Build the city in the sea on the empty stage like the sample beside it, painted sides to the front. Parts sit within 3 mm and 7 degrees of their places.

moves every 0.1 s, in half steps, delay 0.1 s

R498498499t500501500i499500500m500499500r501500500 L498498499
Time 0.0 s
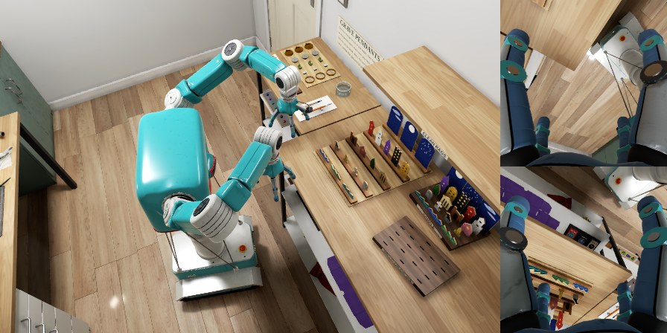C553 R492745417499600500486500599126t500427623i572500623m500572623r428500623e457689354 L512751488501600499514499401126t500573623i573500623m500427623r427500623e465709543

R505506498t500509500i491500500m500491500r509500500
R517520497t500512500i488500500m500488500r512500500
R519522498502504505500t500511500i489500500m500489500r511500500
R514514498507510512500t500508499i490500499m500490499r510500499
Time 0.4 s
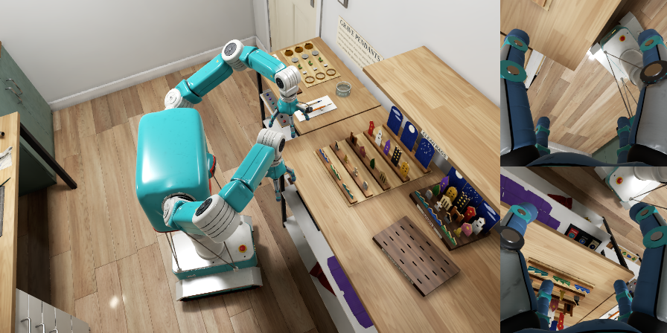C553 R494748416499600500486499599113t500437624i563500624m500563624r437500624e458690354 L512751488501600499514499401126t500573623i573500623m500427623r427500623e465710543

R508508497509514518500t500506500i490500500m500490500r510500500 L497496501
R506506496508514520500t500505500i489500500m500489500r511500500
R511512496506510514500t500506500i488500500m500488500r512500500
R520522496t500507500i489500500m500489500r511500500
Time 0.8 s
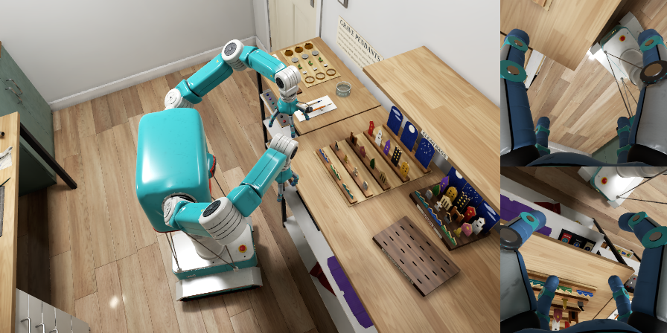C553 R496751416486599507496492600094t500444623i552500623m500552623r448500623e462693354 L512751488501600499514499401126t500573623i573500623m500427623r427500623e465709543

R517522497502502501500t500508500i489500500m500489500r511500500
Rt500508500i488500500m500488500r512500500
Rt500508500i488500500m500488500r512500500
Rt500508500i488500500m500488500r512500500
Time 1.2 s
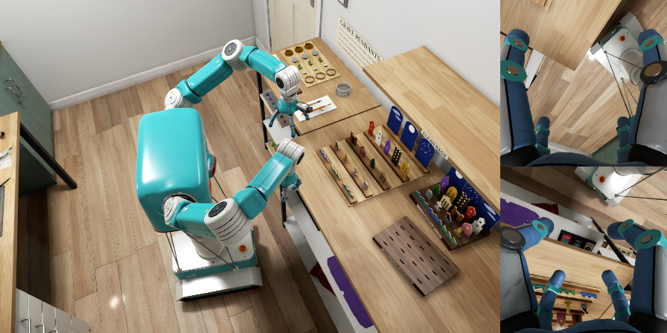C553 R499755416485598508498491600072t500454623i539500624m500539624r461500624e464695354 L512751488500600499514499401126t500573623i573500623m500427623r427500623e465709543

Rt500511500i487500500m500487500r513500500
Rt500512500i488500500m500488500r512500500
Rt500512500i494500500m500494500r506500500
R497494501t500513500i494500500m500494500r506500500
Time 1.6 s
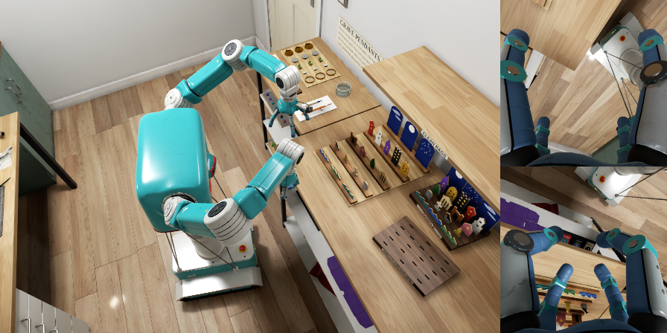C553 R499754416485599508498491600046t500466623i525500624m500525624r475500624e464695354 L512751488500600499514499401126t500573623i573500623m500427623r427500623e465709543

Rt500505500i497500499m500497499r503500499
Rt500507497i486500495m500486495r514500495
Rt500504500i499500500m500499500r501500500
Rt500507498i492500497m500492497r508500497
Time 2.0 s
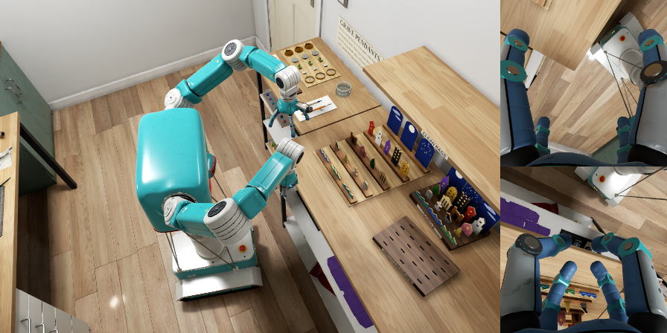C553 R499754416485599508498491600029t500476622i518500622m500518622r482500622e464695354 L512751488500600499514499401126t500573623i573500623m500427623r427500623e465709543

Rt500512496i486500493m500486493r514500493
Rt500501500i501500500m500501500r499500500 B500500503
Rt500498502i508500503m500508503r492500503 B500500509
Ri512500505m500512505r488500505 B500500517
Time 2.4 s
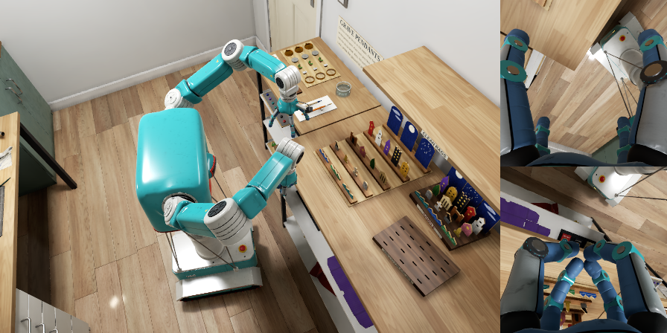C553 R499754416485599508497491600014t500483621i511500619m500511619r489500619e464695354 L512751488500600499514499401126t500573623i573500623m500427623r427500623e465709543

R496496498 B500500524
R497496501 B500501529
B500502534
L499498502 B500504540
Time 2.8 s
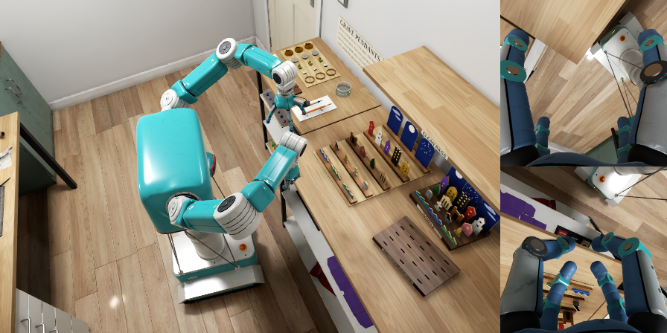C553 R502754423485599507490491599028t500479623i521500623m500521623r479500623e470695358 L509751495501600499521499402126t500573623i573500623m500427623r427500623e459709546

B500505545
B500506549
B500508553
B500510558
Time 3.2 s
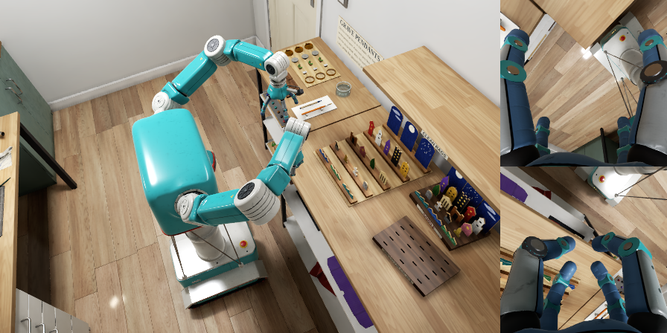C553 R506754437484599505476491597029t500479623i521500623m500521623r479500623e483695367 L503751510501600499535499406126t500573623i573500623m500427623r427500623e447709553

R499498502 L499498502 B500512562
B500514565
B500517568
B500519571
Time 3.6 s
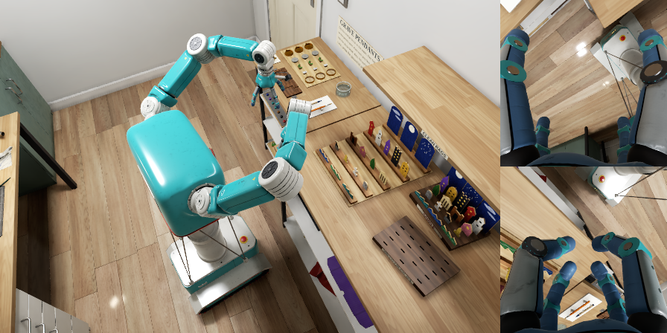C553 R509754457483599502458491590029t500479623i521500623m500521623r479500623e500695384 L491751528501600500553499415126t500573623i573500623m500427623r427500623e429709559

B500522574
B501524578
R499498502 L499498502 B503527581
B504529582
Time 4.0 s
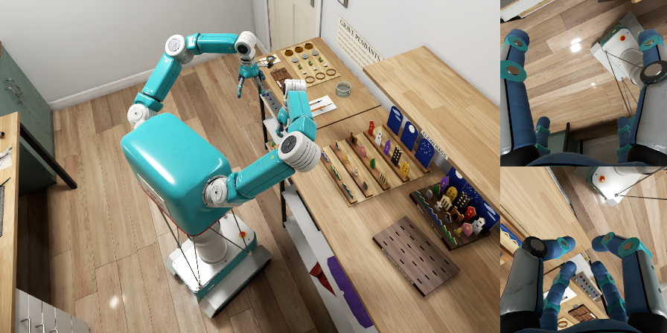C553 R506754480483599498438491578029t500479623i521500623m500521623r479500623e514695406 L473751545501600500571499429126t500573623i573500623m500427623r427500623e406710561

B505532576
B506535569
B506538567
B505541563
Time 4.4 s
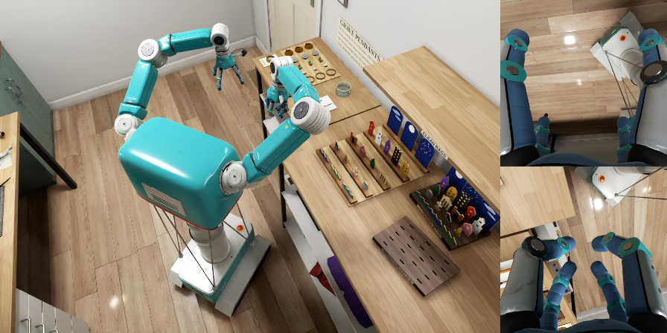C553 R497754509484599493419491558029t500479623i521500623m500521623r479500623e525695440 L447751562501600500588499452126t500573623i573500623m500427623r427500623e378710559

B504544562
B504547558
B504550556
B503552555
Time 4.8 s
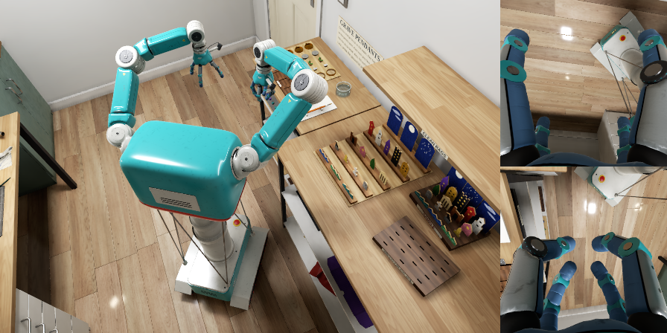C553 R484754532486599489407491536029t500479623i521500623m500521623r479500623e528695473 L422751572501600500597499475126t500573623i573500623m500427623r427500623e356710551

B502555553
B502557549
B502560545
B502562542
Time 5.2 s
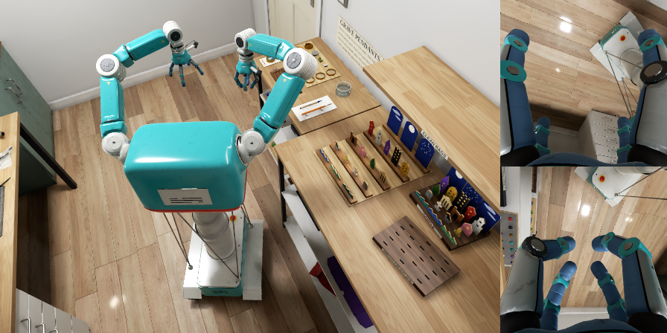C553 R467754550489599487402491515029t500479623i521500623m500521623r479500623e523695502 L399751575501600500600499497126t500573623i573500623m500427623r427500623e338710540

B501564539
B501567533
B500569528
R500498500 B499571523
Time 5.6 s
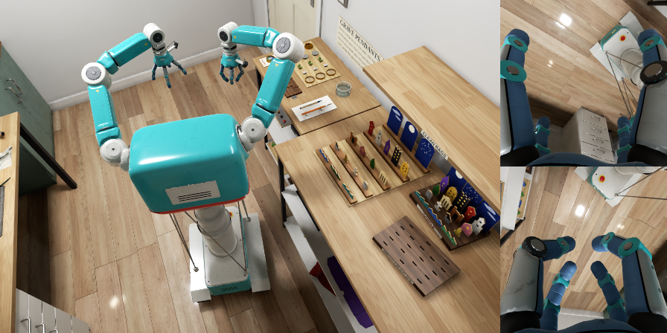C553 R452754562492599485400491497029t500479623i521500623m500521623r479500623e515695526 L380751575501600501599499514126t500573623i573500623m500427623r427500623e326710529

B499573518
B499575512
R501498498 B498576506
B497577500
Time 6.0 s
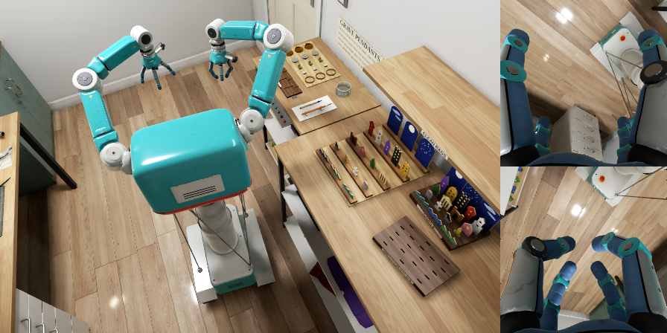C553 R440754569493599484401491486029t500479623i521500623m500521623r479500623e507695541 L367751573501600501597499526126t500573623i573500623m500427623r427500623e319710521

B497579495
B496579496
hold
hold
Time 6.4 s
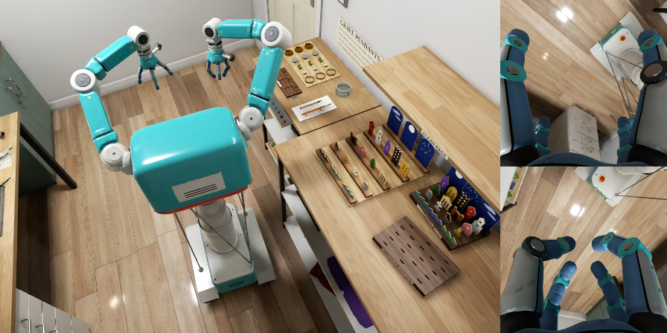C553 R439754570494599484402491485029t500479623i521500623m500521623r479500623e505695544 L366751574501600501596499527126t500573623i573500623m500427623r427500623e317709519

hold
hold
hold
hold
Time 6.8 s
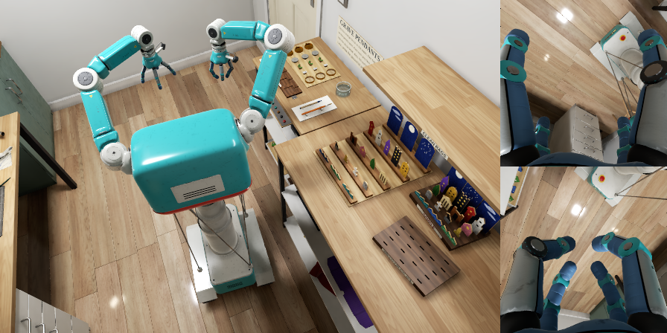C553 R440754569493599484402491485029t500479623i521500623m500521623r479500623e507695541 L367751572500600501597499526126t500573623i573500623m500427623r427500623e319709521

hold
hold
R506494492 L508494493
hold
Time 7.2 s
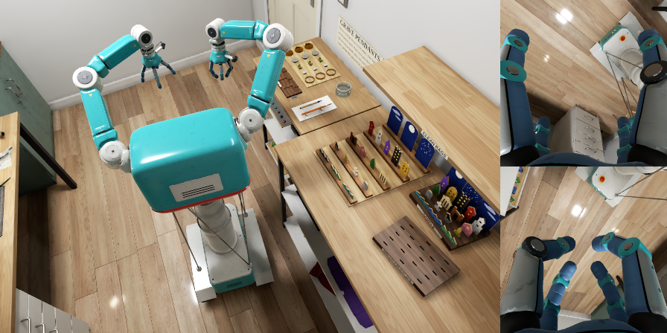C553 R444754568493598484401491490029t500479623i521500623m500521623r479500623e507695541 L371752575501600500598499522126t500573623i573500623m500427623r427500623e318710523

L494500499 B500500501
L495502502 B497500496
R505498504 B485500498
B470499509
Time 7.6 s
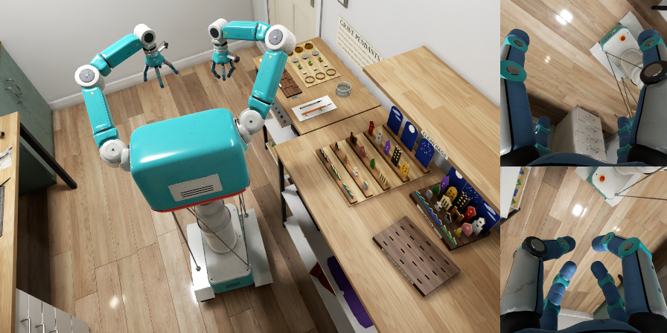C553 R445755569493598484401491491029t500479623i521500623m500521623r479500623e508695538 L372752577501600500598499521126t500573623i573500623m500427623r427500623e320710525

B462498518
B455498516
B448498517
B442498518
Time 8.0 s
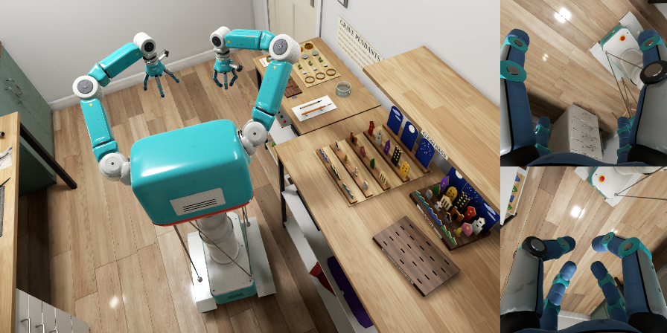C553 R447754551493599484401491490029t500479623i521500623m500521623r479500623e512695524 L374752558501600501598499522126t500573623i573500623m500427623r427500623e323709510

B437498517
B434498517
B433498517
B433498517
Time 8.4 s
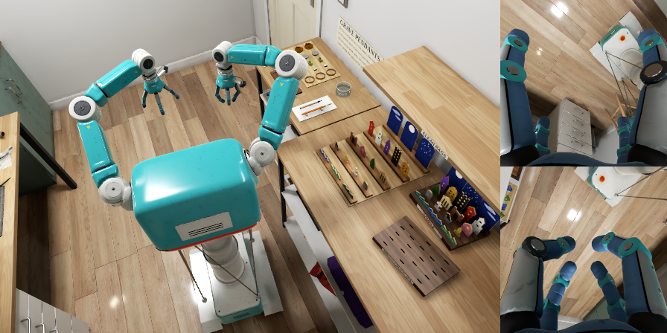C553 R451754525493599484401491486029t500479623i521500623m500521623r479500623e516695501 L378752530501600501597499525126t500573623i573500623m500427623r427500623e328709481

B435498516
B438499516
B442499515
B448499515
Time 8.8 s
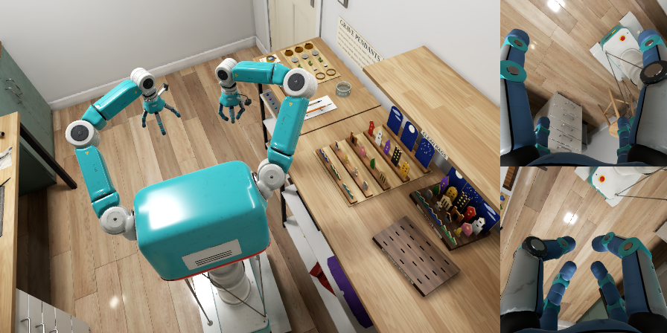C553 R456754499494599484402491484029t500479623i521500623m500521623r479500623e521695476 L383752502501600501596499528126t500573623i573500623m500427623r427500623e334710451

B456499514
B465499512
B475500510
B485500509
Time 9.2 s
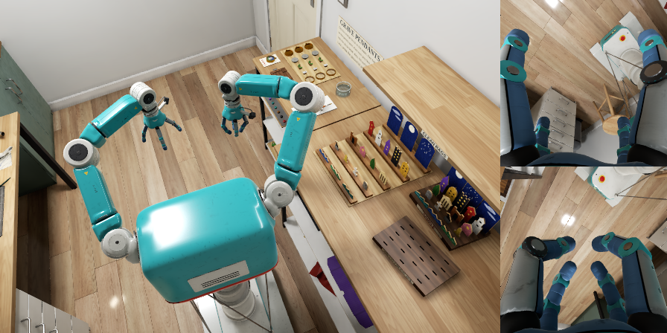C553 R459754483494599484402491482029t500479623i521500623m500521623r479500623e525695460 L386751483501600501595499530126t500573623i573500623m500427623r427500623e339710430

hold
hold
hold
hold
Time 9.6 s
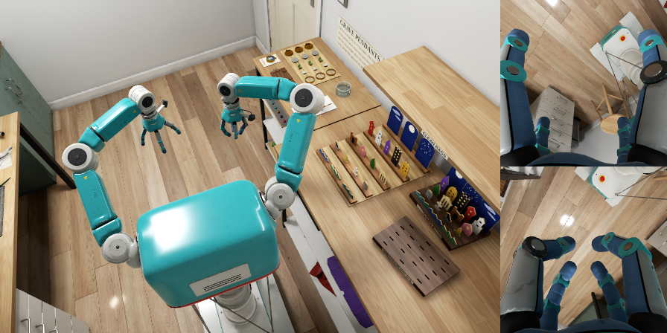C553 R458754481494598484402491480029t500479623i521500623m500521623r479500623e525695457 L385752481501600500595499531126t500573623i573500623m500427623r427500623e339710425

hold
hold
hold
hold
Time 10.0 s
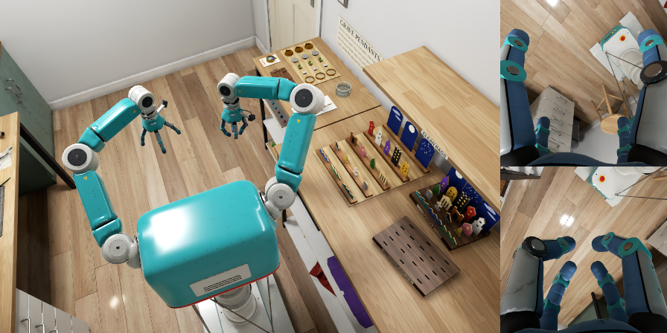C553 R458754481494599484402491480029t500479623i521500623m500521623r479500623e525695458 L385752481501600501595499531126t500573623i573500623m500427623r427500623e339710425

hold
B500500500
R496492500501498503500
R483480503505492509500
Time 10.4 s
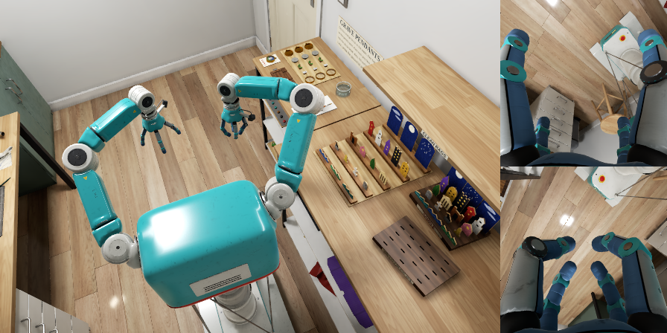C553 R458754481494599484402491480029t500479623i521500623m500521623r479500623e525695458 L385752481501600501595499531126t500573623i573500623m500427623r427500623e339710425

R467464504509484518500
R453448506514476527500
R443428508517470533500
R435408506523464540500e500504504
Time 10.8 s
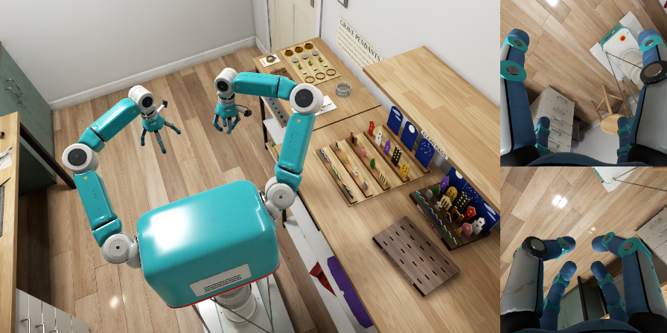C553 R449745483481598490409478465029t500479623i521500623m500521623r479500623e525694457 L385752481501600501595499531126t500573623i573500623m500427623r427500623e339710425

R431390500528458547500e504508506
R431370495533454552500e503504504
R437350487538452554500e502502501
R446334478543454559500e502502501
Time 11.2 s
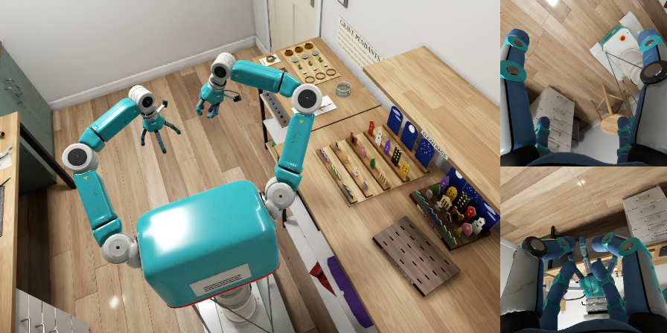C553 R434719483449586499437462432029t500479623i521500623m500521623r479500623e525695458 L385752481501600501595499531126t500573623i573500623m500427623r427500623e339710425

R463324471545454562500e504504500
R482314464550456562500e506504501
R502314459552462563500e506504501
R520318454550466562500e506504501
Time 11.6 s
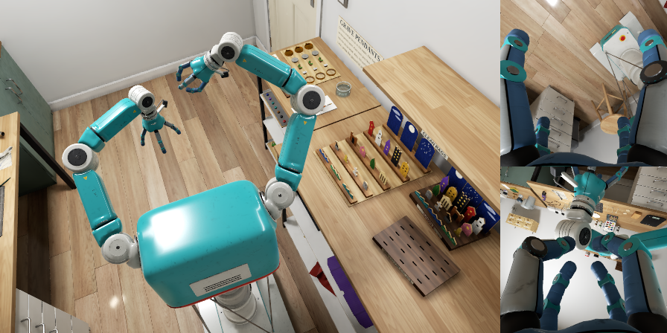C553 R426680477416554502481473406029t500479623i521500623m500521623r479500623e525695458 L385752481501600501595499531126t500573623i573500623m500427623r427500623e339710425

R540326455548472561500e506506501
R554342457545478558500e508506502
R564360460541482553500e508506502
R566380465535488546500e506504501
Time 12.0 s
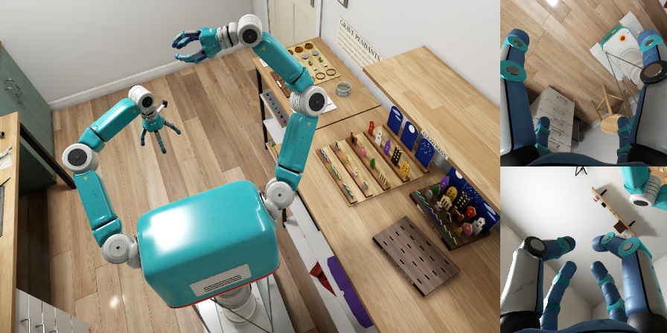C553 R435643467401513495506506400029t500479623i521500623m500521623r479500623e526696458 L385752481501600501595499531126t500573623i573500623m500427623r427500623e339710425

R562404472527492540500
R555426478522494533500
R544446483517496524500
R528466489511498514500
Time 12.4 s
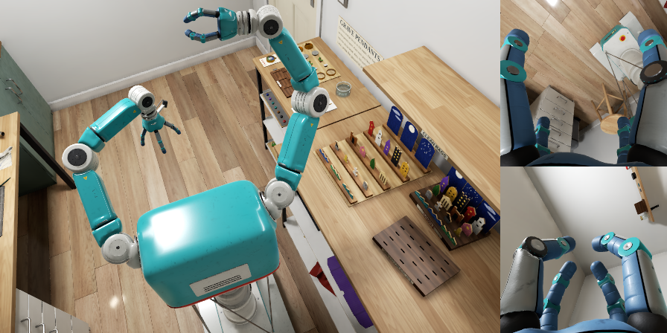C553 R448623461401487489507528404029t500479623i521500623m500521623r479500623e527696458 L385752481501600501595499531126t500573623i573500623m500427623r427500623e339710425

R512484493
hold
R499498497499500502500
hold
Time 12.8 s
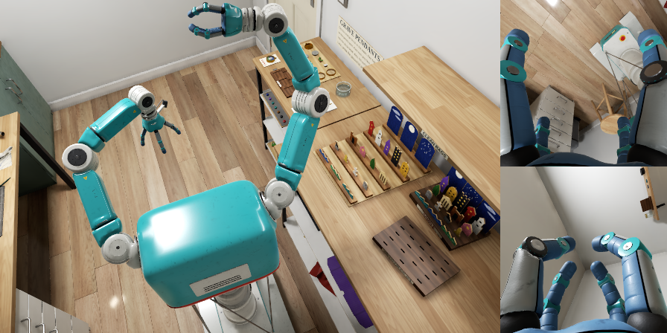C553 R450621460402483488506531405029t500479623i521500623m500521623r479500623e528696458 L385752481501600501595499531126t500573623i573500623m500427623r427500623e339710425

R501498498
R495498496504498502500
R475496483514496507500e481506517
R448492466527494518500e463514531
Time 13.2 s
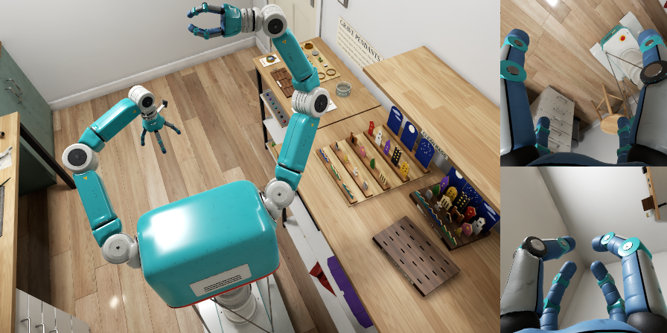C553 R449621460403482487507533406029t500479623i521500623m500521623r479500623e528697458 L385752481501600501595499531126t500573623i573500623m500427623r427500623e339710425

R431490449539490530500e449522542
R441488438543488539500e441532547
R467486440539490543500e445536544
R491486451529492541500e456536536
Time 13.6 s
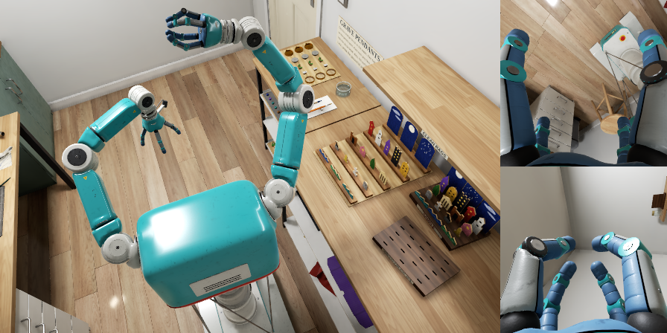C553 R437618448410465472502559420029t500479623i521500623m500521623r479500623e517701466 L385752481501600501595499531126t500573623i573500623m500427623r427500623e339709425

R501490470517496528500e472524522
hold
hold
hold
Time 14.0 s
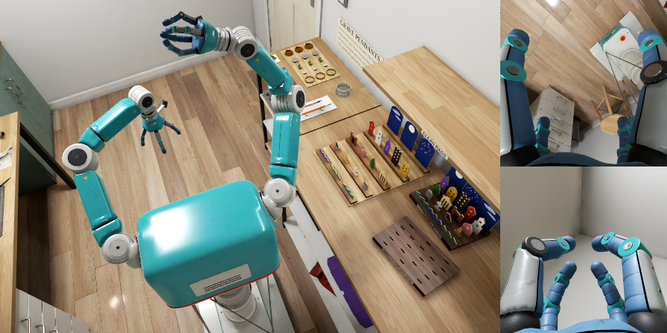C553 R437617443418454466493567426029t500479623i521500623m500521623r479500623e511706471 L385752481501600501595499531126t500573623i573500623m500427623r427500623e339710425

R500498496
hold
R504500497
R505502498
hold
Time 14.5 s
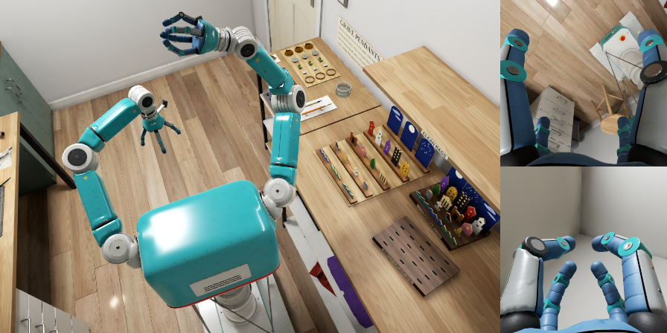C553 R437617443418454466493567426029t500479623i521500623m500521623r479500623e511706471 L385752481501600501595499531126t500573623i573500623m500427623r427500623e339710425

hold
hold
R502498496
R503498493498496499500
R508498484495490497500
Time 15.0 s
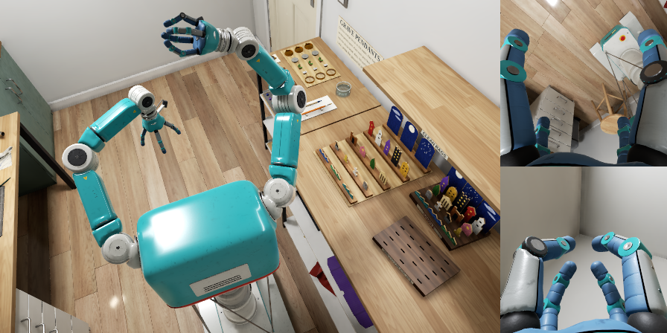C553 R437618443418454465494567426029t500479623i521500623m500521623r479500623e512707472 L385752481501600501595499531126t500573623i573500623m500427623r427500623e339710425

R516496472492482494500
R525496463489476490500e489502504
R532496453485470486500e487504505
R540498446482464482500e487504505
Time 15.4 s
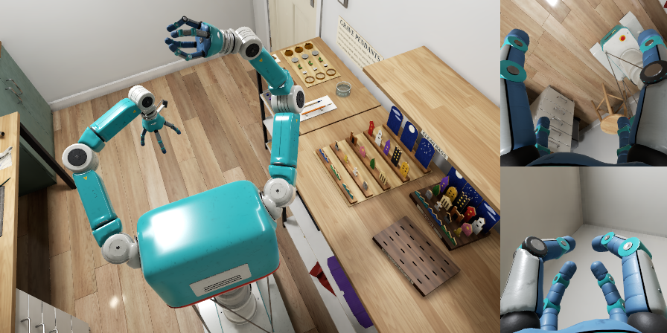C553 R441618437421456457509561422029t500479623i521500623m500521623r479500623e511707472 L385752481501600501595499531126t500573623i573500623m500427623r427500623e339710425

R552500439481458480500e487504505
R563504435481452475500e484504506
R575508432482448469500e482504505
R590514430484442465500e479504506
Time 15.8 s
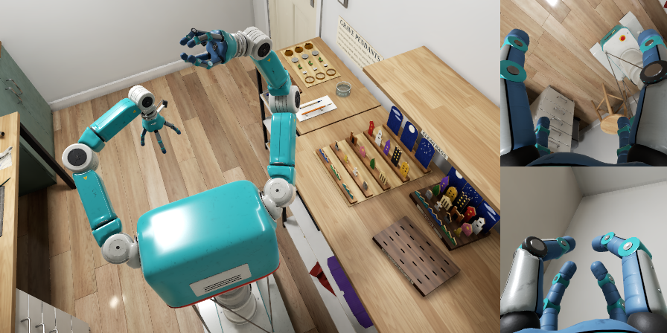C553 R454619423431462439544545422029t500479623i521500623m500521623r479500623e508707473 L385752481501600501595499531126t500573623i573500623m500427623r427500623e339710425

R604522433488440461500e478506505
R616530441492440456500e475506506
R627538448498438454500e475508506
R639550461504438451500e474510507
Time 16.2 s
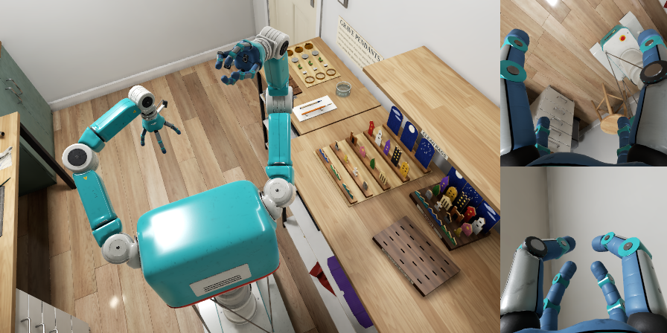C553 R478625410453475415584518448029t500479623i521500623m500521623r479500623e503709474 L385752481501600501595499531126t500573623i573500623m500427623r427500623e339710425

R646564478511442450500e472510507
R653576497520446454500e472510507
R651580514524456469500e473510505
R643576525520468490500e479508503
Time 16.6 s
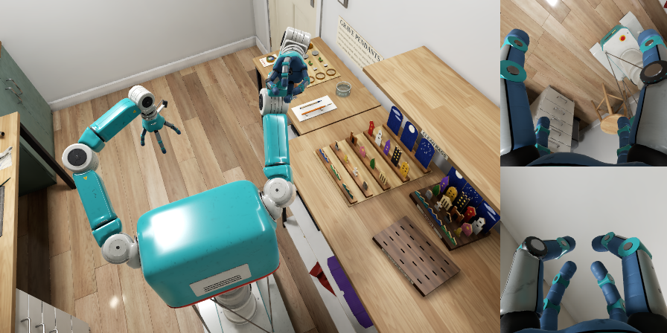C553 R511641406486495401598488486029t500479623i521500623m500521623r479500623e498711476 L385752481501600501595499531126t500573623i573500623m500427623r427500623e339710425

R631568533514478511500e486506502
R619564538507484528500e490504502
R609566542500486536500e490502502
R600570546500488538500e490506502
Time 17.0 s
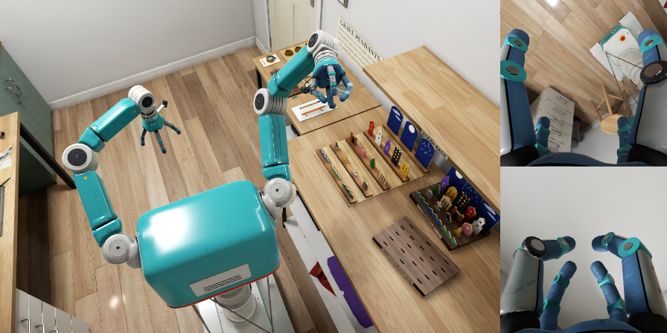C553 R539657415501503400600500501029t500479623i521500623m500521623r479500623e495712476 L385752481501600501595499531126t500573623i573500623m500427623r427500623e339710425

R589574550498488537500e492506503
R581580553497488534500e492506503
R569582556495488533500e490506502
R557584557493490532500e490506502
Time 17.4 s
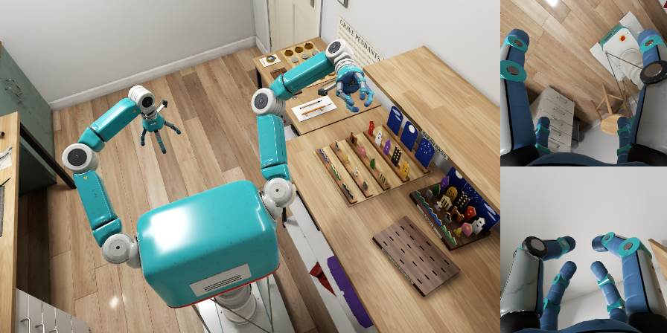C553 R558674426509502400596527509029t500479623i521500623m500521623r479500623e494714477 L385752481501600501595499531126t500573623i573500623m500427623r427500623e339710425

R544582555494490530500e490506502
R536580553493490528500e486508502
R527576549492490525500e488508503
R520572545492490525500e490506502
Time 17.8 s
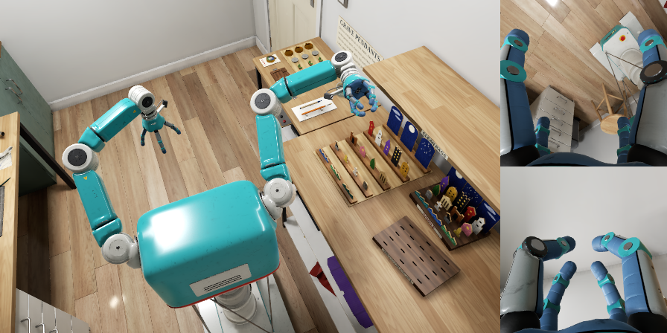C553 R567692439516498401587548513029t500479623i521500623m500521623r479500623e491716478 L385752481501600501595499531126t500573623i573500623m500427623r427500623e339710425

R515568543493490523500e490506502
R508562539493492519500e491504500
R503554535494494517500e491504500
R501548530495494515500e493504501
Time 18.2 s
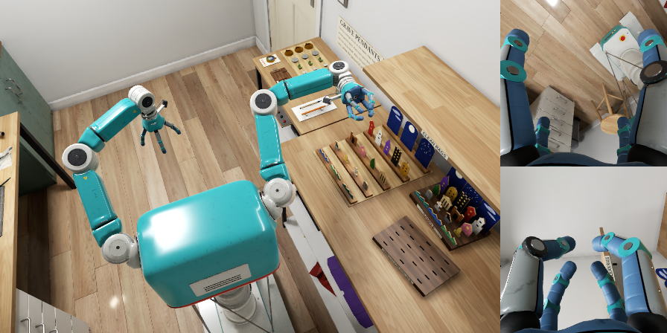C553 R570707449523495403577562515029t500479623i521500623m500521623r479500623e489717478 L385752481501600501595499531126t500573623i573500623m500427623r427500623e339710425

R499540524494494513500e493504501
R498532517495494511500e493504501
R498522513497496507500e496502500
R498514508497498505500e498500499
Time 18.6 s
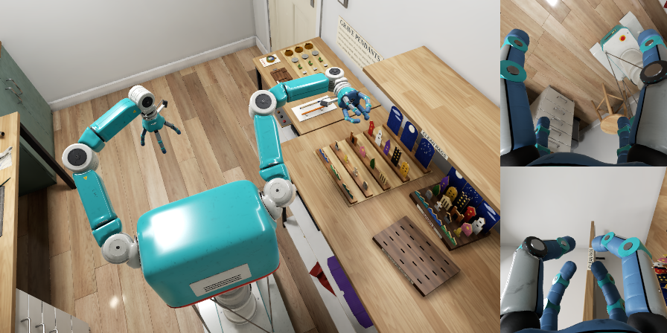C553 R570715454528493404570570515029t500479623i521500623m500521623r479500623e488718478 L385752481501600501595499531126t500573623i573500623m500427623r427500623e339710425

R498508504
hold
hold
hold
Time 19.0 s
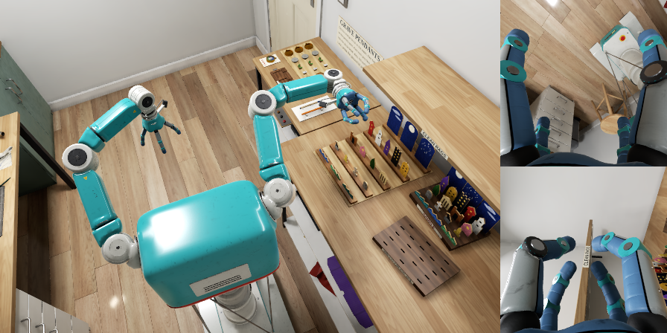C553 R569717456528493404569571515029t500479623i521500623m500521623r479500623e487718478 L385752481501600501595499531126t500573623i573500623m500427623r427500623e339710425

R502498496502500501500
R498506495504502502500
R494516490508504506500
R489530486514506509500e494510504
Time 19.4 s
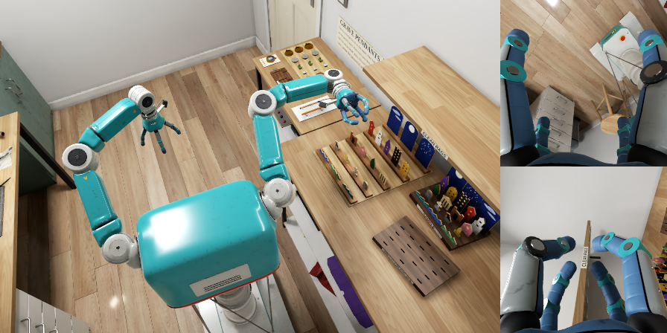C553 R569719455527495404568572516029t500479623i521500623m500521623r479500623e487718478 L385752481501600501595499531126t500573623i573500623m500427623r427500623e339710425

R484542483518508513500e493514505
R479554483522510515500e491516505
R474564481527512518500e488520505
R470572483532514520500e488520505
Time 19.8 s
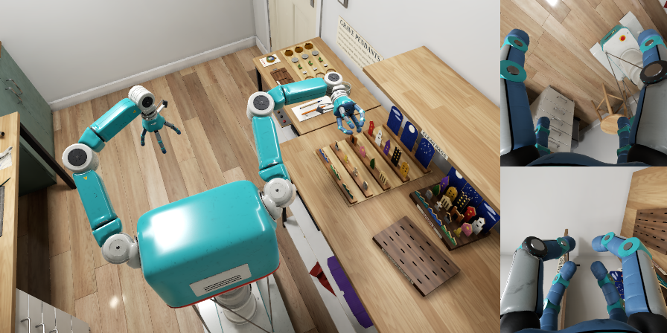C553 R565730452521512403562575522029t500479623i521500623m500521623r479500623e486721479 L385752481501600501595499531126t500573623i573500623m500427623r427500623e339710425

R468580489539514521500e488522505
R465586494543512521500e487522505
R462590501545510522500e483522503
R462590510548508521500e485524504
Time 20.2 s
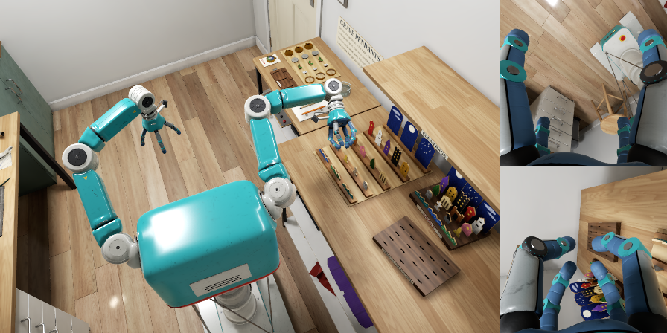C553 R557749451508542410553575539029t500479623i521500623m500521623r479500623e483726480 L385752481501600501595499531126t500573623i573500623m500427623r427500623e339710425

R464588518551506518500e487528505
R467582526554504517500e483528503
R472576535553502515500e488528503
R477568542552500512500e486526502
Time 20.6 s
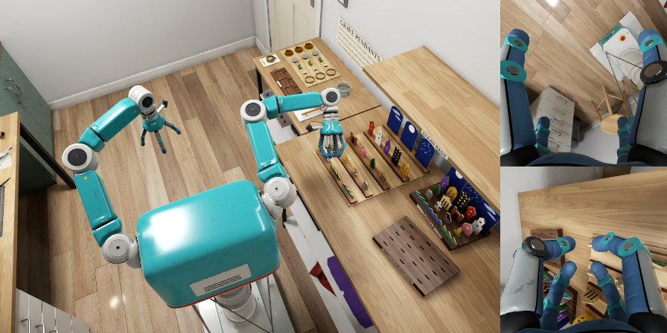C553 R549768457497573432546562564029t500479623i521500623m500521623r479500623e479732481 L385752481501600501595499531126t500573623i573500623m500427623r427500623e339710425

R481558544551498509500e490524502
R485548544548496506500e488524501
R490538544545494504500e488522501
R492528543539494501500e489520499 Le500500500
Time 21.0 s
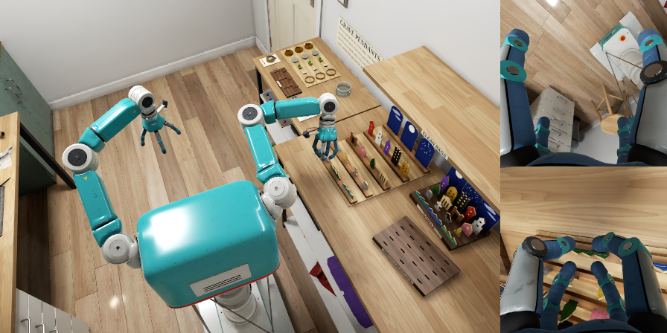C553 R545781468494592462541537583029t500479623i521500623m500521623r479500623e476737481 L385752481501600501595499531126t500573623i573500623m500427623r427500623e339710425

R496520536534496499500e491518500 Le498498499
R499514530530496499500e496516500
R499510524522496500500e496512500
R499504515516496499500e494508499
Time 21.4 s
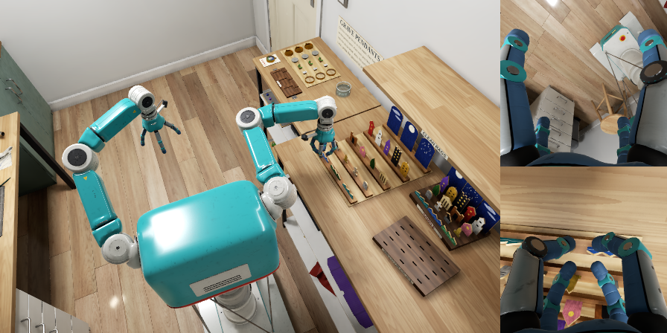C553 R544786476496599485538515591029t500479623i521500623m500521623r479500623e474741481 L385752481501600501595499531126t500573623i573500623m500427623r427500623e339710425

R499500506
hold
hold
hold
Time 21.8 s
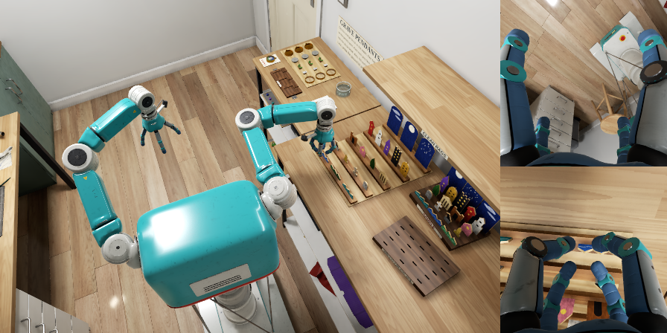C553 R544786478497599490537510592029t500479623i521500623m500521623r479500623e474742481 L385752481501600501595499531126t500573623i573500623m500427623r427500623e339710425

R507506508
R513518520503500499500
R518526527505500498500
R518526527507502499500
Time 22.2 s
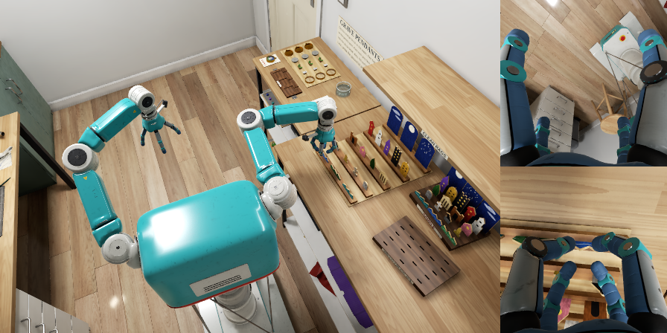C553 R546789481497600491537509592029t500479623i521500623m500521623r479500623e475744481 L385752481501600501595499531126t500573623i573500623m500427623r427500623e339710425

R512516517511504496500
R505508507513506495500
R503506504
R505506504505502498500
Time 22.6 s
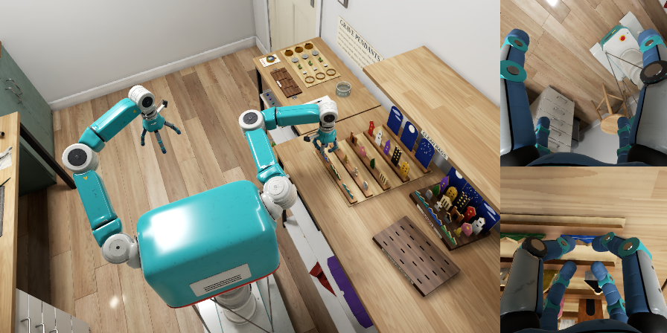C553 R548793485499600499540501592029t500479623i521500623m500521623r479500623e476746482 L385752481501600501595499531126t500573623i573500623m500427623r427500623e339710425

R505504503
hold
hold
hold
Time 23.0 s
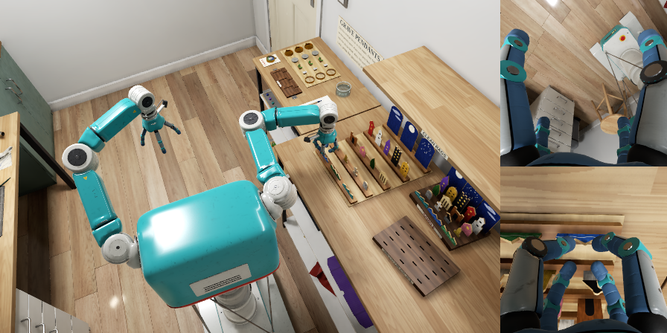C553 R549794486500600501541499591029t500479623i521500623m500521623r479500623e476746482 L385752481501600501595499531126t500573623i573500623m500427623r427500623e339710425

R500516500t500505500i496500500m500496500r504500500
R500532500502502501500i495500500m500495500r505500500
R500538500t500505500
R500534500t500505500i495500500m500495500r505500500
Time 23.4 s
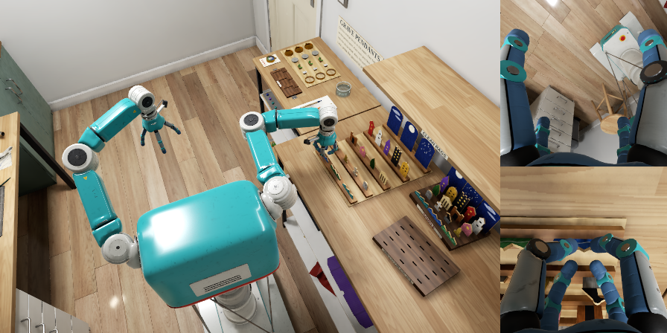C553 R549799486500600501541499591022t500483623i518500623m500518623r482500623e476749482 L385752481501600501595499531126t500573623i573500623m500427623r427500623e339710425

R500524500t500505500i495500500m500495500r505500500
R500514500t500505500i495500500m500495500r505500500
R498506499t500505500i495500500m500495500r505500500
R499500497500502500500t500501500i495500500m500495500r505500500
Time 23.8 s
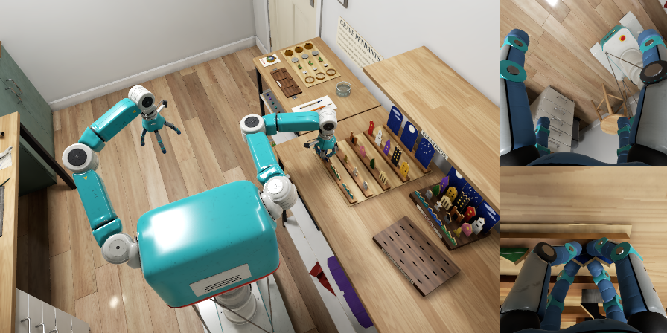C553 R549804487500600501541499591011t500488624i513500623m500513623r487500623e476752482 L385752481501600501595499531126t500573623i573500623m500427623r427500623e339710425

R501492498i495500500m500494500r505500500
R501486498i494500499m500499499r501500499
R501480498t500509496i490500495m500491495r510500495
R499476497t500516492i482500488m500482488r518500488
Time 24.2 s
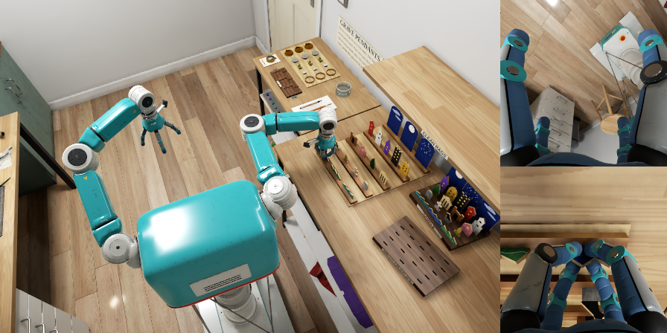C553 R548803486500600501542499591009t500488624i510500624m500511624r489500624e476752482 L385752481501600501595499531126t500573623i573500623m500427623r427500623e339710425

R494478495t500520488i475500481m500475482r525500482
R487484494t500517489
R491490496i477500483
hold
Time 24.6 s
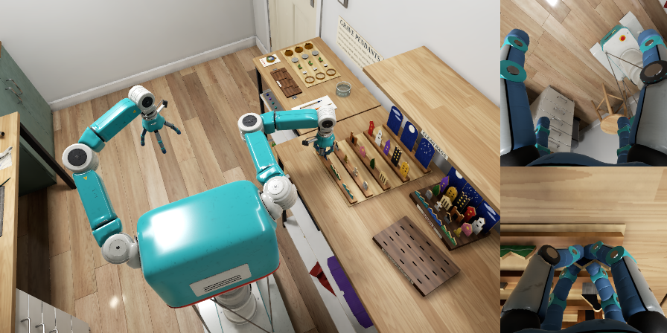C553 R547799486500600501542499591003t500492623i508500623m500509622r491500622e475749482 L385752481501600501595499531126t500573623i573500623m500427623r427500623e339710425

hold
hold
hold
R504480495
R509462491
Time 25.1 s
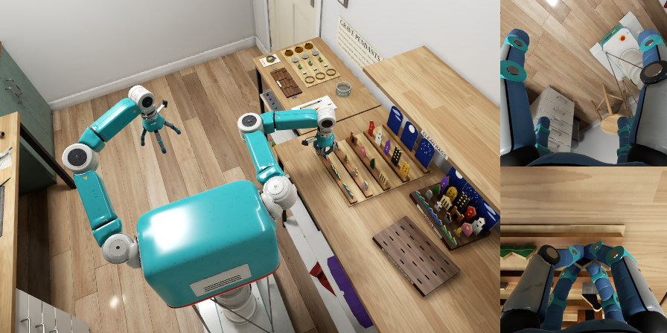C553 R547799486500600501542499591003t500492622i508500623m500509622r491500622e474749481 L385752481501600501595499531126t500573623i573500623m500427623r427500623e339710425

R519456478
R531460464501498498500
R545468444
R556474427502496496500
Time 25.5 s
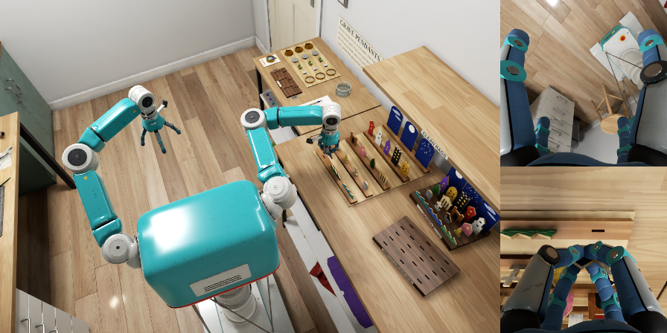C553 R552790480501600502541498591003t500492622i508500623m500509622r491500622e478744482 L385752481501600501595499531126t500573623i573500623m500427623r427500623e339710425

R561480416503496495500
R563486413503496495500
R561490412503494495500e578482504
R558492408503494495500e583478498
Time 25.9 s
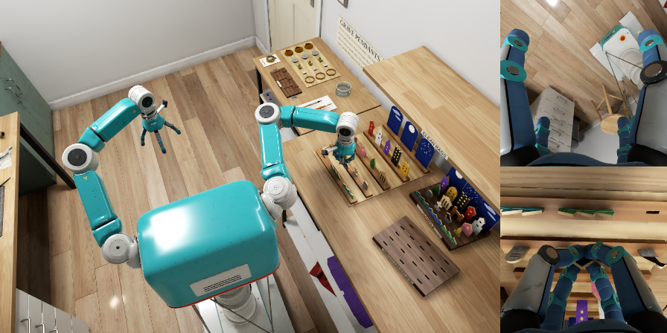C553 R565787462504600503539495592003t500492622i508500623m500509622r491500622e493741485 L385752481501600501595499531126t500573623i573500623m500427623r427500623e339710425

R556494407501494494500
R554496406501494494500
R553496405503494493500
R549498404503494493500
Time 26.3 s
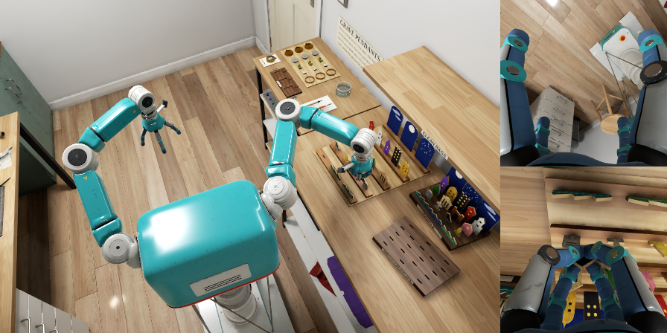C553 R577787442508600505534492594003t500492622i508500623m500509622r491500622e512737483 L385752481501600501595499531126t500573623i573500623m500427623r427500623e339710425

R545500402502494492500
R542502400502494492500
R538504398503494495500
R536506398503494495500
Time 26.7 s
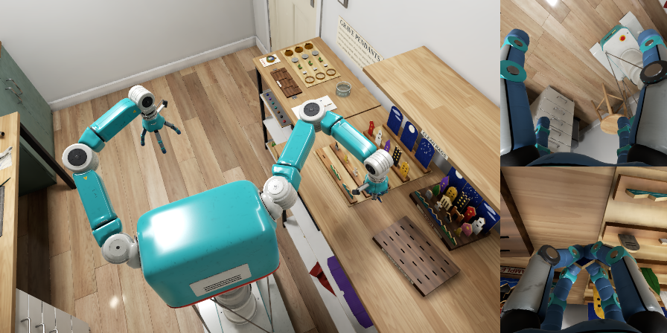C553 R586787420514599507530489595003t500492622i508500623m500509622r491500622e533733476 L385752481501600501595499531126t500573623i573500623m500427623r427500623e339710425

R532508398501494494500
R527510398501494494500
R526510397503496495500
R524512396503496495500
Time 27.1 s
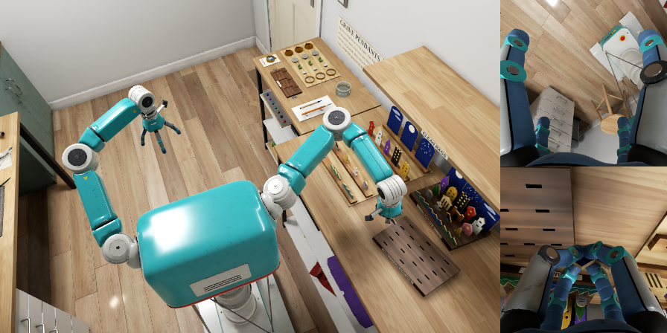C553 R593790398517598509525486596003t500492622i508500623m500509622r491500622e552730461 L385752481501600501595499531126t500573623i573500623m500427623r427500623e339710425

R524512396
R521510397
R518508409
R515508423
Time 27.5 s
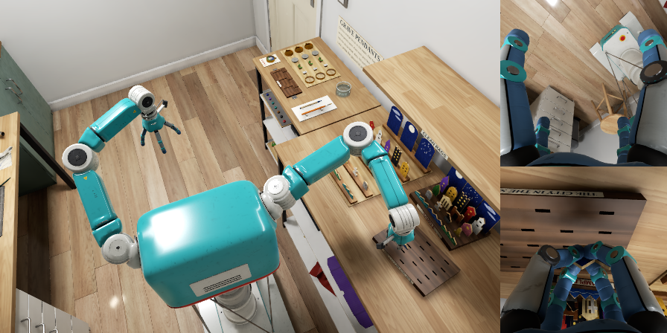C553 R598793376519598510523485596003t500492622i508500623m500509622r491500622e566728441 L385752481501600501595499531126t500573623i573500623m500427623r427500623e339710425

R509510444
R507510463
R504504482
hold
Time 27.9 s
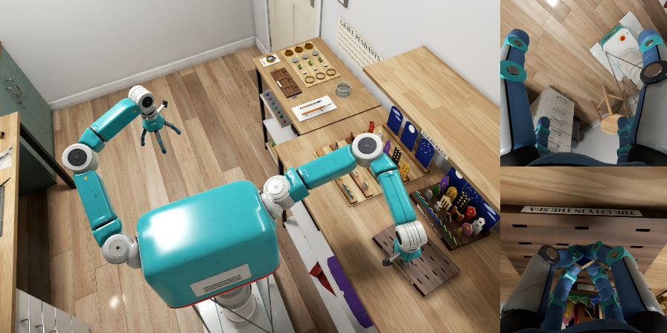C553 R600795365519598510523485596003t500492622i508500623m500509622r491500622e571728428 L385752481501600501595499531126t500573623i573500623m500427623r427500623e339710425

R500498500501500498500
hold
hold
hold
Ri477500482m499477484r523500484
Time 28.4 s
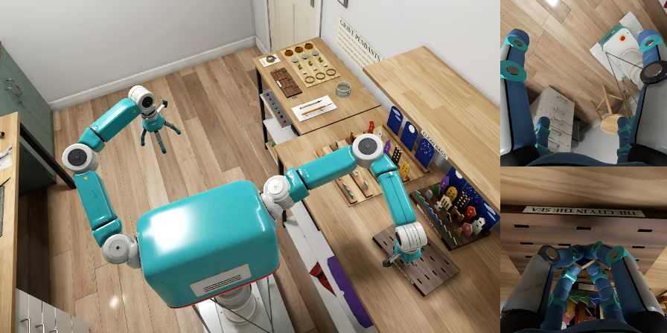C553 R600795365519598511523485596003t500492622i508500623m500509622r491500622e571728428 L385752481501600501595499531126t500573623i573500623m500427623r427500623e339710425

hold
R500500500
hold
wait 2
R495508497500502500500
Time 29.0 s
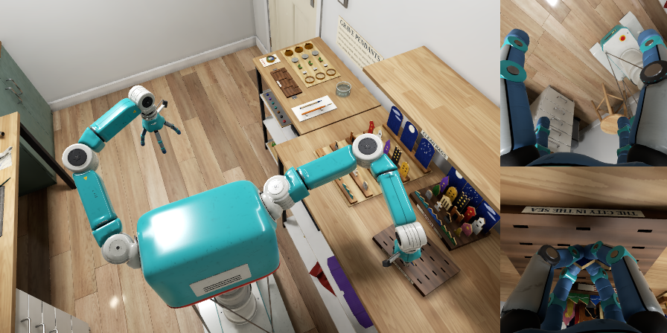C553 R600796365519598511523485596003t500492622i508500622m500509622r491500622e571728428 L385752481501600501595499531126t500573623i573500623m500427623r427500623e339710425

R489518495498504499500
R491524496
R497522496m499477484
R501516498m499477484
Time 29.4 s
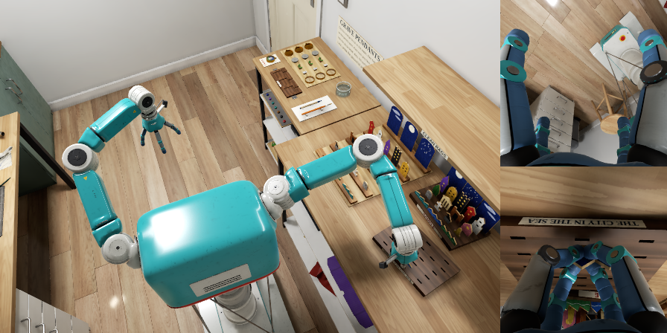C553 R598800364520598509525486596003t500492622i508500622m500509622r491500622e571728428 L385752481501600501595499531126t500573623i573500623m500427623r427500623e339710425

R500508500m499477484
R496502498m499477484
R495500496499500502500m499477484
R499500497496500509500m499477484
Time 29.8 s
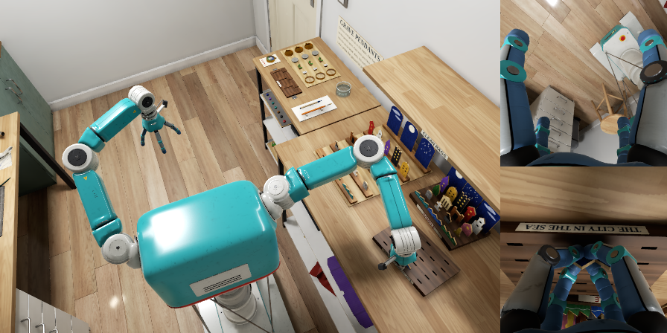C553 R598802364520598509525486596003t500492622i508500622m500509622r491500622e571728427 L385752481501600501595499531126t500573623i573500623m500427623r427500623e339710425

R504500500492500516500m499477484
R507502503488500521500m499477484
R509506504488500521500m498477484
R507512503490500515500m498477484
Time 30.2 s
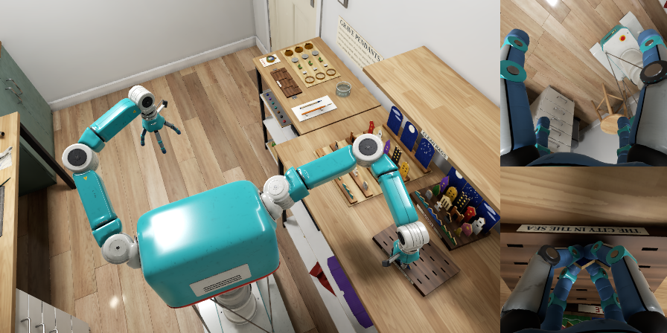C553 R598802364508600503526495596003t500492622i508500622m500509622r491500622e571728428 L385752481501600501595499531126t500573623i573500623m500427623r427500623e339710425

R505516503495500511500m498477484
Rm498477484
R502502501m498477484
Rm498477484
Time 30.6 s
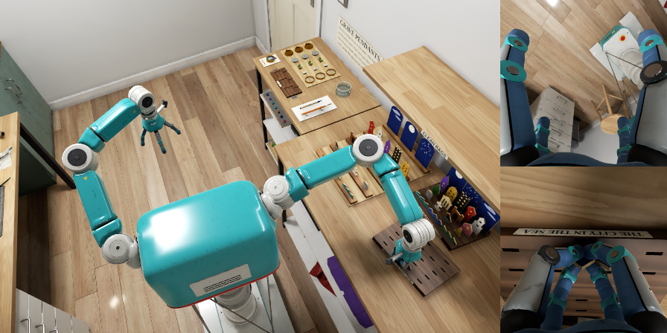C553 R599805365501600500526500597003t500492622i508500622m500509622r492500622e571729428 L385752481501600501595499531126t500573623i573500623m500427623r427500623e339710425

Rm498477484
Rt500512493i482500488m499482489r518500489
Rt500504498i493500497m500493497r506500497
R500498500t500499500i501500500m500501500r499500500
Rt500498500i502500500m500502500r498500500
Rt500497499i503500499m500503499r497500499
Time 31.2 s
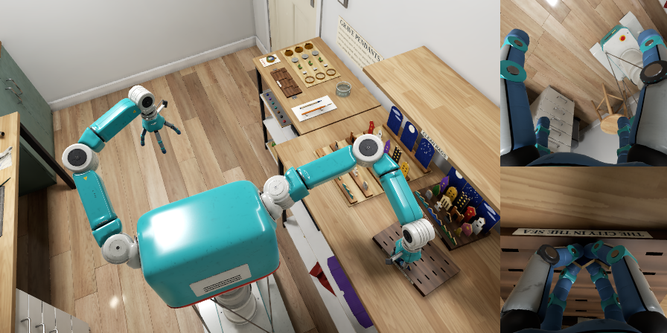C553 R599805365501600500526500597006t500491623i509500623m500510623r490500623e571729428 L385752481501600501595499531126t500573623i573500623m500427623r427500623e339710425

Rt500496499i504500499m500504499r496500499
R501496498t500489500i511500500m500511500r489500500
R501494498t500488500i512500500m500512500
R501490498t500492501i508500501m500508501r492500501
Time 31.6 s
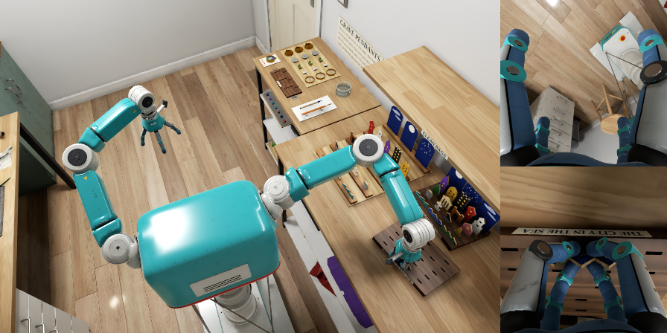C553 R599805365501600500526500597019t500483623i515500622m500516622r484500622e571728428 L385752481501600501595499531126t500573623i573500623m500427623r427500623e339710425

R501480498t500498501m500503501r497500501
R503472499499502502500
R501468503501504503500t500501500
R497468505
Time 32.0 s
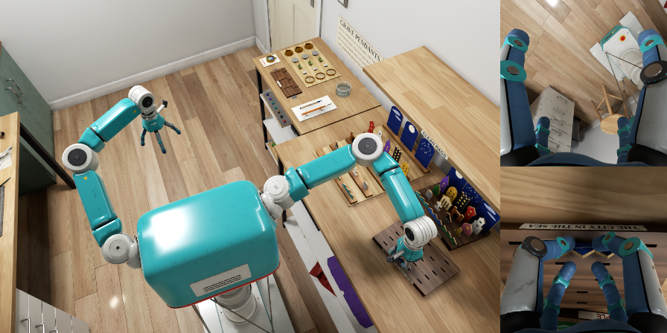C553 R599800365501600500527500596030t500479624i521500623m500522623r479500623e571728429 L385752481501600501595499531126t500573623i573500623m500427623r427500623e339710425

R489472519
R479480539
R469484558
R462486573499502502500e464506578
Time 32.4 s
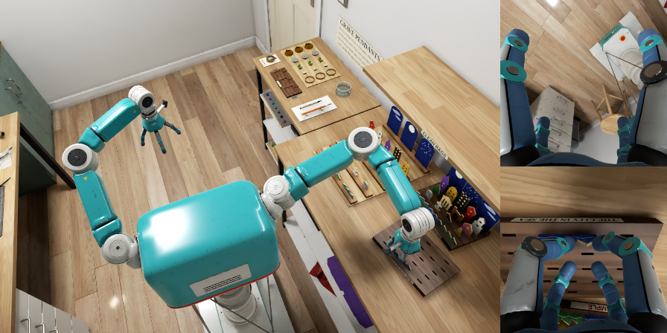C553 R596795371501600500528500596029t500479623i521500623m500521623r479500623e569728435 L385752481501600501595499531126t500573623i573500623m500427623r427500623e339710425

R459488585499504502500
R458492591502506501500
R457494593502508501500
R458496591500510500500
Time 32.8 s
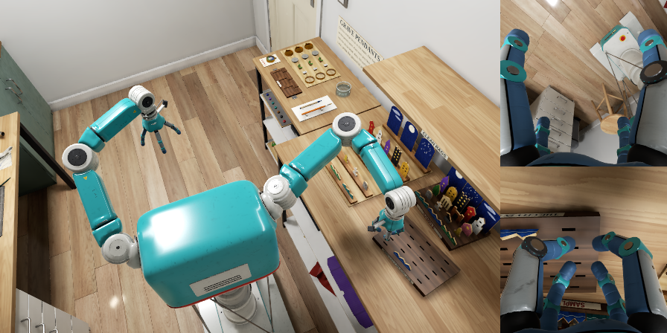C553 R587793390500600500531500595029t500479623i521500623m500521623r479500623e559729453 L385752481501600501595499531126t500573623i573500623m500427623r427500623e339710425

R458498591500510500500
R460498592502508501500
R460498592501508503500
R460498592501508503500
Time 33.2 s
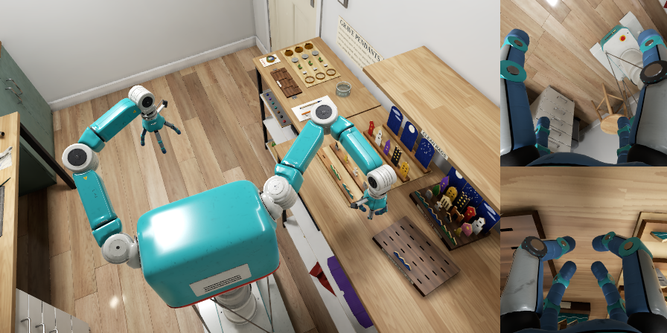C553 R578793410500600500538500593029t500479623i521500623m500521623r479500623e542730469 L385752481501600501595499531126t500573623i573500623m500427623r427500623e339710425

R460502592500506500500
R462506588500504500500
R467510577
R473514565502502501500
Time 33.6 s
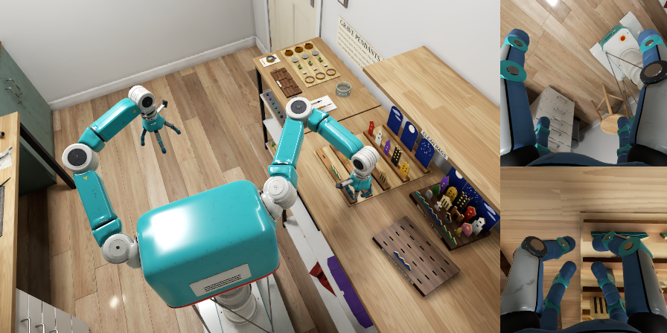C553 R570794430500600500541500591029t500479623i521500623m500521623r479500623e521733480 L385752481501600501595499531126t500573623i573500623m500427623r427500623e339710425

R482516547
R488514530
R493506514
R498500504
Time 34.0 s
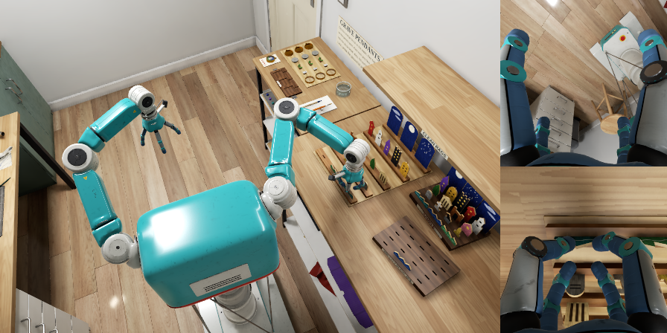C553 R566797440500600500542500591029t500479623i521500623m500521623r479500623e509735483 L385752481501600501595499531126t500573623i573500623m500427623r427500623e339710425

R501498498
hold
hold
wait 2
R502496496
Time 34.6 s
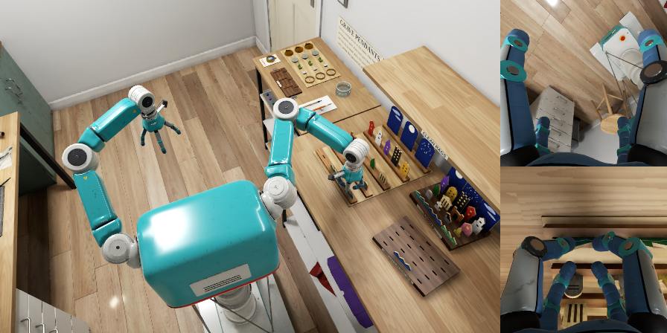C553 R566797440500600501542500591029t500479623i521500623m500521623r479500623e509735483 L385752481501600501595499531126t500573623i573500623m500427623r427500623e339710425

hold
R501498498
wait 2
R501512498t500505500i495500500m500495500r506500500
R501526498
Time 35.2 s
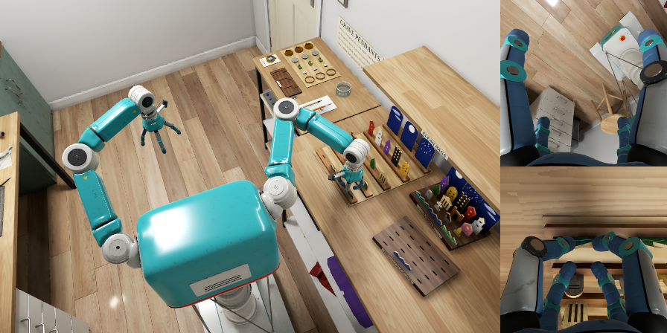C553 R566797440500600501542500591029t500479623i521500623m500521623r479500623e509735483 L385752481501600501595499531126t500573623i573500623m500427623r427500623e339710425

R501530498t500505500i495500500m500494500
R502526496501500498500t500505500i495500500m500494500r506500500
R502518496t500505500i495500500m500494500r506500500
R499510497t500505500i495500500m500494500r506500500
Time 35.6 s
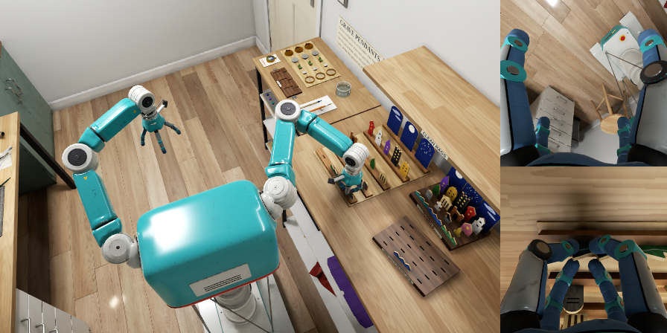C553 R566803440500600501542499591018t500485623i516500623m500516624r485500624e510738484 L385752481501600501595499531126t500573623i573500623m500427623r427500623e339710425

R498504499t500505500i495500500m500494500r506500500
Rt500505500i495500500m500494500r506500500
R501492498t500500499i494500499m500493499r502500499
R501486498t500504498i495500498m500494497r506500497
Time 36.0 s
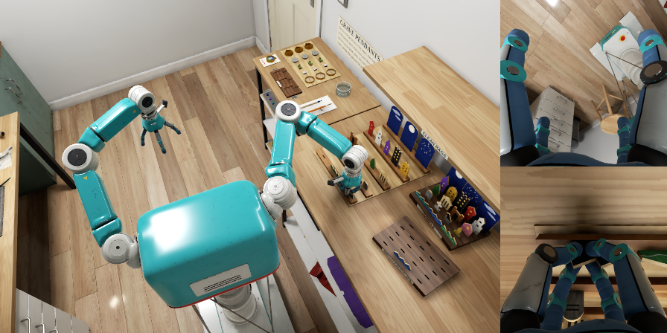C553 R566805440501600501542499591008t500489624i512500624m500510624r490500624e510739484 L385752481501600501595499531126t500573623i573500623m500427623r427500623e339710425

R501480498t500511493i486500491m500485490r516500490
R499478497t500518489i478500484m500477483r524500483
R493480497t500518488i476500482m500475481r526500481
R487484494t500517489i477500484r525500482
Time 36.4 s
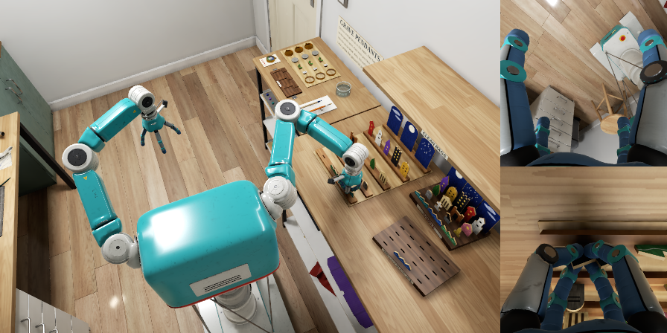C553 R566801439501600501542499591004t500491623i509500622m500508623r492500623e510737484 L385752481501600501595499531126t500573623i573500623m500427623r427500623e339710425

Rm500476483
hold
R501498498
hold
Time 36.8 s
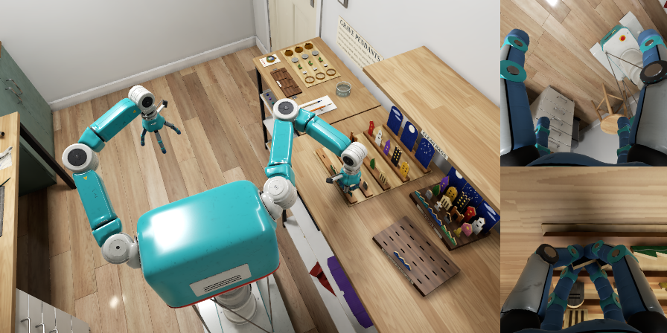C553 R564800439501600501542499591003t500491622i509500622m500508623r492500623e508736484 L385752481501600501595499531126t500573623i573500623m500427623r427500623e339710425

hold
R506494487
R512492475
R520492459
R528494442501500498500
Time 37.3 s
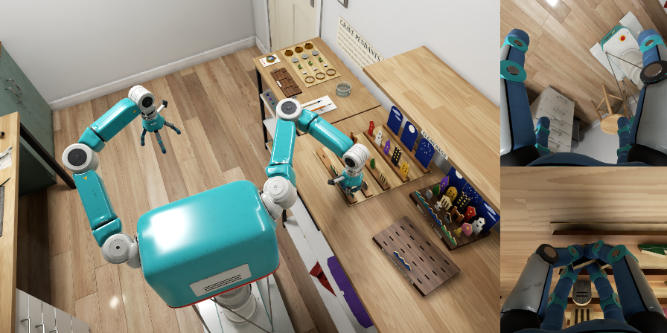C553 R566799435500600501542499591003t500491622i509500622m500508623r492500623e511736483 L385752481501600501595499531126t500573623i573500623m500427623r427500623e339710425

R536496426503496495500
R538498416503492493500
R539498410505492489500
R540496408509490486500
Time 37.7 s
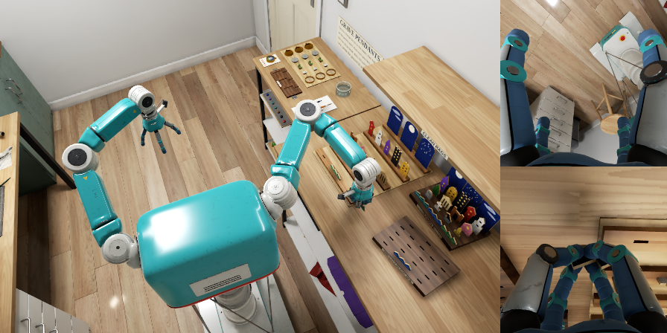C553 R574799419505600503539496592003t500491622i509500622m500508623r492500623e528735478 L385752481501600501595499531126t500573623i573500623m500427623r427500623e339710425

R538496407510488485500
R538498407508488484500e593494427
R537498409507490486500
R535498415505490489500
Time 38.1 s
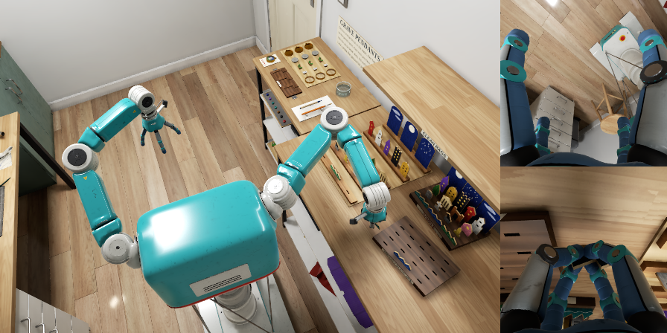C553 R582799399515598510530486594003t500491622i509500622m500508623r492500623e550732464 L385752481501600501595499531126t500573623i573500623m500427623r427500623e339710425

R530496425503494493500
R524496441
R517498457
R511502472
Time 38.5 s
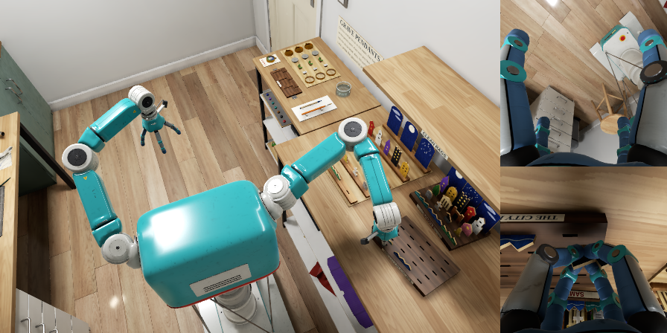C553 R588799384519597513526482595003t500491622i509500622m500508623r492500623e563730448 L385752481501600501595499531126t500573623i573500623m500427623r427500623e339710425

R506502487
R502500496
hold
hold
R496506498
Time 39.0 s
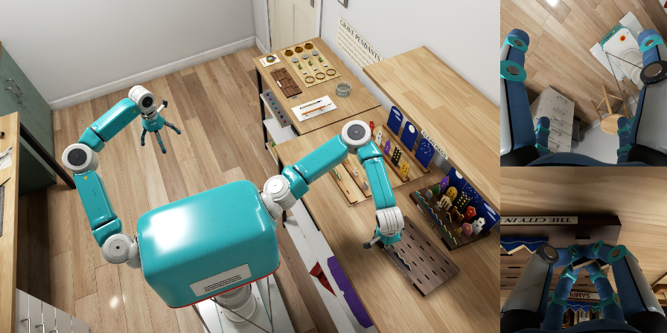C553 R589799382519597513526483595003t500491622i509500622m500508623r492500623e565730444 L385752481501600501595499531126t500573623i573500623m500427623r427500623e339710425

R495512497498500499500t500516490i477499484r524499483
R496512498
R498506499
R497502496
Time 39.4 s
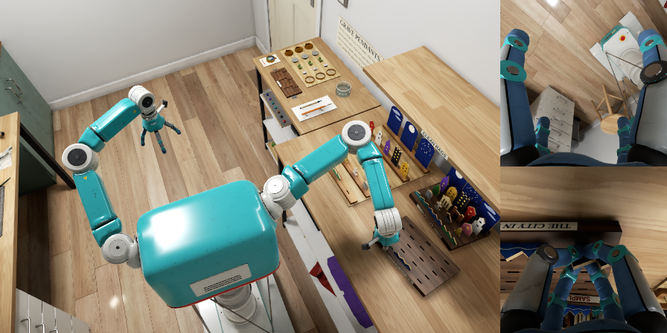C553 R588801382519597512526483595003t500491622i509500622m500508623r492500623e565730444 L385752481501600501595499531126t500573623i573500623m500427623r427500623e339710425

R495500496
R499500497497500507500i477499484r524499483
R504500502492500516500i477499484m499476482r524499483
R507504503488500521500i477499484r524499483
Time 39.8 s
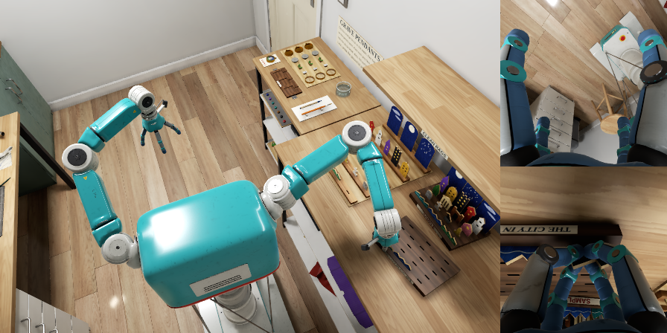C553 R588802381518598511526485595003t500491622i509500622m500508623r492500623e565730444 L385752481501600501595499531126t500573623i573500623m500427623r427500623e339710425

R509506504488500521500i477499484m499476482r524499483
R505510503489500517500i477499484m499476482r524499483
R504512500495500511500i477499484m499476482r524499483
R503508499i477499484m499476482r524499483
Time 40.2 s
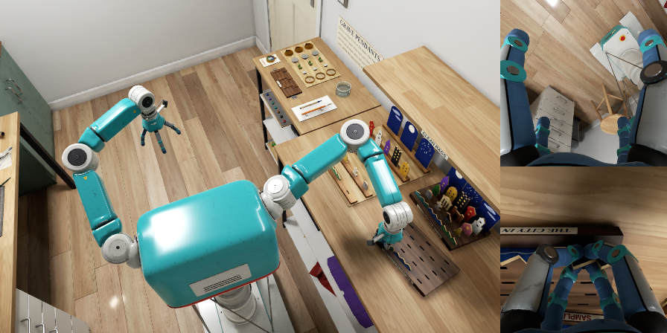C553 R589804382503600503528496596003t500491622i509500622m500508623r492500623e564730446 L385752481501600501595499531126t500573623i573500623m500427623r427500623e339710425

Ri477499484m499476482r524499483
Ri477498484m499476482r524498483
Ri477498484m499476482r524498483
Rt500512493i482499489m499481488r519499488
Rt500504498i494500497m500493497r507500497
R500496500t500499500i501500500m500501500r499500500
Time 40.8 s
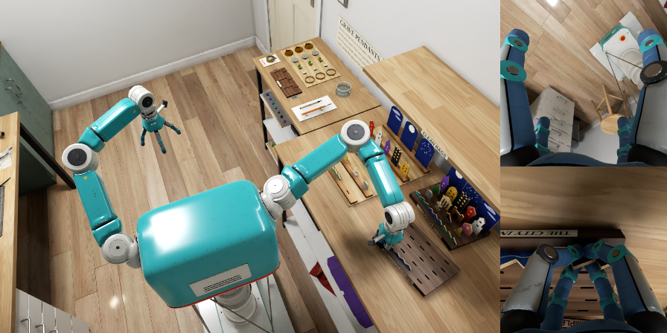C553 R589805382502600502528497596003t500491622i509500622m500508623r492500623e564731446 L385752481501600501595499531126t500573623i573500623m500427623r427500623e339710425

Rt500498500i502500500m500502500r498500500
Rt500497499i503500499m500503499r497500499
Rt500496499i504500499m500504499r496500499
Rt500489500i511500500m500512500r488500500
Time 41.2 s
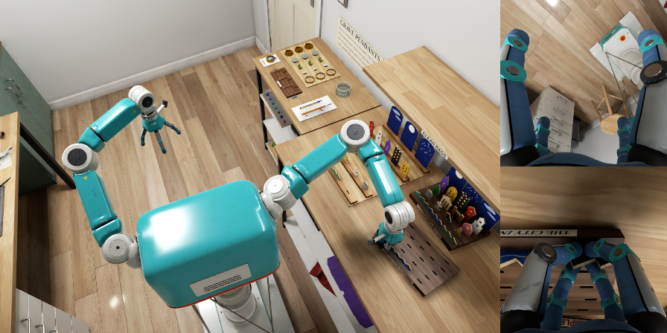C553 R589805382502600502528497596008t500489623i511500623m500510623r490500623e564731446 L385752481501600501595499531126t500573623i573500623m500427623r427500623e339710425

R501496498t500489501i511500501m500512500r488500500
R501490498t500493501i507500501m500509501r491500501
R501480498497500501500t500498500m500504500r496500500
R502470501t500501500
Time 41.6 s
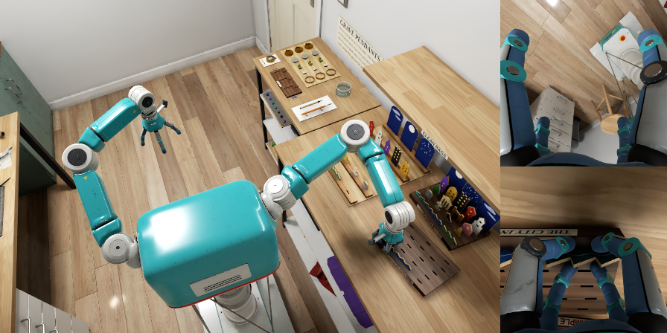C553 R589804382502600503528497596029t500478623i521500623m500521623r479500623e564730446 L385752481501600501595499531126t500573623i573500623m500427623r427500623e339710425

R500466504497500501500
R497466510
R493470528499500502500
R488474548
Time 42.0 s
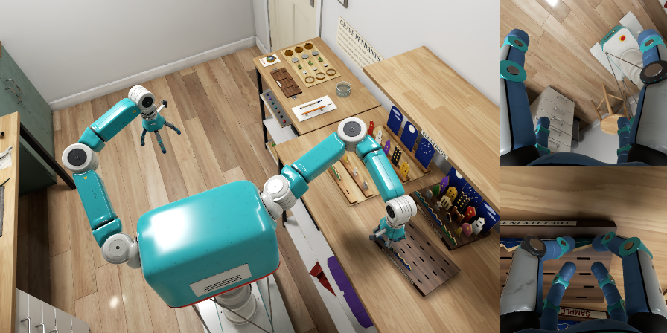C553 R589797383501600501528499596030t500479623i521500623m500522623r478500623e562731449 L385752481501600501595499531126t500573623i573500623m500427623r427500623e339710425

R481478571500502500500
R475482588500504500500
R473488596500504500500e427516573
R473492600502506501500e419518572
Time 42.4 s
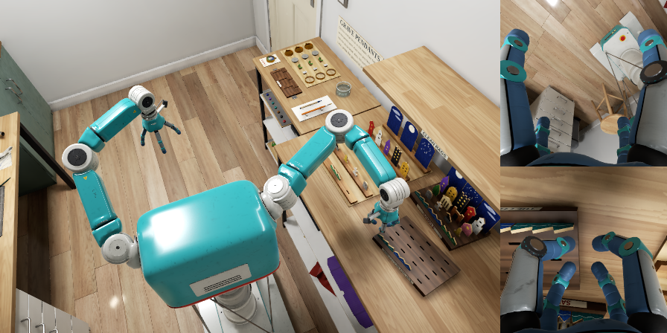C553 R586793398501600500529500596029t500479623i521500623m500522623r478500623e552732462 L385752481501600501595499531126t500573623i573500623m500427623r427500623e339710425

R473496600501508503500
R471498601499510502500
R469498601500510500500
R467498600500508500500
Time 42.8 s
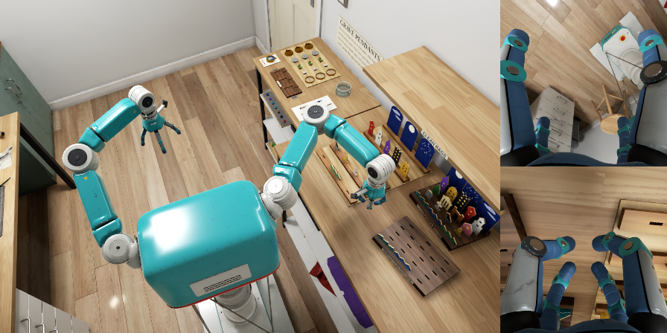C553 R580792420500600500534500594029t500479623i521500623m500522623r478500623e533736476 L385752481501600501595499531126t500573623i573500623m500427623r427500623e339710425

R462500597502508501500
R456502594502508501500
R452506590500506500500
R447510586500504500500
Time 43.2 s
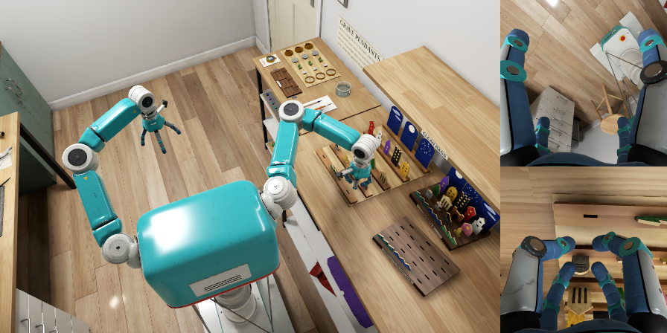C553 R571792442500600500540500592029t500479623i521500623m500522623r478500623e512739484 L385752481501600501595499531126t500573623i573500623m500427623r427500623e339710425

R450516576
R457518561
R468518542
R478516527
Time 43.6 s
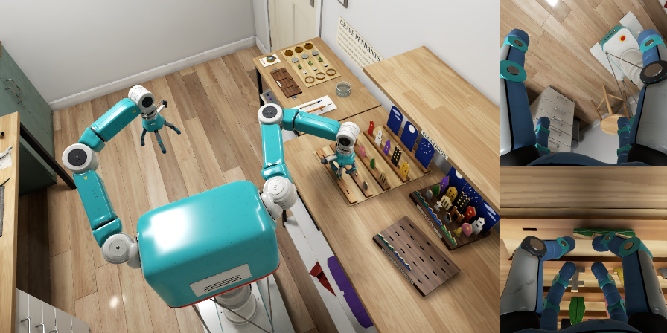C553 R561795459500600500542500591029t500479623i521500623m500522623r478500623e493743485 L385752481501600501595499531126t500573623i573500623m500427623r427500623e339710425

R489508513
hold
hold
hold
R501510498t500505500i495500500m500496500r504500500
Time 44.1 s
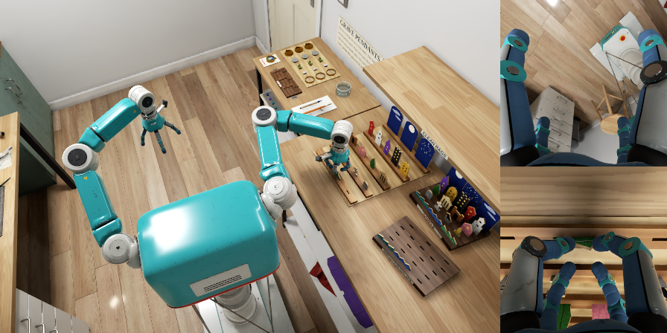C553 R558798463500600500542500591029t500479623i521500623m500522623r478500623e488744484 L385752481501600501595499531126t500573623i573500623m500427623r427500623e339710425

R499522497502502501500
R500524496m500496500
R502522496t500505500i495500500m500496500r504500500
R501516498t500505500i495500500m500496500r504500500
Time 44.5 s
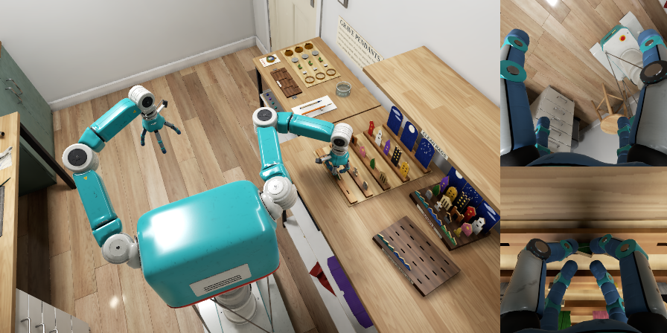C553 R558802463500600501542499591022t500483623i517500623m500519623r481500623e489747485 L385752481501600501595499531126t500573623i573500623m500427623r427500623e339710425

R501510498i495500500m500496500r504500500
Rt500505500i495500500m500495500r505500500
R501498498t500499500i495500500m500495500r505500500
R501492498i497500500m500495500r505500500
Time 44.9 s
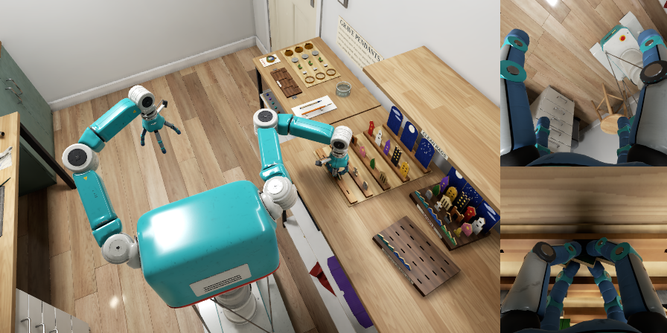C553 R558804463500600501542499591013t500488623i513500623m500514623r486500623e489748485 L385752481501600501595499531126t500573623i573500623m500427623r427500623e339710425

R501486498i500500499m500495500r505500500
R501480498i500500499m500495500r505500500
R499476497m500495500r505500500
R493478497m500500499r506500500
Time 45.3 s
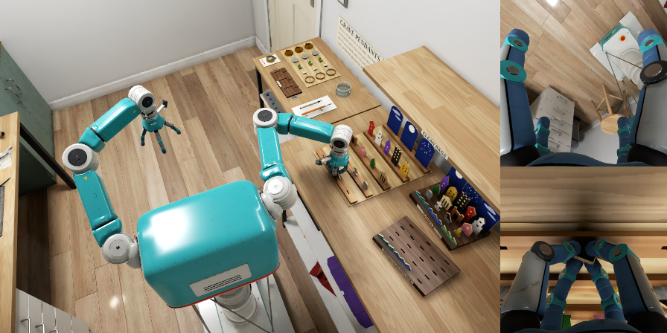C553 R558802463500600501542499591010t500486623i512500624m500510624r490500624e489747485 L385752481501600501595499531126t500573623i573500623m500427623r427500623e339710425

R487484494t500507497i490500495m500490494r509500494
Rt500514492i480500488m500481487r518500487
Rt500518489i474500482m500474481r524500480
R501498498i476500484
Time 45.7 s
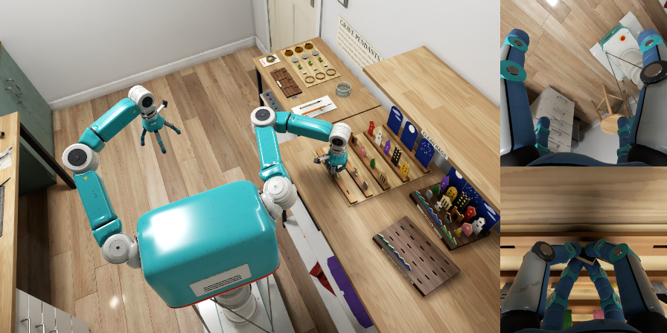C553 R556799462500600501543499590006t500488622i511500623m500508622r493500623e487745484 L385752481501600501595499531126t500573623i573500623m500427623r427500623e339710425

Rt500514492m500476483r523500483
R502496496r522500484
R511492487
R522488473
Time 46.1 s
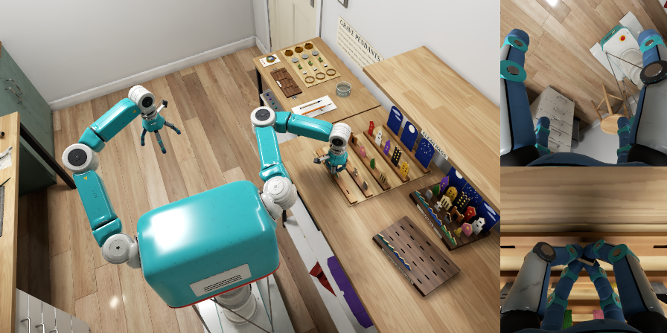C553 R556799462500600501542499591004t500490622i510500622m500507622r494500622e487745484 L385752481501600501595499531126t500573623i573500623m500427623r427500623e339710425

R535486455
R547486440
R555486424503500499500
R557488414501498498500
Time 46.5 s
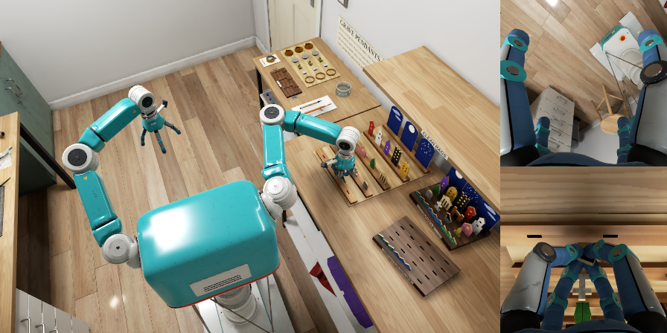C553 R563797453500600501543499590004t500490622i510500622m500507622r494500622e498743485 L385752481501600501595499531126t500573623i573500623m500427623r427500623e339710425

R556488407502498496500
R555490405501498494500
R553490401501496494500m499476482
R550490402501496494500
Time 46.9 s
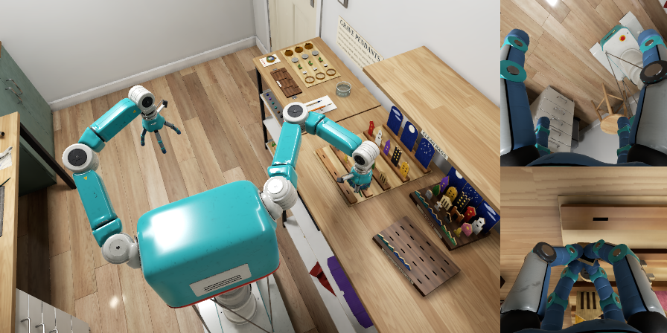C553 R575795434502600502541497591004t500490622i510500622m500507622r494500622e521741482 L385752481501600501595499531126t500573623i573500623m500427623r427500623e339710425

R547492403502496492500
R548492401502494492500
R548492401502494492500i477501485m499476482r521501485
R547492403502496492500i477501485m499475482r521501485
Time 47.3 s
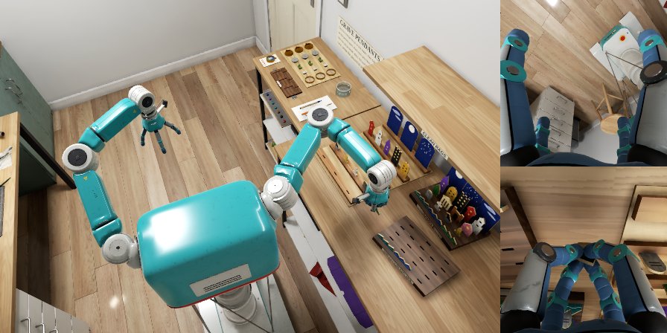C553 R586794412508600503538494592004t500490622i510500622m500507622r494500622e542738471 L385752481501600501595499531126t500573623i573500623m500427623r427500623e339710425

R545494402501496489500i477501485m499475482r521501485
R545494402501496489500i477501484m499475481r521501485
R546492400503494490500
R546492400503494490500i477501484m499475481r521501485
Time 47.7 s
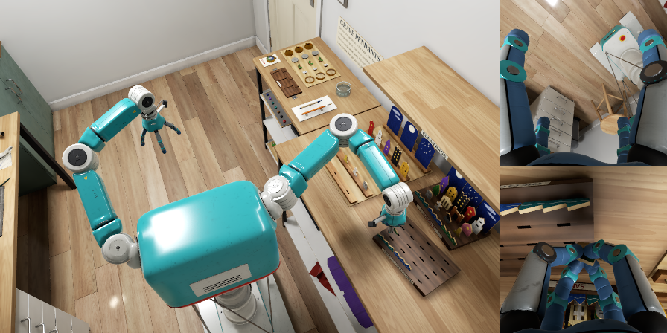C553 R596793391514599505534491594004t500490622i510500622m500507622r494500622e559734454 L385752481501600501595499531126t500573623i573500623m500427623r427500623e339710425

R546494400500496491500i477501484m499475480r521501485
R544496401500496491500i477501484m499475480r521501485
R539498401502496492500i477501484m498475480r521501485
R534502403502496492500i477501484m498475480r521501485
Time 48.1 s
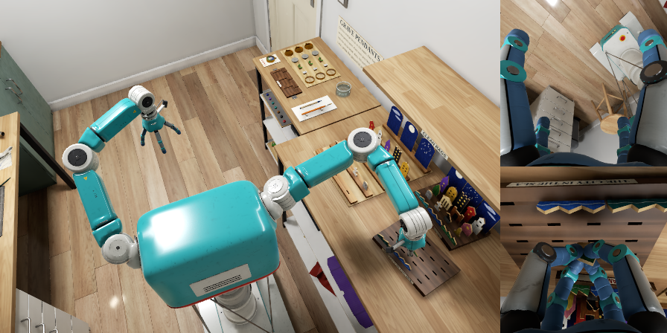C553 R606792369520598507530488595004t500490622i510500622m500507622r494500622e570730433 L385752481501600501595499531126t500573623i573500623m500427623r427500623e339710425

R520512414i477502484m498475480r521502485
R505520429i477502484m498475480r521502486
R497522452i477502484m498475480r521502486
R493520470i477502484m498475480r521502486
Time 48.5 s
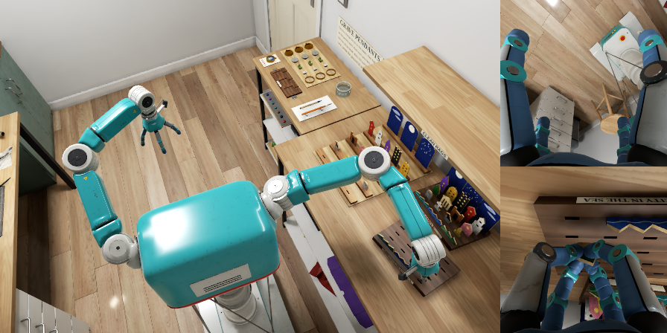C553 R610795350523597508527486595004t500490622i510500622m500507622r493500622e574728413 L385752480501600501595499531126t500573623i573500623m500427623r427500623e339710425

R495512488i477502484m498474480r522502484
Rt499513492i477502485m498474480r522502485
R500498500t499513492i477502484m498474480r521502485
Rt499513492i477502484m498474479r521502485
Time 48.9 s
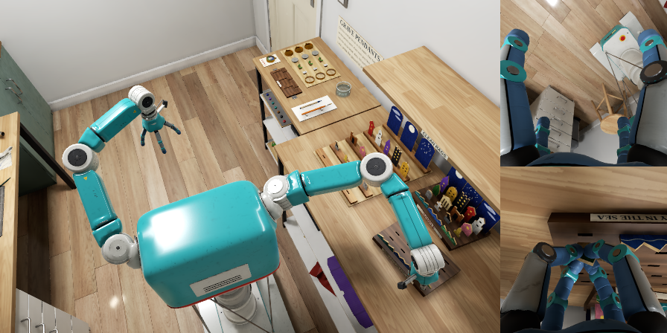C553 R609798347523597508527486595004t500490622i510500622m500507622r493500622e574729409 L385752481501600501595499531126t500573623i573500623m500427623r427500623e339710425

R499500497t499513492i477502484m498474479r521502485
R499506497496500503500t499513492i477502484m498474479r521502485
R498514499496498505500t499513492i477502484m498474479r521502485
R500512500496498505500t499513492i477502484m498474479r521502485
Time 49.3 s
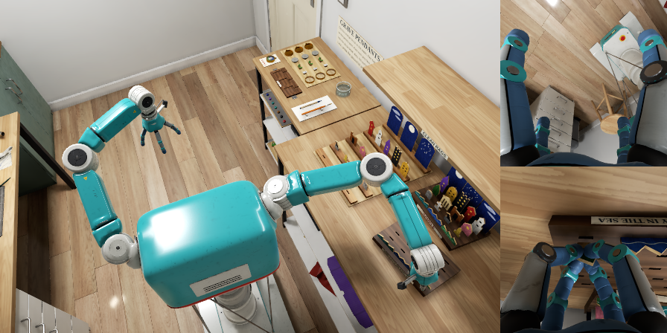C553 R609800346522597506528488595004t500490622i510500622m500507622r493500622e574729409 L385752481501600501595499531126t500573623i573500623m500427623r427500623e339710425

R498508499499500502500t499513492i477502484m498474479r521502485
R496504498t499513492i477502484m497474479r521502485
R495504497499500502500t499513492i477502484m497474479r521502485
R500504500496500509500t499513492i477502484m497474478r521502485
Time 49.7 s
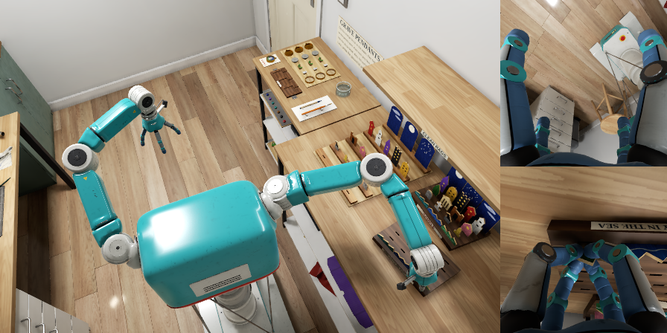C553 R608801346521598505527489596004t500490622i510500622m500507622r493500622e574729409 L385752481501600501595499531126t500573623i573500623m500427623r427500623e339710425

R505502503492500516500t499513492i477502484m497474478r520502486
R510504503489500519500t499513492i477502484m497474478r520502486
R510506503488500521500t499513492i477502484m497473478r520503486
R507510503490500515500t499513492i477502484m497473478r521503485
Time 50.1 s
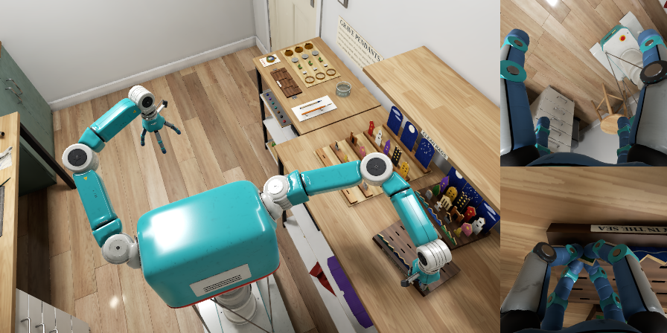C553 R609802347509600499528499596004t500490622i510500622m500507622r493500622e574730410 L385752481501600501595499531126t500573623i573500623m500427623r427500623e339710425

R505512503496500509500t499513492i477502484m497473478r521503485
R504508500498500504500t499513492i477503484m497473478r520503485
Rt499513492i477503484m497473478r520503486
R504500502t499513492i477503484m497473478r520503486
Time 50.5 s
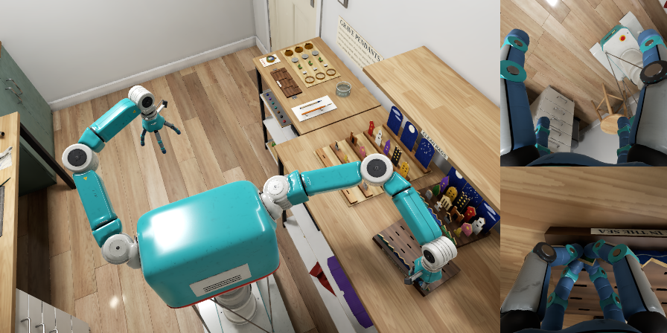C553 R609804347502600495528504596004t500490622i510500622m500507622r493500622e575730410 L385752481501600501595499531126t500573623i573500623m500427623r427500623e339710425

Rt499513492i477503484m497473478r520503486
Rt499510494i482502489m498479484r516502490
Rt500503498i494501497m499492496r506501497
Rt500499500i501500500m500501500r499500500
R502498501t500498500i502500500m500502500r498500500
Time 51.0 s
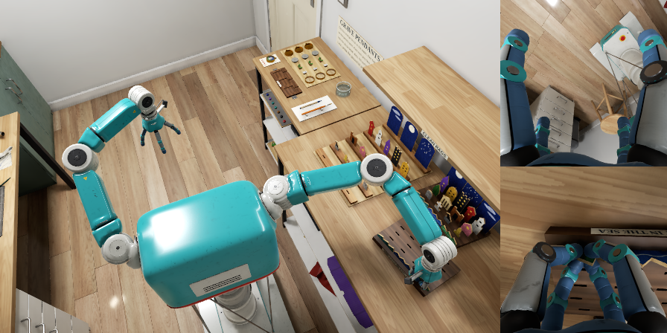C553 R610804347502600495528504596005t500489622i510500623m500507622r493500623e575730410 L385752481501600501595499531126t500573623i573500623m500427623r427500623e339710425

Rt500497500i503500500m500503500r497500500
Rt500496500i504500500m500504500r496500500
Rt500490501i509500500m500513500r487500500
R503496499t500489501i510500500m500511501r488500500
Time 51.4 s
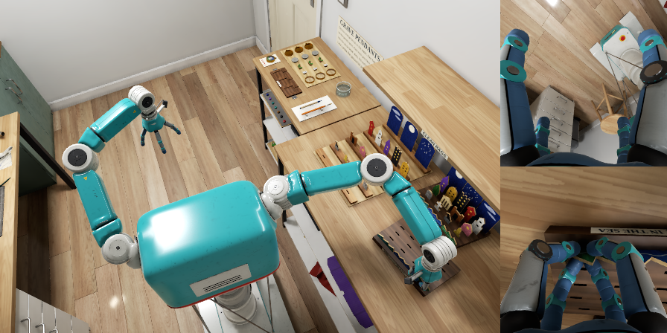C553 R610804347503600495528504596012t500485622i514500623m500511622r489500623e575730411 L385752481501600501595499531126t500573623i573500623m500427623r427500623e339710425

R501492498t500494501i507500500r491500500
R497480496504500502500t500499500i503500500
R496468498505500503500t500502500
R496466503505502503500
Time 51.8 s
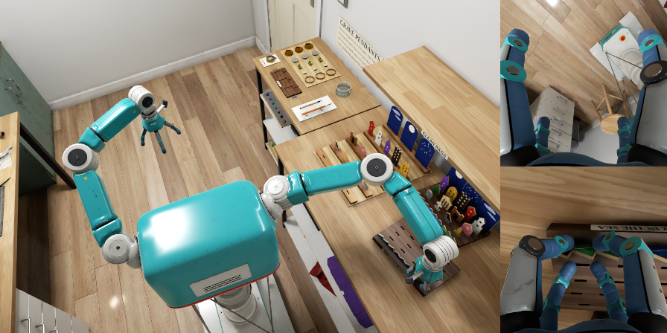C553 R610801347502600497528502596030t500478623i522500623m500520623r479500623e574730410 L385752481501600501595499531126t500573623i573500623m500427623r427500623e339710425

R495468511505502503500
R488468530
R482472551
R478478574
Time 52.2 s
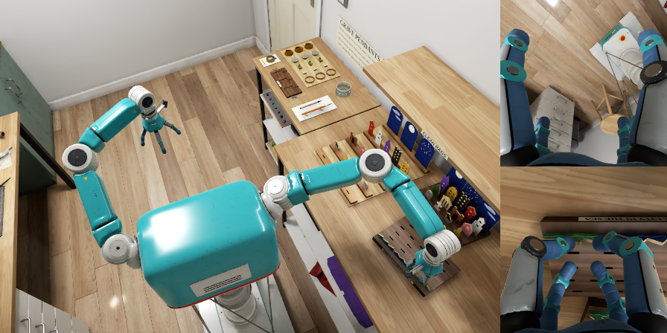C553 R608795352501600500528500596029t500479623i522500623m500521623r479500623e574729413 L385751480501600501595499531126t500573623i573500623m500427623r427500623e339710425

R475484588499502502500
R475488597499504502500
R474492599502506501500e468514598
R474496603502506501500
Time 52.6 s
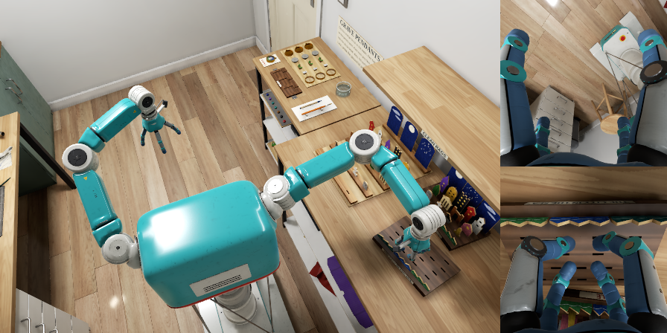C553 R603791371501600499530500595029t500479623i522500623m500521623r479500623e570729433 L385752481501600501595499531126t500573623i573500623m500427623r427500623e339710425

R475496601501506503500
R475494601502508501500
R474494599500508500500
R476496600500506500500
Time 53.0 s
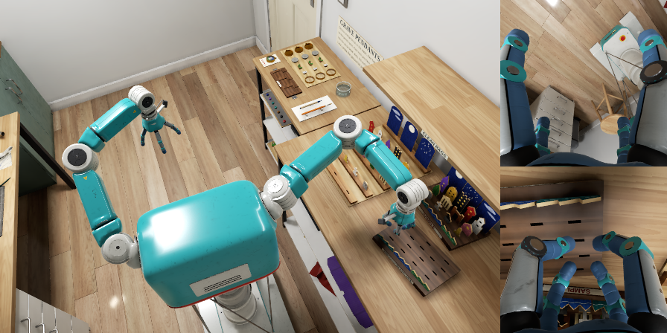C553 R597790394501600500536500593029t500479623i522500623m500521623r479500623e560733453 L385752481501600501595499531126t500573623i573500623m500427623r427500623e339710425

R475496601502506501500
R473496600502508501500
R474496599
R474500599501504503500
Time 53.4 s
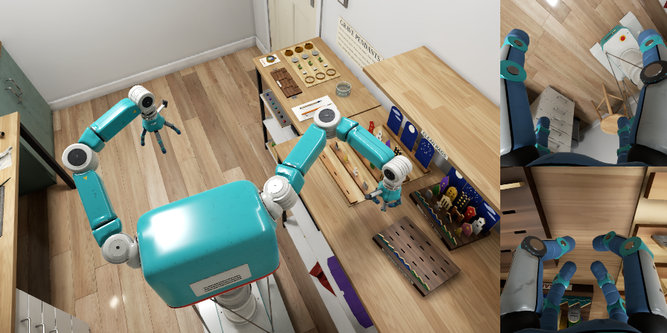C553 R592790416501600500540500592029t500479623i522500623m500521623r479500623e545735469 L385752481501600501595499531126t500573623i573500623m500427623r427500623e339710425

R473504596501504503500
R474508585
R477510571e445518527
R482512551
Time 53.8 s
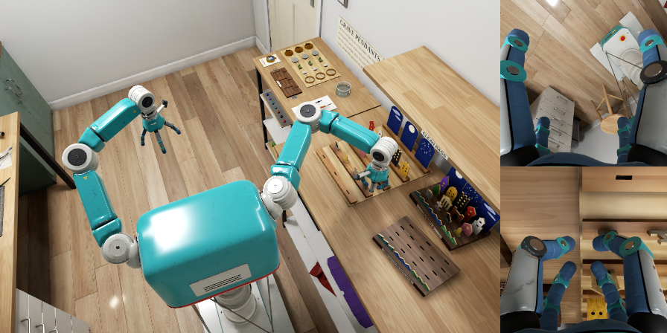C553 R586791436500600500542500591029t500479623i522500623m500521623r479500623e529737478 L385752481501600501595499531126t500573623i573500623m500427623r427500623e339710425

R489512532
R495506515
hold
hold
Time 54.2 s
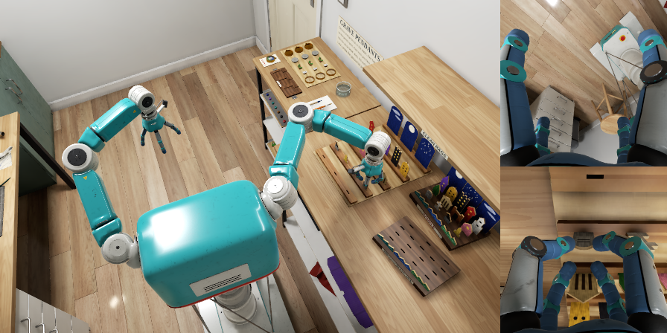C553 R584793443500600500542500591029t500479623i522500623m500521623r479500623e523740481 L385752481501600501595499531126t500573623i573500623m500427623r427500623e339710425

hold
R501510498t500505500i496500500m500495500r504500500
R501524498501500498500
R501526498t500505500m500495500r504500500
R499524497t500505500i496500500m500494500r505500500
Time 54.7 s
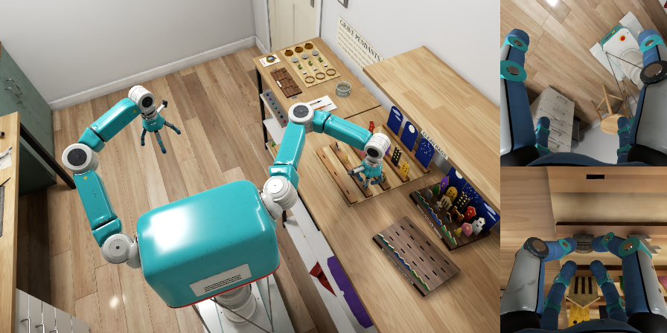C553 R584796443500600501542499591023t500482623i520500623m500518623r481500623e523741481 L385752481501600501595499531126t500573623i573500623m500427623r427500623e339710425

R499518497t500505500i496500500m500494500r505500500
R501510498t500505500i496500500m500494500r505500500
Rt500505500i496500500m500494499r505500500
Rt500505500i496500500m500494499r505500500
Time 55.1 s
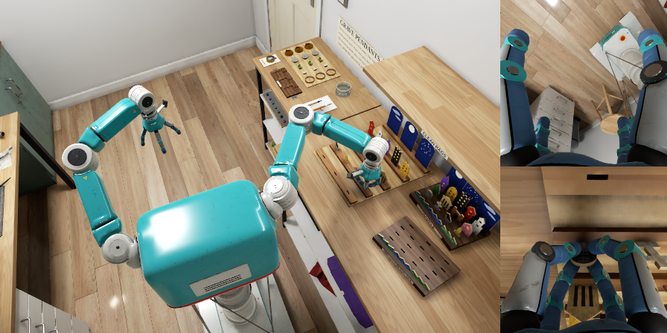C553 R584800443500600501542499591011t500488623i516500623m500512624r486500623e523743481 L385752481501600501595499531126t500573623i573500623m500427623r427500623e339710425

R501492498t500500499i496500500m500498499r505500500
R501486498t500499499i495500500m500499499r505500500
R501480498t500499499i495500500r501500499
R499476497t500505498i496500498m500494497r506500497
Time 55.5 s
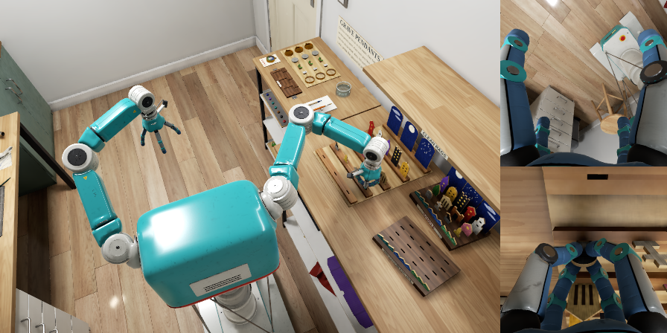C553 R584799443500600501542499591008t500488623i512500623m500510623r490500624e523742481 L385752481501600501595499531126t500573623i573500623m500427623r427500623e339710425

R494480495t500513494i486500491m500483491r516500490
R487486494t500519489i477500483m500474482r525500482
R491490496t500519488i475500481m500473480r527500480
R496496498
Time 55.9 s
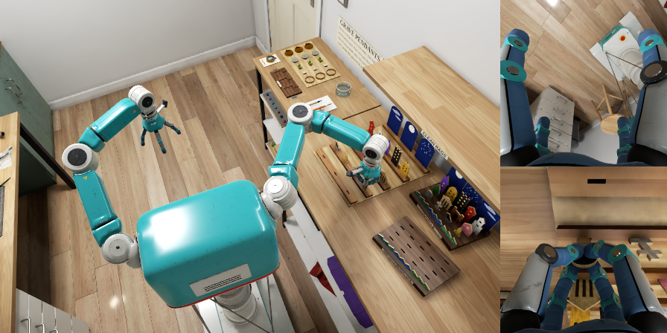C553 R582796442501600501542499591003t500491622i509500622m500508622r492500623e522741481 L385752481501600501595499531126t500573623i573500623m500427623r427500623e339710425

hold
R501498498
R502496496
R503494484
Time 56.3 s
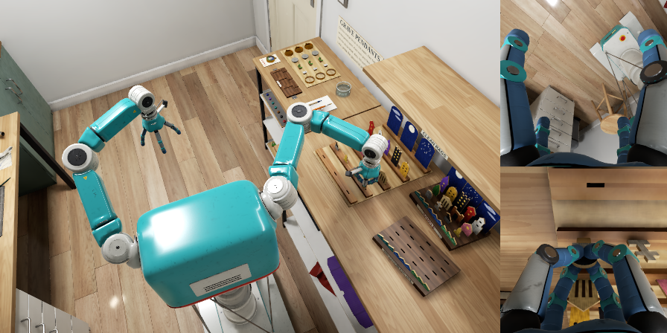C553 R582795442500600501542499591003t500492622i509500622m500508622r492500622e521741482 L385752481501600501595499531126t500573623i573500623m500427623r427500623e339710425

R508490470
R514490449501500498500
R516494430502498496500
R520498412505494494500
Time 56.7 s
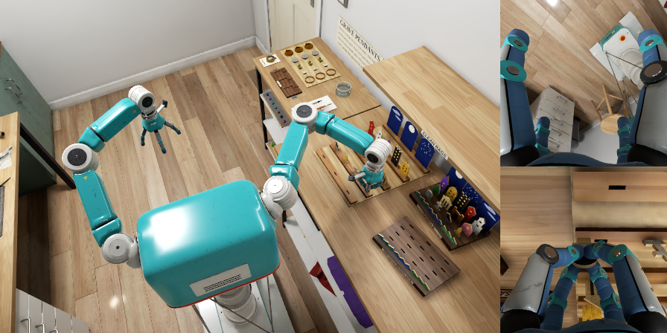C553 R584794434501600501542498591003t500492622i509500622m500508622r492500622e526740480 L385752481501600501595499531126t500573623i573500623m500427623r427500623e339710425

R524498400508490488500
R525498394508488484500
R525498394509486482500
R524498396508486484500
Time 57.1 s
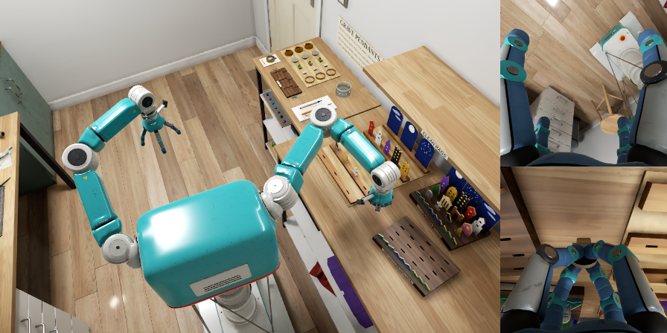C553 R589794413511599507534490593003t500492622i509500622m500508622r492500622e542736471 L385752481501600501595499531126t500573623i573500623m500427623r427500623e339710425

R523498398507490486500
R521498410504492491500
R518498426
R512500448
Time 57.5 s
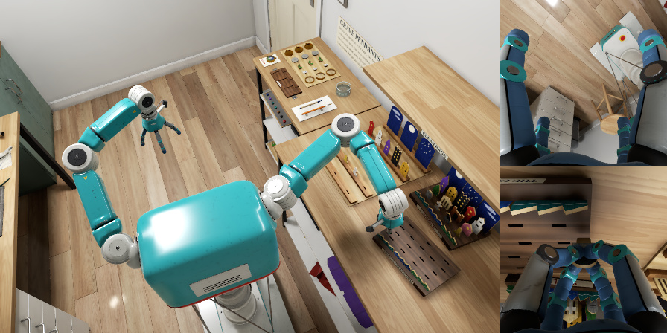C553 R594794392518598512526483595003t500492622i509500622m500508622r492500622e558732455 L385752481501600501595499531126t500573623i573500623m500427623r427500623e339710425

R507502468
R505500485501500498500
hold
R500498500
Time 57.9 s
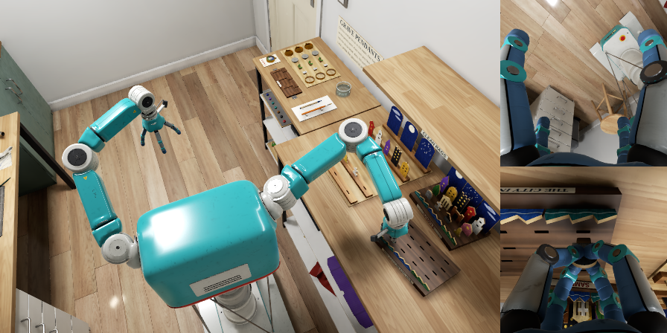C553 R595795386519597512526483595003t500492622i509500622m500508622r492500622e563731447 L385752481501600501595499531126t500573623i573500623m500427623r427500623e339710425

hold
hold
hold
R499506497
R495512496
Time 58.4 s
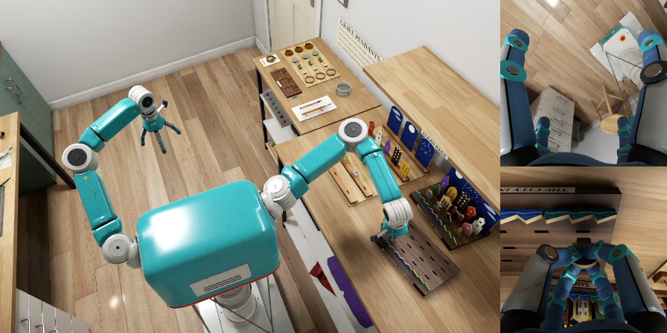C553 R595795386519597512526483595003t500492622i509500622m500508622r492500622e563731448 L385752481501600501595499531126t500573623i573500623m500427623r427500623e339710425

R495510496
R497506496
R497504496
R495502496497500501500
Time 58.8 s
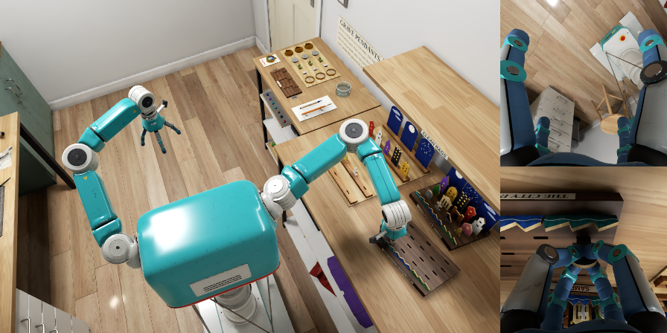C553 R594797385519597512526483595003t500492622i509500622m500508622r492500622e564730447 L385752481501600501595499531126t500573623i573500623m500427623r427500623e339710425

R498502499495502506500
R505500503491500514500
R511502505488500521500
R513506506487500523500
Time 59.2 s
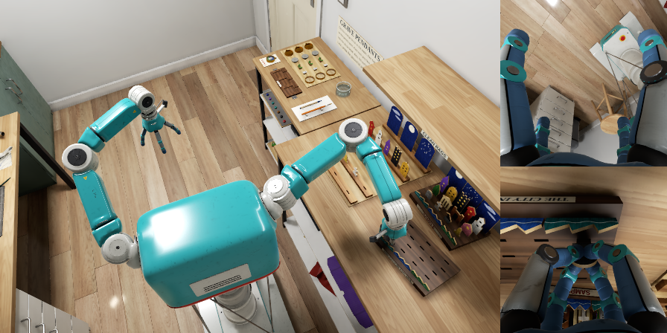C553 R594798385515599509527487596003t500492622i509500622m500508622r492500622e563731448 L385752481501600501595499531126t500573623i573500623m500427623r427500623e339710425

R510510503491500518500
R506512501495500511500
R504508500
hold
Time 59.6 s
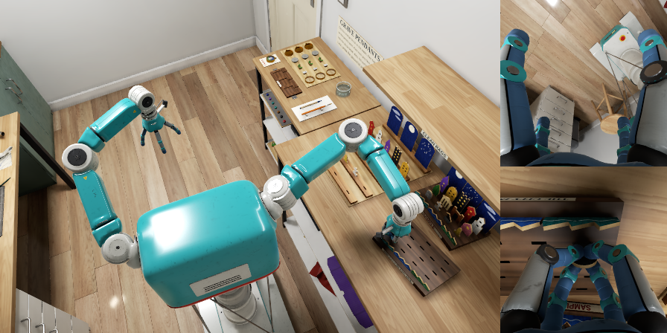C553 R596800386501600502528497596003t500492622i509500622m500508622r492500622e563732448 L385752481501600501595499531126t500573623i573500623m500427623r427500623e339710425

hold
Rt500509495i487500493m499486492r514500492
R501498498t500499500i499500500m500499500r501500500
Rt500498500i502500500m500501500r499500500
R500498500t500497500i503500500m500503500r497500500
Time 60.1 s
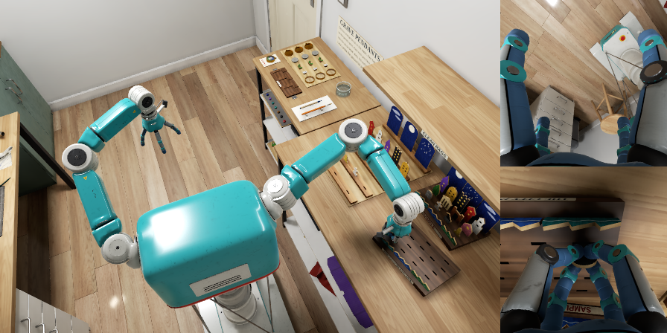C553 R596800386501600502528498596004t500491623i509500622m500508623r492500623e563732448 L385752481501600501595499531126t500573623i573500623m500427623r427500623e339710425

Rt500497499i504500499m500503499r497500499
R501498498t500492500i508500500m500509500r490500500
R501496498t500489500i512500501m500513500r487500500
R501490498t500492500i509500501m500510500r490500500
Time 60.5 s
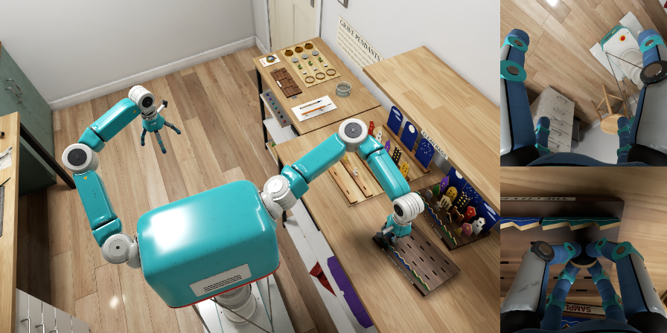C553 R596800386501600502528498596012t500486622i514500622m500512622r488500622e563732448 L385752481501600501595499531126t500573623i573500623m500427623r427500623e339710425

R500480500499500502500t500496501i504500501m500506501e497506507
R499470502497500501500r499500501e495510511
R499466506497500501500
R496468513
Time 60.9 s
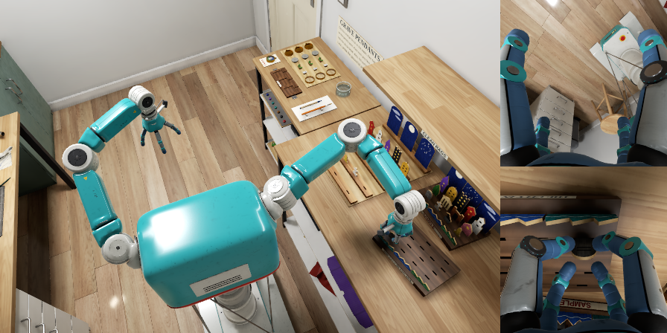C553 R596797387501600501528499596030t500478623i522500623m500522623r478500623e562733450 L385752481501600501595499531126t500573623i573500623m500427623r427500623e339710425

R490474531m500499500
R482480551500502500500
R476482573
R471484588
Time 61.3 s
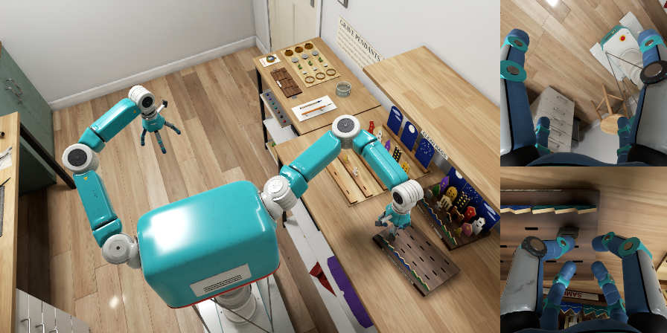C553 R594791393501600500528499596030t500478623i521500623m500521623r479500624e558734456 L385752481501600501595499531126t500573623i573500623m500427623r427500623e339710425

R469488596499502502500
R469490601499504502500
R471492601500504500500
R472494604502506501500e417520551
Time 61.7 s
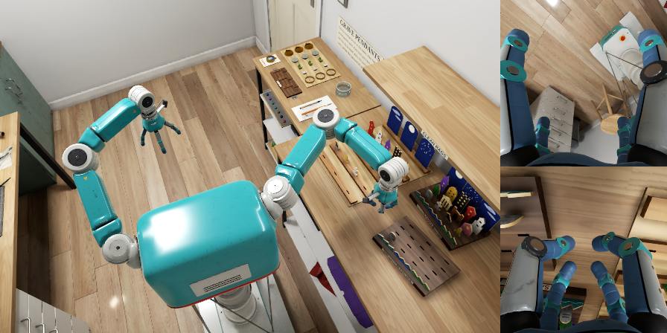C553 R588788414500600500530500595029t500478623i521500623m500521623r479500624e542737471 L385752481501600501595499531126t500573623i573500623m500427623r427500623e339710425

R473494602502506501500
R473496602500506500500
R471496601500506500500
R471496601500506500500
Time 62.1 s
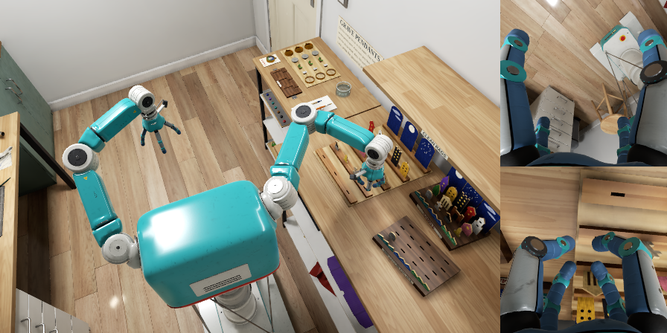C553 R581787437500600500534500594029t500478623i521500623m500521623r479500624e524741481 L385752481501600501595499531126t500573623i573500623m500427623r427500623e339710425

R473496600502506501500
R473496602502506501500
R473498602500506500500
R471500601500506500500
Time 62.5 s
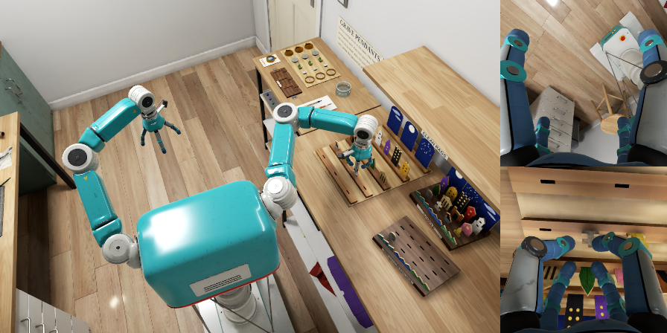C553 R575787460500600500538500592029t500478623i521500623m500521623r479500624e508743485 L385752481501600501595499531126t500573623i573500623m500427623r427500623e339710425

R472504600502506501500
R471508597
R473514587500502500500
R476518573
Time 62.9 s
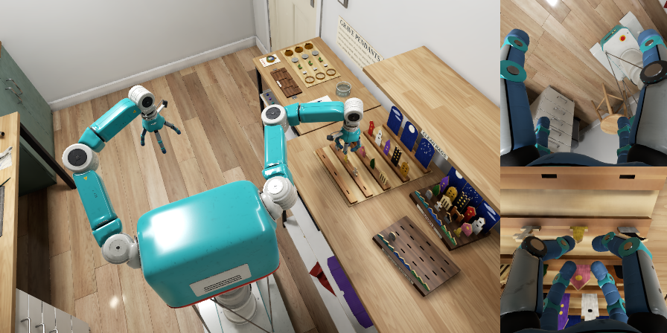C553 R569788482500600500541500591029t500478623i521500623m500521623r479500624e497745485 L385752481501600501595499531126t500573623i573500623m500427623r427500623e339710425

R483518554
R488516534
R495508515
hold
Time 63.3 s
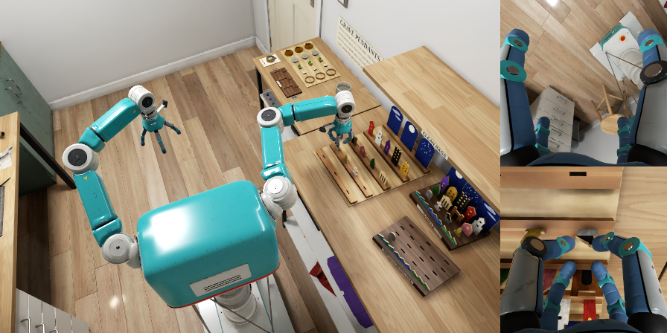C553 R565792495500600500542500591029t500478623i521500623m500521623r479500624e494748485 L385752481501600501595499531126t500573623i573500623m500427623r427500623e339710425

hold
hold
hold
R497516496503500499500t500505500i496500500m500495500r505500500
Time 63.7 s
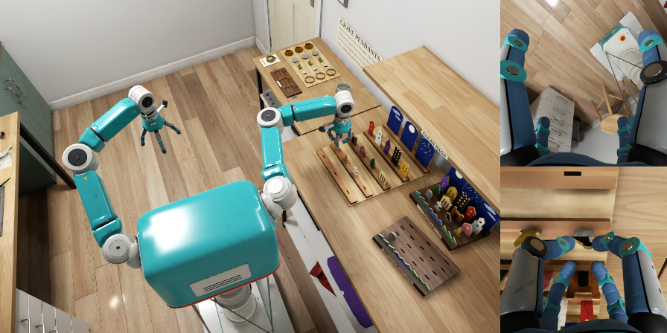C553 R565792496500600500542500591029t500478623i521500623m500521623r479500624e493748485 L385752481501600501595499531126t500573623i573500623m500427623r427500623e339710425

R495534496t500506500i495500500m500494500r506500500
R497538496502500501500t500506500r506500500
R499534497502500501500t500506499i495500500m500494499r507500499
R499526497t500506499i495500500m500494499r507500499
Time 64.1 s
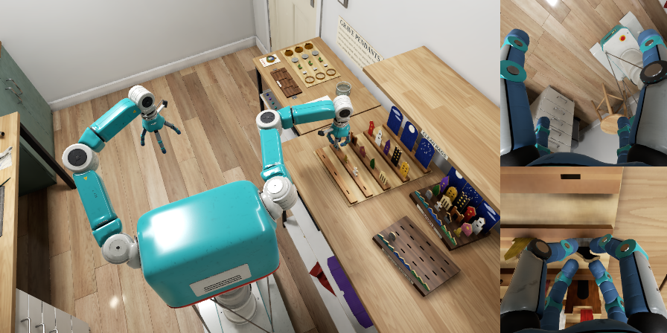C553 R564798496500600501542499591020t500484624i517500623m500517624r483500624e492751485 L385752481501600501595499531126t500573623i573500623m500427623r427500623e339710425

R502516496t500505500i495500500m500494500
R501506498t500504500i495500500r505500500
Rt500501500i495500500m500495500r505500500
R500492500t500499500i495500500m500494500r499500500
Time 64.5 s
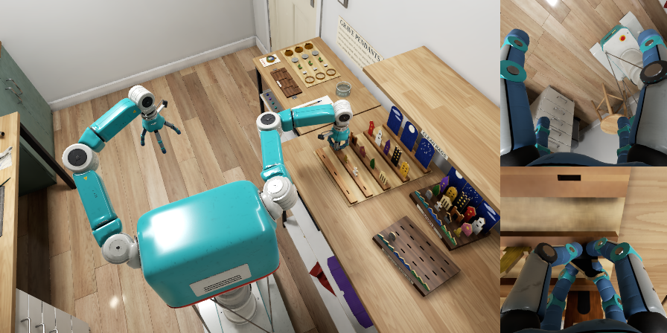C553 R564802495500600502542498591009t500489623i513500623m500511623r489500623e492753485 L385752481501600501595499531126t500573623i573500623m500427623r427500623e339710425

R501484498t500504498i495500497m500495497r505500497
R501478498t500512494i485500491m500485491r515500491
R499476497t500518489i477500483m500477483r525500483
R494480495t500519488i475500482m500475481r526500481
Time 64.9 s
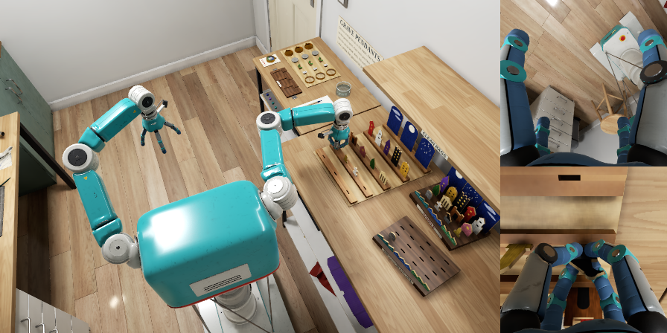C553 R564800496500600502542498591005t500490623i510500623m500509623r491500623e492752485 L385752481501600501595499531126t500573623i573500623m500427623r427500623e339710425

R488484492
R491490496t500517489
hold
hold
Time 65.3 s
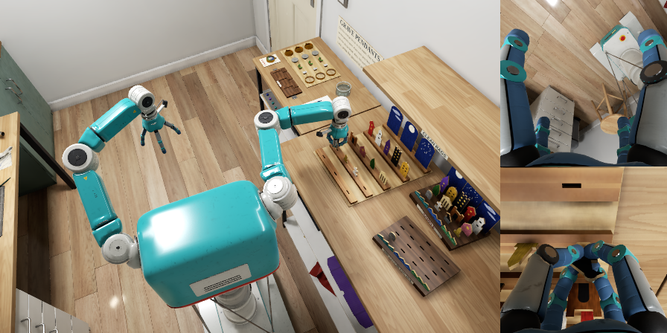C553 R562797495500600502542498591003t500492622i509500622m500508622r492500622e490750485 L385752481501600501595499531126t500573623i573500623m500427623r427500623e339710425

R495484487
R494468471
R496456449
R502454432
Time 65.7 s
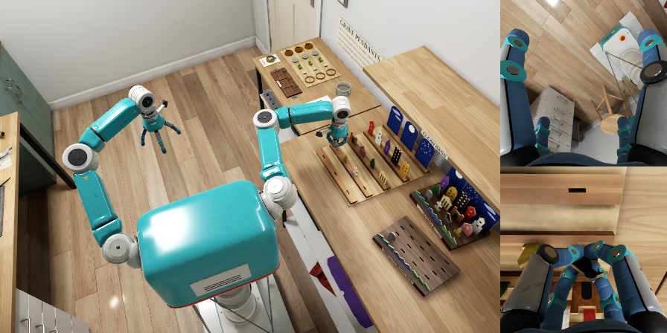C553 R561794492500600502542498591003t500492622i509500622m500508622r492500622e489749485 L385752481501600501595499531126t500573623i573500623m500427623r427500623e339710425

R513460413501500498500
R526470401502498496500
R536478398503496495500
R541486398503496495500
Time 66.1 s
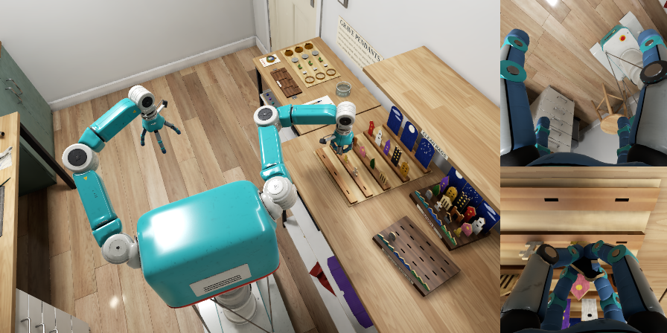C553 R564786474502600503541497591003t500492622i509500622m500508622r492500622e492744485 L385752481501600501595499531126t500573623i573500623m500427623r427500623e339710425

R545492398503496495500
R547494398503494493500
R547496398503494493500
R547496398502494492500
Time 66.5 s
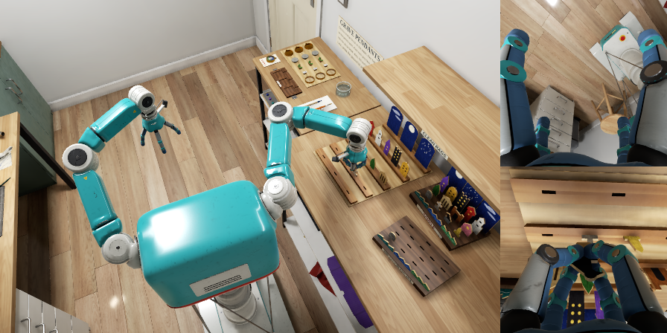C553 R573785452506600506538492592003t500492622i509500622m500508622r492500622e507740484 L385752481501600501595499531126t500573623i573500623m500427623r427500623e339710425

R547498398501494494500
R549498399503496495500
R549498399503496493500
R547500398503494493500
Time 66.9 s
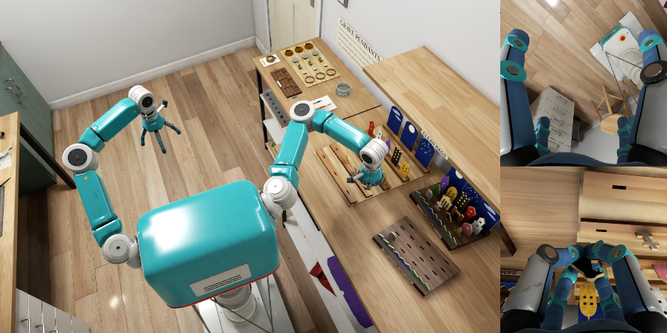C553 R583785430511599508534489593003t500492622i509500622m500508622r492500622e528736478 L385752481501600501595499531126t500573623i573500623m500427623r427500623e339710425

R546500400502494492500
R546502400502496492500
R544504399503496495500
R544506397503496495500
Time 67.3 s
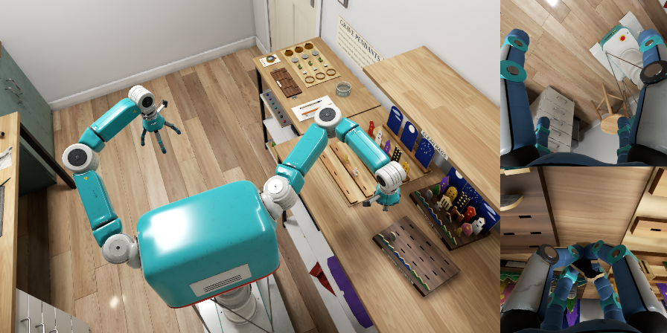C553 R594786408516598510530485594003t500492622i509500622m500508622r492500622e548732465 L385752481501600501595499531126t500573623i573500623m500427623r427500623e339710425

R541508398503498495500
R539512397502498496500
R536518398500498496500
R531524399
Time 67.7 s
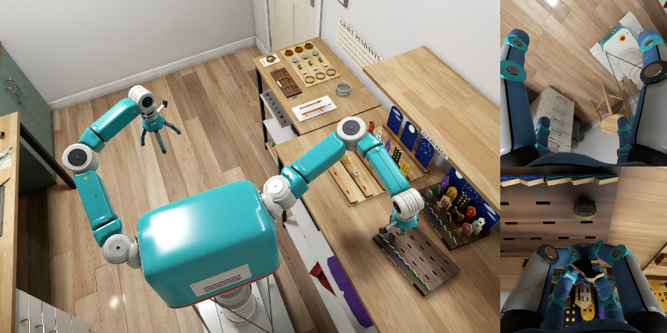C553 R603788386518597512527483595003t500492622i509500622m500508622r492500622e564729445 L385752481501600501595499531126t500573623i573500623m500427623r427500623e339710425

R523526411
R517526424
R511522445
R506518465i476499483m499476482r524499482
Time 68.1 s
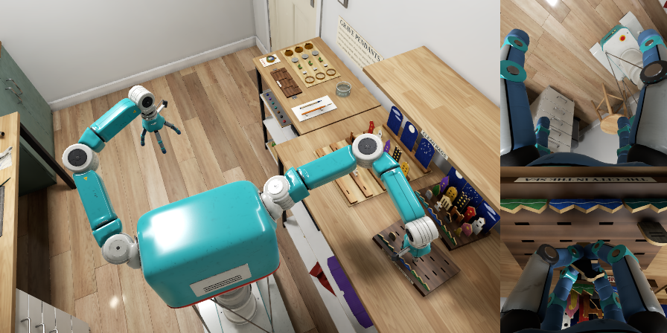C553 R608794366519597512526483595003t500492622i509500622m500508622r492500622e572728426 L385752481501600501595499531126t500573623i573500623m500427623r427500623e339710425

R503510484
hold
hold
hold
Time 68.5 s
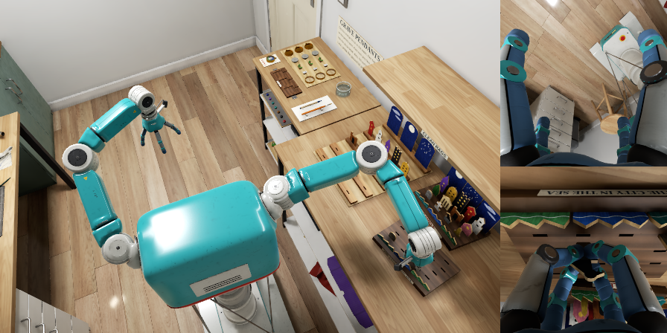C553 R609797362520597512527483595003t500492622i509500622m500508622r492500622e573729421 L385752481501600501595499531126t500573623i573500623m500427623r427500623e339710425

hold
R499506497i476499483m499476482r524499483
R499514497i476499483m499476482r524499483
R499514497i476499483m499476482r524499483
R499510497i476499483m499476482r524499483
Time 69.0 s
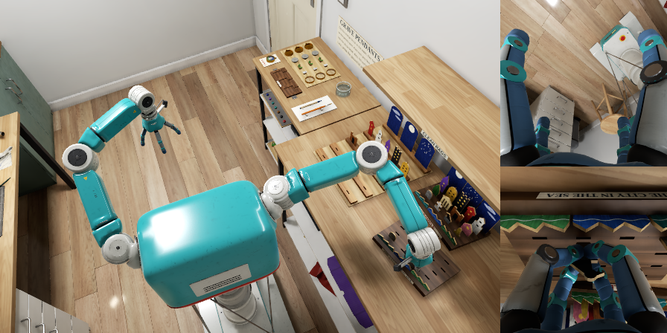C553 R609799361520597512527483595003t500492622i509500622m500508622r492500622e573729421 L385752481501600501595499531126t500573623i573500623m500427623r427500623e339710425

R495504496i476499483m499476482r524499483
R495500497499500502500i476499483m499476482r524499483
R498498499496500509500i476499483m499476482r524499483
R504500502492500516500i476499483m499476482r524499483
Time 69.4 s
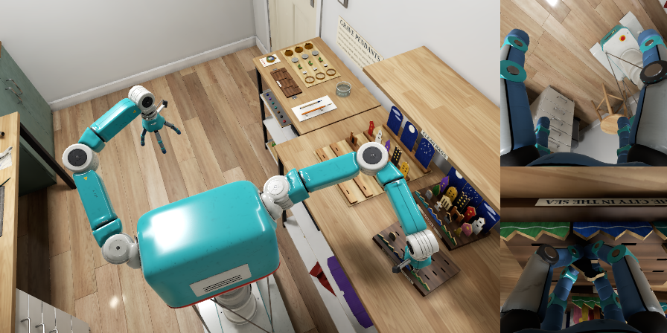C553 R608801361519597512527483595003t500492622i509500622m500508622r492500622e573729420 L385752481501600501595499531126t500573623i573500623m500427623r427500623e339710425

R507502503489500519500i477499483m499476482r524499483
R509506504488500521500i477499483m499476482r524499483
R509512504491500518500i477499483m499476482r524499483
R506514501495500511500i476499483m499476482r524499483
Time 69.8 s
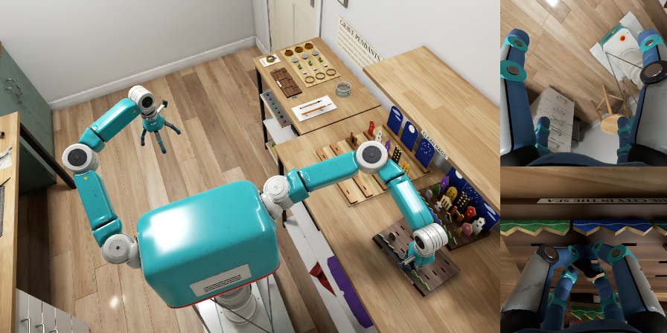C553 R609801362506600505528494596003t500492622i509500622m500508622r492500622e573729421 L385752481501600501595499531126t500573623i573500623m500427623r427500623e339710425

R503506499496500505500i476498483m499476482r524498483
Ri476498483m499476482r524498483
Ri476498483m499476482r524498483
Ri476498483m499476482r524498483
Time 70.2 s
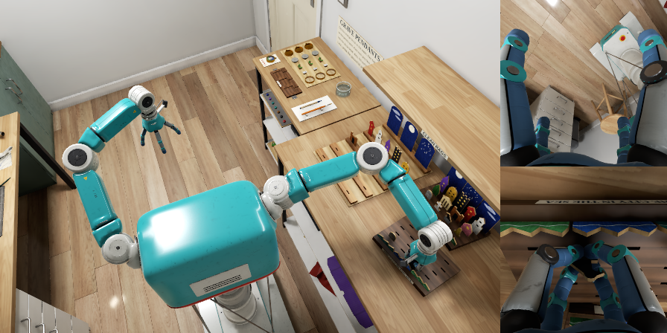C553 R610803362501600502528498596003t500492622i509500622m500508622r492500622e573730421 L385752481501600501595499531126t500573623i573500623m500427623r427500623e339710425

Rt500513492i482499488m499481487r519499488
Rt500505498i493500497m500493497r507500497
Rt500499500i501500500m500501500r499500500
Rt500498500i502500500m500502500r498500500
Rt500497499i503500499m500503499r497500499
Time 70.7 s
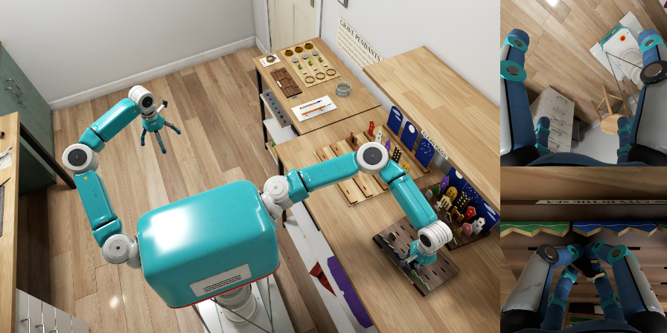C553 R610803362501600502528498596005t500491623i510500623m500509623r491500623e573730421 L385752481501600501595499531126t500573623i573500623m500427623r427500623e339710425

Rt500496499i504500499m500504499r496500499
R500496500t500489500i511500500m500512500r489500500
R500494500i511500500r489500500
R500490500t500493501i507500501m500508501r492500501
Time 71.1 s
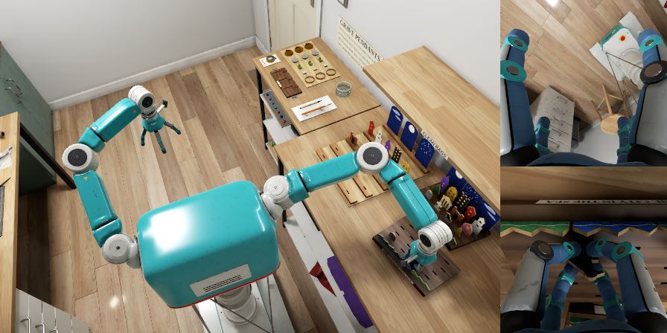C553 R610803362501600502528498596015t500485622i514500622m500513622r487500622e573729421 L385752481501600501595499531126t500573623i573500623m500427623r427500623e339710425

R500480500
R501470498499500502500
R501458498
R501454503499500502500
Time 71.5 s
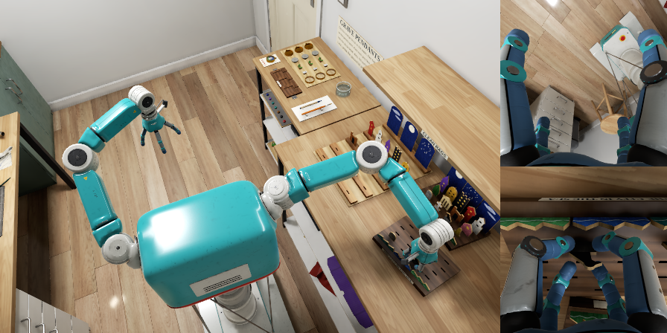C553 R610799362501600501528499596030t500478623i521500623m500521623r479500623e573729422 L385752481501600501595499531126t500573623i573500623m500427623r427500623e339710425

R496462513
R490472526
R483480545
R476482564
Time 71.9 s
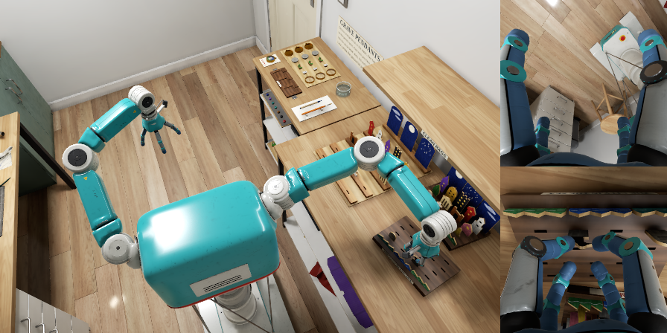C553 R609791365500600501528499596030t500478623i521500623m500521623r479500623e572728426 L385752481501600501595499531126t500573623i573500623m500427623r427500623e339710425

R470486581
R466488593499502502500e460510592
R468492598499504502500e454514591
R467494600499506502500e447512586
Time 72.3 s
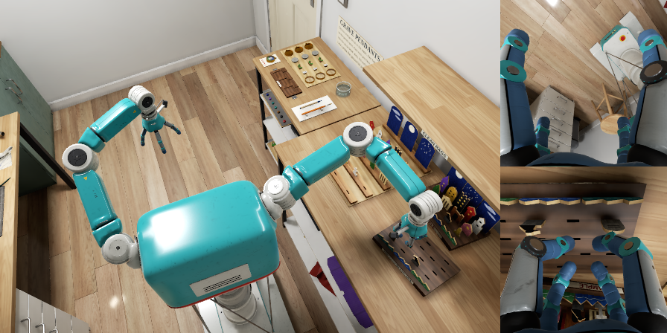C553 R603788382501600500529499596030t500478623i521500623m500521623r479500623e565729444 L385752481501600501595499531126t500573623i573500623m500427623r427500623e339710425

R467496600502508501500e441510580
R468498598502508501500
R470498599502506501500
R468498598500506500500
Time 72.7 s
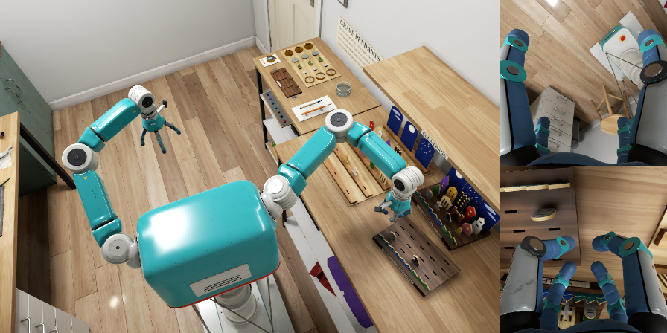C553 R596788404500600501534499594030t500478623i521500623m500521623r479500623e552732462 L385752481501600501595499531126t500573623i573500623m500427623r427500623e339710425

R468498598500506500500
R467498600500506500500
R468500598500506500500
R468502598499506502500
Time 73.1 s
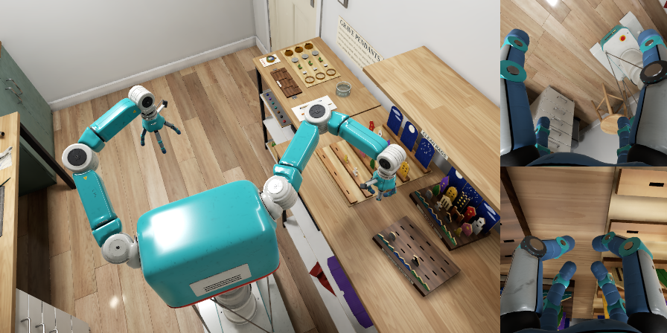C553 R589787426501600500538500593030t500478623i521500623m500521623r479500623e535734475 L385752481501600501595499531126t500573623i573500623m500427623r427500623e339710425

R466504597501506503500
R467506595502504501500
R471508584
R475512570
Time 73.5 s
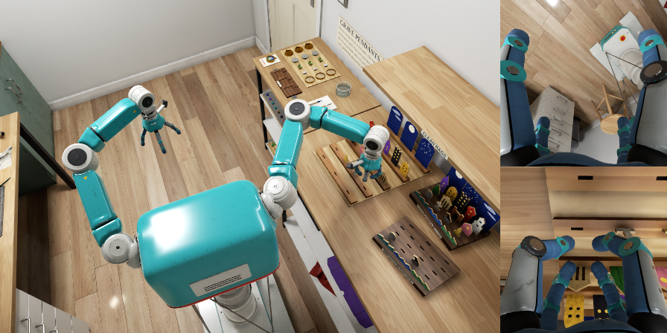C553 R582788448500600500542500591030t500478623i521500623m500521623r479500623e518737482 L385752481501600501595499531126t500573623i573500623m500427623r427500623e339710425

R482512551
R489512532
R495506515
hold
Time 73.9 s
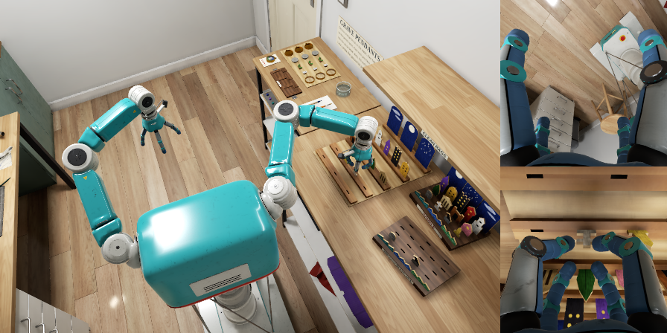C553 R577791460500600500542500591030t500478623i521500623m500521623r479500623e509739484 L385752481501600501595499531126t500573623i573500623m500427623r427500623e339710425

hold
hold
R502510496t500505500i496500500m500495500r505500500
R502524496
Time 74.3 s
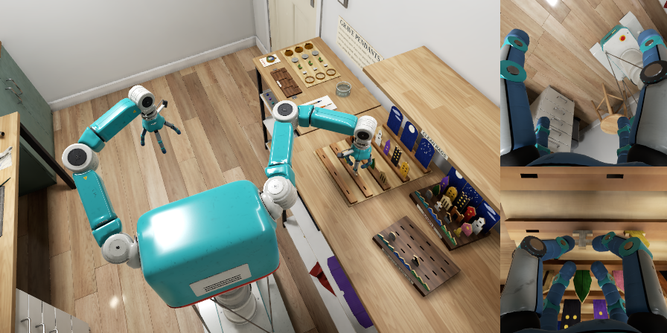C553 R577792461500600501542499591030t500478623i521500623m500521623r479500623e509739484 L385752481501600501595499531126t500573623i573500623m500427623r427500623e339710425

R500528496t500505500i495500500m500495500r505500500
R499524497t500505500i495500500m500495500r505500500
R501518498t500505500i495500500m500495500r505500500
R501512498t500505500i495500500m500495500r505500500
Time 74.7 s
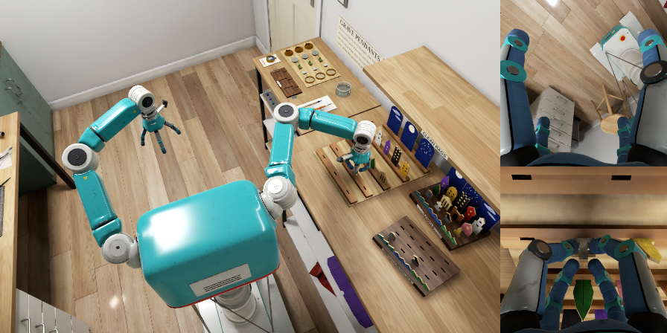C553 R577798460500600501542500591018t500485623i516500623m500516623r484500623e509742484 L385752481501600501595499531126t500573623i573500623m500427623r427500623e339710425

Rt500505500i495500500m500494500r505500500
R501498498t500505500i495500500m500494500r505500500
R501492498t500505500i495500500m500494500r506500500
R501486498t500500499i494500499m500499499r502500499
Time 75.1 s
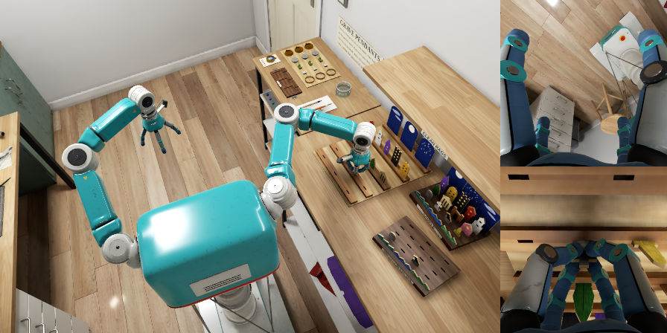C553 R577799460500600501542500591008t500490624i511500624m500511624r489500624e509743484 L385752481501600501595499531126t500573623i573500623m500427623r427500623e339710425

R501480498t500505497i493500497m500492496r507500496
R498476499t500513492i483500489m500480487r518500488
R493478497t500520487i474500480m500471479r527500480
R488484492t500521486i473500478m500470477r529500478
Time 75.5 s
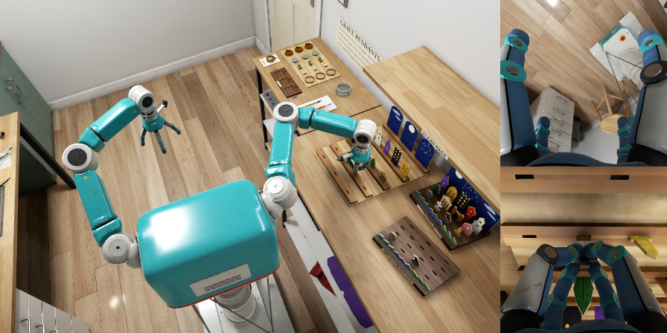C553 R577795460500600501542499591004t500491623i509500623m500509623r491500623e509741484 L385752481501600501595499531126t500573623i573500623m500427623r427500623e339710425

R492490494i474500479r527500479
Ri474500480m500472478
Rt500519487
hold
R502498496
R505496485
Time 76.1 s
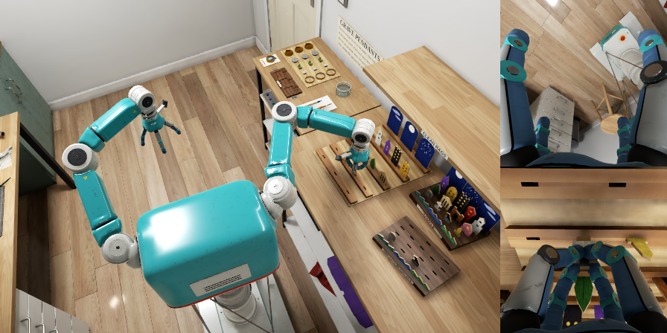C553 R575794460500600501542499591002t500492622i508500622m500508623r492500622e507740484 L385752481501600501595499531126t500573623i573500623m500427623r427500623e339710425

R512492470
R520490450
R527492431
R535494415501500498500
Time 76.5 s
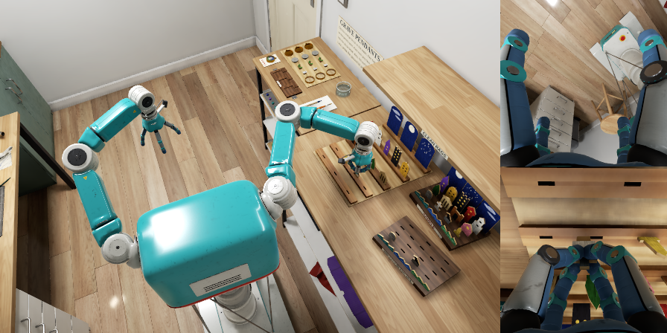C553 R578793453500600501542499591002t500492622i508500622m500508623r492500622e512739484 L385752481501600501595499531126t500573623i573500623m500427623r427500623e339710425

R540492404502498496500
R540490399503496495500
R541490398505494494500
R541490398506494492500
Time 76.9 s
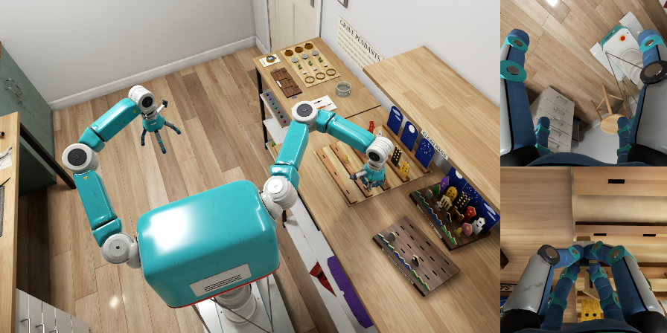C553 R586792434502600502540497591002t500492622i508500622m500508623r492500622e528737478 L385752481501600501595499531126t500573623i573500623m500427623r427500623e339710425

R541490398505494489500
R540490399505492489500
R540492399505492489500e581492430
R538492398505492489500
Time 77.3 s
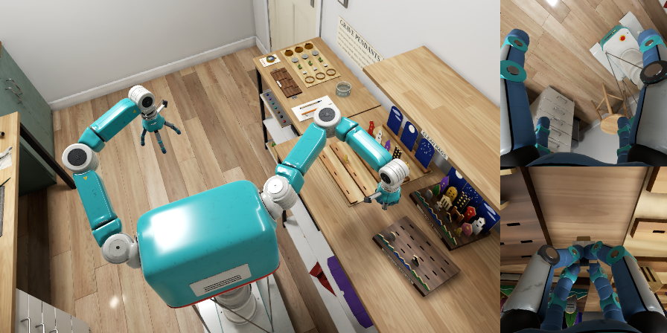C553 R594790412509599507535491593002t500492622i508500622m500508623r492500622e547733466 L385752481501600501595499531126t500573623i573500623m500427623r427500623e339710425

R538492398506492487500
R536496399505492489500
R528500405504494491500
R511508418503496493500
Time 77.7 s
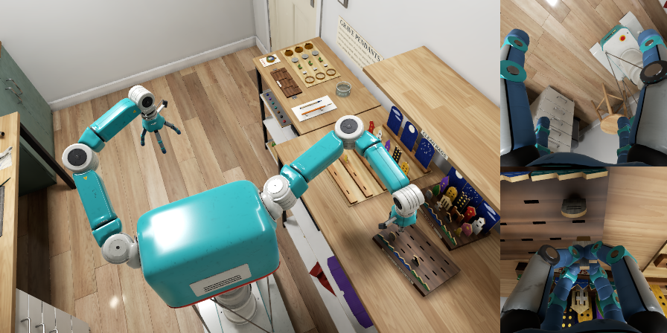C553 R603789390516598511529484595002t500492622i508500622m500508623r492500622e562730449 L385752481501600501595499531126t500573623i573500623m500427623r427500623e339710425

R497514434
R489516455501500498500
R484516472
R488510488
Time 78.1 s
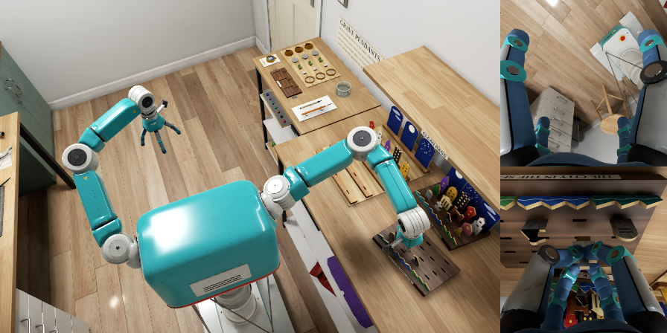C553 R603793375519597513526482595002t500492622i508500622m500508623r492500622e569729435 L385752481501600501595499531126t500573623i573500623m500427623r427500623e339710425

hold
hold
hold
hold
R499506497
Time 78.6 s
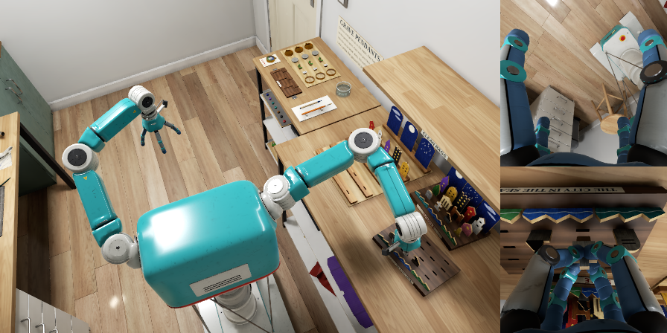C553 R601794374519597513526482595002t500492622i508500622m500508623r492500622e569729434 L385752481501600501595499531126t500573623i573500623m500427623r427500623e339710425

R497512496
R497510496m499471477r526500480
R499506497
R497504496
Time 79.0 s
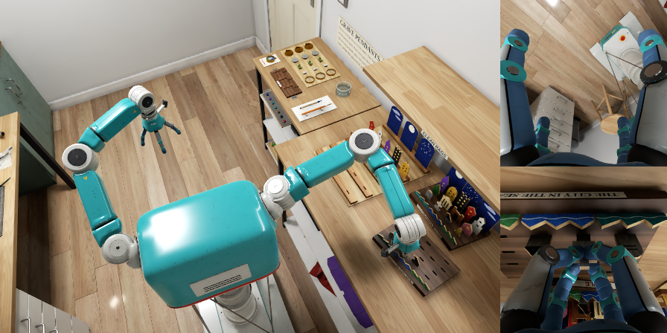C553 R601796373519597513527482595002t500492622i508500622m500508623r492500622e569729434 L385752481501600501595499531126t500573623i573500623m500427623r427500623e339710425

R494502495
R499500497495500506500
R507500503490500515500
R514502507488500521500
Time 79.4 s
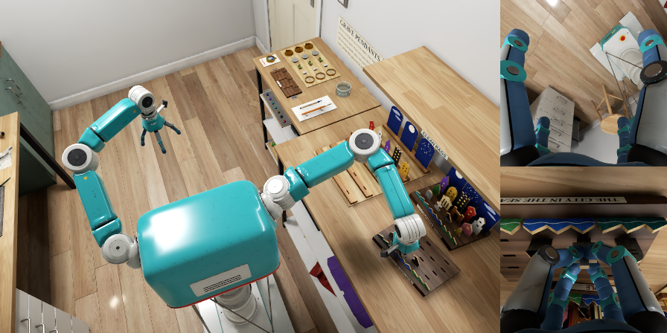C553 R601797373516598511527485595002t500492622i508500622m500508623r492500622e569729434 L385752481501600501595499531126t500573623i573500623m500427623r427500623e339710425

R514504507488500521500
R511508505490500515500
R507512503495500511500
R504508502
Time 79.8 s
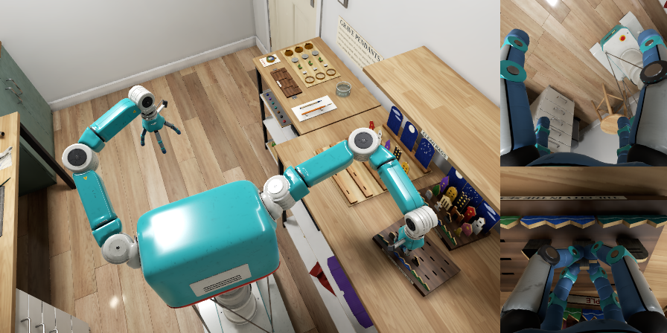C553 R603799374503600503528496596002t500492622i508500622m500508623r492500622e569729435 L385752481501600501595499531126t500573623i573500623m500427623r427500623e339710425

hold
hold
hold
hold
hold
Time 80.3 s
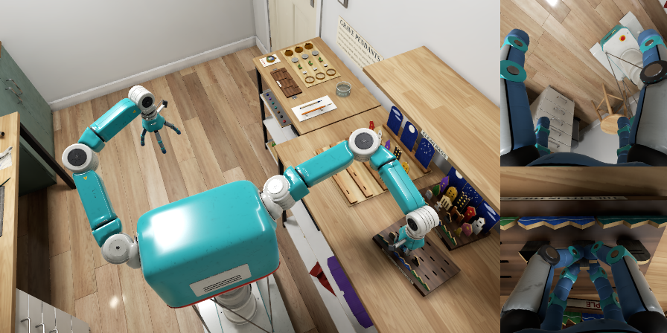C553 R603800374501600503528497596002t500492622i508500622m500508623r492500622e569729435 L385752481501600501595499531126t500573623i573500623m500427623r427500623e339710425

R500500500
hold
hold
Rt500510494i486500491m499484490r514500491
R503498499t500501500i499500500m500499500r501500500
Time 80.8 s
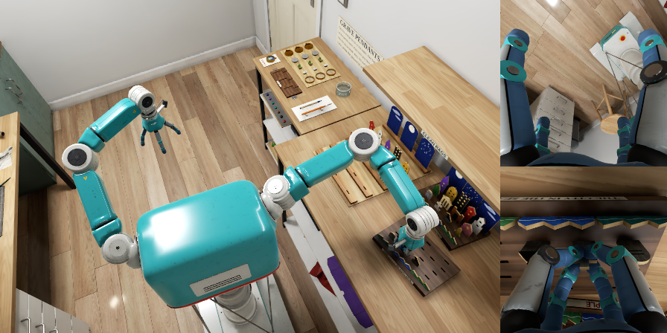C553 R603800374501600503528497596002t500492622i508500622m500508623r492500622e569729435 L385752481501600501595499531126t500573623i573500623m500427623r427500623e339710425

Rt500498500i501500500m500501500r499500500
Rt500497500i502500500m500502500r498500500
Rt500497499i503500499m500503499r497500499
R500498500t500492499i508500499m500509499r492500499
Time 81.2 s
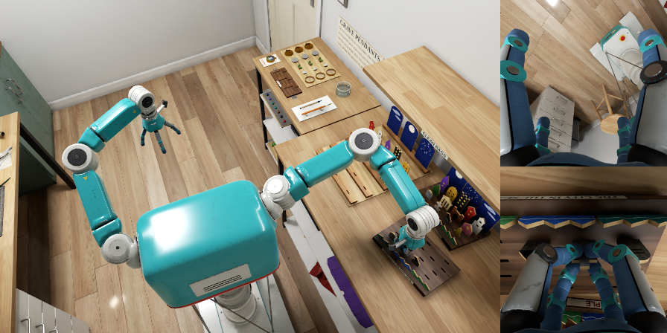C553 R603799374501600503528496596008t500489623i511500623m500510624r489500623e569729435 L385752481501600501595499531126t500573623i573500623m500427623r427500623e339710425

R498496499t500488500i512500500m500513499r488500500
R500490500t500490501i512500501m500511500r490500501
R500480500497500501500t500495501i506500501m500506501r494500501
R500468500496500503500m500501501
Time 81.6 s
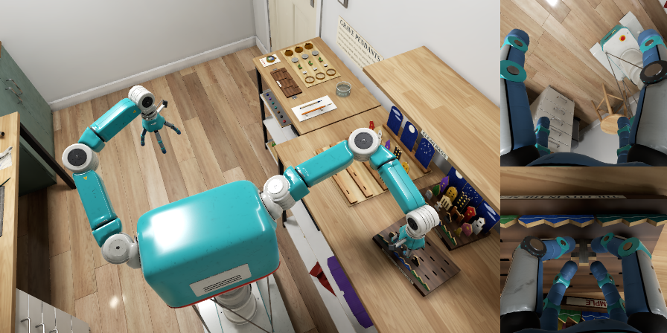C553 R603798374501600503528497596030t500478623i521500623m500521623r480500623e569729435 L385752481501600501595499531126t500573623i573500623m500427623r427500623e339710425

R500464504496500503500t500501500
R496468513497500501500
R488474530
R480478550
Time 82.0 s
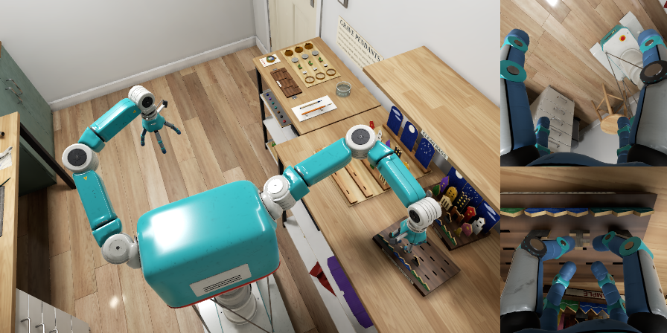C553 R602792377500600501528499596029t500479623i522500623m500521623r479500623e567729438 L385752481501600501595499531126t500573623i573500623m500427623r427500623e339710425

R473482574499504502500
R470488590499510502500
R467492600500520500500e441520585
R466494601500530500500
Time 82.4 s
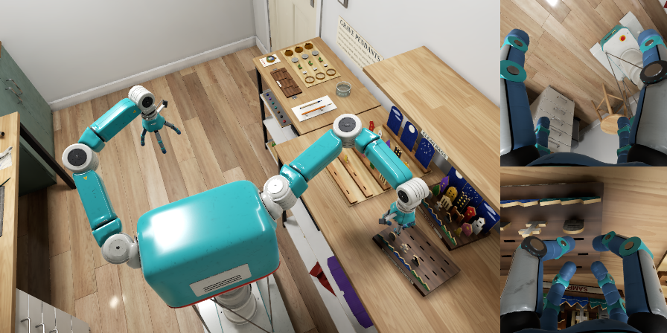C553 R596788394500600500533500594029t500479623i522500623m500521623r479500623e559730453 L385752481501600501595499531126t500573623i573500623m500427623r427500623e339710425

R468498598500534500500
R472498595502536501500
R474496590502538501500
R473498587500538500500
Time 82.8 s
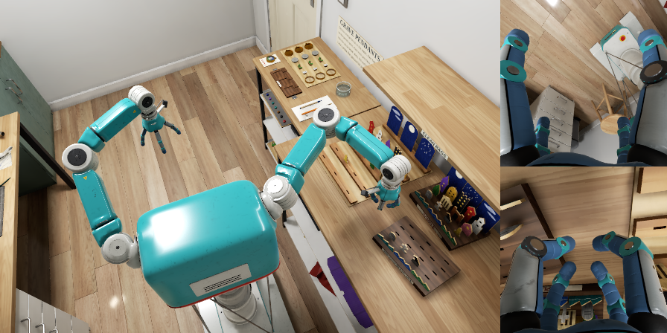C553 R590788416500600500557499582029t500479623i522500623m500521623r479500623e544735469 L385752481501600501595499531126t500573623i573500623m500427623r427500623e339710425

R474498585500536500500
R474498585500538500500
R473498587500538500500
R472498589500538500500
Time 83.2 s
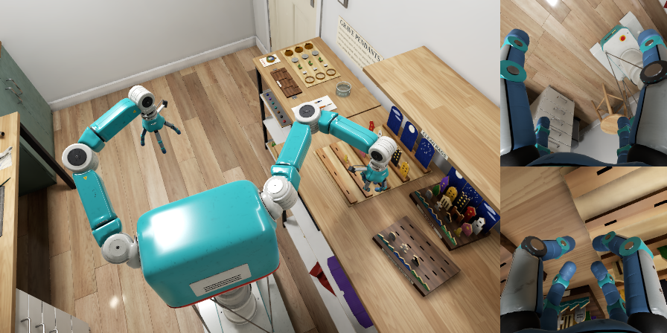C553 R584788435500600500577500563029t500479623i522500623m500521623r479500623e529738478 L385752481501600501595499531126t500573623i573500623m500427623r427500623e339710425

R472498593500536500500
R470500599502534501500
R469504601502528501500
R467506600500522500500
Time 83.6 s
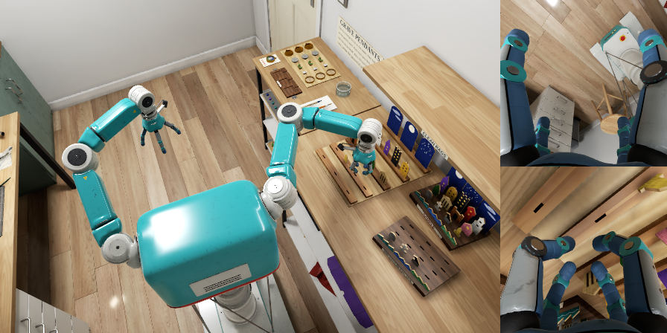C553 R578788456500600500591500542029t500479623i522500623m500521623r479500623e513742484 L385752481501600501595499531126t500573623i573500623m500427623r427500623e339710425

R471510588500512500500
R476512577
R484514557
R490512535
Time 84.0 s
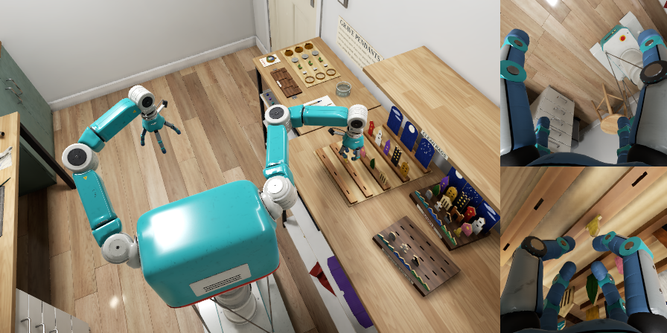C553 R572790475500600500594500535029t500479623i522500623m500521623r479500623e501745485 L385752481501600501595499531126t500573623i573500623m500427623r427500623e339710425

R495506515
R498500504
hold
hold
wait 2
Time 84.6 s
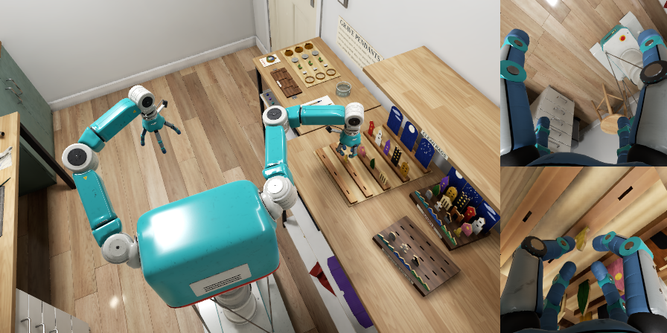C553 R571792478500600500594500535029t500479623i522500623m500521623r479500623e499746485 L385752481501600501595499531126t500573623i573500623m500427623r427500623e339710425

R502496496
hold
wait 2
R499512497t500505500i496500500m500495500r504500500
R497524496501502498500
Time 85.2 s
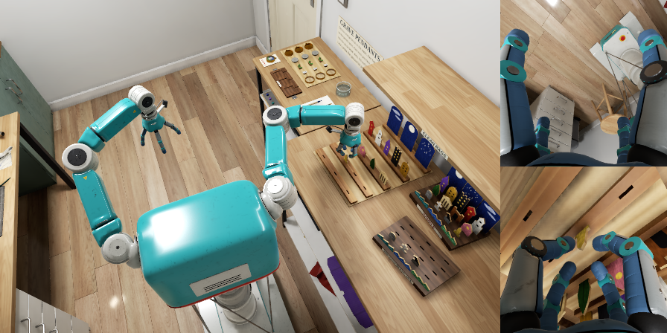C553 R571791478500600500594500535029t500479623i522500623m500521623r479500623e499746485 L385752481501600501595499531126t500573623i573500623m500427623r427500623e339710425

R497530496t500505500i496500500m500494500r504500500
R499526497503500499500t500505500i495500500m500494500r505500500
R502518496t500505500m500494500r505500500
R501512498t500505500i495500500m500494500
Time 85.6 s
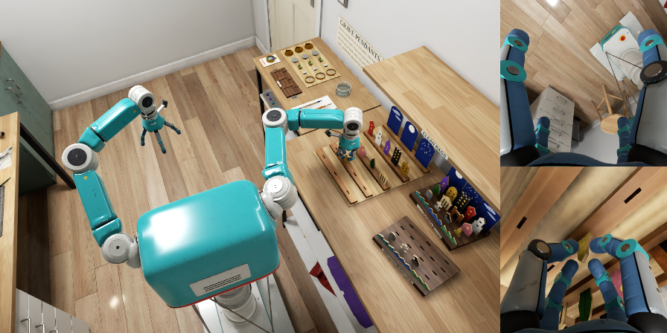C553 R570798478501600501594499534018t500484623i518500623m500516624r483500623e498749485 L385752481501600501595499531126t500573623i573500623m500427623r427500623e339710425

Rt500505500i495500500m500494499r505500500
Rt500505500i495500500m500494499r505500500
R501492498t500505500i495500500m500494500r505500500
R501486498t500505500i500500499m500495500r500500499
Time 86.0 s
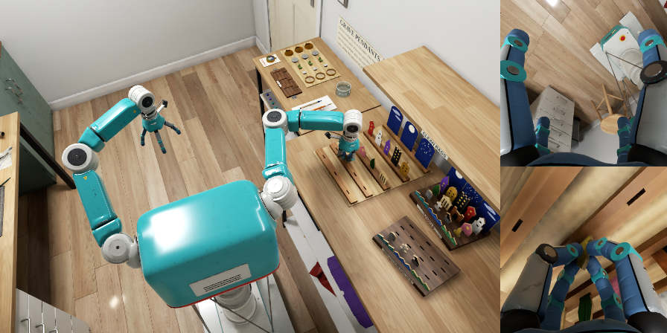C553 R571799478501600501594499534005t500490623i513500623m500509623r487500624e498750485 L385752481501600501595499531126t500573623i573500623m500427623r427500623e339710425

R501478498t500501500i500500499m500495500r500500499
R499476497t500508495i487500493m500489493r513500493
R494480495t500515490i477500486m500479484r524500486
R488484492t500520485i471500480m500473477r530500480
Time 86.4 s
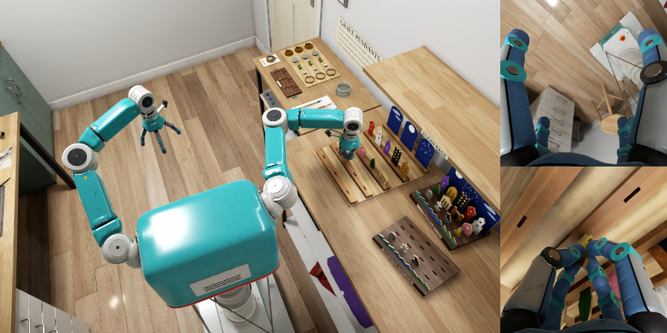C553 R570796478501600502594499534001t500492624i513500623m500506624r488500623e498748485 L385752481501600501595499531126t500573623i573500623m500427623r427500623e339710425

R489490495r528500480
hold
R501498498t500518487
Ri473500481r527500481
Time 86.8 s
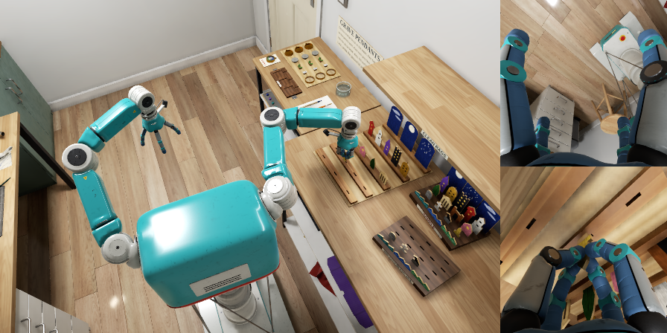C553 R568794477501600502594499534000t500494622i511500622m500505623r490500623e496747485 L385752481501600501595499531126t500573623i573500623m500427623r427500623e339710425

R503496495
R508492484
R516488468
R524486447
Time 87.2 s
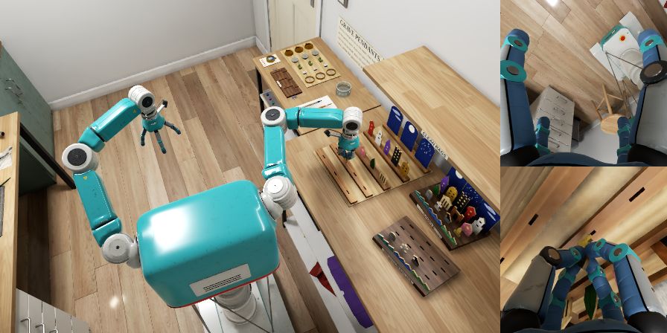C553 R570793475501600501594499534000t500494622i511500622m500505623r490500623e497747485 L385752481501600501595499531126t500573623i573500623m500427623r427500623e339710425

R531486428
R537486414
R543488403
R544488399501498498500
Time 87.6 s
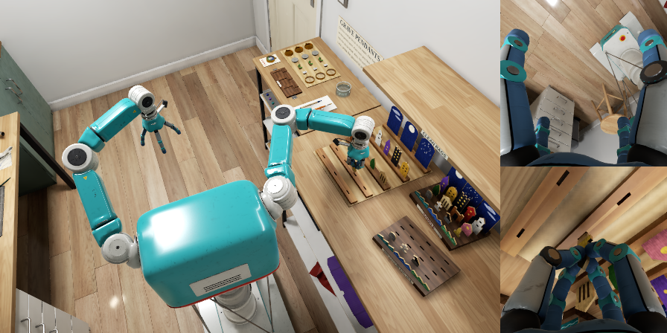C553 R577791459501600502594499534000t500494622i511500622m500505623r490500623e507745485 L385752481501600501595499531126t500573623i573500623m500427623r427500623e339710425

R544488399
R544490399502498496500
R544492399503496495500
R544492401503496495500
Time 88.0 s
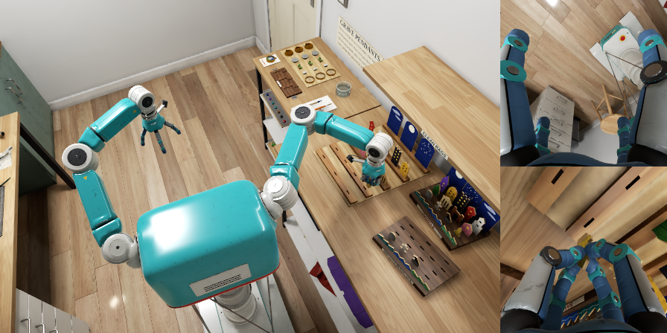C553 R586790437503600503593496536000t500494622i511500622m500505623r490500623e525742480 L385752481501600501595499531126t500573623i573500623m500427623r427500623e339710425

R544492401503496495500
R544492399501496494500
R544492399501496494500
R544492399503496493500e577488433
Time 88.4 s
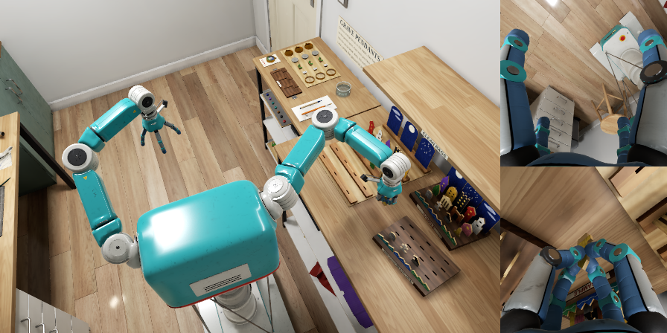C553 R596788415507600504592492539000t500494622i511500622m500505623r490500623e544739470 L385752481501600501595499531126t500573623i573500623m500427623r427500623e339710425

R544494399503494493500i473500482m500473477
R544494401502494492500
R542494400502496492500
R542494400503496490500
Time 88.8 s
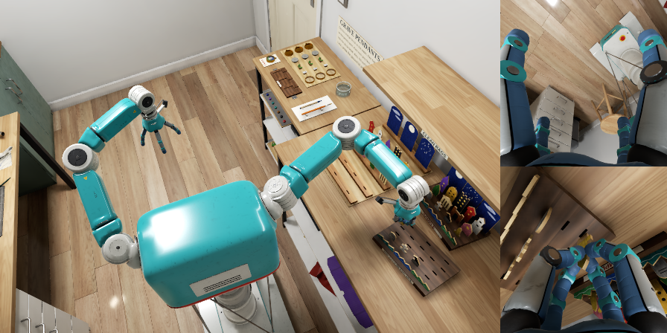C553 R605788393512599507590486542000t500494622i511500623m500505623r490500623e560735454 L385752481501600501595499531126t500573623i573500623m500427623r427500623e339710425

R542494400503494490500
R542496400503494493500
R540498399503496493500
R534502403502496492500
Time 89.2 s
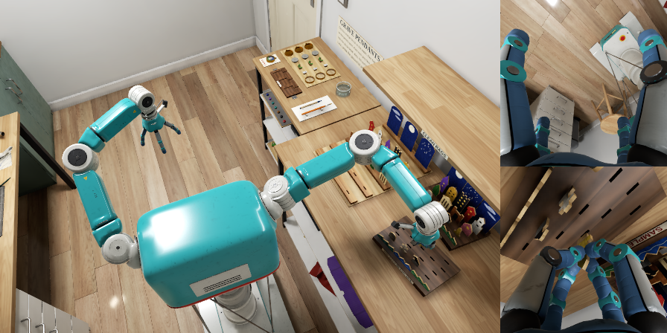C553 R614787371517598510587480545000t500494622i511500623m500505623r490500623e570730433 L385752481501600501595499531126t500573623i573500623m500427623r427500623e339710425

R524508409501496494500
R508514424500498496500
R493518441
R485520462
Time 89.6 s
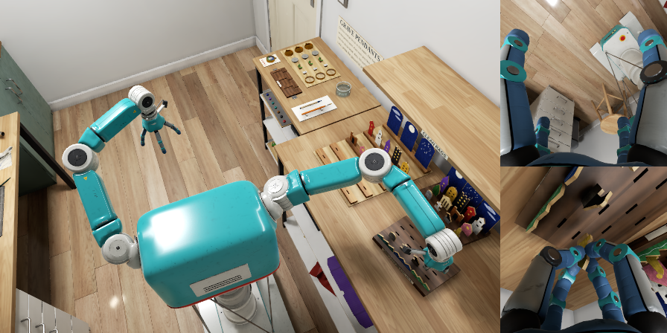C553 R618790353521597511585477547000t500494622i511500623m500505623r490500623e574728413 L385752480501600501595499531126t500573623i573500623m500427623r427500623e339710425

R484520479501500498500
R488512492
R495502497500500500500
hold
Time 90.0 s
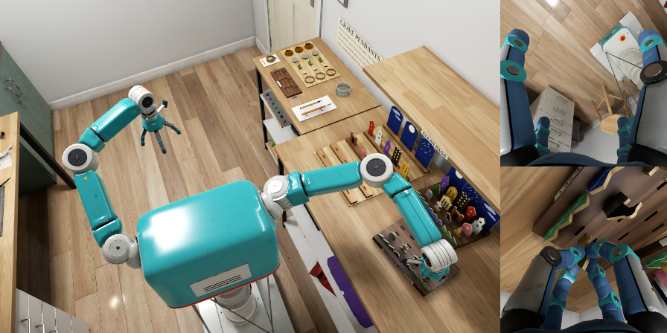C553 R615794349521597511585476547000t500494622i511500623m500505623r490500623e574728408 L385752481501600501595499531126t500573623i573500623m500427623r427500623e339710425

hold
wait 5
R500508500
R501516498501500503500
R501516498
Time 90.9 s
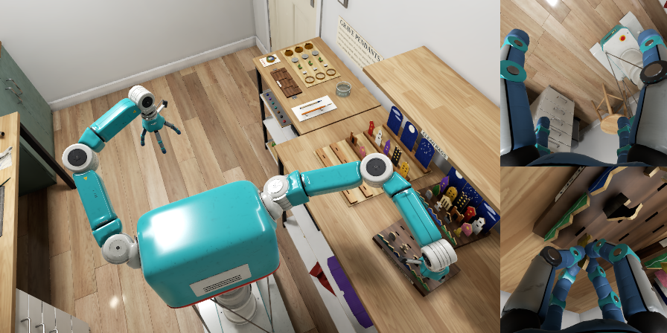C553 R615795349521597511585476547000t500494622i511500623m500505623r490500623e574728408 L385752481501600501595499531126t500573623i573500623m500427623r427500623e339710425

R499508497i474499483m500473476r527499482
R495502496
R492500494
R496500498497500505500
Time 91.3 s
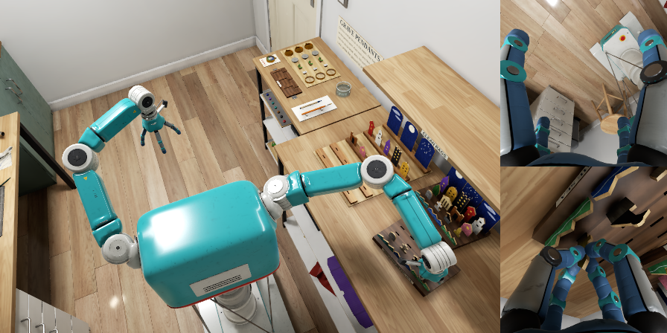C553 R614797349520597512585477547000t500494623i511500623m500505622r490500623e574729407 L385752481501600501595499531126t500573623i573500623m500427623r427500623e339710425

R505500503494500513500
R514502507489500519500
R516506508487500523500
R514510507489500519500
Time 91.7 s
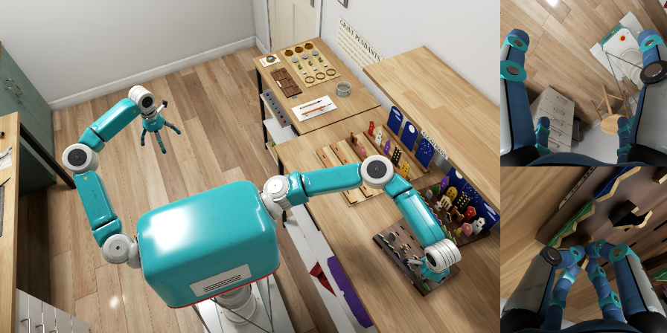C553 R615798349512599507587486547000t500494623i511500623m500505622r490500623e574729407 L385752481501600501595499531126t500573623i573500623m500427623r427500623e339710425

R509510504493500510500
R504506502
hold
hold
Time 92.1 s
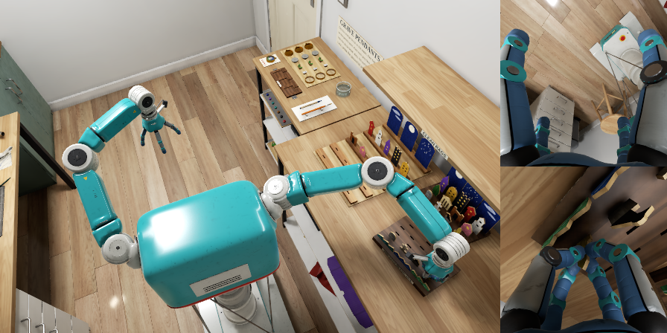C553 R617800350502600501588497548000t500494623i511500623m500505622r490500623e575730407 L385752481501600501595499531126t500573623i573500623m500427623r427500623e339710425

Rt500514490i480499488m500478483r521499487
Rt500505497i493500496m500492495r508500496
Rt500499500i501500500m500501500r499500500
Rt500498500i502500500m500502500r498500500
R500496500t500497500i503500500m500503500r497500500
Rt500496500i504500500m500504500r496500500
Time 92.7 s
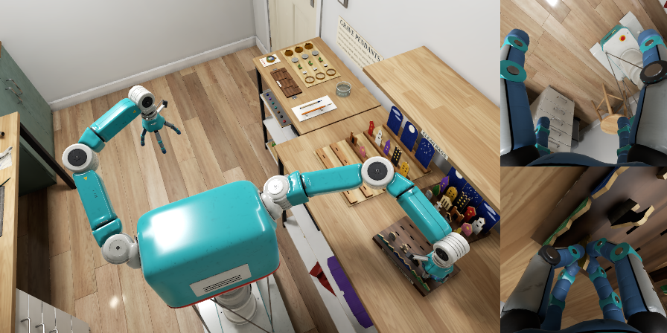C553 R617800350503600502588497548002t500492623i513500623m500507623r488500623e575730407 L385752481501600501595499531126t500573623i573500623m500427623r427500623e339710425

R501496498499500502500t500488500i511500500m500513500r489500500
R501492498i508500500r491500500
R501480498i505500500r495500500
R500468500499500502500
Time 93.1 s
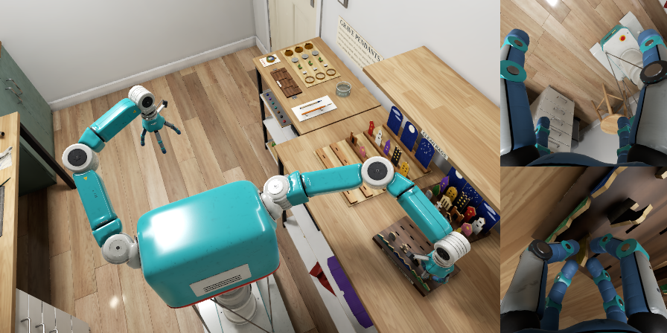C553 R617799350502600501588498548020t500482623i520500623m500515623r480500623e575730407 L385752481501600501595499531126t500573623i573500623m500427623r427500623e339710425

R499462502498500504500
R497464510m500502500
R495470529501500503500
R489474550
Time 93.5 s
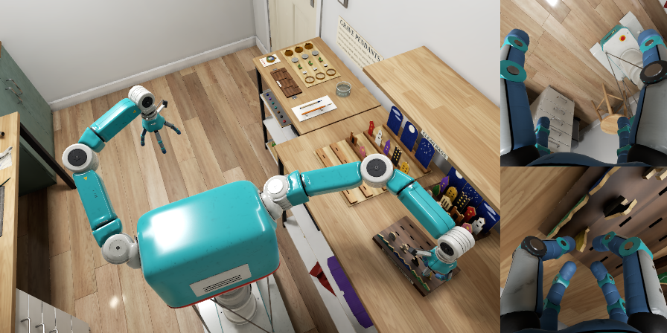C553 R617792351500600500588499548028t500479623i522500623m500520623r479500623e574729409 L385752481501600501595499531126t500573623i573500623m500427623r427500623e339710425

R482478574497496501500
R477480593493490501500
R474484603488484501500
R473486605485480499500e456520628
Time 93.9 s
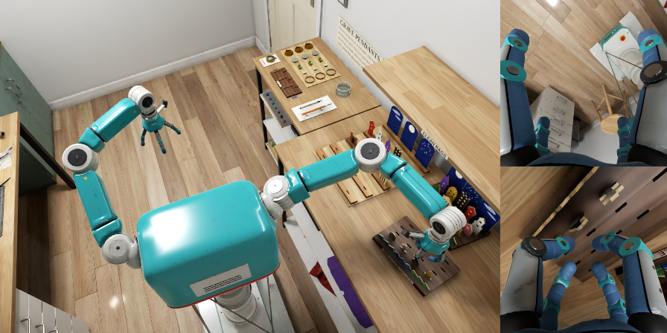C553 R613787366500600498586501551029t500479623i522500623m500521623r479500623e572729427 L385752481501600501595499531126t500573623i573500623m500427623r427500623e339710425

R473488605482476500500e448528621
R475490606480472499500
R474490608478470500500
R474492608478470500500
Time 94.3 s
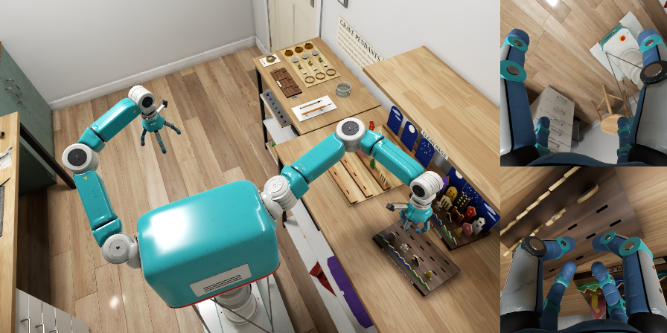C553 R608784389503599485575508565029t500479623i522500623m500522623r479500623e560734453 L385752481501600501595499531126t500573623i573500623m500427623r427500623e339710425

R475492606478470500500
R478494605480472499500
R480496606480474499500
R481498608480474499500
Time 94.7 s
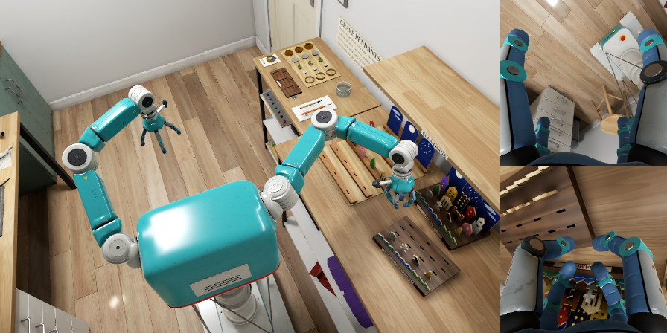C553 R603783413508595470559520578029t500479623i522500623m500522623r479500623e541741472 L385752481501600501595499531126t500573623i573500623m500427623r427500623e339710425

R485502608484478501500
R493506606488482501500
R502512592493490501500
R509516578
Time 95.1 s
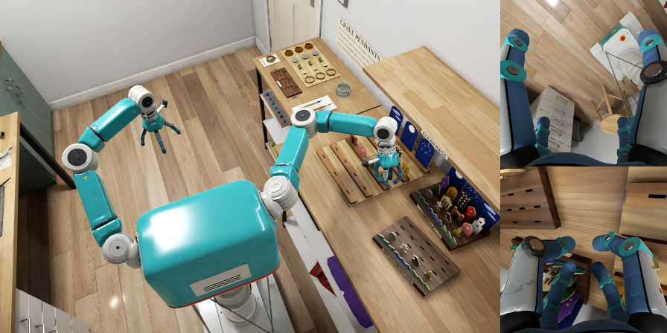C553 R600783436515590460546530584029t500479623i522500623m500522623r479500623e525748481 L385752481501600501595499531126t500573623i573500623m500427623r427500623e339710425

R512518557
R511516537
R507508517
hold
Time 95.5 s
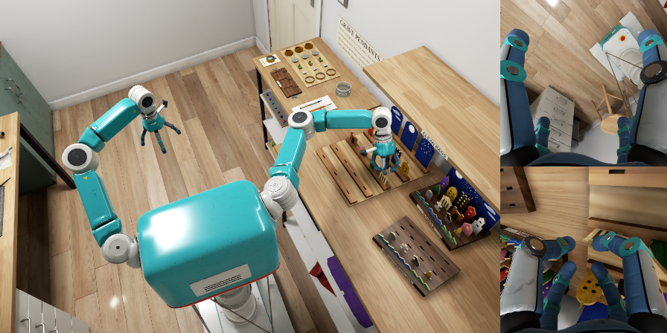C553 R602787450515590459544531584029t500479623i522500623m500522623r479500623e523751482 L385752481501600501595499531126t500573623i573500623m500427623r427500623e339710425

hold
hold
hold
R502512496514500503500t500504500i496500500m500497500r504500500
R503528495527500509500m500496500r505500500
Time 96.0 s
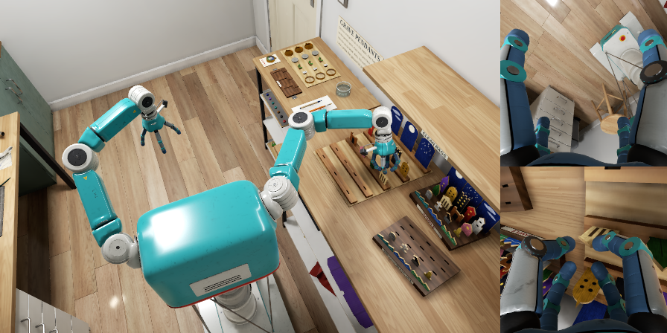C553 R602787451515590459544531584029t500479623i522500623m500522623r479500623e523751482 L385752481501600501595499531126t500573623i573500623m500427623r427500623e339710425

R502532492532500511500t500505500i495500500r505500500
R503530495529498510500t500505500i495500500m500496500r505500500
R502522496522500506500t500504500i495500500m500496500r505500500
R502512496513500504500t500505500i495500500m500496500r505500500
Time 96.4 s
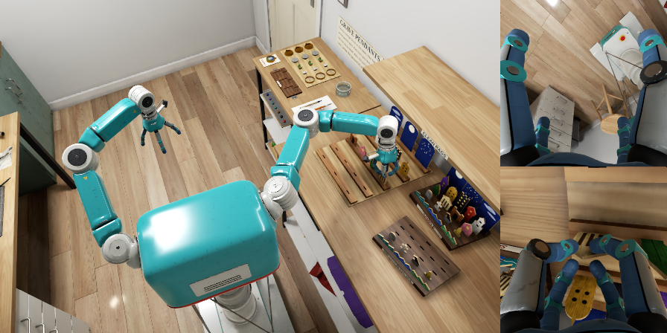C553 R602794450509597479543516589021t500484623i517500623m500518623r484500623e528746480 L385752481501600501595499531126t500573623i573500623m500427623r427500623e339710425

R500504496507500503500t500505500i495500500m500496500r506500500
Rt500505500i495500500m500496500r506500500
R500492500t500505500i495500500m500495500r506500500
R501486498t500499500i495500500m500495500r501500499
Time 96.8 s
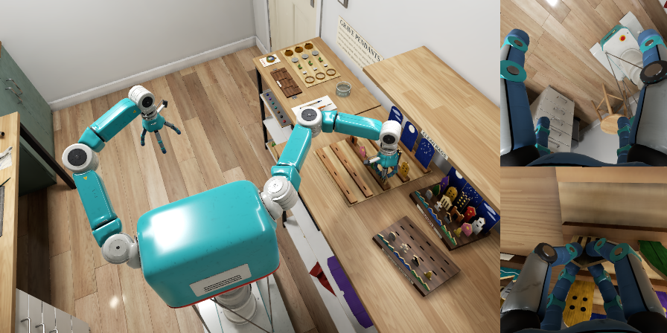C553 R602796450506599485542511590011t500489623i512500623m500514623r489500624e530744479 L385752481501600501595499531126t500573623i573500623m500427623r427500623e339710425

R501480498i498500500m500495500
R499476497t500505498i494500497m500495498r509500496
R493480497t500515492i482500489m500484490r521500488
R487484494t500522487i472500479m500475481r530500480
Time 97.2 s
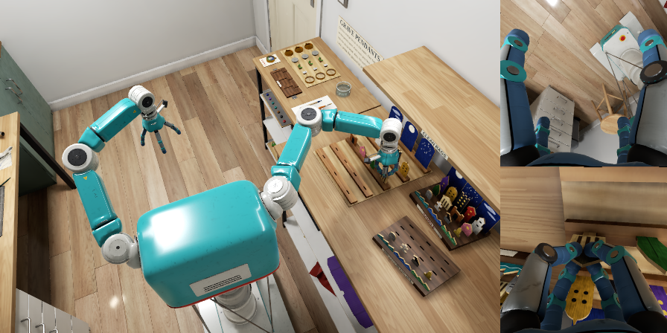C553 R602793450506599485542511590008t500489623i510500624m500511624r490500624e530743479 L385752481501600501595499531126t500573623i573500623m500427623r427500623e339710425

Rt500523484i470500475m500472477r531500475
R497496496i471500476m500473479r531500476
Rt500521485m500474479
hold
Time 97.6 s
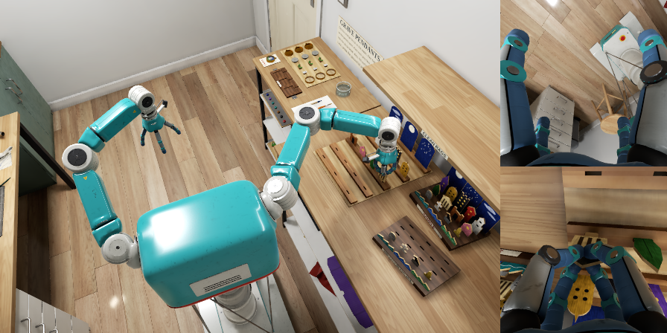C553 R601791449506599485542511590003t500492623i508500623m500508622r492500623e528742479 L385752481501600501595499531126t500573623i573500623m500427623r427500623e339710425

R500496496
R503494486
R504490469
R507488445501498498500
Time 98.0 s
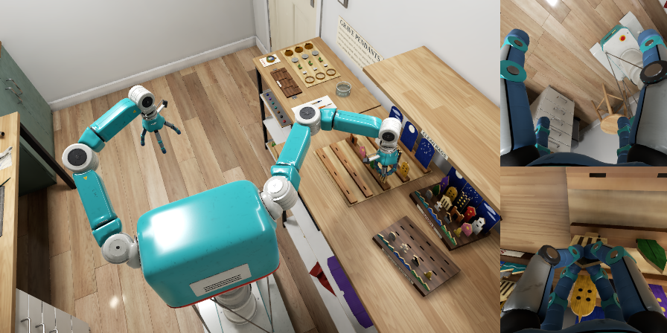C553 R601791447506599485542511590003t500492623i508500623m500508622r492500623e529741479 L385752481501600501595499531126t500573623i573500623m500427623r427500623e339710425

R507490426
R510494407503496495500
R511498394504492491500
R511498390504490487500
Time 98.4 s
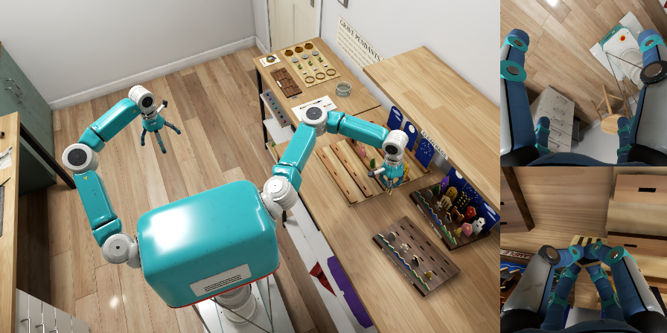C553 R603789430510599487540508591003t500492623i508500623m500508622r492500623e534739476 L385752481501600501595499531126t500573623i573500623m500427623r427500623e339710425

R509498389504488487500i471499476r530499476
R509498389504488487500e556486458
R511500390504488487500i471499476r530499477e564490447
R511500390504490487500
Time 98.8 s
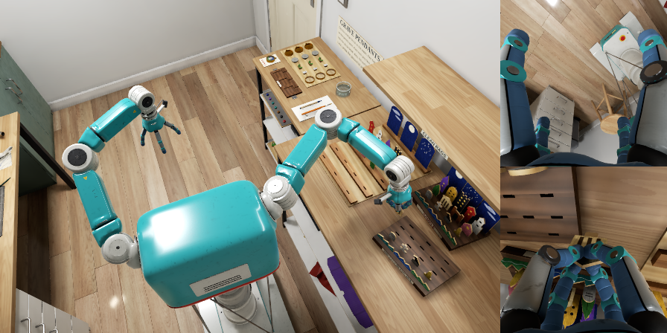C553 R605790406521597491533501594003t500492623i508500623m500508622r492500623e546735468 L385752481501600501595499531126t500573623i573500623m500427623r427500623e339710425

R511500394503492488500i471499476r530499477
R511498405502494492500i471499476r530499477
R508498419i471499476r530499477
R506500441i471499476r530499477
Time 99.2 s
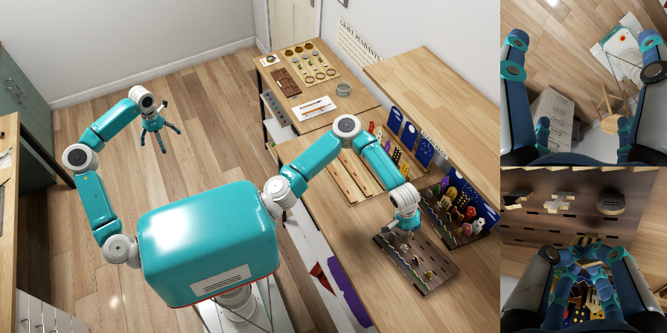C553 R607790384528596495528497596003t500492623i508500623m500508622r492500623e559732454 L385752481501600501595499531126t500573623i573500623m500427623r427500623e339710425

R505502462i471499476r530498477
R502502481i471498476r530498477
Ri471498476r530498477
Ri471498476r530498477
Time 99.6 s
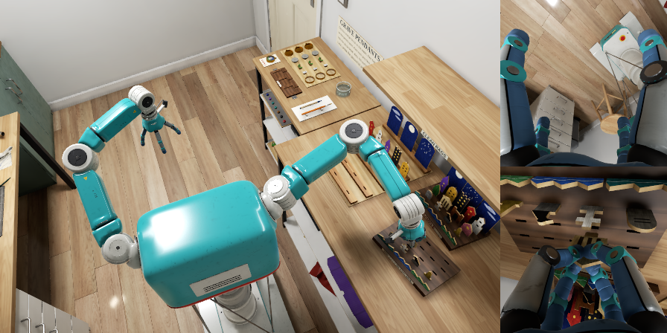C553 R608791377528596494528497596003t500492623i508500623m500508622r492500623e564731446 L385752481501600501595499531126t500573623i573500623m500427623r427500623e339710425

Ri471498476r530498477
Ri471498476r530498477
R499504497501498498500i471498476r530498477
R495508496i471498476r530498477
R495508496i471498476r530498477
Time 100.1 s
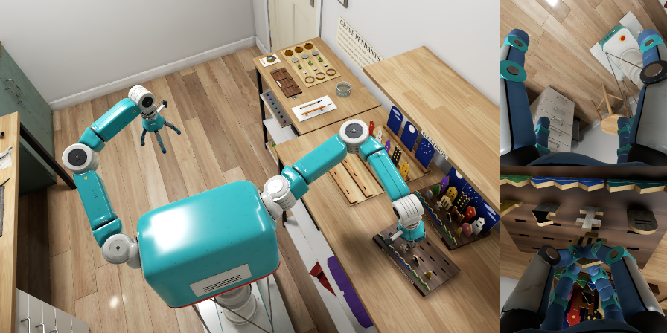C553 R607792377529595495527497596003t500492623i508500623m500508622r492500623e564731446 L385752481501600501595499531126t500573623i573500623m500427623r427500623e339710425

R497506496i471498476r529498477
R496504498i471498476r529498477
R495502497i471498476r529498477
R501500498497500507500i471498476r529498477
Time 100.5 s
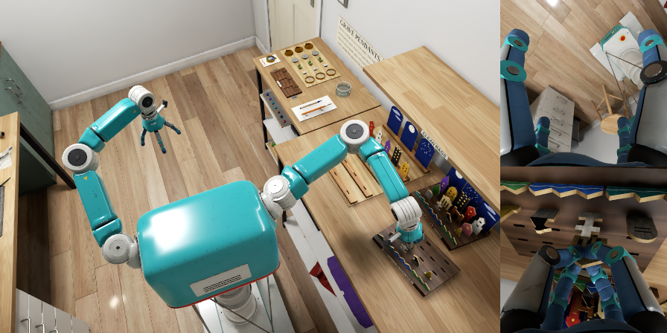C553 R606793377529595495527497596003t500492623i508500623m500508622r492500623e564731446 L385752481501600501595499531126t500573623i573500623m500427623r427500623e339710425

R508500502493500514500i471498476r529498477
R514502507489500519500i471498476r529498477
R516504508487500523500i471498476r529498478
R513508506489500517500i471498476r529497478
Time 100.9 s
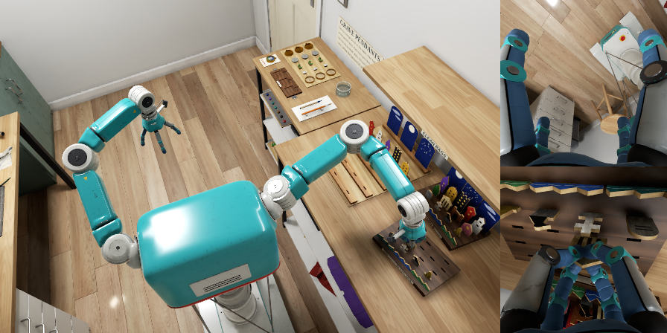C553 R608794378519598489527506596003t500492623i508500623m500508622r492500623e564731446 L385752481501600501595499531126t500573623i573500623m500427623r427500623e339710425

R509512504495500511500i471498476r529497478
Ri471497476r529497478
R503502499i471497476r529497478
Ri471497476r529497478
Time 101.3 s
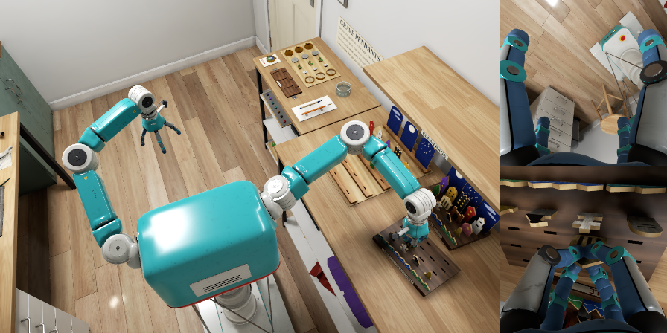C553 R609796378511598485526511596003t500492623i508500623m500508622r492500623e564732446 L385752481501600501595499531126t500573623i573500623m500427623r427500623e339710425

Ri471497476r529497478
Rt500516489i477498483m500479485r523498484
R502498501t500506497i491499495m500492496r509499496
R502496501t500499500i501500500m500501500r499500500
Rt500498500i502500500m500502500r498500500
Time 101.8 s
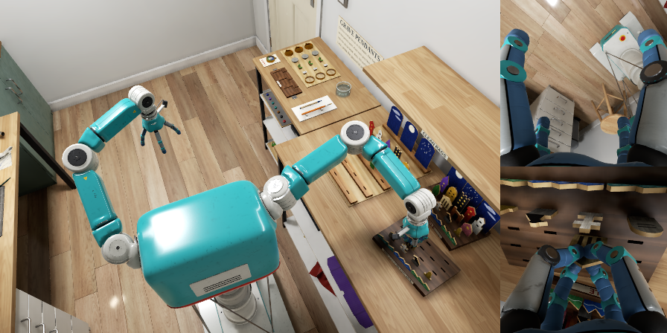C553 R610796378511598485526511596004t500491623i508500623m500509622r492500624e564732446 L385752481501600501595499531126t500573623i573500623m500427623r427500623e339710425

Rt500497499i503500499m500503499r497500499
R499498497t500496499i504500499m500504499r496500499
Rt500489500i512500500m500512500r488500499
R499494497t500488500i512500500m500513501r487500499
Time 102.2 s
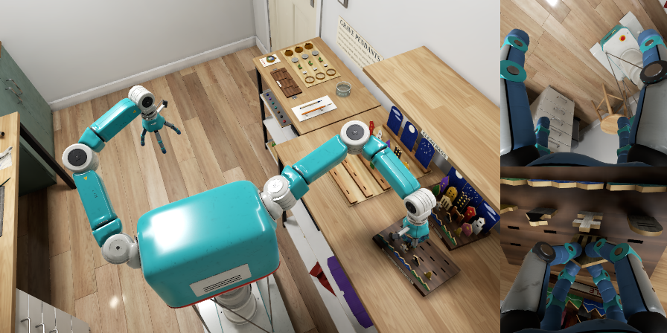C553 R610796378512598486526511596012t500487622i512500622m500513622r488500623e564732446 L385752481501600501595499531126t500573623i573500623m500427623r427500623e339710425

R500490500t500492500i508500500m500508501r491500500
R500480500499502502500t500498500i503500500m500502501r497500500
R500470500r500500501
R501466503501502503500i500500501
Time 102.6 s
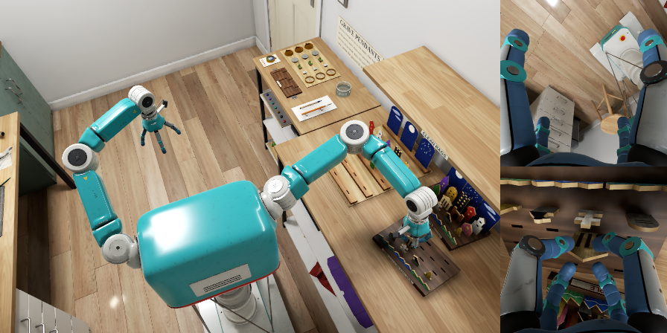C553 R610793378511598485527512596031t500478623i521500622m500522623r478500623e564732446 L385752481501600501595499531126t500573623i573500623m500427623r427500623e339710425

R497468510501504503500
R490474524
R483480543
R476484564
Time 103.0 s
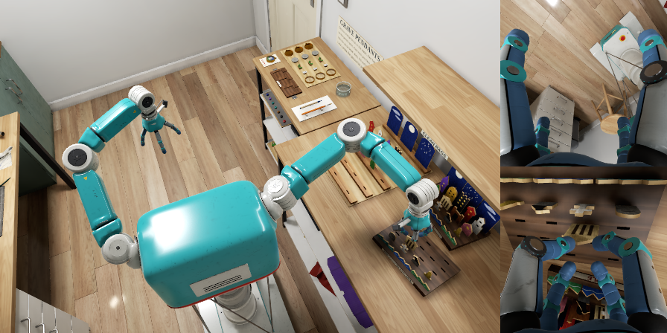C553 R608787382510598485528512595029t500479623i522500623m500521623r479500623e563732449 L385752481501600501595499531126t500573623i573500623m500427623r427500623e339710425

R470488579
R467490591500502500500e441524571
R466492597497502501500e432526571
R468494598496504500500
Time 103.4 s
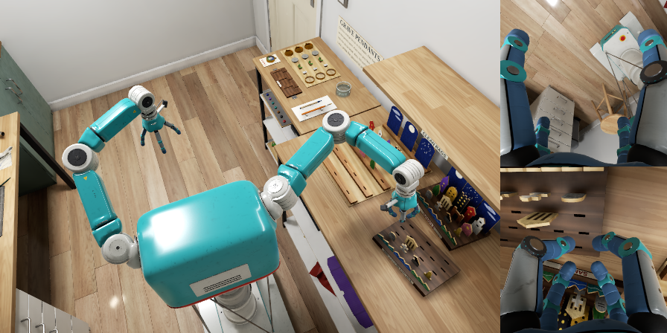C553 R602784401510598485529512595029t500479623i521500623m500521623r479500623e552735462 L385752481501600501595499531126t500573623i573500623m500427623r427500623e339710425

R468494598496504498500
R466494597496504498500
R466496597494506499500
R466496597494506499500
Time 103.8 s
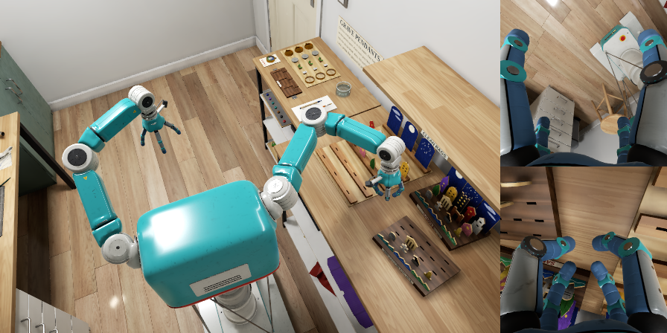C553 R595783422511598481532515594029t500479623i521500623m500521623r479500623e535740476 L385752481501600501595499531126t500573623i573500623m500427623r427500623e339710425

R467496600495506497500
R468498598495506497500
R468500598495504497500
R470500599495504497500
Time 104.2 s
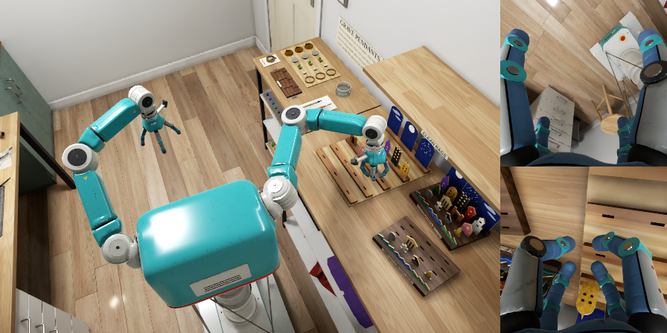C553 R588783444511596476537519591029t500479623i521500623m500521623r479500623e517745483 L385752481501600501595499531126t500573623i573500623m500427623r427500623e339710425

R471500597495506497500
R472500598496506498500
R473500600496506498500
R473500600496504498500
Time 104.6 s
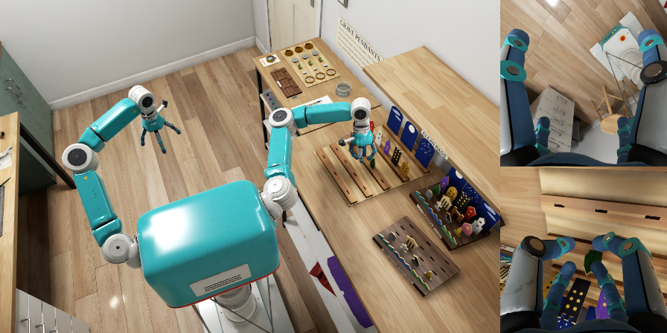C553 R581783466512595471540522589029t500479623i521500623m500521623r479500623e506750485 L385752481501600501595499531126t500573623i573500623m500427623r427500623e339710425

R479504599496504498500
R488506599
R498510595500502500500
R513512582
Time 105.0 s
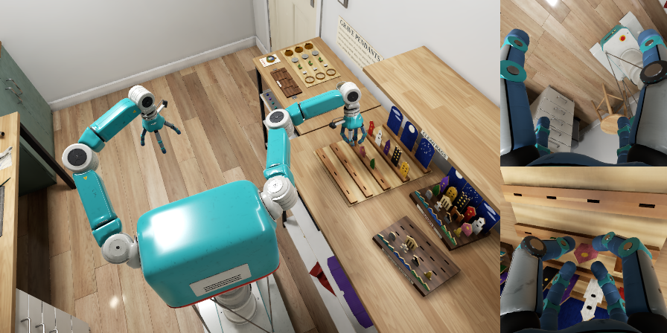C553 R577784489512594468543524587029t500479623i521500623m500521623r479500623e503751485 L385752481501600501595499531126t500573623i573500623m500427623r427500623e339710425

R525514568
R527512549
R520510532
R510506516
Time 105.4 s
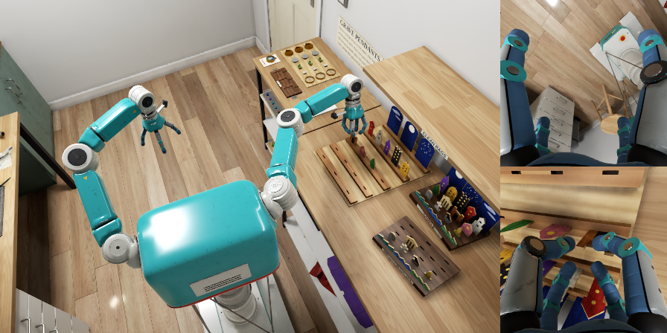C553 R582787502511594468543524587029t500479623i521500623m500521623r479500623e513750484 L385752481501600501595499531126t500573623i573500623m500427623r427500623e339710425

hold
hold
hold
R501496498
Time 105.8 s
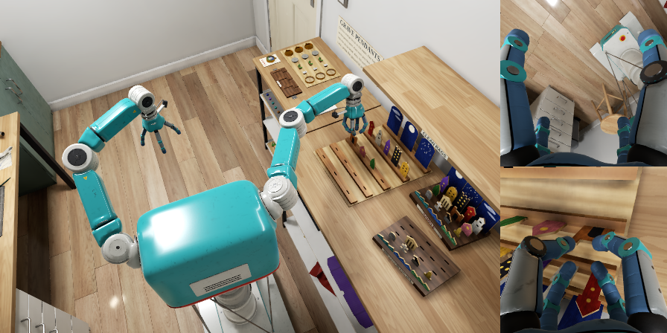C553 R583788504512594468543524587029t500479623i521500623m500521623r479500623e515750484 L385752481501600501595499531126t500573623i573500623m500427623r427500623e339710425

hold
R502504496508500502500t500504500i494500500m500495500r505500500
R501518494523500507500
R499528493534500512500t500504500m500495500r506500500
R500530491536500513500t500504501i494500500m500495500r506500500
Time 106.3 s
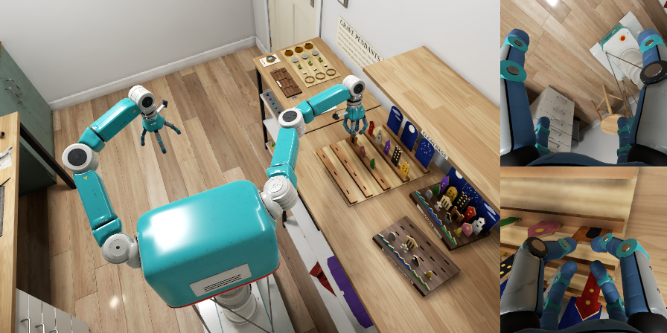C553 R583790503510597476543518589024t500481623i518500624m500518623r481500624e514750484 L385752481501600501595499531126t500573623i573500623m500427623r427500623e339710425

R502526492532500511500t500504501i494500500m500495500r506500500
R503518495522500509500t500505500i494500500m500495500r506500500
R502508496513500504500t500506499i493500499m500494499r506500499
R501502498t500506499i493500499m500494499r506500499
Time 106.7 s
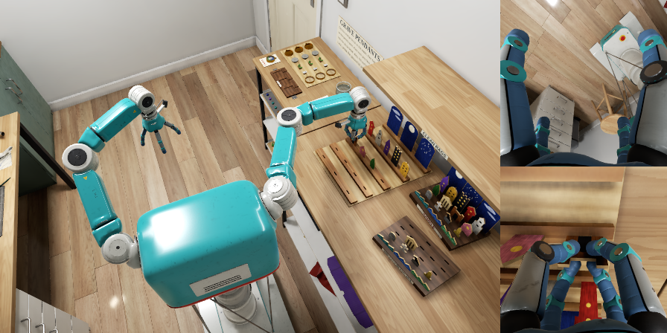C553 R583796503502600499542501591014t500486624i512500624m500513623r487500624e512749484 L385752481501600501595499531126t500573623i573500623m500427623r427500623e339710425

R501496498502500501500t500505500i499500499m500495500r506500499
R501490498t500503498i493500496m500494497r507500496
R501484498t500511493i481500488m500483489r518500488
R501476498t500519486i471500478m500473479r528500478
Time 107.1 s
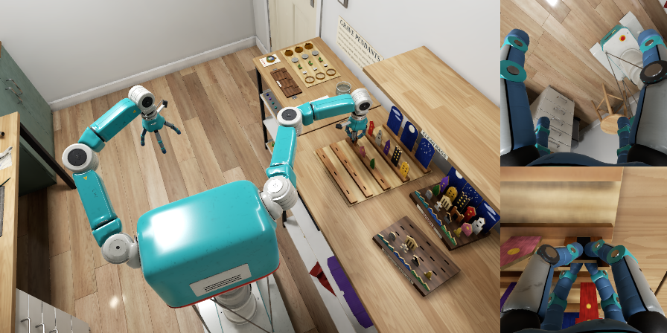C553 R583796503501600502542498591007t500490624i511500624m500510624r490500624e512748484 L385752481501600501595499531126t500573623i573500623m500427623r427500623e339710425

R495476496t500520486i469500476m500472477r529500477
R489482495m500473478
R487488494t500516489i473500480m500476482r525500481
Rt500512492i478500485m500481486r520500486
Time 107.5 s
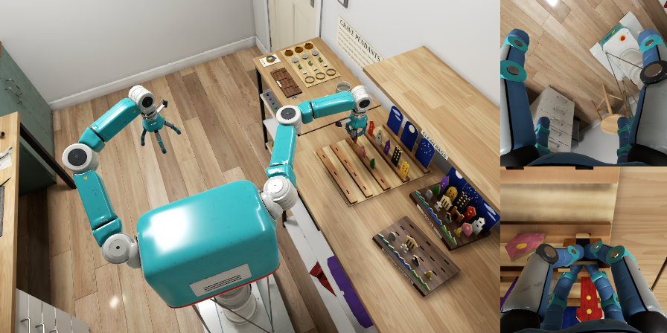C553 R582792502501600502542498591003t500492622i508500623m500508622r492500622e511746484 L385752481501600501595499531126t500573623i573500623m500427623r427500623e339710425

hold
hold
R493488488m500481487
R487478472
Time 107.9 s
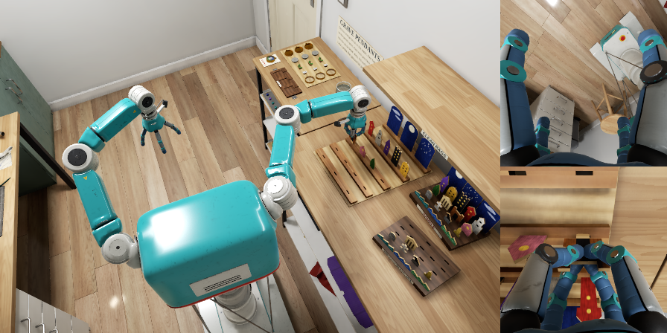C553 R581792502501600502542498591004t500491622i508500623m500508622r492500622e510746484 L385752481501600501595499531126t500573623i573500623m500427623r427500623e339710425

R486470451
R489470430
R503476412500498500500
R515480401501498498500
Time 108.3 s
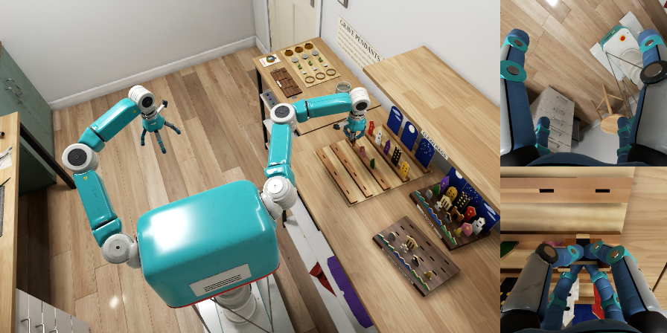C553 R578787492501600502542498591004t500491622i508500623m500508622r492500622e506743485 L385752481501600501595499531126t500573623i573500623m500427623r427500623e339710425

R527486395501498498500
R533490396502496496500
R536492395502496496500
R537492396502496496500
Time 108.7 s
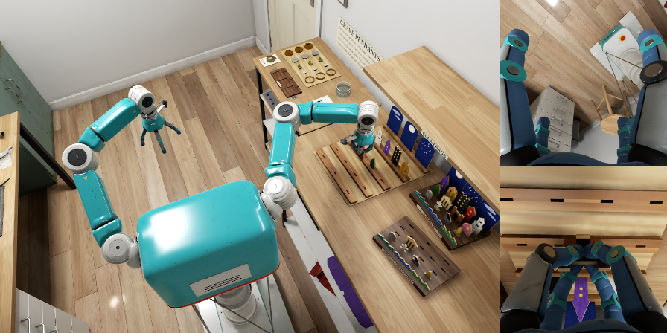C553 R583784470503600503540496592004t500491622i508500623m500508622r492500622e511741484 L385752481501600501595499531126t500573623i573500623m500427623r427500623e339710425

R538494398503496495500
R538496398503496495500
R538494398503496495500
R539494397503494495500
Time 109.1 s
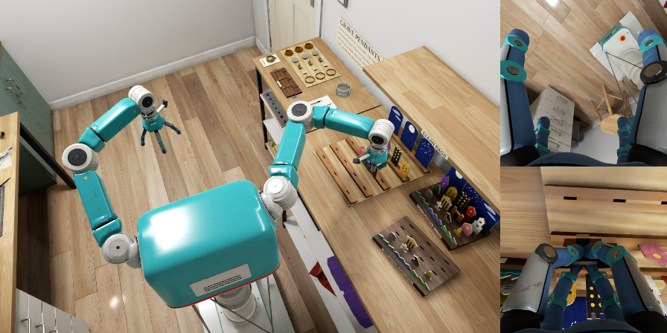C553 R591784448506600505537493593004t500491622i508500623m500508622r492500622e524738480 L385752481501600501595499531126t500573623i573500623m500427623r427500623e339710425

R539496397503494495500
R539496397504496495500
R538496398504496495500
R538496398503496495500
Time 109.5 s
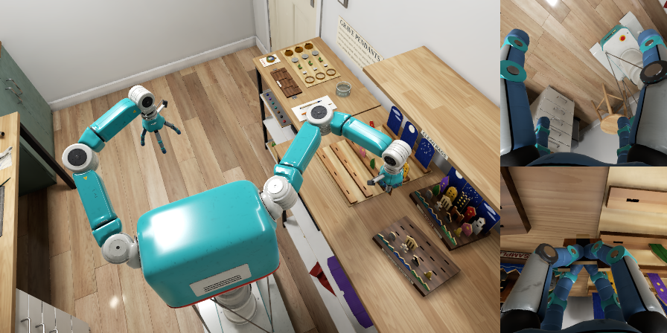C553 R599783425510599508533489594004t500491622i508500623m500508622r492500622e541734471 L385752481501600501595499531126t500573623i573500623m500427623r427500623e339710425

R538496398503496493500
R538496398503496493500
R538496398503496495500
R538498398503496495500
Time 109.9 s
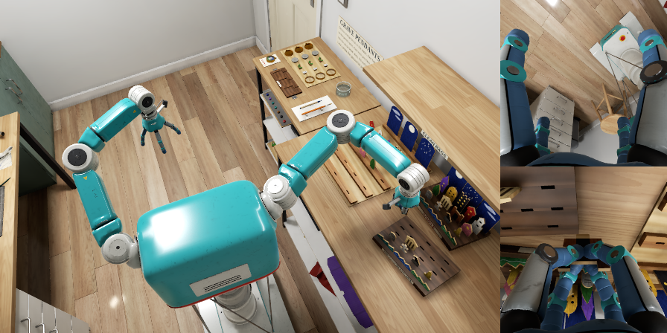C553 R607783403514598511530485594004t500491622i508500623m500508622r492500622e557730456 L385752481501600501595499531126t500573623i573500623m500427623r427500623e339710425

R536498398503496495500
R534500399503496495500
R527504404503496495500
R519510416
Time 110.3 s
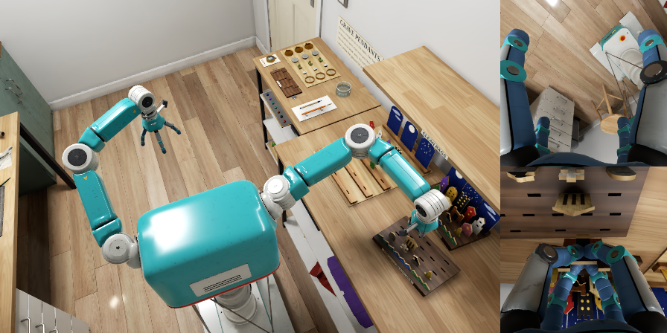C553 R615784381517598513526482595004t500491622i508500623m500508622r492500622e568728436 L385752481501600501595499531126t500573623i573500623m500427623r427500623e339710425

R506520434501498498500
R493526454
R486528473
R486526487
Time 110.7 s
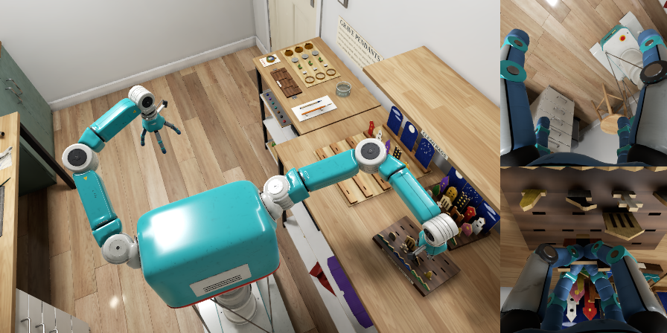C553 R617788366518597515524481595004t500491622i508500623m500508622r492500622e573728422 L385752480501600501595499531126t500573623i573500623m500427623r427500623e339710425

R491514496
hold
R500498500
hold
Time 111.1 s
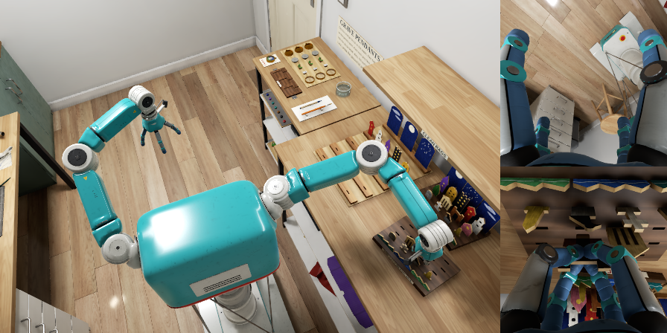C553 R615792365518597515524481595004t500491622i508500623m500508622r492500622e573728421 L385752481501600501595499531126t500573623i573500623m500427623r427500623e339710425

R501500498
R501508498498502499500
R499516497
R498514499
R499508497
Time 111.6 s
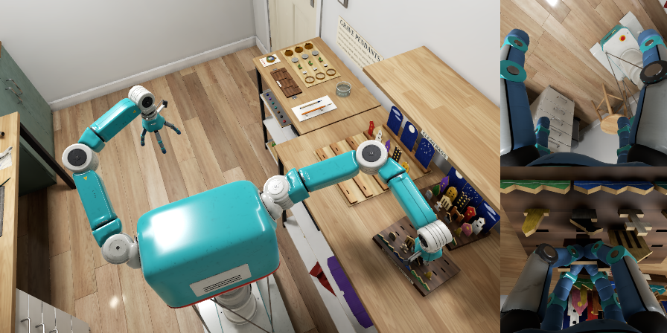C553 R615794365519597514525482595004t500491622i508500623m500508622r492500622e573728421 L385752481501600501595499531126t500573623i573500623m500427623r427500623e339710425

R495502496
R494502495t500514491i477500484m501479485r521500485
R501500498495500506500t500513492i478500485m501480486r520500486
R507500503491500514500m501480486
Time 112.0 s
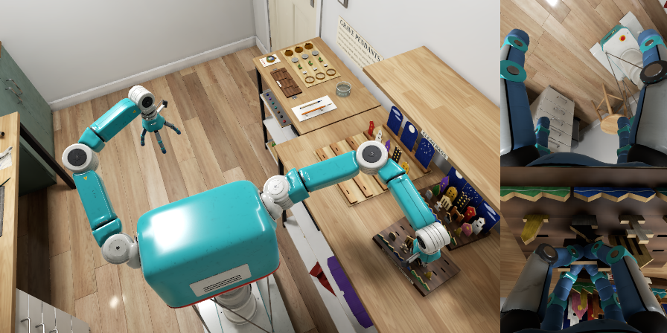C553 R614795364519597514525482595004t500491622i508500623m500508622r492500622e573729421 L385752481501600501595499531126t500573623i573500623m500427623r427500623e339710425

R513502506489500519500m501480486
R516504508489500523500t500514491i477500484m501479485r521500485
R513510506491500518500t500513492i478500485m501480486r520500486
R507512503493500510500m501480486
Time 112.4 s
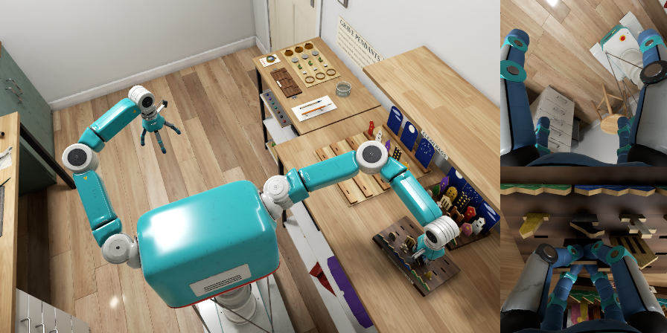C553 R616796365505600506527493596004t500491622i508500623m500508622r492500622e573729421 L385752481501600501595499531126t500573623i573500623m500427623r427500623e339710425

R504506502m501480486
Rm501480486
Rm501480486
R503500499m501480486
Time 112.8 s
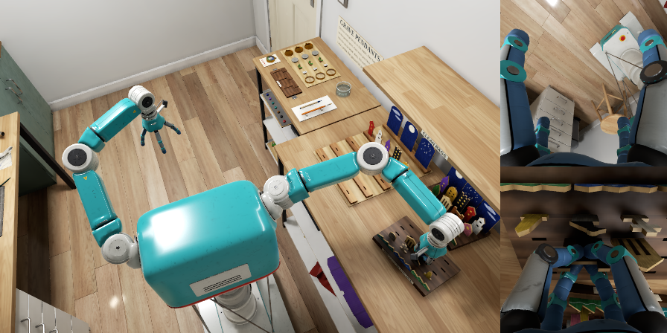C553 R617798366501600503527497596004t500491622i508500623m500508622r492500622e573729420 L385752481501600501595499531126t500573623i573500623m500427623r427500623e339710425

Rm501480486
Rm501480487r520500487
Rt500515490i475500482m501478484r523500484
Rt500516489i473500480m501476482r525500482
Rt500512493i480500487m501482488r519500488
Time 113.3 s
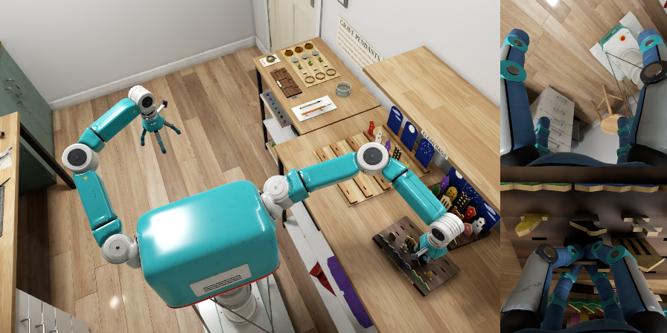C553 R617798366501600503527497596003t500492622i508500623m500508622r492500622e573729420 L385752481501600501595499531126t500573623i573500623m500427623r427500623e339710425

R500498500t500503498i494500497m500494497r506500497
R500496500t500499500i501500500m500501500r499500500
Rt500498500i502500500m500502500r498500500
Rt500497500i503500500m500503500r497500500
Rt500496500i505500500m500504500r495500500
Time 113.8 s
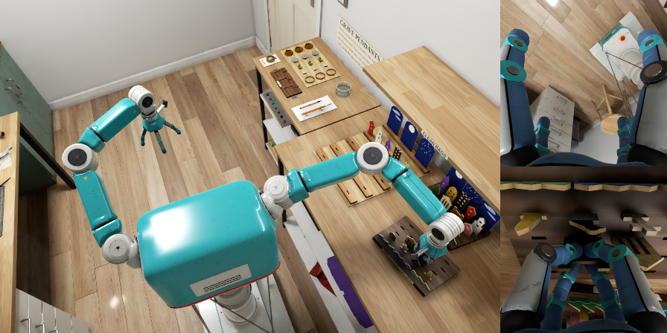C553 R617798366501600503527497596008t500489622i511500623m500511623r490500623e573729420 L385752481501600501595499531126t500573623i573500623m500427623r427500623e339710425

Rt500489500i512500500m500511500r488500500
R501494498t500489501m500511500
R501490498t500494501i507500500m500508501r492500500
R500480500497502501500r497500500
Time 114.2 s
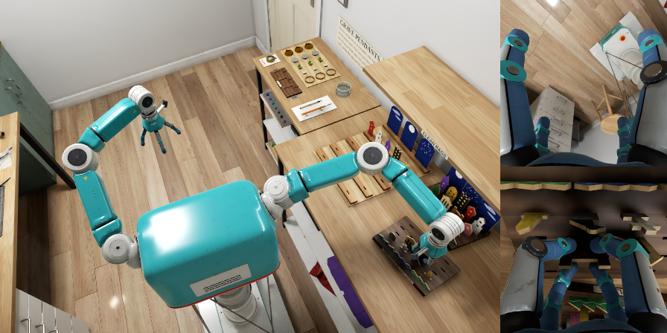C553 R617797366501600503527497596027t500479623i520500623m500519622r480500623e573729420 L385752481501600501595499531126t500573623i573500623m500427623r427500623e339710425

R500470500
R498462504497502501500
R496460509497502501500
R488462525
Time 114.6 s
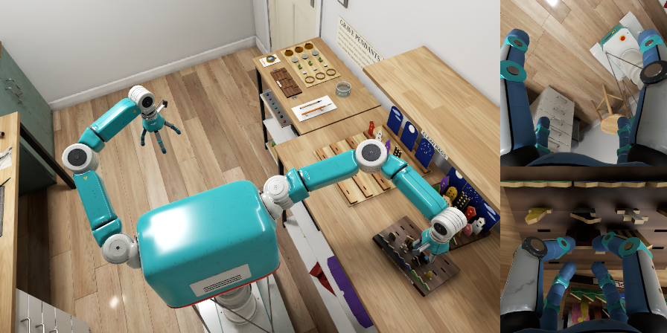C553 R617791366500600501528499596029t500479623i521500623m500522623r479500623e573728422 L385752481501600501595499531126t500573623i573500623m500427623r427500623e339710425

R482466542498500499500
R475468566496500498500
R469472583496502498500e467510591
R464478592490502497500e454516604
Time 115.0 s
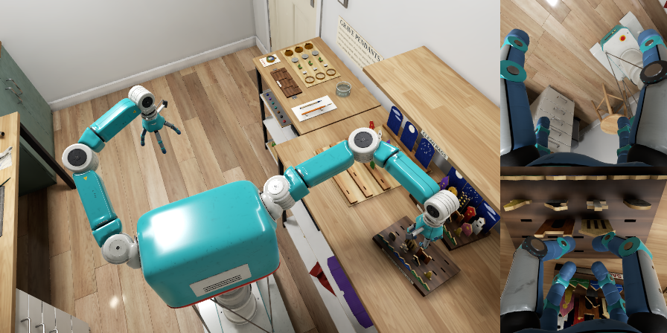C553 R612783378502600499528500596029t500479623i521500623m500522623r479500623e569728434 L385752480501600501595499531126t500573623i573500623m500427623r427500623e339710425

R464486596487504496500
R465488599483506494500
R466490597481506493500
R468492598482506491500
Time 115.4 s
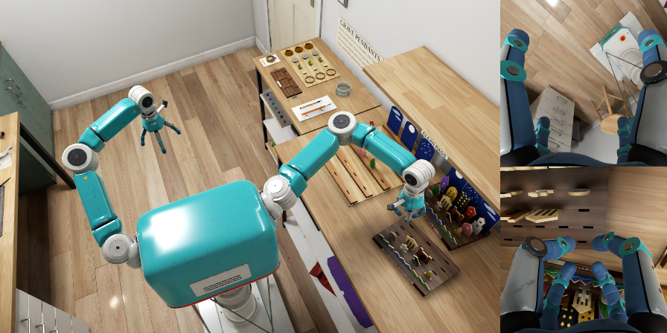C553 R605780399506599488532510594029t500479623i521500623m500522623r479500623e556732457 L385752481501600501595499531126t500573623i573500623m500427623r427500623e339710425

R470494599482506491500
R469496601479506492500
R470498599479506492500
R472500600479506492500
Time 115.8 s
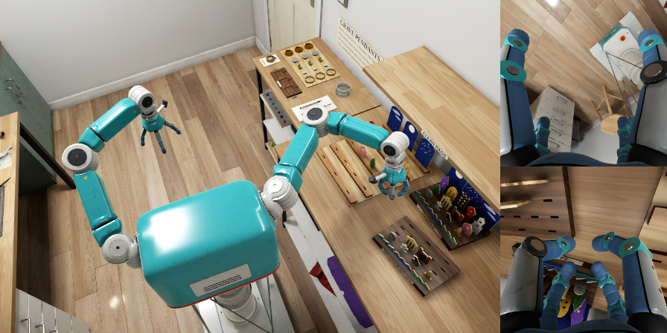C553 R598779420512596473537521590029t500479623i521500623m500522623r479500623e536740475 L385752481501600501595499531126t500573623i573500623m500427623r427500623e339710425

R473502600480506490500
R475502601482506491500
R480504601484506492500
R487508600487504496500
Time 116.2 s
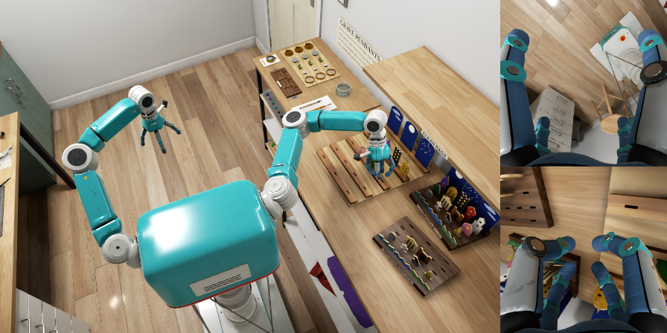C553 R592779443516590459543531585029t500479623i521500623m500522623r479500623e518751483 L385752481501600501595499531126t500573623i573500623m500427623r427500623e339710425

R496512596493502497500
R508516584496502498500
R518516569
R521516548
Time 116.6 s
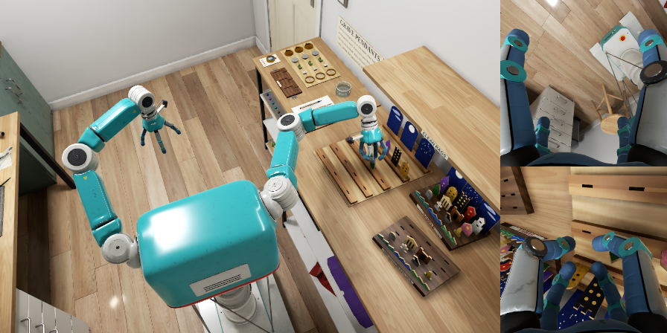C553 R593782463517586453545536582029t500479623i521500623m500522623r479500623e513756484 L385752481501600501595499531126t500573623i573500623m500427623r427500623e339710425

R516512530
R509506513
hold
hold
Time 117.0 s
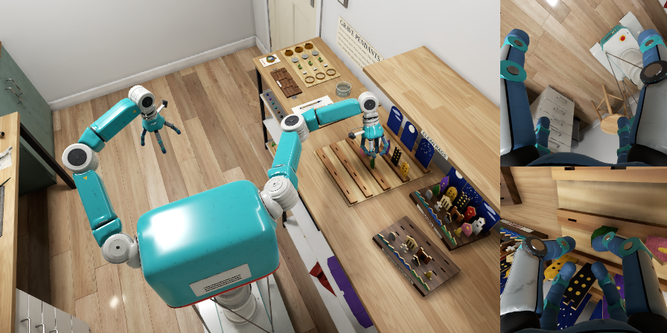C553 R595785469517587453545536582029t500479623i521500623m500522623r479500623e517757483 L385752481501600501595499531126t500573623i573500623m500427623r427500623e339710425

hold
hold
R501514494515498505500t500505500i495500500m500494500r504500500
R502532492532498511500
R504540491539500512500t500505500
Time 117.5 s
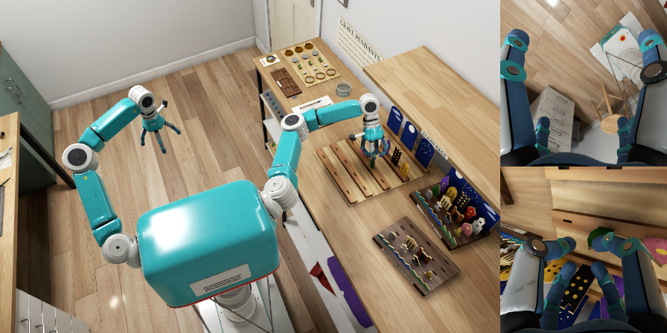C553 R595788468515590460544530585026t500481623i520500623m500520624r480500623e517756483 L385752481501600501595499531126t500573623i573500623m500427623r427500623e339710425

R504538491536500513500t500505500i495500500m500494500r504500501
R503530495529500510500t500505500i495500500m500494500r504500501
R502520496520500505500t500505500i495500500m500494500r505500500
R499510497510500503500t500505500i495500500m500494500r506500500
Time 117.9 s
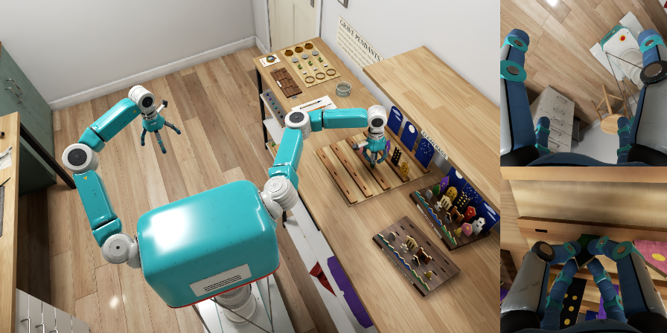C553 R596796468508598483542512590013t500487623i514500623m500513624r484500624e520751483 L385752481501600501595499531126t500573623i573500623m500427623r427500623e339710425

R499500497t500505500i495500500m500494500r506500500
R501492498t500501500i495500500m500498500r506500500
R501486498i494500499r507500499
R501480498t500507497i493500496m500490495r508500496
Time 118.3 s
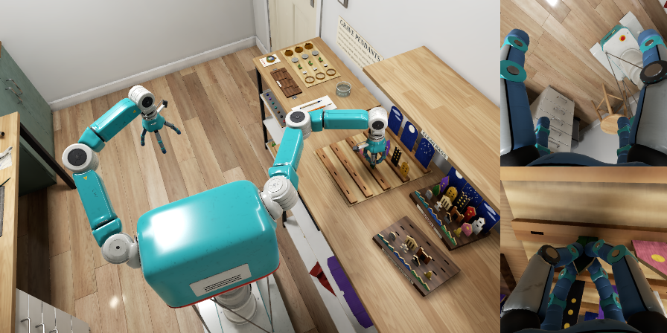C553 R596796468507599486542510590008t500490624i510500624m500511625r489500624e520751482 L385752481501600501595499531126t500573623i573500623m500427623r427500623e339710425

R500476496t500516491i482500488m500478486r519500488
R494478495t500523485i472500478m500469476r528500478
R487484494t500523484i471500476m500468474r529500476
R491490496t500522484i472500477m500469475
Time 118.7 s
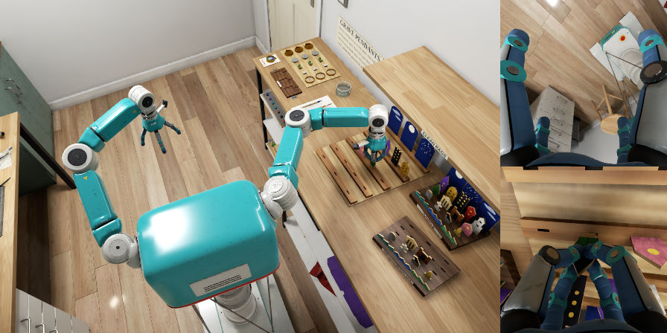C553 R595792467507599486542510590003t500492623i508500623m500508623r492500623e520749483 L385752481501600501595499531126t500573623i573500623m500427623r427500623e339710425

Rt500521485
Rm500470476
hold
R500498496
R501494485
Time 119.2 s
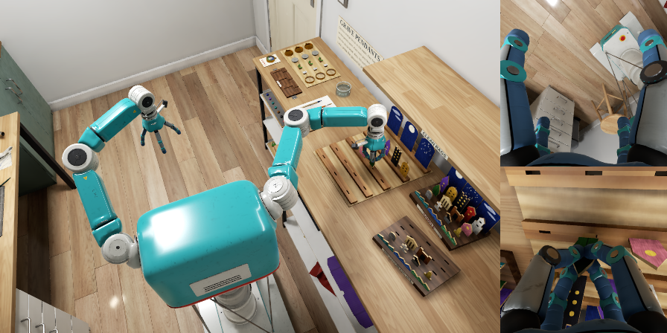C553 R594791467507599486542510590002t500492623i508500622m500508623r492500623e519748483 L385752481501600501595499531126t500573623i573500623m500427623r427500623e339710425

R502490472
R505490453
R507492435502498501500
R508496415501496498500
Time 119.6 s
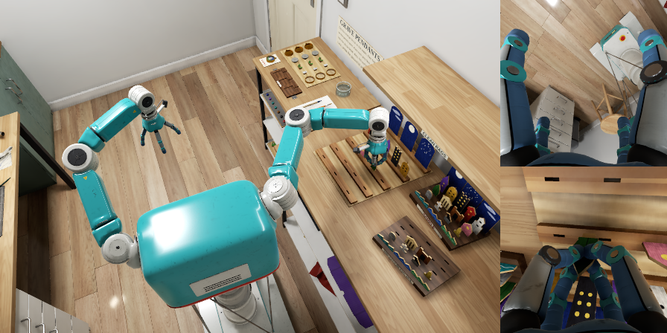C553 R595790459507599486542510590002t500492623i508500622m500508623r492500623e520747482 L385752481501600501595499531126t500573623i573500623m500427623r427500623e339710425

R509498404503496495500
R510498398504494491500
R510498398505492489500
R508498397506490487500
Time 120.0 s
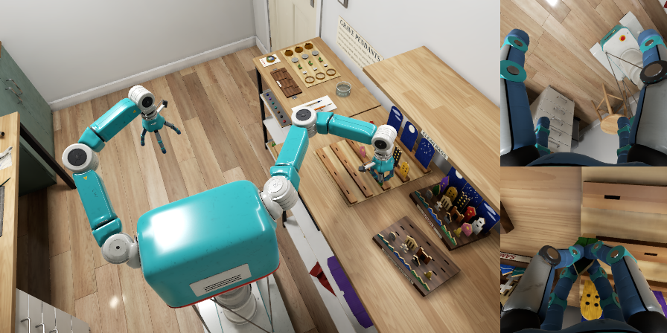C553 R596790439513599489539506592002t500492623i508500622m500508623r492500623e526746480 L385752481501600501595499531126t500573623i573500623m500427623r427500623e339710425

R508500397506490487500
R508500397506492487500e560490469
R510498396505492489500
R510498398504492491500
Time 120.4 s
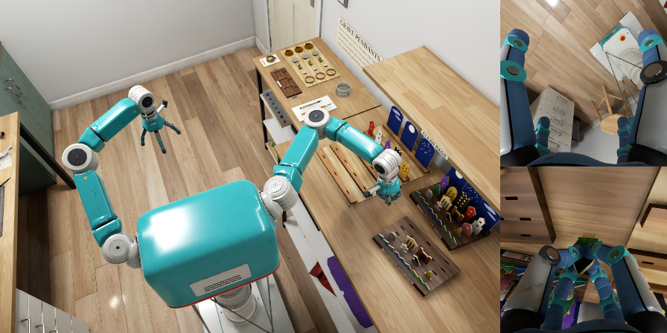C553 R598791416523597494533498594002t500492623i508500622m500508623r492500623e537743475 L385752481501600501595499531126t500573623i573500623m500427623r427500623e339710425

R508500402503494493500
R507498412501496494500
R508496428
R504500451
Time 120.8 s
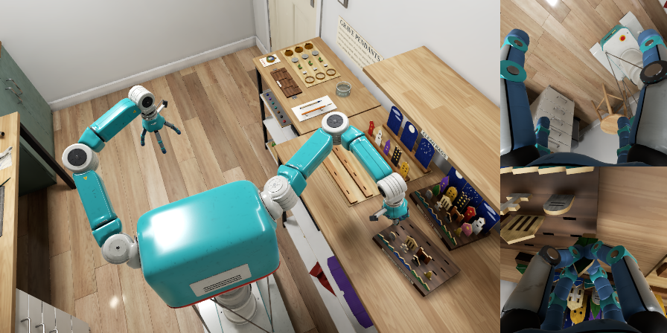C553 R600791396528596497529495596002t500492623i508500622m500508623r492500623e551739464 L385752481501600501595499531126t500573623i573500623m500427623r427500623e339710425

R502504468
R502502483
hold
hold
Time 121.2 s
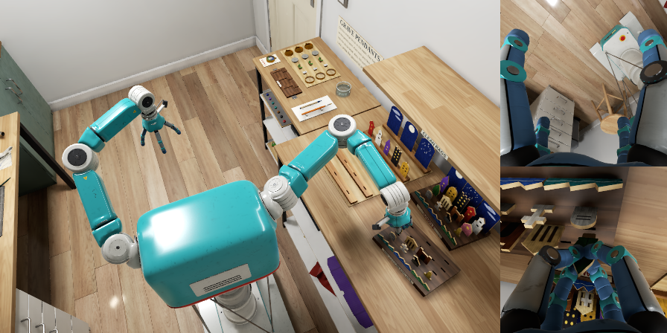C553 R600792390528596497529495596002t500492623i508500622m500508623r492500623e557737459 L385752481501600501595499531126t500573623i573500623m500427623r427500623e339710425

hold
R499502497
R498508495
R498510495502500501500
R497506496
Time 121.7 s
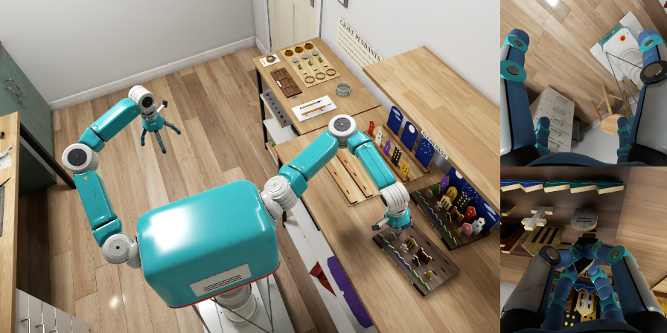C553 R600793390528596496529495596002t500492623i508500622m500508623r492500623e557737458 L385752481501600501595499531126t500573623i573500623m500427623r427500623e339710425

R495502497
R495502497
R501500498497500505500m501470477
R508500502491500514500
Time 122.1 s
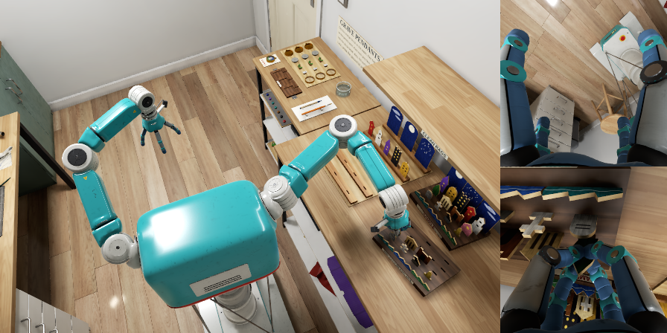C553 R599794390528596497529494596002t500492623i508500622m500508623r492500623e557737458 L385752481501600501595499531126t500573623i573500623m500427623r427500623e339710425

R513502506488500521500
R516504508487500523500
R513508506489500517500m501470477
R507512503495500511500m501470477
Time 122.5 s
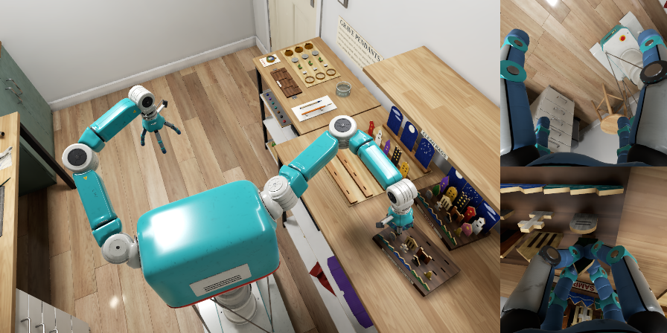C553 R601795391515598490529505596002t500492623i508500622m500508623r492500623e557738458 L385752481501600501595499531126t500573623i573500623m500427623r427500623e339710425

R504508502m501470477
Rm501470477
Rm501470477
Rm501470477
Rt500517489i478500484m501476484r522500484
Rt500506497i492500496m500491496r508500496
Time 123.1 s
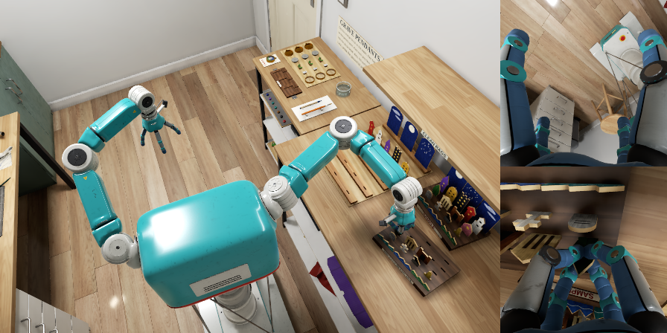C553 R602797391510599488528509595002t500492623i508500622m500508623r492500623e557739458 L385752481501600501595499531126t500573623i573500623m500427623r427500623e339710425

R503496499t500499500i501500500m500501500r499500500
Rt500498500i502500500m500502500r498500500
Rt500497499i503500499m500503499r497500499
Rt500496499i504500499m500504499r497500499
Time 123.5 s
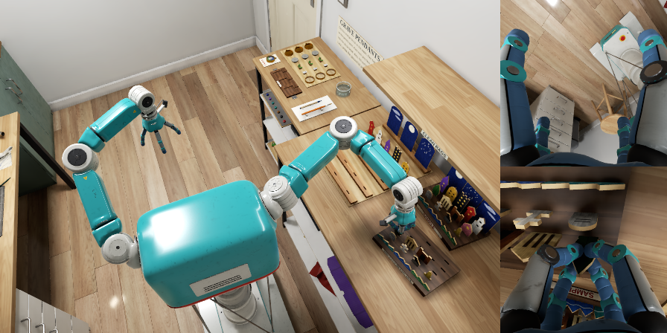C553 R603796391510599488528509595007t500490624i510500623m500511624r489500623e557739458 L385752481501600501595499531126t500573623i573500623m500427623r427500623e339710425

Rt500488499i512500500m500512499r489500499
R498494499t500488500i513500500m500513499r488500500
R498490499t500492500i508500501m500508500r491500500
R500480500499500502500t500498501r496500501
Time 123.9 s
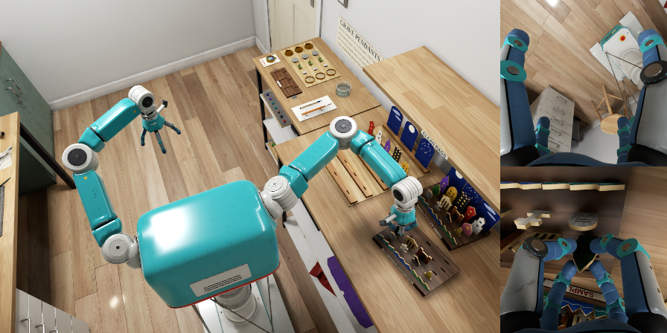C553 R602796391510599488528509595028t500479623i520500622m500520622r480500622e557739458 L385752481501600501595499531126t500573623i573500623m500427623r427500623e339710425

R503468499497500501500r500500501
R503458499497500501500
R499456502
R497464516499500502500e493510510
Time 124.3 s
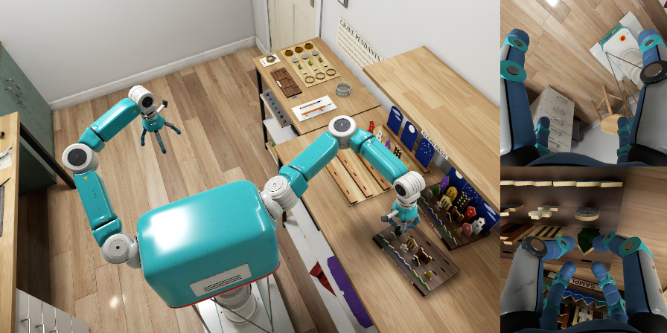C553 R603789391509599486528511595030t500479623i522500623m500522623r479500623e557739459 L385752481501600501595499531126t500573623i573500623m500427623r427500623e339710425

R492474534e479512525
R486480556e463512540
R479482574498502499500e450516549
R476486591495504497500e434526557
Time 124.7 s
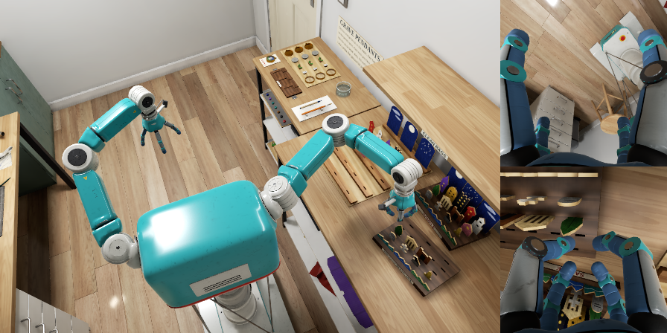C553 R600783401509599486528511595030t500479624i522500623m500522623r479500623e552740463 L385752481501600501595499531126t500573623i573500623m500427623r427500623e339710425

R475490601493504497500
R473492607490506497500
R475494606488508497500
R476496604487508494500
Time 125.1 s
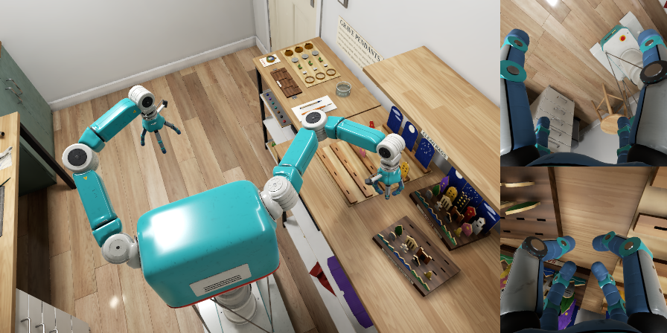C553 R595781423511597479532517593030t500479624i522500623m500522623r479500623e536747476 L385752481501600501595499531126t500573623i573500623m500427623r427500623e339710425

R476496604487506494500
R475498606487506494500
R475500606487508494500
R478500605489508495500
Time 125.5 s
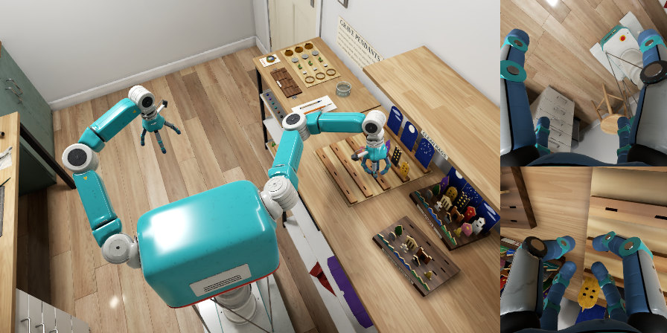C553 R590781446514594469538524589030t500479624i522500623m500522623r479500623e519754483 L385752481501600501595499531126t500573623i573500623m500427623r427500623e339710425

R480502606489508495500
R485508604491506496500e471502504
R490514602493504497500e485486504
R503516590496502498500e506486501
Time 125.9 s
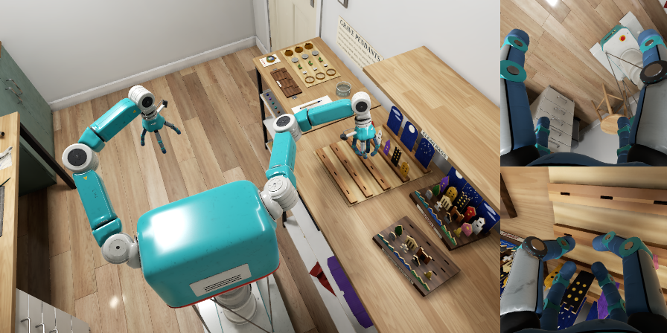C553 R586782470515591460543530585030t500479624i522500623m500522623r479500623e510758484 L385752481501600501595499531126t500573623i573500623m500427623r427500623e339710425

R514516576
R520516554
R517514533
R509506513
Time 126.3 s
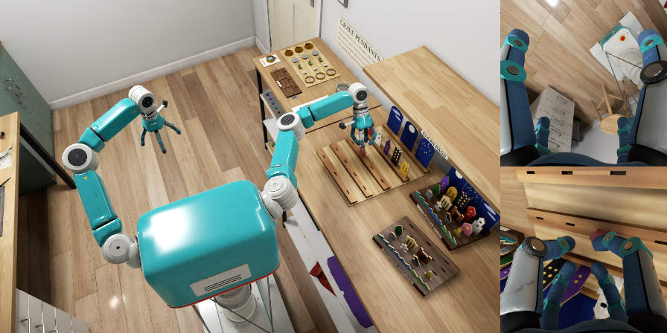C553 R589786485515590459544531584030t500479624i522500623m500522623r479500623e513756484 L385752481501600501595499531126t500573623i573500623m500427623r427500623e339710425

R503500504
hold
hold
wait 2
R502496496
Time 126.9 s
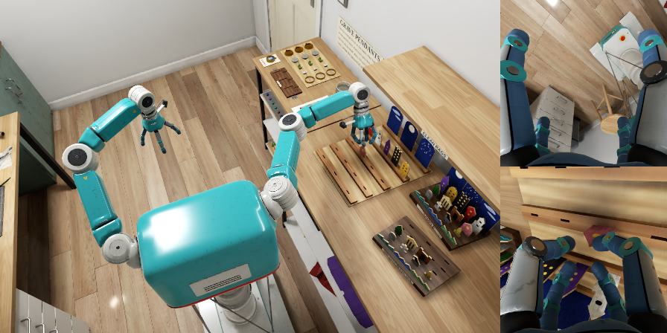C553 R589787486515590459544531584030t500479624i522500623m500522623r479500623e515756484 L385752481501600501595499531126t500573623i573500623m500427623r427500623e339710425

hold
hold
hold
R500514496515500505500t500506500i495500500m500496500r506500500
R500528491531500510500
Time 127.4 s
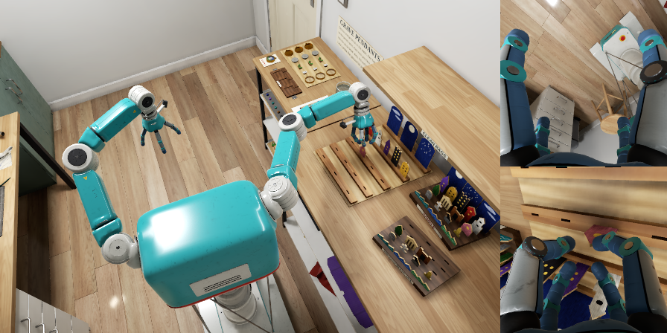C553 R589786486515590459544531584030t500479624i522500623m500522623r479500623e515756484 L385752481501600501595499531126t500573623i573500623m500427623r427500623e339710425

R500532491536500513500t500506500i495500500m500495500
R501532494536500513500t500506499i495500500m500495500r506500499
R503526495529502510500t500506500i495500500m500495500r506500500
R503516495519502507500t500505500i495500500m500495500
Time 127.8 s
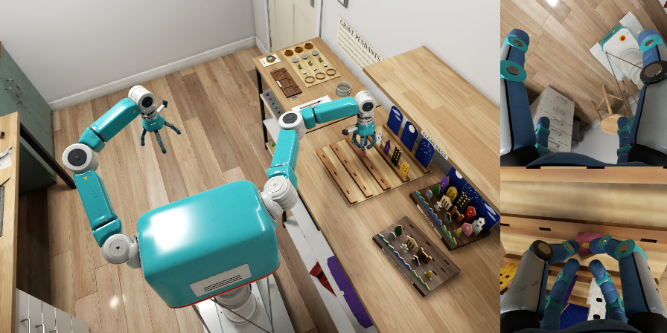C553 R589794485507598483542513590018t500486623i517500623m500517623r485500623e514753484 L385752481501600501595499531126t500573623i573500623m500427623r427500623e339710425

R501506498512500503500t500505500i495500500m500495500r505500500
Rt500506500i495500500m500495500r506500500
R500492500t500500499i495500500m500495500r501500499
R501486498i494500500m500495500
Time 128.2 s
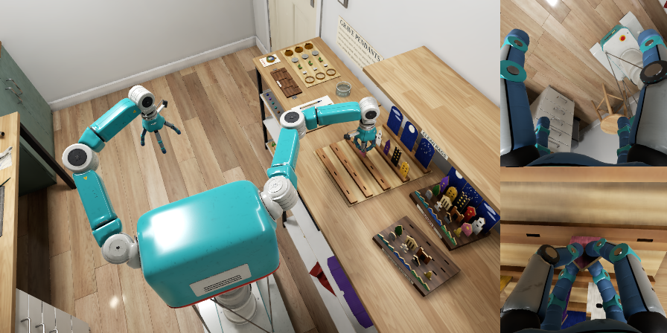C553 R589796485504600492542505590008t500490624i512500623m500512623r489500624e515752484 L385752481501600501595499531126t500573623i573500623m500427623r427500623e339710425

R501480498t500503498i498500499m500498499r505500498
R499476497t500513494i487500492m500487492r517500491
R494480495t500520489i477500483m500476483r527500483
R488484492499500502500t500524484i470500475m500470476r533500475
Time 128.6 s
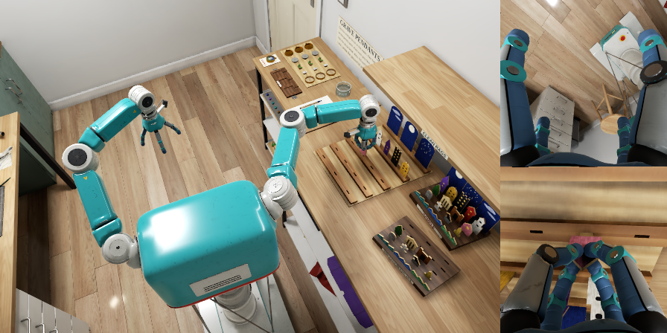C553 R589793485504600492542505590006t500491623i509500624m500510624r490500624e515750484 L385752481501600501595499531126t500573623i573500623m500427623r427500623e339710425

R489490495i471500477
Rm500472478r531500476
Rt500522485i472500477
hold
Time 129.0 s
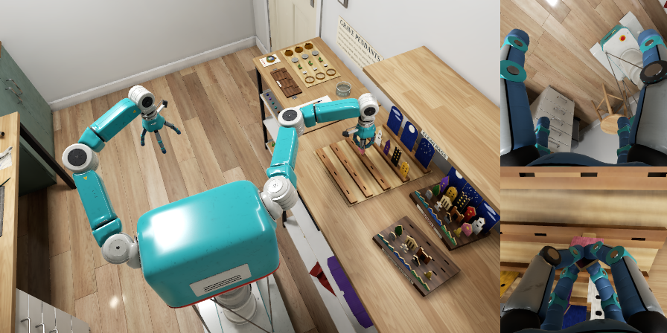C553 R587791484504600492542506590002t500493623i508500622m500509622r492500623e514749484 L385752481501600501595499531126t500573623i573500623m500427623r427500623e339710425

R502496496
R504492482
R507488463
R511486441
R515488423
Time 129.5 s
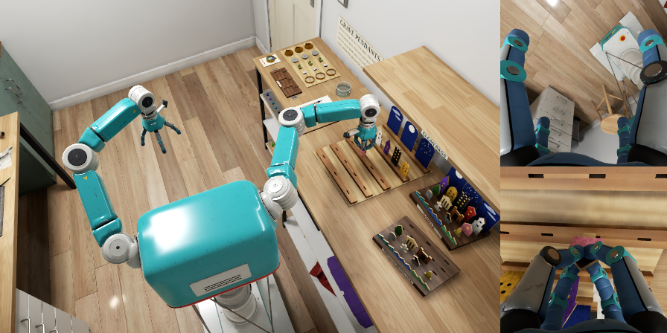C553 R588790481504600492542506590002t500493623i508500622m500509622r492500623e514749484 L385752481501600501595499531126t500573623i573500623m500427623r427500623e339710425

R521490406
R527492395
R530494392501498498500
R532494393500496496500
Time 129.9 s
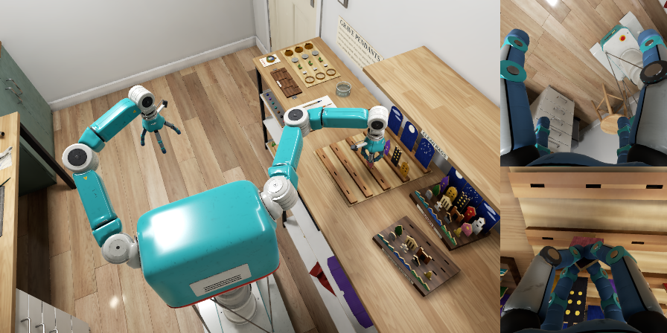C553 R592789461504600492542506590002t500493623i508500622m500509622r492500623e521747482 L385752481501600501595499531126t500573623i573500623m500427623r427500623e339710425

R534494394501496494500
R536494393
R536494393501496494500
R536494395501496494500
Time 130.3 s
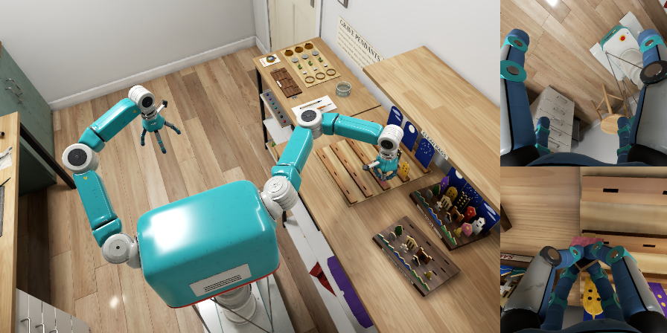C553 R599788438507599493540504591002t500493623i508500622m500509622r492500623e533745477 L385752481501600501595499531126t500573623i573500623m500427623r427500623e339710425

R535492397501496494500
R537490396502496492500
R538490394502496492500e567488444
R537490396502494492500
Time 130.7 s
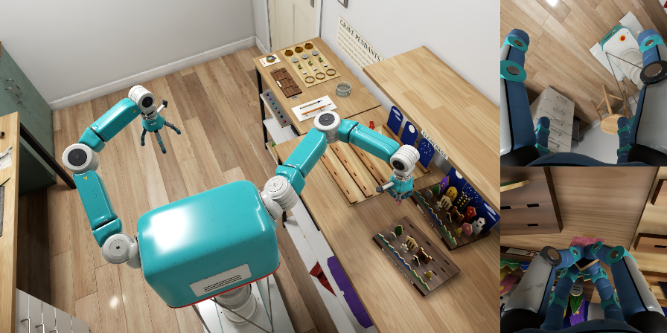C553 R607787416513599494537501593002t500493623i508500622m500509622r492500623e548742468 L385752481501600501595499531126t500573623i573500623m500427623r427500623e339710425

R537490396502494492500
R537490396502496492500
R538490394500496491500
R537490396500494491500
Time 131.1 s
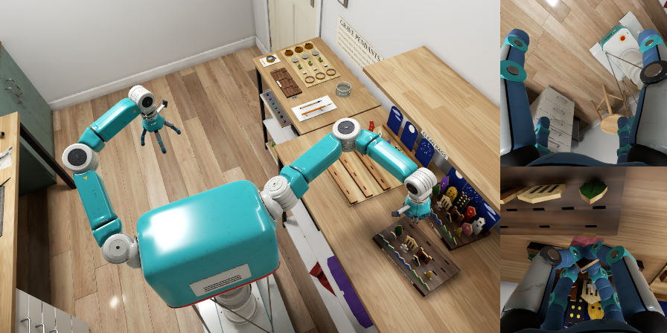C553 R615785393519598496534497594002t500493623i508500622m500509622r492500623e561737452 L385752481501600501595499531126t500573623i573500623m500427623r427500623e339710425

R536490395502494492500
R533494396502496492500i472499477m499472478r530499476
R526498401501496494500i472499477m499472478r530499476
R519502411501496494500i472499477m499472478r530499476
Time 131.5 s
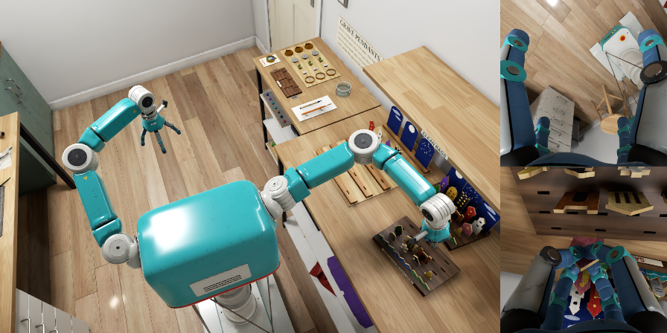C553 R623784370525597497530495595002t500493623i508500622m500509622r492500623e571731432 L385752481501600501595499531126t500573623i573500623m500427623r427500623e339710425

R504510428i472499477m499472478r530499476
R490520448i472499477m499472478r530499476
R484524470i472499477m499472478r530499476
R481522484i472498477m499472478r530498476
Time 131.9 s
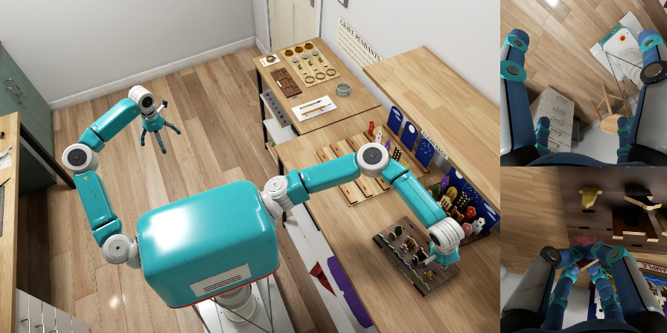C553 R624787354527596499528494596002t500493623i508500622m500509622r492500623e573728417 L385752480501600501595499531126t500573623i573500623m500427623r427500623e339710425

R488512492i472498477m499472478r530498476
Ri472498477m499472478r530498476
Ri472498477m499472478r530498476
R500498500i472498477m499472478r530498476
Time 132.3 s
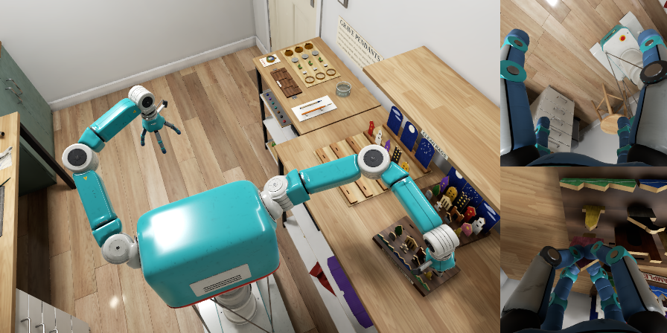C553 R622791352527596498528494596002t500493623i508500622m500509622r492500623e573728416 L385752481501600501595499531126t500573623i573500623m500427623r427500623e339710425

Ri472498477m499472478r530498476
Ri472498477m499472478r530498476
Ri472498477m499472478r530498476
R500500500i472498477m499472478r530498476
Ri472498477m499472478r530498476
Ri472498477m499472478r530498476
R500498500i472498477m499472478r530498476
Ri472498477m499472478r530498476
R498502499i472498477m499472478r530498476
R498514499499502497500i472498477m499472478r530498476
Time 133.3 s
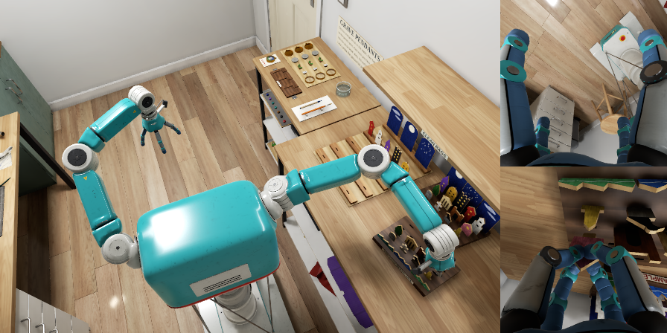C553 R622791352527596498528494596002t500493623i508500622m500509622r492500623e573728416 L385752481501600501595499531126t500573623i573500623m500427623r427500623e339710425

R498518499i472498477m499472478r530498476
R498512499i472498477m499472478r530498476
R497504496i472498477m499472478r530498476
R494502495i472498477m499472478r530498476
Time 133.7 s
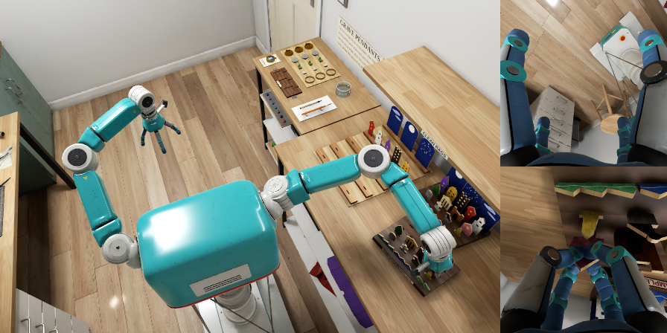C553 R621794352528596497529494595002t500493623i508500622m500509622r492500623e573728417 L385752481501600501595499531126t500573623i573500623m500427623r427500623e339710425

R497500496498500504500i472498477m499472478r530498476
R504498500493500510500i472498477m499472478r530498476
R511500505489500517500i472498477m499472478r530498476
R516502508487500523500i472498477m499472478r530498476
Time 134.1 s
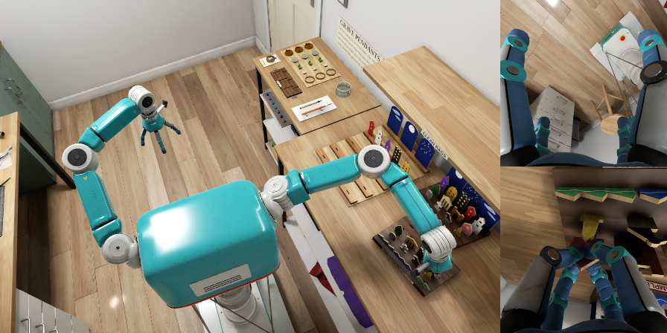C553 R621794352525597496529497596003t500493623i508500622m500509622r492500623e573728417 L385752481501600501595499531126t500573623i573500623m500427623r427500623e339710425

R516508508488500521500i472498477m499472478r530498476
R512512503493500514500i472498477m499472478r530497476
R505510503497500507500i472497476m499472477r530497476
Ri472497476m499472477r530497476
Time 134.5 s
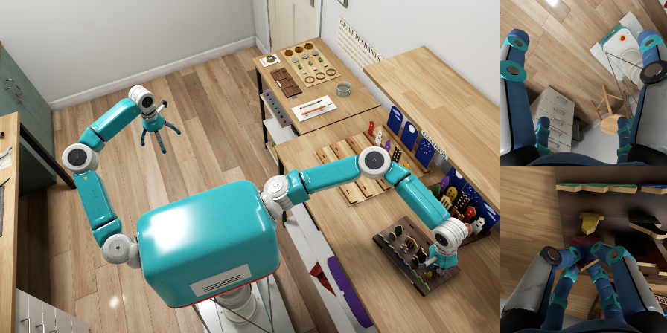C553 R623796353511599488529508595002t500493623i508500622m500509622r492500623e574729415 L385752481501600501595499531126t500573623i573500623m500427623r427500623e339710425

Ri472497476m499472477r530497476
R502498501i472497477m499472478r530497476
Ri472497477m499472478r530497476
Rt500511493i484498490m499484490r517498490
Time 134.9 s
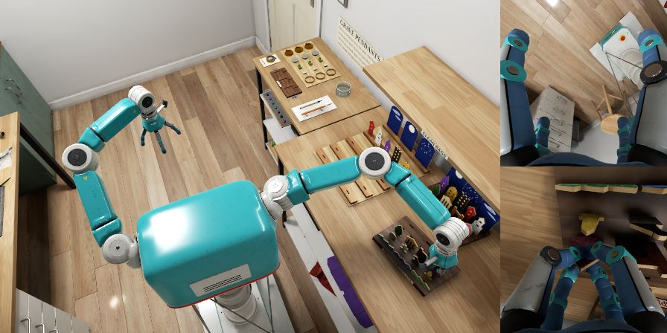C553 R623797353510599487529510595002t500493623i508500622m500509622r492500623e574729415 L385752481501600501595499531126t500573623i573500623m500427623r427500623e339710425

Rt500499500i499500500m500499500r501500500
R500496500t500498500i501500500m500501500r499500500
Rt500498500i503500500m500503500r498500500
Rt500497499i503500499m500503499r497500499
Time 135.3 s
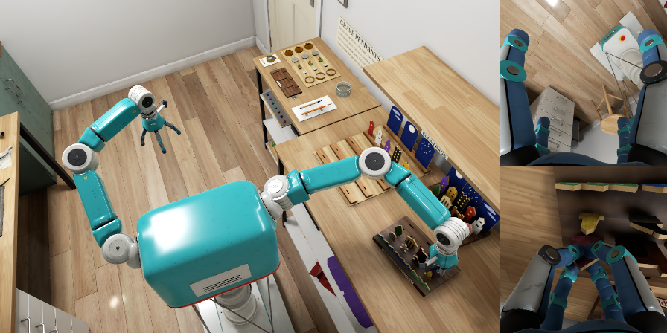C553 R624797353510599487529509595006t500491624i509500623m500510623r490500624e574729416 L385752481501600501595499531126t500573623i573500623m500427623r427500623e339710425

Rt500492499i508500499m500508499r492500499
R501496498t500487499i513500500m500513500r488500499
R501494498t500489500i511500501m500511501
R501486498502500501500t500495500i506500501m500505501r494500500
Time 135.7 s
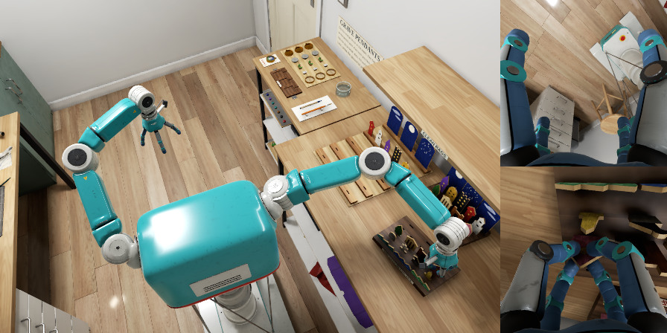C553 R624797353510599487529509595020t500484623i515500622m500516622r484500623e574729416 L385752481501600501595499531126t500573623i573500623m500427623r427500623e339710425

R501474498503500504500r498500500
R500464500504500506500
R498460504504502506500
R497464516
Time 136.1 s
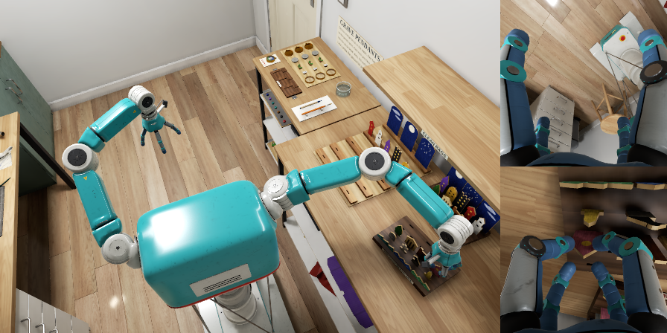C553 R624792353508599489528508596030t500478623i522500623m500522623r478500623e574728415 L385752481501600501595499531126t500573623i573500623m500427623r427500623e339710425

R491472533502500501500
R485480559499498497500
R480486582495494493500
R478492596490490488500e469532623
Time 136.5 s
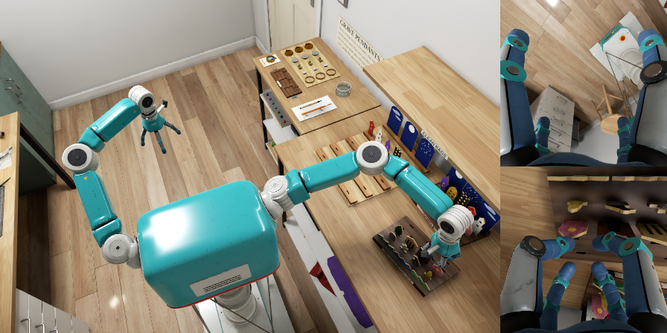C553 R622786361507599490528508596030t500478623i522500623m500521623r478500623e573728423 L385752480501600501595499531126t500573623i573500623m500427623r427500623e339710425

R477496602486486484500
R476500604481484480500
R477500607480482477500
R475500606483482476500
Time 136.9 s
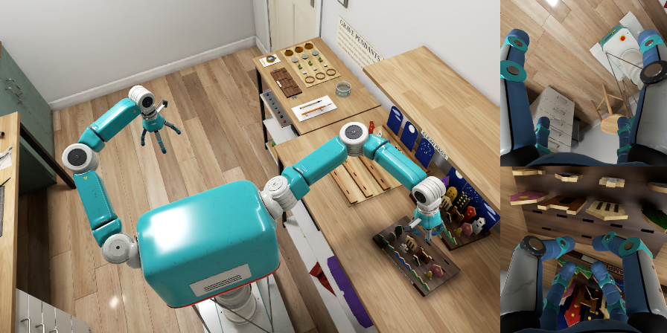C553 R617784383521596481521515597030t500478623i522500623m500521623r478500623e563737451 L385752481501600501595499531126t500573623i573500623m500427623r427500623e339710425

R473502605482482478500
R473504605482482478500e394554586
R474504608483484481500e389560573
R473504605487488485500
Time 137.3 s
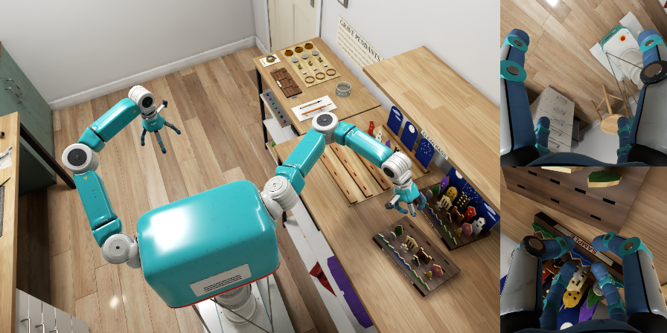C553 R612784406541587472511526596030t500478623i522500623m500521623r478500623e541747473 L385752481501600501595499531126t500573623i573500623m500427623r427500623e339710425

R474504603492492489500
R475504597496496494500
R479502590
R481500575
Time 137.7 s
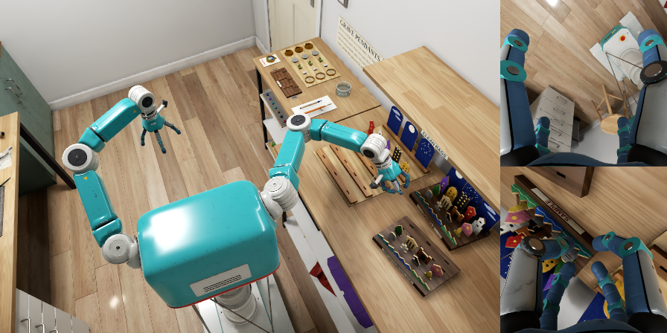C553 R607785428551580468508532594030t500478623i522500623m500521623r478500623e519756483 L385752481501600501595499531126t500573623i573500623m500427623r427500623e339710425

R486500556499500502500
R492498534
hold
hold
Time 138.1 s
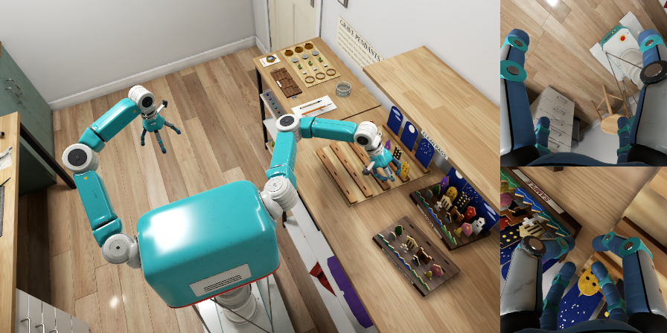C553 R604785441550580468508533594030t500478623i522500623m500521623r478500623e511758484 L385752481501600501595499531126t500573623i573500623m500427623r427500623e339710425

R501498498
hold
B503500497
B512500486
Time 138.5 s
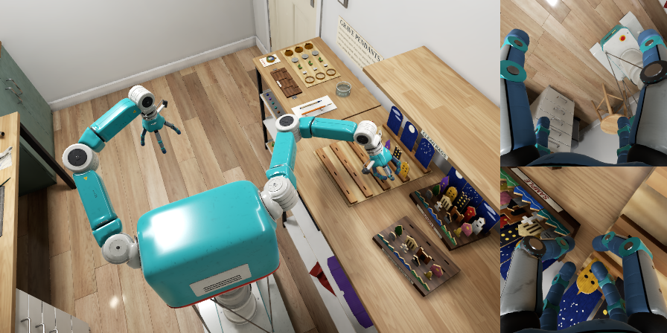C553 R604785442550581468507533594030t500478623i522500623m500521623r478500623e511758484 L385752481501600501595499531126t500573623i573500623m500427623r427500623e339710425

B524499470
R502500501 L502500505 B535498455
R503500499 B545497445
B553495438
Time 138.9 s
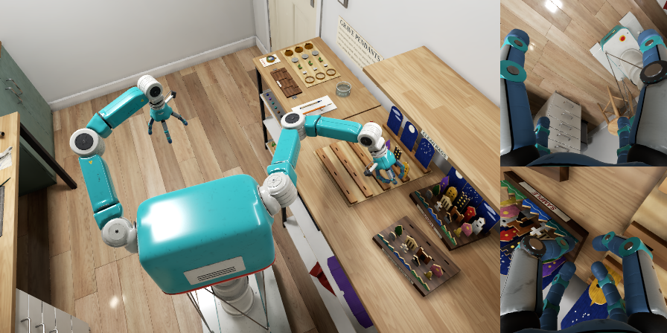C553 R606785436547581463517532593030t500478623i522500623m500521623r478500623e517758487 L393751497501600501598499521126t500573623i573500623m500427623r427500623e340710442

R500498500 B559493436
B561492438
B559491447
R500498500 B554489458
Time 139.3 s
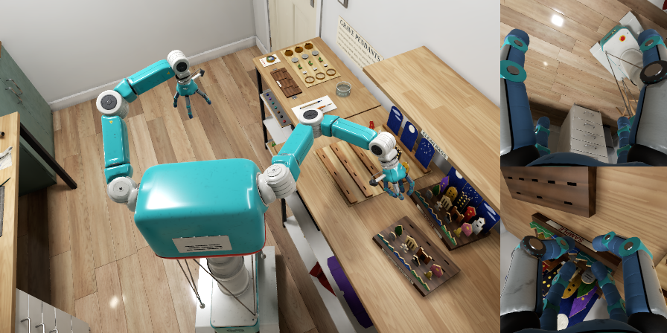C553 R609785418537580453539533586030t500478623i522500623m500521623r478500623e534758490 L416752529501600500600499497126t500573623i573500623m500427623r427500623e352710486

R500498500 B547488469
B538486479
B528485492
R499496497 L496494494 B517484508
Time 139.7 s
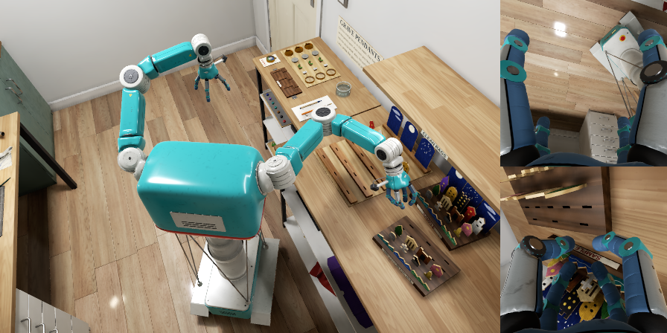C553 R608785410529580448551533579030t500478623i522500623m500521623r478500623e546758491 L434752549501600500598499482126t500573623i573500623m500427623r427500623e366710519

hold
L495496496
hold
hold
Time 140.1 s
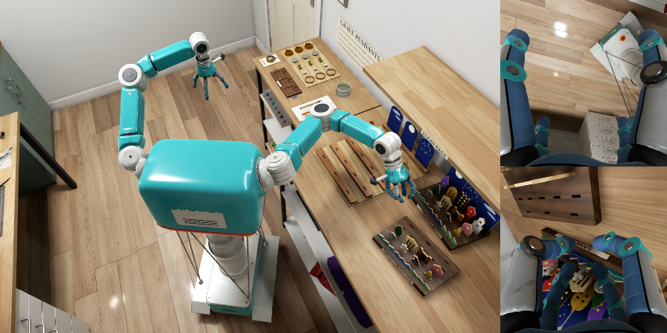C553 R609785417530580449549533581030t500478623i522500623m500521623r478500623e545758497 L431752550501600500599499485126t500573623i573500623m500427623r427500623e365710521

hold
R498498499
hold
hold
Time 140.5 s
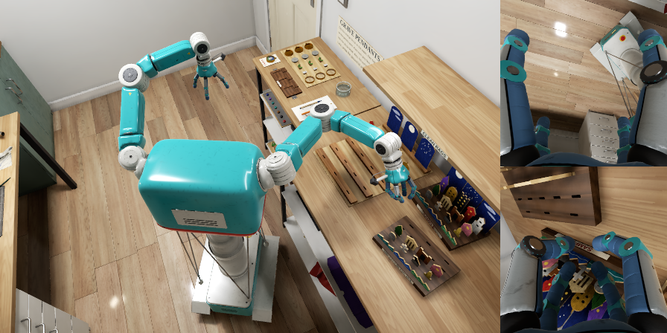C553 R609785417530581449549533581030t500478623i522500623m500521623r478500623e545758497 L431752551501600500599499485126t500573623i573500623m500427623r427500623e365710522

hold
R506494514 B500500500
R516492530
R533488538
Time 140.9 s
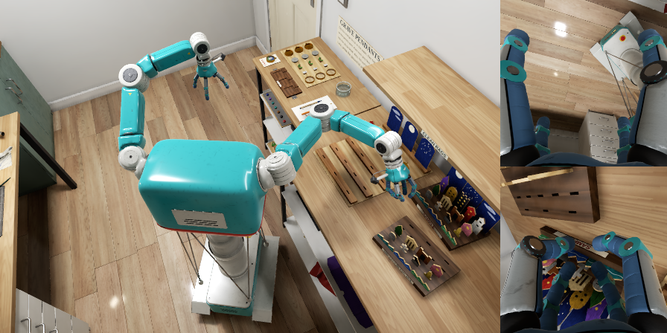C553 R610785419530580449549533581030t500478623i522500623m500521623r478500623e545758497 L431752550501600500599499485126t500573623i573500623m500427623r427500623e365710521

R548484548495500502500
R556482554484502506500
R556482554476504508500
R552480552479504507500
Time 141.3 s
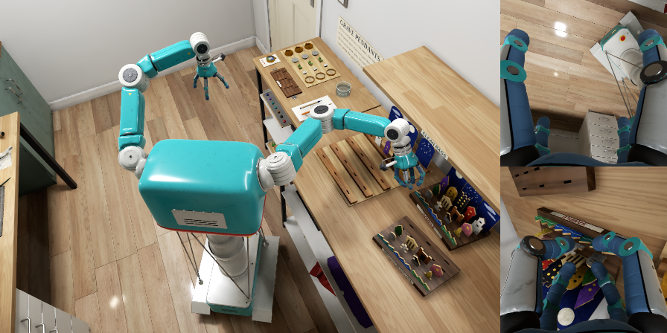C553 R620782430527577443549540577030t500478623i522500623m500521623r478500623e545759496 L431752550501600500599499485126t500573623i573500623m500427623r427500623e365710521

R541480553485502504500
R522482560
R503486566497500501500
R489494568
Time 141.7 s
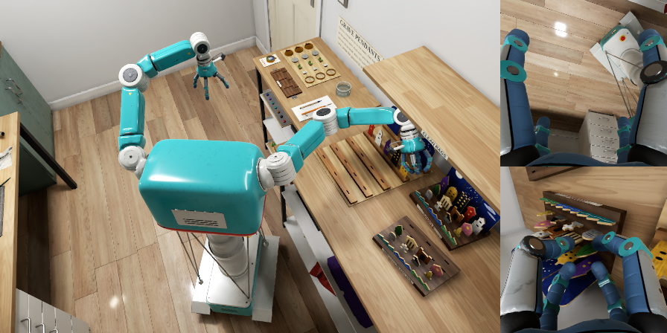C553 R628778443524572435549549572030t500478623i522500623m500521623r478500623e548761494 L431752550501600500599499485126t500573623i573500623m500427623r427500623e365710521

R482502565
R482504551
R485504535
R491504518
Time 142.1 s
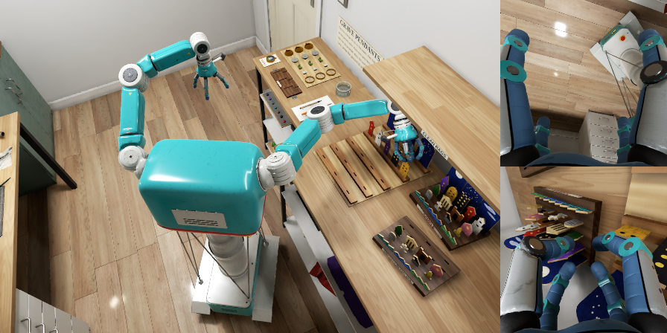C553 R624778456524572435549549572030t500478623i522500623m500521623r478500623e543762498 L431752551501600500599499485126t500573623i573500623m500427623r427500623e365710522

hold
hold
hold
hold
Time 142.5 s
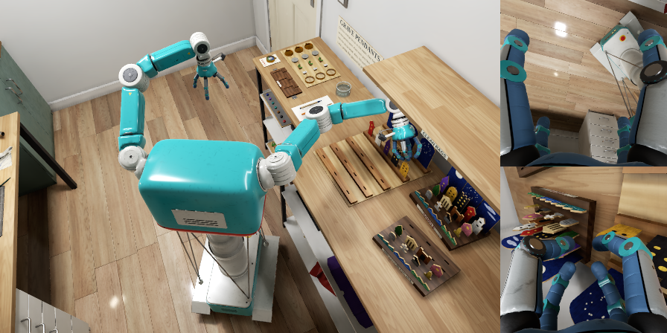C553 R624779457524572435549549572030t500478623i522500623m500521623r478500623e542762498 L431752551501600500599499485126t500573623i573500623m500427623r427500623e365710522

hold
R500496496
R501496494
hold
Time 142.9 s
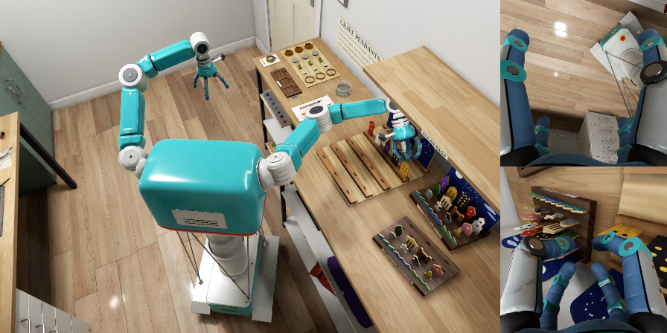C553 R624779457524572435548549572030t500478623i522500623m500521623r478500623e542762498 L431752551501600500599499485126t500573623i573500623m500427623r427500623e365710522

hold
hold
R499516497511500501500t500504500i495500500m500495500r505500500
R499536497522500506500
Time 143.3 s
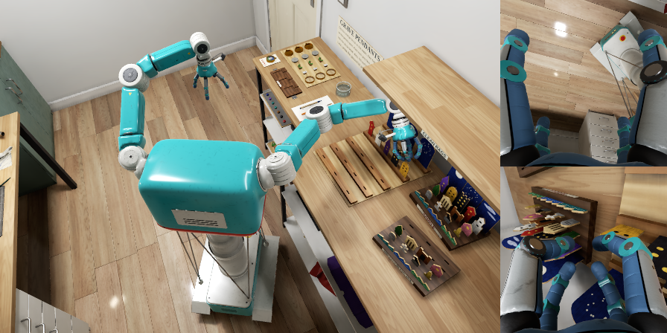C553 R624779457524573435548549573030t500478623i522500623m500521623r478500623e542762498 L431752551501600500599499485126t500573623i573500623m500427623r427500623e365710522

R500540496525500508500t500504500i495500500m500495500
R502536496523500507500t500504500i495500500m500495500r505500500
R501526498518500504500t500504500i495500500m500495500r505500500
R499516497510500503500t500504500i495500500m500495500r505500500
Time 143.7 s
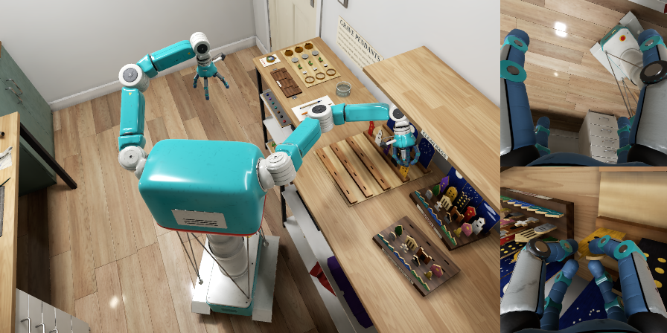C553 R624788457520584449546538580019t500484623i516500623m500516623r484500623e544760498 L431752550501600500599499485126t500573623i573500623m500427623r427500623e365710522

R499508497t500504500i494500500m500494500r505500500
R499500497502500501500t500504500i494500500m500494500r505500500
R501492498t500504501i494500500m500494500r505500500
R501484498t500504500i499500499m500499499r506500499
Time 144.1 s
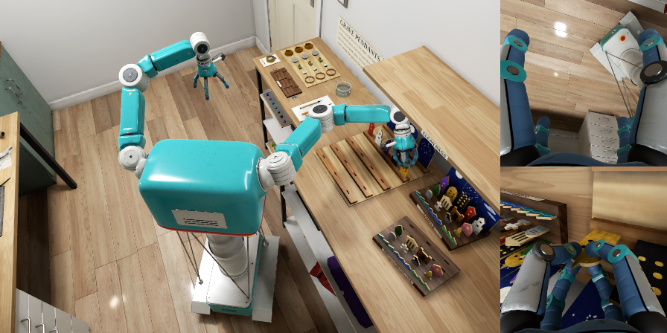C553 R624790457519585452546536581009t500488623i511500624m500511624r489500624e544759497 L431752551501600500599499485126t500573623i573500623m500427623r427500623e365710522

R499478497t500501500i496500498m500496498r503500499
R497476496t500509494i483500490m500483490r515500491
R491480496t500517488i471500480m500472480r526500481
R487484494t500522483i466500472m500467472r532500473
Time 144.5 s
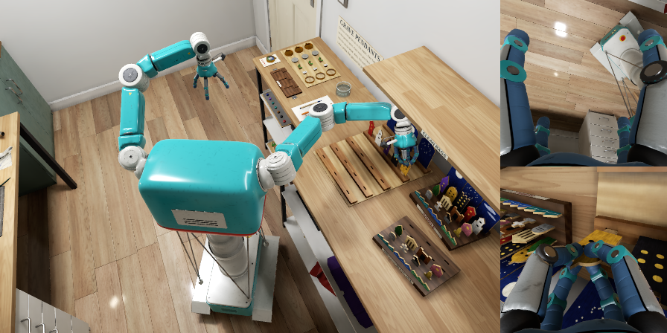C553 R624786456519585452546536581005t500490623i509500623m500509623r491500623e544757497 L431752551501600500599499485126t500573623i573500623m500427623r427500623e365710522

R491490496
Rt500520486m500468473r530500475
Rt500519486i468500473
hold
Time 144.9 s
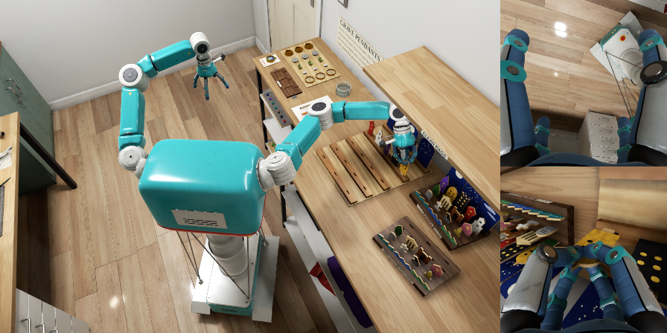C553 R622785456519585452546536581003t500492621i508500623m500508623r492500622e543757498 L431752551501600500599499485126t500573623i573500623m500427623r427500623e365710522

hold
hold
hold
R500498500
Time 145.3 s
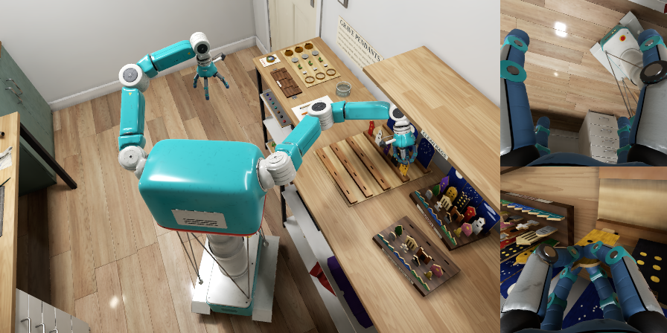C553 R622785456519585452546536581003t500492621i508500623m500508623r492500622e543757498 L431752551501600500599499485126t500573623i573500623m500427623r427500623e365710522

hold
hold
hold
R496494485
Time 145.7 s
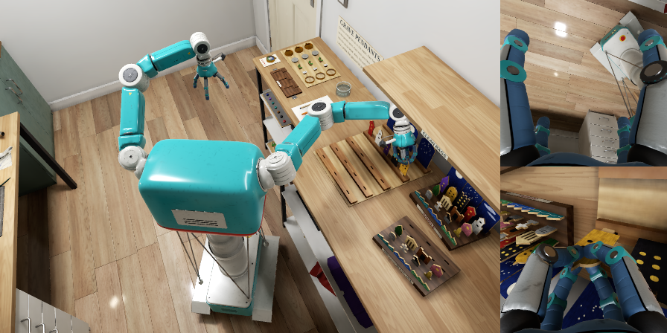C553 R622785456519585452546536581003t500492621i508500623m500508623r492500622e543757498 L431752551501600500599499485126t500573623i573500623m500427623r427500623e365710522

R496490467
R493490446501500498500
R489494426501498498500
R487496407503496495500
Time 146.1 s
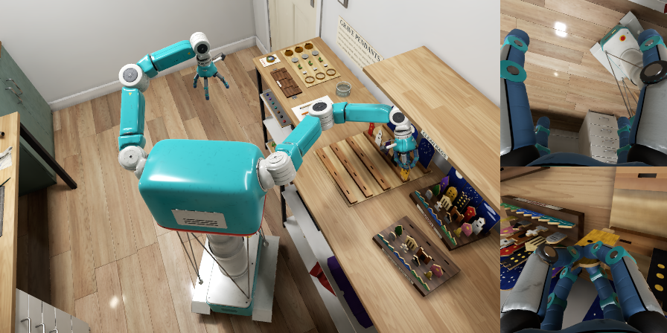C553 R621784448520585452546535582003t500492621i508500623m500508623r492500622e544756498 L431752551501600500599499485126t500573623i573500623m500427623r427500623e365710522

R484498396506492492500
R482498391507490490500
R482496391505488489500
R482498391506488487500
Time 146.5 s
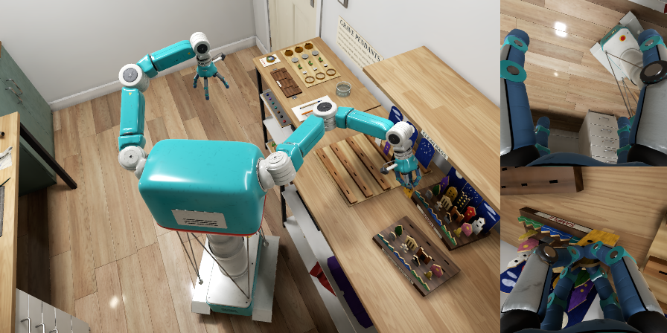C553 R618784425528586457543529586003t500492621i508500623m500508623r492500622e548754495 L431752550501600500599499485126t500573623i573500623m500427623r427500623e365710522

R484496390506488487500
R484496390505488489500
R485496393504490491500
R486498404505494494500
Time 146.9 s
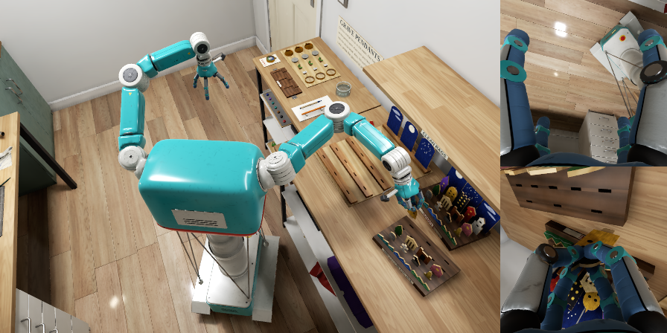C553 R614784402539584463538522590003t500492621i508500623m500508623r492500622e557748486 L431752550501600500599499485126t500573623i573500623m500427623r427500623e365710522

R487498421502496496500
R490502444
R493504463
R497502483
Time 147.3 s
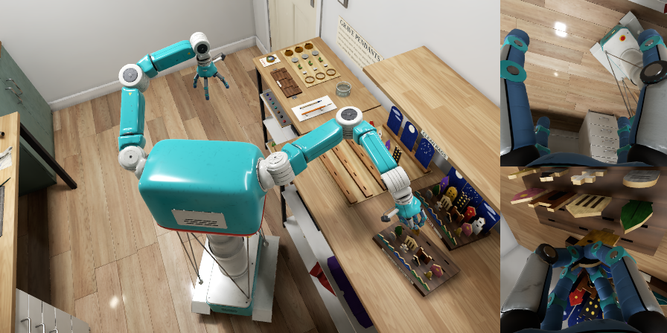C553 R612785387542584465536520591003t500492621i508500623m500508623r492500622e566744475 L431752550501600500599499485126t500573623i573500623m500427623r427500623e365710522

hold
hold
hold
hold
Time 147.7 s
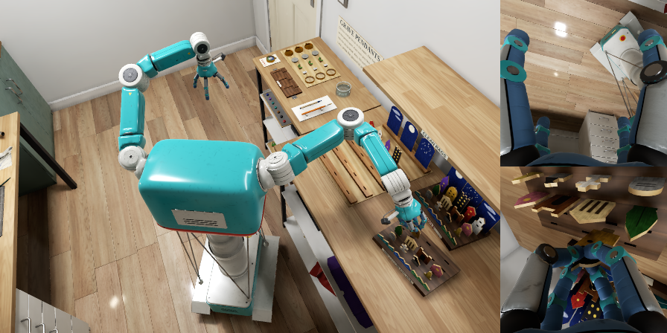C553 R611785385542584465536520591003t500492621i508500623m500508623r492500622e567744473 L431752550501600500599499485126t500573623i573500623m500427623r427500623e365710522

R496506494503500499500t500519487i468501473m501468474r530501475
R493512492i468501472m501468473r530501475
R493510492i468501472m501468473r530501475
R495506496i468501472m501468473r530501475
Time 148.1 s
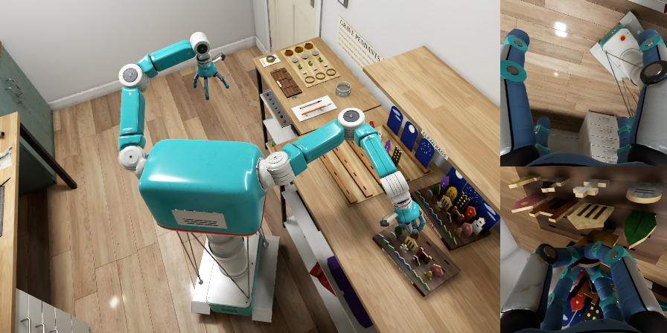C553 R610787385542584466536519591003t500492622i508500623m500508623r492500622e567744472 L431752550501600500599499485126t500573623i573500623m500427623r427500623e365710522

R495504496i468501473m501468474r530501475
R494502495i468501472m501468473r530501474
R498500499497500505500i468501472m501468473r530501474
R507500503494500513500i468501472m501468473r529501475
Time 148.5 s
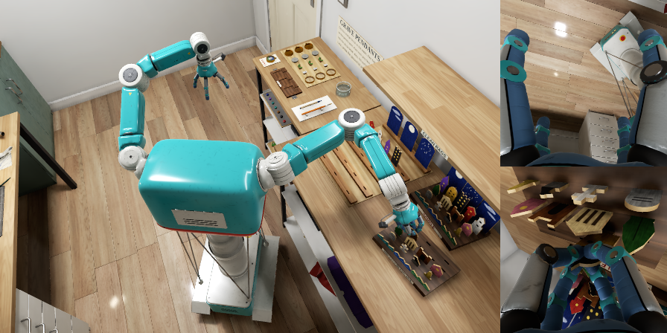C553 R610788384542584466536519591003t500492622i508500623m500508623r492500622e567744472 L431752550501600500599499485126t500573623i573500623m500427623r427500623e365710522

R516500508488500521500i468501472m501468473r529501475
R520502510486500524500i468501472m501468473r529501475
R516508508489500519500i468501472m501468473r529501475
R510512503495500511500i468501472m502468473r529501475
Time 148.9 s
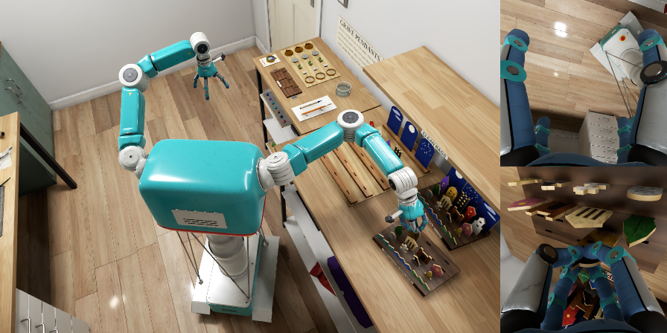C553 R613789386530586459532531589003t500492622i508500623m500508623r492500622e567747473 L431752551501600500599499485126t500573623i573500623m500427623r427500623e365710522

R504508500497500505500i468501472m502468473r529501475
Ri468501472m502468473r529502475
Ri468502472m502468473r529502475
Ri468502472m502468473r529502475
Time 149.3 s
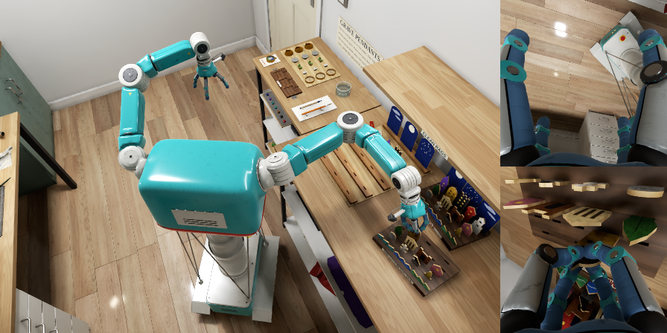C553 R614790386527586457531534589003t500492622i508500623m500508623r492500622e567749474 L431752551501600500599499485126t500573623i573500623m500427623r427500623e365710522

Rt500515491i474501481m501475482r524501483
Rt500505497i490501495m501490495r509501495
Rt500499500i501500500m500501500r499500500
R500498500t500498500i502500500m500502500r498500500
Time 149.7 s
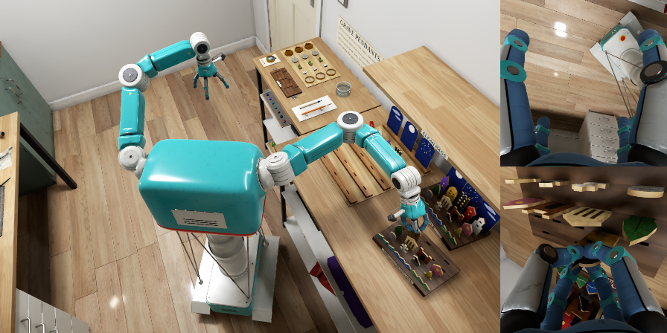C553 R614790386527586457531534589004t500491622i509500623m500508623r492500623e567749474 L431752551501600500599499485126t500573623i573500623m500427623r427500623e365710522

Rt500497500i503500500m500503500r497500500
Rt500496499i504500499m500504499r496500499
Rt500489500i512500499m500512499r489500500
R499496497t500488500i513500499m500513499r488500500
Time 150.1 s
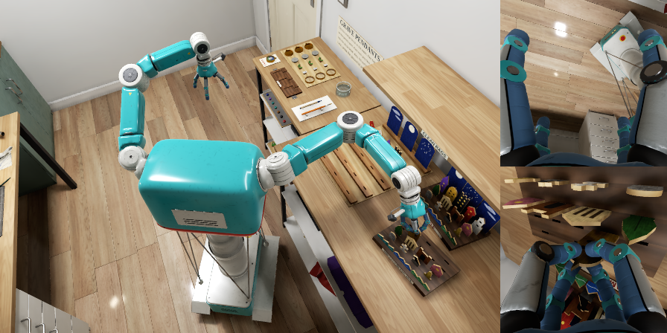C553 R614790386527586457531534589012t500487622i512500623m500512623r488500622e567749474 L431752550501600500599499485126t500573623i573500623m500427623r427500623e365710522

R499490497t500493501i509500500m500509500r491500501
R501478498i503500501m500504501r496500501
R501468498498502499500t500501501m500500501
R501460498496504498500
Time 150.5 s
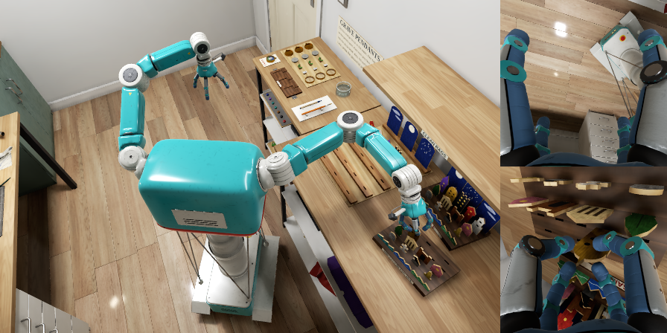C553 R614787386527586457531534589031t500478623i522500623m500522623r478500623e567749474 L431752550501600500599499485126t500573623i573500623m500427623r427500623e365710522

R501456503496504498500
R497466512
R492478525
R486488547
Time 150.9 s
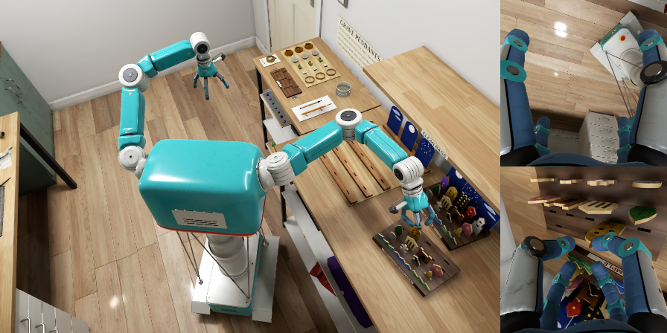C553 R613780388527585455534536587029t500479623i521500623m500521623r478500623e566747475 L431752550501600500599499485126t500573623i573500623m500427623r427500623e365710522

R482492565499500502500
R480496582
R477500593
R476502600500502500500
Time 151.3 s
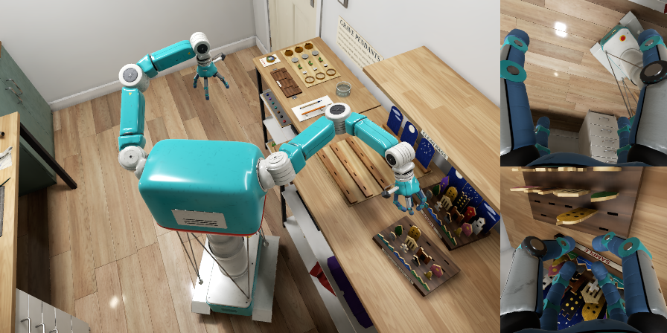C553 R610779404526585455533536587029t500479623i521500623m500521623r478500623e558749485 L431752550501600500599499485126t500573623i573500623m500427623r427500623e365710522

R476504600
R478508600
R478510600502502501500
R478510600502504501500
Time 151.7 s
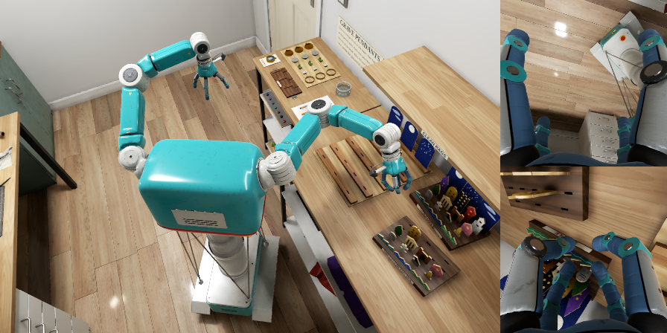C553 R605780426526585454534536587029t500479623i521500623m500521623r478500623e543754498 L431752550501600500599499485126t500573623i573500623m500427623r427500623e365710522

R481510600500504500500
R481510600499504502500
R481510600501504503500
R481510600502504501500
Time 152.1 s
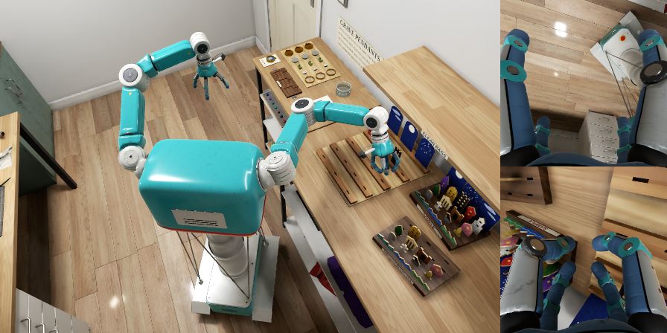C553 R600783449524585454536536586029t500479623i521500623m500521623r478500623e528758506 L431752551501600500599499485126t500573623i573500623m500427623r427500623e365710522

R480510601500504500500
R480508601500504500500
R481506600502504501500
R481502600502506501500
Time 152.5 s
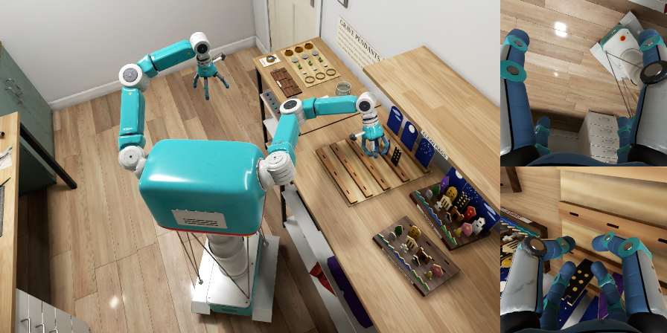C553 R596785471522585453539536585029t500479623i521500623m500521623r478500623e517761509 L431752551501600500599499485126t500573623i573500623m500427623r427500623e365710522

R480498601502506501500
R482492600502506501500
R485486599502506501500
R490476593
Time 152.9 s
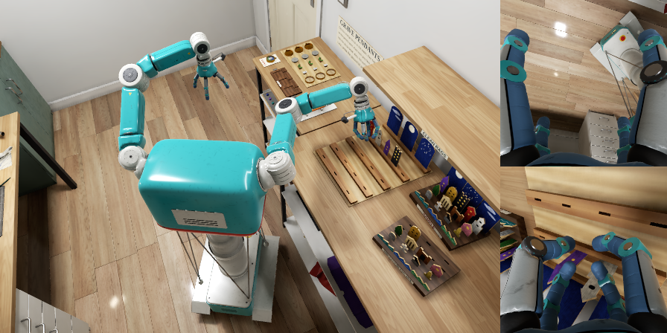C553 R592784494519586453542536583029t500479623i521500623m500521623r478500623e513760510 L431752551501600500599499485126t500573623i573500623m500427623r427500623e365710522

R498468586503504499500
R510466567503504499500
R522470546
R537482525
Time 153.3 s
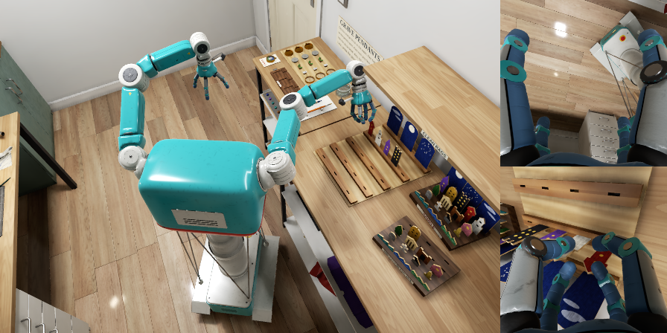C553 R593778511518586453545536582029t500479623i521500623m500521623r478500623e517753509 L431752551501600500599499485126t500573623i573500623m500427623r427500623e365710522

R548494510
R545504500
R533508496
R518504495
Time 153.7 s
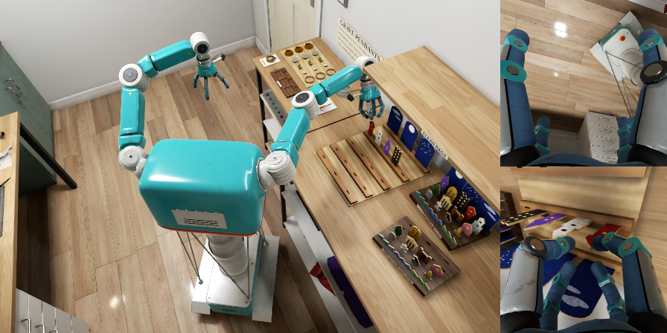C553 R602778513518586453545536582029t500479623i521500623m500521623r478500623e529749506 L431752550501600500599499485126t500573623i573500623m500427623r427500623e365710522

hold
R501498498
hold
R499500497t500504500i495500500m500496500r505500500
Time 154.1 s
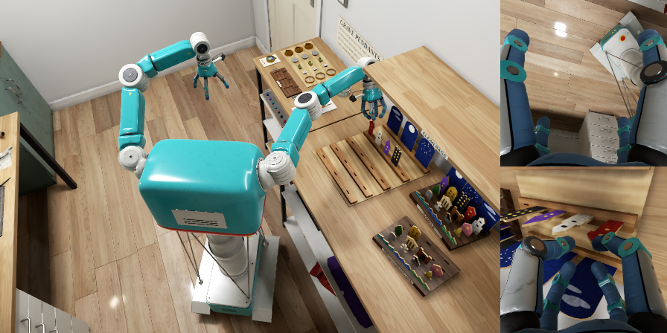C553 R603778513518586453545535582029t500479623i521500623m500521623r478500623e532749505 L431752551501600500599499485126t500573623i573500623m500427623r427500623e365710522

R497516496504502502500t500505500m500495500
R495534496508502502500t500505500i494500500m500495500r506500500
R496540494510500503500t500505500i494500500m500494500r506500500
R497536496510498503500t500505500i494500500m500495500r506500500
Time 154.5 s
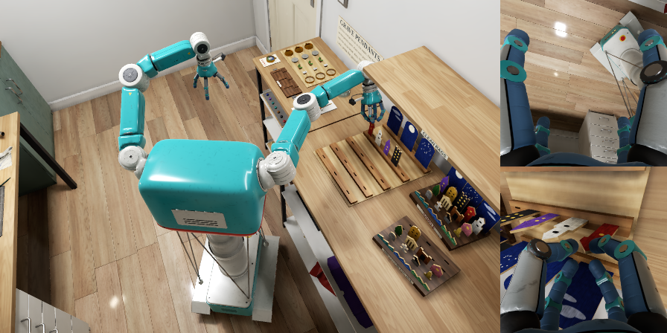C553 R603784513517588456545533583020t500484623i517500623m500517623r483500623e530751505 L431752551501600500599499485126t500573623i573500623m500427623r427500623e365710522

R499526497t500505500i494500500m500494500r506500500
R501516498504500500500t500505500i494500500m500494500r506500500
Rt500505500i494500500m500494500r506500500
Rt500505500m500494500r502500500
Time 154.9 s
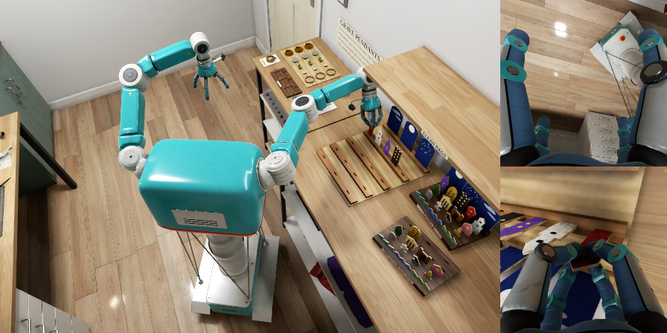C553 R603789513516590460544529585009t500489623i511500624m500511624r489500624e529755506 L431752551501600500599499485126t500573623i573500623m500427623r427500623e365710522

R499492497t500505497i491500495m500492495r509500495
R499486497t500513491i479500485m500479486r522500485
R499480497t500521484i469500474m500469474r532500474
R499476497t500522483i468500472m500469473r532500472
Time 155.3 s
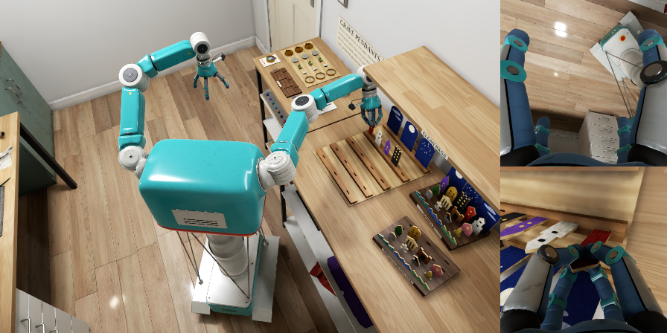C553 R603788513516590460544529585004t500492622i508500623m500509623r491500623e528754506 L431752551501600500599499485126t500573623i573500623m500427623r427500623e365710522

R494478495t500521485r531500474
R487484494t500520485i469500473
R489490495m500470474
hold
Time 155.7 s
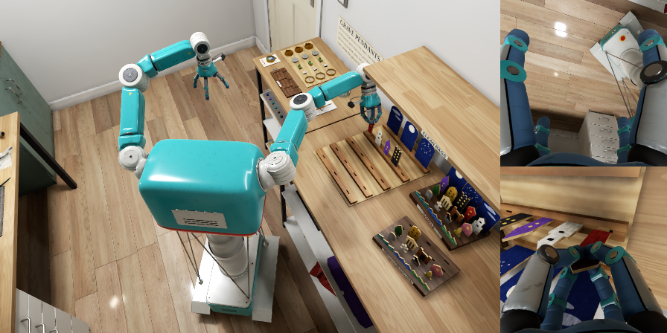C553 R601784512516590461544529585003t500493622i508500623m500508623r492500622e527752507 L431752551501600500599499485126t500573623i573500623m500427623r427500623e365710522

hold
hold
R483494498
R465490494
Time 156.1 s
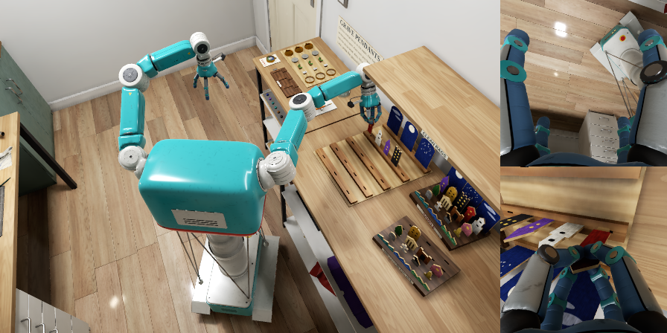C553 R601784512516590460544529585003t500493622i508500623m500508623r492500622e526752507 L431752551501600500599499485126t500573623i573500623m500427623r427500623e365710522

R445490489e442502519
R431492482
R433494469
R446496456
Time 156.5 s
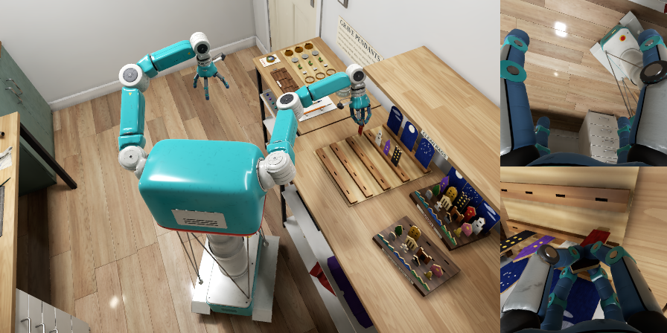C553 R588783509517591461544529585003t500493622i508500623m500508623r492500622e514753510 L431752551501600500599499485126t500573623i573500623m500427623r427500623e365710522

R466498437501498498500
R485496421502496496500
R504492409503496495500
R520488399503496495500
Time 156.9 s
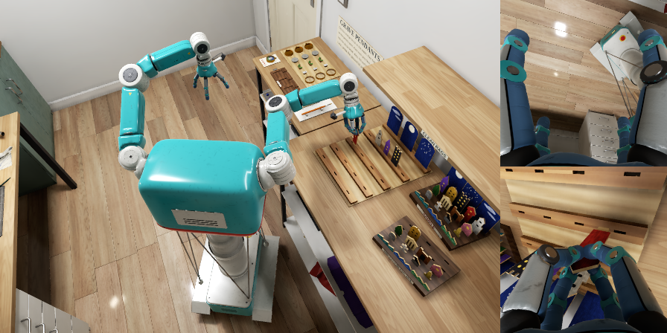C553 R582783495519591462543527586003t500493622i508500623m500508623r492500622e503757511 L431752551501600500599499485126t500573623i573500623m500427623r427500623e365710522

R530486397503496495500
R535486397503496495500e537486498
R538486398503494495500
R538486398503494495500
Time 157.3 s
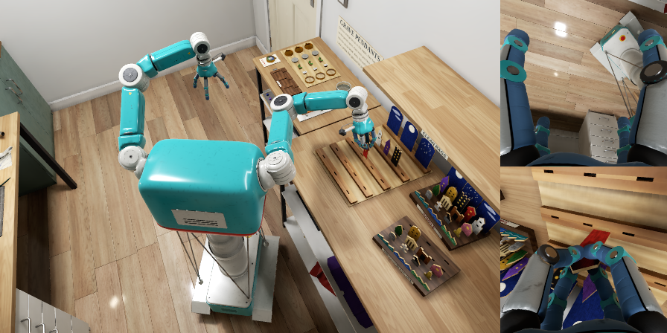C553 R589781473525591465541523588002t500493622i508500623m500508623r492500622e508756511 L431752551501600500599499485126t500573623i573500623m500427623r427500623e365710522

R541486398503496495500
R542484400502496496500
R542484400502496496500
R540486399503496495500
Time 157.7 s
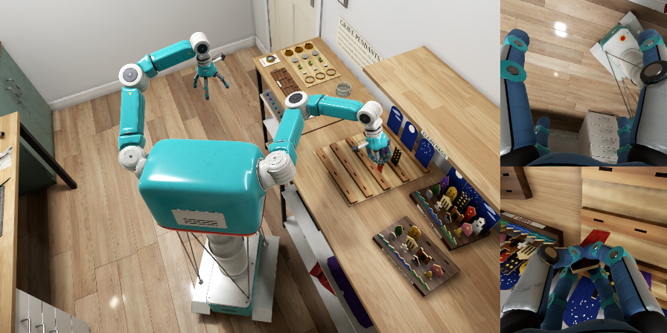C553 R598778451529590468539520590002t500493622i508500623m500508623r492500622e523751508 L431752551501600500599499485126t500573623i573500623m500427623r427500623e365710522

R540488399504496495500
R542486400504496495500
R542486400503496495500
R541488402503496495500
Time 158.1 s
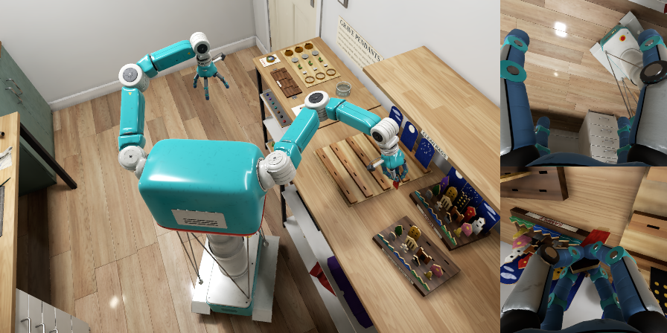C553 R607776429533590471537516592002t500493622i508500623m500508623r492500622e541745500 L431752551501600500599499485126t500573623i573500623m500427623r427500623e365710522

R539490401502496496500
R538490398502496496500
R538492398502496496500
R536494398502498496500
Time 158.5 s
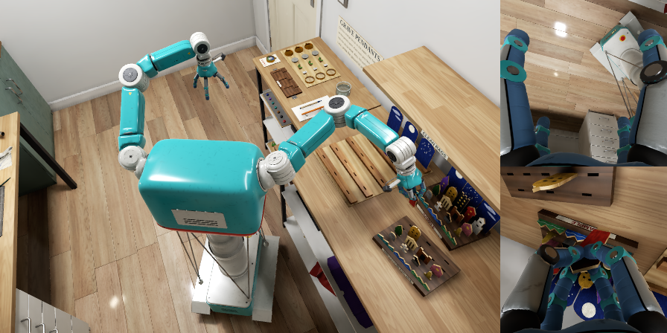C553 R615774407536589473535514593002t500493622i508500623m500508623r492500622e557739485 L431752550501600500599499485126t500573623i573500623m500427623r427500623e365710522

R533500396502498496500
R528504396500498496500
R519512396
R511520399501500498500
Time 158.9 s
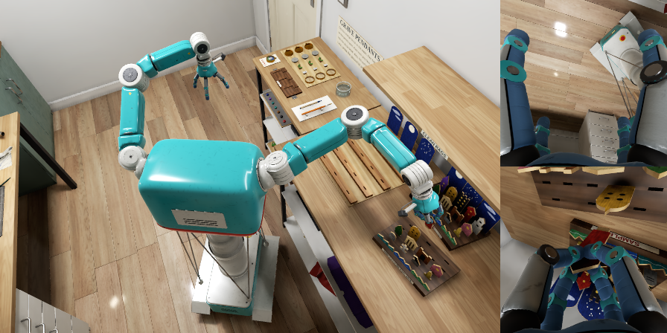C553 R622775385538589474533513593002t500493622i508500623m500508623r492500622e569735466 L431752550501600500599499485126t500573623i573500623m500427623r427500623e365710522

R503526411
R496528425
R495524446t500519486m500469474
R496518467
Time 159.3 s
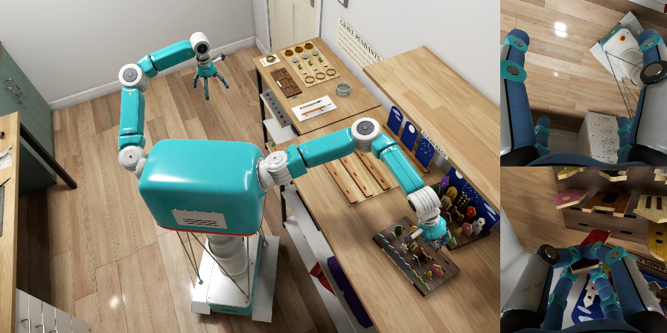C553 R622782367538589475534512593002t500493622i508500623m500508623r492500622e574733449 L431752550501600500599499485126t500573623i573500623m500427623r427500623e365710522

R498510486
R498502495
hold
hold
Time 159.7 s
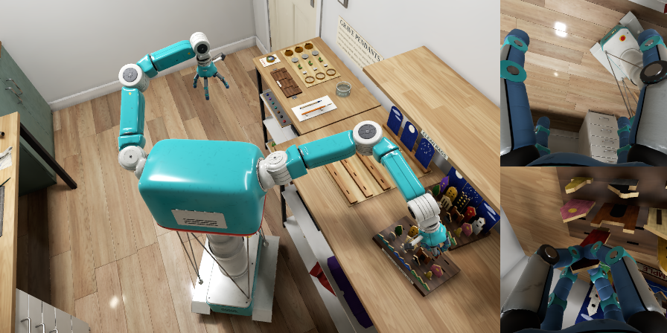C553 R622784364538589475534512593003t500493622i508500623m500508623r492500622e575733445 L431752550501600500599499485126t500573623i573500623m500427623r427500623e365710522

R498510499501500498500
R498520499
R498518499501500498500
R499510497
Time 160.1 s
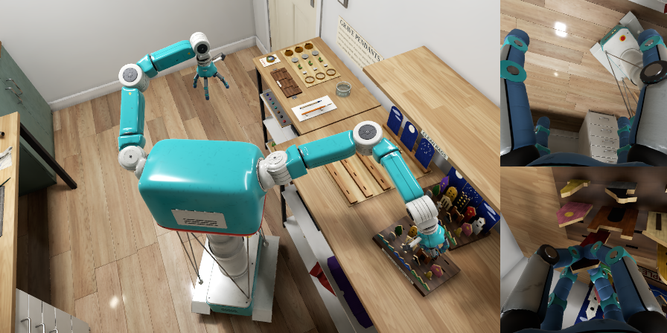C553 R622787364539589475534512593003t500493622i508500623m500508623r492500622e575733445 L431752550501600500599499485126t500573623i573500623m500427623r427500623e365710522

R495504496
R494500495
R500500500497500507500
R507498503493500514500
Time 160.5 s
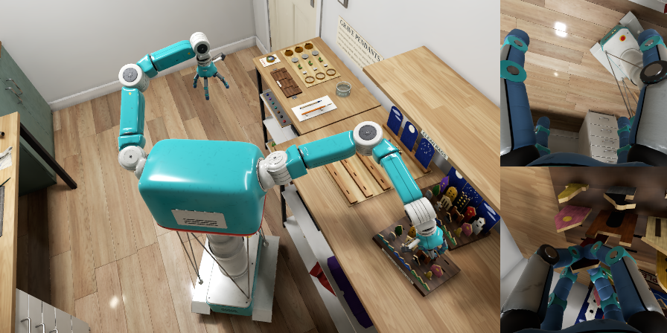C553 R621788363539589475534512593003t500492622i508500623m500508623r492500622e575733444 L431752550501600500599499485126t500573623i573500623m500427623r427500623e365710522

R516500508489500519500
R522506510487500523500
R518510509489500519500
R512510503492500512500
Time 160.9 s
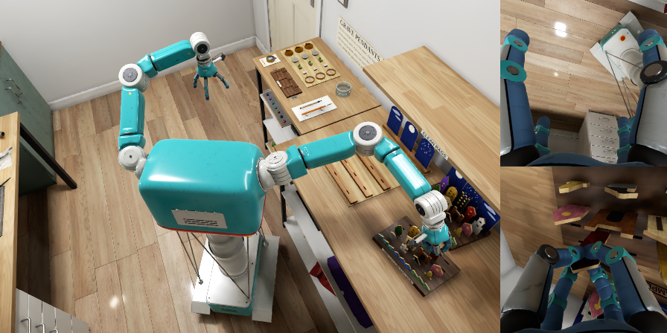C553 R624789365526591468531524592003t500493622i508500623m500508623r492500622e575735446 L431752550501600500599499485126t500573623i573500623m500427623r427500623e365710522

R504506500
R500502500i468501472m500469473r530501475
hold
hold
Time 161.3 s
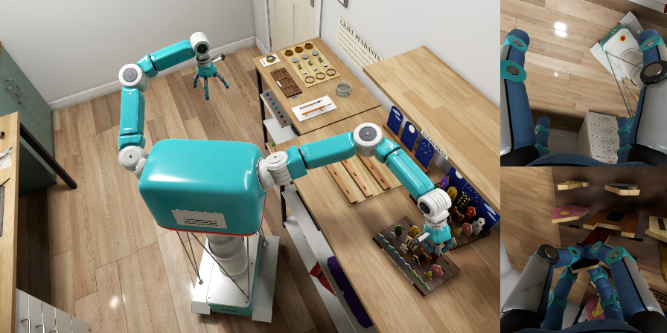C553 R625790366523591466530527591003t500492622i508500623m500508623r492500622e576736446 L431752550501600500599499485126t500573623i573500623m500427623r427500623e365710522

hold
hold
hold
R500500500
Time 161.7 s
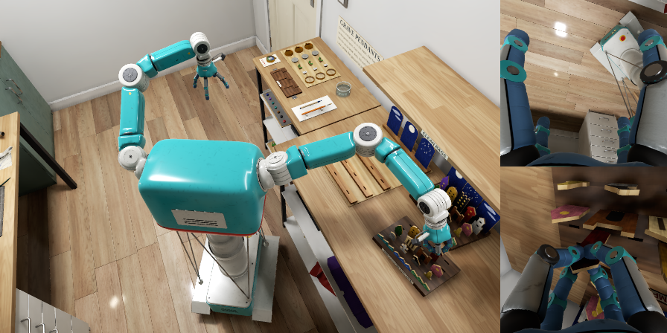C553 R625790366523591466530527591003t500493622i508500623m500508623r492500622e576736446 L431752550501600500599499485126t500573623i573500623m500427623r427500623e365710522

hold
hold
hold
Rt500510494i482501488m500482488r517501489
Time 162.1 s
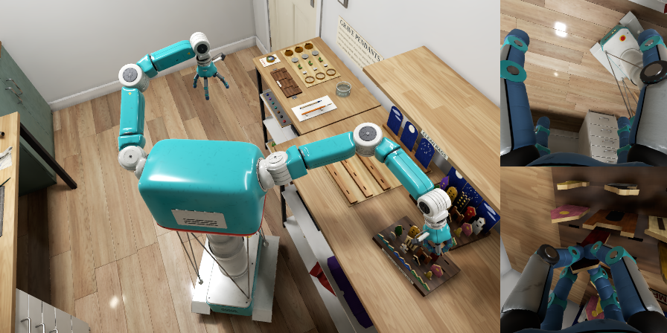C553 R625790366523591465530527591003t500493622i508500623m500508623r492500622e576736446 L431752550501600500599499485126t500573623i573500623m500427623r427500623e365710522

R500498500t500500501i499500500m500499500r501500500
Rt500498500i501500500m500501500r499500500
Rt500498500i503500500m500503500r498500500
Rt500497499i503500499m500503499r497500499
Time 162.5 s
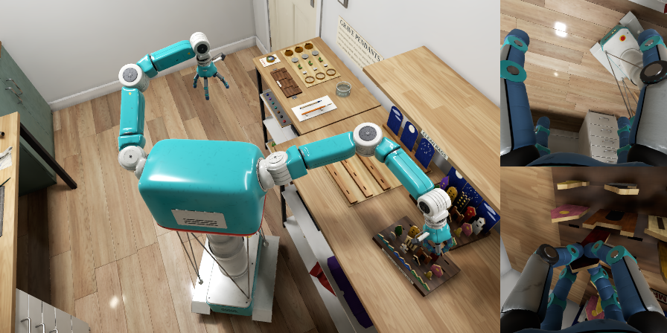C553 R625790366523591466530527591007t500490623i510500624m500510623r490500623e576736446 L431752550501600500599499485126t500573623i573500623m500427623r427500623e365710522

R501498498t500492499i509500499m500508499r492500499
R501496498t500488500i513500500m500512500r488500500
R499490497i511500500m500510500
R499478497t500495501i506500501m500506501r494500501
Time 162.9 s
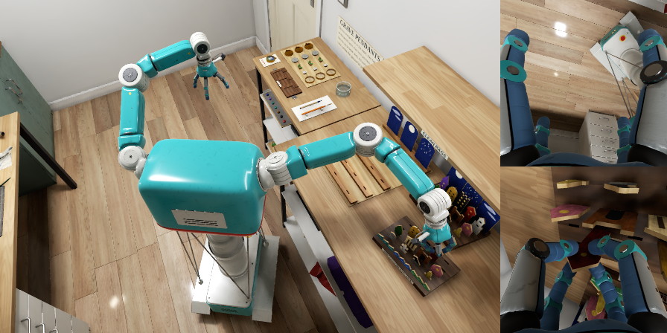C553 R625790366523591466530527592024t500481622i518500623m500518622r482500623e576736446 L431752550501600500599499485126t500573623i573500623m500427623r427500623e365710522

R500468500497502501500m500501501
R502458501496504500500
R501454503496502500500i499500500r501500500
R492462512
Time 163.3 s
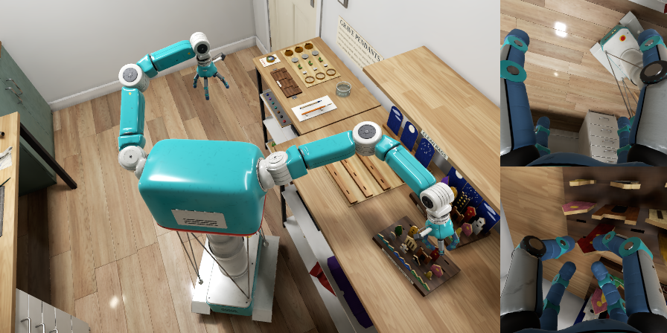C553 R625782366522590463531529590030t500478623i522500623m500521624r478500623e575736447 L431752550501600500599499485126t500573623i573500623m500427623r427500623e365710522

R482472527
R473478551500502500500
R466482570498502499500
R464488587495502497500e466522597
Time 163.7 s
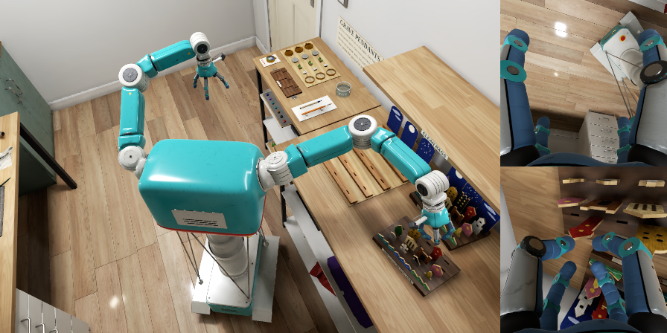C553 R621777375522590462532530590029t500478623i521500623m500521624r479500623e573736455 L431752550501600500599499485126t500573623i573500623m500427623r427500623e365710522

R466494597490504497500e455532607
R474504603487506496500e447542605
R482512605485506495500e439554597
R492518607483506494500e433558588
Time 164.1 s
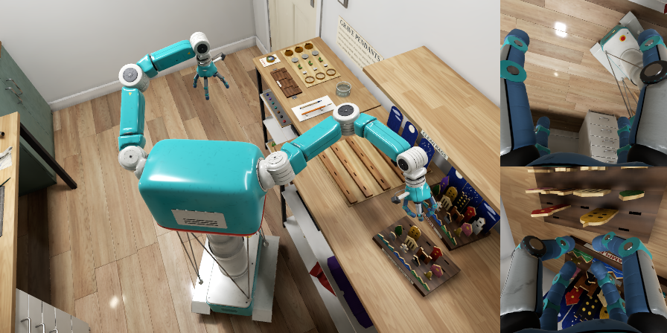C553 R615776396524586454536536586029t500478623i521500623m500521624r479500623e564742477 L431752550501600500599499485126t500573623i573500623m500427623r427500623e365710522

R499516606483506494500e430562575
R508512606483508494500
R515508605481508493500
R523502604482506491500
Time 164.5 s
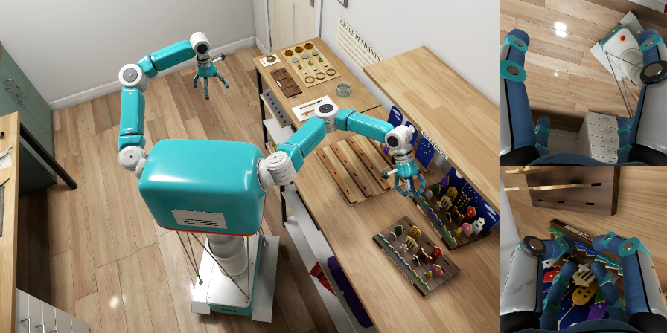C553 R616779420525577442542545579029t500478623i521500623m500521624r479500623e549756494 L431752550501600500599499485126t500573623i573500623m500427623r427500623e365710522

R524494605484506492500
R525486603486508493500
R524480603486506493500
R514478600489504495500
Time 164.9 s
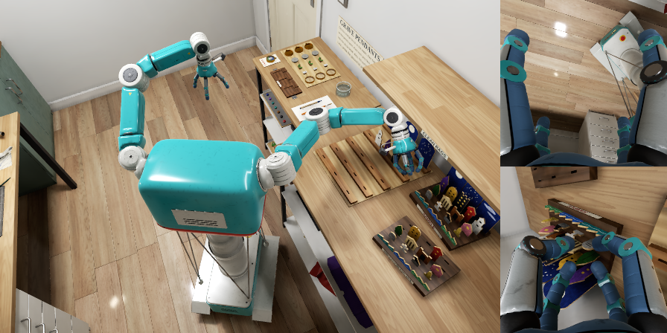C553 R621777443526568431549552570029t500478623i521500623m500521624r479500623e541764498 L431752551501600500599499485126t500573623i573500623m500427623r427500623e365710522

R502478601493502497500
R491486591
R482498578
R481506557
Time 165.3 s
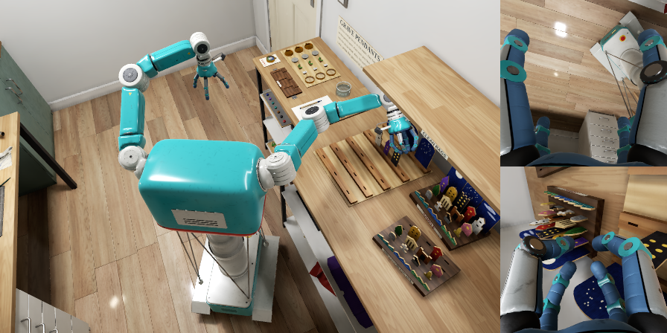C553 R621774464527564428551554567029t500478623i521500623m500521624r479500623e539764500 L431752551501600500599499485126t500573623i573500623m500427623r427500623e365710522

R484508537
R491504518
hold
hold
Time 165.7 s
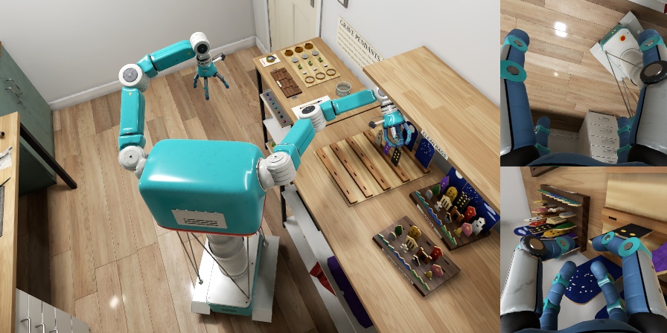C553 R618776472527564428550554567029t500478623i521500623m500521624r479500623e536764502 L431752551501600500599499485126t500573623i573500623m500427623r427500623e365710522

hold
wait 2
R500496496
hold
hold
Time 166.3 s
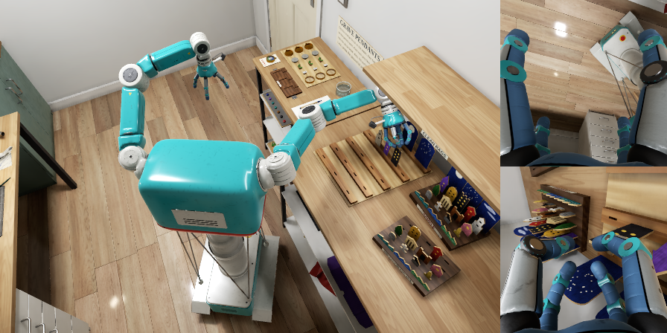C553 R618775471527564428550554567029t500478623i521500623m500521624r479500623e536764502 L431752551501600500599499485126t500573623i573500623m500427623r427500623e365710522

hold
R500518496512500503500t500504500i495500500m500494500r505500500
R501540494523500507500
R501544494528500507500t500505500i495500500m500494499r505500500
R500540496527500509500t500505500i494500500m500494499r505500500
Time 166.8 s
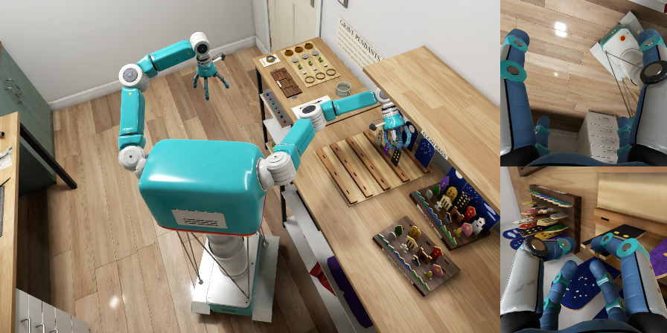C553 R619780471525571434549550572024t500481623i519500623m500518624r482500623e536763502 L431752551501600500599499485126t500573623i573500623m500427623r427500623e365710522

R500530496520500505500t500504500i494500500m500494500r505500500
R502518496512500503500t500505500i494500500m500495500r505500500
Rt500505500i494500500m500495500r506500500
R499500497502500501500i494500500m500494500r506500500
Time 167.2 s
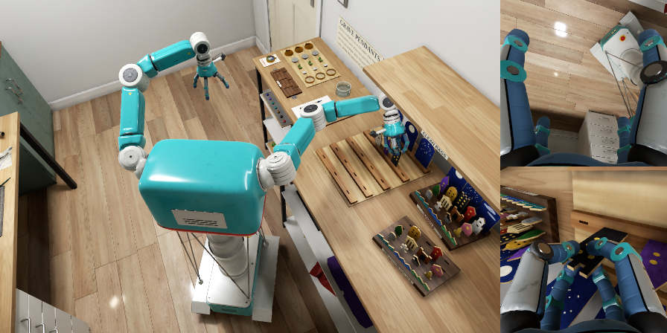C553 R619787471522581445547540578012t500486623i513500624m500512624r487500623e537762501 L431752551501600500599499485126t500573623i573500623m500427623r427500623e365710522

R499492497t500505500i499500499m500499499r506500499
R499486497t500504498i492500496m500493496r507500496
R501480498t500513492i479500486m500480486r519500487
R499476497t500520485i469500475m500470476r529500476
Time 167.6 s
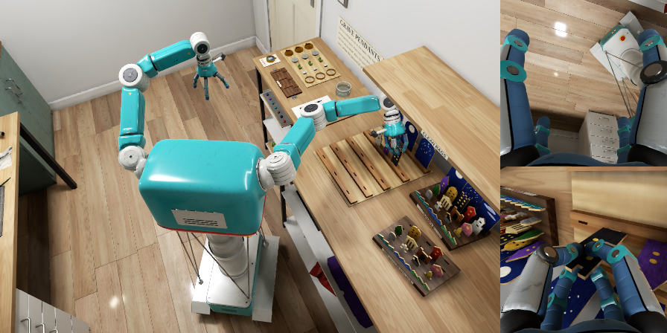C553 R619787471522581446547540579007t500490624i511500624m500510624r490500624e537761501 L431752551501600500599499485126t500573623i573500623m500427623r427500623e365710522

R491478496t500521484i467500473m500468474r531500474
R486484493i469500474m500469475
hold
R497496496t500519486m500470475
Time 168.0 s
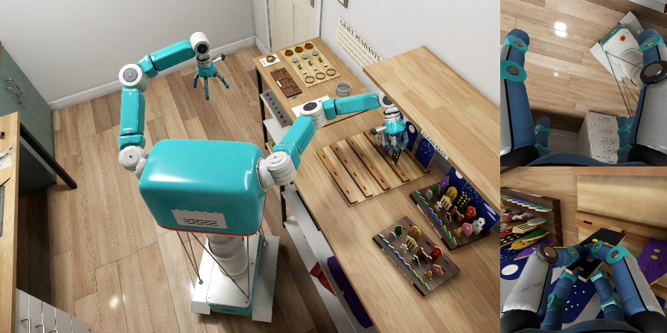C553 R617783470522581446547540579003t500492621i508500623m500508622r492500622e536760502 L431752551501600500599499485126t500573623i573500623m500427623r427500623e365710522

hold
hold
R499492484
R496490467
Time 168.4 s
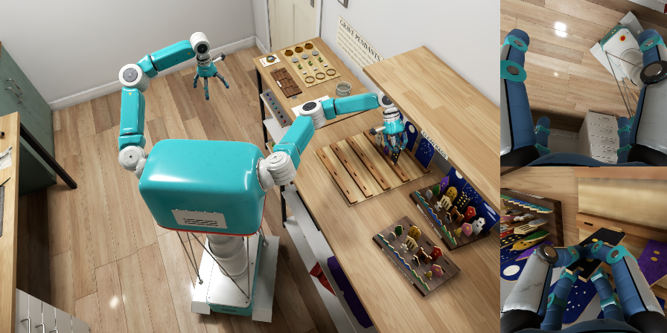C553 R617783470522581446547540579003t500492621i508500623m500508622r492500622e536760502 L431752551501600500599499485126t500573623i573500623m500427623r427500623e365710522

R494490444
R492494425e503496499
R490496406503498499500
R487496394504496495500
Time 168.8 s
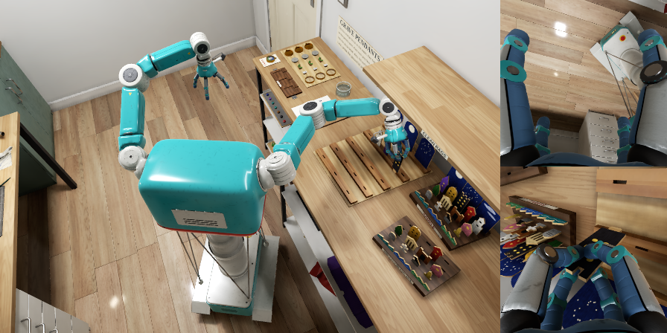C553 R615782456522581446547540579003t500492621i508500623m500508622r492500622e536759502 L431752551501600500599499485126t500573623i573500623m500427623r427500623e365710522

R488496387503494493500
R490494388503494493500
R496490389503492493500
R502484390504492491500
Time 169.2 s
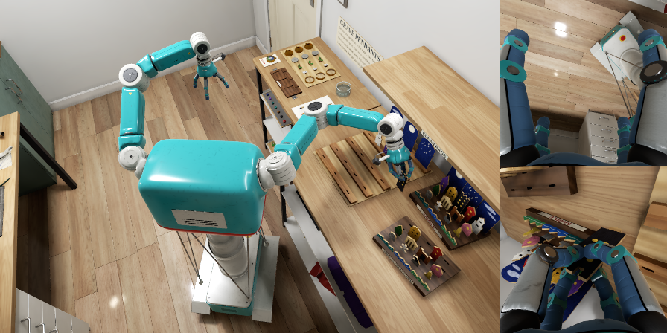C553 R613781432528582450545535582003t500492621i508500623m500508622r492500622e540758500 L431752551501600500599499485126t500573623i573500623m500427623r427500623e365710522

R508478393505492489500
R512474393505492489500
R520470394504492491500
R527470395504492491500
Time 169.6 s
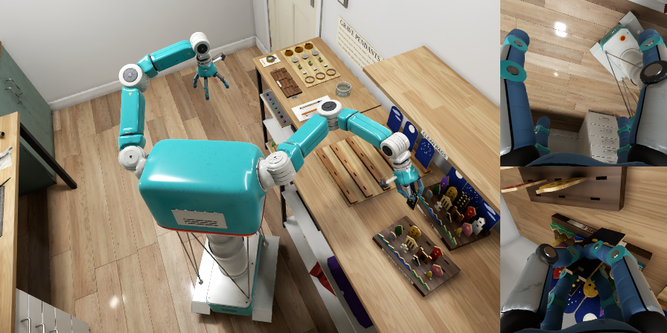C553 R615777409537581454543529586003t500492621i508500623m500508622r492500622e552750492 L431752551501600500599499485126t500573623i573500623m500427623r427500623e365710522

R527474398503492493500
R527480400503494493500
R517494410503496495500
R504508424
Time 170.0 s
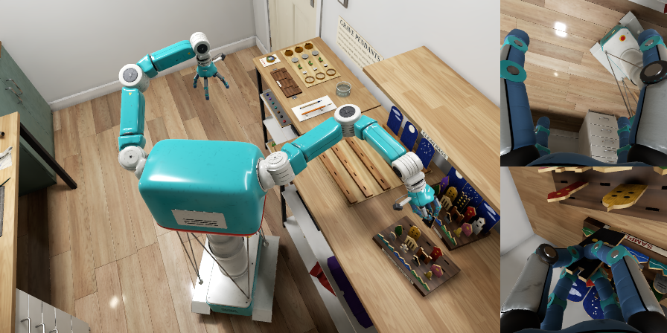C553 R621772387544580459540524588003t500492621i508500623m500508622r492500622e565742475 L431752550501600500599499485126t500573623i573500623m500427623r427500623e365710522

R486524442499498497500
R474538456
R475538470500500500500
R481530484
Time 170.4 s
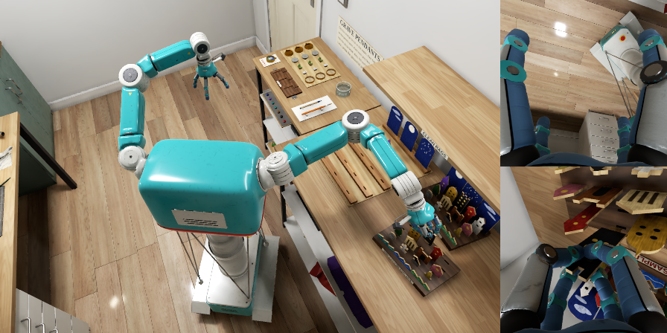C553 R618779375545579459539524589003t500492621i508500623m500508622r492500622e570740466 L431752550501600500599499485126t500573623i573500623m500427623r427500623e365710522

R490514493
Ri469501473m501470474r530501475
Ri469501473m501470474r530501475
R500498500i469501473m501470474r530501475
Ri469501473m501470474r530501475
Ri469501473m501470474r530501475
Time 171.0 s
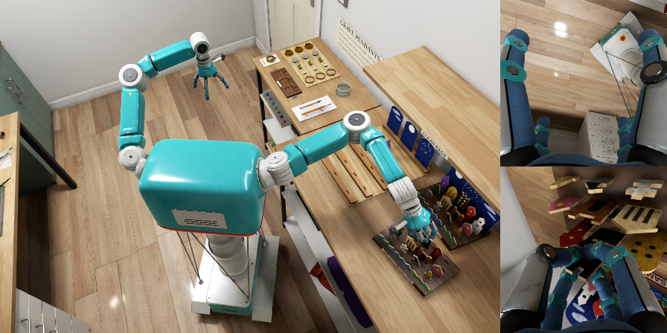C553 R616782374545579459539524589003t500492621i508500622m500508622r492500622e570741465 L431752550501600500599499485126t500573623i573500623m500427623r427500623e365710522

R500498500i469501473m501470474r530501475
Ri469501473m501470474r530501475
R500498500i469501473m501470474r530501475
Ri469501473m501470474r530501475
Ri469501473m501470474r530502475
Ri469502473m501470474r530502475
R499504497501500498500i469502473m501470474r530502475
R497512496i469502473m501470474r530502475
R495514496501498498500i469502473m501470474r530502475
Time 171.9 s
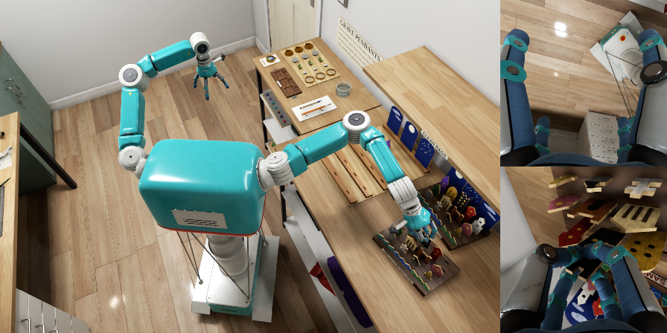C553 R616783374545579459539523589003t500492621i508500622m500508622r492500622e570741465 L431752550501600500599499485126t500573623i573500623m500427623r427500623e365710522

R497510496i469502473m501470474r530502475e502512501
R495506496i469502473m501470474r530502475e502512501
R494504495i469502473m501470474r530502475e501502498
R495500496498500504500i469502474m501470475r529502476
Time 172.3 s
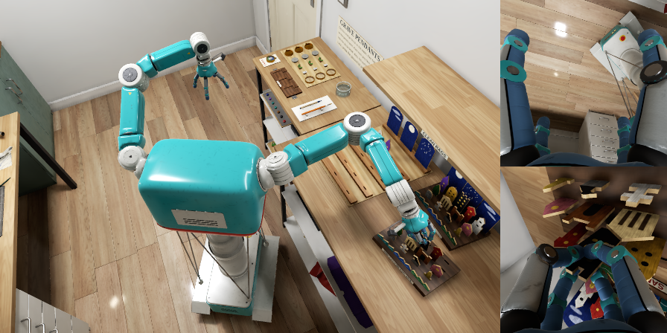C553 R615785374546579460539523589003t500492621i508500622m500508622r492500622e571742465 L431752550501600500599499485126t500573623i573500623m500427623r427500623e365709522

R504498502496500509500i469502474m501469475r529502476
R514500507490500515500i469502474m501469475r529502476
R520502510487502523500i469502473m501469474r529502475
R522508510487502523500i469502473m501469474r529502475
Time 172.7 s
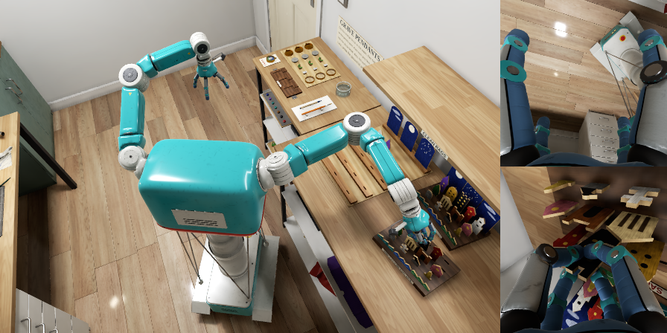C553 R616785374542580457537528588003t500492622i508500622m500508622r492500622e571743466 L431752550501600500599499485126t500573623i573500623m500427623r427500623e365710522

R515512505492500516500i469502473m502469474r529502475
R508510502497498507500i469502474m502469474r529502475
Ri469502474m502469474r529502475
R500500500499500502500i469502474m502469474r529502475
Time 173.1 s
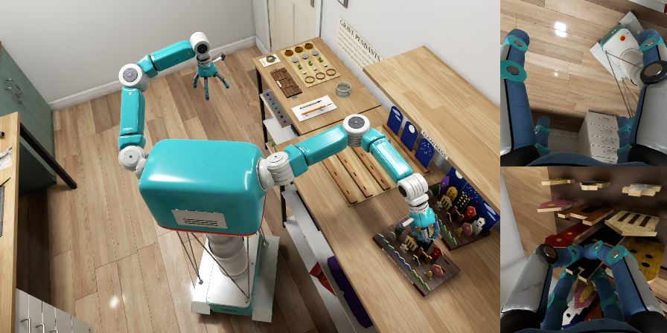C553 R619788376532582452534538586003t500492621i508500622m500508622r492500622e570747467 L431752550501600500599499485126t500573623i573500623m500427623r427500623e365710522

Ri469502474m502469474r529502475
Ri469502474m502469474r529502475
Rt500510494i482501489m501483489r517501490
R500498500t500501500i499500500m500499500r501500500
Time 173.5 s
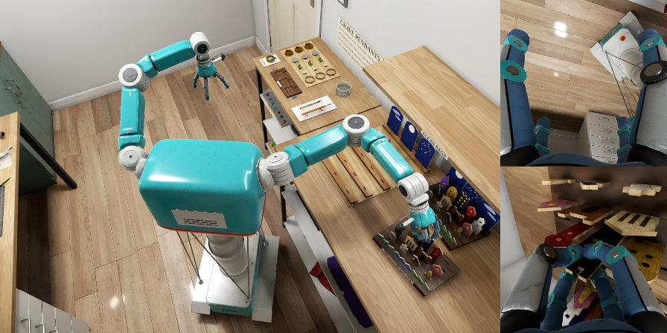C553 R619788376531582451533539586003t500492621i508500622m500508622r492500622e570747467 L431752550501600500599499485126t500573623i573500623m500427623r427500623e365710522

Rt500498500i501500500m500501500r499500500
Rt500498500i503500500m500503500r497500500
R499498497t500497499i503500499m500503499r497500499
Rt500492500i509500500m500509500r491500500
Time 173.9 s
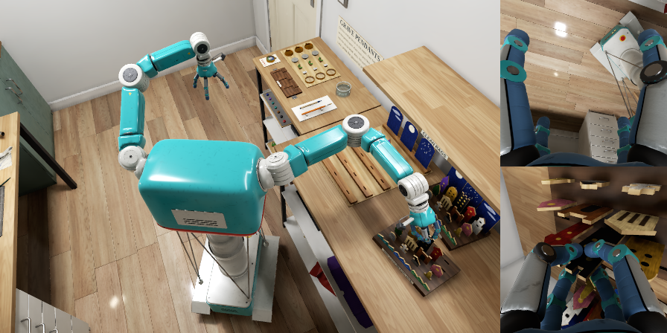C553 R619788376531582451533539586008t500489622i511500623m500511623r490500623e570747467 L431752550501600500599499485126t500573623i573500623m500427623r427500623e365710522

R499496497t500488501i512500500m500512500r488500500
R501494498t500491501i510500500r490500500
R500484500t500496500i505500500m500505500r495500500
R500472500500502500500t500500501
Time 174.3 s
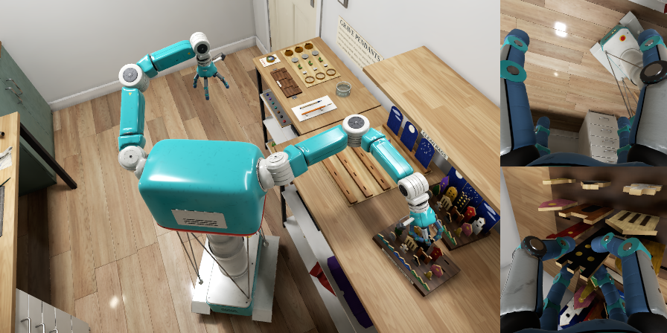C553 R619787376531582451533539586029t500479623i521500623m500521623r480500622e570747467 L431752550501600500599499485126t500573623i573500623m500427623r427500623e365710522

R500460500497504501500
R500452500m500500501r500500501
R498454508497502501500
R495466520t500500499
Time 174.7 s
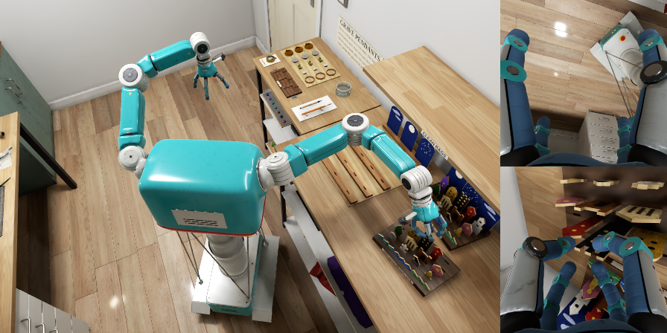C553 R619778376530581450535540585029t500479624i522500623m500521623r479500623e570745467 L431752550501600500599499485126t500573623i573500623m500427623r427500623e365710522

R493478541
R491486565
R488496585498500499500
R487506600496502498500
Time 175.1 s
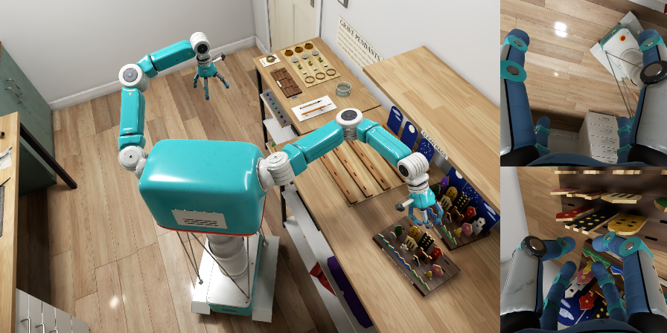C553 R618774388530581449535541584029t500479623i522500623m500521624r479500623e567746474 L431752550501600500599499485126t500573623i573500623m500427623r427500623e365710522

R489514606495504497500
R492516607494506499500
R497516607492506498500
R501514607492506498500
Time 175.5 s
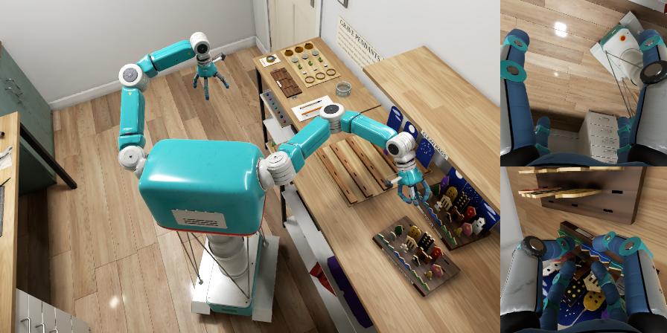C553 R616777411529578444538544581029t500479623i522500623m500521624r479500623e554753490 L431752550501600500599499485126t500573623i573500623m500427623r427500623e365710522

R506510607493508497500
R509504609491508496500
R512500608491508496500
R512498608491508496500
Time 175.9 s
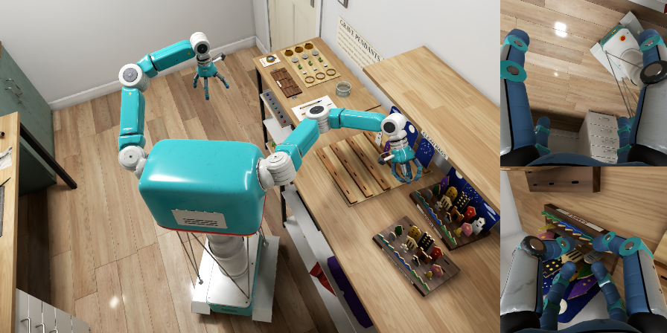C553 R617779435528573438544548576029t500479623i522500623m500521624r479500623e542762498 L431752550501600500599499485126t500573623i573500623m500427623r427500623e365710522

R511492605491506496500
R508486606493506497500
R502482606495506497500
R491482605495504497500
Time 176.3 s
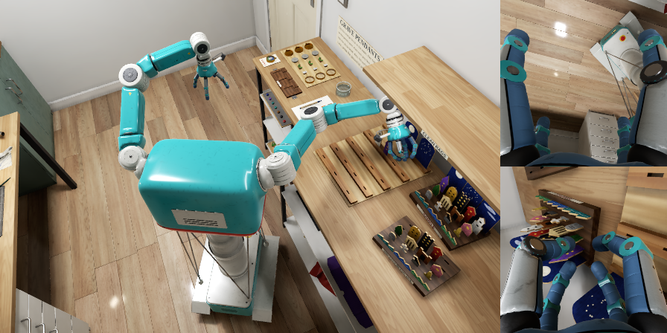C553 R620777459526568432549552570029t500479623i522500623m500521624r479500623e537765501 L431752551501600500599499485126t500573623i573500623m500427623r427500623e365710522

R483486599
R477492589
R475498570
R481504549
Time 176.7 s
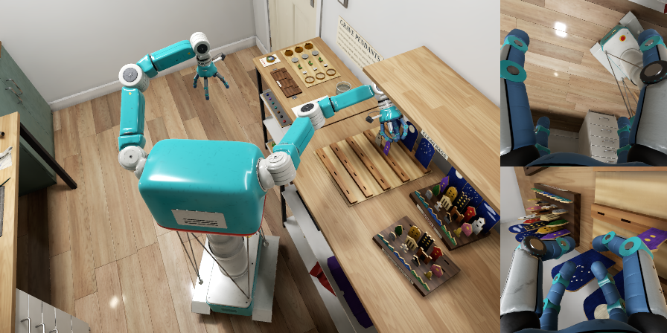C553 R616775480526567430550553569029t500479623i522500623m500521624r479500623e535762503 L431752551501600500599499485126t500573623i573500623m500427623r427500623e365710522

R489504528
hold
hold
R499498497
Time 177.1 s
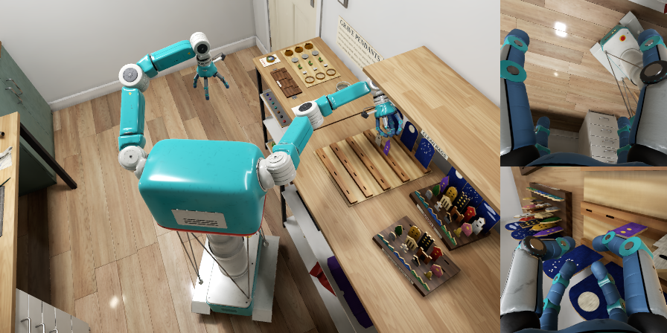C553 R614776486526567430550553569029t500479623i522500623m500521624r479500623e533761503 L431752551501600500599499485126t500573623i573500623m500427623r427500623e365710522

hold
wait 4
R499522493513500504500t500504501i496500501m500494500r506500500
R498544490527500509500
R500550491531500510500t500504500i495500500m500494499
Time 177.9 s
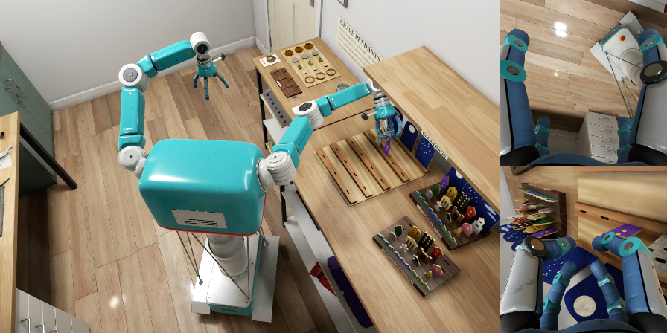C553 R613780485524572435549549572026t500481623i521500623m500520624r481500624e533761504 L431752551501600500599499485126t500573623i573500623m500427623r427500623e365710522

R501546494529500510500t500506499i494500499m500494499r506500499
R501536494523500507500t500506500i494500500m500494500r506500500
R500522496515500505500t500505500i494500500m500495500r506500500
Rt500504500i495500500m500495500r505500500
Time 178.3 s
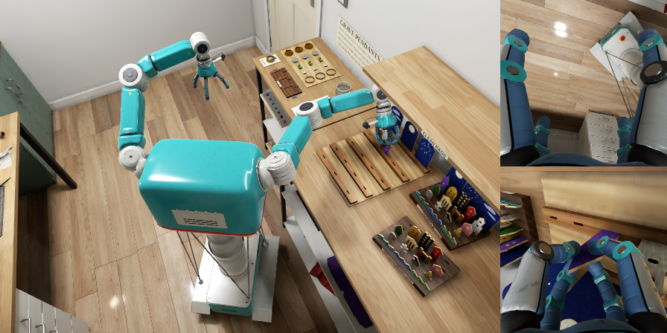C553 R614790484520584450546537581013t500487623i515500623m500513623r487500623e532761504 L431752551501600500599499485126t500573623i573500623m500427623r427500623e365710522

Rt500505500i494500500m500494500r506500500
R501492498t500501500i494500500m500494500r502500500
R501486498t500504497i493500496m500493496r508500495
R499480497t500513491i480500486m500481486r521500485
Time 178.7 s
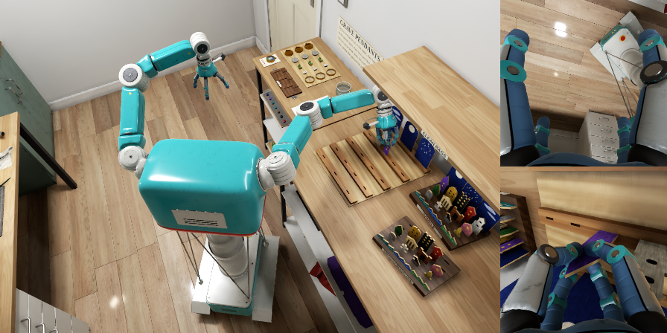C553 R614789484519585451546536581007t500489624i511500625m500510625r490500625e533760504 L431752551501600500599499485126t500573623i573500623m500427623r427500623e365710522

R496476498t500522485i471500476m500471476r530500476
R491478496t500522484i469500474m500469474r531500474
R487484494m500470475r530500475
R491490496
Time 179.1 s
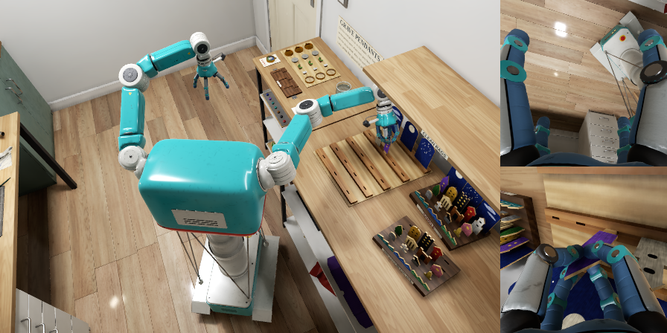C553 R612786484519585451546536581003t500492622i509500622m500508622r493500622e532758504 L431752551501600500599499485126t500573623i573500623m500427623r427500623e365710522

Rt500520486
R499498497
hold
R500498496
R500494487
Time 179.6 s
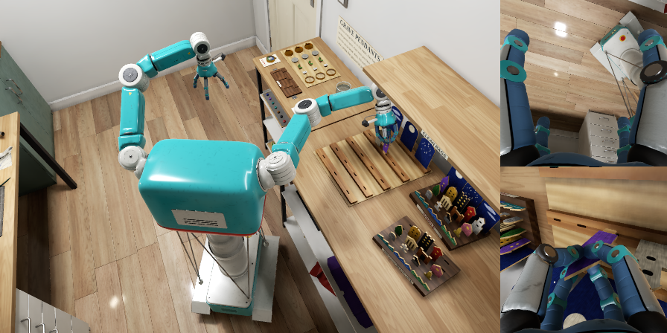C553 R612785484519585451546536581003t500492622i509500622m500508622r493500622e531758505 L431752551501600500599499485126t500573623i573500623m500427623r427500623e365710522

R499490470
R495490451
R493492432
R495496415502498496500
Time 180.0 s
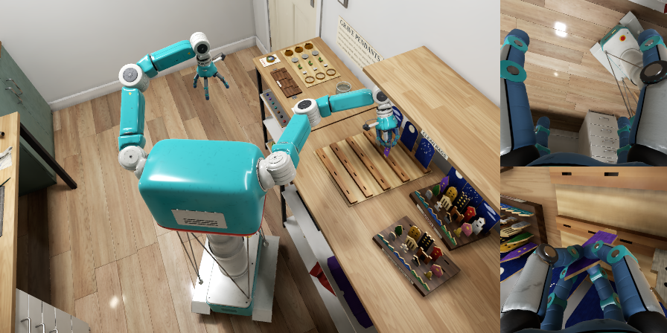C553 R611784476519585451546536581003t500492622i509500622m500508622r493500622e531759505 L431752551501600500599499485126t500573623i573500623m500427623r427500623e365710522

R494496402503496495500
R492496398503494493500e503498499
R491496395503492493500
R491496395504492491500
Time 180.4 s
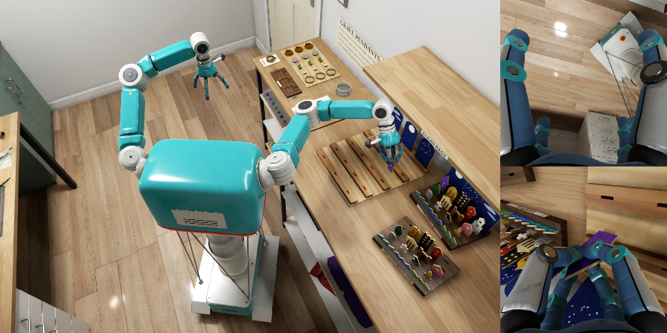C553 R610784455525585454544532584003t500492622i509500622m500508622r493500622e531759504 L431752551501600500599499485126t500573623i573500623m500427623r427500623e365710522

R493498395505492489500
R493498396504490491500
R491496395504490491500
R493496395504490491500
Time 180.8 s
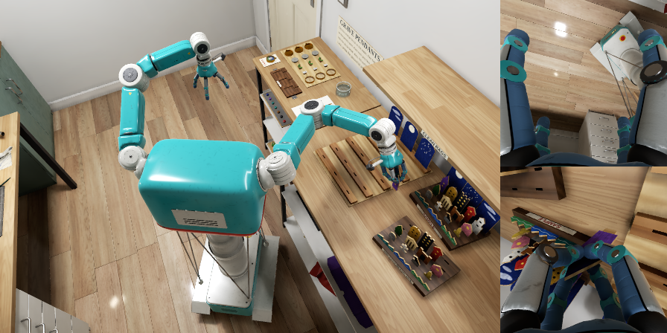C553 R608784433534585459541526588003t500492622i509500622m500508622r493500622e536758502 L431752551501600500599499485126t500573623i573500623m500427623r427500623e365710522

R493498395504492491500
R493498396503494493500
R493496401503494495500
R495496411502496496500
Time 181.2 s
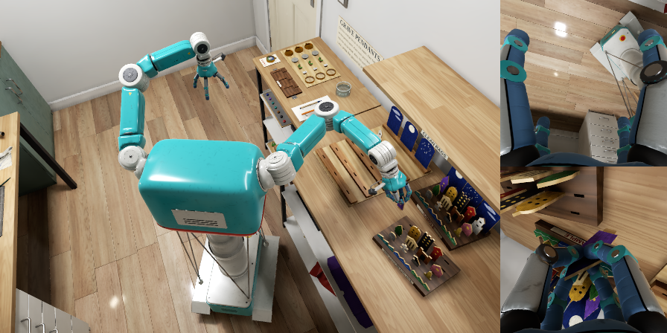C553 R606784410541583463537521590003t500492622i509500622m500508622r493500622e549753494 L431752551501600500599499485126t500573623i573500623m500427623r427500623e365710522

R496496427
R497500447
R499502466
R499502484
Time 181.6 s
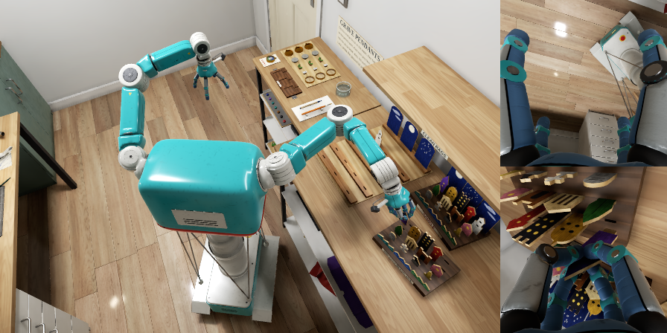C553 R605784396543583464536520591003t500492622i509500622m500508622r493500622e560750484 L431752550501600500599499485126t500573623i573500623m500427623r427500623e365710522

hold
R498498499
Ri470500474m500470474r530500476
hold
R499506497501500498500
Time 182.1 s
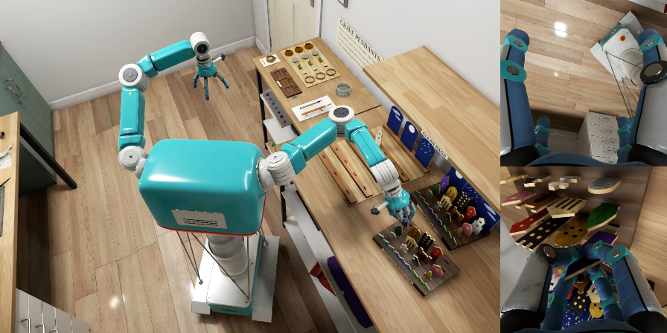C553 R605784395543583464536521591003t500492622i509500622m500508622r493500622e561750482 L431752550501600500599499485126t500573623i573500623m500427623r427500623e365710522

R498514495502500496500
R497514496
R497508496
R493504497
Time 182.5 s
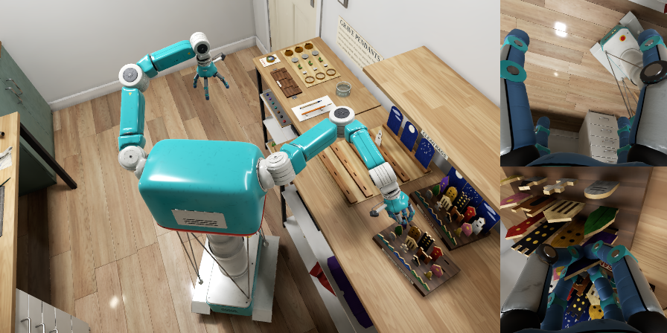C553 R605787394544582465537519591003t500492622i509500622m500508622r493500622e561751482 L431752550501600500599499485126t500573623i573500623m500427623r427500623e365710522

R492502494
R501500498499500506500
R509500504493500514500
R516502508488500521500
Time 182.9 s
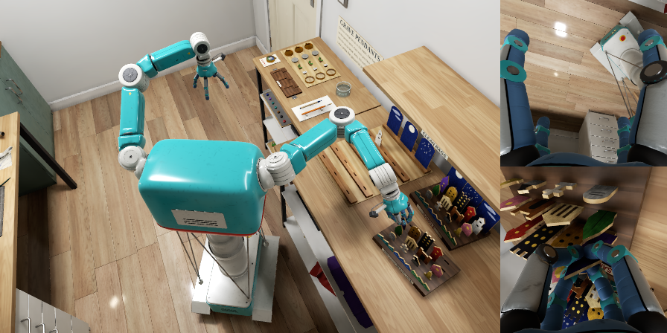C553 R605788394542583464536521591003t500492622i509500622m500508622r493500622e561751482 L431752550501600500599499485126t500573623i573500623m500427623r427500623e365710522

R520504510487500523500
R517508506489500519500
R509512504495500511500
R504508502497500505500
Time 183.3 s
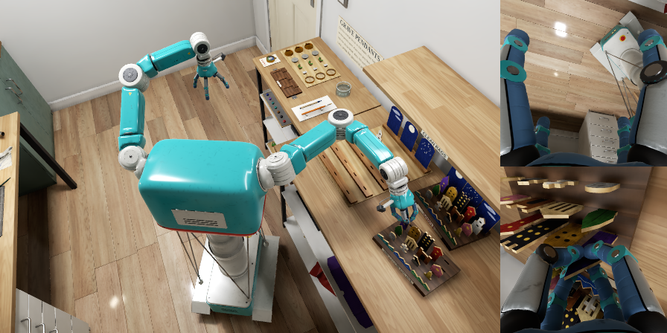C553 R608789396530585457532534588003t500492622i509500622m500508622r493500622e560755483 L431752550501600500599499485126t500573623i573500623m500427623r427500623e365710522

R501500498499500502500
hold
hold
Rt500515490i476500482m500475481r523500483
Rt500505497i491500495m500491495r509500495
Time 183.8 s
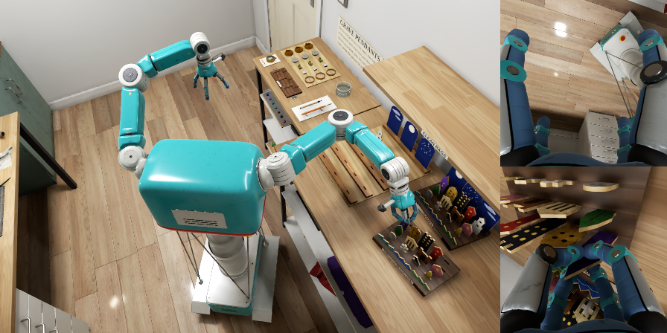C553 R608790396528585456532535588003t500492622i509500622m500508622r493500622e560755483 L431752550501600500599499485126t500573623i573500623m500427623r427500623e365710522

R500496500t500499500i501500500m500501500r499500500
Rt500498500i502500500m500502500r498500500
Rt500497500i503500500m500503500r497500500
Rt500496500i504500500m500504500r496500500
R499496497t500489500i510500500m500512500r488500500
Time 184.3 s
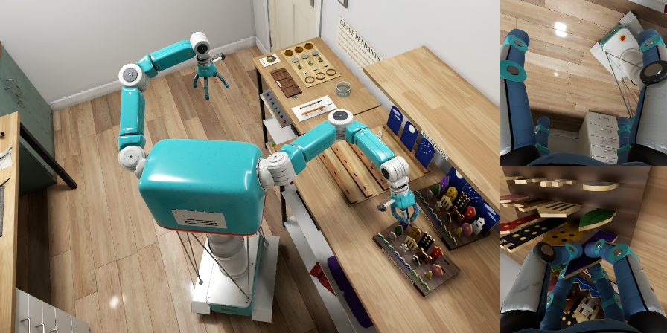C553 R608790396528585456532535588008t500489622i511500623m500510623r490500623e560755483 L431752550501600500599499485126t500573623i573500623m500427623r427500623e365710522

R499490497t500489500i511500500m500512500r488500500
R501478498500502500500t500493500i508500500m500508500r491500500
R500466500t500498501i503500501r496500501
R499452502497502501500t500501501
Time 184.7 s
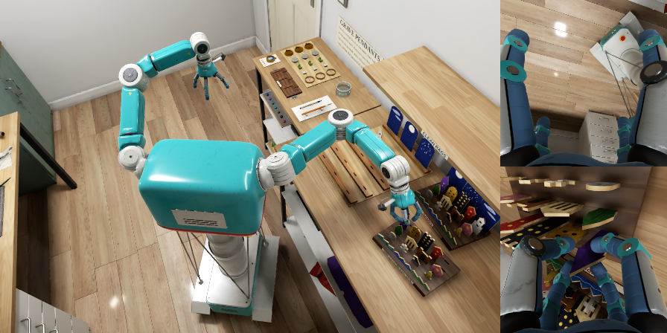C553 R608788396528585456532535588029t500478622i521500623m500521623r480500623e560754483 L431752550501600500599499485126t500573623i573500623m500427623r427500623e365710522

R499444502497502501500
R498454508
R496470518500502500500
R492484540e475512528
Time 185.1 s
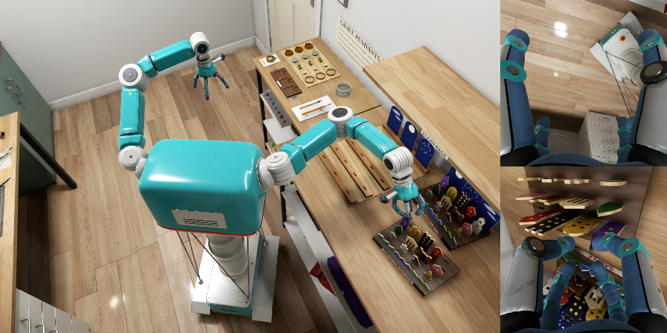C553 R608778397527585455533536587029t500479623i521500624m500521623r478500624e560751483 L431752550501600500599499485126t500573623i573500623m500427623r427500623e365710522

R487490563
R485494582
R482500596497500501500
R482504605496502500500
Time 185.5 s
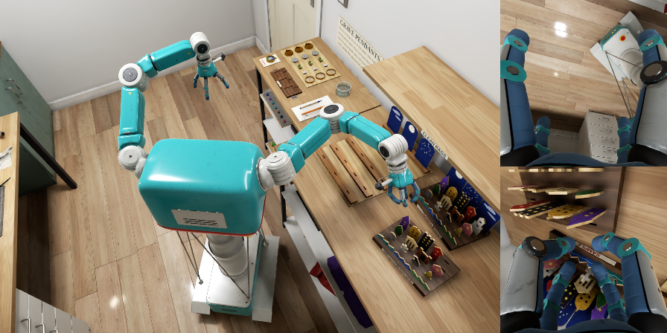C553 R606776410527585455533536587029t500479623i521500624m500521623r478500624e552753491 L431752550501600500599499485126t500573623i573500623m500427623r427500623e365710522

R483506608496504498500
R483506608496504498500
R484508606495504497500
R484510606495506497500
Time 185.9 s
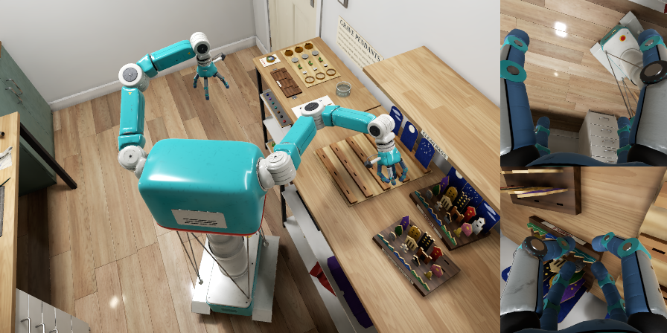C553 R602777434527583451536538585029t500479623i521500624m500521623r478500624e536760502 L431752551501600500599499485126t500573623i573500623m500427623r427500623e365710522

R486510607492506498500
R485508608492506498500
R486506607493506497500
R488504607493506497500
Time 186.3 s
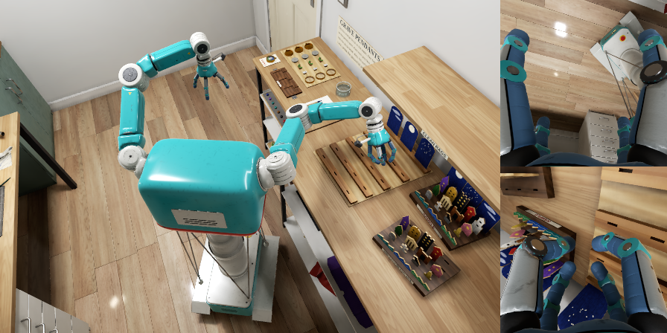C553 R599779458526580446540542581029t500479623i521500624m500521623r478500624e522766507 L431752551501600500599499485126t500573623i573500623m500427623r427500623e365710522

R488500607491506496500
R490492607491508496500
R497486603493508497500
R511478588493506497500
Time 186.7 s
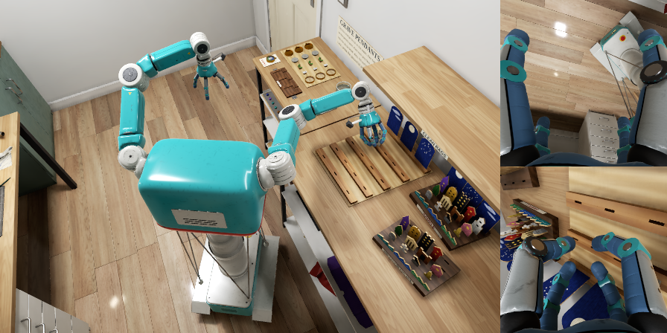C553 R596779482525575439545547576029t500479623i521500624m500521623r478500624e516767508 L431752551501600500599499485126t500573623i573500623m500427623r427500623e365710522

R522472569495504497500
R535480546
R545494526
R543508512
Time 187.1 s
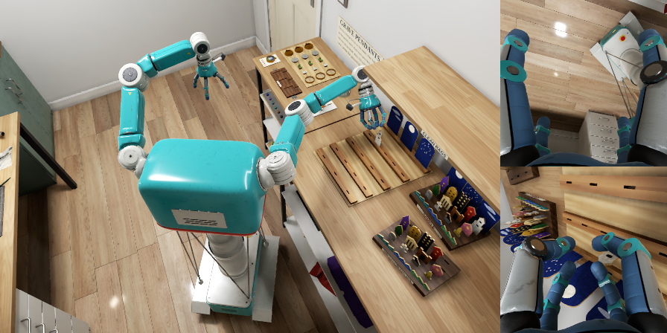C553 R601774498524572435549549572029t500479623i521500624m500521623r478500624e525761507 L431752551501600500599499485126t500573623i573500623m500427623r427500623e365709522

R534514503
R518510500
hold
R501496498
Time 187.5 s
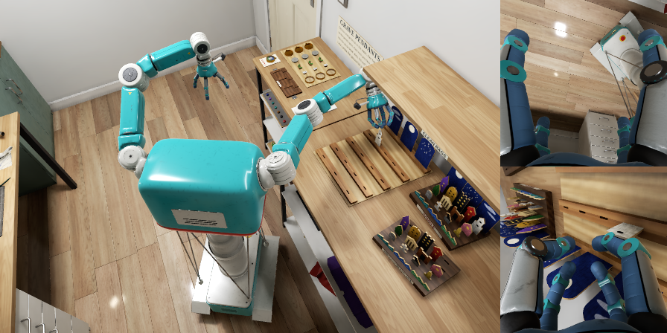C553 R608777499524572435548549572029t500479623i521500624m500521623r478500624e532758504 L431752551501600500599499485126t500573623i573500623m500427623r427500623e365710522

hold
R499500497t500504500i495500500m500497501r505500500
R497518496510500503500t500505500i494500500m500496501r506500500
R496536494520500505500t500505500i494500500
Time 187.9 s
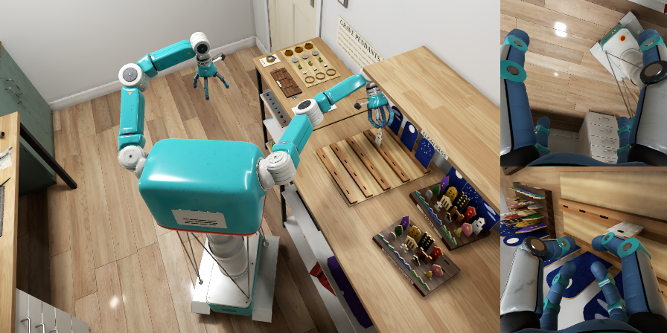C553 R608777499524572435548549572028t500480623i520500624m500521623r479500624e532759504 L431752551501600500599499485126t500573623i573500623m500427623r427500623e365710522

R499544493523502507500t500505500i493500500m500494500r506500500
R501540494523500507500t500505500i494500500m500494500r506500500
R502530496518500504500t500505500i493500499m500494499r506500499
R499518497512500503500t500505500i493500499m500493499r507500499
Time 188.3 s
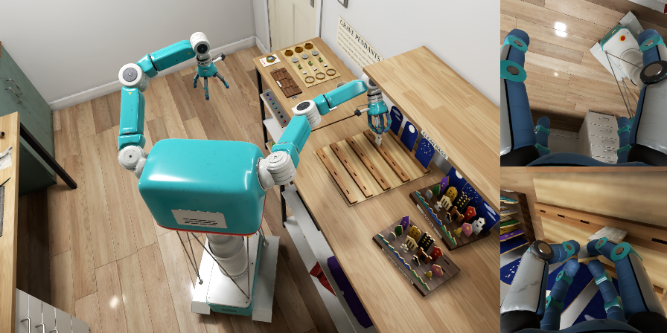C553 R608786499521582447547539579016t500486623i513500624m500516624r486500624e530761504 L431752551501600500599499485126t500573623i573500623m500427623r427500623e365710522

Rt500505499i493500499m500494499r506500499
Rt500505500i499500500m500495500r501500500
R501492498t500505498i492500496m500493497r508500496
R501488498t500513492i479500486m500480487r521500486
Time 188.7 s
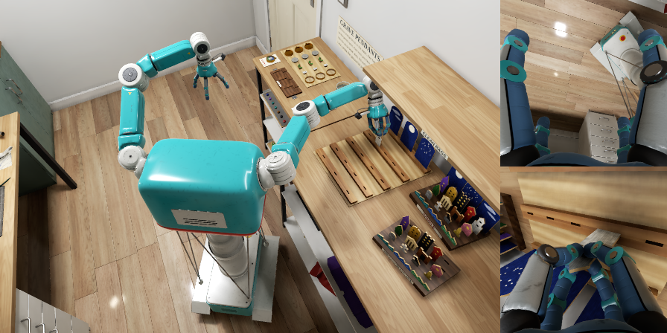C553 R608789499519585452546536581007t500490624i509500624m500511624r489500624e530761505 L431752550501600500599499485126t500573623i573500623m500427623r427500623e365709522

R502480496t500520484i469500474m500470475r531500475
R499476497t500522483i467500472m500469473r532500473
R491478496
R486484493t500520485i469500473m500470475r531500475
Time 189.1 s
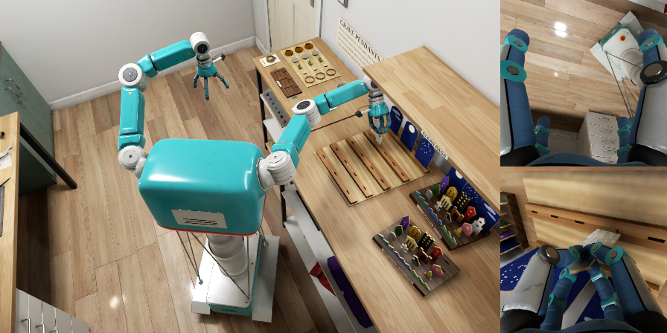C553 R608786499519585452546536581003t500493622i507500623m500509622r491500622e531759505 L431752551501600500599499485126t500573623i573500623m500427623r427500623e365710522

R489490495
hold
hold
R485494504
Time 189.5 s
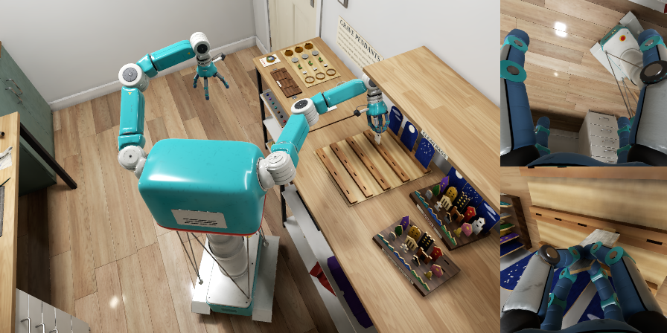C553 R606784498519585452546536581002t500493622i507500623m500509622r491500622e529759505 L431752551501600500599499485126t500573623i573500623m500427623r427500623e365710522

R468490511
R447490517
R436492513
R437494501
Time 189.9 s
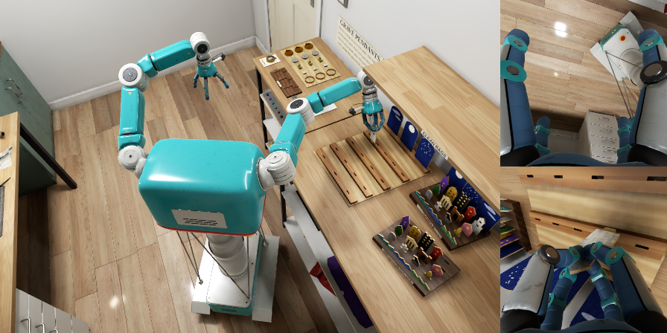C553 R600783500519585452546536581002t500493622i507500623m500509622r491500622e523759507 L431752551501600500599499485126t500573623i573500623m500427623r427500623e365710522

R448496484
R464498460501500498500
R478498440501498498500
R496494420501498498500
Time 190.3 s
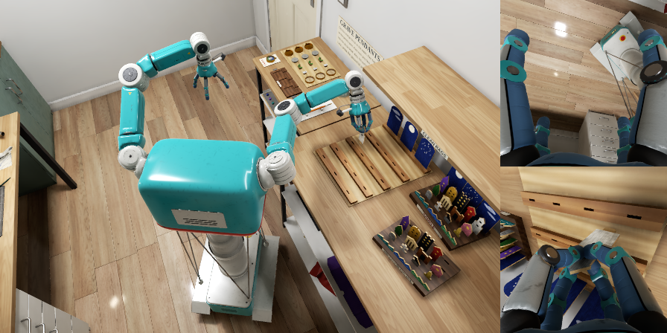C553 R589783497520585452546535582002t500493622i507500623m500509622r491500622e511763510 L431752551501600500599499485126t500573623i573500623m500427623r427500623e365710522

R511492405502496496500e502506501
R521490397502496496500
R527488398502496496500
R535486397502496496500
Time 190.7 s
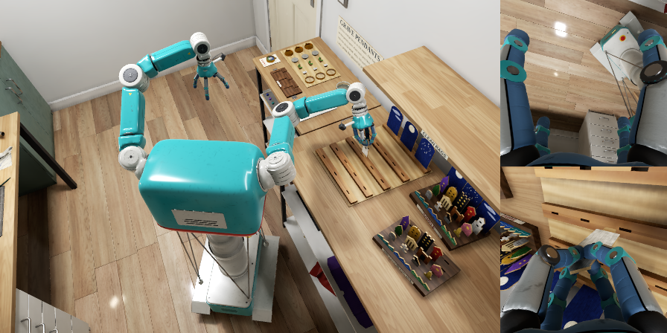C553 R590782478524586454545533583002t500493622i507500623m500509622r491500622e511765510 L431752551501600500599499485126t500573623i573500623m500427623r427500623e365710522

R536488399502496496500
R537486400503498495500
R539486401503498495500
R539488401502496496500
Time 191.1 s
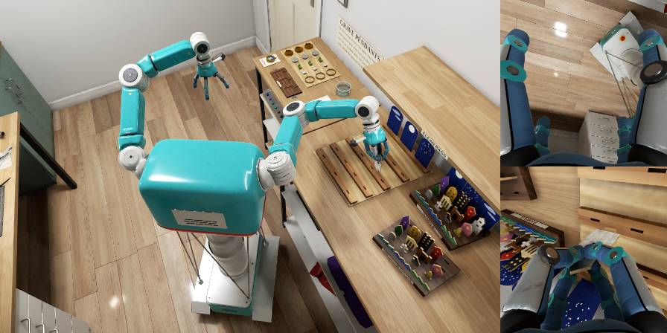C553 R597780456528585456544530585002t500493622i507500623m500509622r491500622e522763507 L431752551501600500599499485126t500573623i573500623m500427623r427500623e365710522

R539488401504496497500
R541486402504496497500t500519486i468501472m501470474r530501475
R541488402502496496500
R539490401503496495500
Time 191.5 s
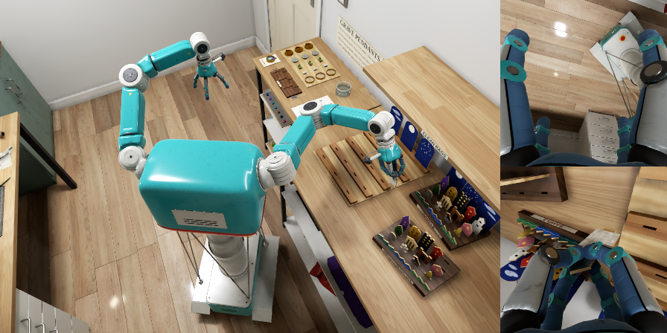C553 R606777435531586459542527587002t500493622i507500623m500509622r491500622e539758501 L431752551501600500599499485126t500573623i573500623m500427623r427500623e365710522

R539488401
R541488402502498496500
R541490402503496495500
R539490401
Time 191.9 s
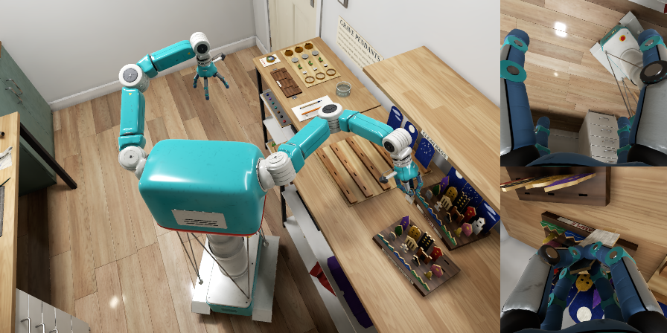C553 R615776413534585460541525588002t500493622i507500623m500509622r491500622e555753489 L431752551501600500599499485126t500573623i573500623m500427623r427500623e365710522

R539490401502498496500
R539490401502496496500
R537492400503496495500
R534494399
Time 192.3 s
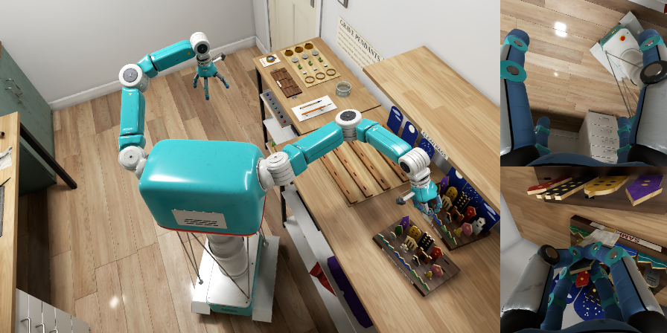C553 R624774392537585462539522589002t500493622i507500623m500509622r491500622e568747472 L431752550501600500599499485126t500573623i573500623m500427623r427500623e365710522

R533494400502498496500
R528496400502496496500
R523498402500496496500
R512504415500498496500
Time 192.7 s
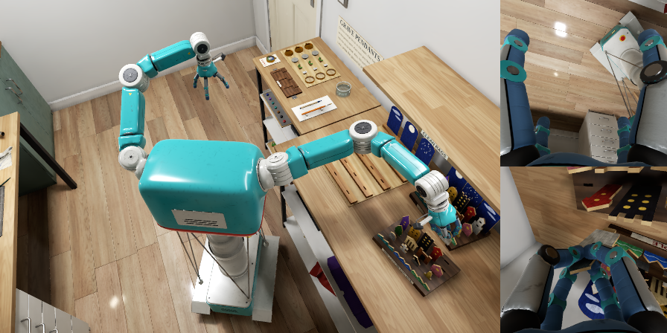C553 R631774370540585465538520590002t500493622i507500623m500509622r491500622e575741451 L431752550501600500599499485126t500573623i573500623m500427623r427500623e365710522

R503512430
R488524452
R478532472
R477532489
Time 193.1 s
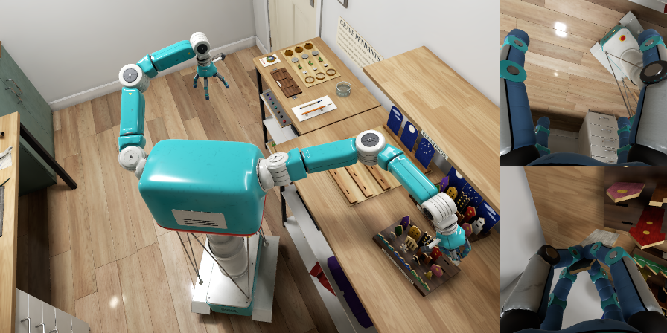C553 R631777355541584465537519591002t500493622i507500623m500509622r491500622e577737438 L431752550501600500599499485126t500573623i573500623m500427623r427500623e365710522

R481526498
R488514501
R496504500
Rt500519487i468501472m501470474r530501476
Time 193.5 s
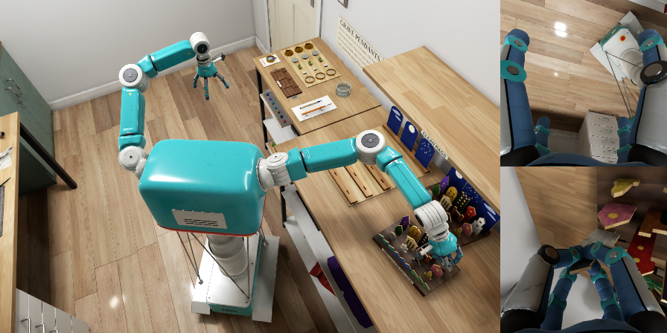C553 R628783353541584465538520591002t500493622i507500623m500509622r491500622e577737439 L431752550501600500599499485126t500573623i573500623m500427623r427500623e365710522

Ri468501471m501470474r530501476
R500498500
hold
R500498500
R500498500
hold
R500498500i468501471m501470474r530501476
Ri468501471m501470474r530501476
Ri468501471m501470474r530501476
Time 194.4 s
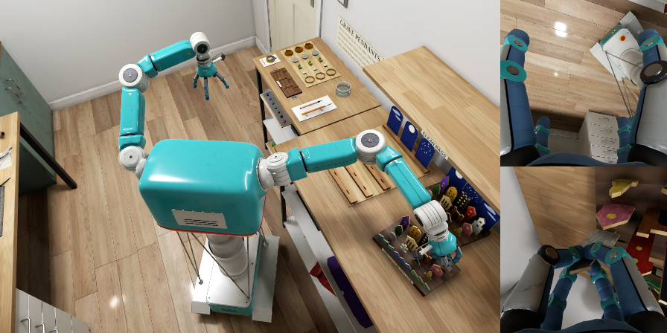C553 R628783354541584465538519591003t500493622i507500623m500509622r491500622e577737439 L431752550501600500599499485126t500573623i573500623m500427623r427500623e365710522

R500504500501500498500i468501471m501470474r530501476
R499516497i468501471m501470474r530501476
R499520497501500498500i468501471m501469474r530501476
R499512497i468501471m501469473r530501476
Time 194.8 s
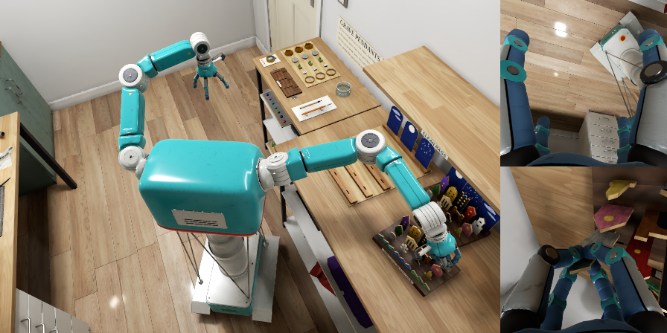C553 R628786354542584465538519591003t500493622i507500623m500509622r491500622e577737439 L431752550501600500599499485126t500573623i573500623m500427623r427500623e365710522

R496506498i468501471m501469473r530501476
R492502494i468501471m501469473r530501476
R495500496498500504500i468501471m501469473r530501476
R504500500496500509500i467501471m501469473r530501476
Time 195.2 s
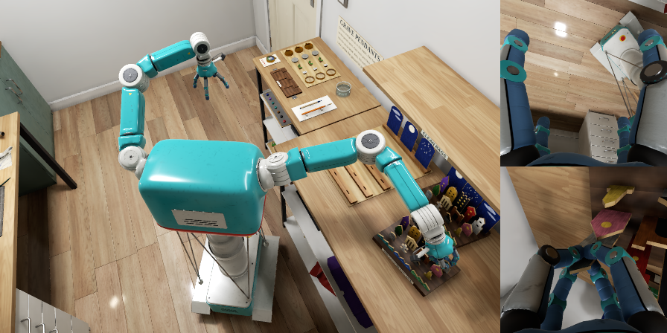C553 R627787353542584465538519591003t500493622i507500623m500509622r491500622e577737439 L431752550501600500599499485126t500573623i573500623m500427623r427500623e365710522

R514500507492500516500i468501470m501469473r530501476
R522502510487500523500i468501470m501469473r530501476e504522506
R522508510487500523500i468501470m501469473r530501476
R514512507492500516500i468501471m501469473r530502476
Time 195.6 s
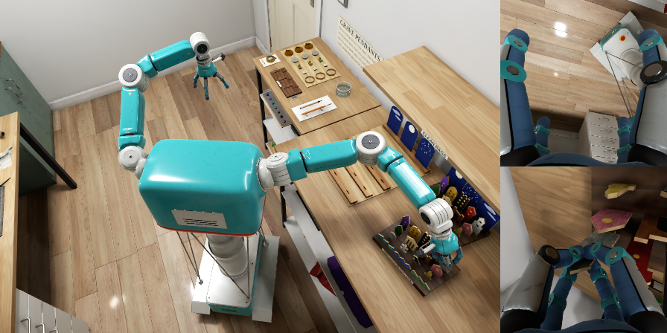C553 R630788355531586459535530589003t500493622i507500623m500509622r491500622e577740439 L431752550501600500599499485126t500573623i573500623m500427623r427500623e365710522

R507510503497500507500t501518487i468501471m501469473r530502476
Rt501518487i467501471m501469473r530502476
Rt501518487i467501471m501469473r530502476
Rt501518487i467501470m502469473r530502476
Rt501518487i467501470m502469473r530502476
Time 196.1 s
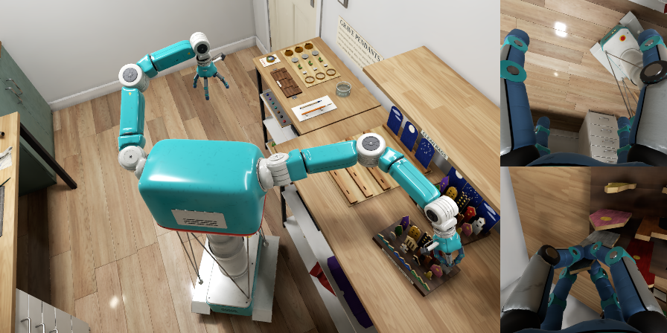C553 R631789355527586457533534588003t500493622i507500623m500509622r491500622e577742439 L431752550501600500599499485126t500573623i573500623m500427623r427500623e365710522

Rt501518487i467501470m502469473r530502476
Rt501518487i467502470m502469473r530502476
R501500498t501518487i467502470m502469473r530502476
R501502498t501518487i467502470m502469473r530502476
Rt501518487i467502470m502469473r530502476
Rt501518487i467502470m502469473r530502476
Rt501518487i467502470m502469473r530502476
Rt501514491i474501479m501475481r524502483
R500500500t500505497i490501494m501491494r509501495
Rt500499500i501500500m500501500r499500500
Rt500498500i502500500m500502500r498500500
Rt500497500i503500500m500503500r497500500
R501498498t500496500i504500500m500504500r496500500
Rt500489500i512500500m500511500r489500500
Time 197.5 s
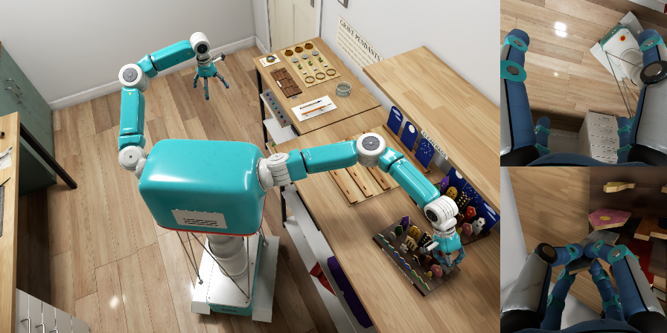C553 R631790356527586457533534588009t500489622i510500623m500512623r488500623e577742439 L431752550501600500599499485126t500573623i573500623m500427623r427500623e365710522

R499494497t500489500i514500499m500511500r488500500
R499490497t500492500i509500500m500507500r493500500
R499482497498500499500
R500472500496500500500i500500501
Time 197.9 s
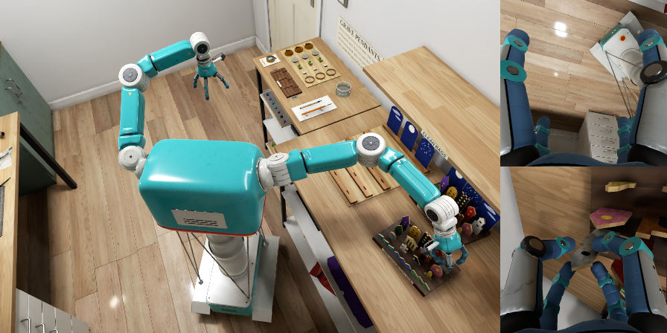C553 R631788355527586457533534588029t500479623i522500623m500521623r478500623e577742439 L431752550501600500599499485126t500573623i573500623m500427623r427500623e365710522

R499460502494500499500t500500501
R499452502492502498500
R494454504
R485462508498500499500
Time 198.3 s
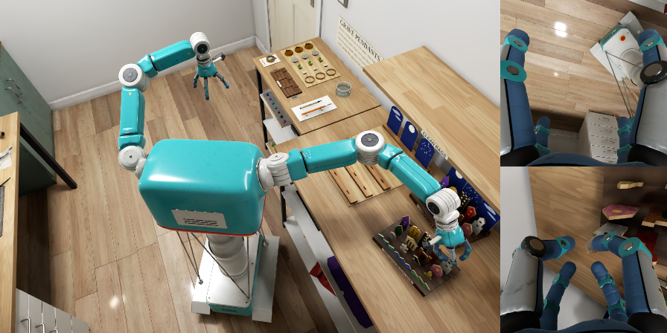C553 R631780356527584452534538586029t500479623i521500623m500521623r479500623e577741441 L431752550501600500599499485126t500573623i573500623m500427623r427500623e365710522

R467468517497498496500
R449470527495498493500
R442474532488498488500
R442480532483496481500e480530582
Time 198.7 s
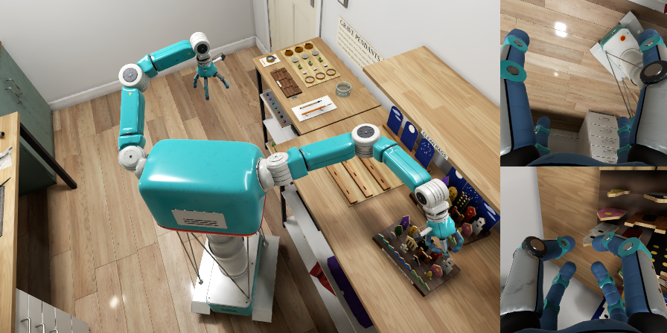C553 R623773361531581450535539585029t500479623i521500623m500521623r479500623e576742450 L431752550501600500599499485126t500573623i573500623m500427623r427500623e365710522

R440482533480494477500e474530581
R433480532479496479500e470526576 Le502504501
R432480534488498488500e472522562
R438478532495500496500e476506544
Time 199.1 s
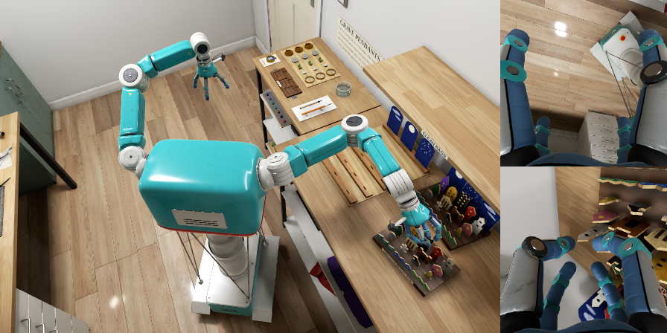C553 R609768368545566440539546580029t500479623i521500623m500521623r479500623e570747467 L431752551501600500599499485126t500573623i573500623m500427623r427500623e365710522

R450482525e482504532
R463486517e489504519
R480492508e495498506
hold
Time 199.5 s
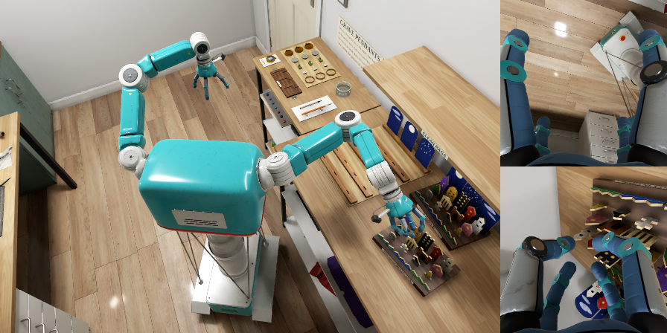C553 R600765374546566440539546580029t500479623i521500623m500521623r479500623e566749475 L431752551501600500599499485126t500573623i573500623m500427623r427500623e365710522

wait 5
R499498497
hold
hold
B501500495
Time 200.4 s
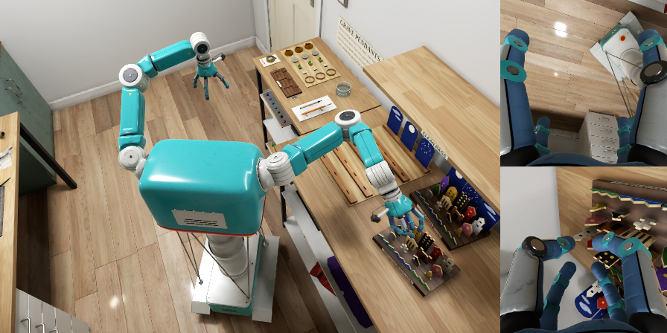C553 R600765373545566440539546580029t500479623i521500623m500521623r479500623e566748475 L431752550501600500599499485126t500573623i573500623m500427623r427500623e365710522

B503500481
R499498497 B505500464
R501498494 B506499455
L503498499 B505497460
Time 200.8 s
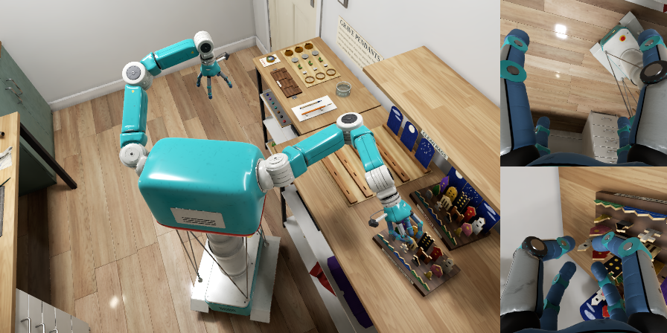C553 R596765366542566438543546578029t500479623i521500623m500521623r479500623e568748469 L437752551501600500598499480126t500573623i573500623m500427623r427500623e370710526

B504496475
B503495497
R499498502 L496496498 B507494517
B513494537
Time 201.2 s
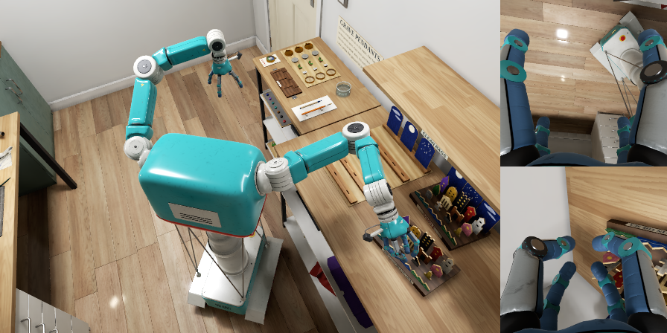C553 R590765355537566434549546574029t500479623i521500623m500521623r479500623e570748459 L447752553501600500596499472126t500573623i573500623m500427623r427500623e377710533

R502498505 L498500504 B518495560
R501496507 B522497576
R501496503 L497498501 B525498584
R501498503 B526501583
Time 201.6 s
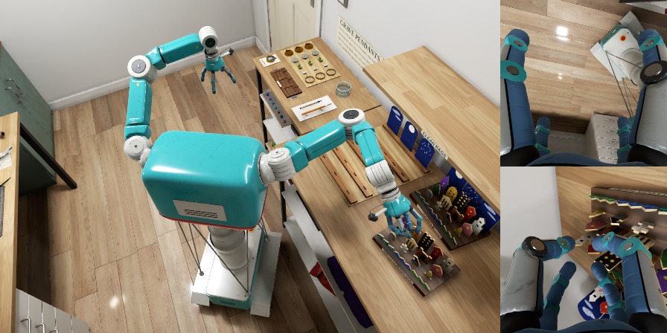C553 R600765378543566439542546579029t500479623i521500623m500521623r479500623e569748481 L436752560501600500598499482126t500573623i573500623m500427623r427500623e370710534

B524502575
B521504559
R500498496 B515506536
R501498494 B508508512
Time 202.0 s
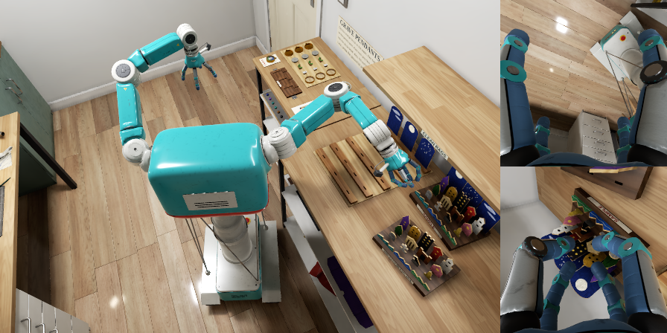C553 R611765424555566449525546585029t500479623i521500623m500521623r479500623e560749518 L414752568501600500600499502126t500573623i573500623m500427623r427500623e354710528

R501500489 L504496495
hold
hold
R499496502
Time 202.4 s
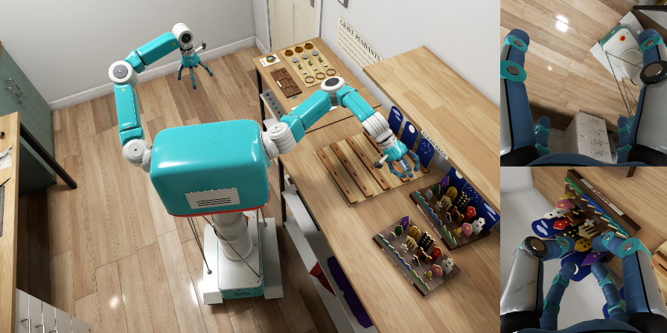C553 R613765430556566450522546586029t500479623i521500623m500521623r479500623e559748523 L412751570501600501600499505126t500573623i573500623m500427623r427500623e353710528

hold
hold
L500496496
hold
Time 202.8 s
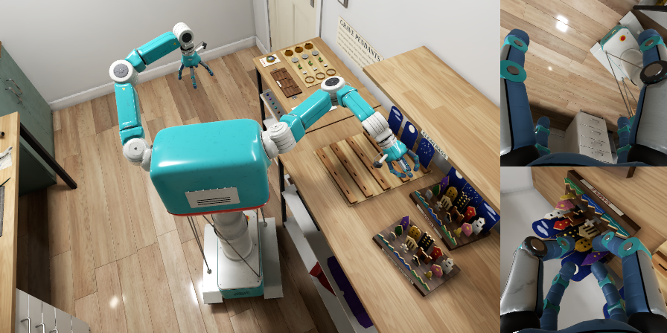C553 R612765430556566450523546586029t500479623i521500623m500521623r479500623e560748523 L412752571501600500600499505126t500573623i573500623m500427623r427500623e353710529

hold
B500500500
Re504522495
R500498500e512548488
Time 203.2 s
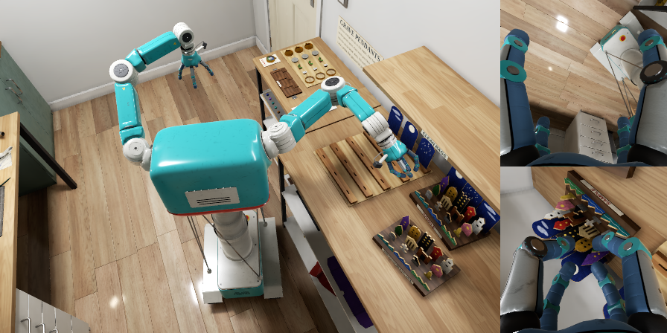C553 R612765430556566450523546586029t500479623i521500623m500521623r479500623e560748523 L413752571501600501600499504126t500573623i573500623m500427623r427500623e353710530

R500500496e515558483
R500500496e511556481
Re510552480 L498494499
Re510550478
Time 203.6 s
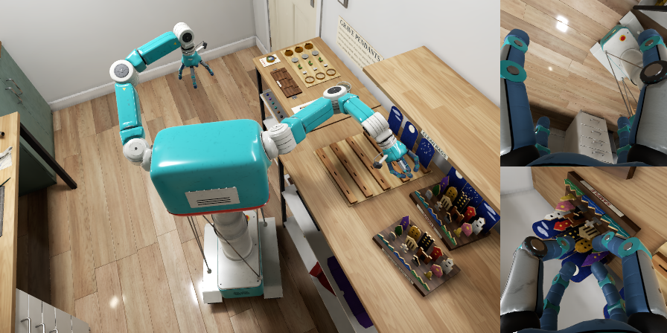C553 R612765430556566450523546586029t500479623i521500623m500521623r479500623e562759520 L413751571501600501600499504126t500573623i573500623m500427623r427500623e354710530

R500500500
R500498500e503512493
hold
hold
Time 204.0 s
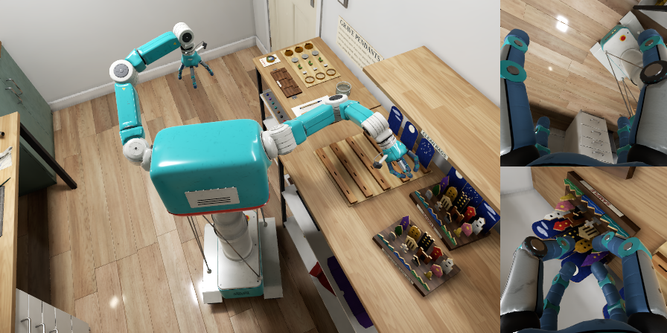C553 R612765430556566450523546586029t500479623i521500623m500521623r479500623e564766516 L413752571501600500600499504126t500573623i573500623m500427623r427500623e353710530

R502498501
R510500512
R518506527499502502500
R522518542
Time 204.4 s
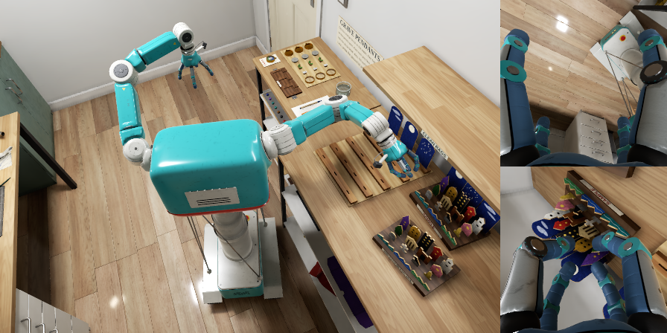C553 R613765431556566450523546586029t500479623i521500623m500521623r479500623e563767517 L412752571501600500600499504126t500573623i573500623m500427623r427500623e353710530

R522528551500502500500
R520528550494510499500
R517522542487518498500
R523512540486524497500 L501498498
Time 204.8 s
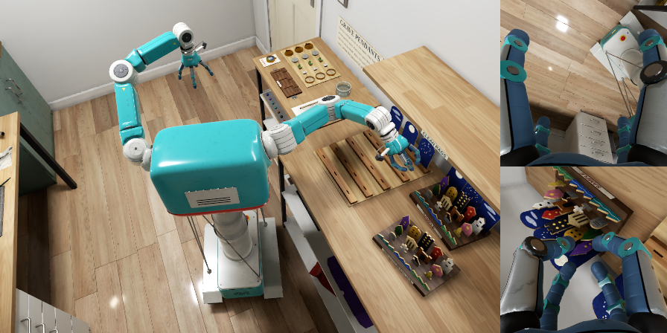C553 R618770441554565447526548584029t500479623i521500623m500521623r479500623e556773523 L412752571501600500600499504126t500573623i573500623m500427623r427500623e353710529

R527502540484528497500
R531494542480530495500
R533492547480528495500
R533482552484526497500
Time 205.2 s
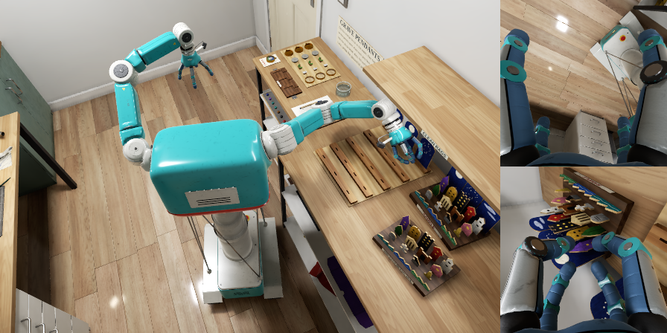C553 R623771451543556429542557571029t500479623i521500623m500521623r479500623e551780524 L412752571501600500600499504126t500573623i573500623m500427623r427500623e353710529

R535474555487522498500 L501496498
R542472551492516498500
R551476545495508497500
R559484540
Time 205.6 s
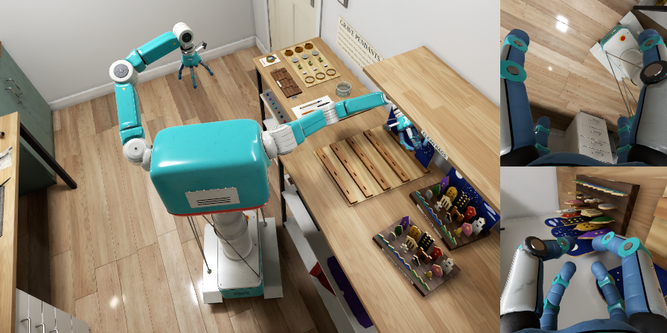C553 R631767462531548418554563556029t500479623i521500623m500521623r479500623e555779521 L412752571501600500600499504126t500573623i573500623m500427623r427500623e353710529

R559496533
R550504524
R535506515
R517504506
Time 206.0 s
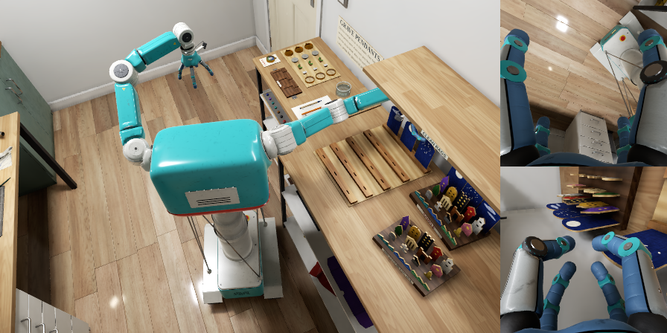C553 R643765470530547417555563555029t500479623i521500623m500521623r479500623e562772517 L413752571501600500600499504126t500573623i573500623m500427623r427500623e353710529

R506500501
hold
hold
R499516497506500501500t500505500i495500500m500497501r503500501
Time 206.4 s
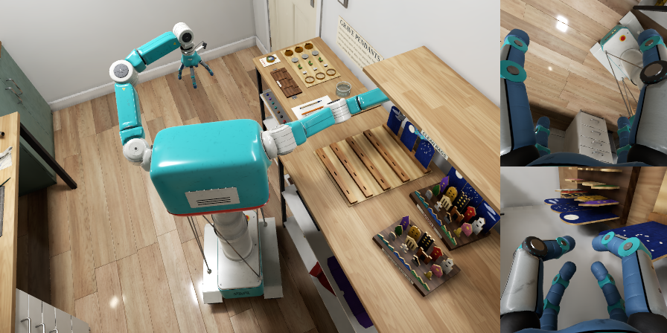C553 R646766471530547417555563555029t500479623i521500623m500521623r479500623e563771515 L412752571501600500600499504126t500573623i573500623m500427623r427500623e353710529

R497534496513498502500t500506500m500496501r504500501
R497538496514498503500i494500499r504500500 L501498498
R499536497513498502500t500506500i494500500m500494500r506500500
R501526498509500500500t500506500i495500500m500494500r506500500
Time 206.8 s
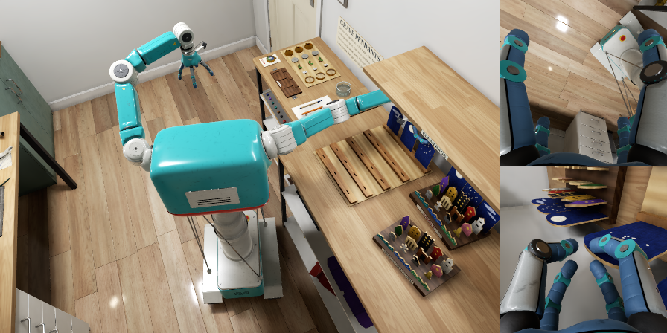C553 R645772471530553421554559560021t500484624i517500623m500518624r481500624e562772516 L413752571501600500600499504126t500573623i573500623m500427623r427500623e353710529

R501516498506500501500t500506500i495500500m500494500
Rt500506500i494500500m500494500r506500500
Rt500506500i494500500m500494500r506500500
R499494497t500503499i494500499m500493499r506500499
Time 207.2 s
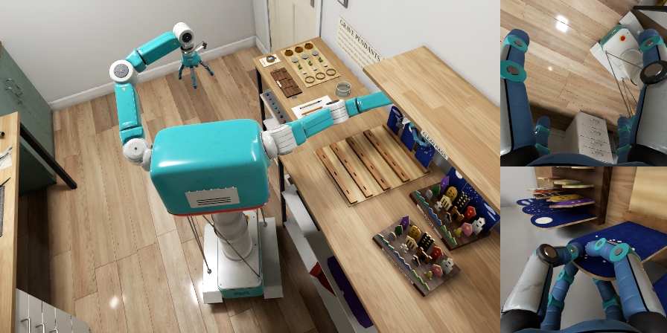C553 R646776471530557424553557563009t500490624i512500623m500513624r487500624e562773517 L413752571501600500600499504126t500573623i573500623m500427623r427500623e353710529

R499488497i497500499m500497499r503500499
R501480498t500511493i486500491m500484490r516500490
R499476497t500520487i475500481m500473480r527500481
R493478497t500525481i468500472m500466471r533500472
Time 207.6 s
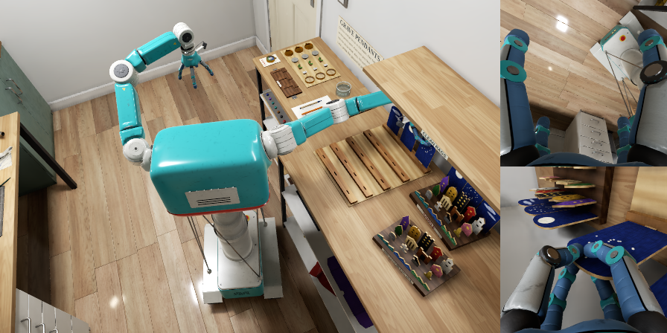C553 R645774471530557424553556563006t500492624i509500624m500510624r489500624e562771517 L413752571501600500600499504126t500573623i573500623m500427623r427500623e353710529

R487484494t500524482i469500474m500468473r532500474
R489490495
Rt500523483
hold
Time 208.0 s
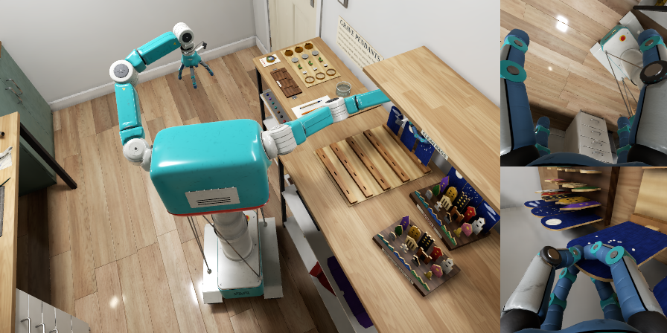C553 R644771470531557424553557563002t500493623i507500622m500509623r491500623e561771518 L413752571501600500600499504126t500573623i573500623m500427623r427500623e353710529

hold
R489494490
R477490480
R459490469
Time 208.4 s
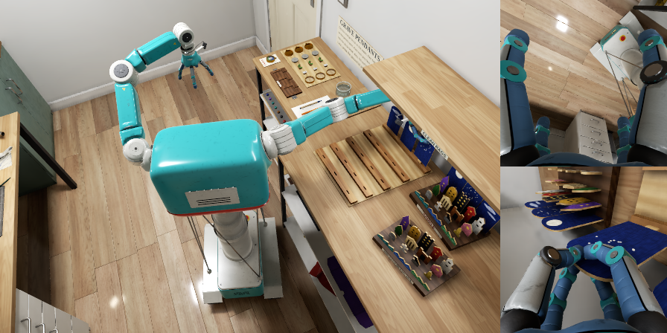C553 R643771469530557424553557563002t500493623i507500622m500509623r491500623e561771518 L413752571501600500600499504126t500573623i573500623m500427623r427500623e353710529

R445494458
R431496446501498498500e467534517
R422496436e468534516
R428496425502496496500e477524511
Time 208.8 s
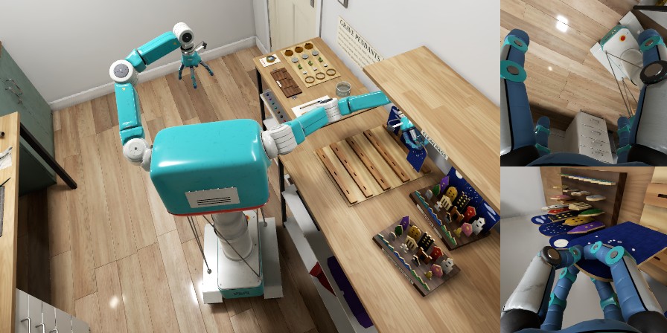C553 R631770461532557424553556564002t500493623i507500622m500509623r491500623e555776522 L413752571501600500600499504126t500573623i573500623m500427623r427500623e353710529

R436498416504494495500e489512504
R453498404503494493500
R470498397503494493500
R487498394503494493500
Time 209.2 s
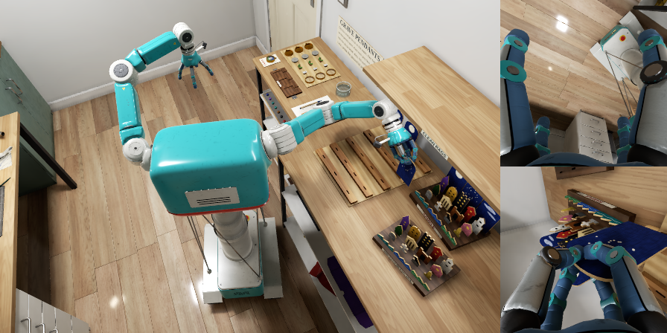C553 R617770443537557427552552567002t500493623i507500622m500509623r491500623e553779523 L413752571501600500600499504126t500573623i573500623m500427623r427500623e353710529

R499498393503494493500
R506498392503494493500e557480443
R512498393503494493500e557478434
R518498395503494495500
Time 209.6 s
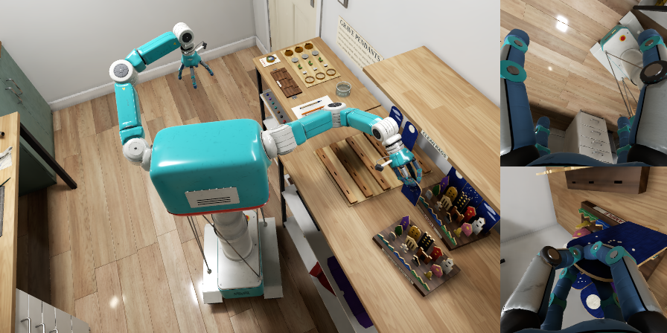C553 R616770420544556430552548571002t500493623i507500622m500509623r491500623e564775513 L413752571501600500600499504126t500573623i573500623m500427623r427500623e353710530

R518496395503494495500
R517496397503496495500
R516496399503496495500
R512498410
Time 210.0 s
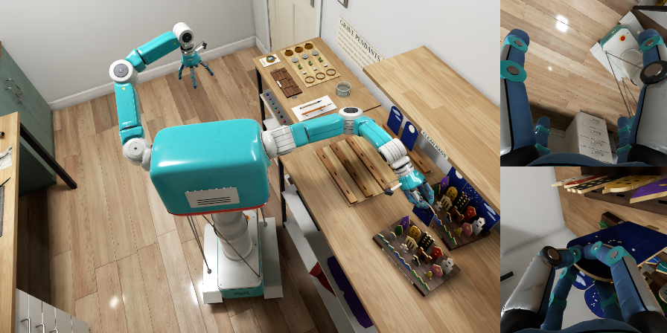C553 R620770397549556433551544574002t500493623i507500622m500509623r491500623e575767497 L413752571501600500600499504126t500573623i573500623m500427623r427500623e353710530

R508498424
R504500446
R501502465
R500502482i470499474r531499475
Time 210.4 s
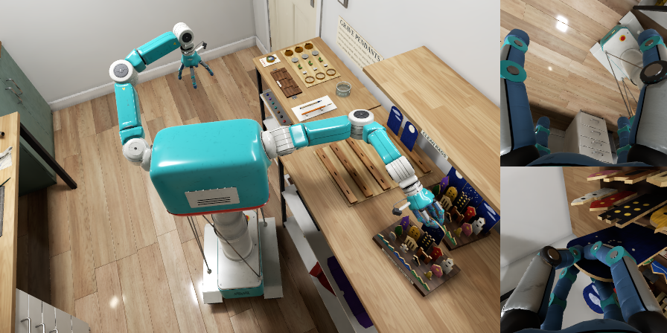C553 R622770380550556434551543574002t500493623i507500622m500509623r491500623e580758484 L413752571501600500600499504126t500573623i573500623m500427623r427500623e353710530

R500500496
hold
hold
R495508496501500498500
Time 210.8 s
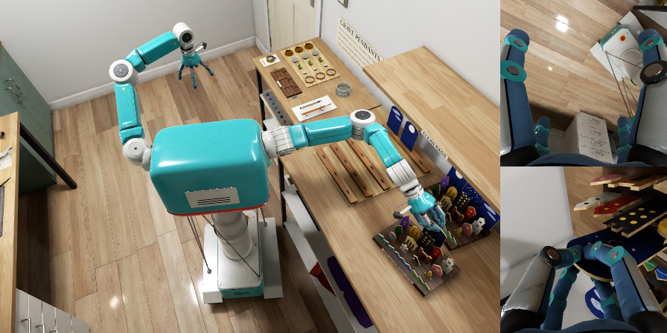C553 R622771378550556433551544574002t500493623i507500622m500509623r491500623e580757482 L413752571501600500600499504126t500573623i573500623m500427623r427500623e353710530

R492516494i470499474m501469474r531499475
R494514495501500498500i470499474m501469474r531499475
R497508496i470499474m501469474r531499475
R495504496i470499474m501469474r531499475
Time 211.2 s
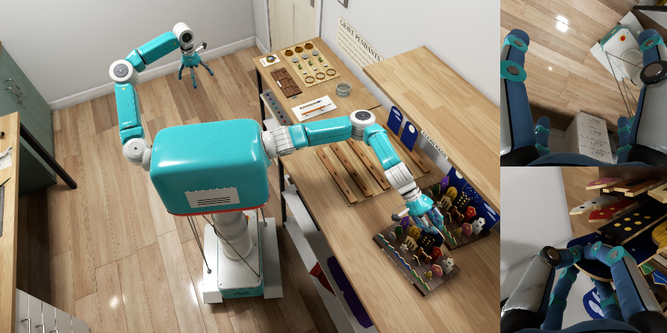C553 R621774377551555434551543575002t500493623i507500622m500509623r491500623e580758482 L413752571501600500600499504126t500573623i573500623m500427623r427500623e353710529

R494504495500498500500i470499474m501469474r531499475
R498504499498498504500i470499474r530499475e499512502
R509504504495500511500i470499474m501468473r530499475
R523502511489500517500i470499474m501468473r530499475
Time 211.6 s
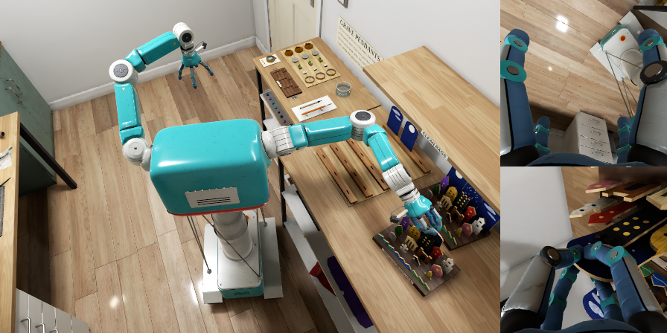C553 R620774377551555434551543575002t500493623i507500622m500509623r491500623e580758482 L412752571501600500600499504126t500573623i573500623m500427623r427500623e353710530

R528502516488500521500i470499474m501468473r530498475
R523506511491500518500i470498474m501468473r530498475
R514512507495500511500i470498474m501468473r530498475
R505508503i470498474m501468473r530498475
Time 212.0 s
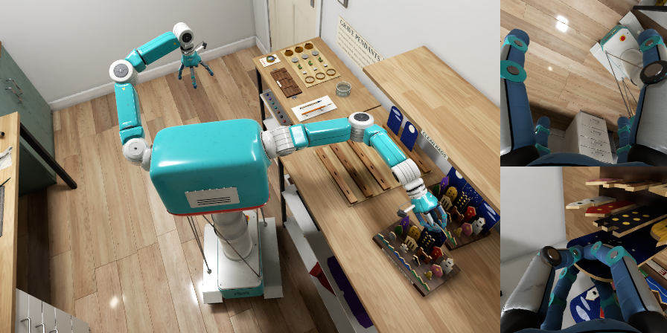C553 R625775380543556430544555571002t500493623i507500622m500509623r491500623e580762484 L413752571501600500600499504126t500573623i573500623m500427623r427500623e353710529

Ri470498474m501468473r530498475
Ri470498474m501468473r530498475
Ri470498474m501468473r530498475
Rt500518488i476499482m501475482r524499483
Rt500506496i491499495m500490495r509499495
R501500498t500499500i501500500m500501500r499500500
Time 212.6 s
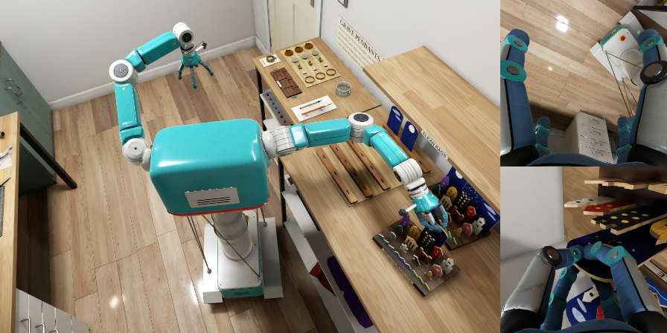C553 R626776380543556429543556570002t500493623i507500622m500509623r491500623e580763484 L412752571501600500600499504126t500573623i573500623m500427623r427500623e353710529

Rt500498500i502500500m500502500r498500500
R501500498t500497500i503500500m500503500r497500500
Rt500496499i504500499m500504499r497500499
Rt500488500i512500500m500511500r489500500
R500494500t500487499i514500500m500513499r488500499
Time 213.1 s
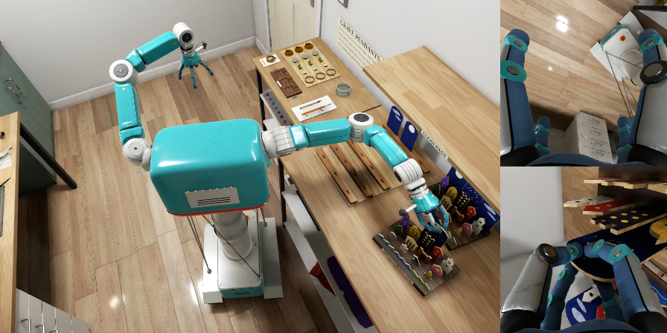C553 R626776380543556429543556571010t500489623i511500623m500512623r488500623e580763484 L413752571501600500600499504126t500573623i573500623m500427623r427500623e353710529

R500490500t500491500i509500501m500508500r492500500
R500478500t500497500m500503500r497500500
R500468500497502501500r500500501
R500460500i499500500
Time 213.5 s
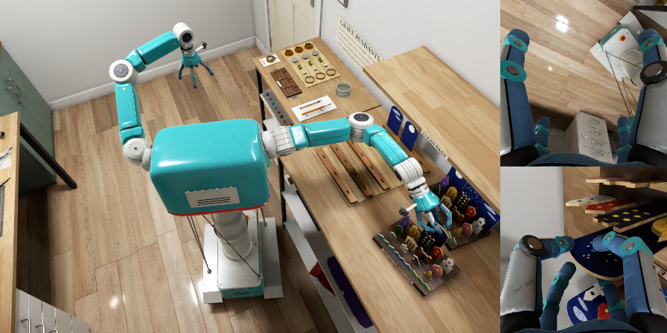C553 R626774380543556429543556571031t500478623i522500623m500522623r478500622e580762484 L413752571501600500600499504126t500573623i573500623m500427623r427500623e353710529

R499458506499500502500
R490464520499500502500
R483474536
R477484560
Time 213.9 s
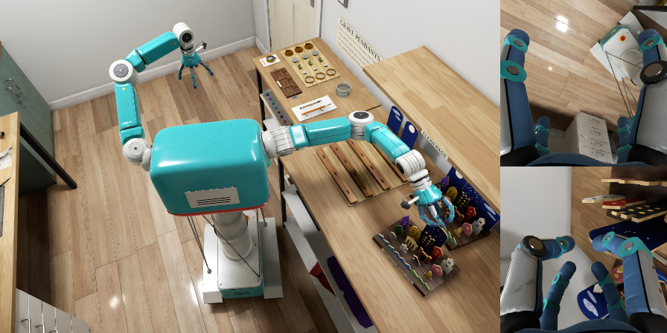C553 R625766382541556428543558569030t500478623i521500623m500522623r478500623e580760485 L413752571501600501600499504126t500573623i573500623m500427623r427500623e353710529

R472490580e476544559
R474498594500502500500e466550570
R481508602498502499500e457550575
R490514607498504499500e450552571
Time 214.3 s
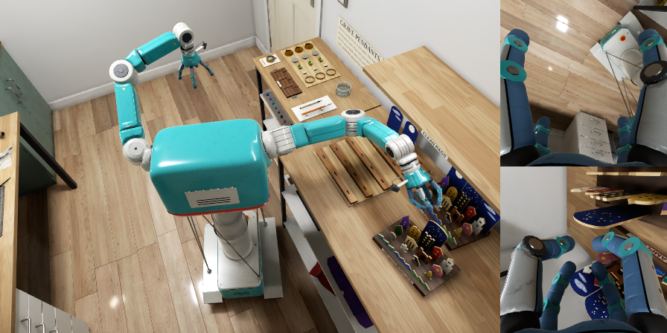C553 R620764399541556428543558569030t500478623i521500623m500522623r478500623e575768497 L413752571501600500600499504126t500573623i573500623m500427623r427500623e353710529

R495514607497504501500
R499514606497504501500
R501512607498504499500
R504508606496504498500
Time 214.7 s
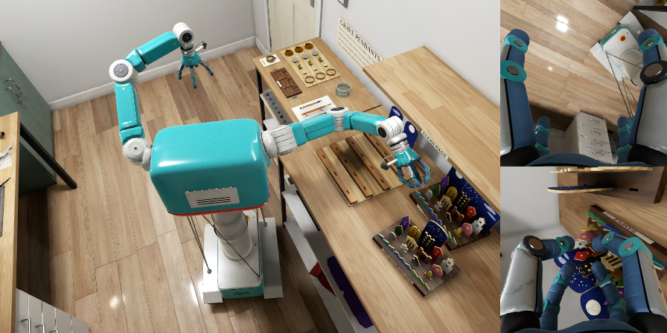C553 R619768423540554426545559567030t500478623i521500623m500522623r478500623e563778512 L413752571501600501600499504126t500573623i573500623m500427623r427500623e353710529

R506506607496506498500
R506504607498506499500e455520534
R507500605497504501500
R508496606496504500500
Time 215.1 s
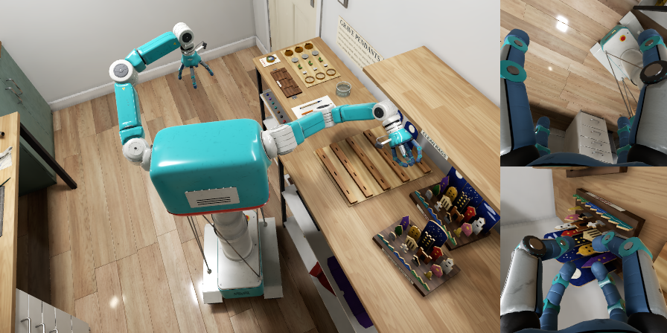C553 R619769447537552423548560564030t500478623i521500623m500522623r478500623e551783522 L413752571501600500600499504126t500573623i573500623m500427623r427500623e353710529

R508494606496506498500
R510492607496506498500
R511488605496506498500
R515482603498506499500
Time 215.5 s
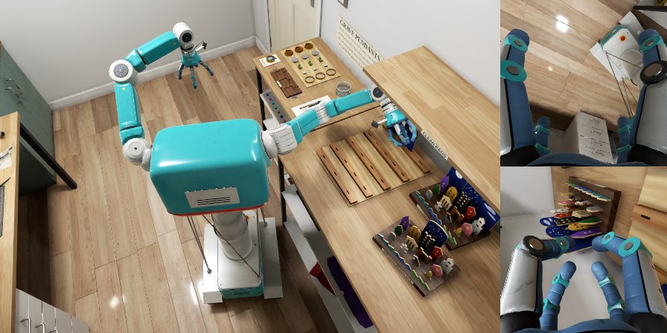C553 R621768471534550420551561560030t500478623i521500623m500522623r478500623e545783527 L413752571501600500600499504126t500573623i573500623m500427623r427500623e353710529

R520478596498504499500
R527476578498504499500
R535480557498502499500
R541492529
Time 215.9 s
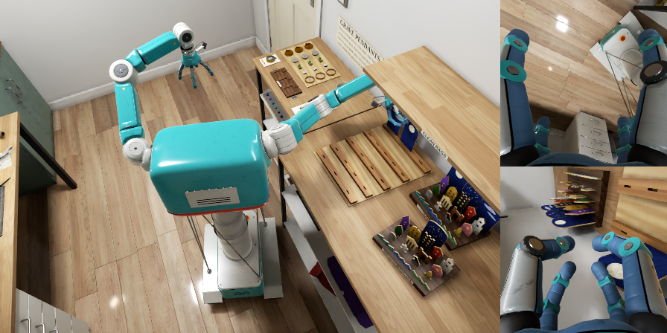C553 R626764492531548418554562557030t500478623i521500623m500522623r478500623e547775530 L413752571501600500600499504126t500573623i573500623m500427623r427500623e353710529

R546504511500500500500
R542514496
R534518490
R517510493
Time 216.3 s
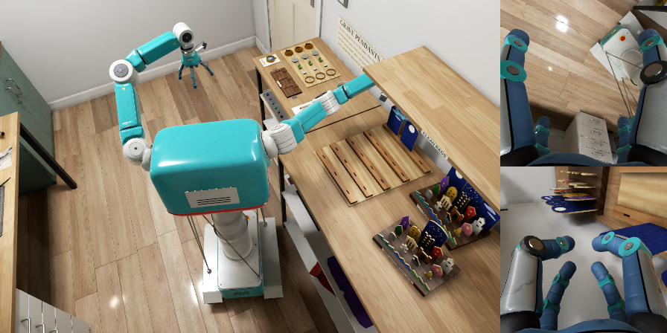C553 R635764496531547417554563556030t500478623i521500623m500522623r478500623e554769526 L413752571501600500600499504126t500573623i573500623m500427623r427500623e353710529

R504500495
R501498498
hold
hold
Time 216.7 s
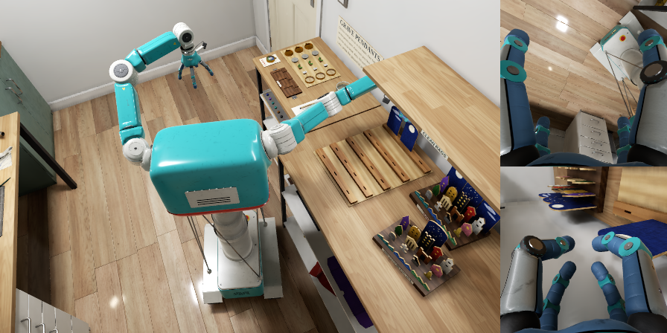C553 R637766495531547417554563556030t500478623i521500623m500522623r478500623e555769525 L412752571501600500600499504126t500573623i573500623m500427623r427500623e353710530

R495516496506500501500t500504500i496500500m500496500r505500500
R493534492513500502500
R497540492514500503500t500504500i496500500m500496500r506500500
R501534494512500503500t500504500i495500500m500495500r506500500
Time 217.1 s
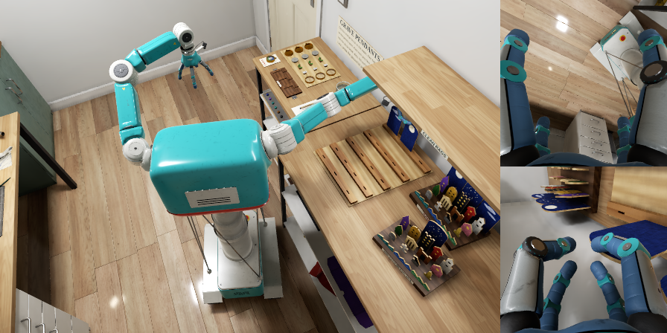C553 R636770494531551420554560559025t500481623i519500623m500520623r481500623e554771525 L413752571501600500600499504126t500573623i573500623m500427623r427500623e353710529

R502526496508500502500t500504500i495500500m500495500r506500500
R499516497506500501500t500504500i495500500m500495500r506500499
R499506497t500504500i495500500m500495500r506500499
Rt500504500i495500500m500495500r506500500
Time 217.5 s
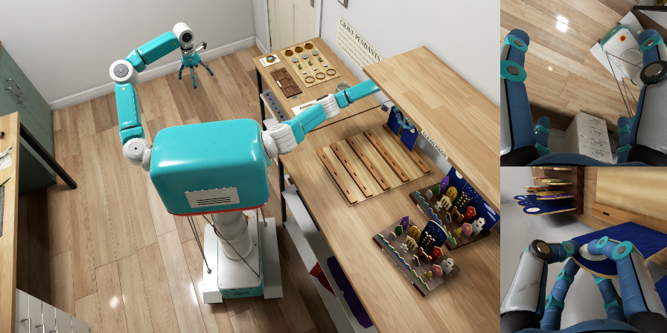C553 R637777494530557423553557563016t500485623i514500623m500515623r487500624e553773525 L413752571501600500600499504126t500573623i573500623m500427623r427500623e353710529

R501492498t500504500i495500500m500495500r505500500
R501486498t500505500i499500500m500495500r500500499
R499480497t500499500m500494500r499500499
R498476499t500505497i491500495m500492496r510500495
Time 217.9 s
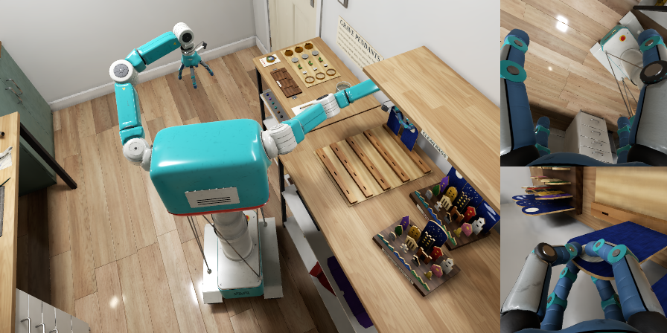C553 R637776494530557423553557563008t500489624i511500624m500510624r490500624e554772525 L413752571501600500600499504126t500573623i573500623m500427623r427500623e353710529

R493478497t500514491i477500486m500480486r523500486
R487484494t500522485i468500476m500471476r532500476
R489492495t500523484i467500473m500470474r532500474
hold
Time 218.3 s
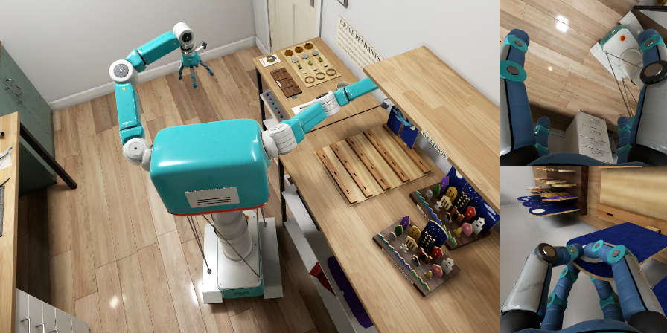C553 R635772493530557424553557563003t500491622i509500623m500507623r493500622e553771526 L413752571501600500600499504126t500573623i573500623m500427623r427500623e353710529

Rt500521485
hold
R500496496
R494492484
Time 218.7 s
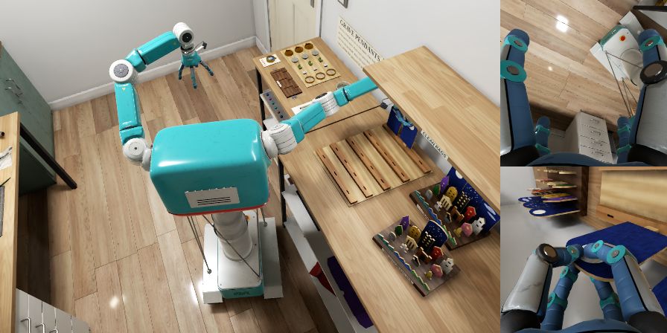C553 R635772493530557424553557563003t500491622i509500623m500507623r493500622e553771526 L413752571501600500600499504126t500573623i573500623m500427623r427500623e353710529

R488488470
R478490449
R470492430
R462496413500498500500
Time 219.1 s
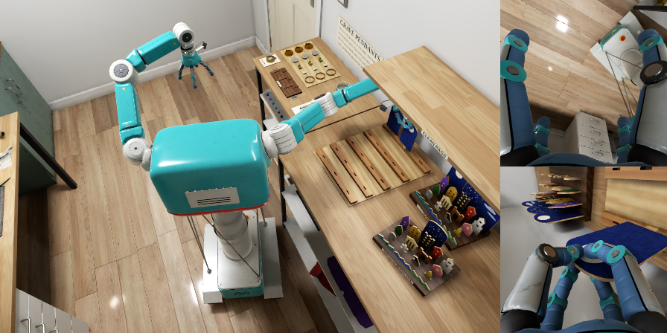C553 R632770487530557424553557563003t500491622i509500623m500507623r493500622e551773527 L413752571501600500600499504126t500573623i573500623m500427623r427500623e353710529

R459498402501496498500e487538496
R457498397502496496500
R459498396503494495500
R463498393503492493500
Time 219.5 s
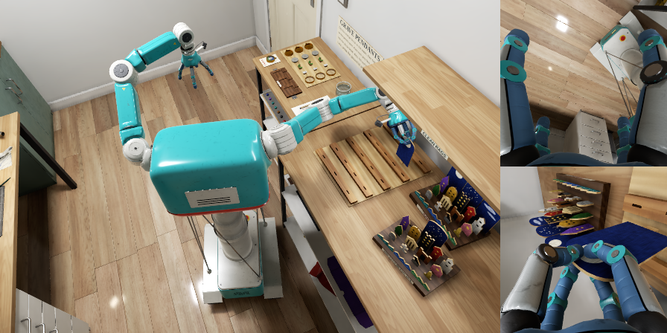C553 R623770467533557425552555565003t500491622i509500623m500507623r493500622e548780526 L413752571501600500600499504126t500573623i573500623m500427623r427500623e353710529

R468498391503492493500
R476498390503492493500e530500475
R483498389503490493500e541494466
R492498387503490493500m500470474r531499476e550488457
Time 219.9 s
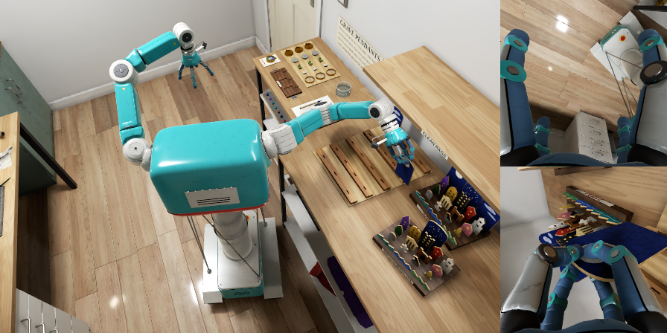C553 R616771444541557429551551569003t500491622i509500623m500507623r493500622e552781523 L413752571501600500600499504126t500573623i573500623m500427623r427500623e353710530

R501500387505490494500e558478448
R508500388505492494500e561474438
R510500392503494495500e558476430
R511498405
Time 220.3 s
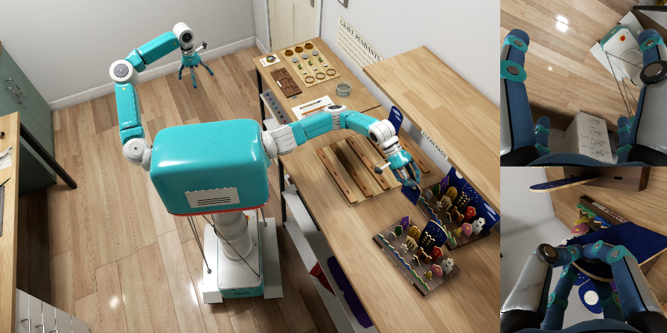C553 R616771419549556433549546574003t500491622i509500623m500507623r493500623e564777512 L413752571501600500600499504126t500573623i573500623m500427623r427500623e353710529

R510498420501498498500
R508500442
R505502462
R502502481
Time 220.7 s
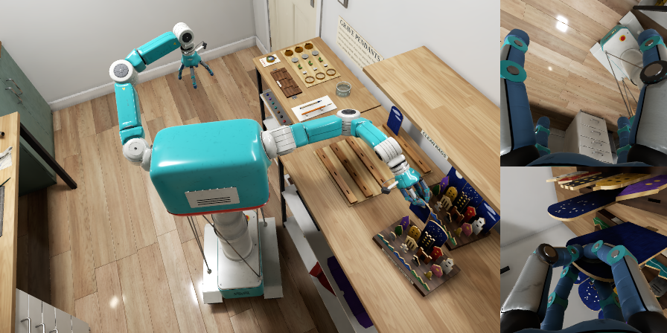C553 R618771402551556434548545575003t500491622i509500623m500507623r493500623e573772500 L413752571501600500600499504126t500573623i573500623m500427623r427500623e353710530

hold
hold
hold
hold
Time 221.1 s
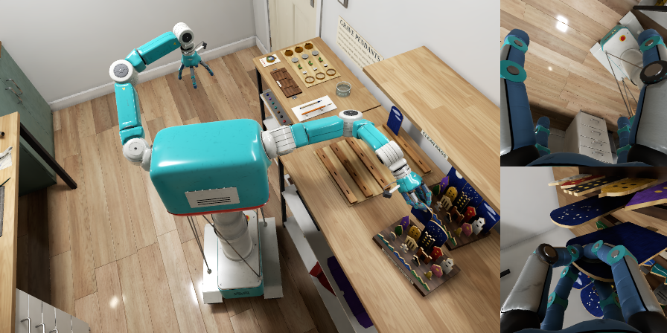C553 R619772399551556434548545575003t500491622i509500623m500507623r493500623e574771498 L413752571501600500600499504126t500573623i573500623m500427623r427500623e353710530

R489498495499500497500
R480500490
R474502485499500497500
R473502482
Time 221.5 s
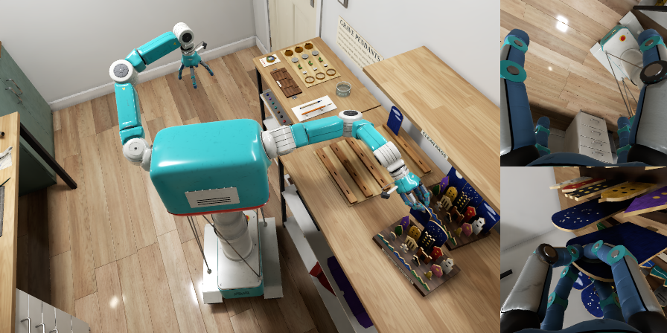C553 R616772399551555434549545575003t500491622i509500623m500507623r493500623e573771498 L413752571501600500600499504126t500573623i573500623m500427623r427500623e353710529

R474502485i468499474m500470473r530499475
R481502489
R490504493
R497506496
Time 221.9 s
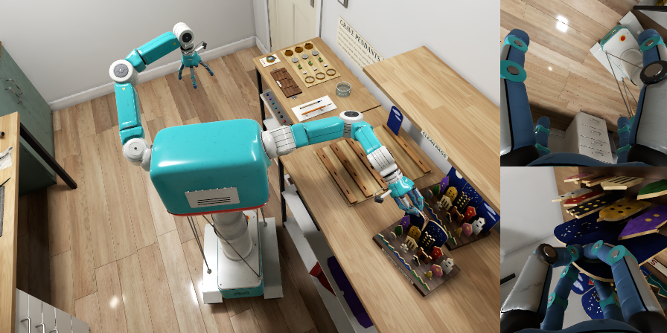C553 R611773396552554434549545575003t500491622i509500623m500507622r493500623e574771497 L413752571501600500600499504126t500573623i573500623m500427623r427500623e353710529

R495504496
R492502494
R498500499498500504500
R509498504496500509500
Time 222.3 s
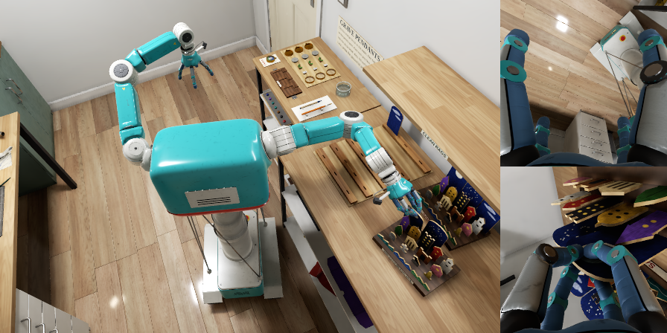C553 R610774395552554434549545575003t500491622i509500623m500507623r493500623e574772497 L413752571501600500600499504126t500573623i573500623m500427623r427500623e353710530

R523500511491500518500
R530504517490500522500
R524510514489500517500i469499474m500469472r530499476
R514512507493500510500
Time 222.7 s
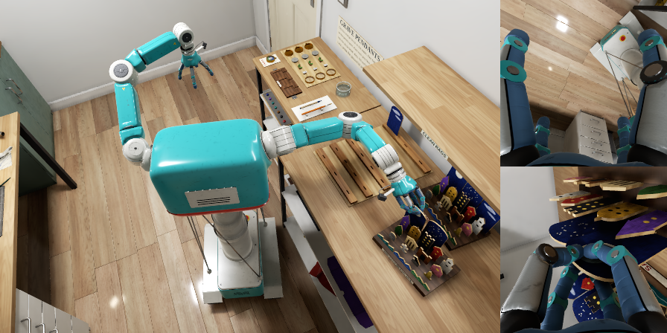C553 R614774397546556431544553572003t500491622i509500623m500507623r493500623e573774498 L413752571501600500600499504126t500573623i573500623m500427623r427500623e353710530

hold
hold
R501500498502500501500
hold
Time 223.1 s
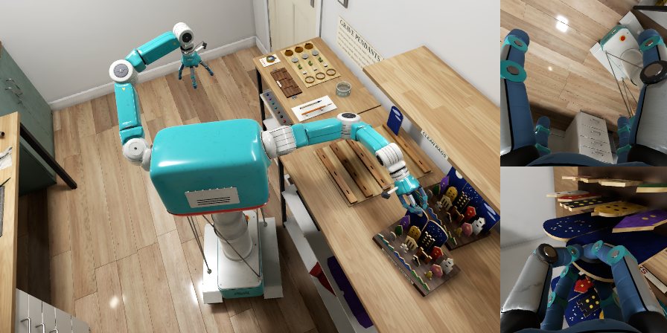C553 R616776398543555429541558570003t500491622i509500623m500507623r493500623e572775499 L413752571501600500600499504126t500573623i573500623m500427623r427500623e353710530

hold
R500498500t500516489i475499482m500475480r524499483
Rt500506497i491500495m500491494r509500495
Rt500499500i501500500m500501500r499500500
Rt500498500i502500500m500502500r498500500
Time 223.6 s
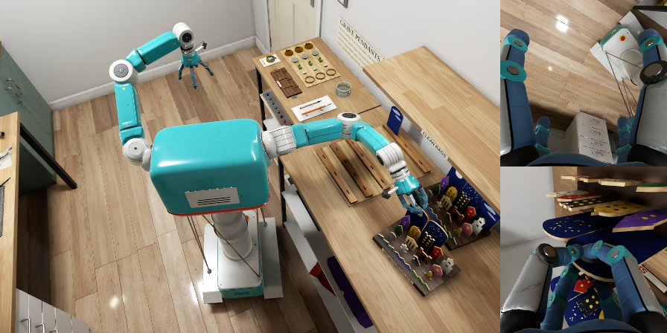C553 R616776398543556429541558571003t500491622i509500623m500508623r493500623e572775499 L413752571501600500600499504126t500573623i573500623m500427623r427500623e353710530

Rt500497500i503500500m500503500r497500500
R499496497t500496499i504500499m500504499r497500499
R499494497t500489500i511500500m500512500r487500500
R501490498t500488500i511500500m500512500r486500500
R500478500500502500500t500493501i508500501m500509501r490500501
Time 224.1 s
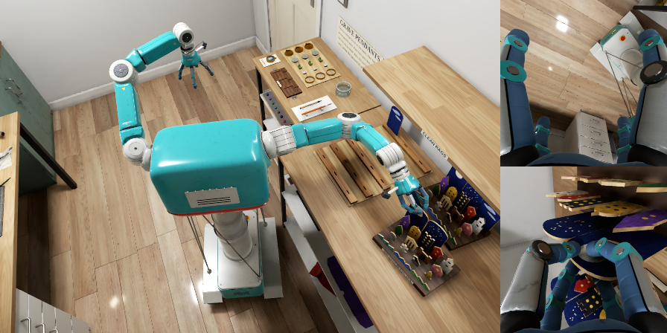C553 R616776398543556429541557571015t500485622i514500623m500513622r488500623e572775499 L413752571501600500600499504126t500573623i573500623m500427623r427500623e353710530

R500468500t500499500i503500500m500504500r496500500
R500460500500504500500t500502500
R498456504
R493464519
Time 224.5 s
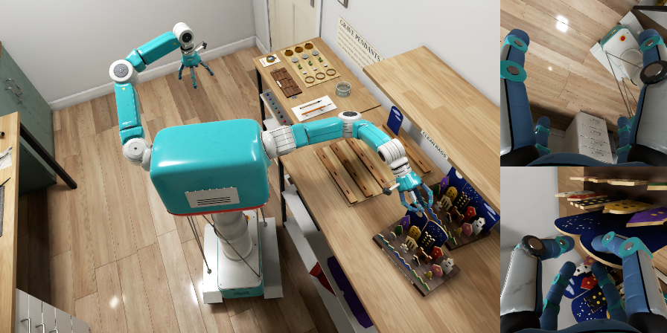C553 R616770398542556429542557570030t500478623i521500623m500521623r478500623e573772498 L413752571501600500600499504126t500573623i573500623m500427623r427500623e353710530

R485476535e488512521
R478482558498502499500
R476486577
R477496593
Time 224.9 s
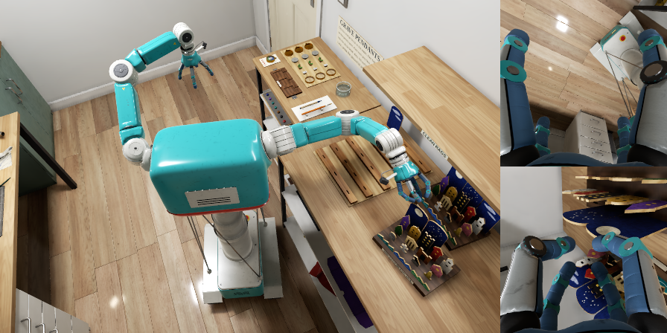C553 R613764406541556428543558569029t500479623i521500623m500522623r479500623e571773502 L413752571501600501600499504126t500573623i573500623m500427623r427500623e353710530

R482506600502500501500e446536561
R490516604e441538558
R496520605504502502500e438532554
R500522605503504504500
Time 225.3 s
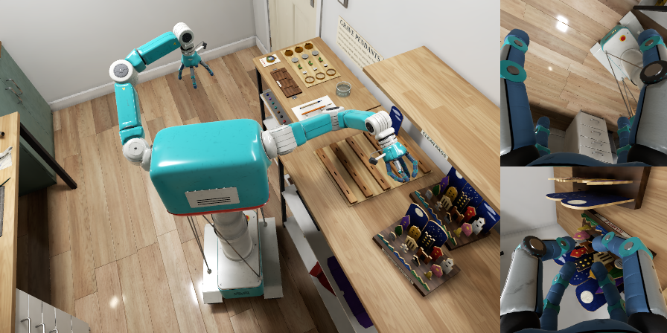C553 R609765428541556428543557570029t500479623i521500623m500522623r479500623e559781516 L413752571501600500600499504126t500573623i573500623m500427623r427500623e353710530

R503522604503504504500
R503522604504504502500
R503520604504504502500
R505518605505504503500
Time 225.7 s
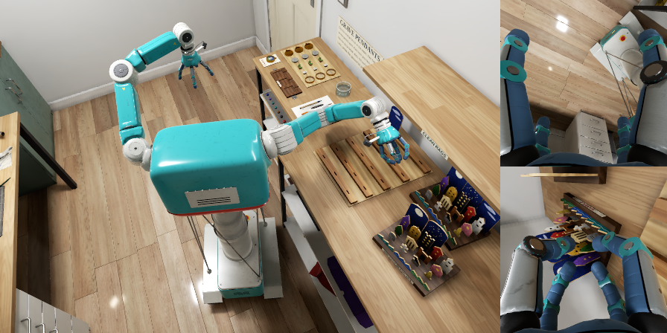C553 R609770451538558428544556570029t500479623i521500623m500522623r479500623e546785525 L413752571501600500600499504126t500573623i573500623m500427623r427500623e353710529

R507514604505506503500
R509508605505506503500
R511504605505504503500e482486518
R511498605507504503500
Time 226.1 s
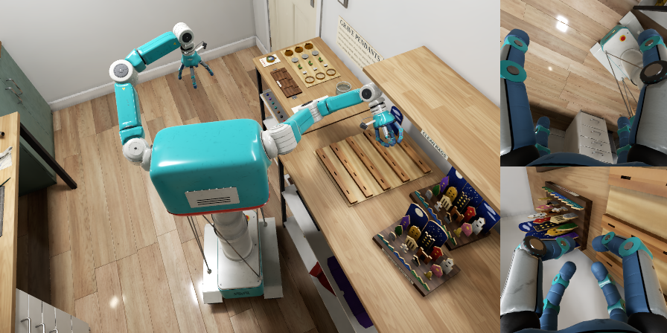C553 R611774475534562429546555570029t500479623i521500623m500522623r479500623e538784531 L413752571501600500600499504126t500573623i573500623m500427623r427500623e353710530

R514490605507506503500
R520476601507506503500
R526464593507506503500
R534456581507506503500
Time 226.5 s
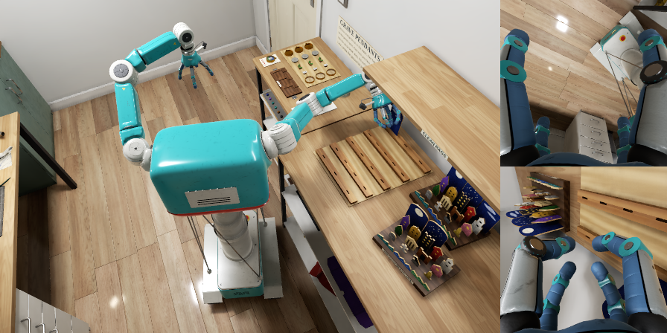C553 R614772498530566431547553571029t500479623i521500623m500522623r479500623e537776535 L413752571501600500600499504126t500573623i573500623m500427623r427500623e353710529

R541458567505506503500e540414495
R544474550504502502500e538424490
R543494539e535448484
R538510527
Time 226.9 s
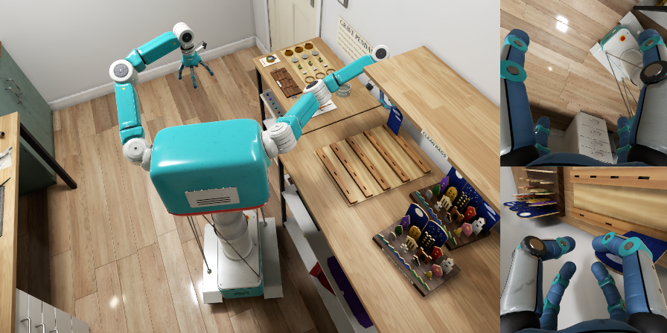C553 R622764513525569432549551570029t500479623i521500623m500522623r479500623e545759534 L413752571501600501600499504126t500573623i573500623m500427623r427500623e353710529

R529518518
R514512509
R504502502
hold
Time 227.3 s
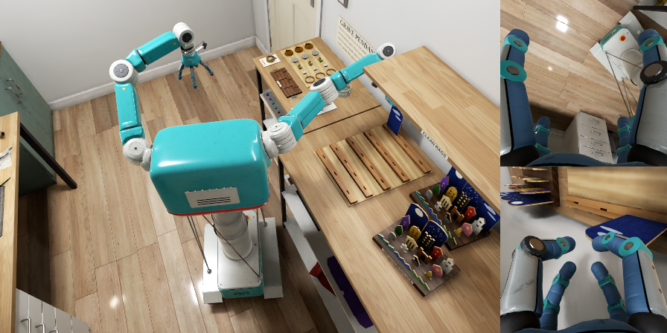C553 R628767518525569432549551571029t500479623i521500623m500522623r479500623e551755531 L413752571501600500600499504126t500573623i573500623m500427623r427500623e353710530

hold
R498514495503500499500t500503500i497500500m500497500r504500500
R495532491t500504500i496500500m500496500
R497538492503500499500i496500500r504500500
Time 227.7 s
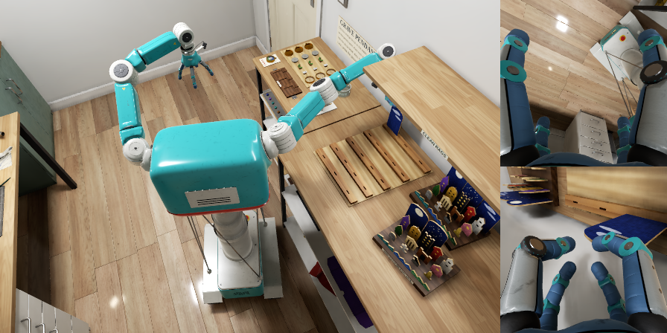C553 R628768518525570433549551571029t500479623i521500623m500521623r479500623e550756531 L413752571501600500600499504126t500573623i573500623m500427623r427500623e353710529

R498532495t500504500i496500500m500496500r505500500
R500522496t500504500i495500500m500496500r505500500
R500514496t500504500m500496500
R501506498t500504500i495500500m500496500r505500500
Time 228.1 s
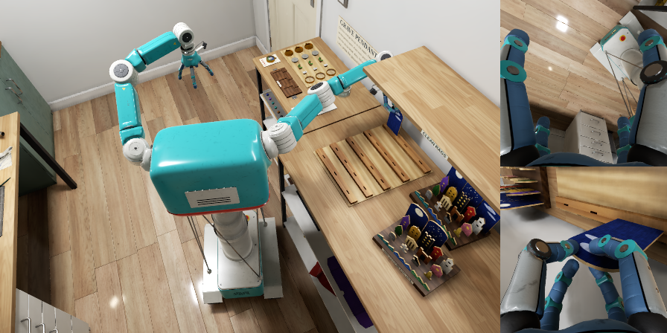C553 R628776517526570434549550572019t500484623i516500623m500517623r484500623e548761532 L413752571501600500600499504126t500573623i573500623m500427623r427500623e353710529

Rt500504500i495500500m500496500r505500500
R501492498503500499500t500504500i495500500m500496500r505500500
R499486497t500504500i495500500m500496500r505500500
R499478497500500500500t500499500i495500500m500495500r501500500
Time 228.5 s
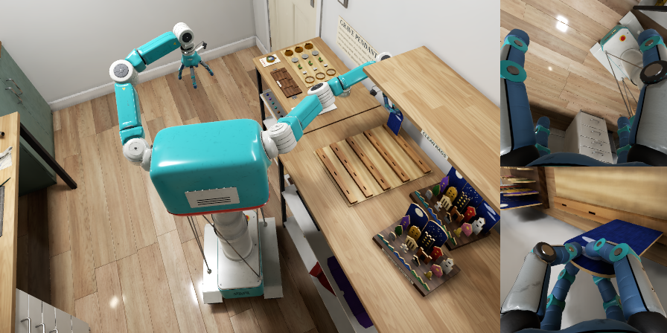C553 R628776517526571434549549572011t500489623i511500623m500513623r489500623e548762532 L413752571501600500600499504126t500573623i573500623m500427623r427500623e353710529

R499476497i500500499m500495500r500500499
R494480495t500506497i491500495m500493496r510500495
R486484493t500515492i479500486m500481487r523500486
R489490495t500523485i469500475m500471476r531500476
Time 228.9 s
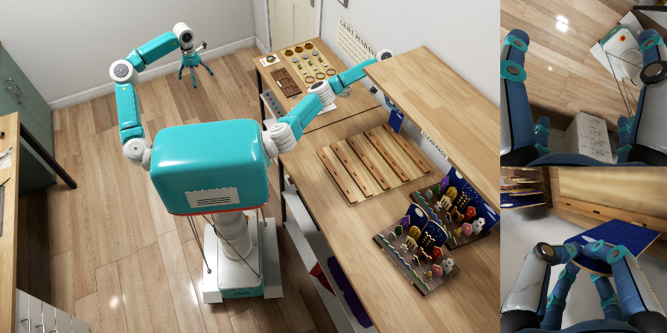C553 R627773517526571434549549572008t500489623i510500623m500510624r490500623e548760532 L413752571501600500600499504126t500573623i573500623m500427623r427500623e353710529

Rt500522484i468500473m500470475r532500474
hold
Ri469500474
R496496498m500471476
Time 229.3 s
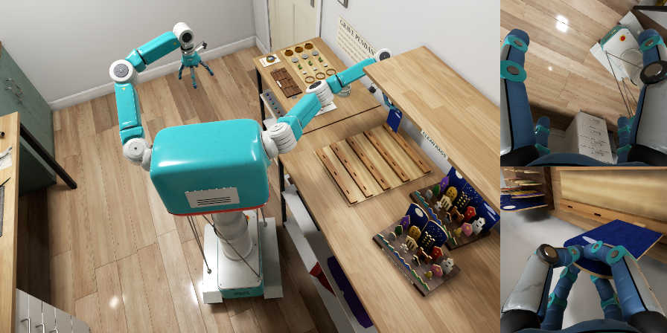C553 R626772516526571434549549572003t500492622i508500622m500508622r492500622e547760533 L413752571501600500600499504126t500573623i573500623m500427623r427500623e353710529

R483490494
R465484490
R443480484
R426478478
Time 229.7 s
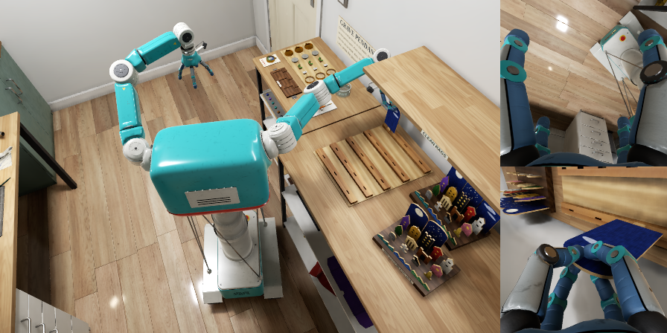C553 R622770515526571434549549572003t500492622i508500622m500508622r492500622e543762535 L413752571501600500600499504126t500573623i573500623m500427623r427500623e353710529

R414472471
R407468466
R407466459
R409464454
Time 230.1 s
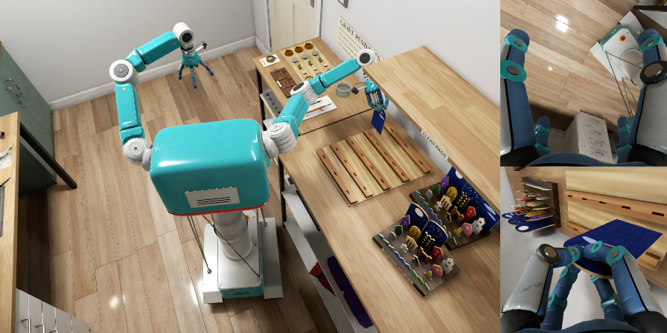C553 R604765510527571434549549572003t500492622i508500622m500508622r492500622e529767541 L413752571501600500600499504126t500573623i573500623m500427623r427500623e353710530

R415462445
R424458436
R440454426501500498500
R456454416501498498500
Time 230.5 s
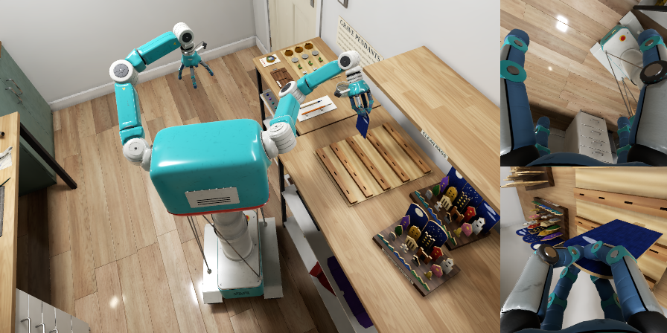C553 R585757498527571435549548572003t500492622i508500622m500508622r492500622e518768544 L413752571501600500600499504126t500573623i573500623m500427623r427500623e353710530

R475454405499498497500
R493456401499498497500
R507460399501498498500
R516462399501496498500i469501474m501472477r531501474
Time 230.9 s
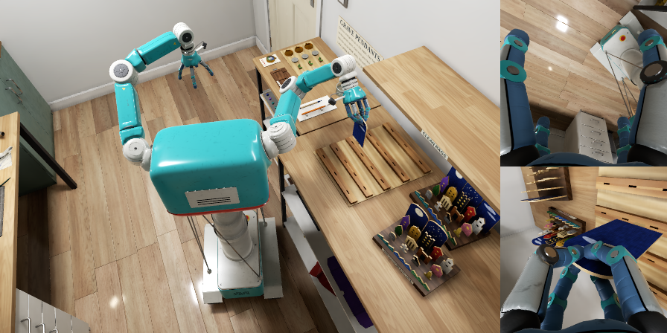C553 R579748479529571436549547574003t500492622i508500622m500508622r492500622e521761545 L413752571501600500600499504126t500573623i573500623m500427623r427500623e353710530

R523466398501496498500
R528470400500496496500i469501474m501472477r531501474
R531472399500496496500i469501474m501472477r531501474
R533476400502496496500i469501474m501472477r531501474
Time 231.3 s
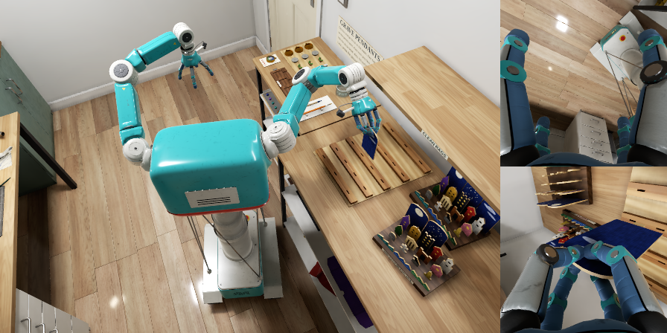C553 R584742457532570437548546575003t500492622i508500622m500508622r492500622e535747540 L413752571501600500600499504126t500573623i573500623m500427623r427500623e353710529

R534478399i469502474m501472477r531502474
R536480399500496496500i469502474m501472477r531502474
R536484399500496496500i469502474m501472477r531502474
R536486399502496496500i469502474m501472477r531502474
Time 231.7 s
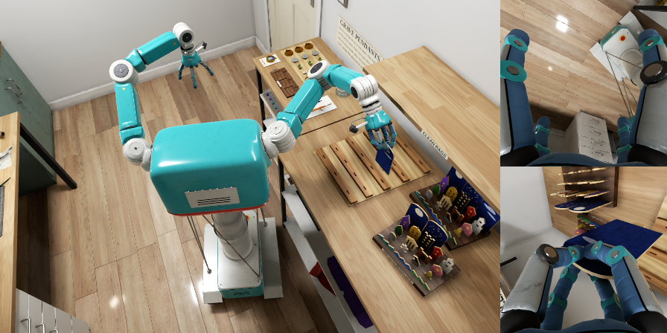C553 R591737435535570438547544577003t500492622i508500622m500508622r492500622e550732529 L413752571501600500600499504126t500573623i573500623m500427623r427500623e353710529

R537486400502496496500i469502474m501472477r531502474
R538488398i469502474m501472477r531502474
R537492400500498496500i469502474m502472477r531502474
R537492400500496496500i469502474m502472478r531502474
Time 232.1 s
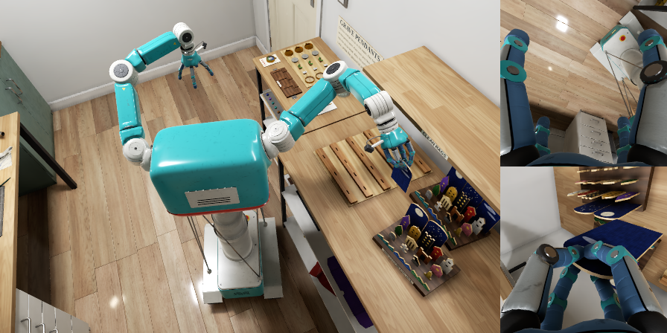C553 R599735413538570440546542578003t500492622i508500622m500508622r492500622e562722512 L413752571501600500600499504126t500573623i573500623m500427623r427500623e353710529

R539494401500496496500i469502474m502472478r531502474
R542498400500496496500t501521485i469502474m502472478r531502474
R544500401502496496500t501521485i469502474m502472478r531502474
R543502403t501521485i469502474m502472478r531502474
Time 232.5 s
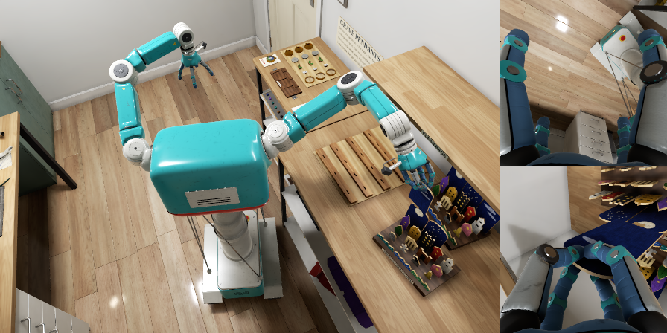C553 R608735391541569441545541579003t500492622i508500622m500508622r492500622e571719491 L413752571501600500600499504126t500573623i573500623m500427623r427500623e353710529

R545506404500498496500t501521485i469502474m502472478r531502474
R548510406500496496500t501521485i469502474m502472478r531502474
R553518410500496496500t501521485i469502474m502472478r531502474
R555526414500496496500t501521485i469502474m502472478r531502474
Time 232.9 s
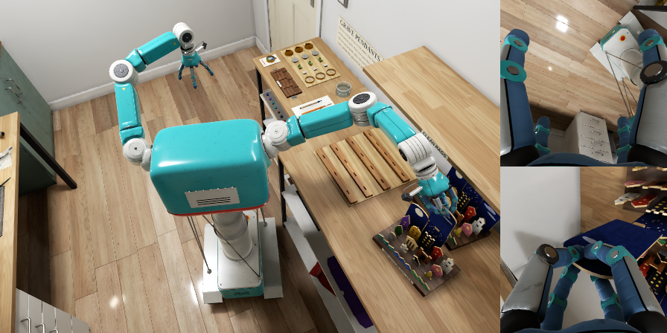C553 R618737370544569442544539581003t500492622i508500622m500508622r492500622e576724467 L413752571501600500600499504126t500573623i573500623m500427623r427500623e353710529

R558534426t501521485i469502474m502472478r531502474
R559544442500498496500t501521485i469503474m502472478r531503474
R554552466t501521485i469503474m502472478r531503474
R545558489501498498500t501521485i469503474m502472478r531503474
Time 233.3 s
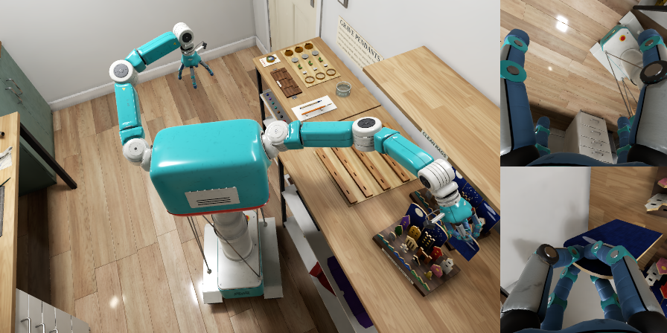C553 R630745354546568444543538582003t500492622i508500622m500508622r492500622e574731446 L413752571501600500600499504126t500573623i573500623m500427623r427500623e353710529

R535566515i469503473m502472477r531503473
R523572531i469503473m502472477r531503473
R513566542498498499500i469503473m502472477r531503473
R504558542i469503473m502472477r531503473
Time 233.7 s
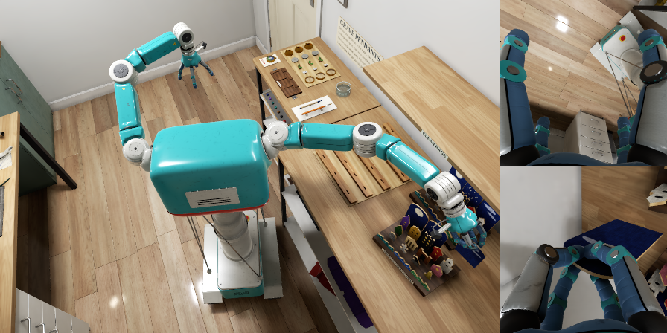C553 R638760356547568444543537582003t500492622i508500622m500508622r492500622e576735447 L413752571501600501600499504126t500573623i573500623m500427623r427500623e353710530

R499546535500500500500i469503473m502472477r531503473
R498530523i469503473m502472477r531503473
R497514510i469503473m502472477r531503473
Ri469503473m502472477r531503473
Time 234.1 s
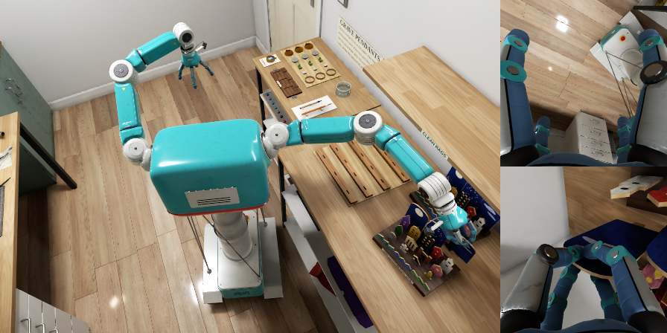C553 R638771364548568444542538582003t500492622i508500622m500508622r492500622e577732457 L413752571501600501600499504126t500573623i573500623m500427623r427500623e353710529

Ri468503473m502472477r531503473
Ri468503473m502472477r531503473
Rt501521485i468503473m502472478r531503474
Rt501521485i468503473m502472478r531503474
R495498496t501521485i468503473m502472478r531503474
R489498490503500499500t501521485i468503473m502472478r531503474
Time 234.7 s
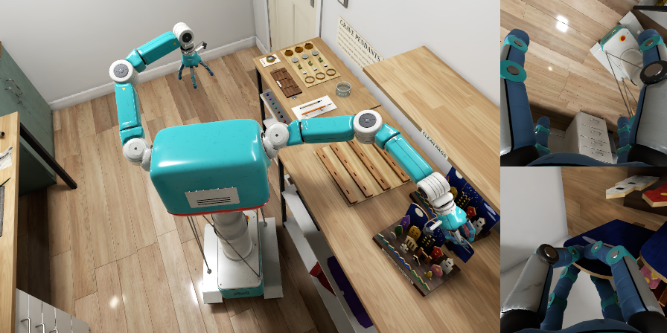C553 R638771364547568444542538582003t500492622i508500622m500508622r492500622e577732457 L413752571501600500600499504126t500573623i573500623m500427623r427500623e353710529

R478502485t501521485i468503473m502472478r531503474
R471506482501500498500t501521485i468503473m502472478r531503474
R471510482t501521485i468503473m502472478r531503474
R477512487t501521485i468503473m502472478r531503474
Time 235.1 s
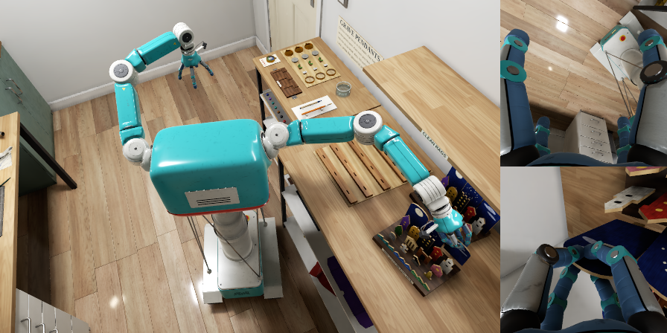C553 R634772361548568445543537583003t500492622i508500622m500508622r492500622e577732456 L413752571501600500600499504126t500573623i573500623m500427623r427500623e353710529

R485512490t501521485i468503473m502472478r531503474
R493510497t501521485i468503473m502472478r531503474
R496506498t501521485i468503473m502472478r531503474
R494502495t501521485i468503473m502472477r531503474
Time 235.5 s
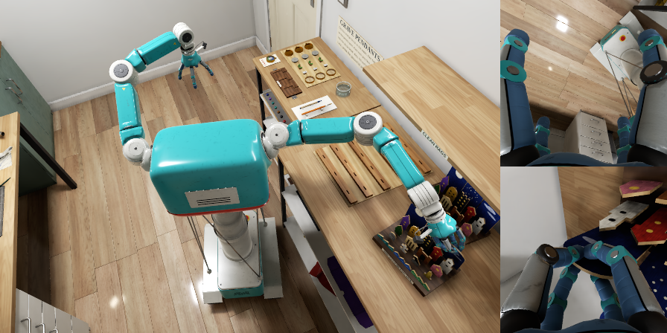C553 R630775359548568445543537583003t500492622i508500622m500508622r492500622e577733456 L413752571501600500600499504126t500573623i573500623m500427623r427500623e353710529

R495502496499500502500t501521485i468503473m503472477r531503474
R504500502497500507500t501521485i468503473m503472478r531503474
R517500511494500513500t501521485i468503473m503473480r531503474
R528502516490500520500t501521485i468503473m503473480r531504474
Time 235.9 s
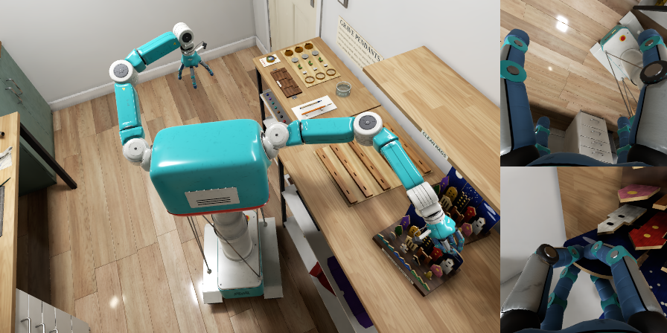C553 R630775359547568444542539582003t500492622i508500622m500508622r492500622e577733456 L413752571501600500600499504126t500573623i573500623m500427623r427500623e353710529

R529506514490500520500t501521485i469504474m503473480r531504474
R521508508491500514500t501521485i469504474m503471477r531504474
R509508504t501520485i469504474m503471477r531504474
Rt501520485i469504474m503472477r531504474
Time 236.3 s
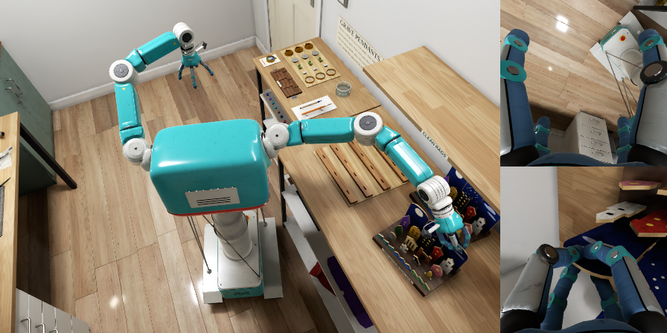C553 R635777362538570440536549579003t500492622i508500622m500508622r492500622e578734456 L413752571501600500600499504126t500573623i573500623m500427623r427500623e353710529

Rt501520485i469504475m503472478r531504474
R501498498t501520485i469504474m503472477r531504474
Rt501520485i469504474m503471477r531504474
Rt501520485i469504474m503471477r531504474
Rt500511493i483502489m502484490r518502489
Rt500501500i499500500m500499500r501500500
R500496500t500498500i501500500m500501500r499500500
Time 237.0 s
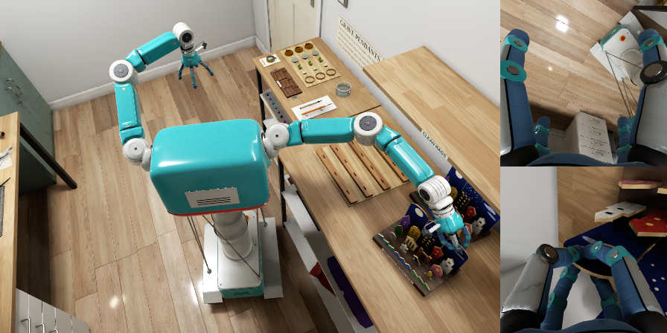C553 R635778362538570439536549579003t500492622i508500622m500508622r492500622e578734456 L413752571501600500600499504126t500573623i573500623m500427623r427500623e353710529

Rt500498500i503500500m500503500r497500500
Rt500497499i503500499m500503499r497500499
Rt500492500i509500500m500508500r491500500
Rt500488500i512500500m500511500r488500499
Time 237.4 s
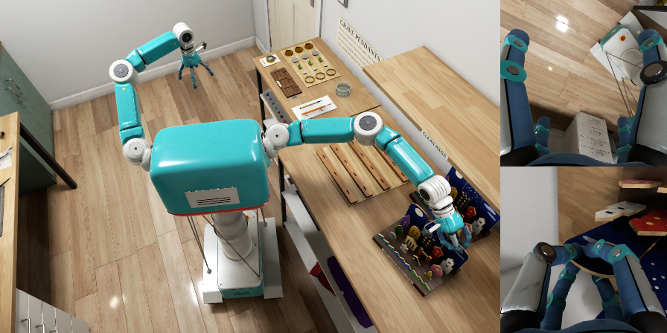C553 R635778362538570439536549579009t500489622i511500623m500511623r489500623e578734456 L413752571501600500600499504126t500573623i573500623m500427623r427500623e353710529

R501494498t500490501i510500500r490500500
R500490500498502499500t500496500i505500500m500505500r494500500
R500486500495502497500t500500501m500502501r498500501
R499480502489502495500
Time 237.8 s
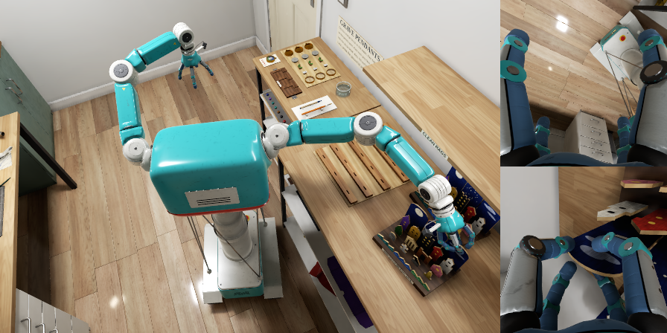C553 R635777362538569439537550579030t500478623i521500623m500521623r479500623e578733457 L413752571501600500600499504126t500573623i573500623m500427623r427500623e353710529

R499474502484502492500
R501466503482504491500
R499462502483504489500
R495456502489502490500
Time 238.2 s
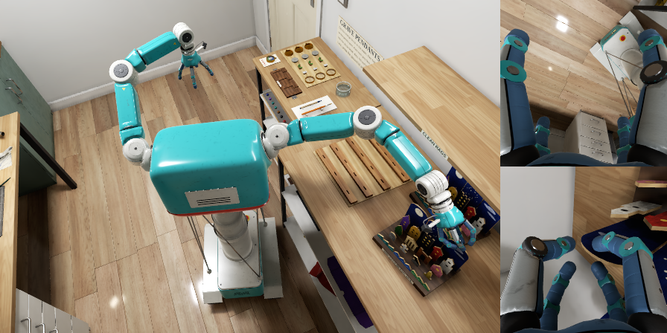C553 R636771362540560431541556572029t500479623i521500623m500522623r478500623e578730461 L413752571501600500600499504126t500573623i573500623m500427623r427500623e353710529

R487446500502502492500
R478434500512500490500
R473422500516500486500
R475416501515500487500
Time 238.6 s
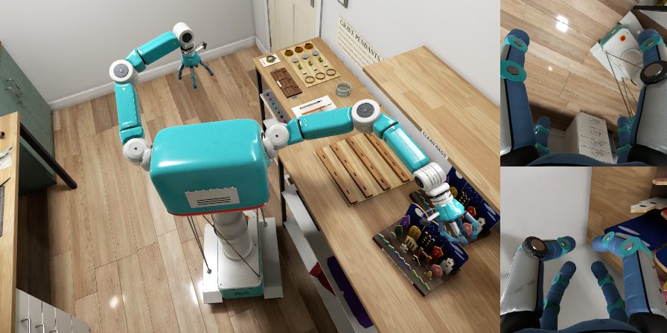C553 R633760363543557430546553571029t500479623i521500623m500521623r478500623e577726465 L413752571501600500600499504126t500573623i573500623m500427623r427500623e353710529

R477420502
R479434501503500499500
R484450501
R491468500
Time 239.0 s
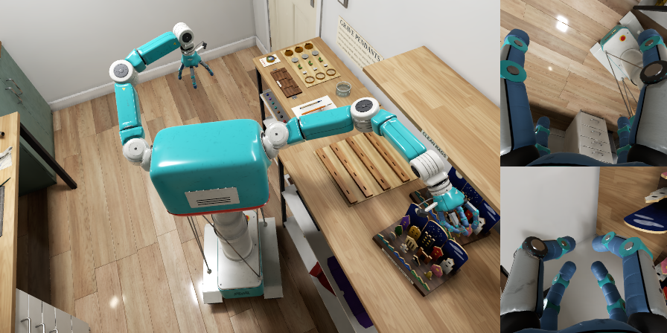C553 R628743363547559434549545575029t500479623i521500623m500521623r478500623e576725465 L413752571501600500600499504126t500573623i573500623m500427623r427500623e353710529

R496486498
hold
hold
hold
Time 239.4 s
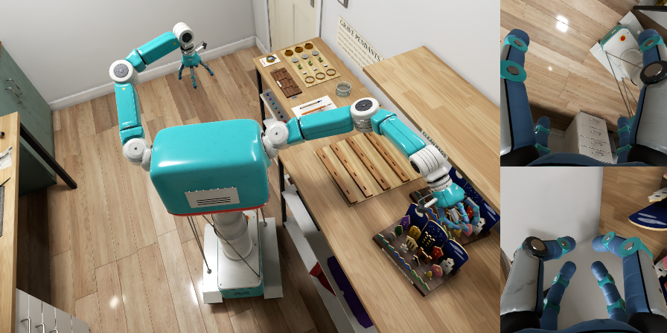C553 R627739364547559434549545575029t500479623i521500623m500521623r478500623e576725465 L413752571501600500600499504126t500573623i573500623m500427623r427500623e353710529

hold
hold
hold
hold
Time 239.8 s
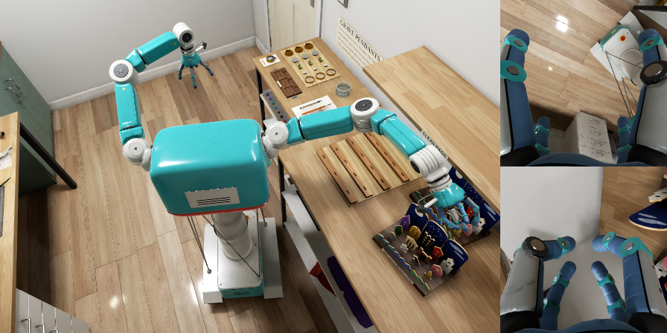C553 R627739364547559434549545575029t500479623i521500623m500521623r478500623e576725465 L413752571501600500600499504126t500573623i573500623m500427623r427500623e353710529

hold
hold
hold
hold
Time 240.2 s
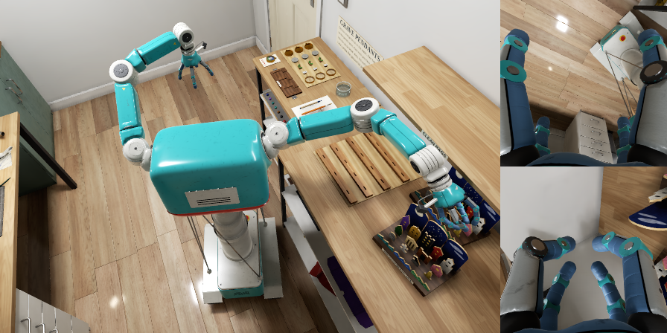C553 R627739364547559434549545575029t500479623i521500623m500521623r478500623e576725465 L413752571501600500600499504126t500573623i573500623m500427623r427500623e353710529

hold
hold
hold
hold
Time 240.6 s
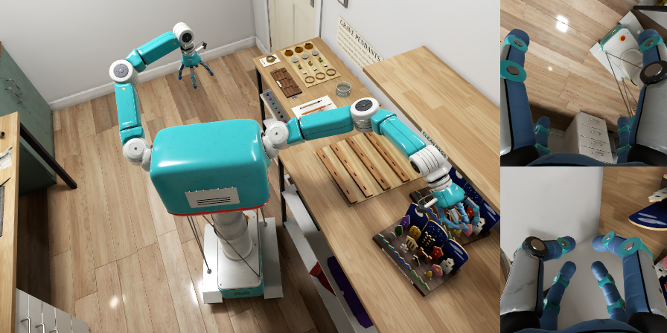C553 R627739364547559434549545575029t500479623i521500623m500521623r478500623e576725465 L413752571501600500600499504126t500573623i573500623m500427623r427500623e353710529

done
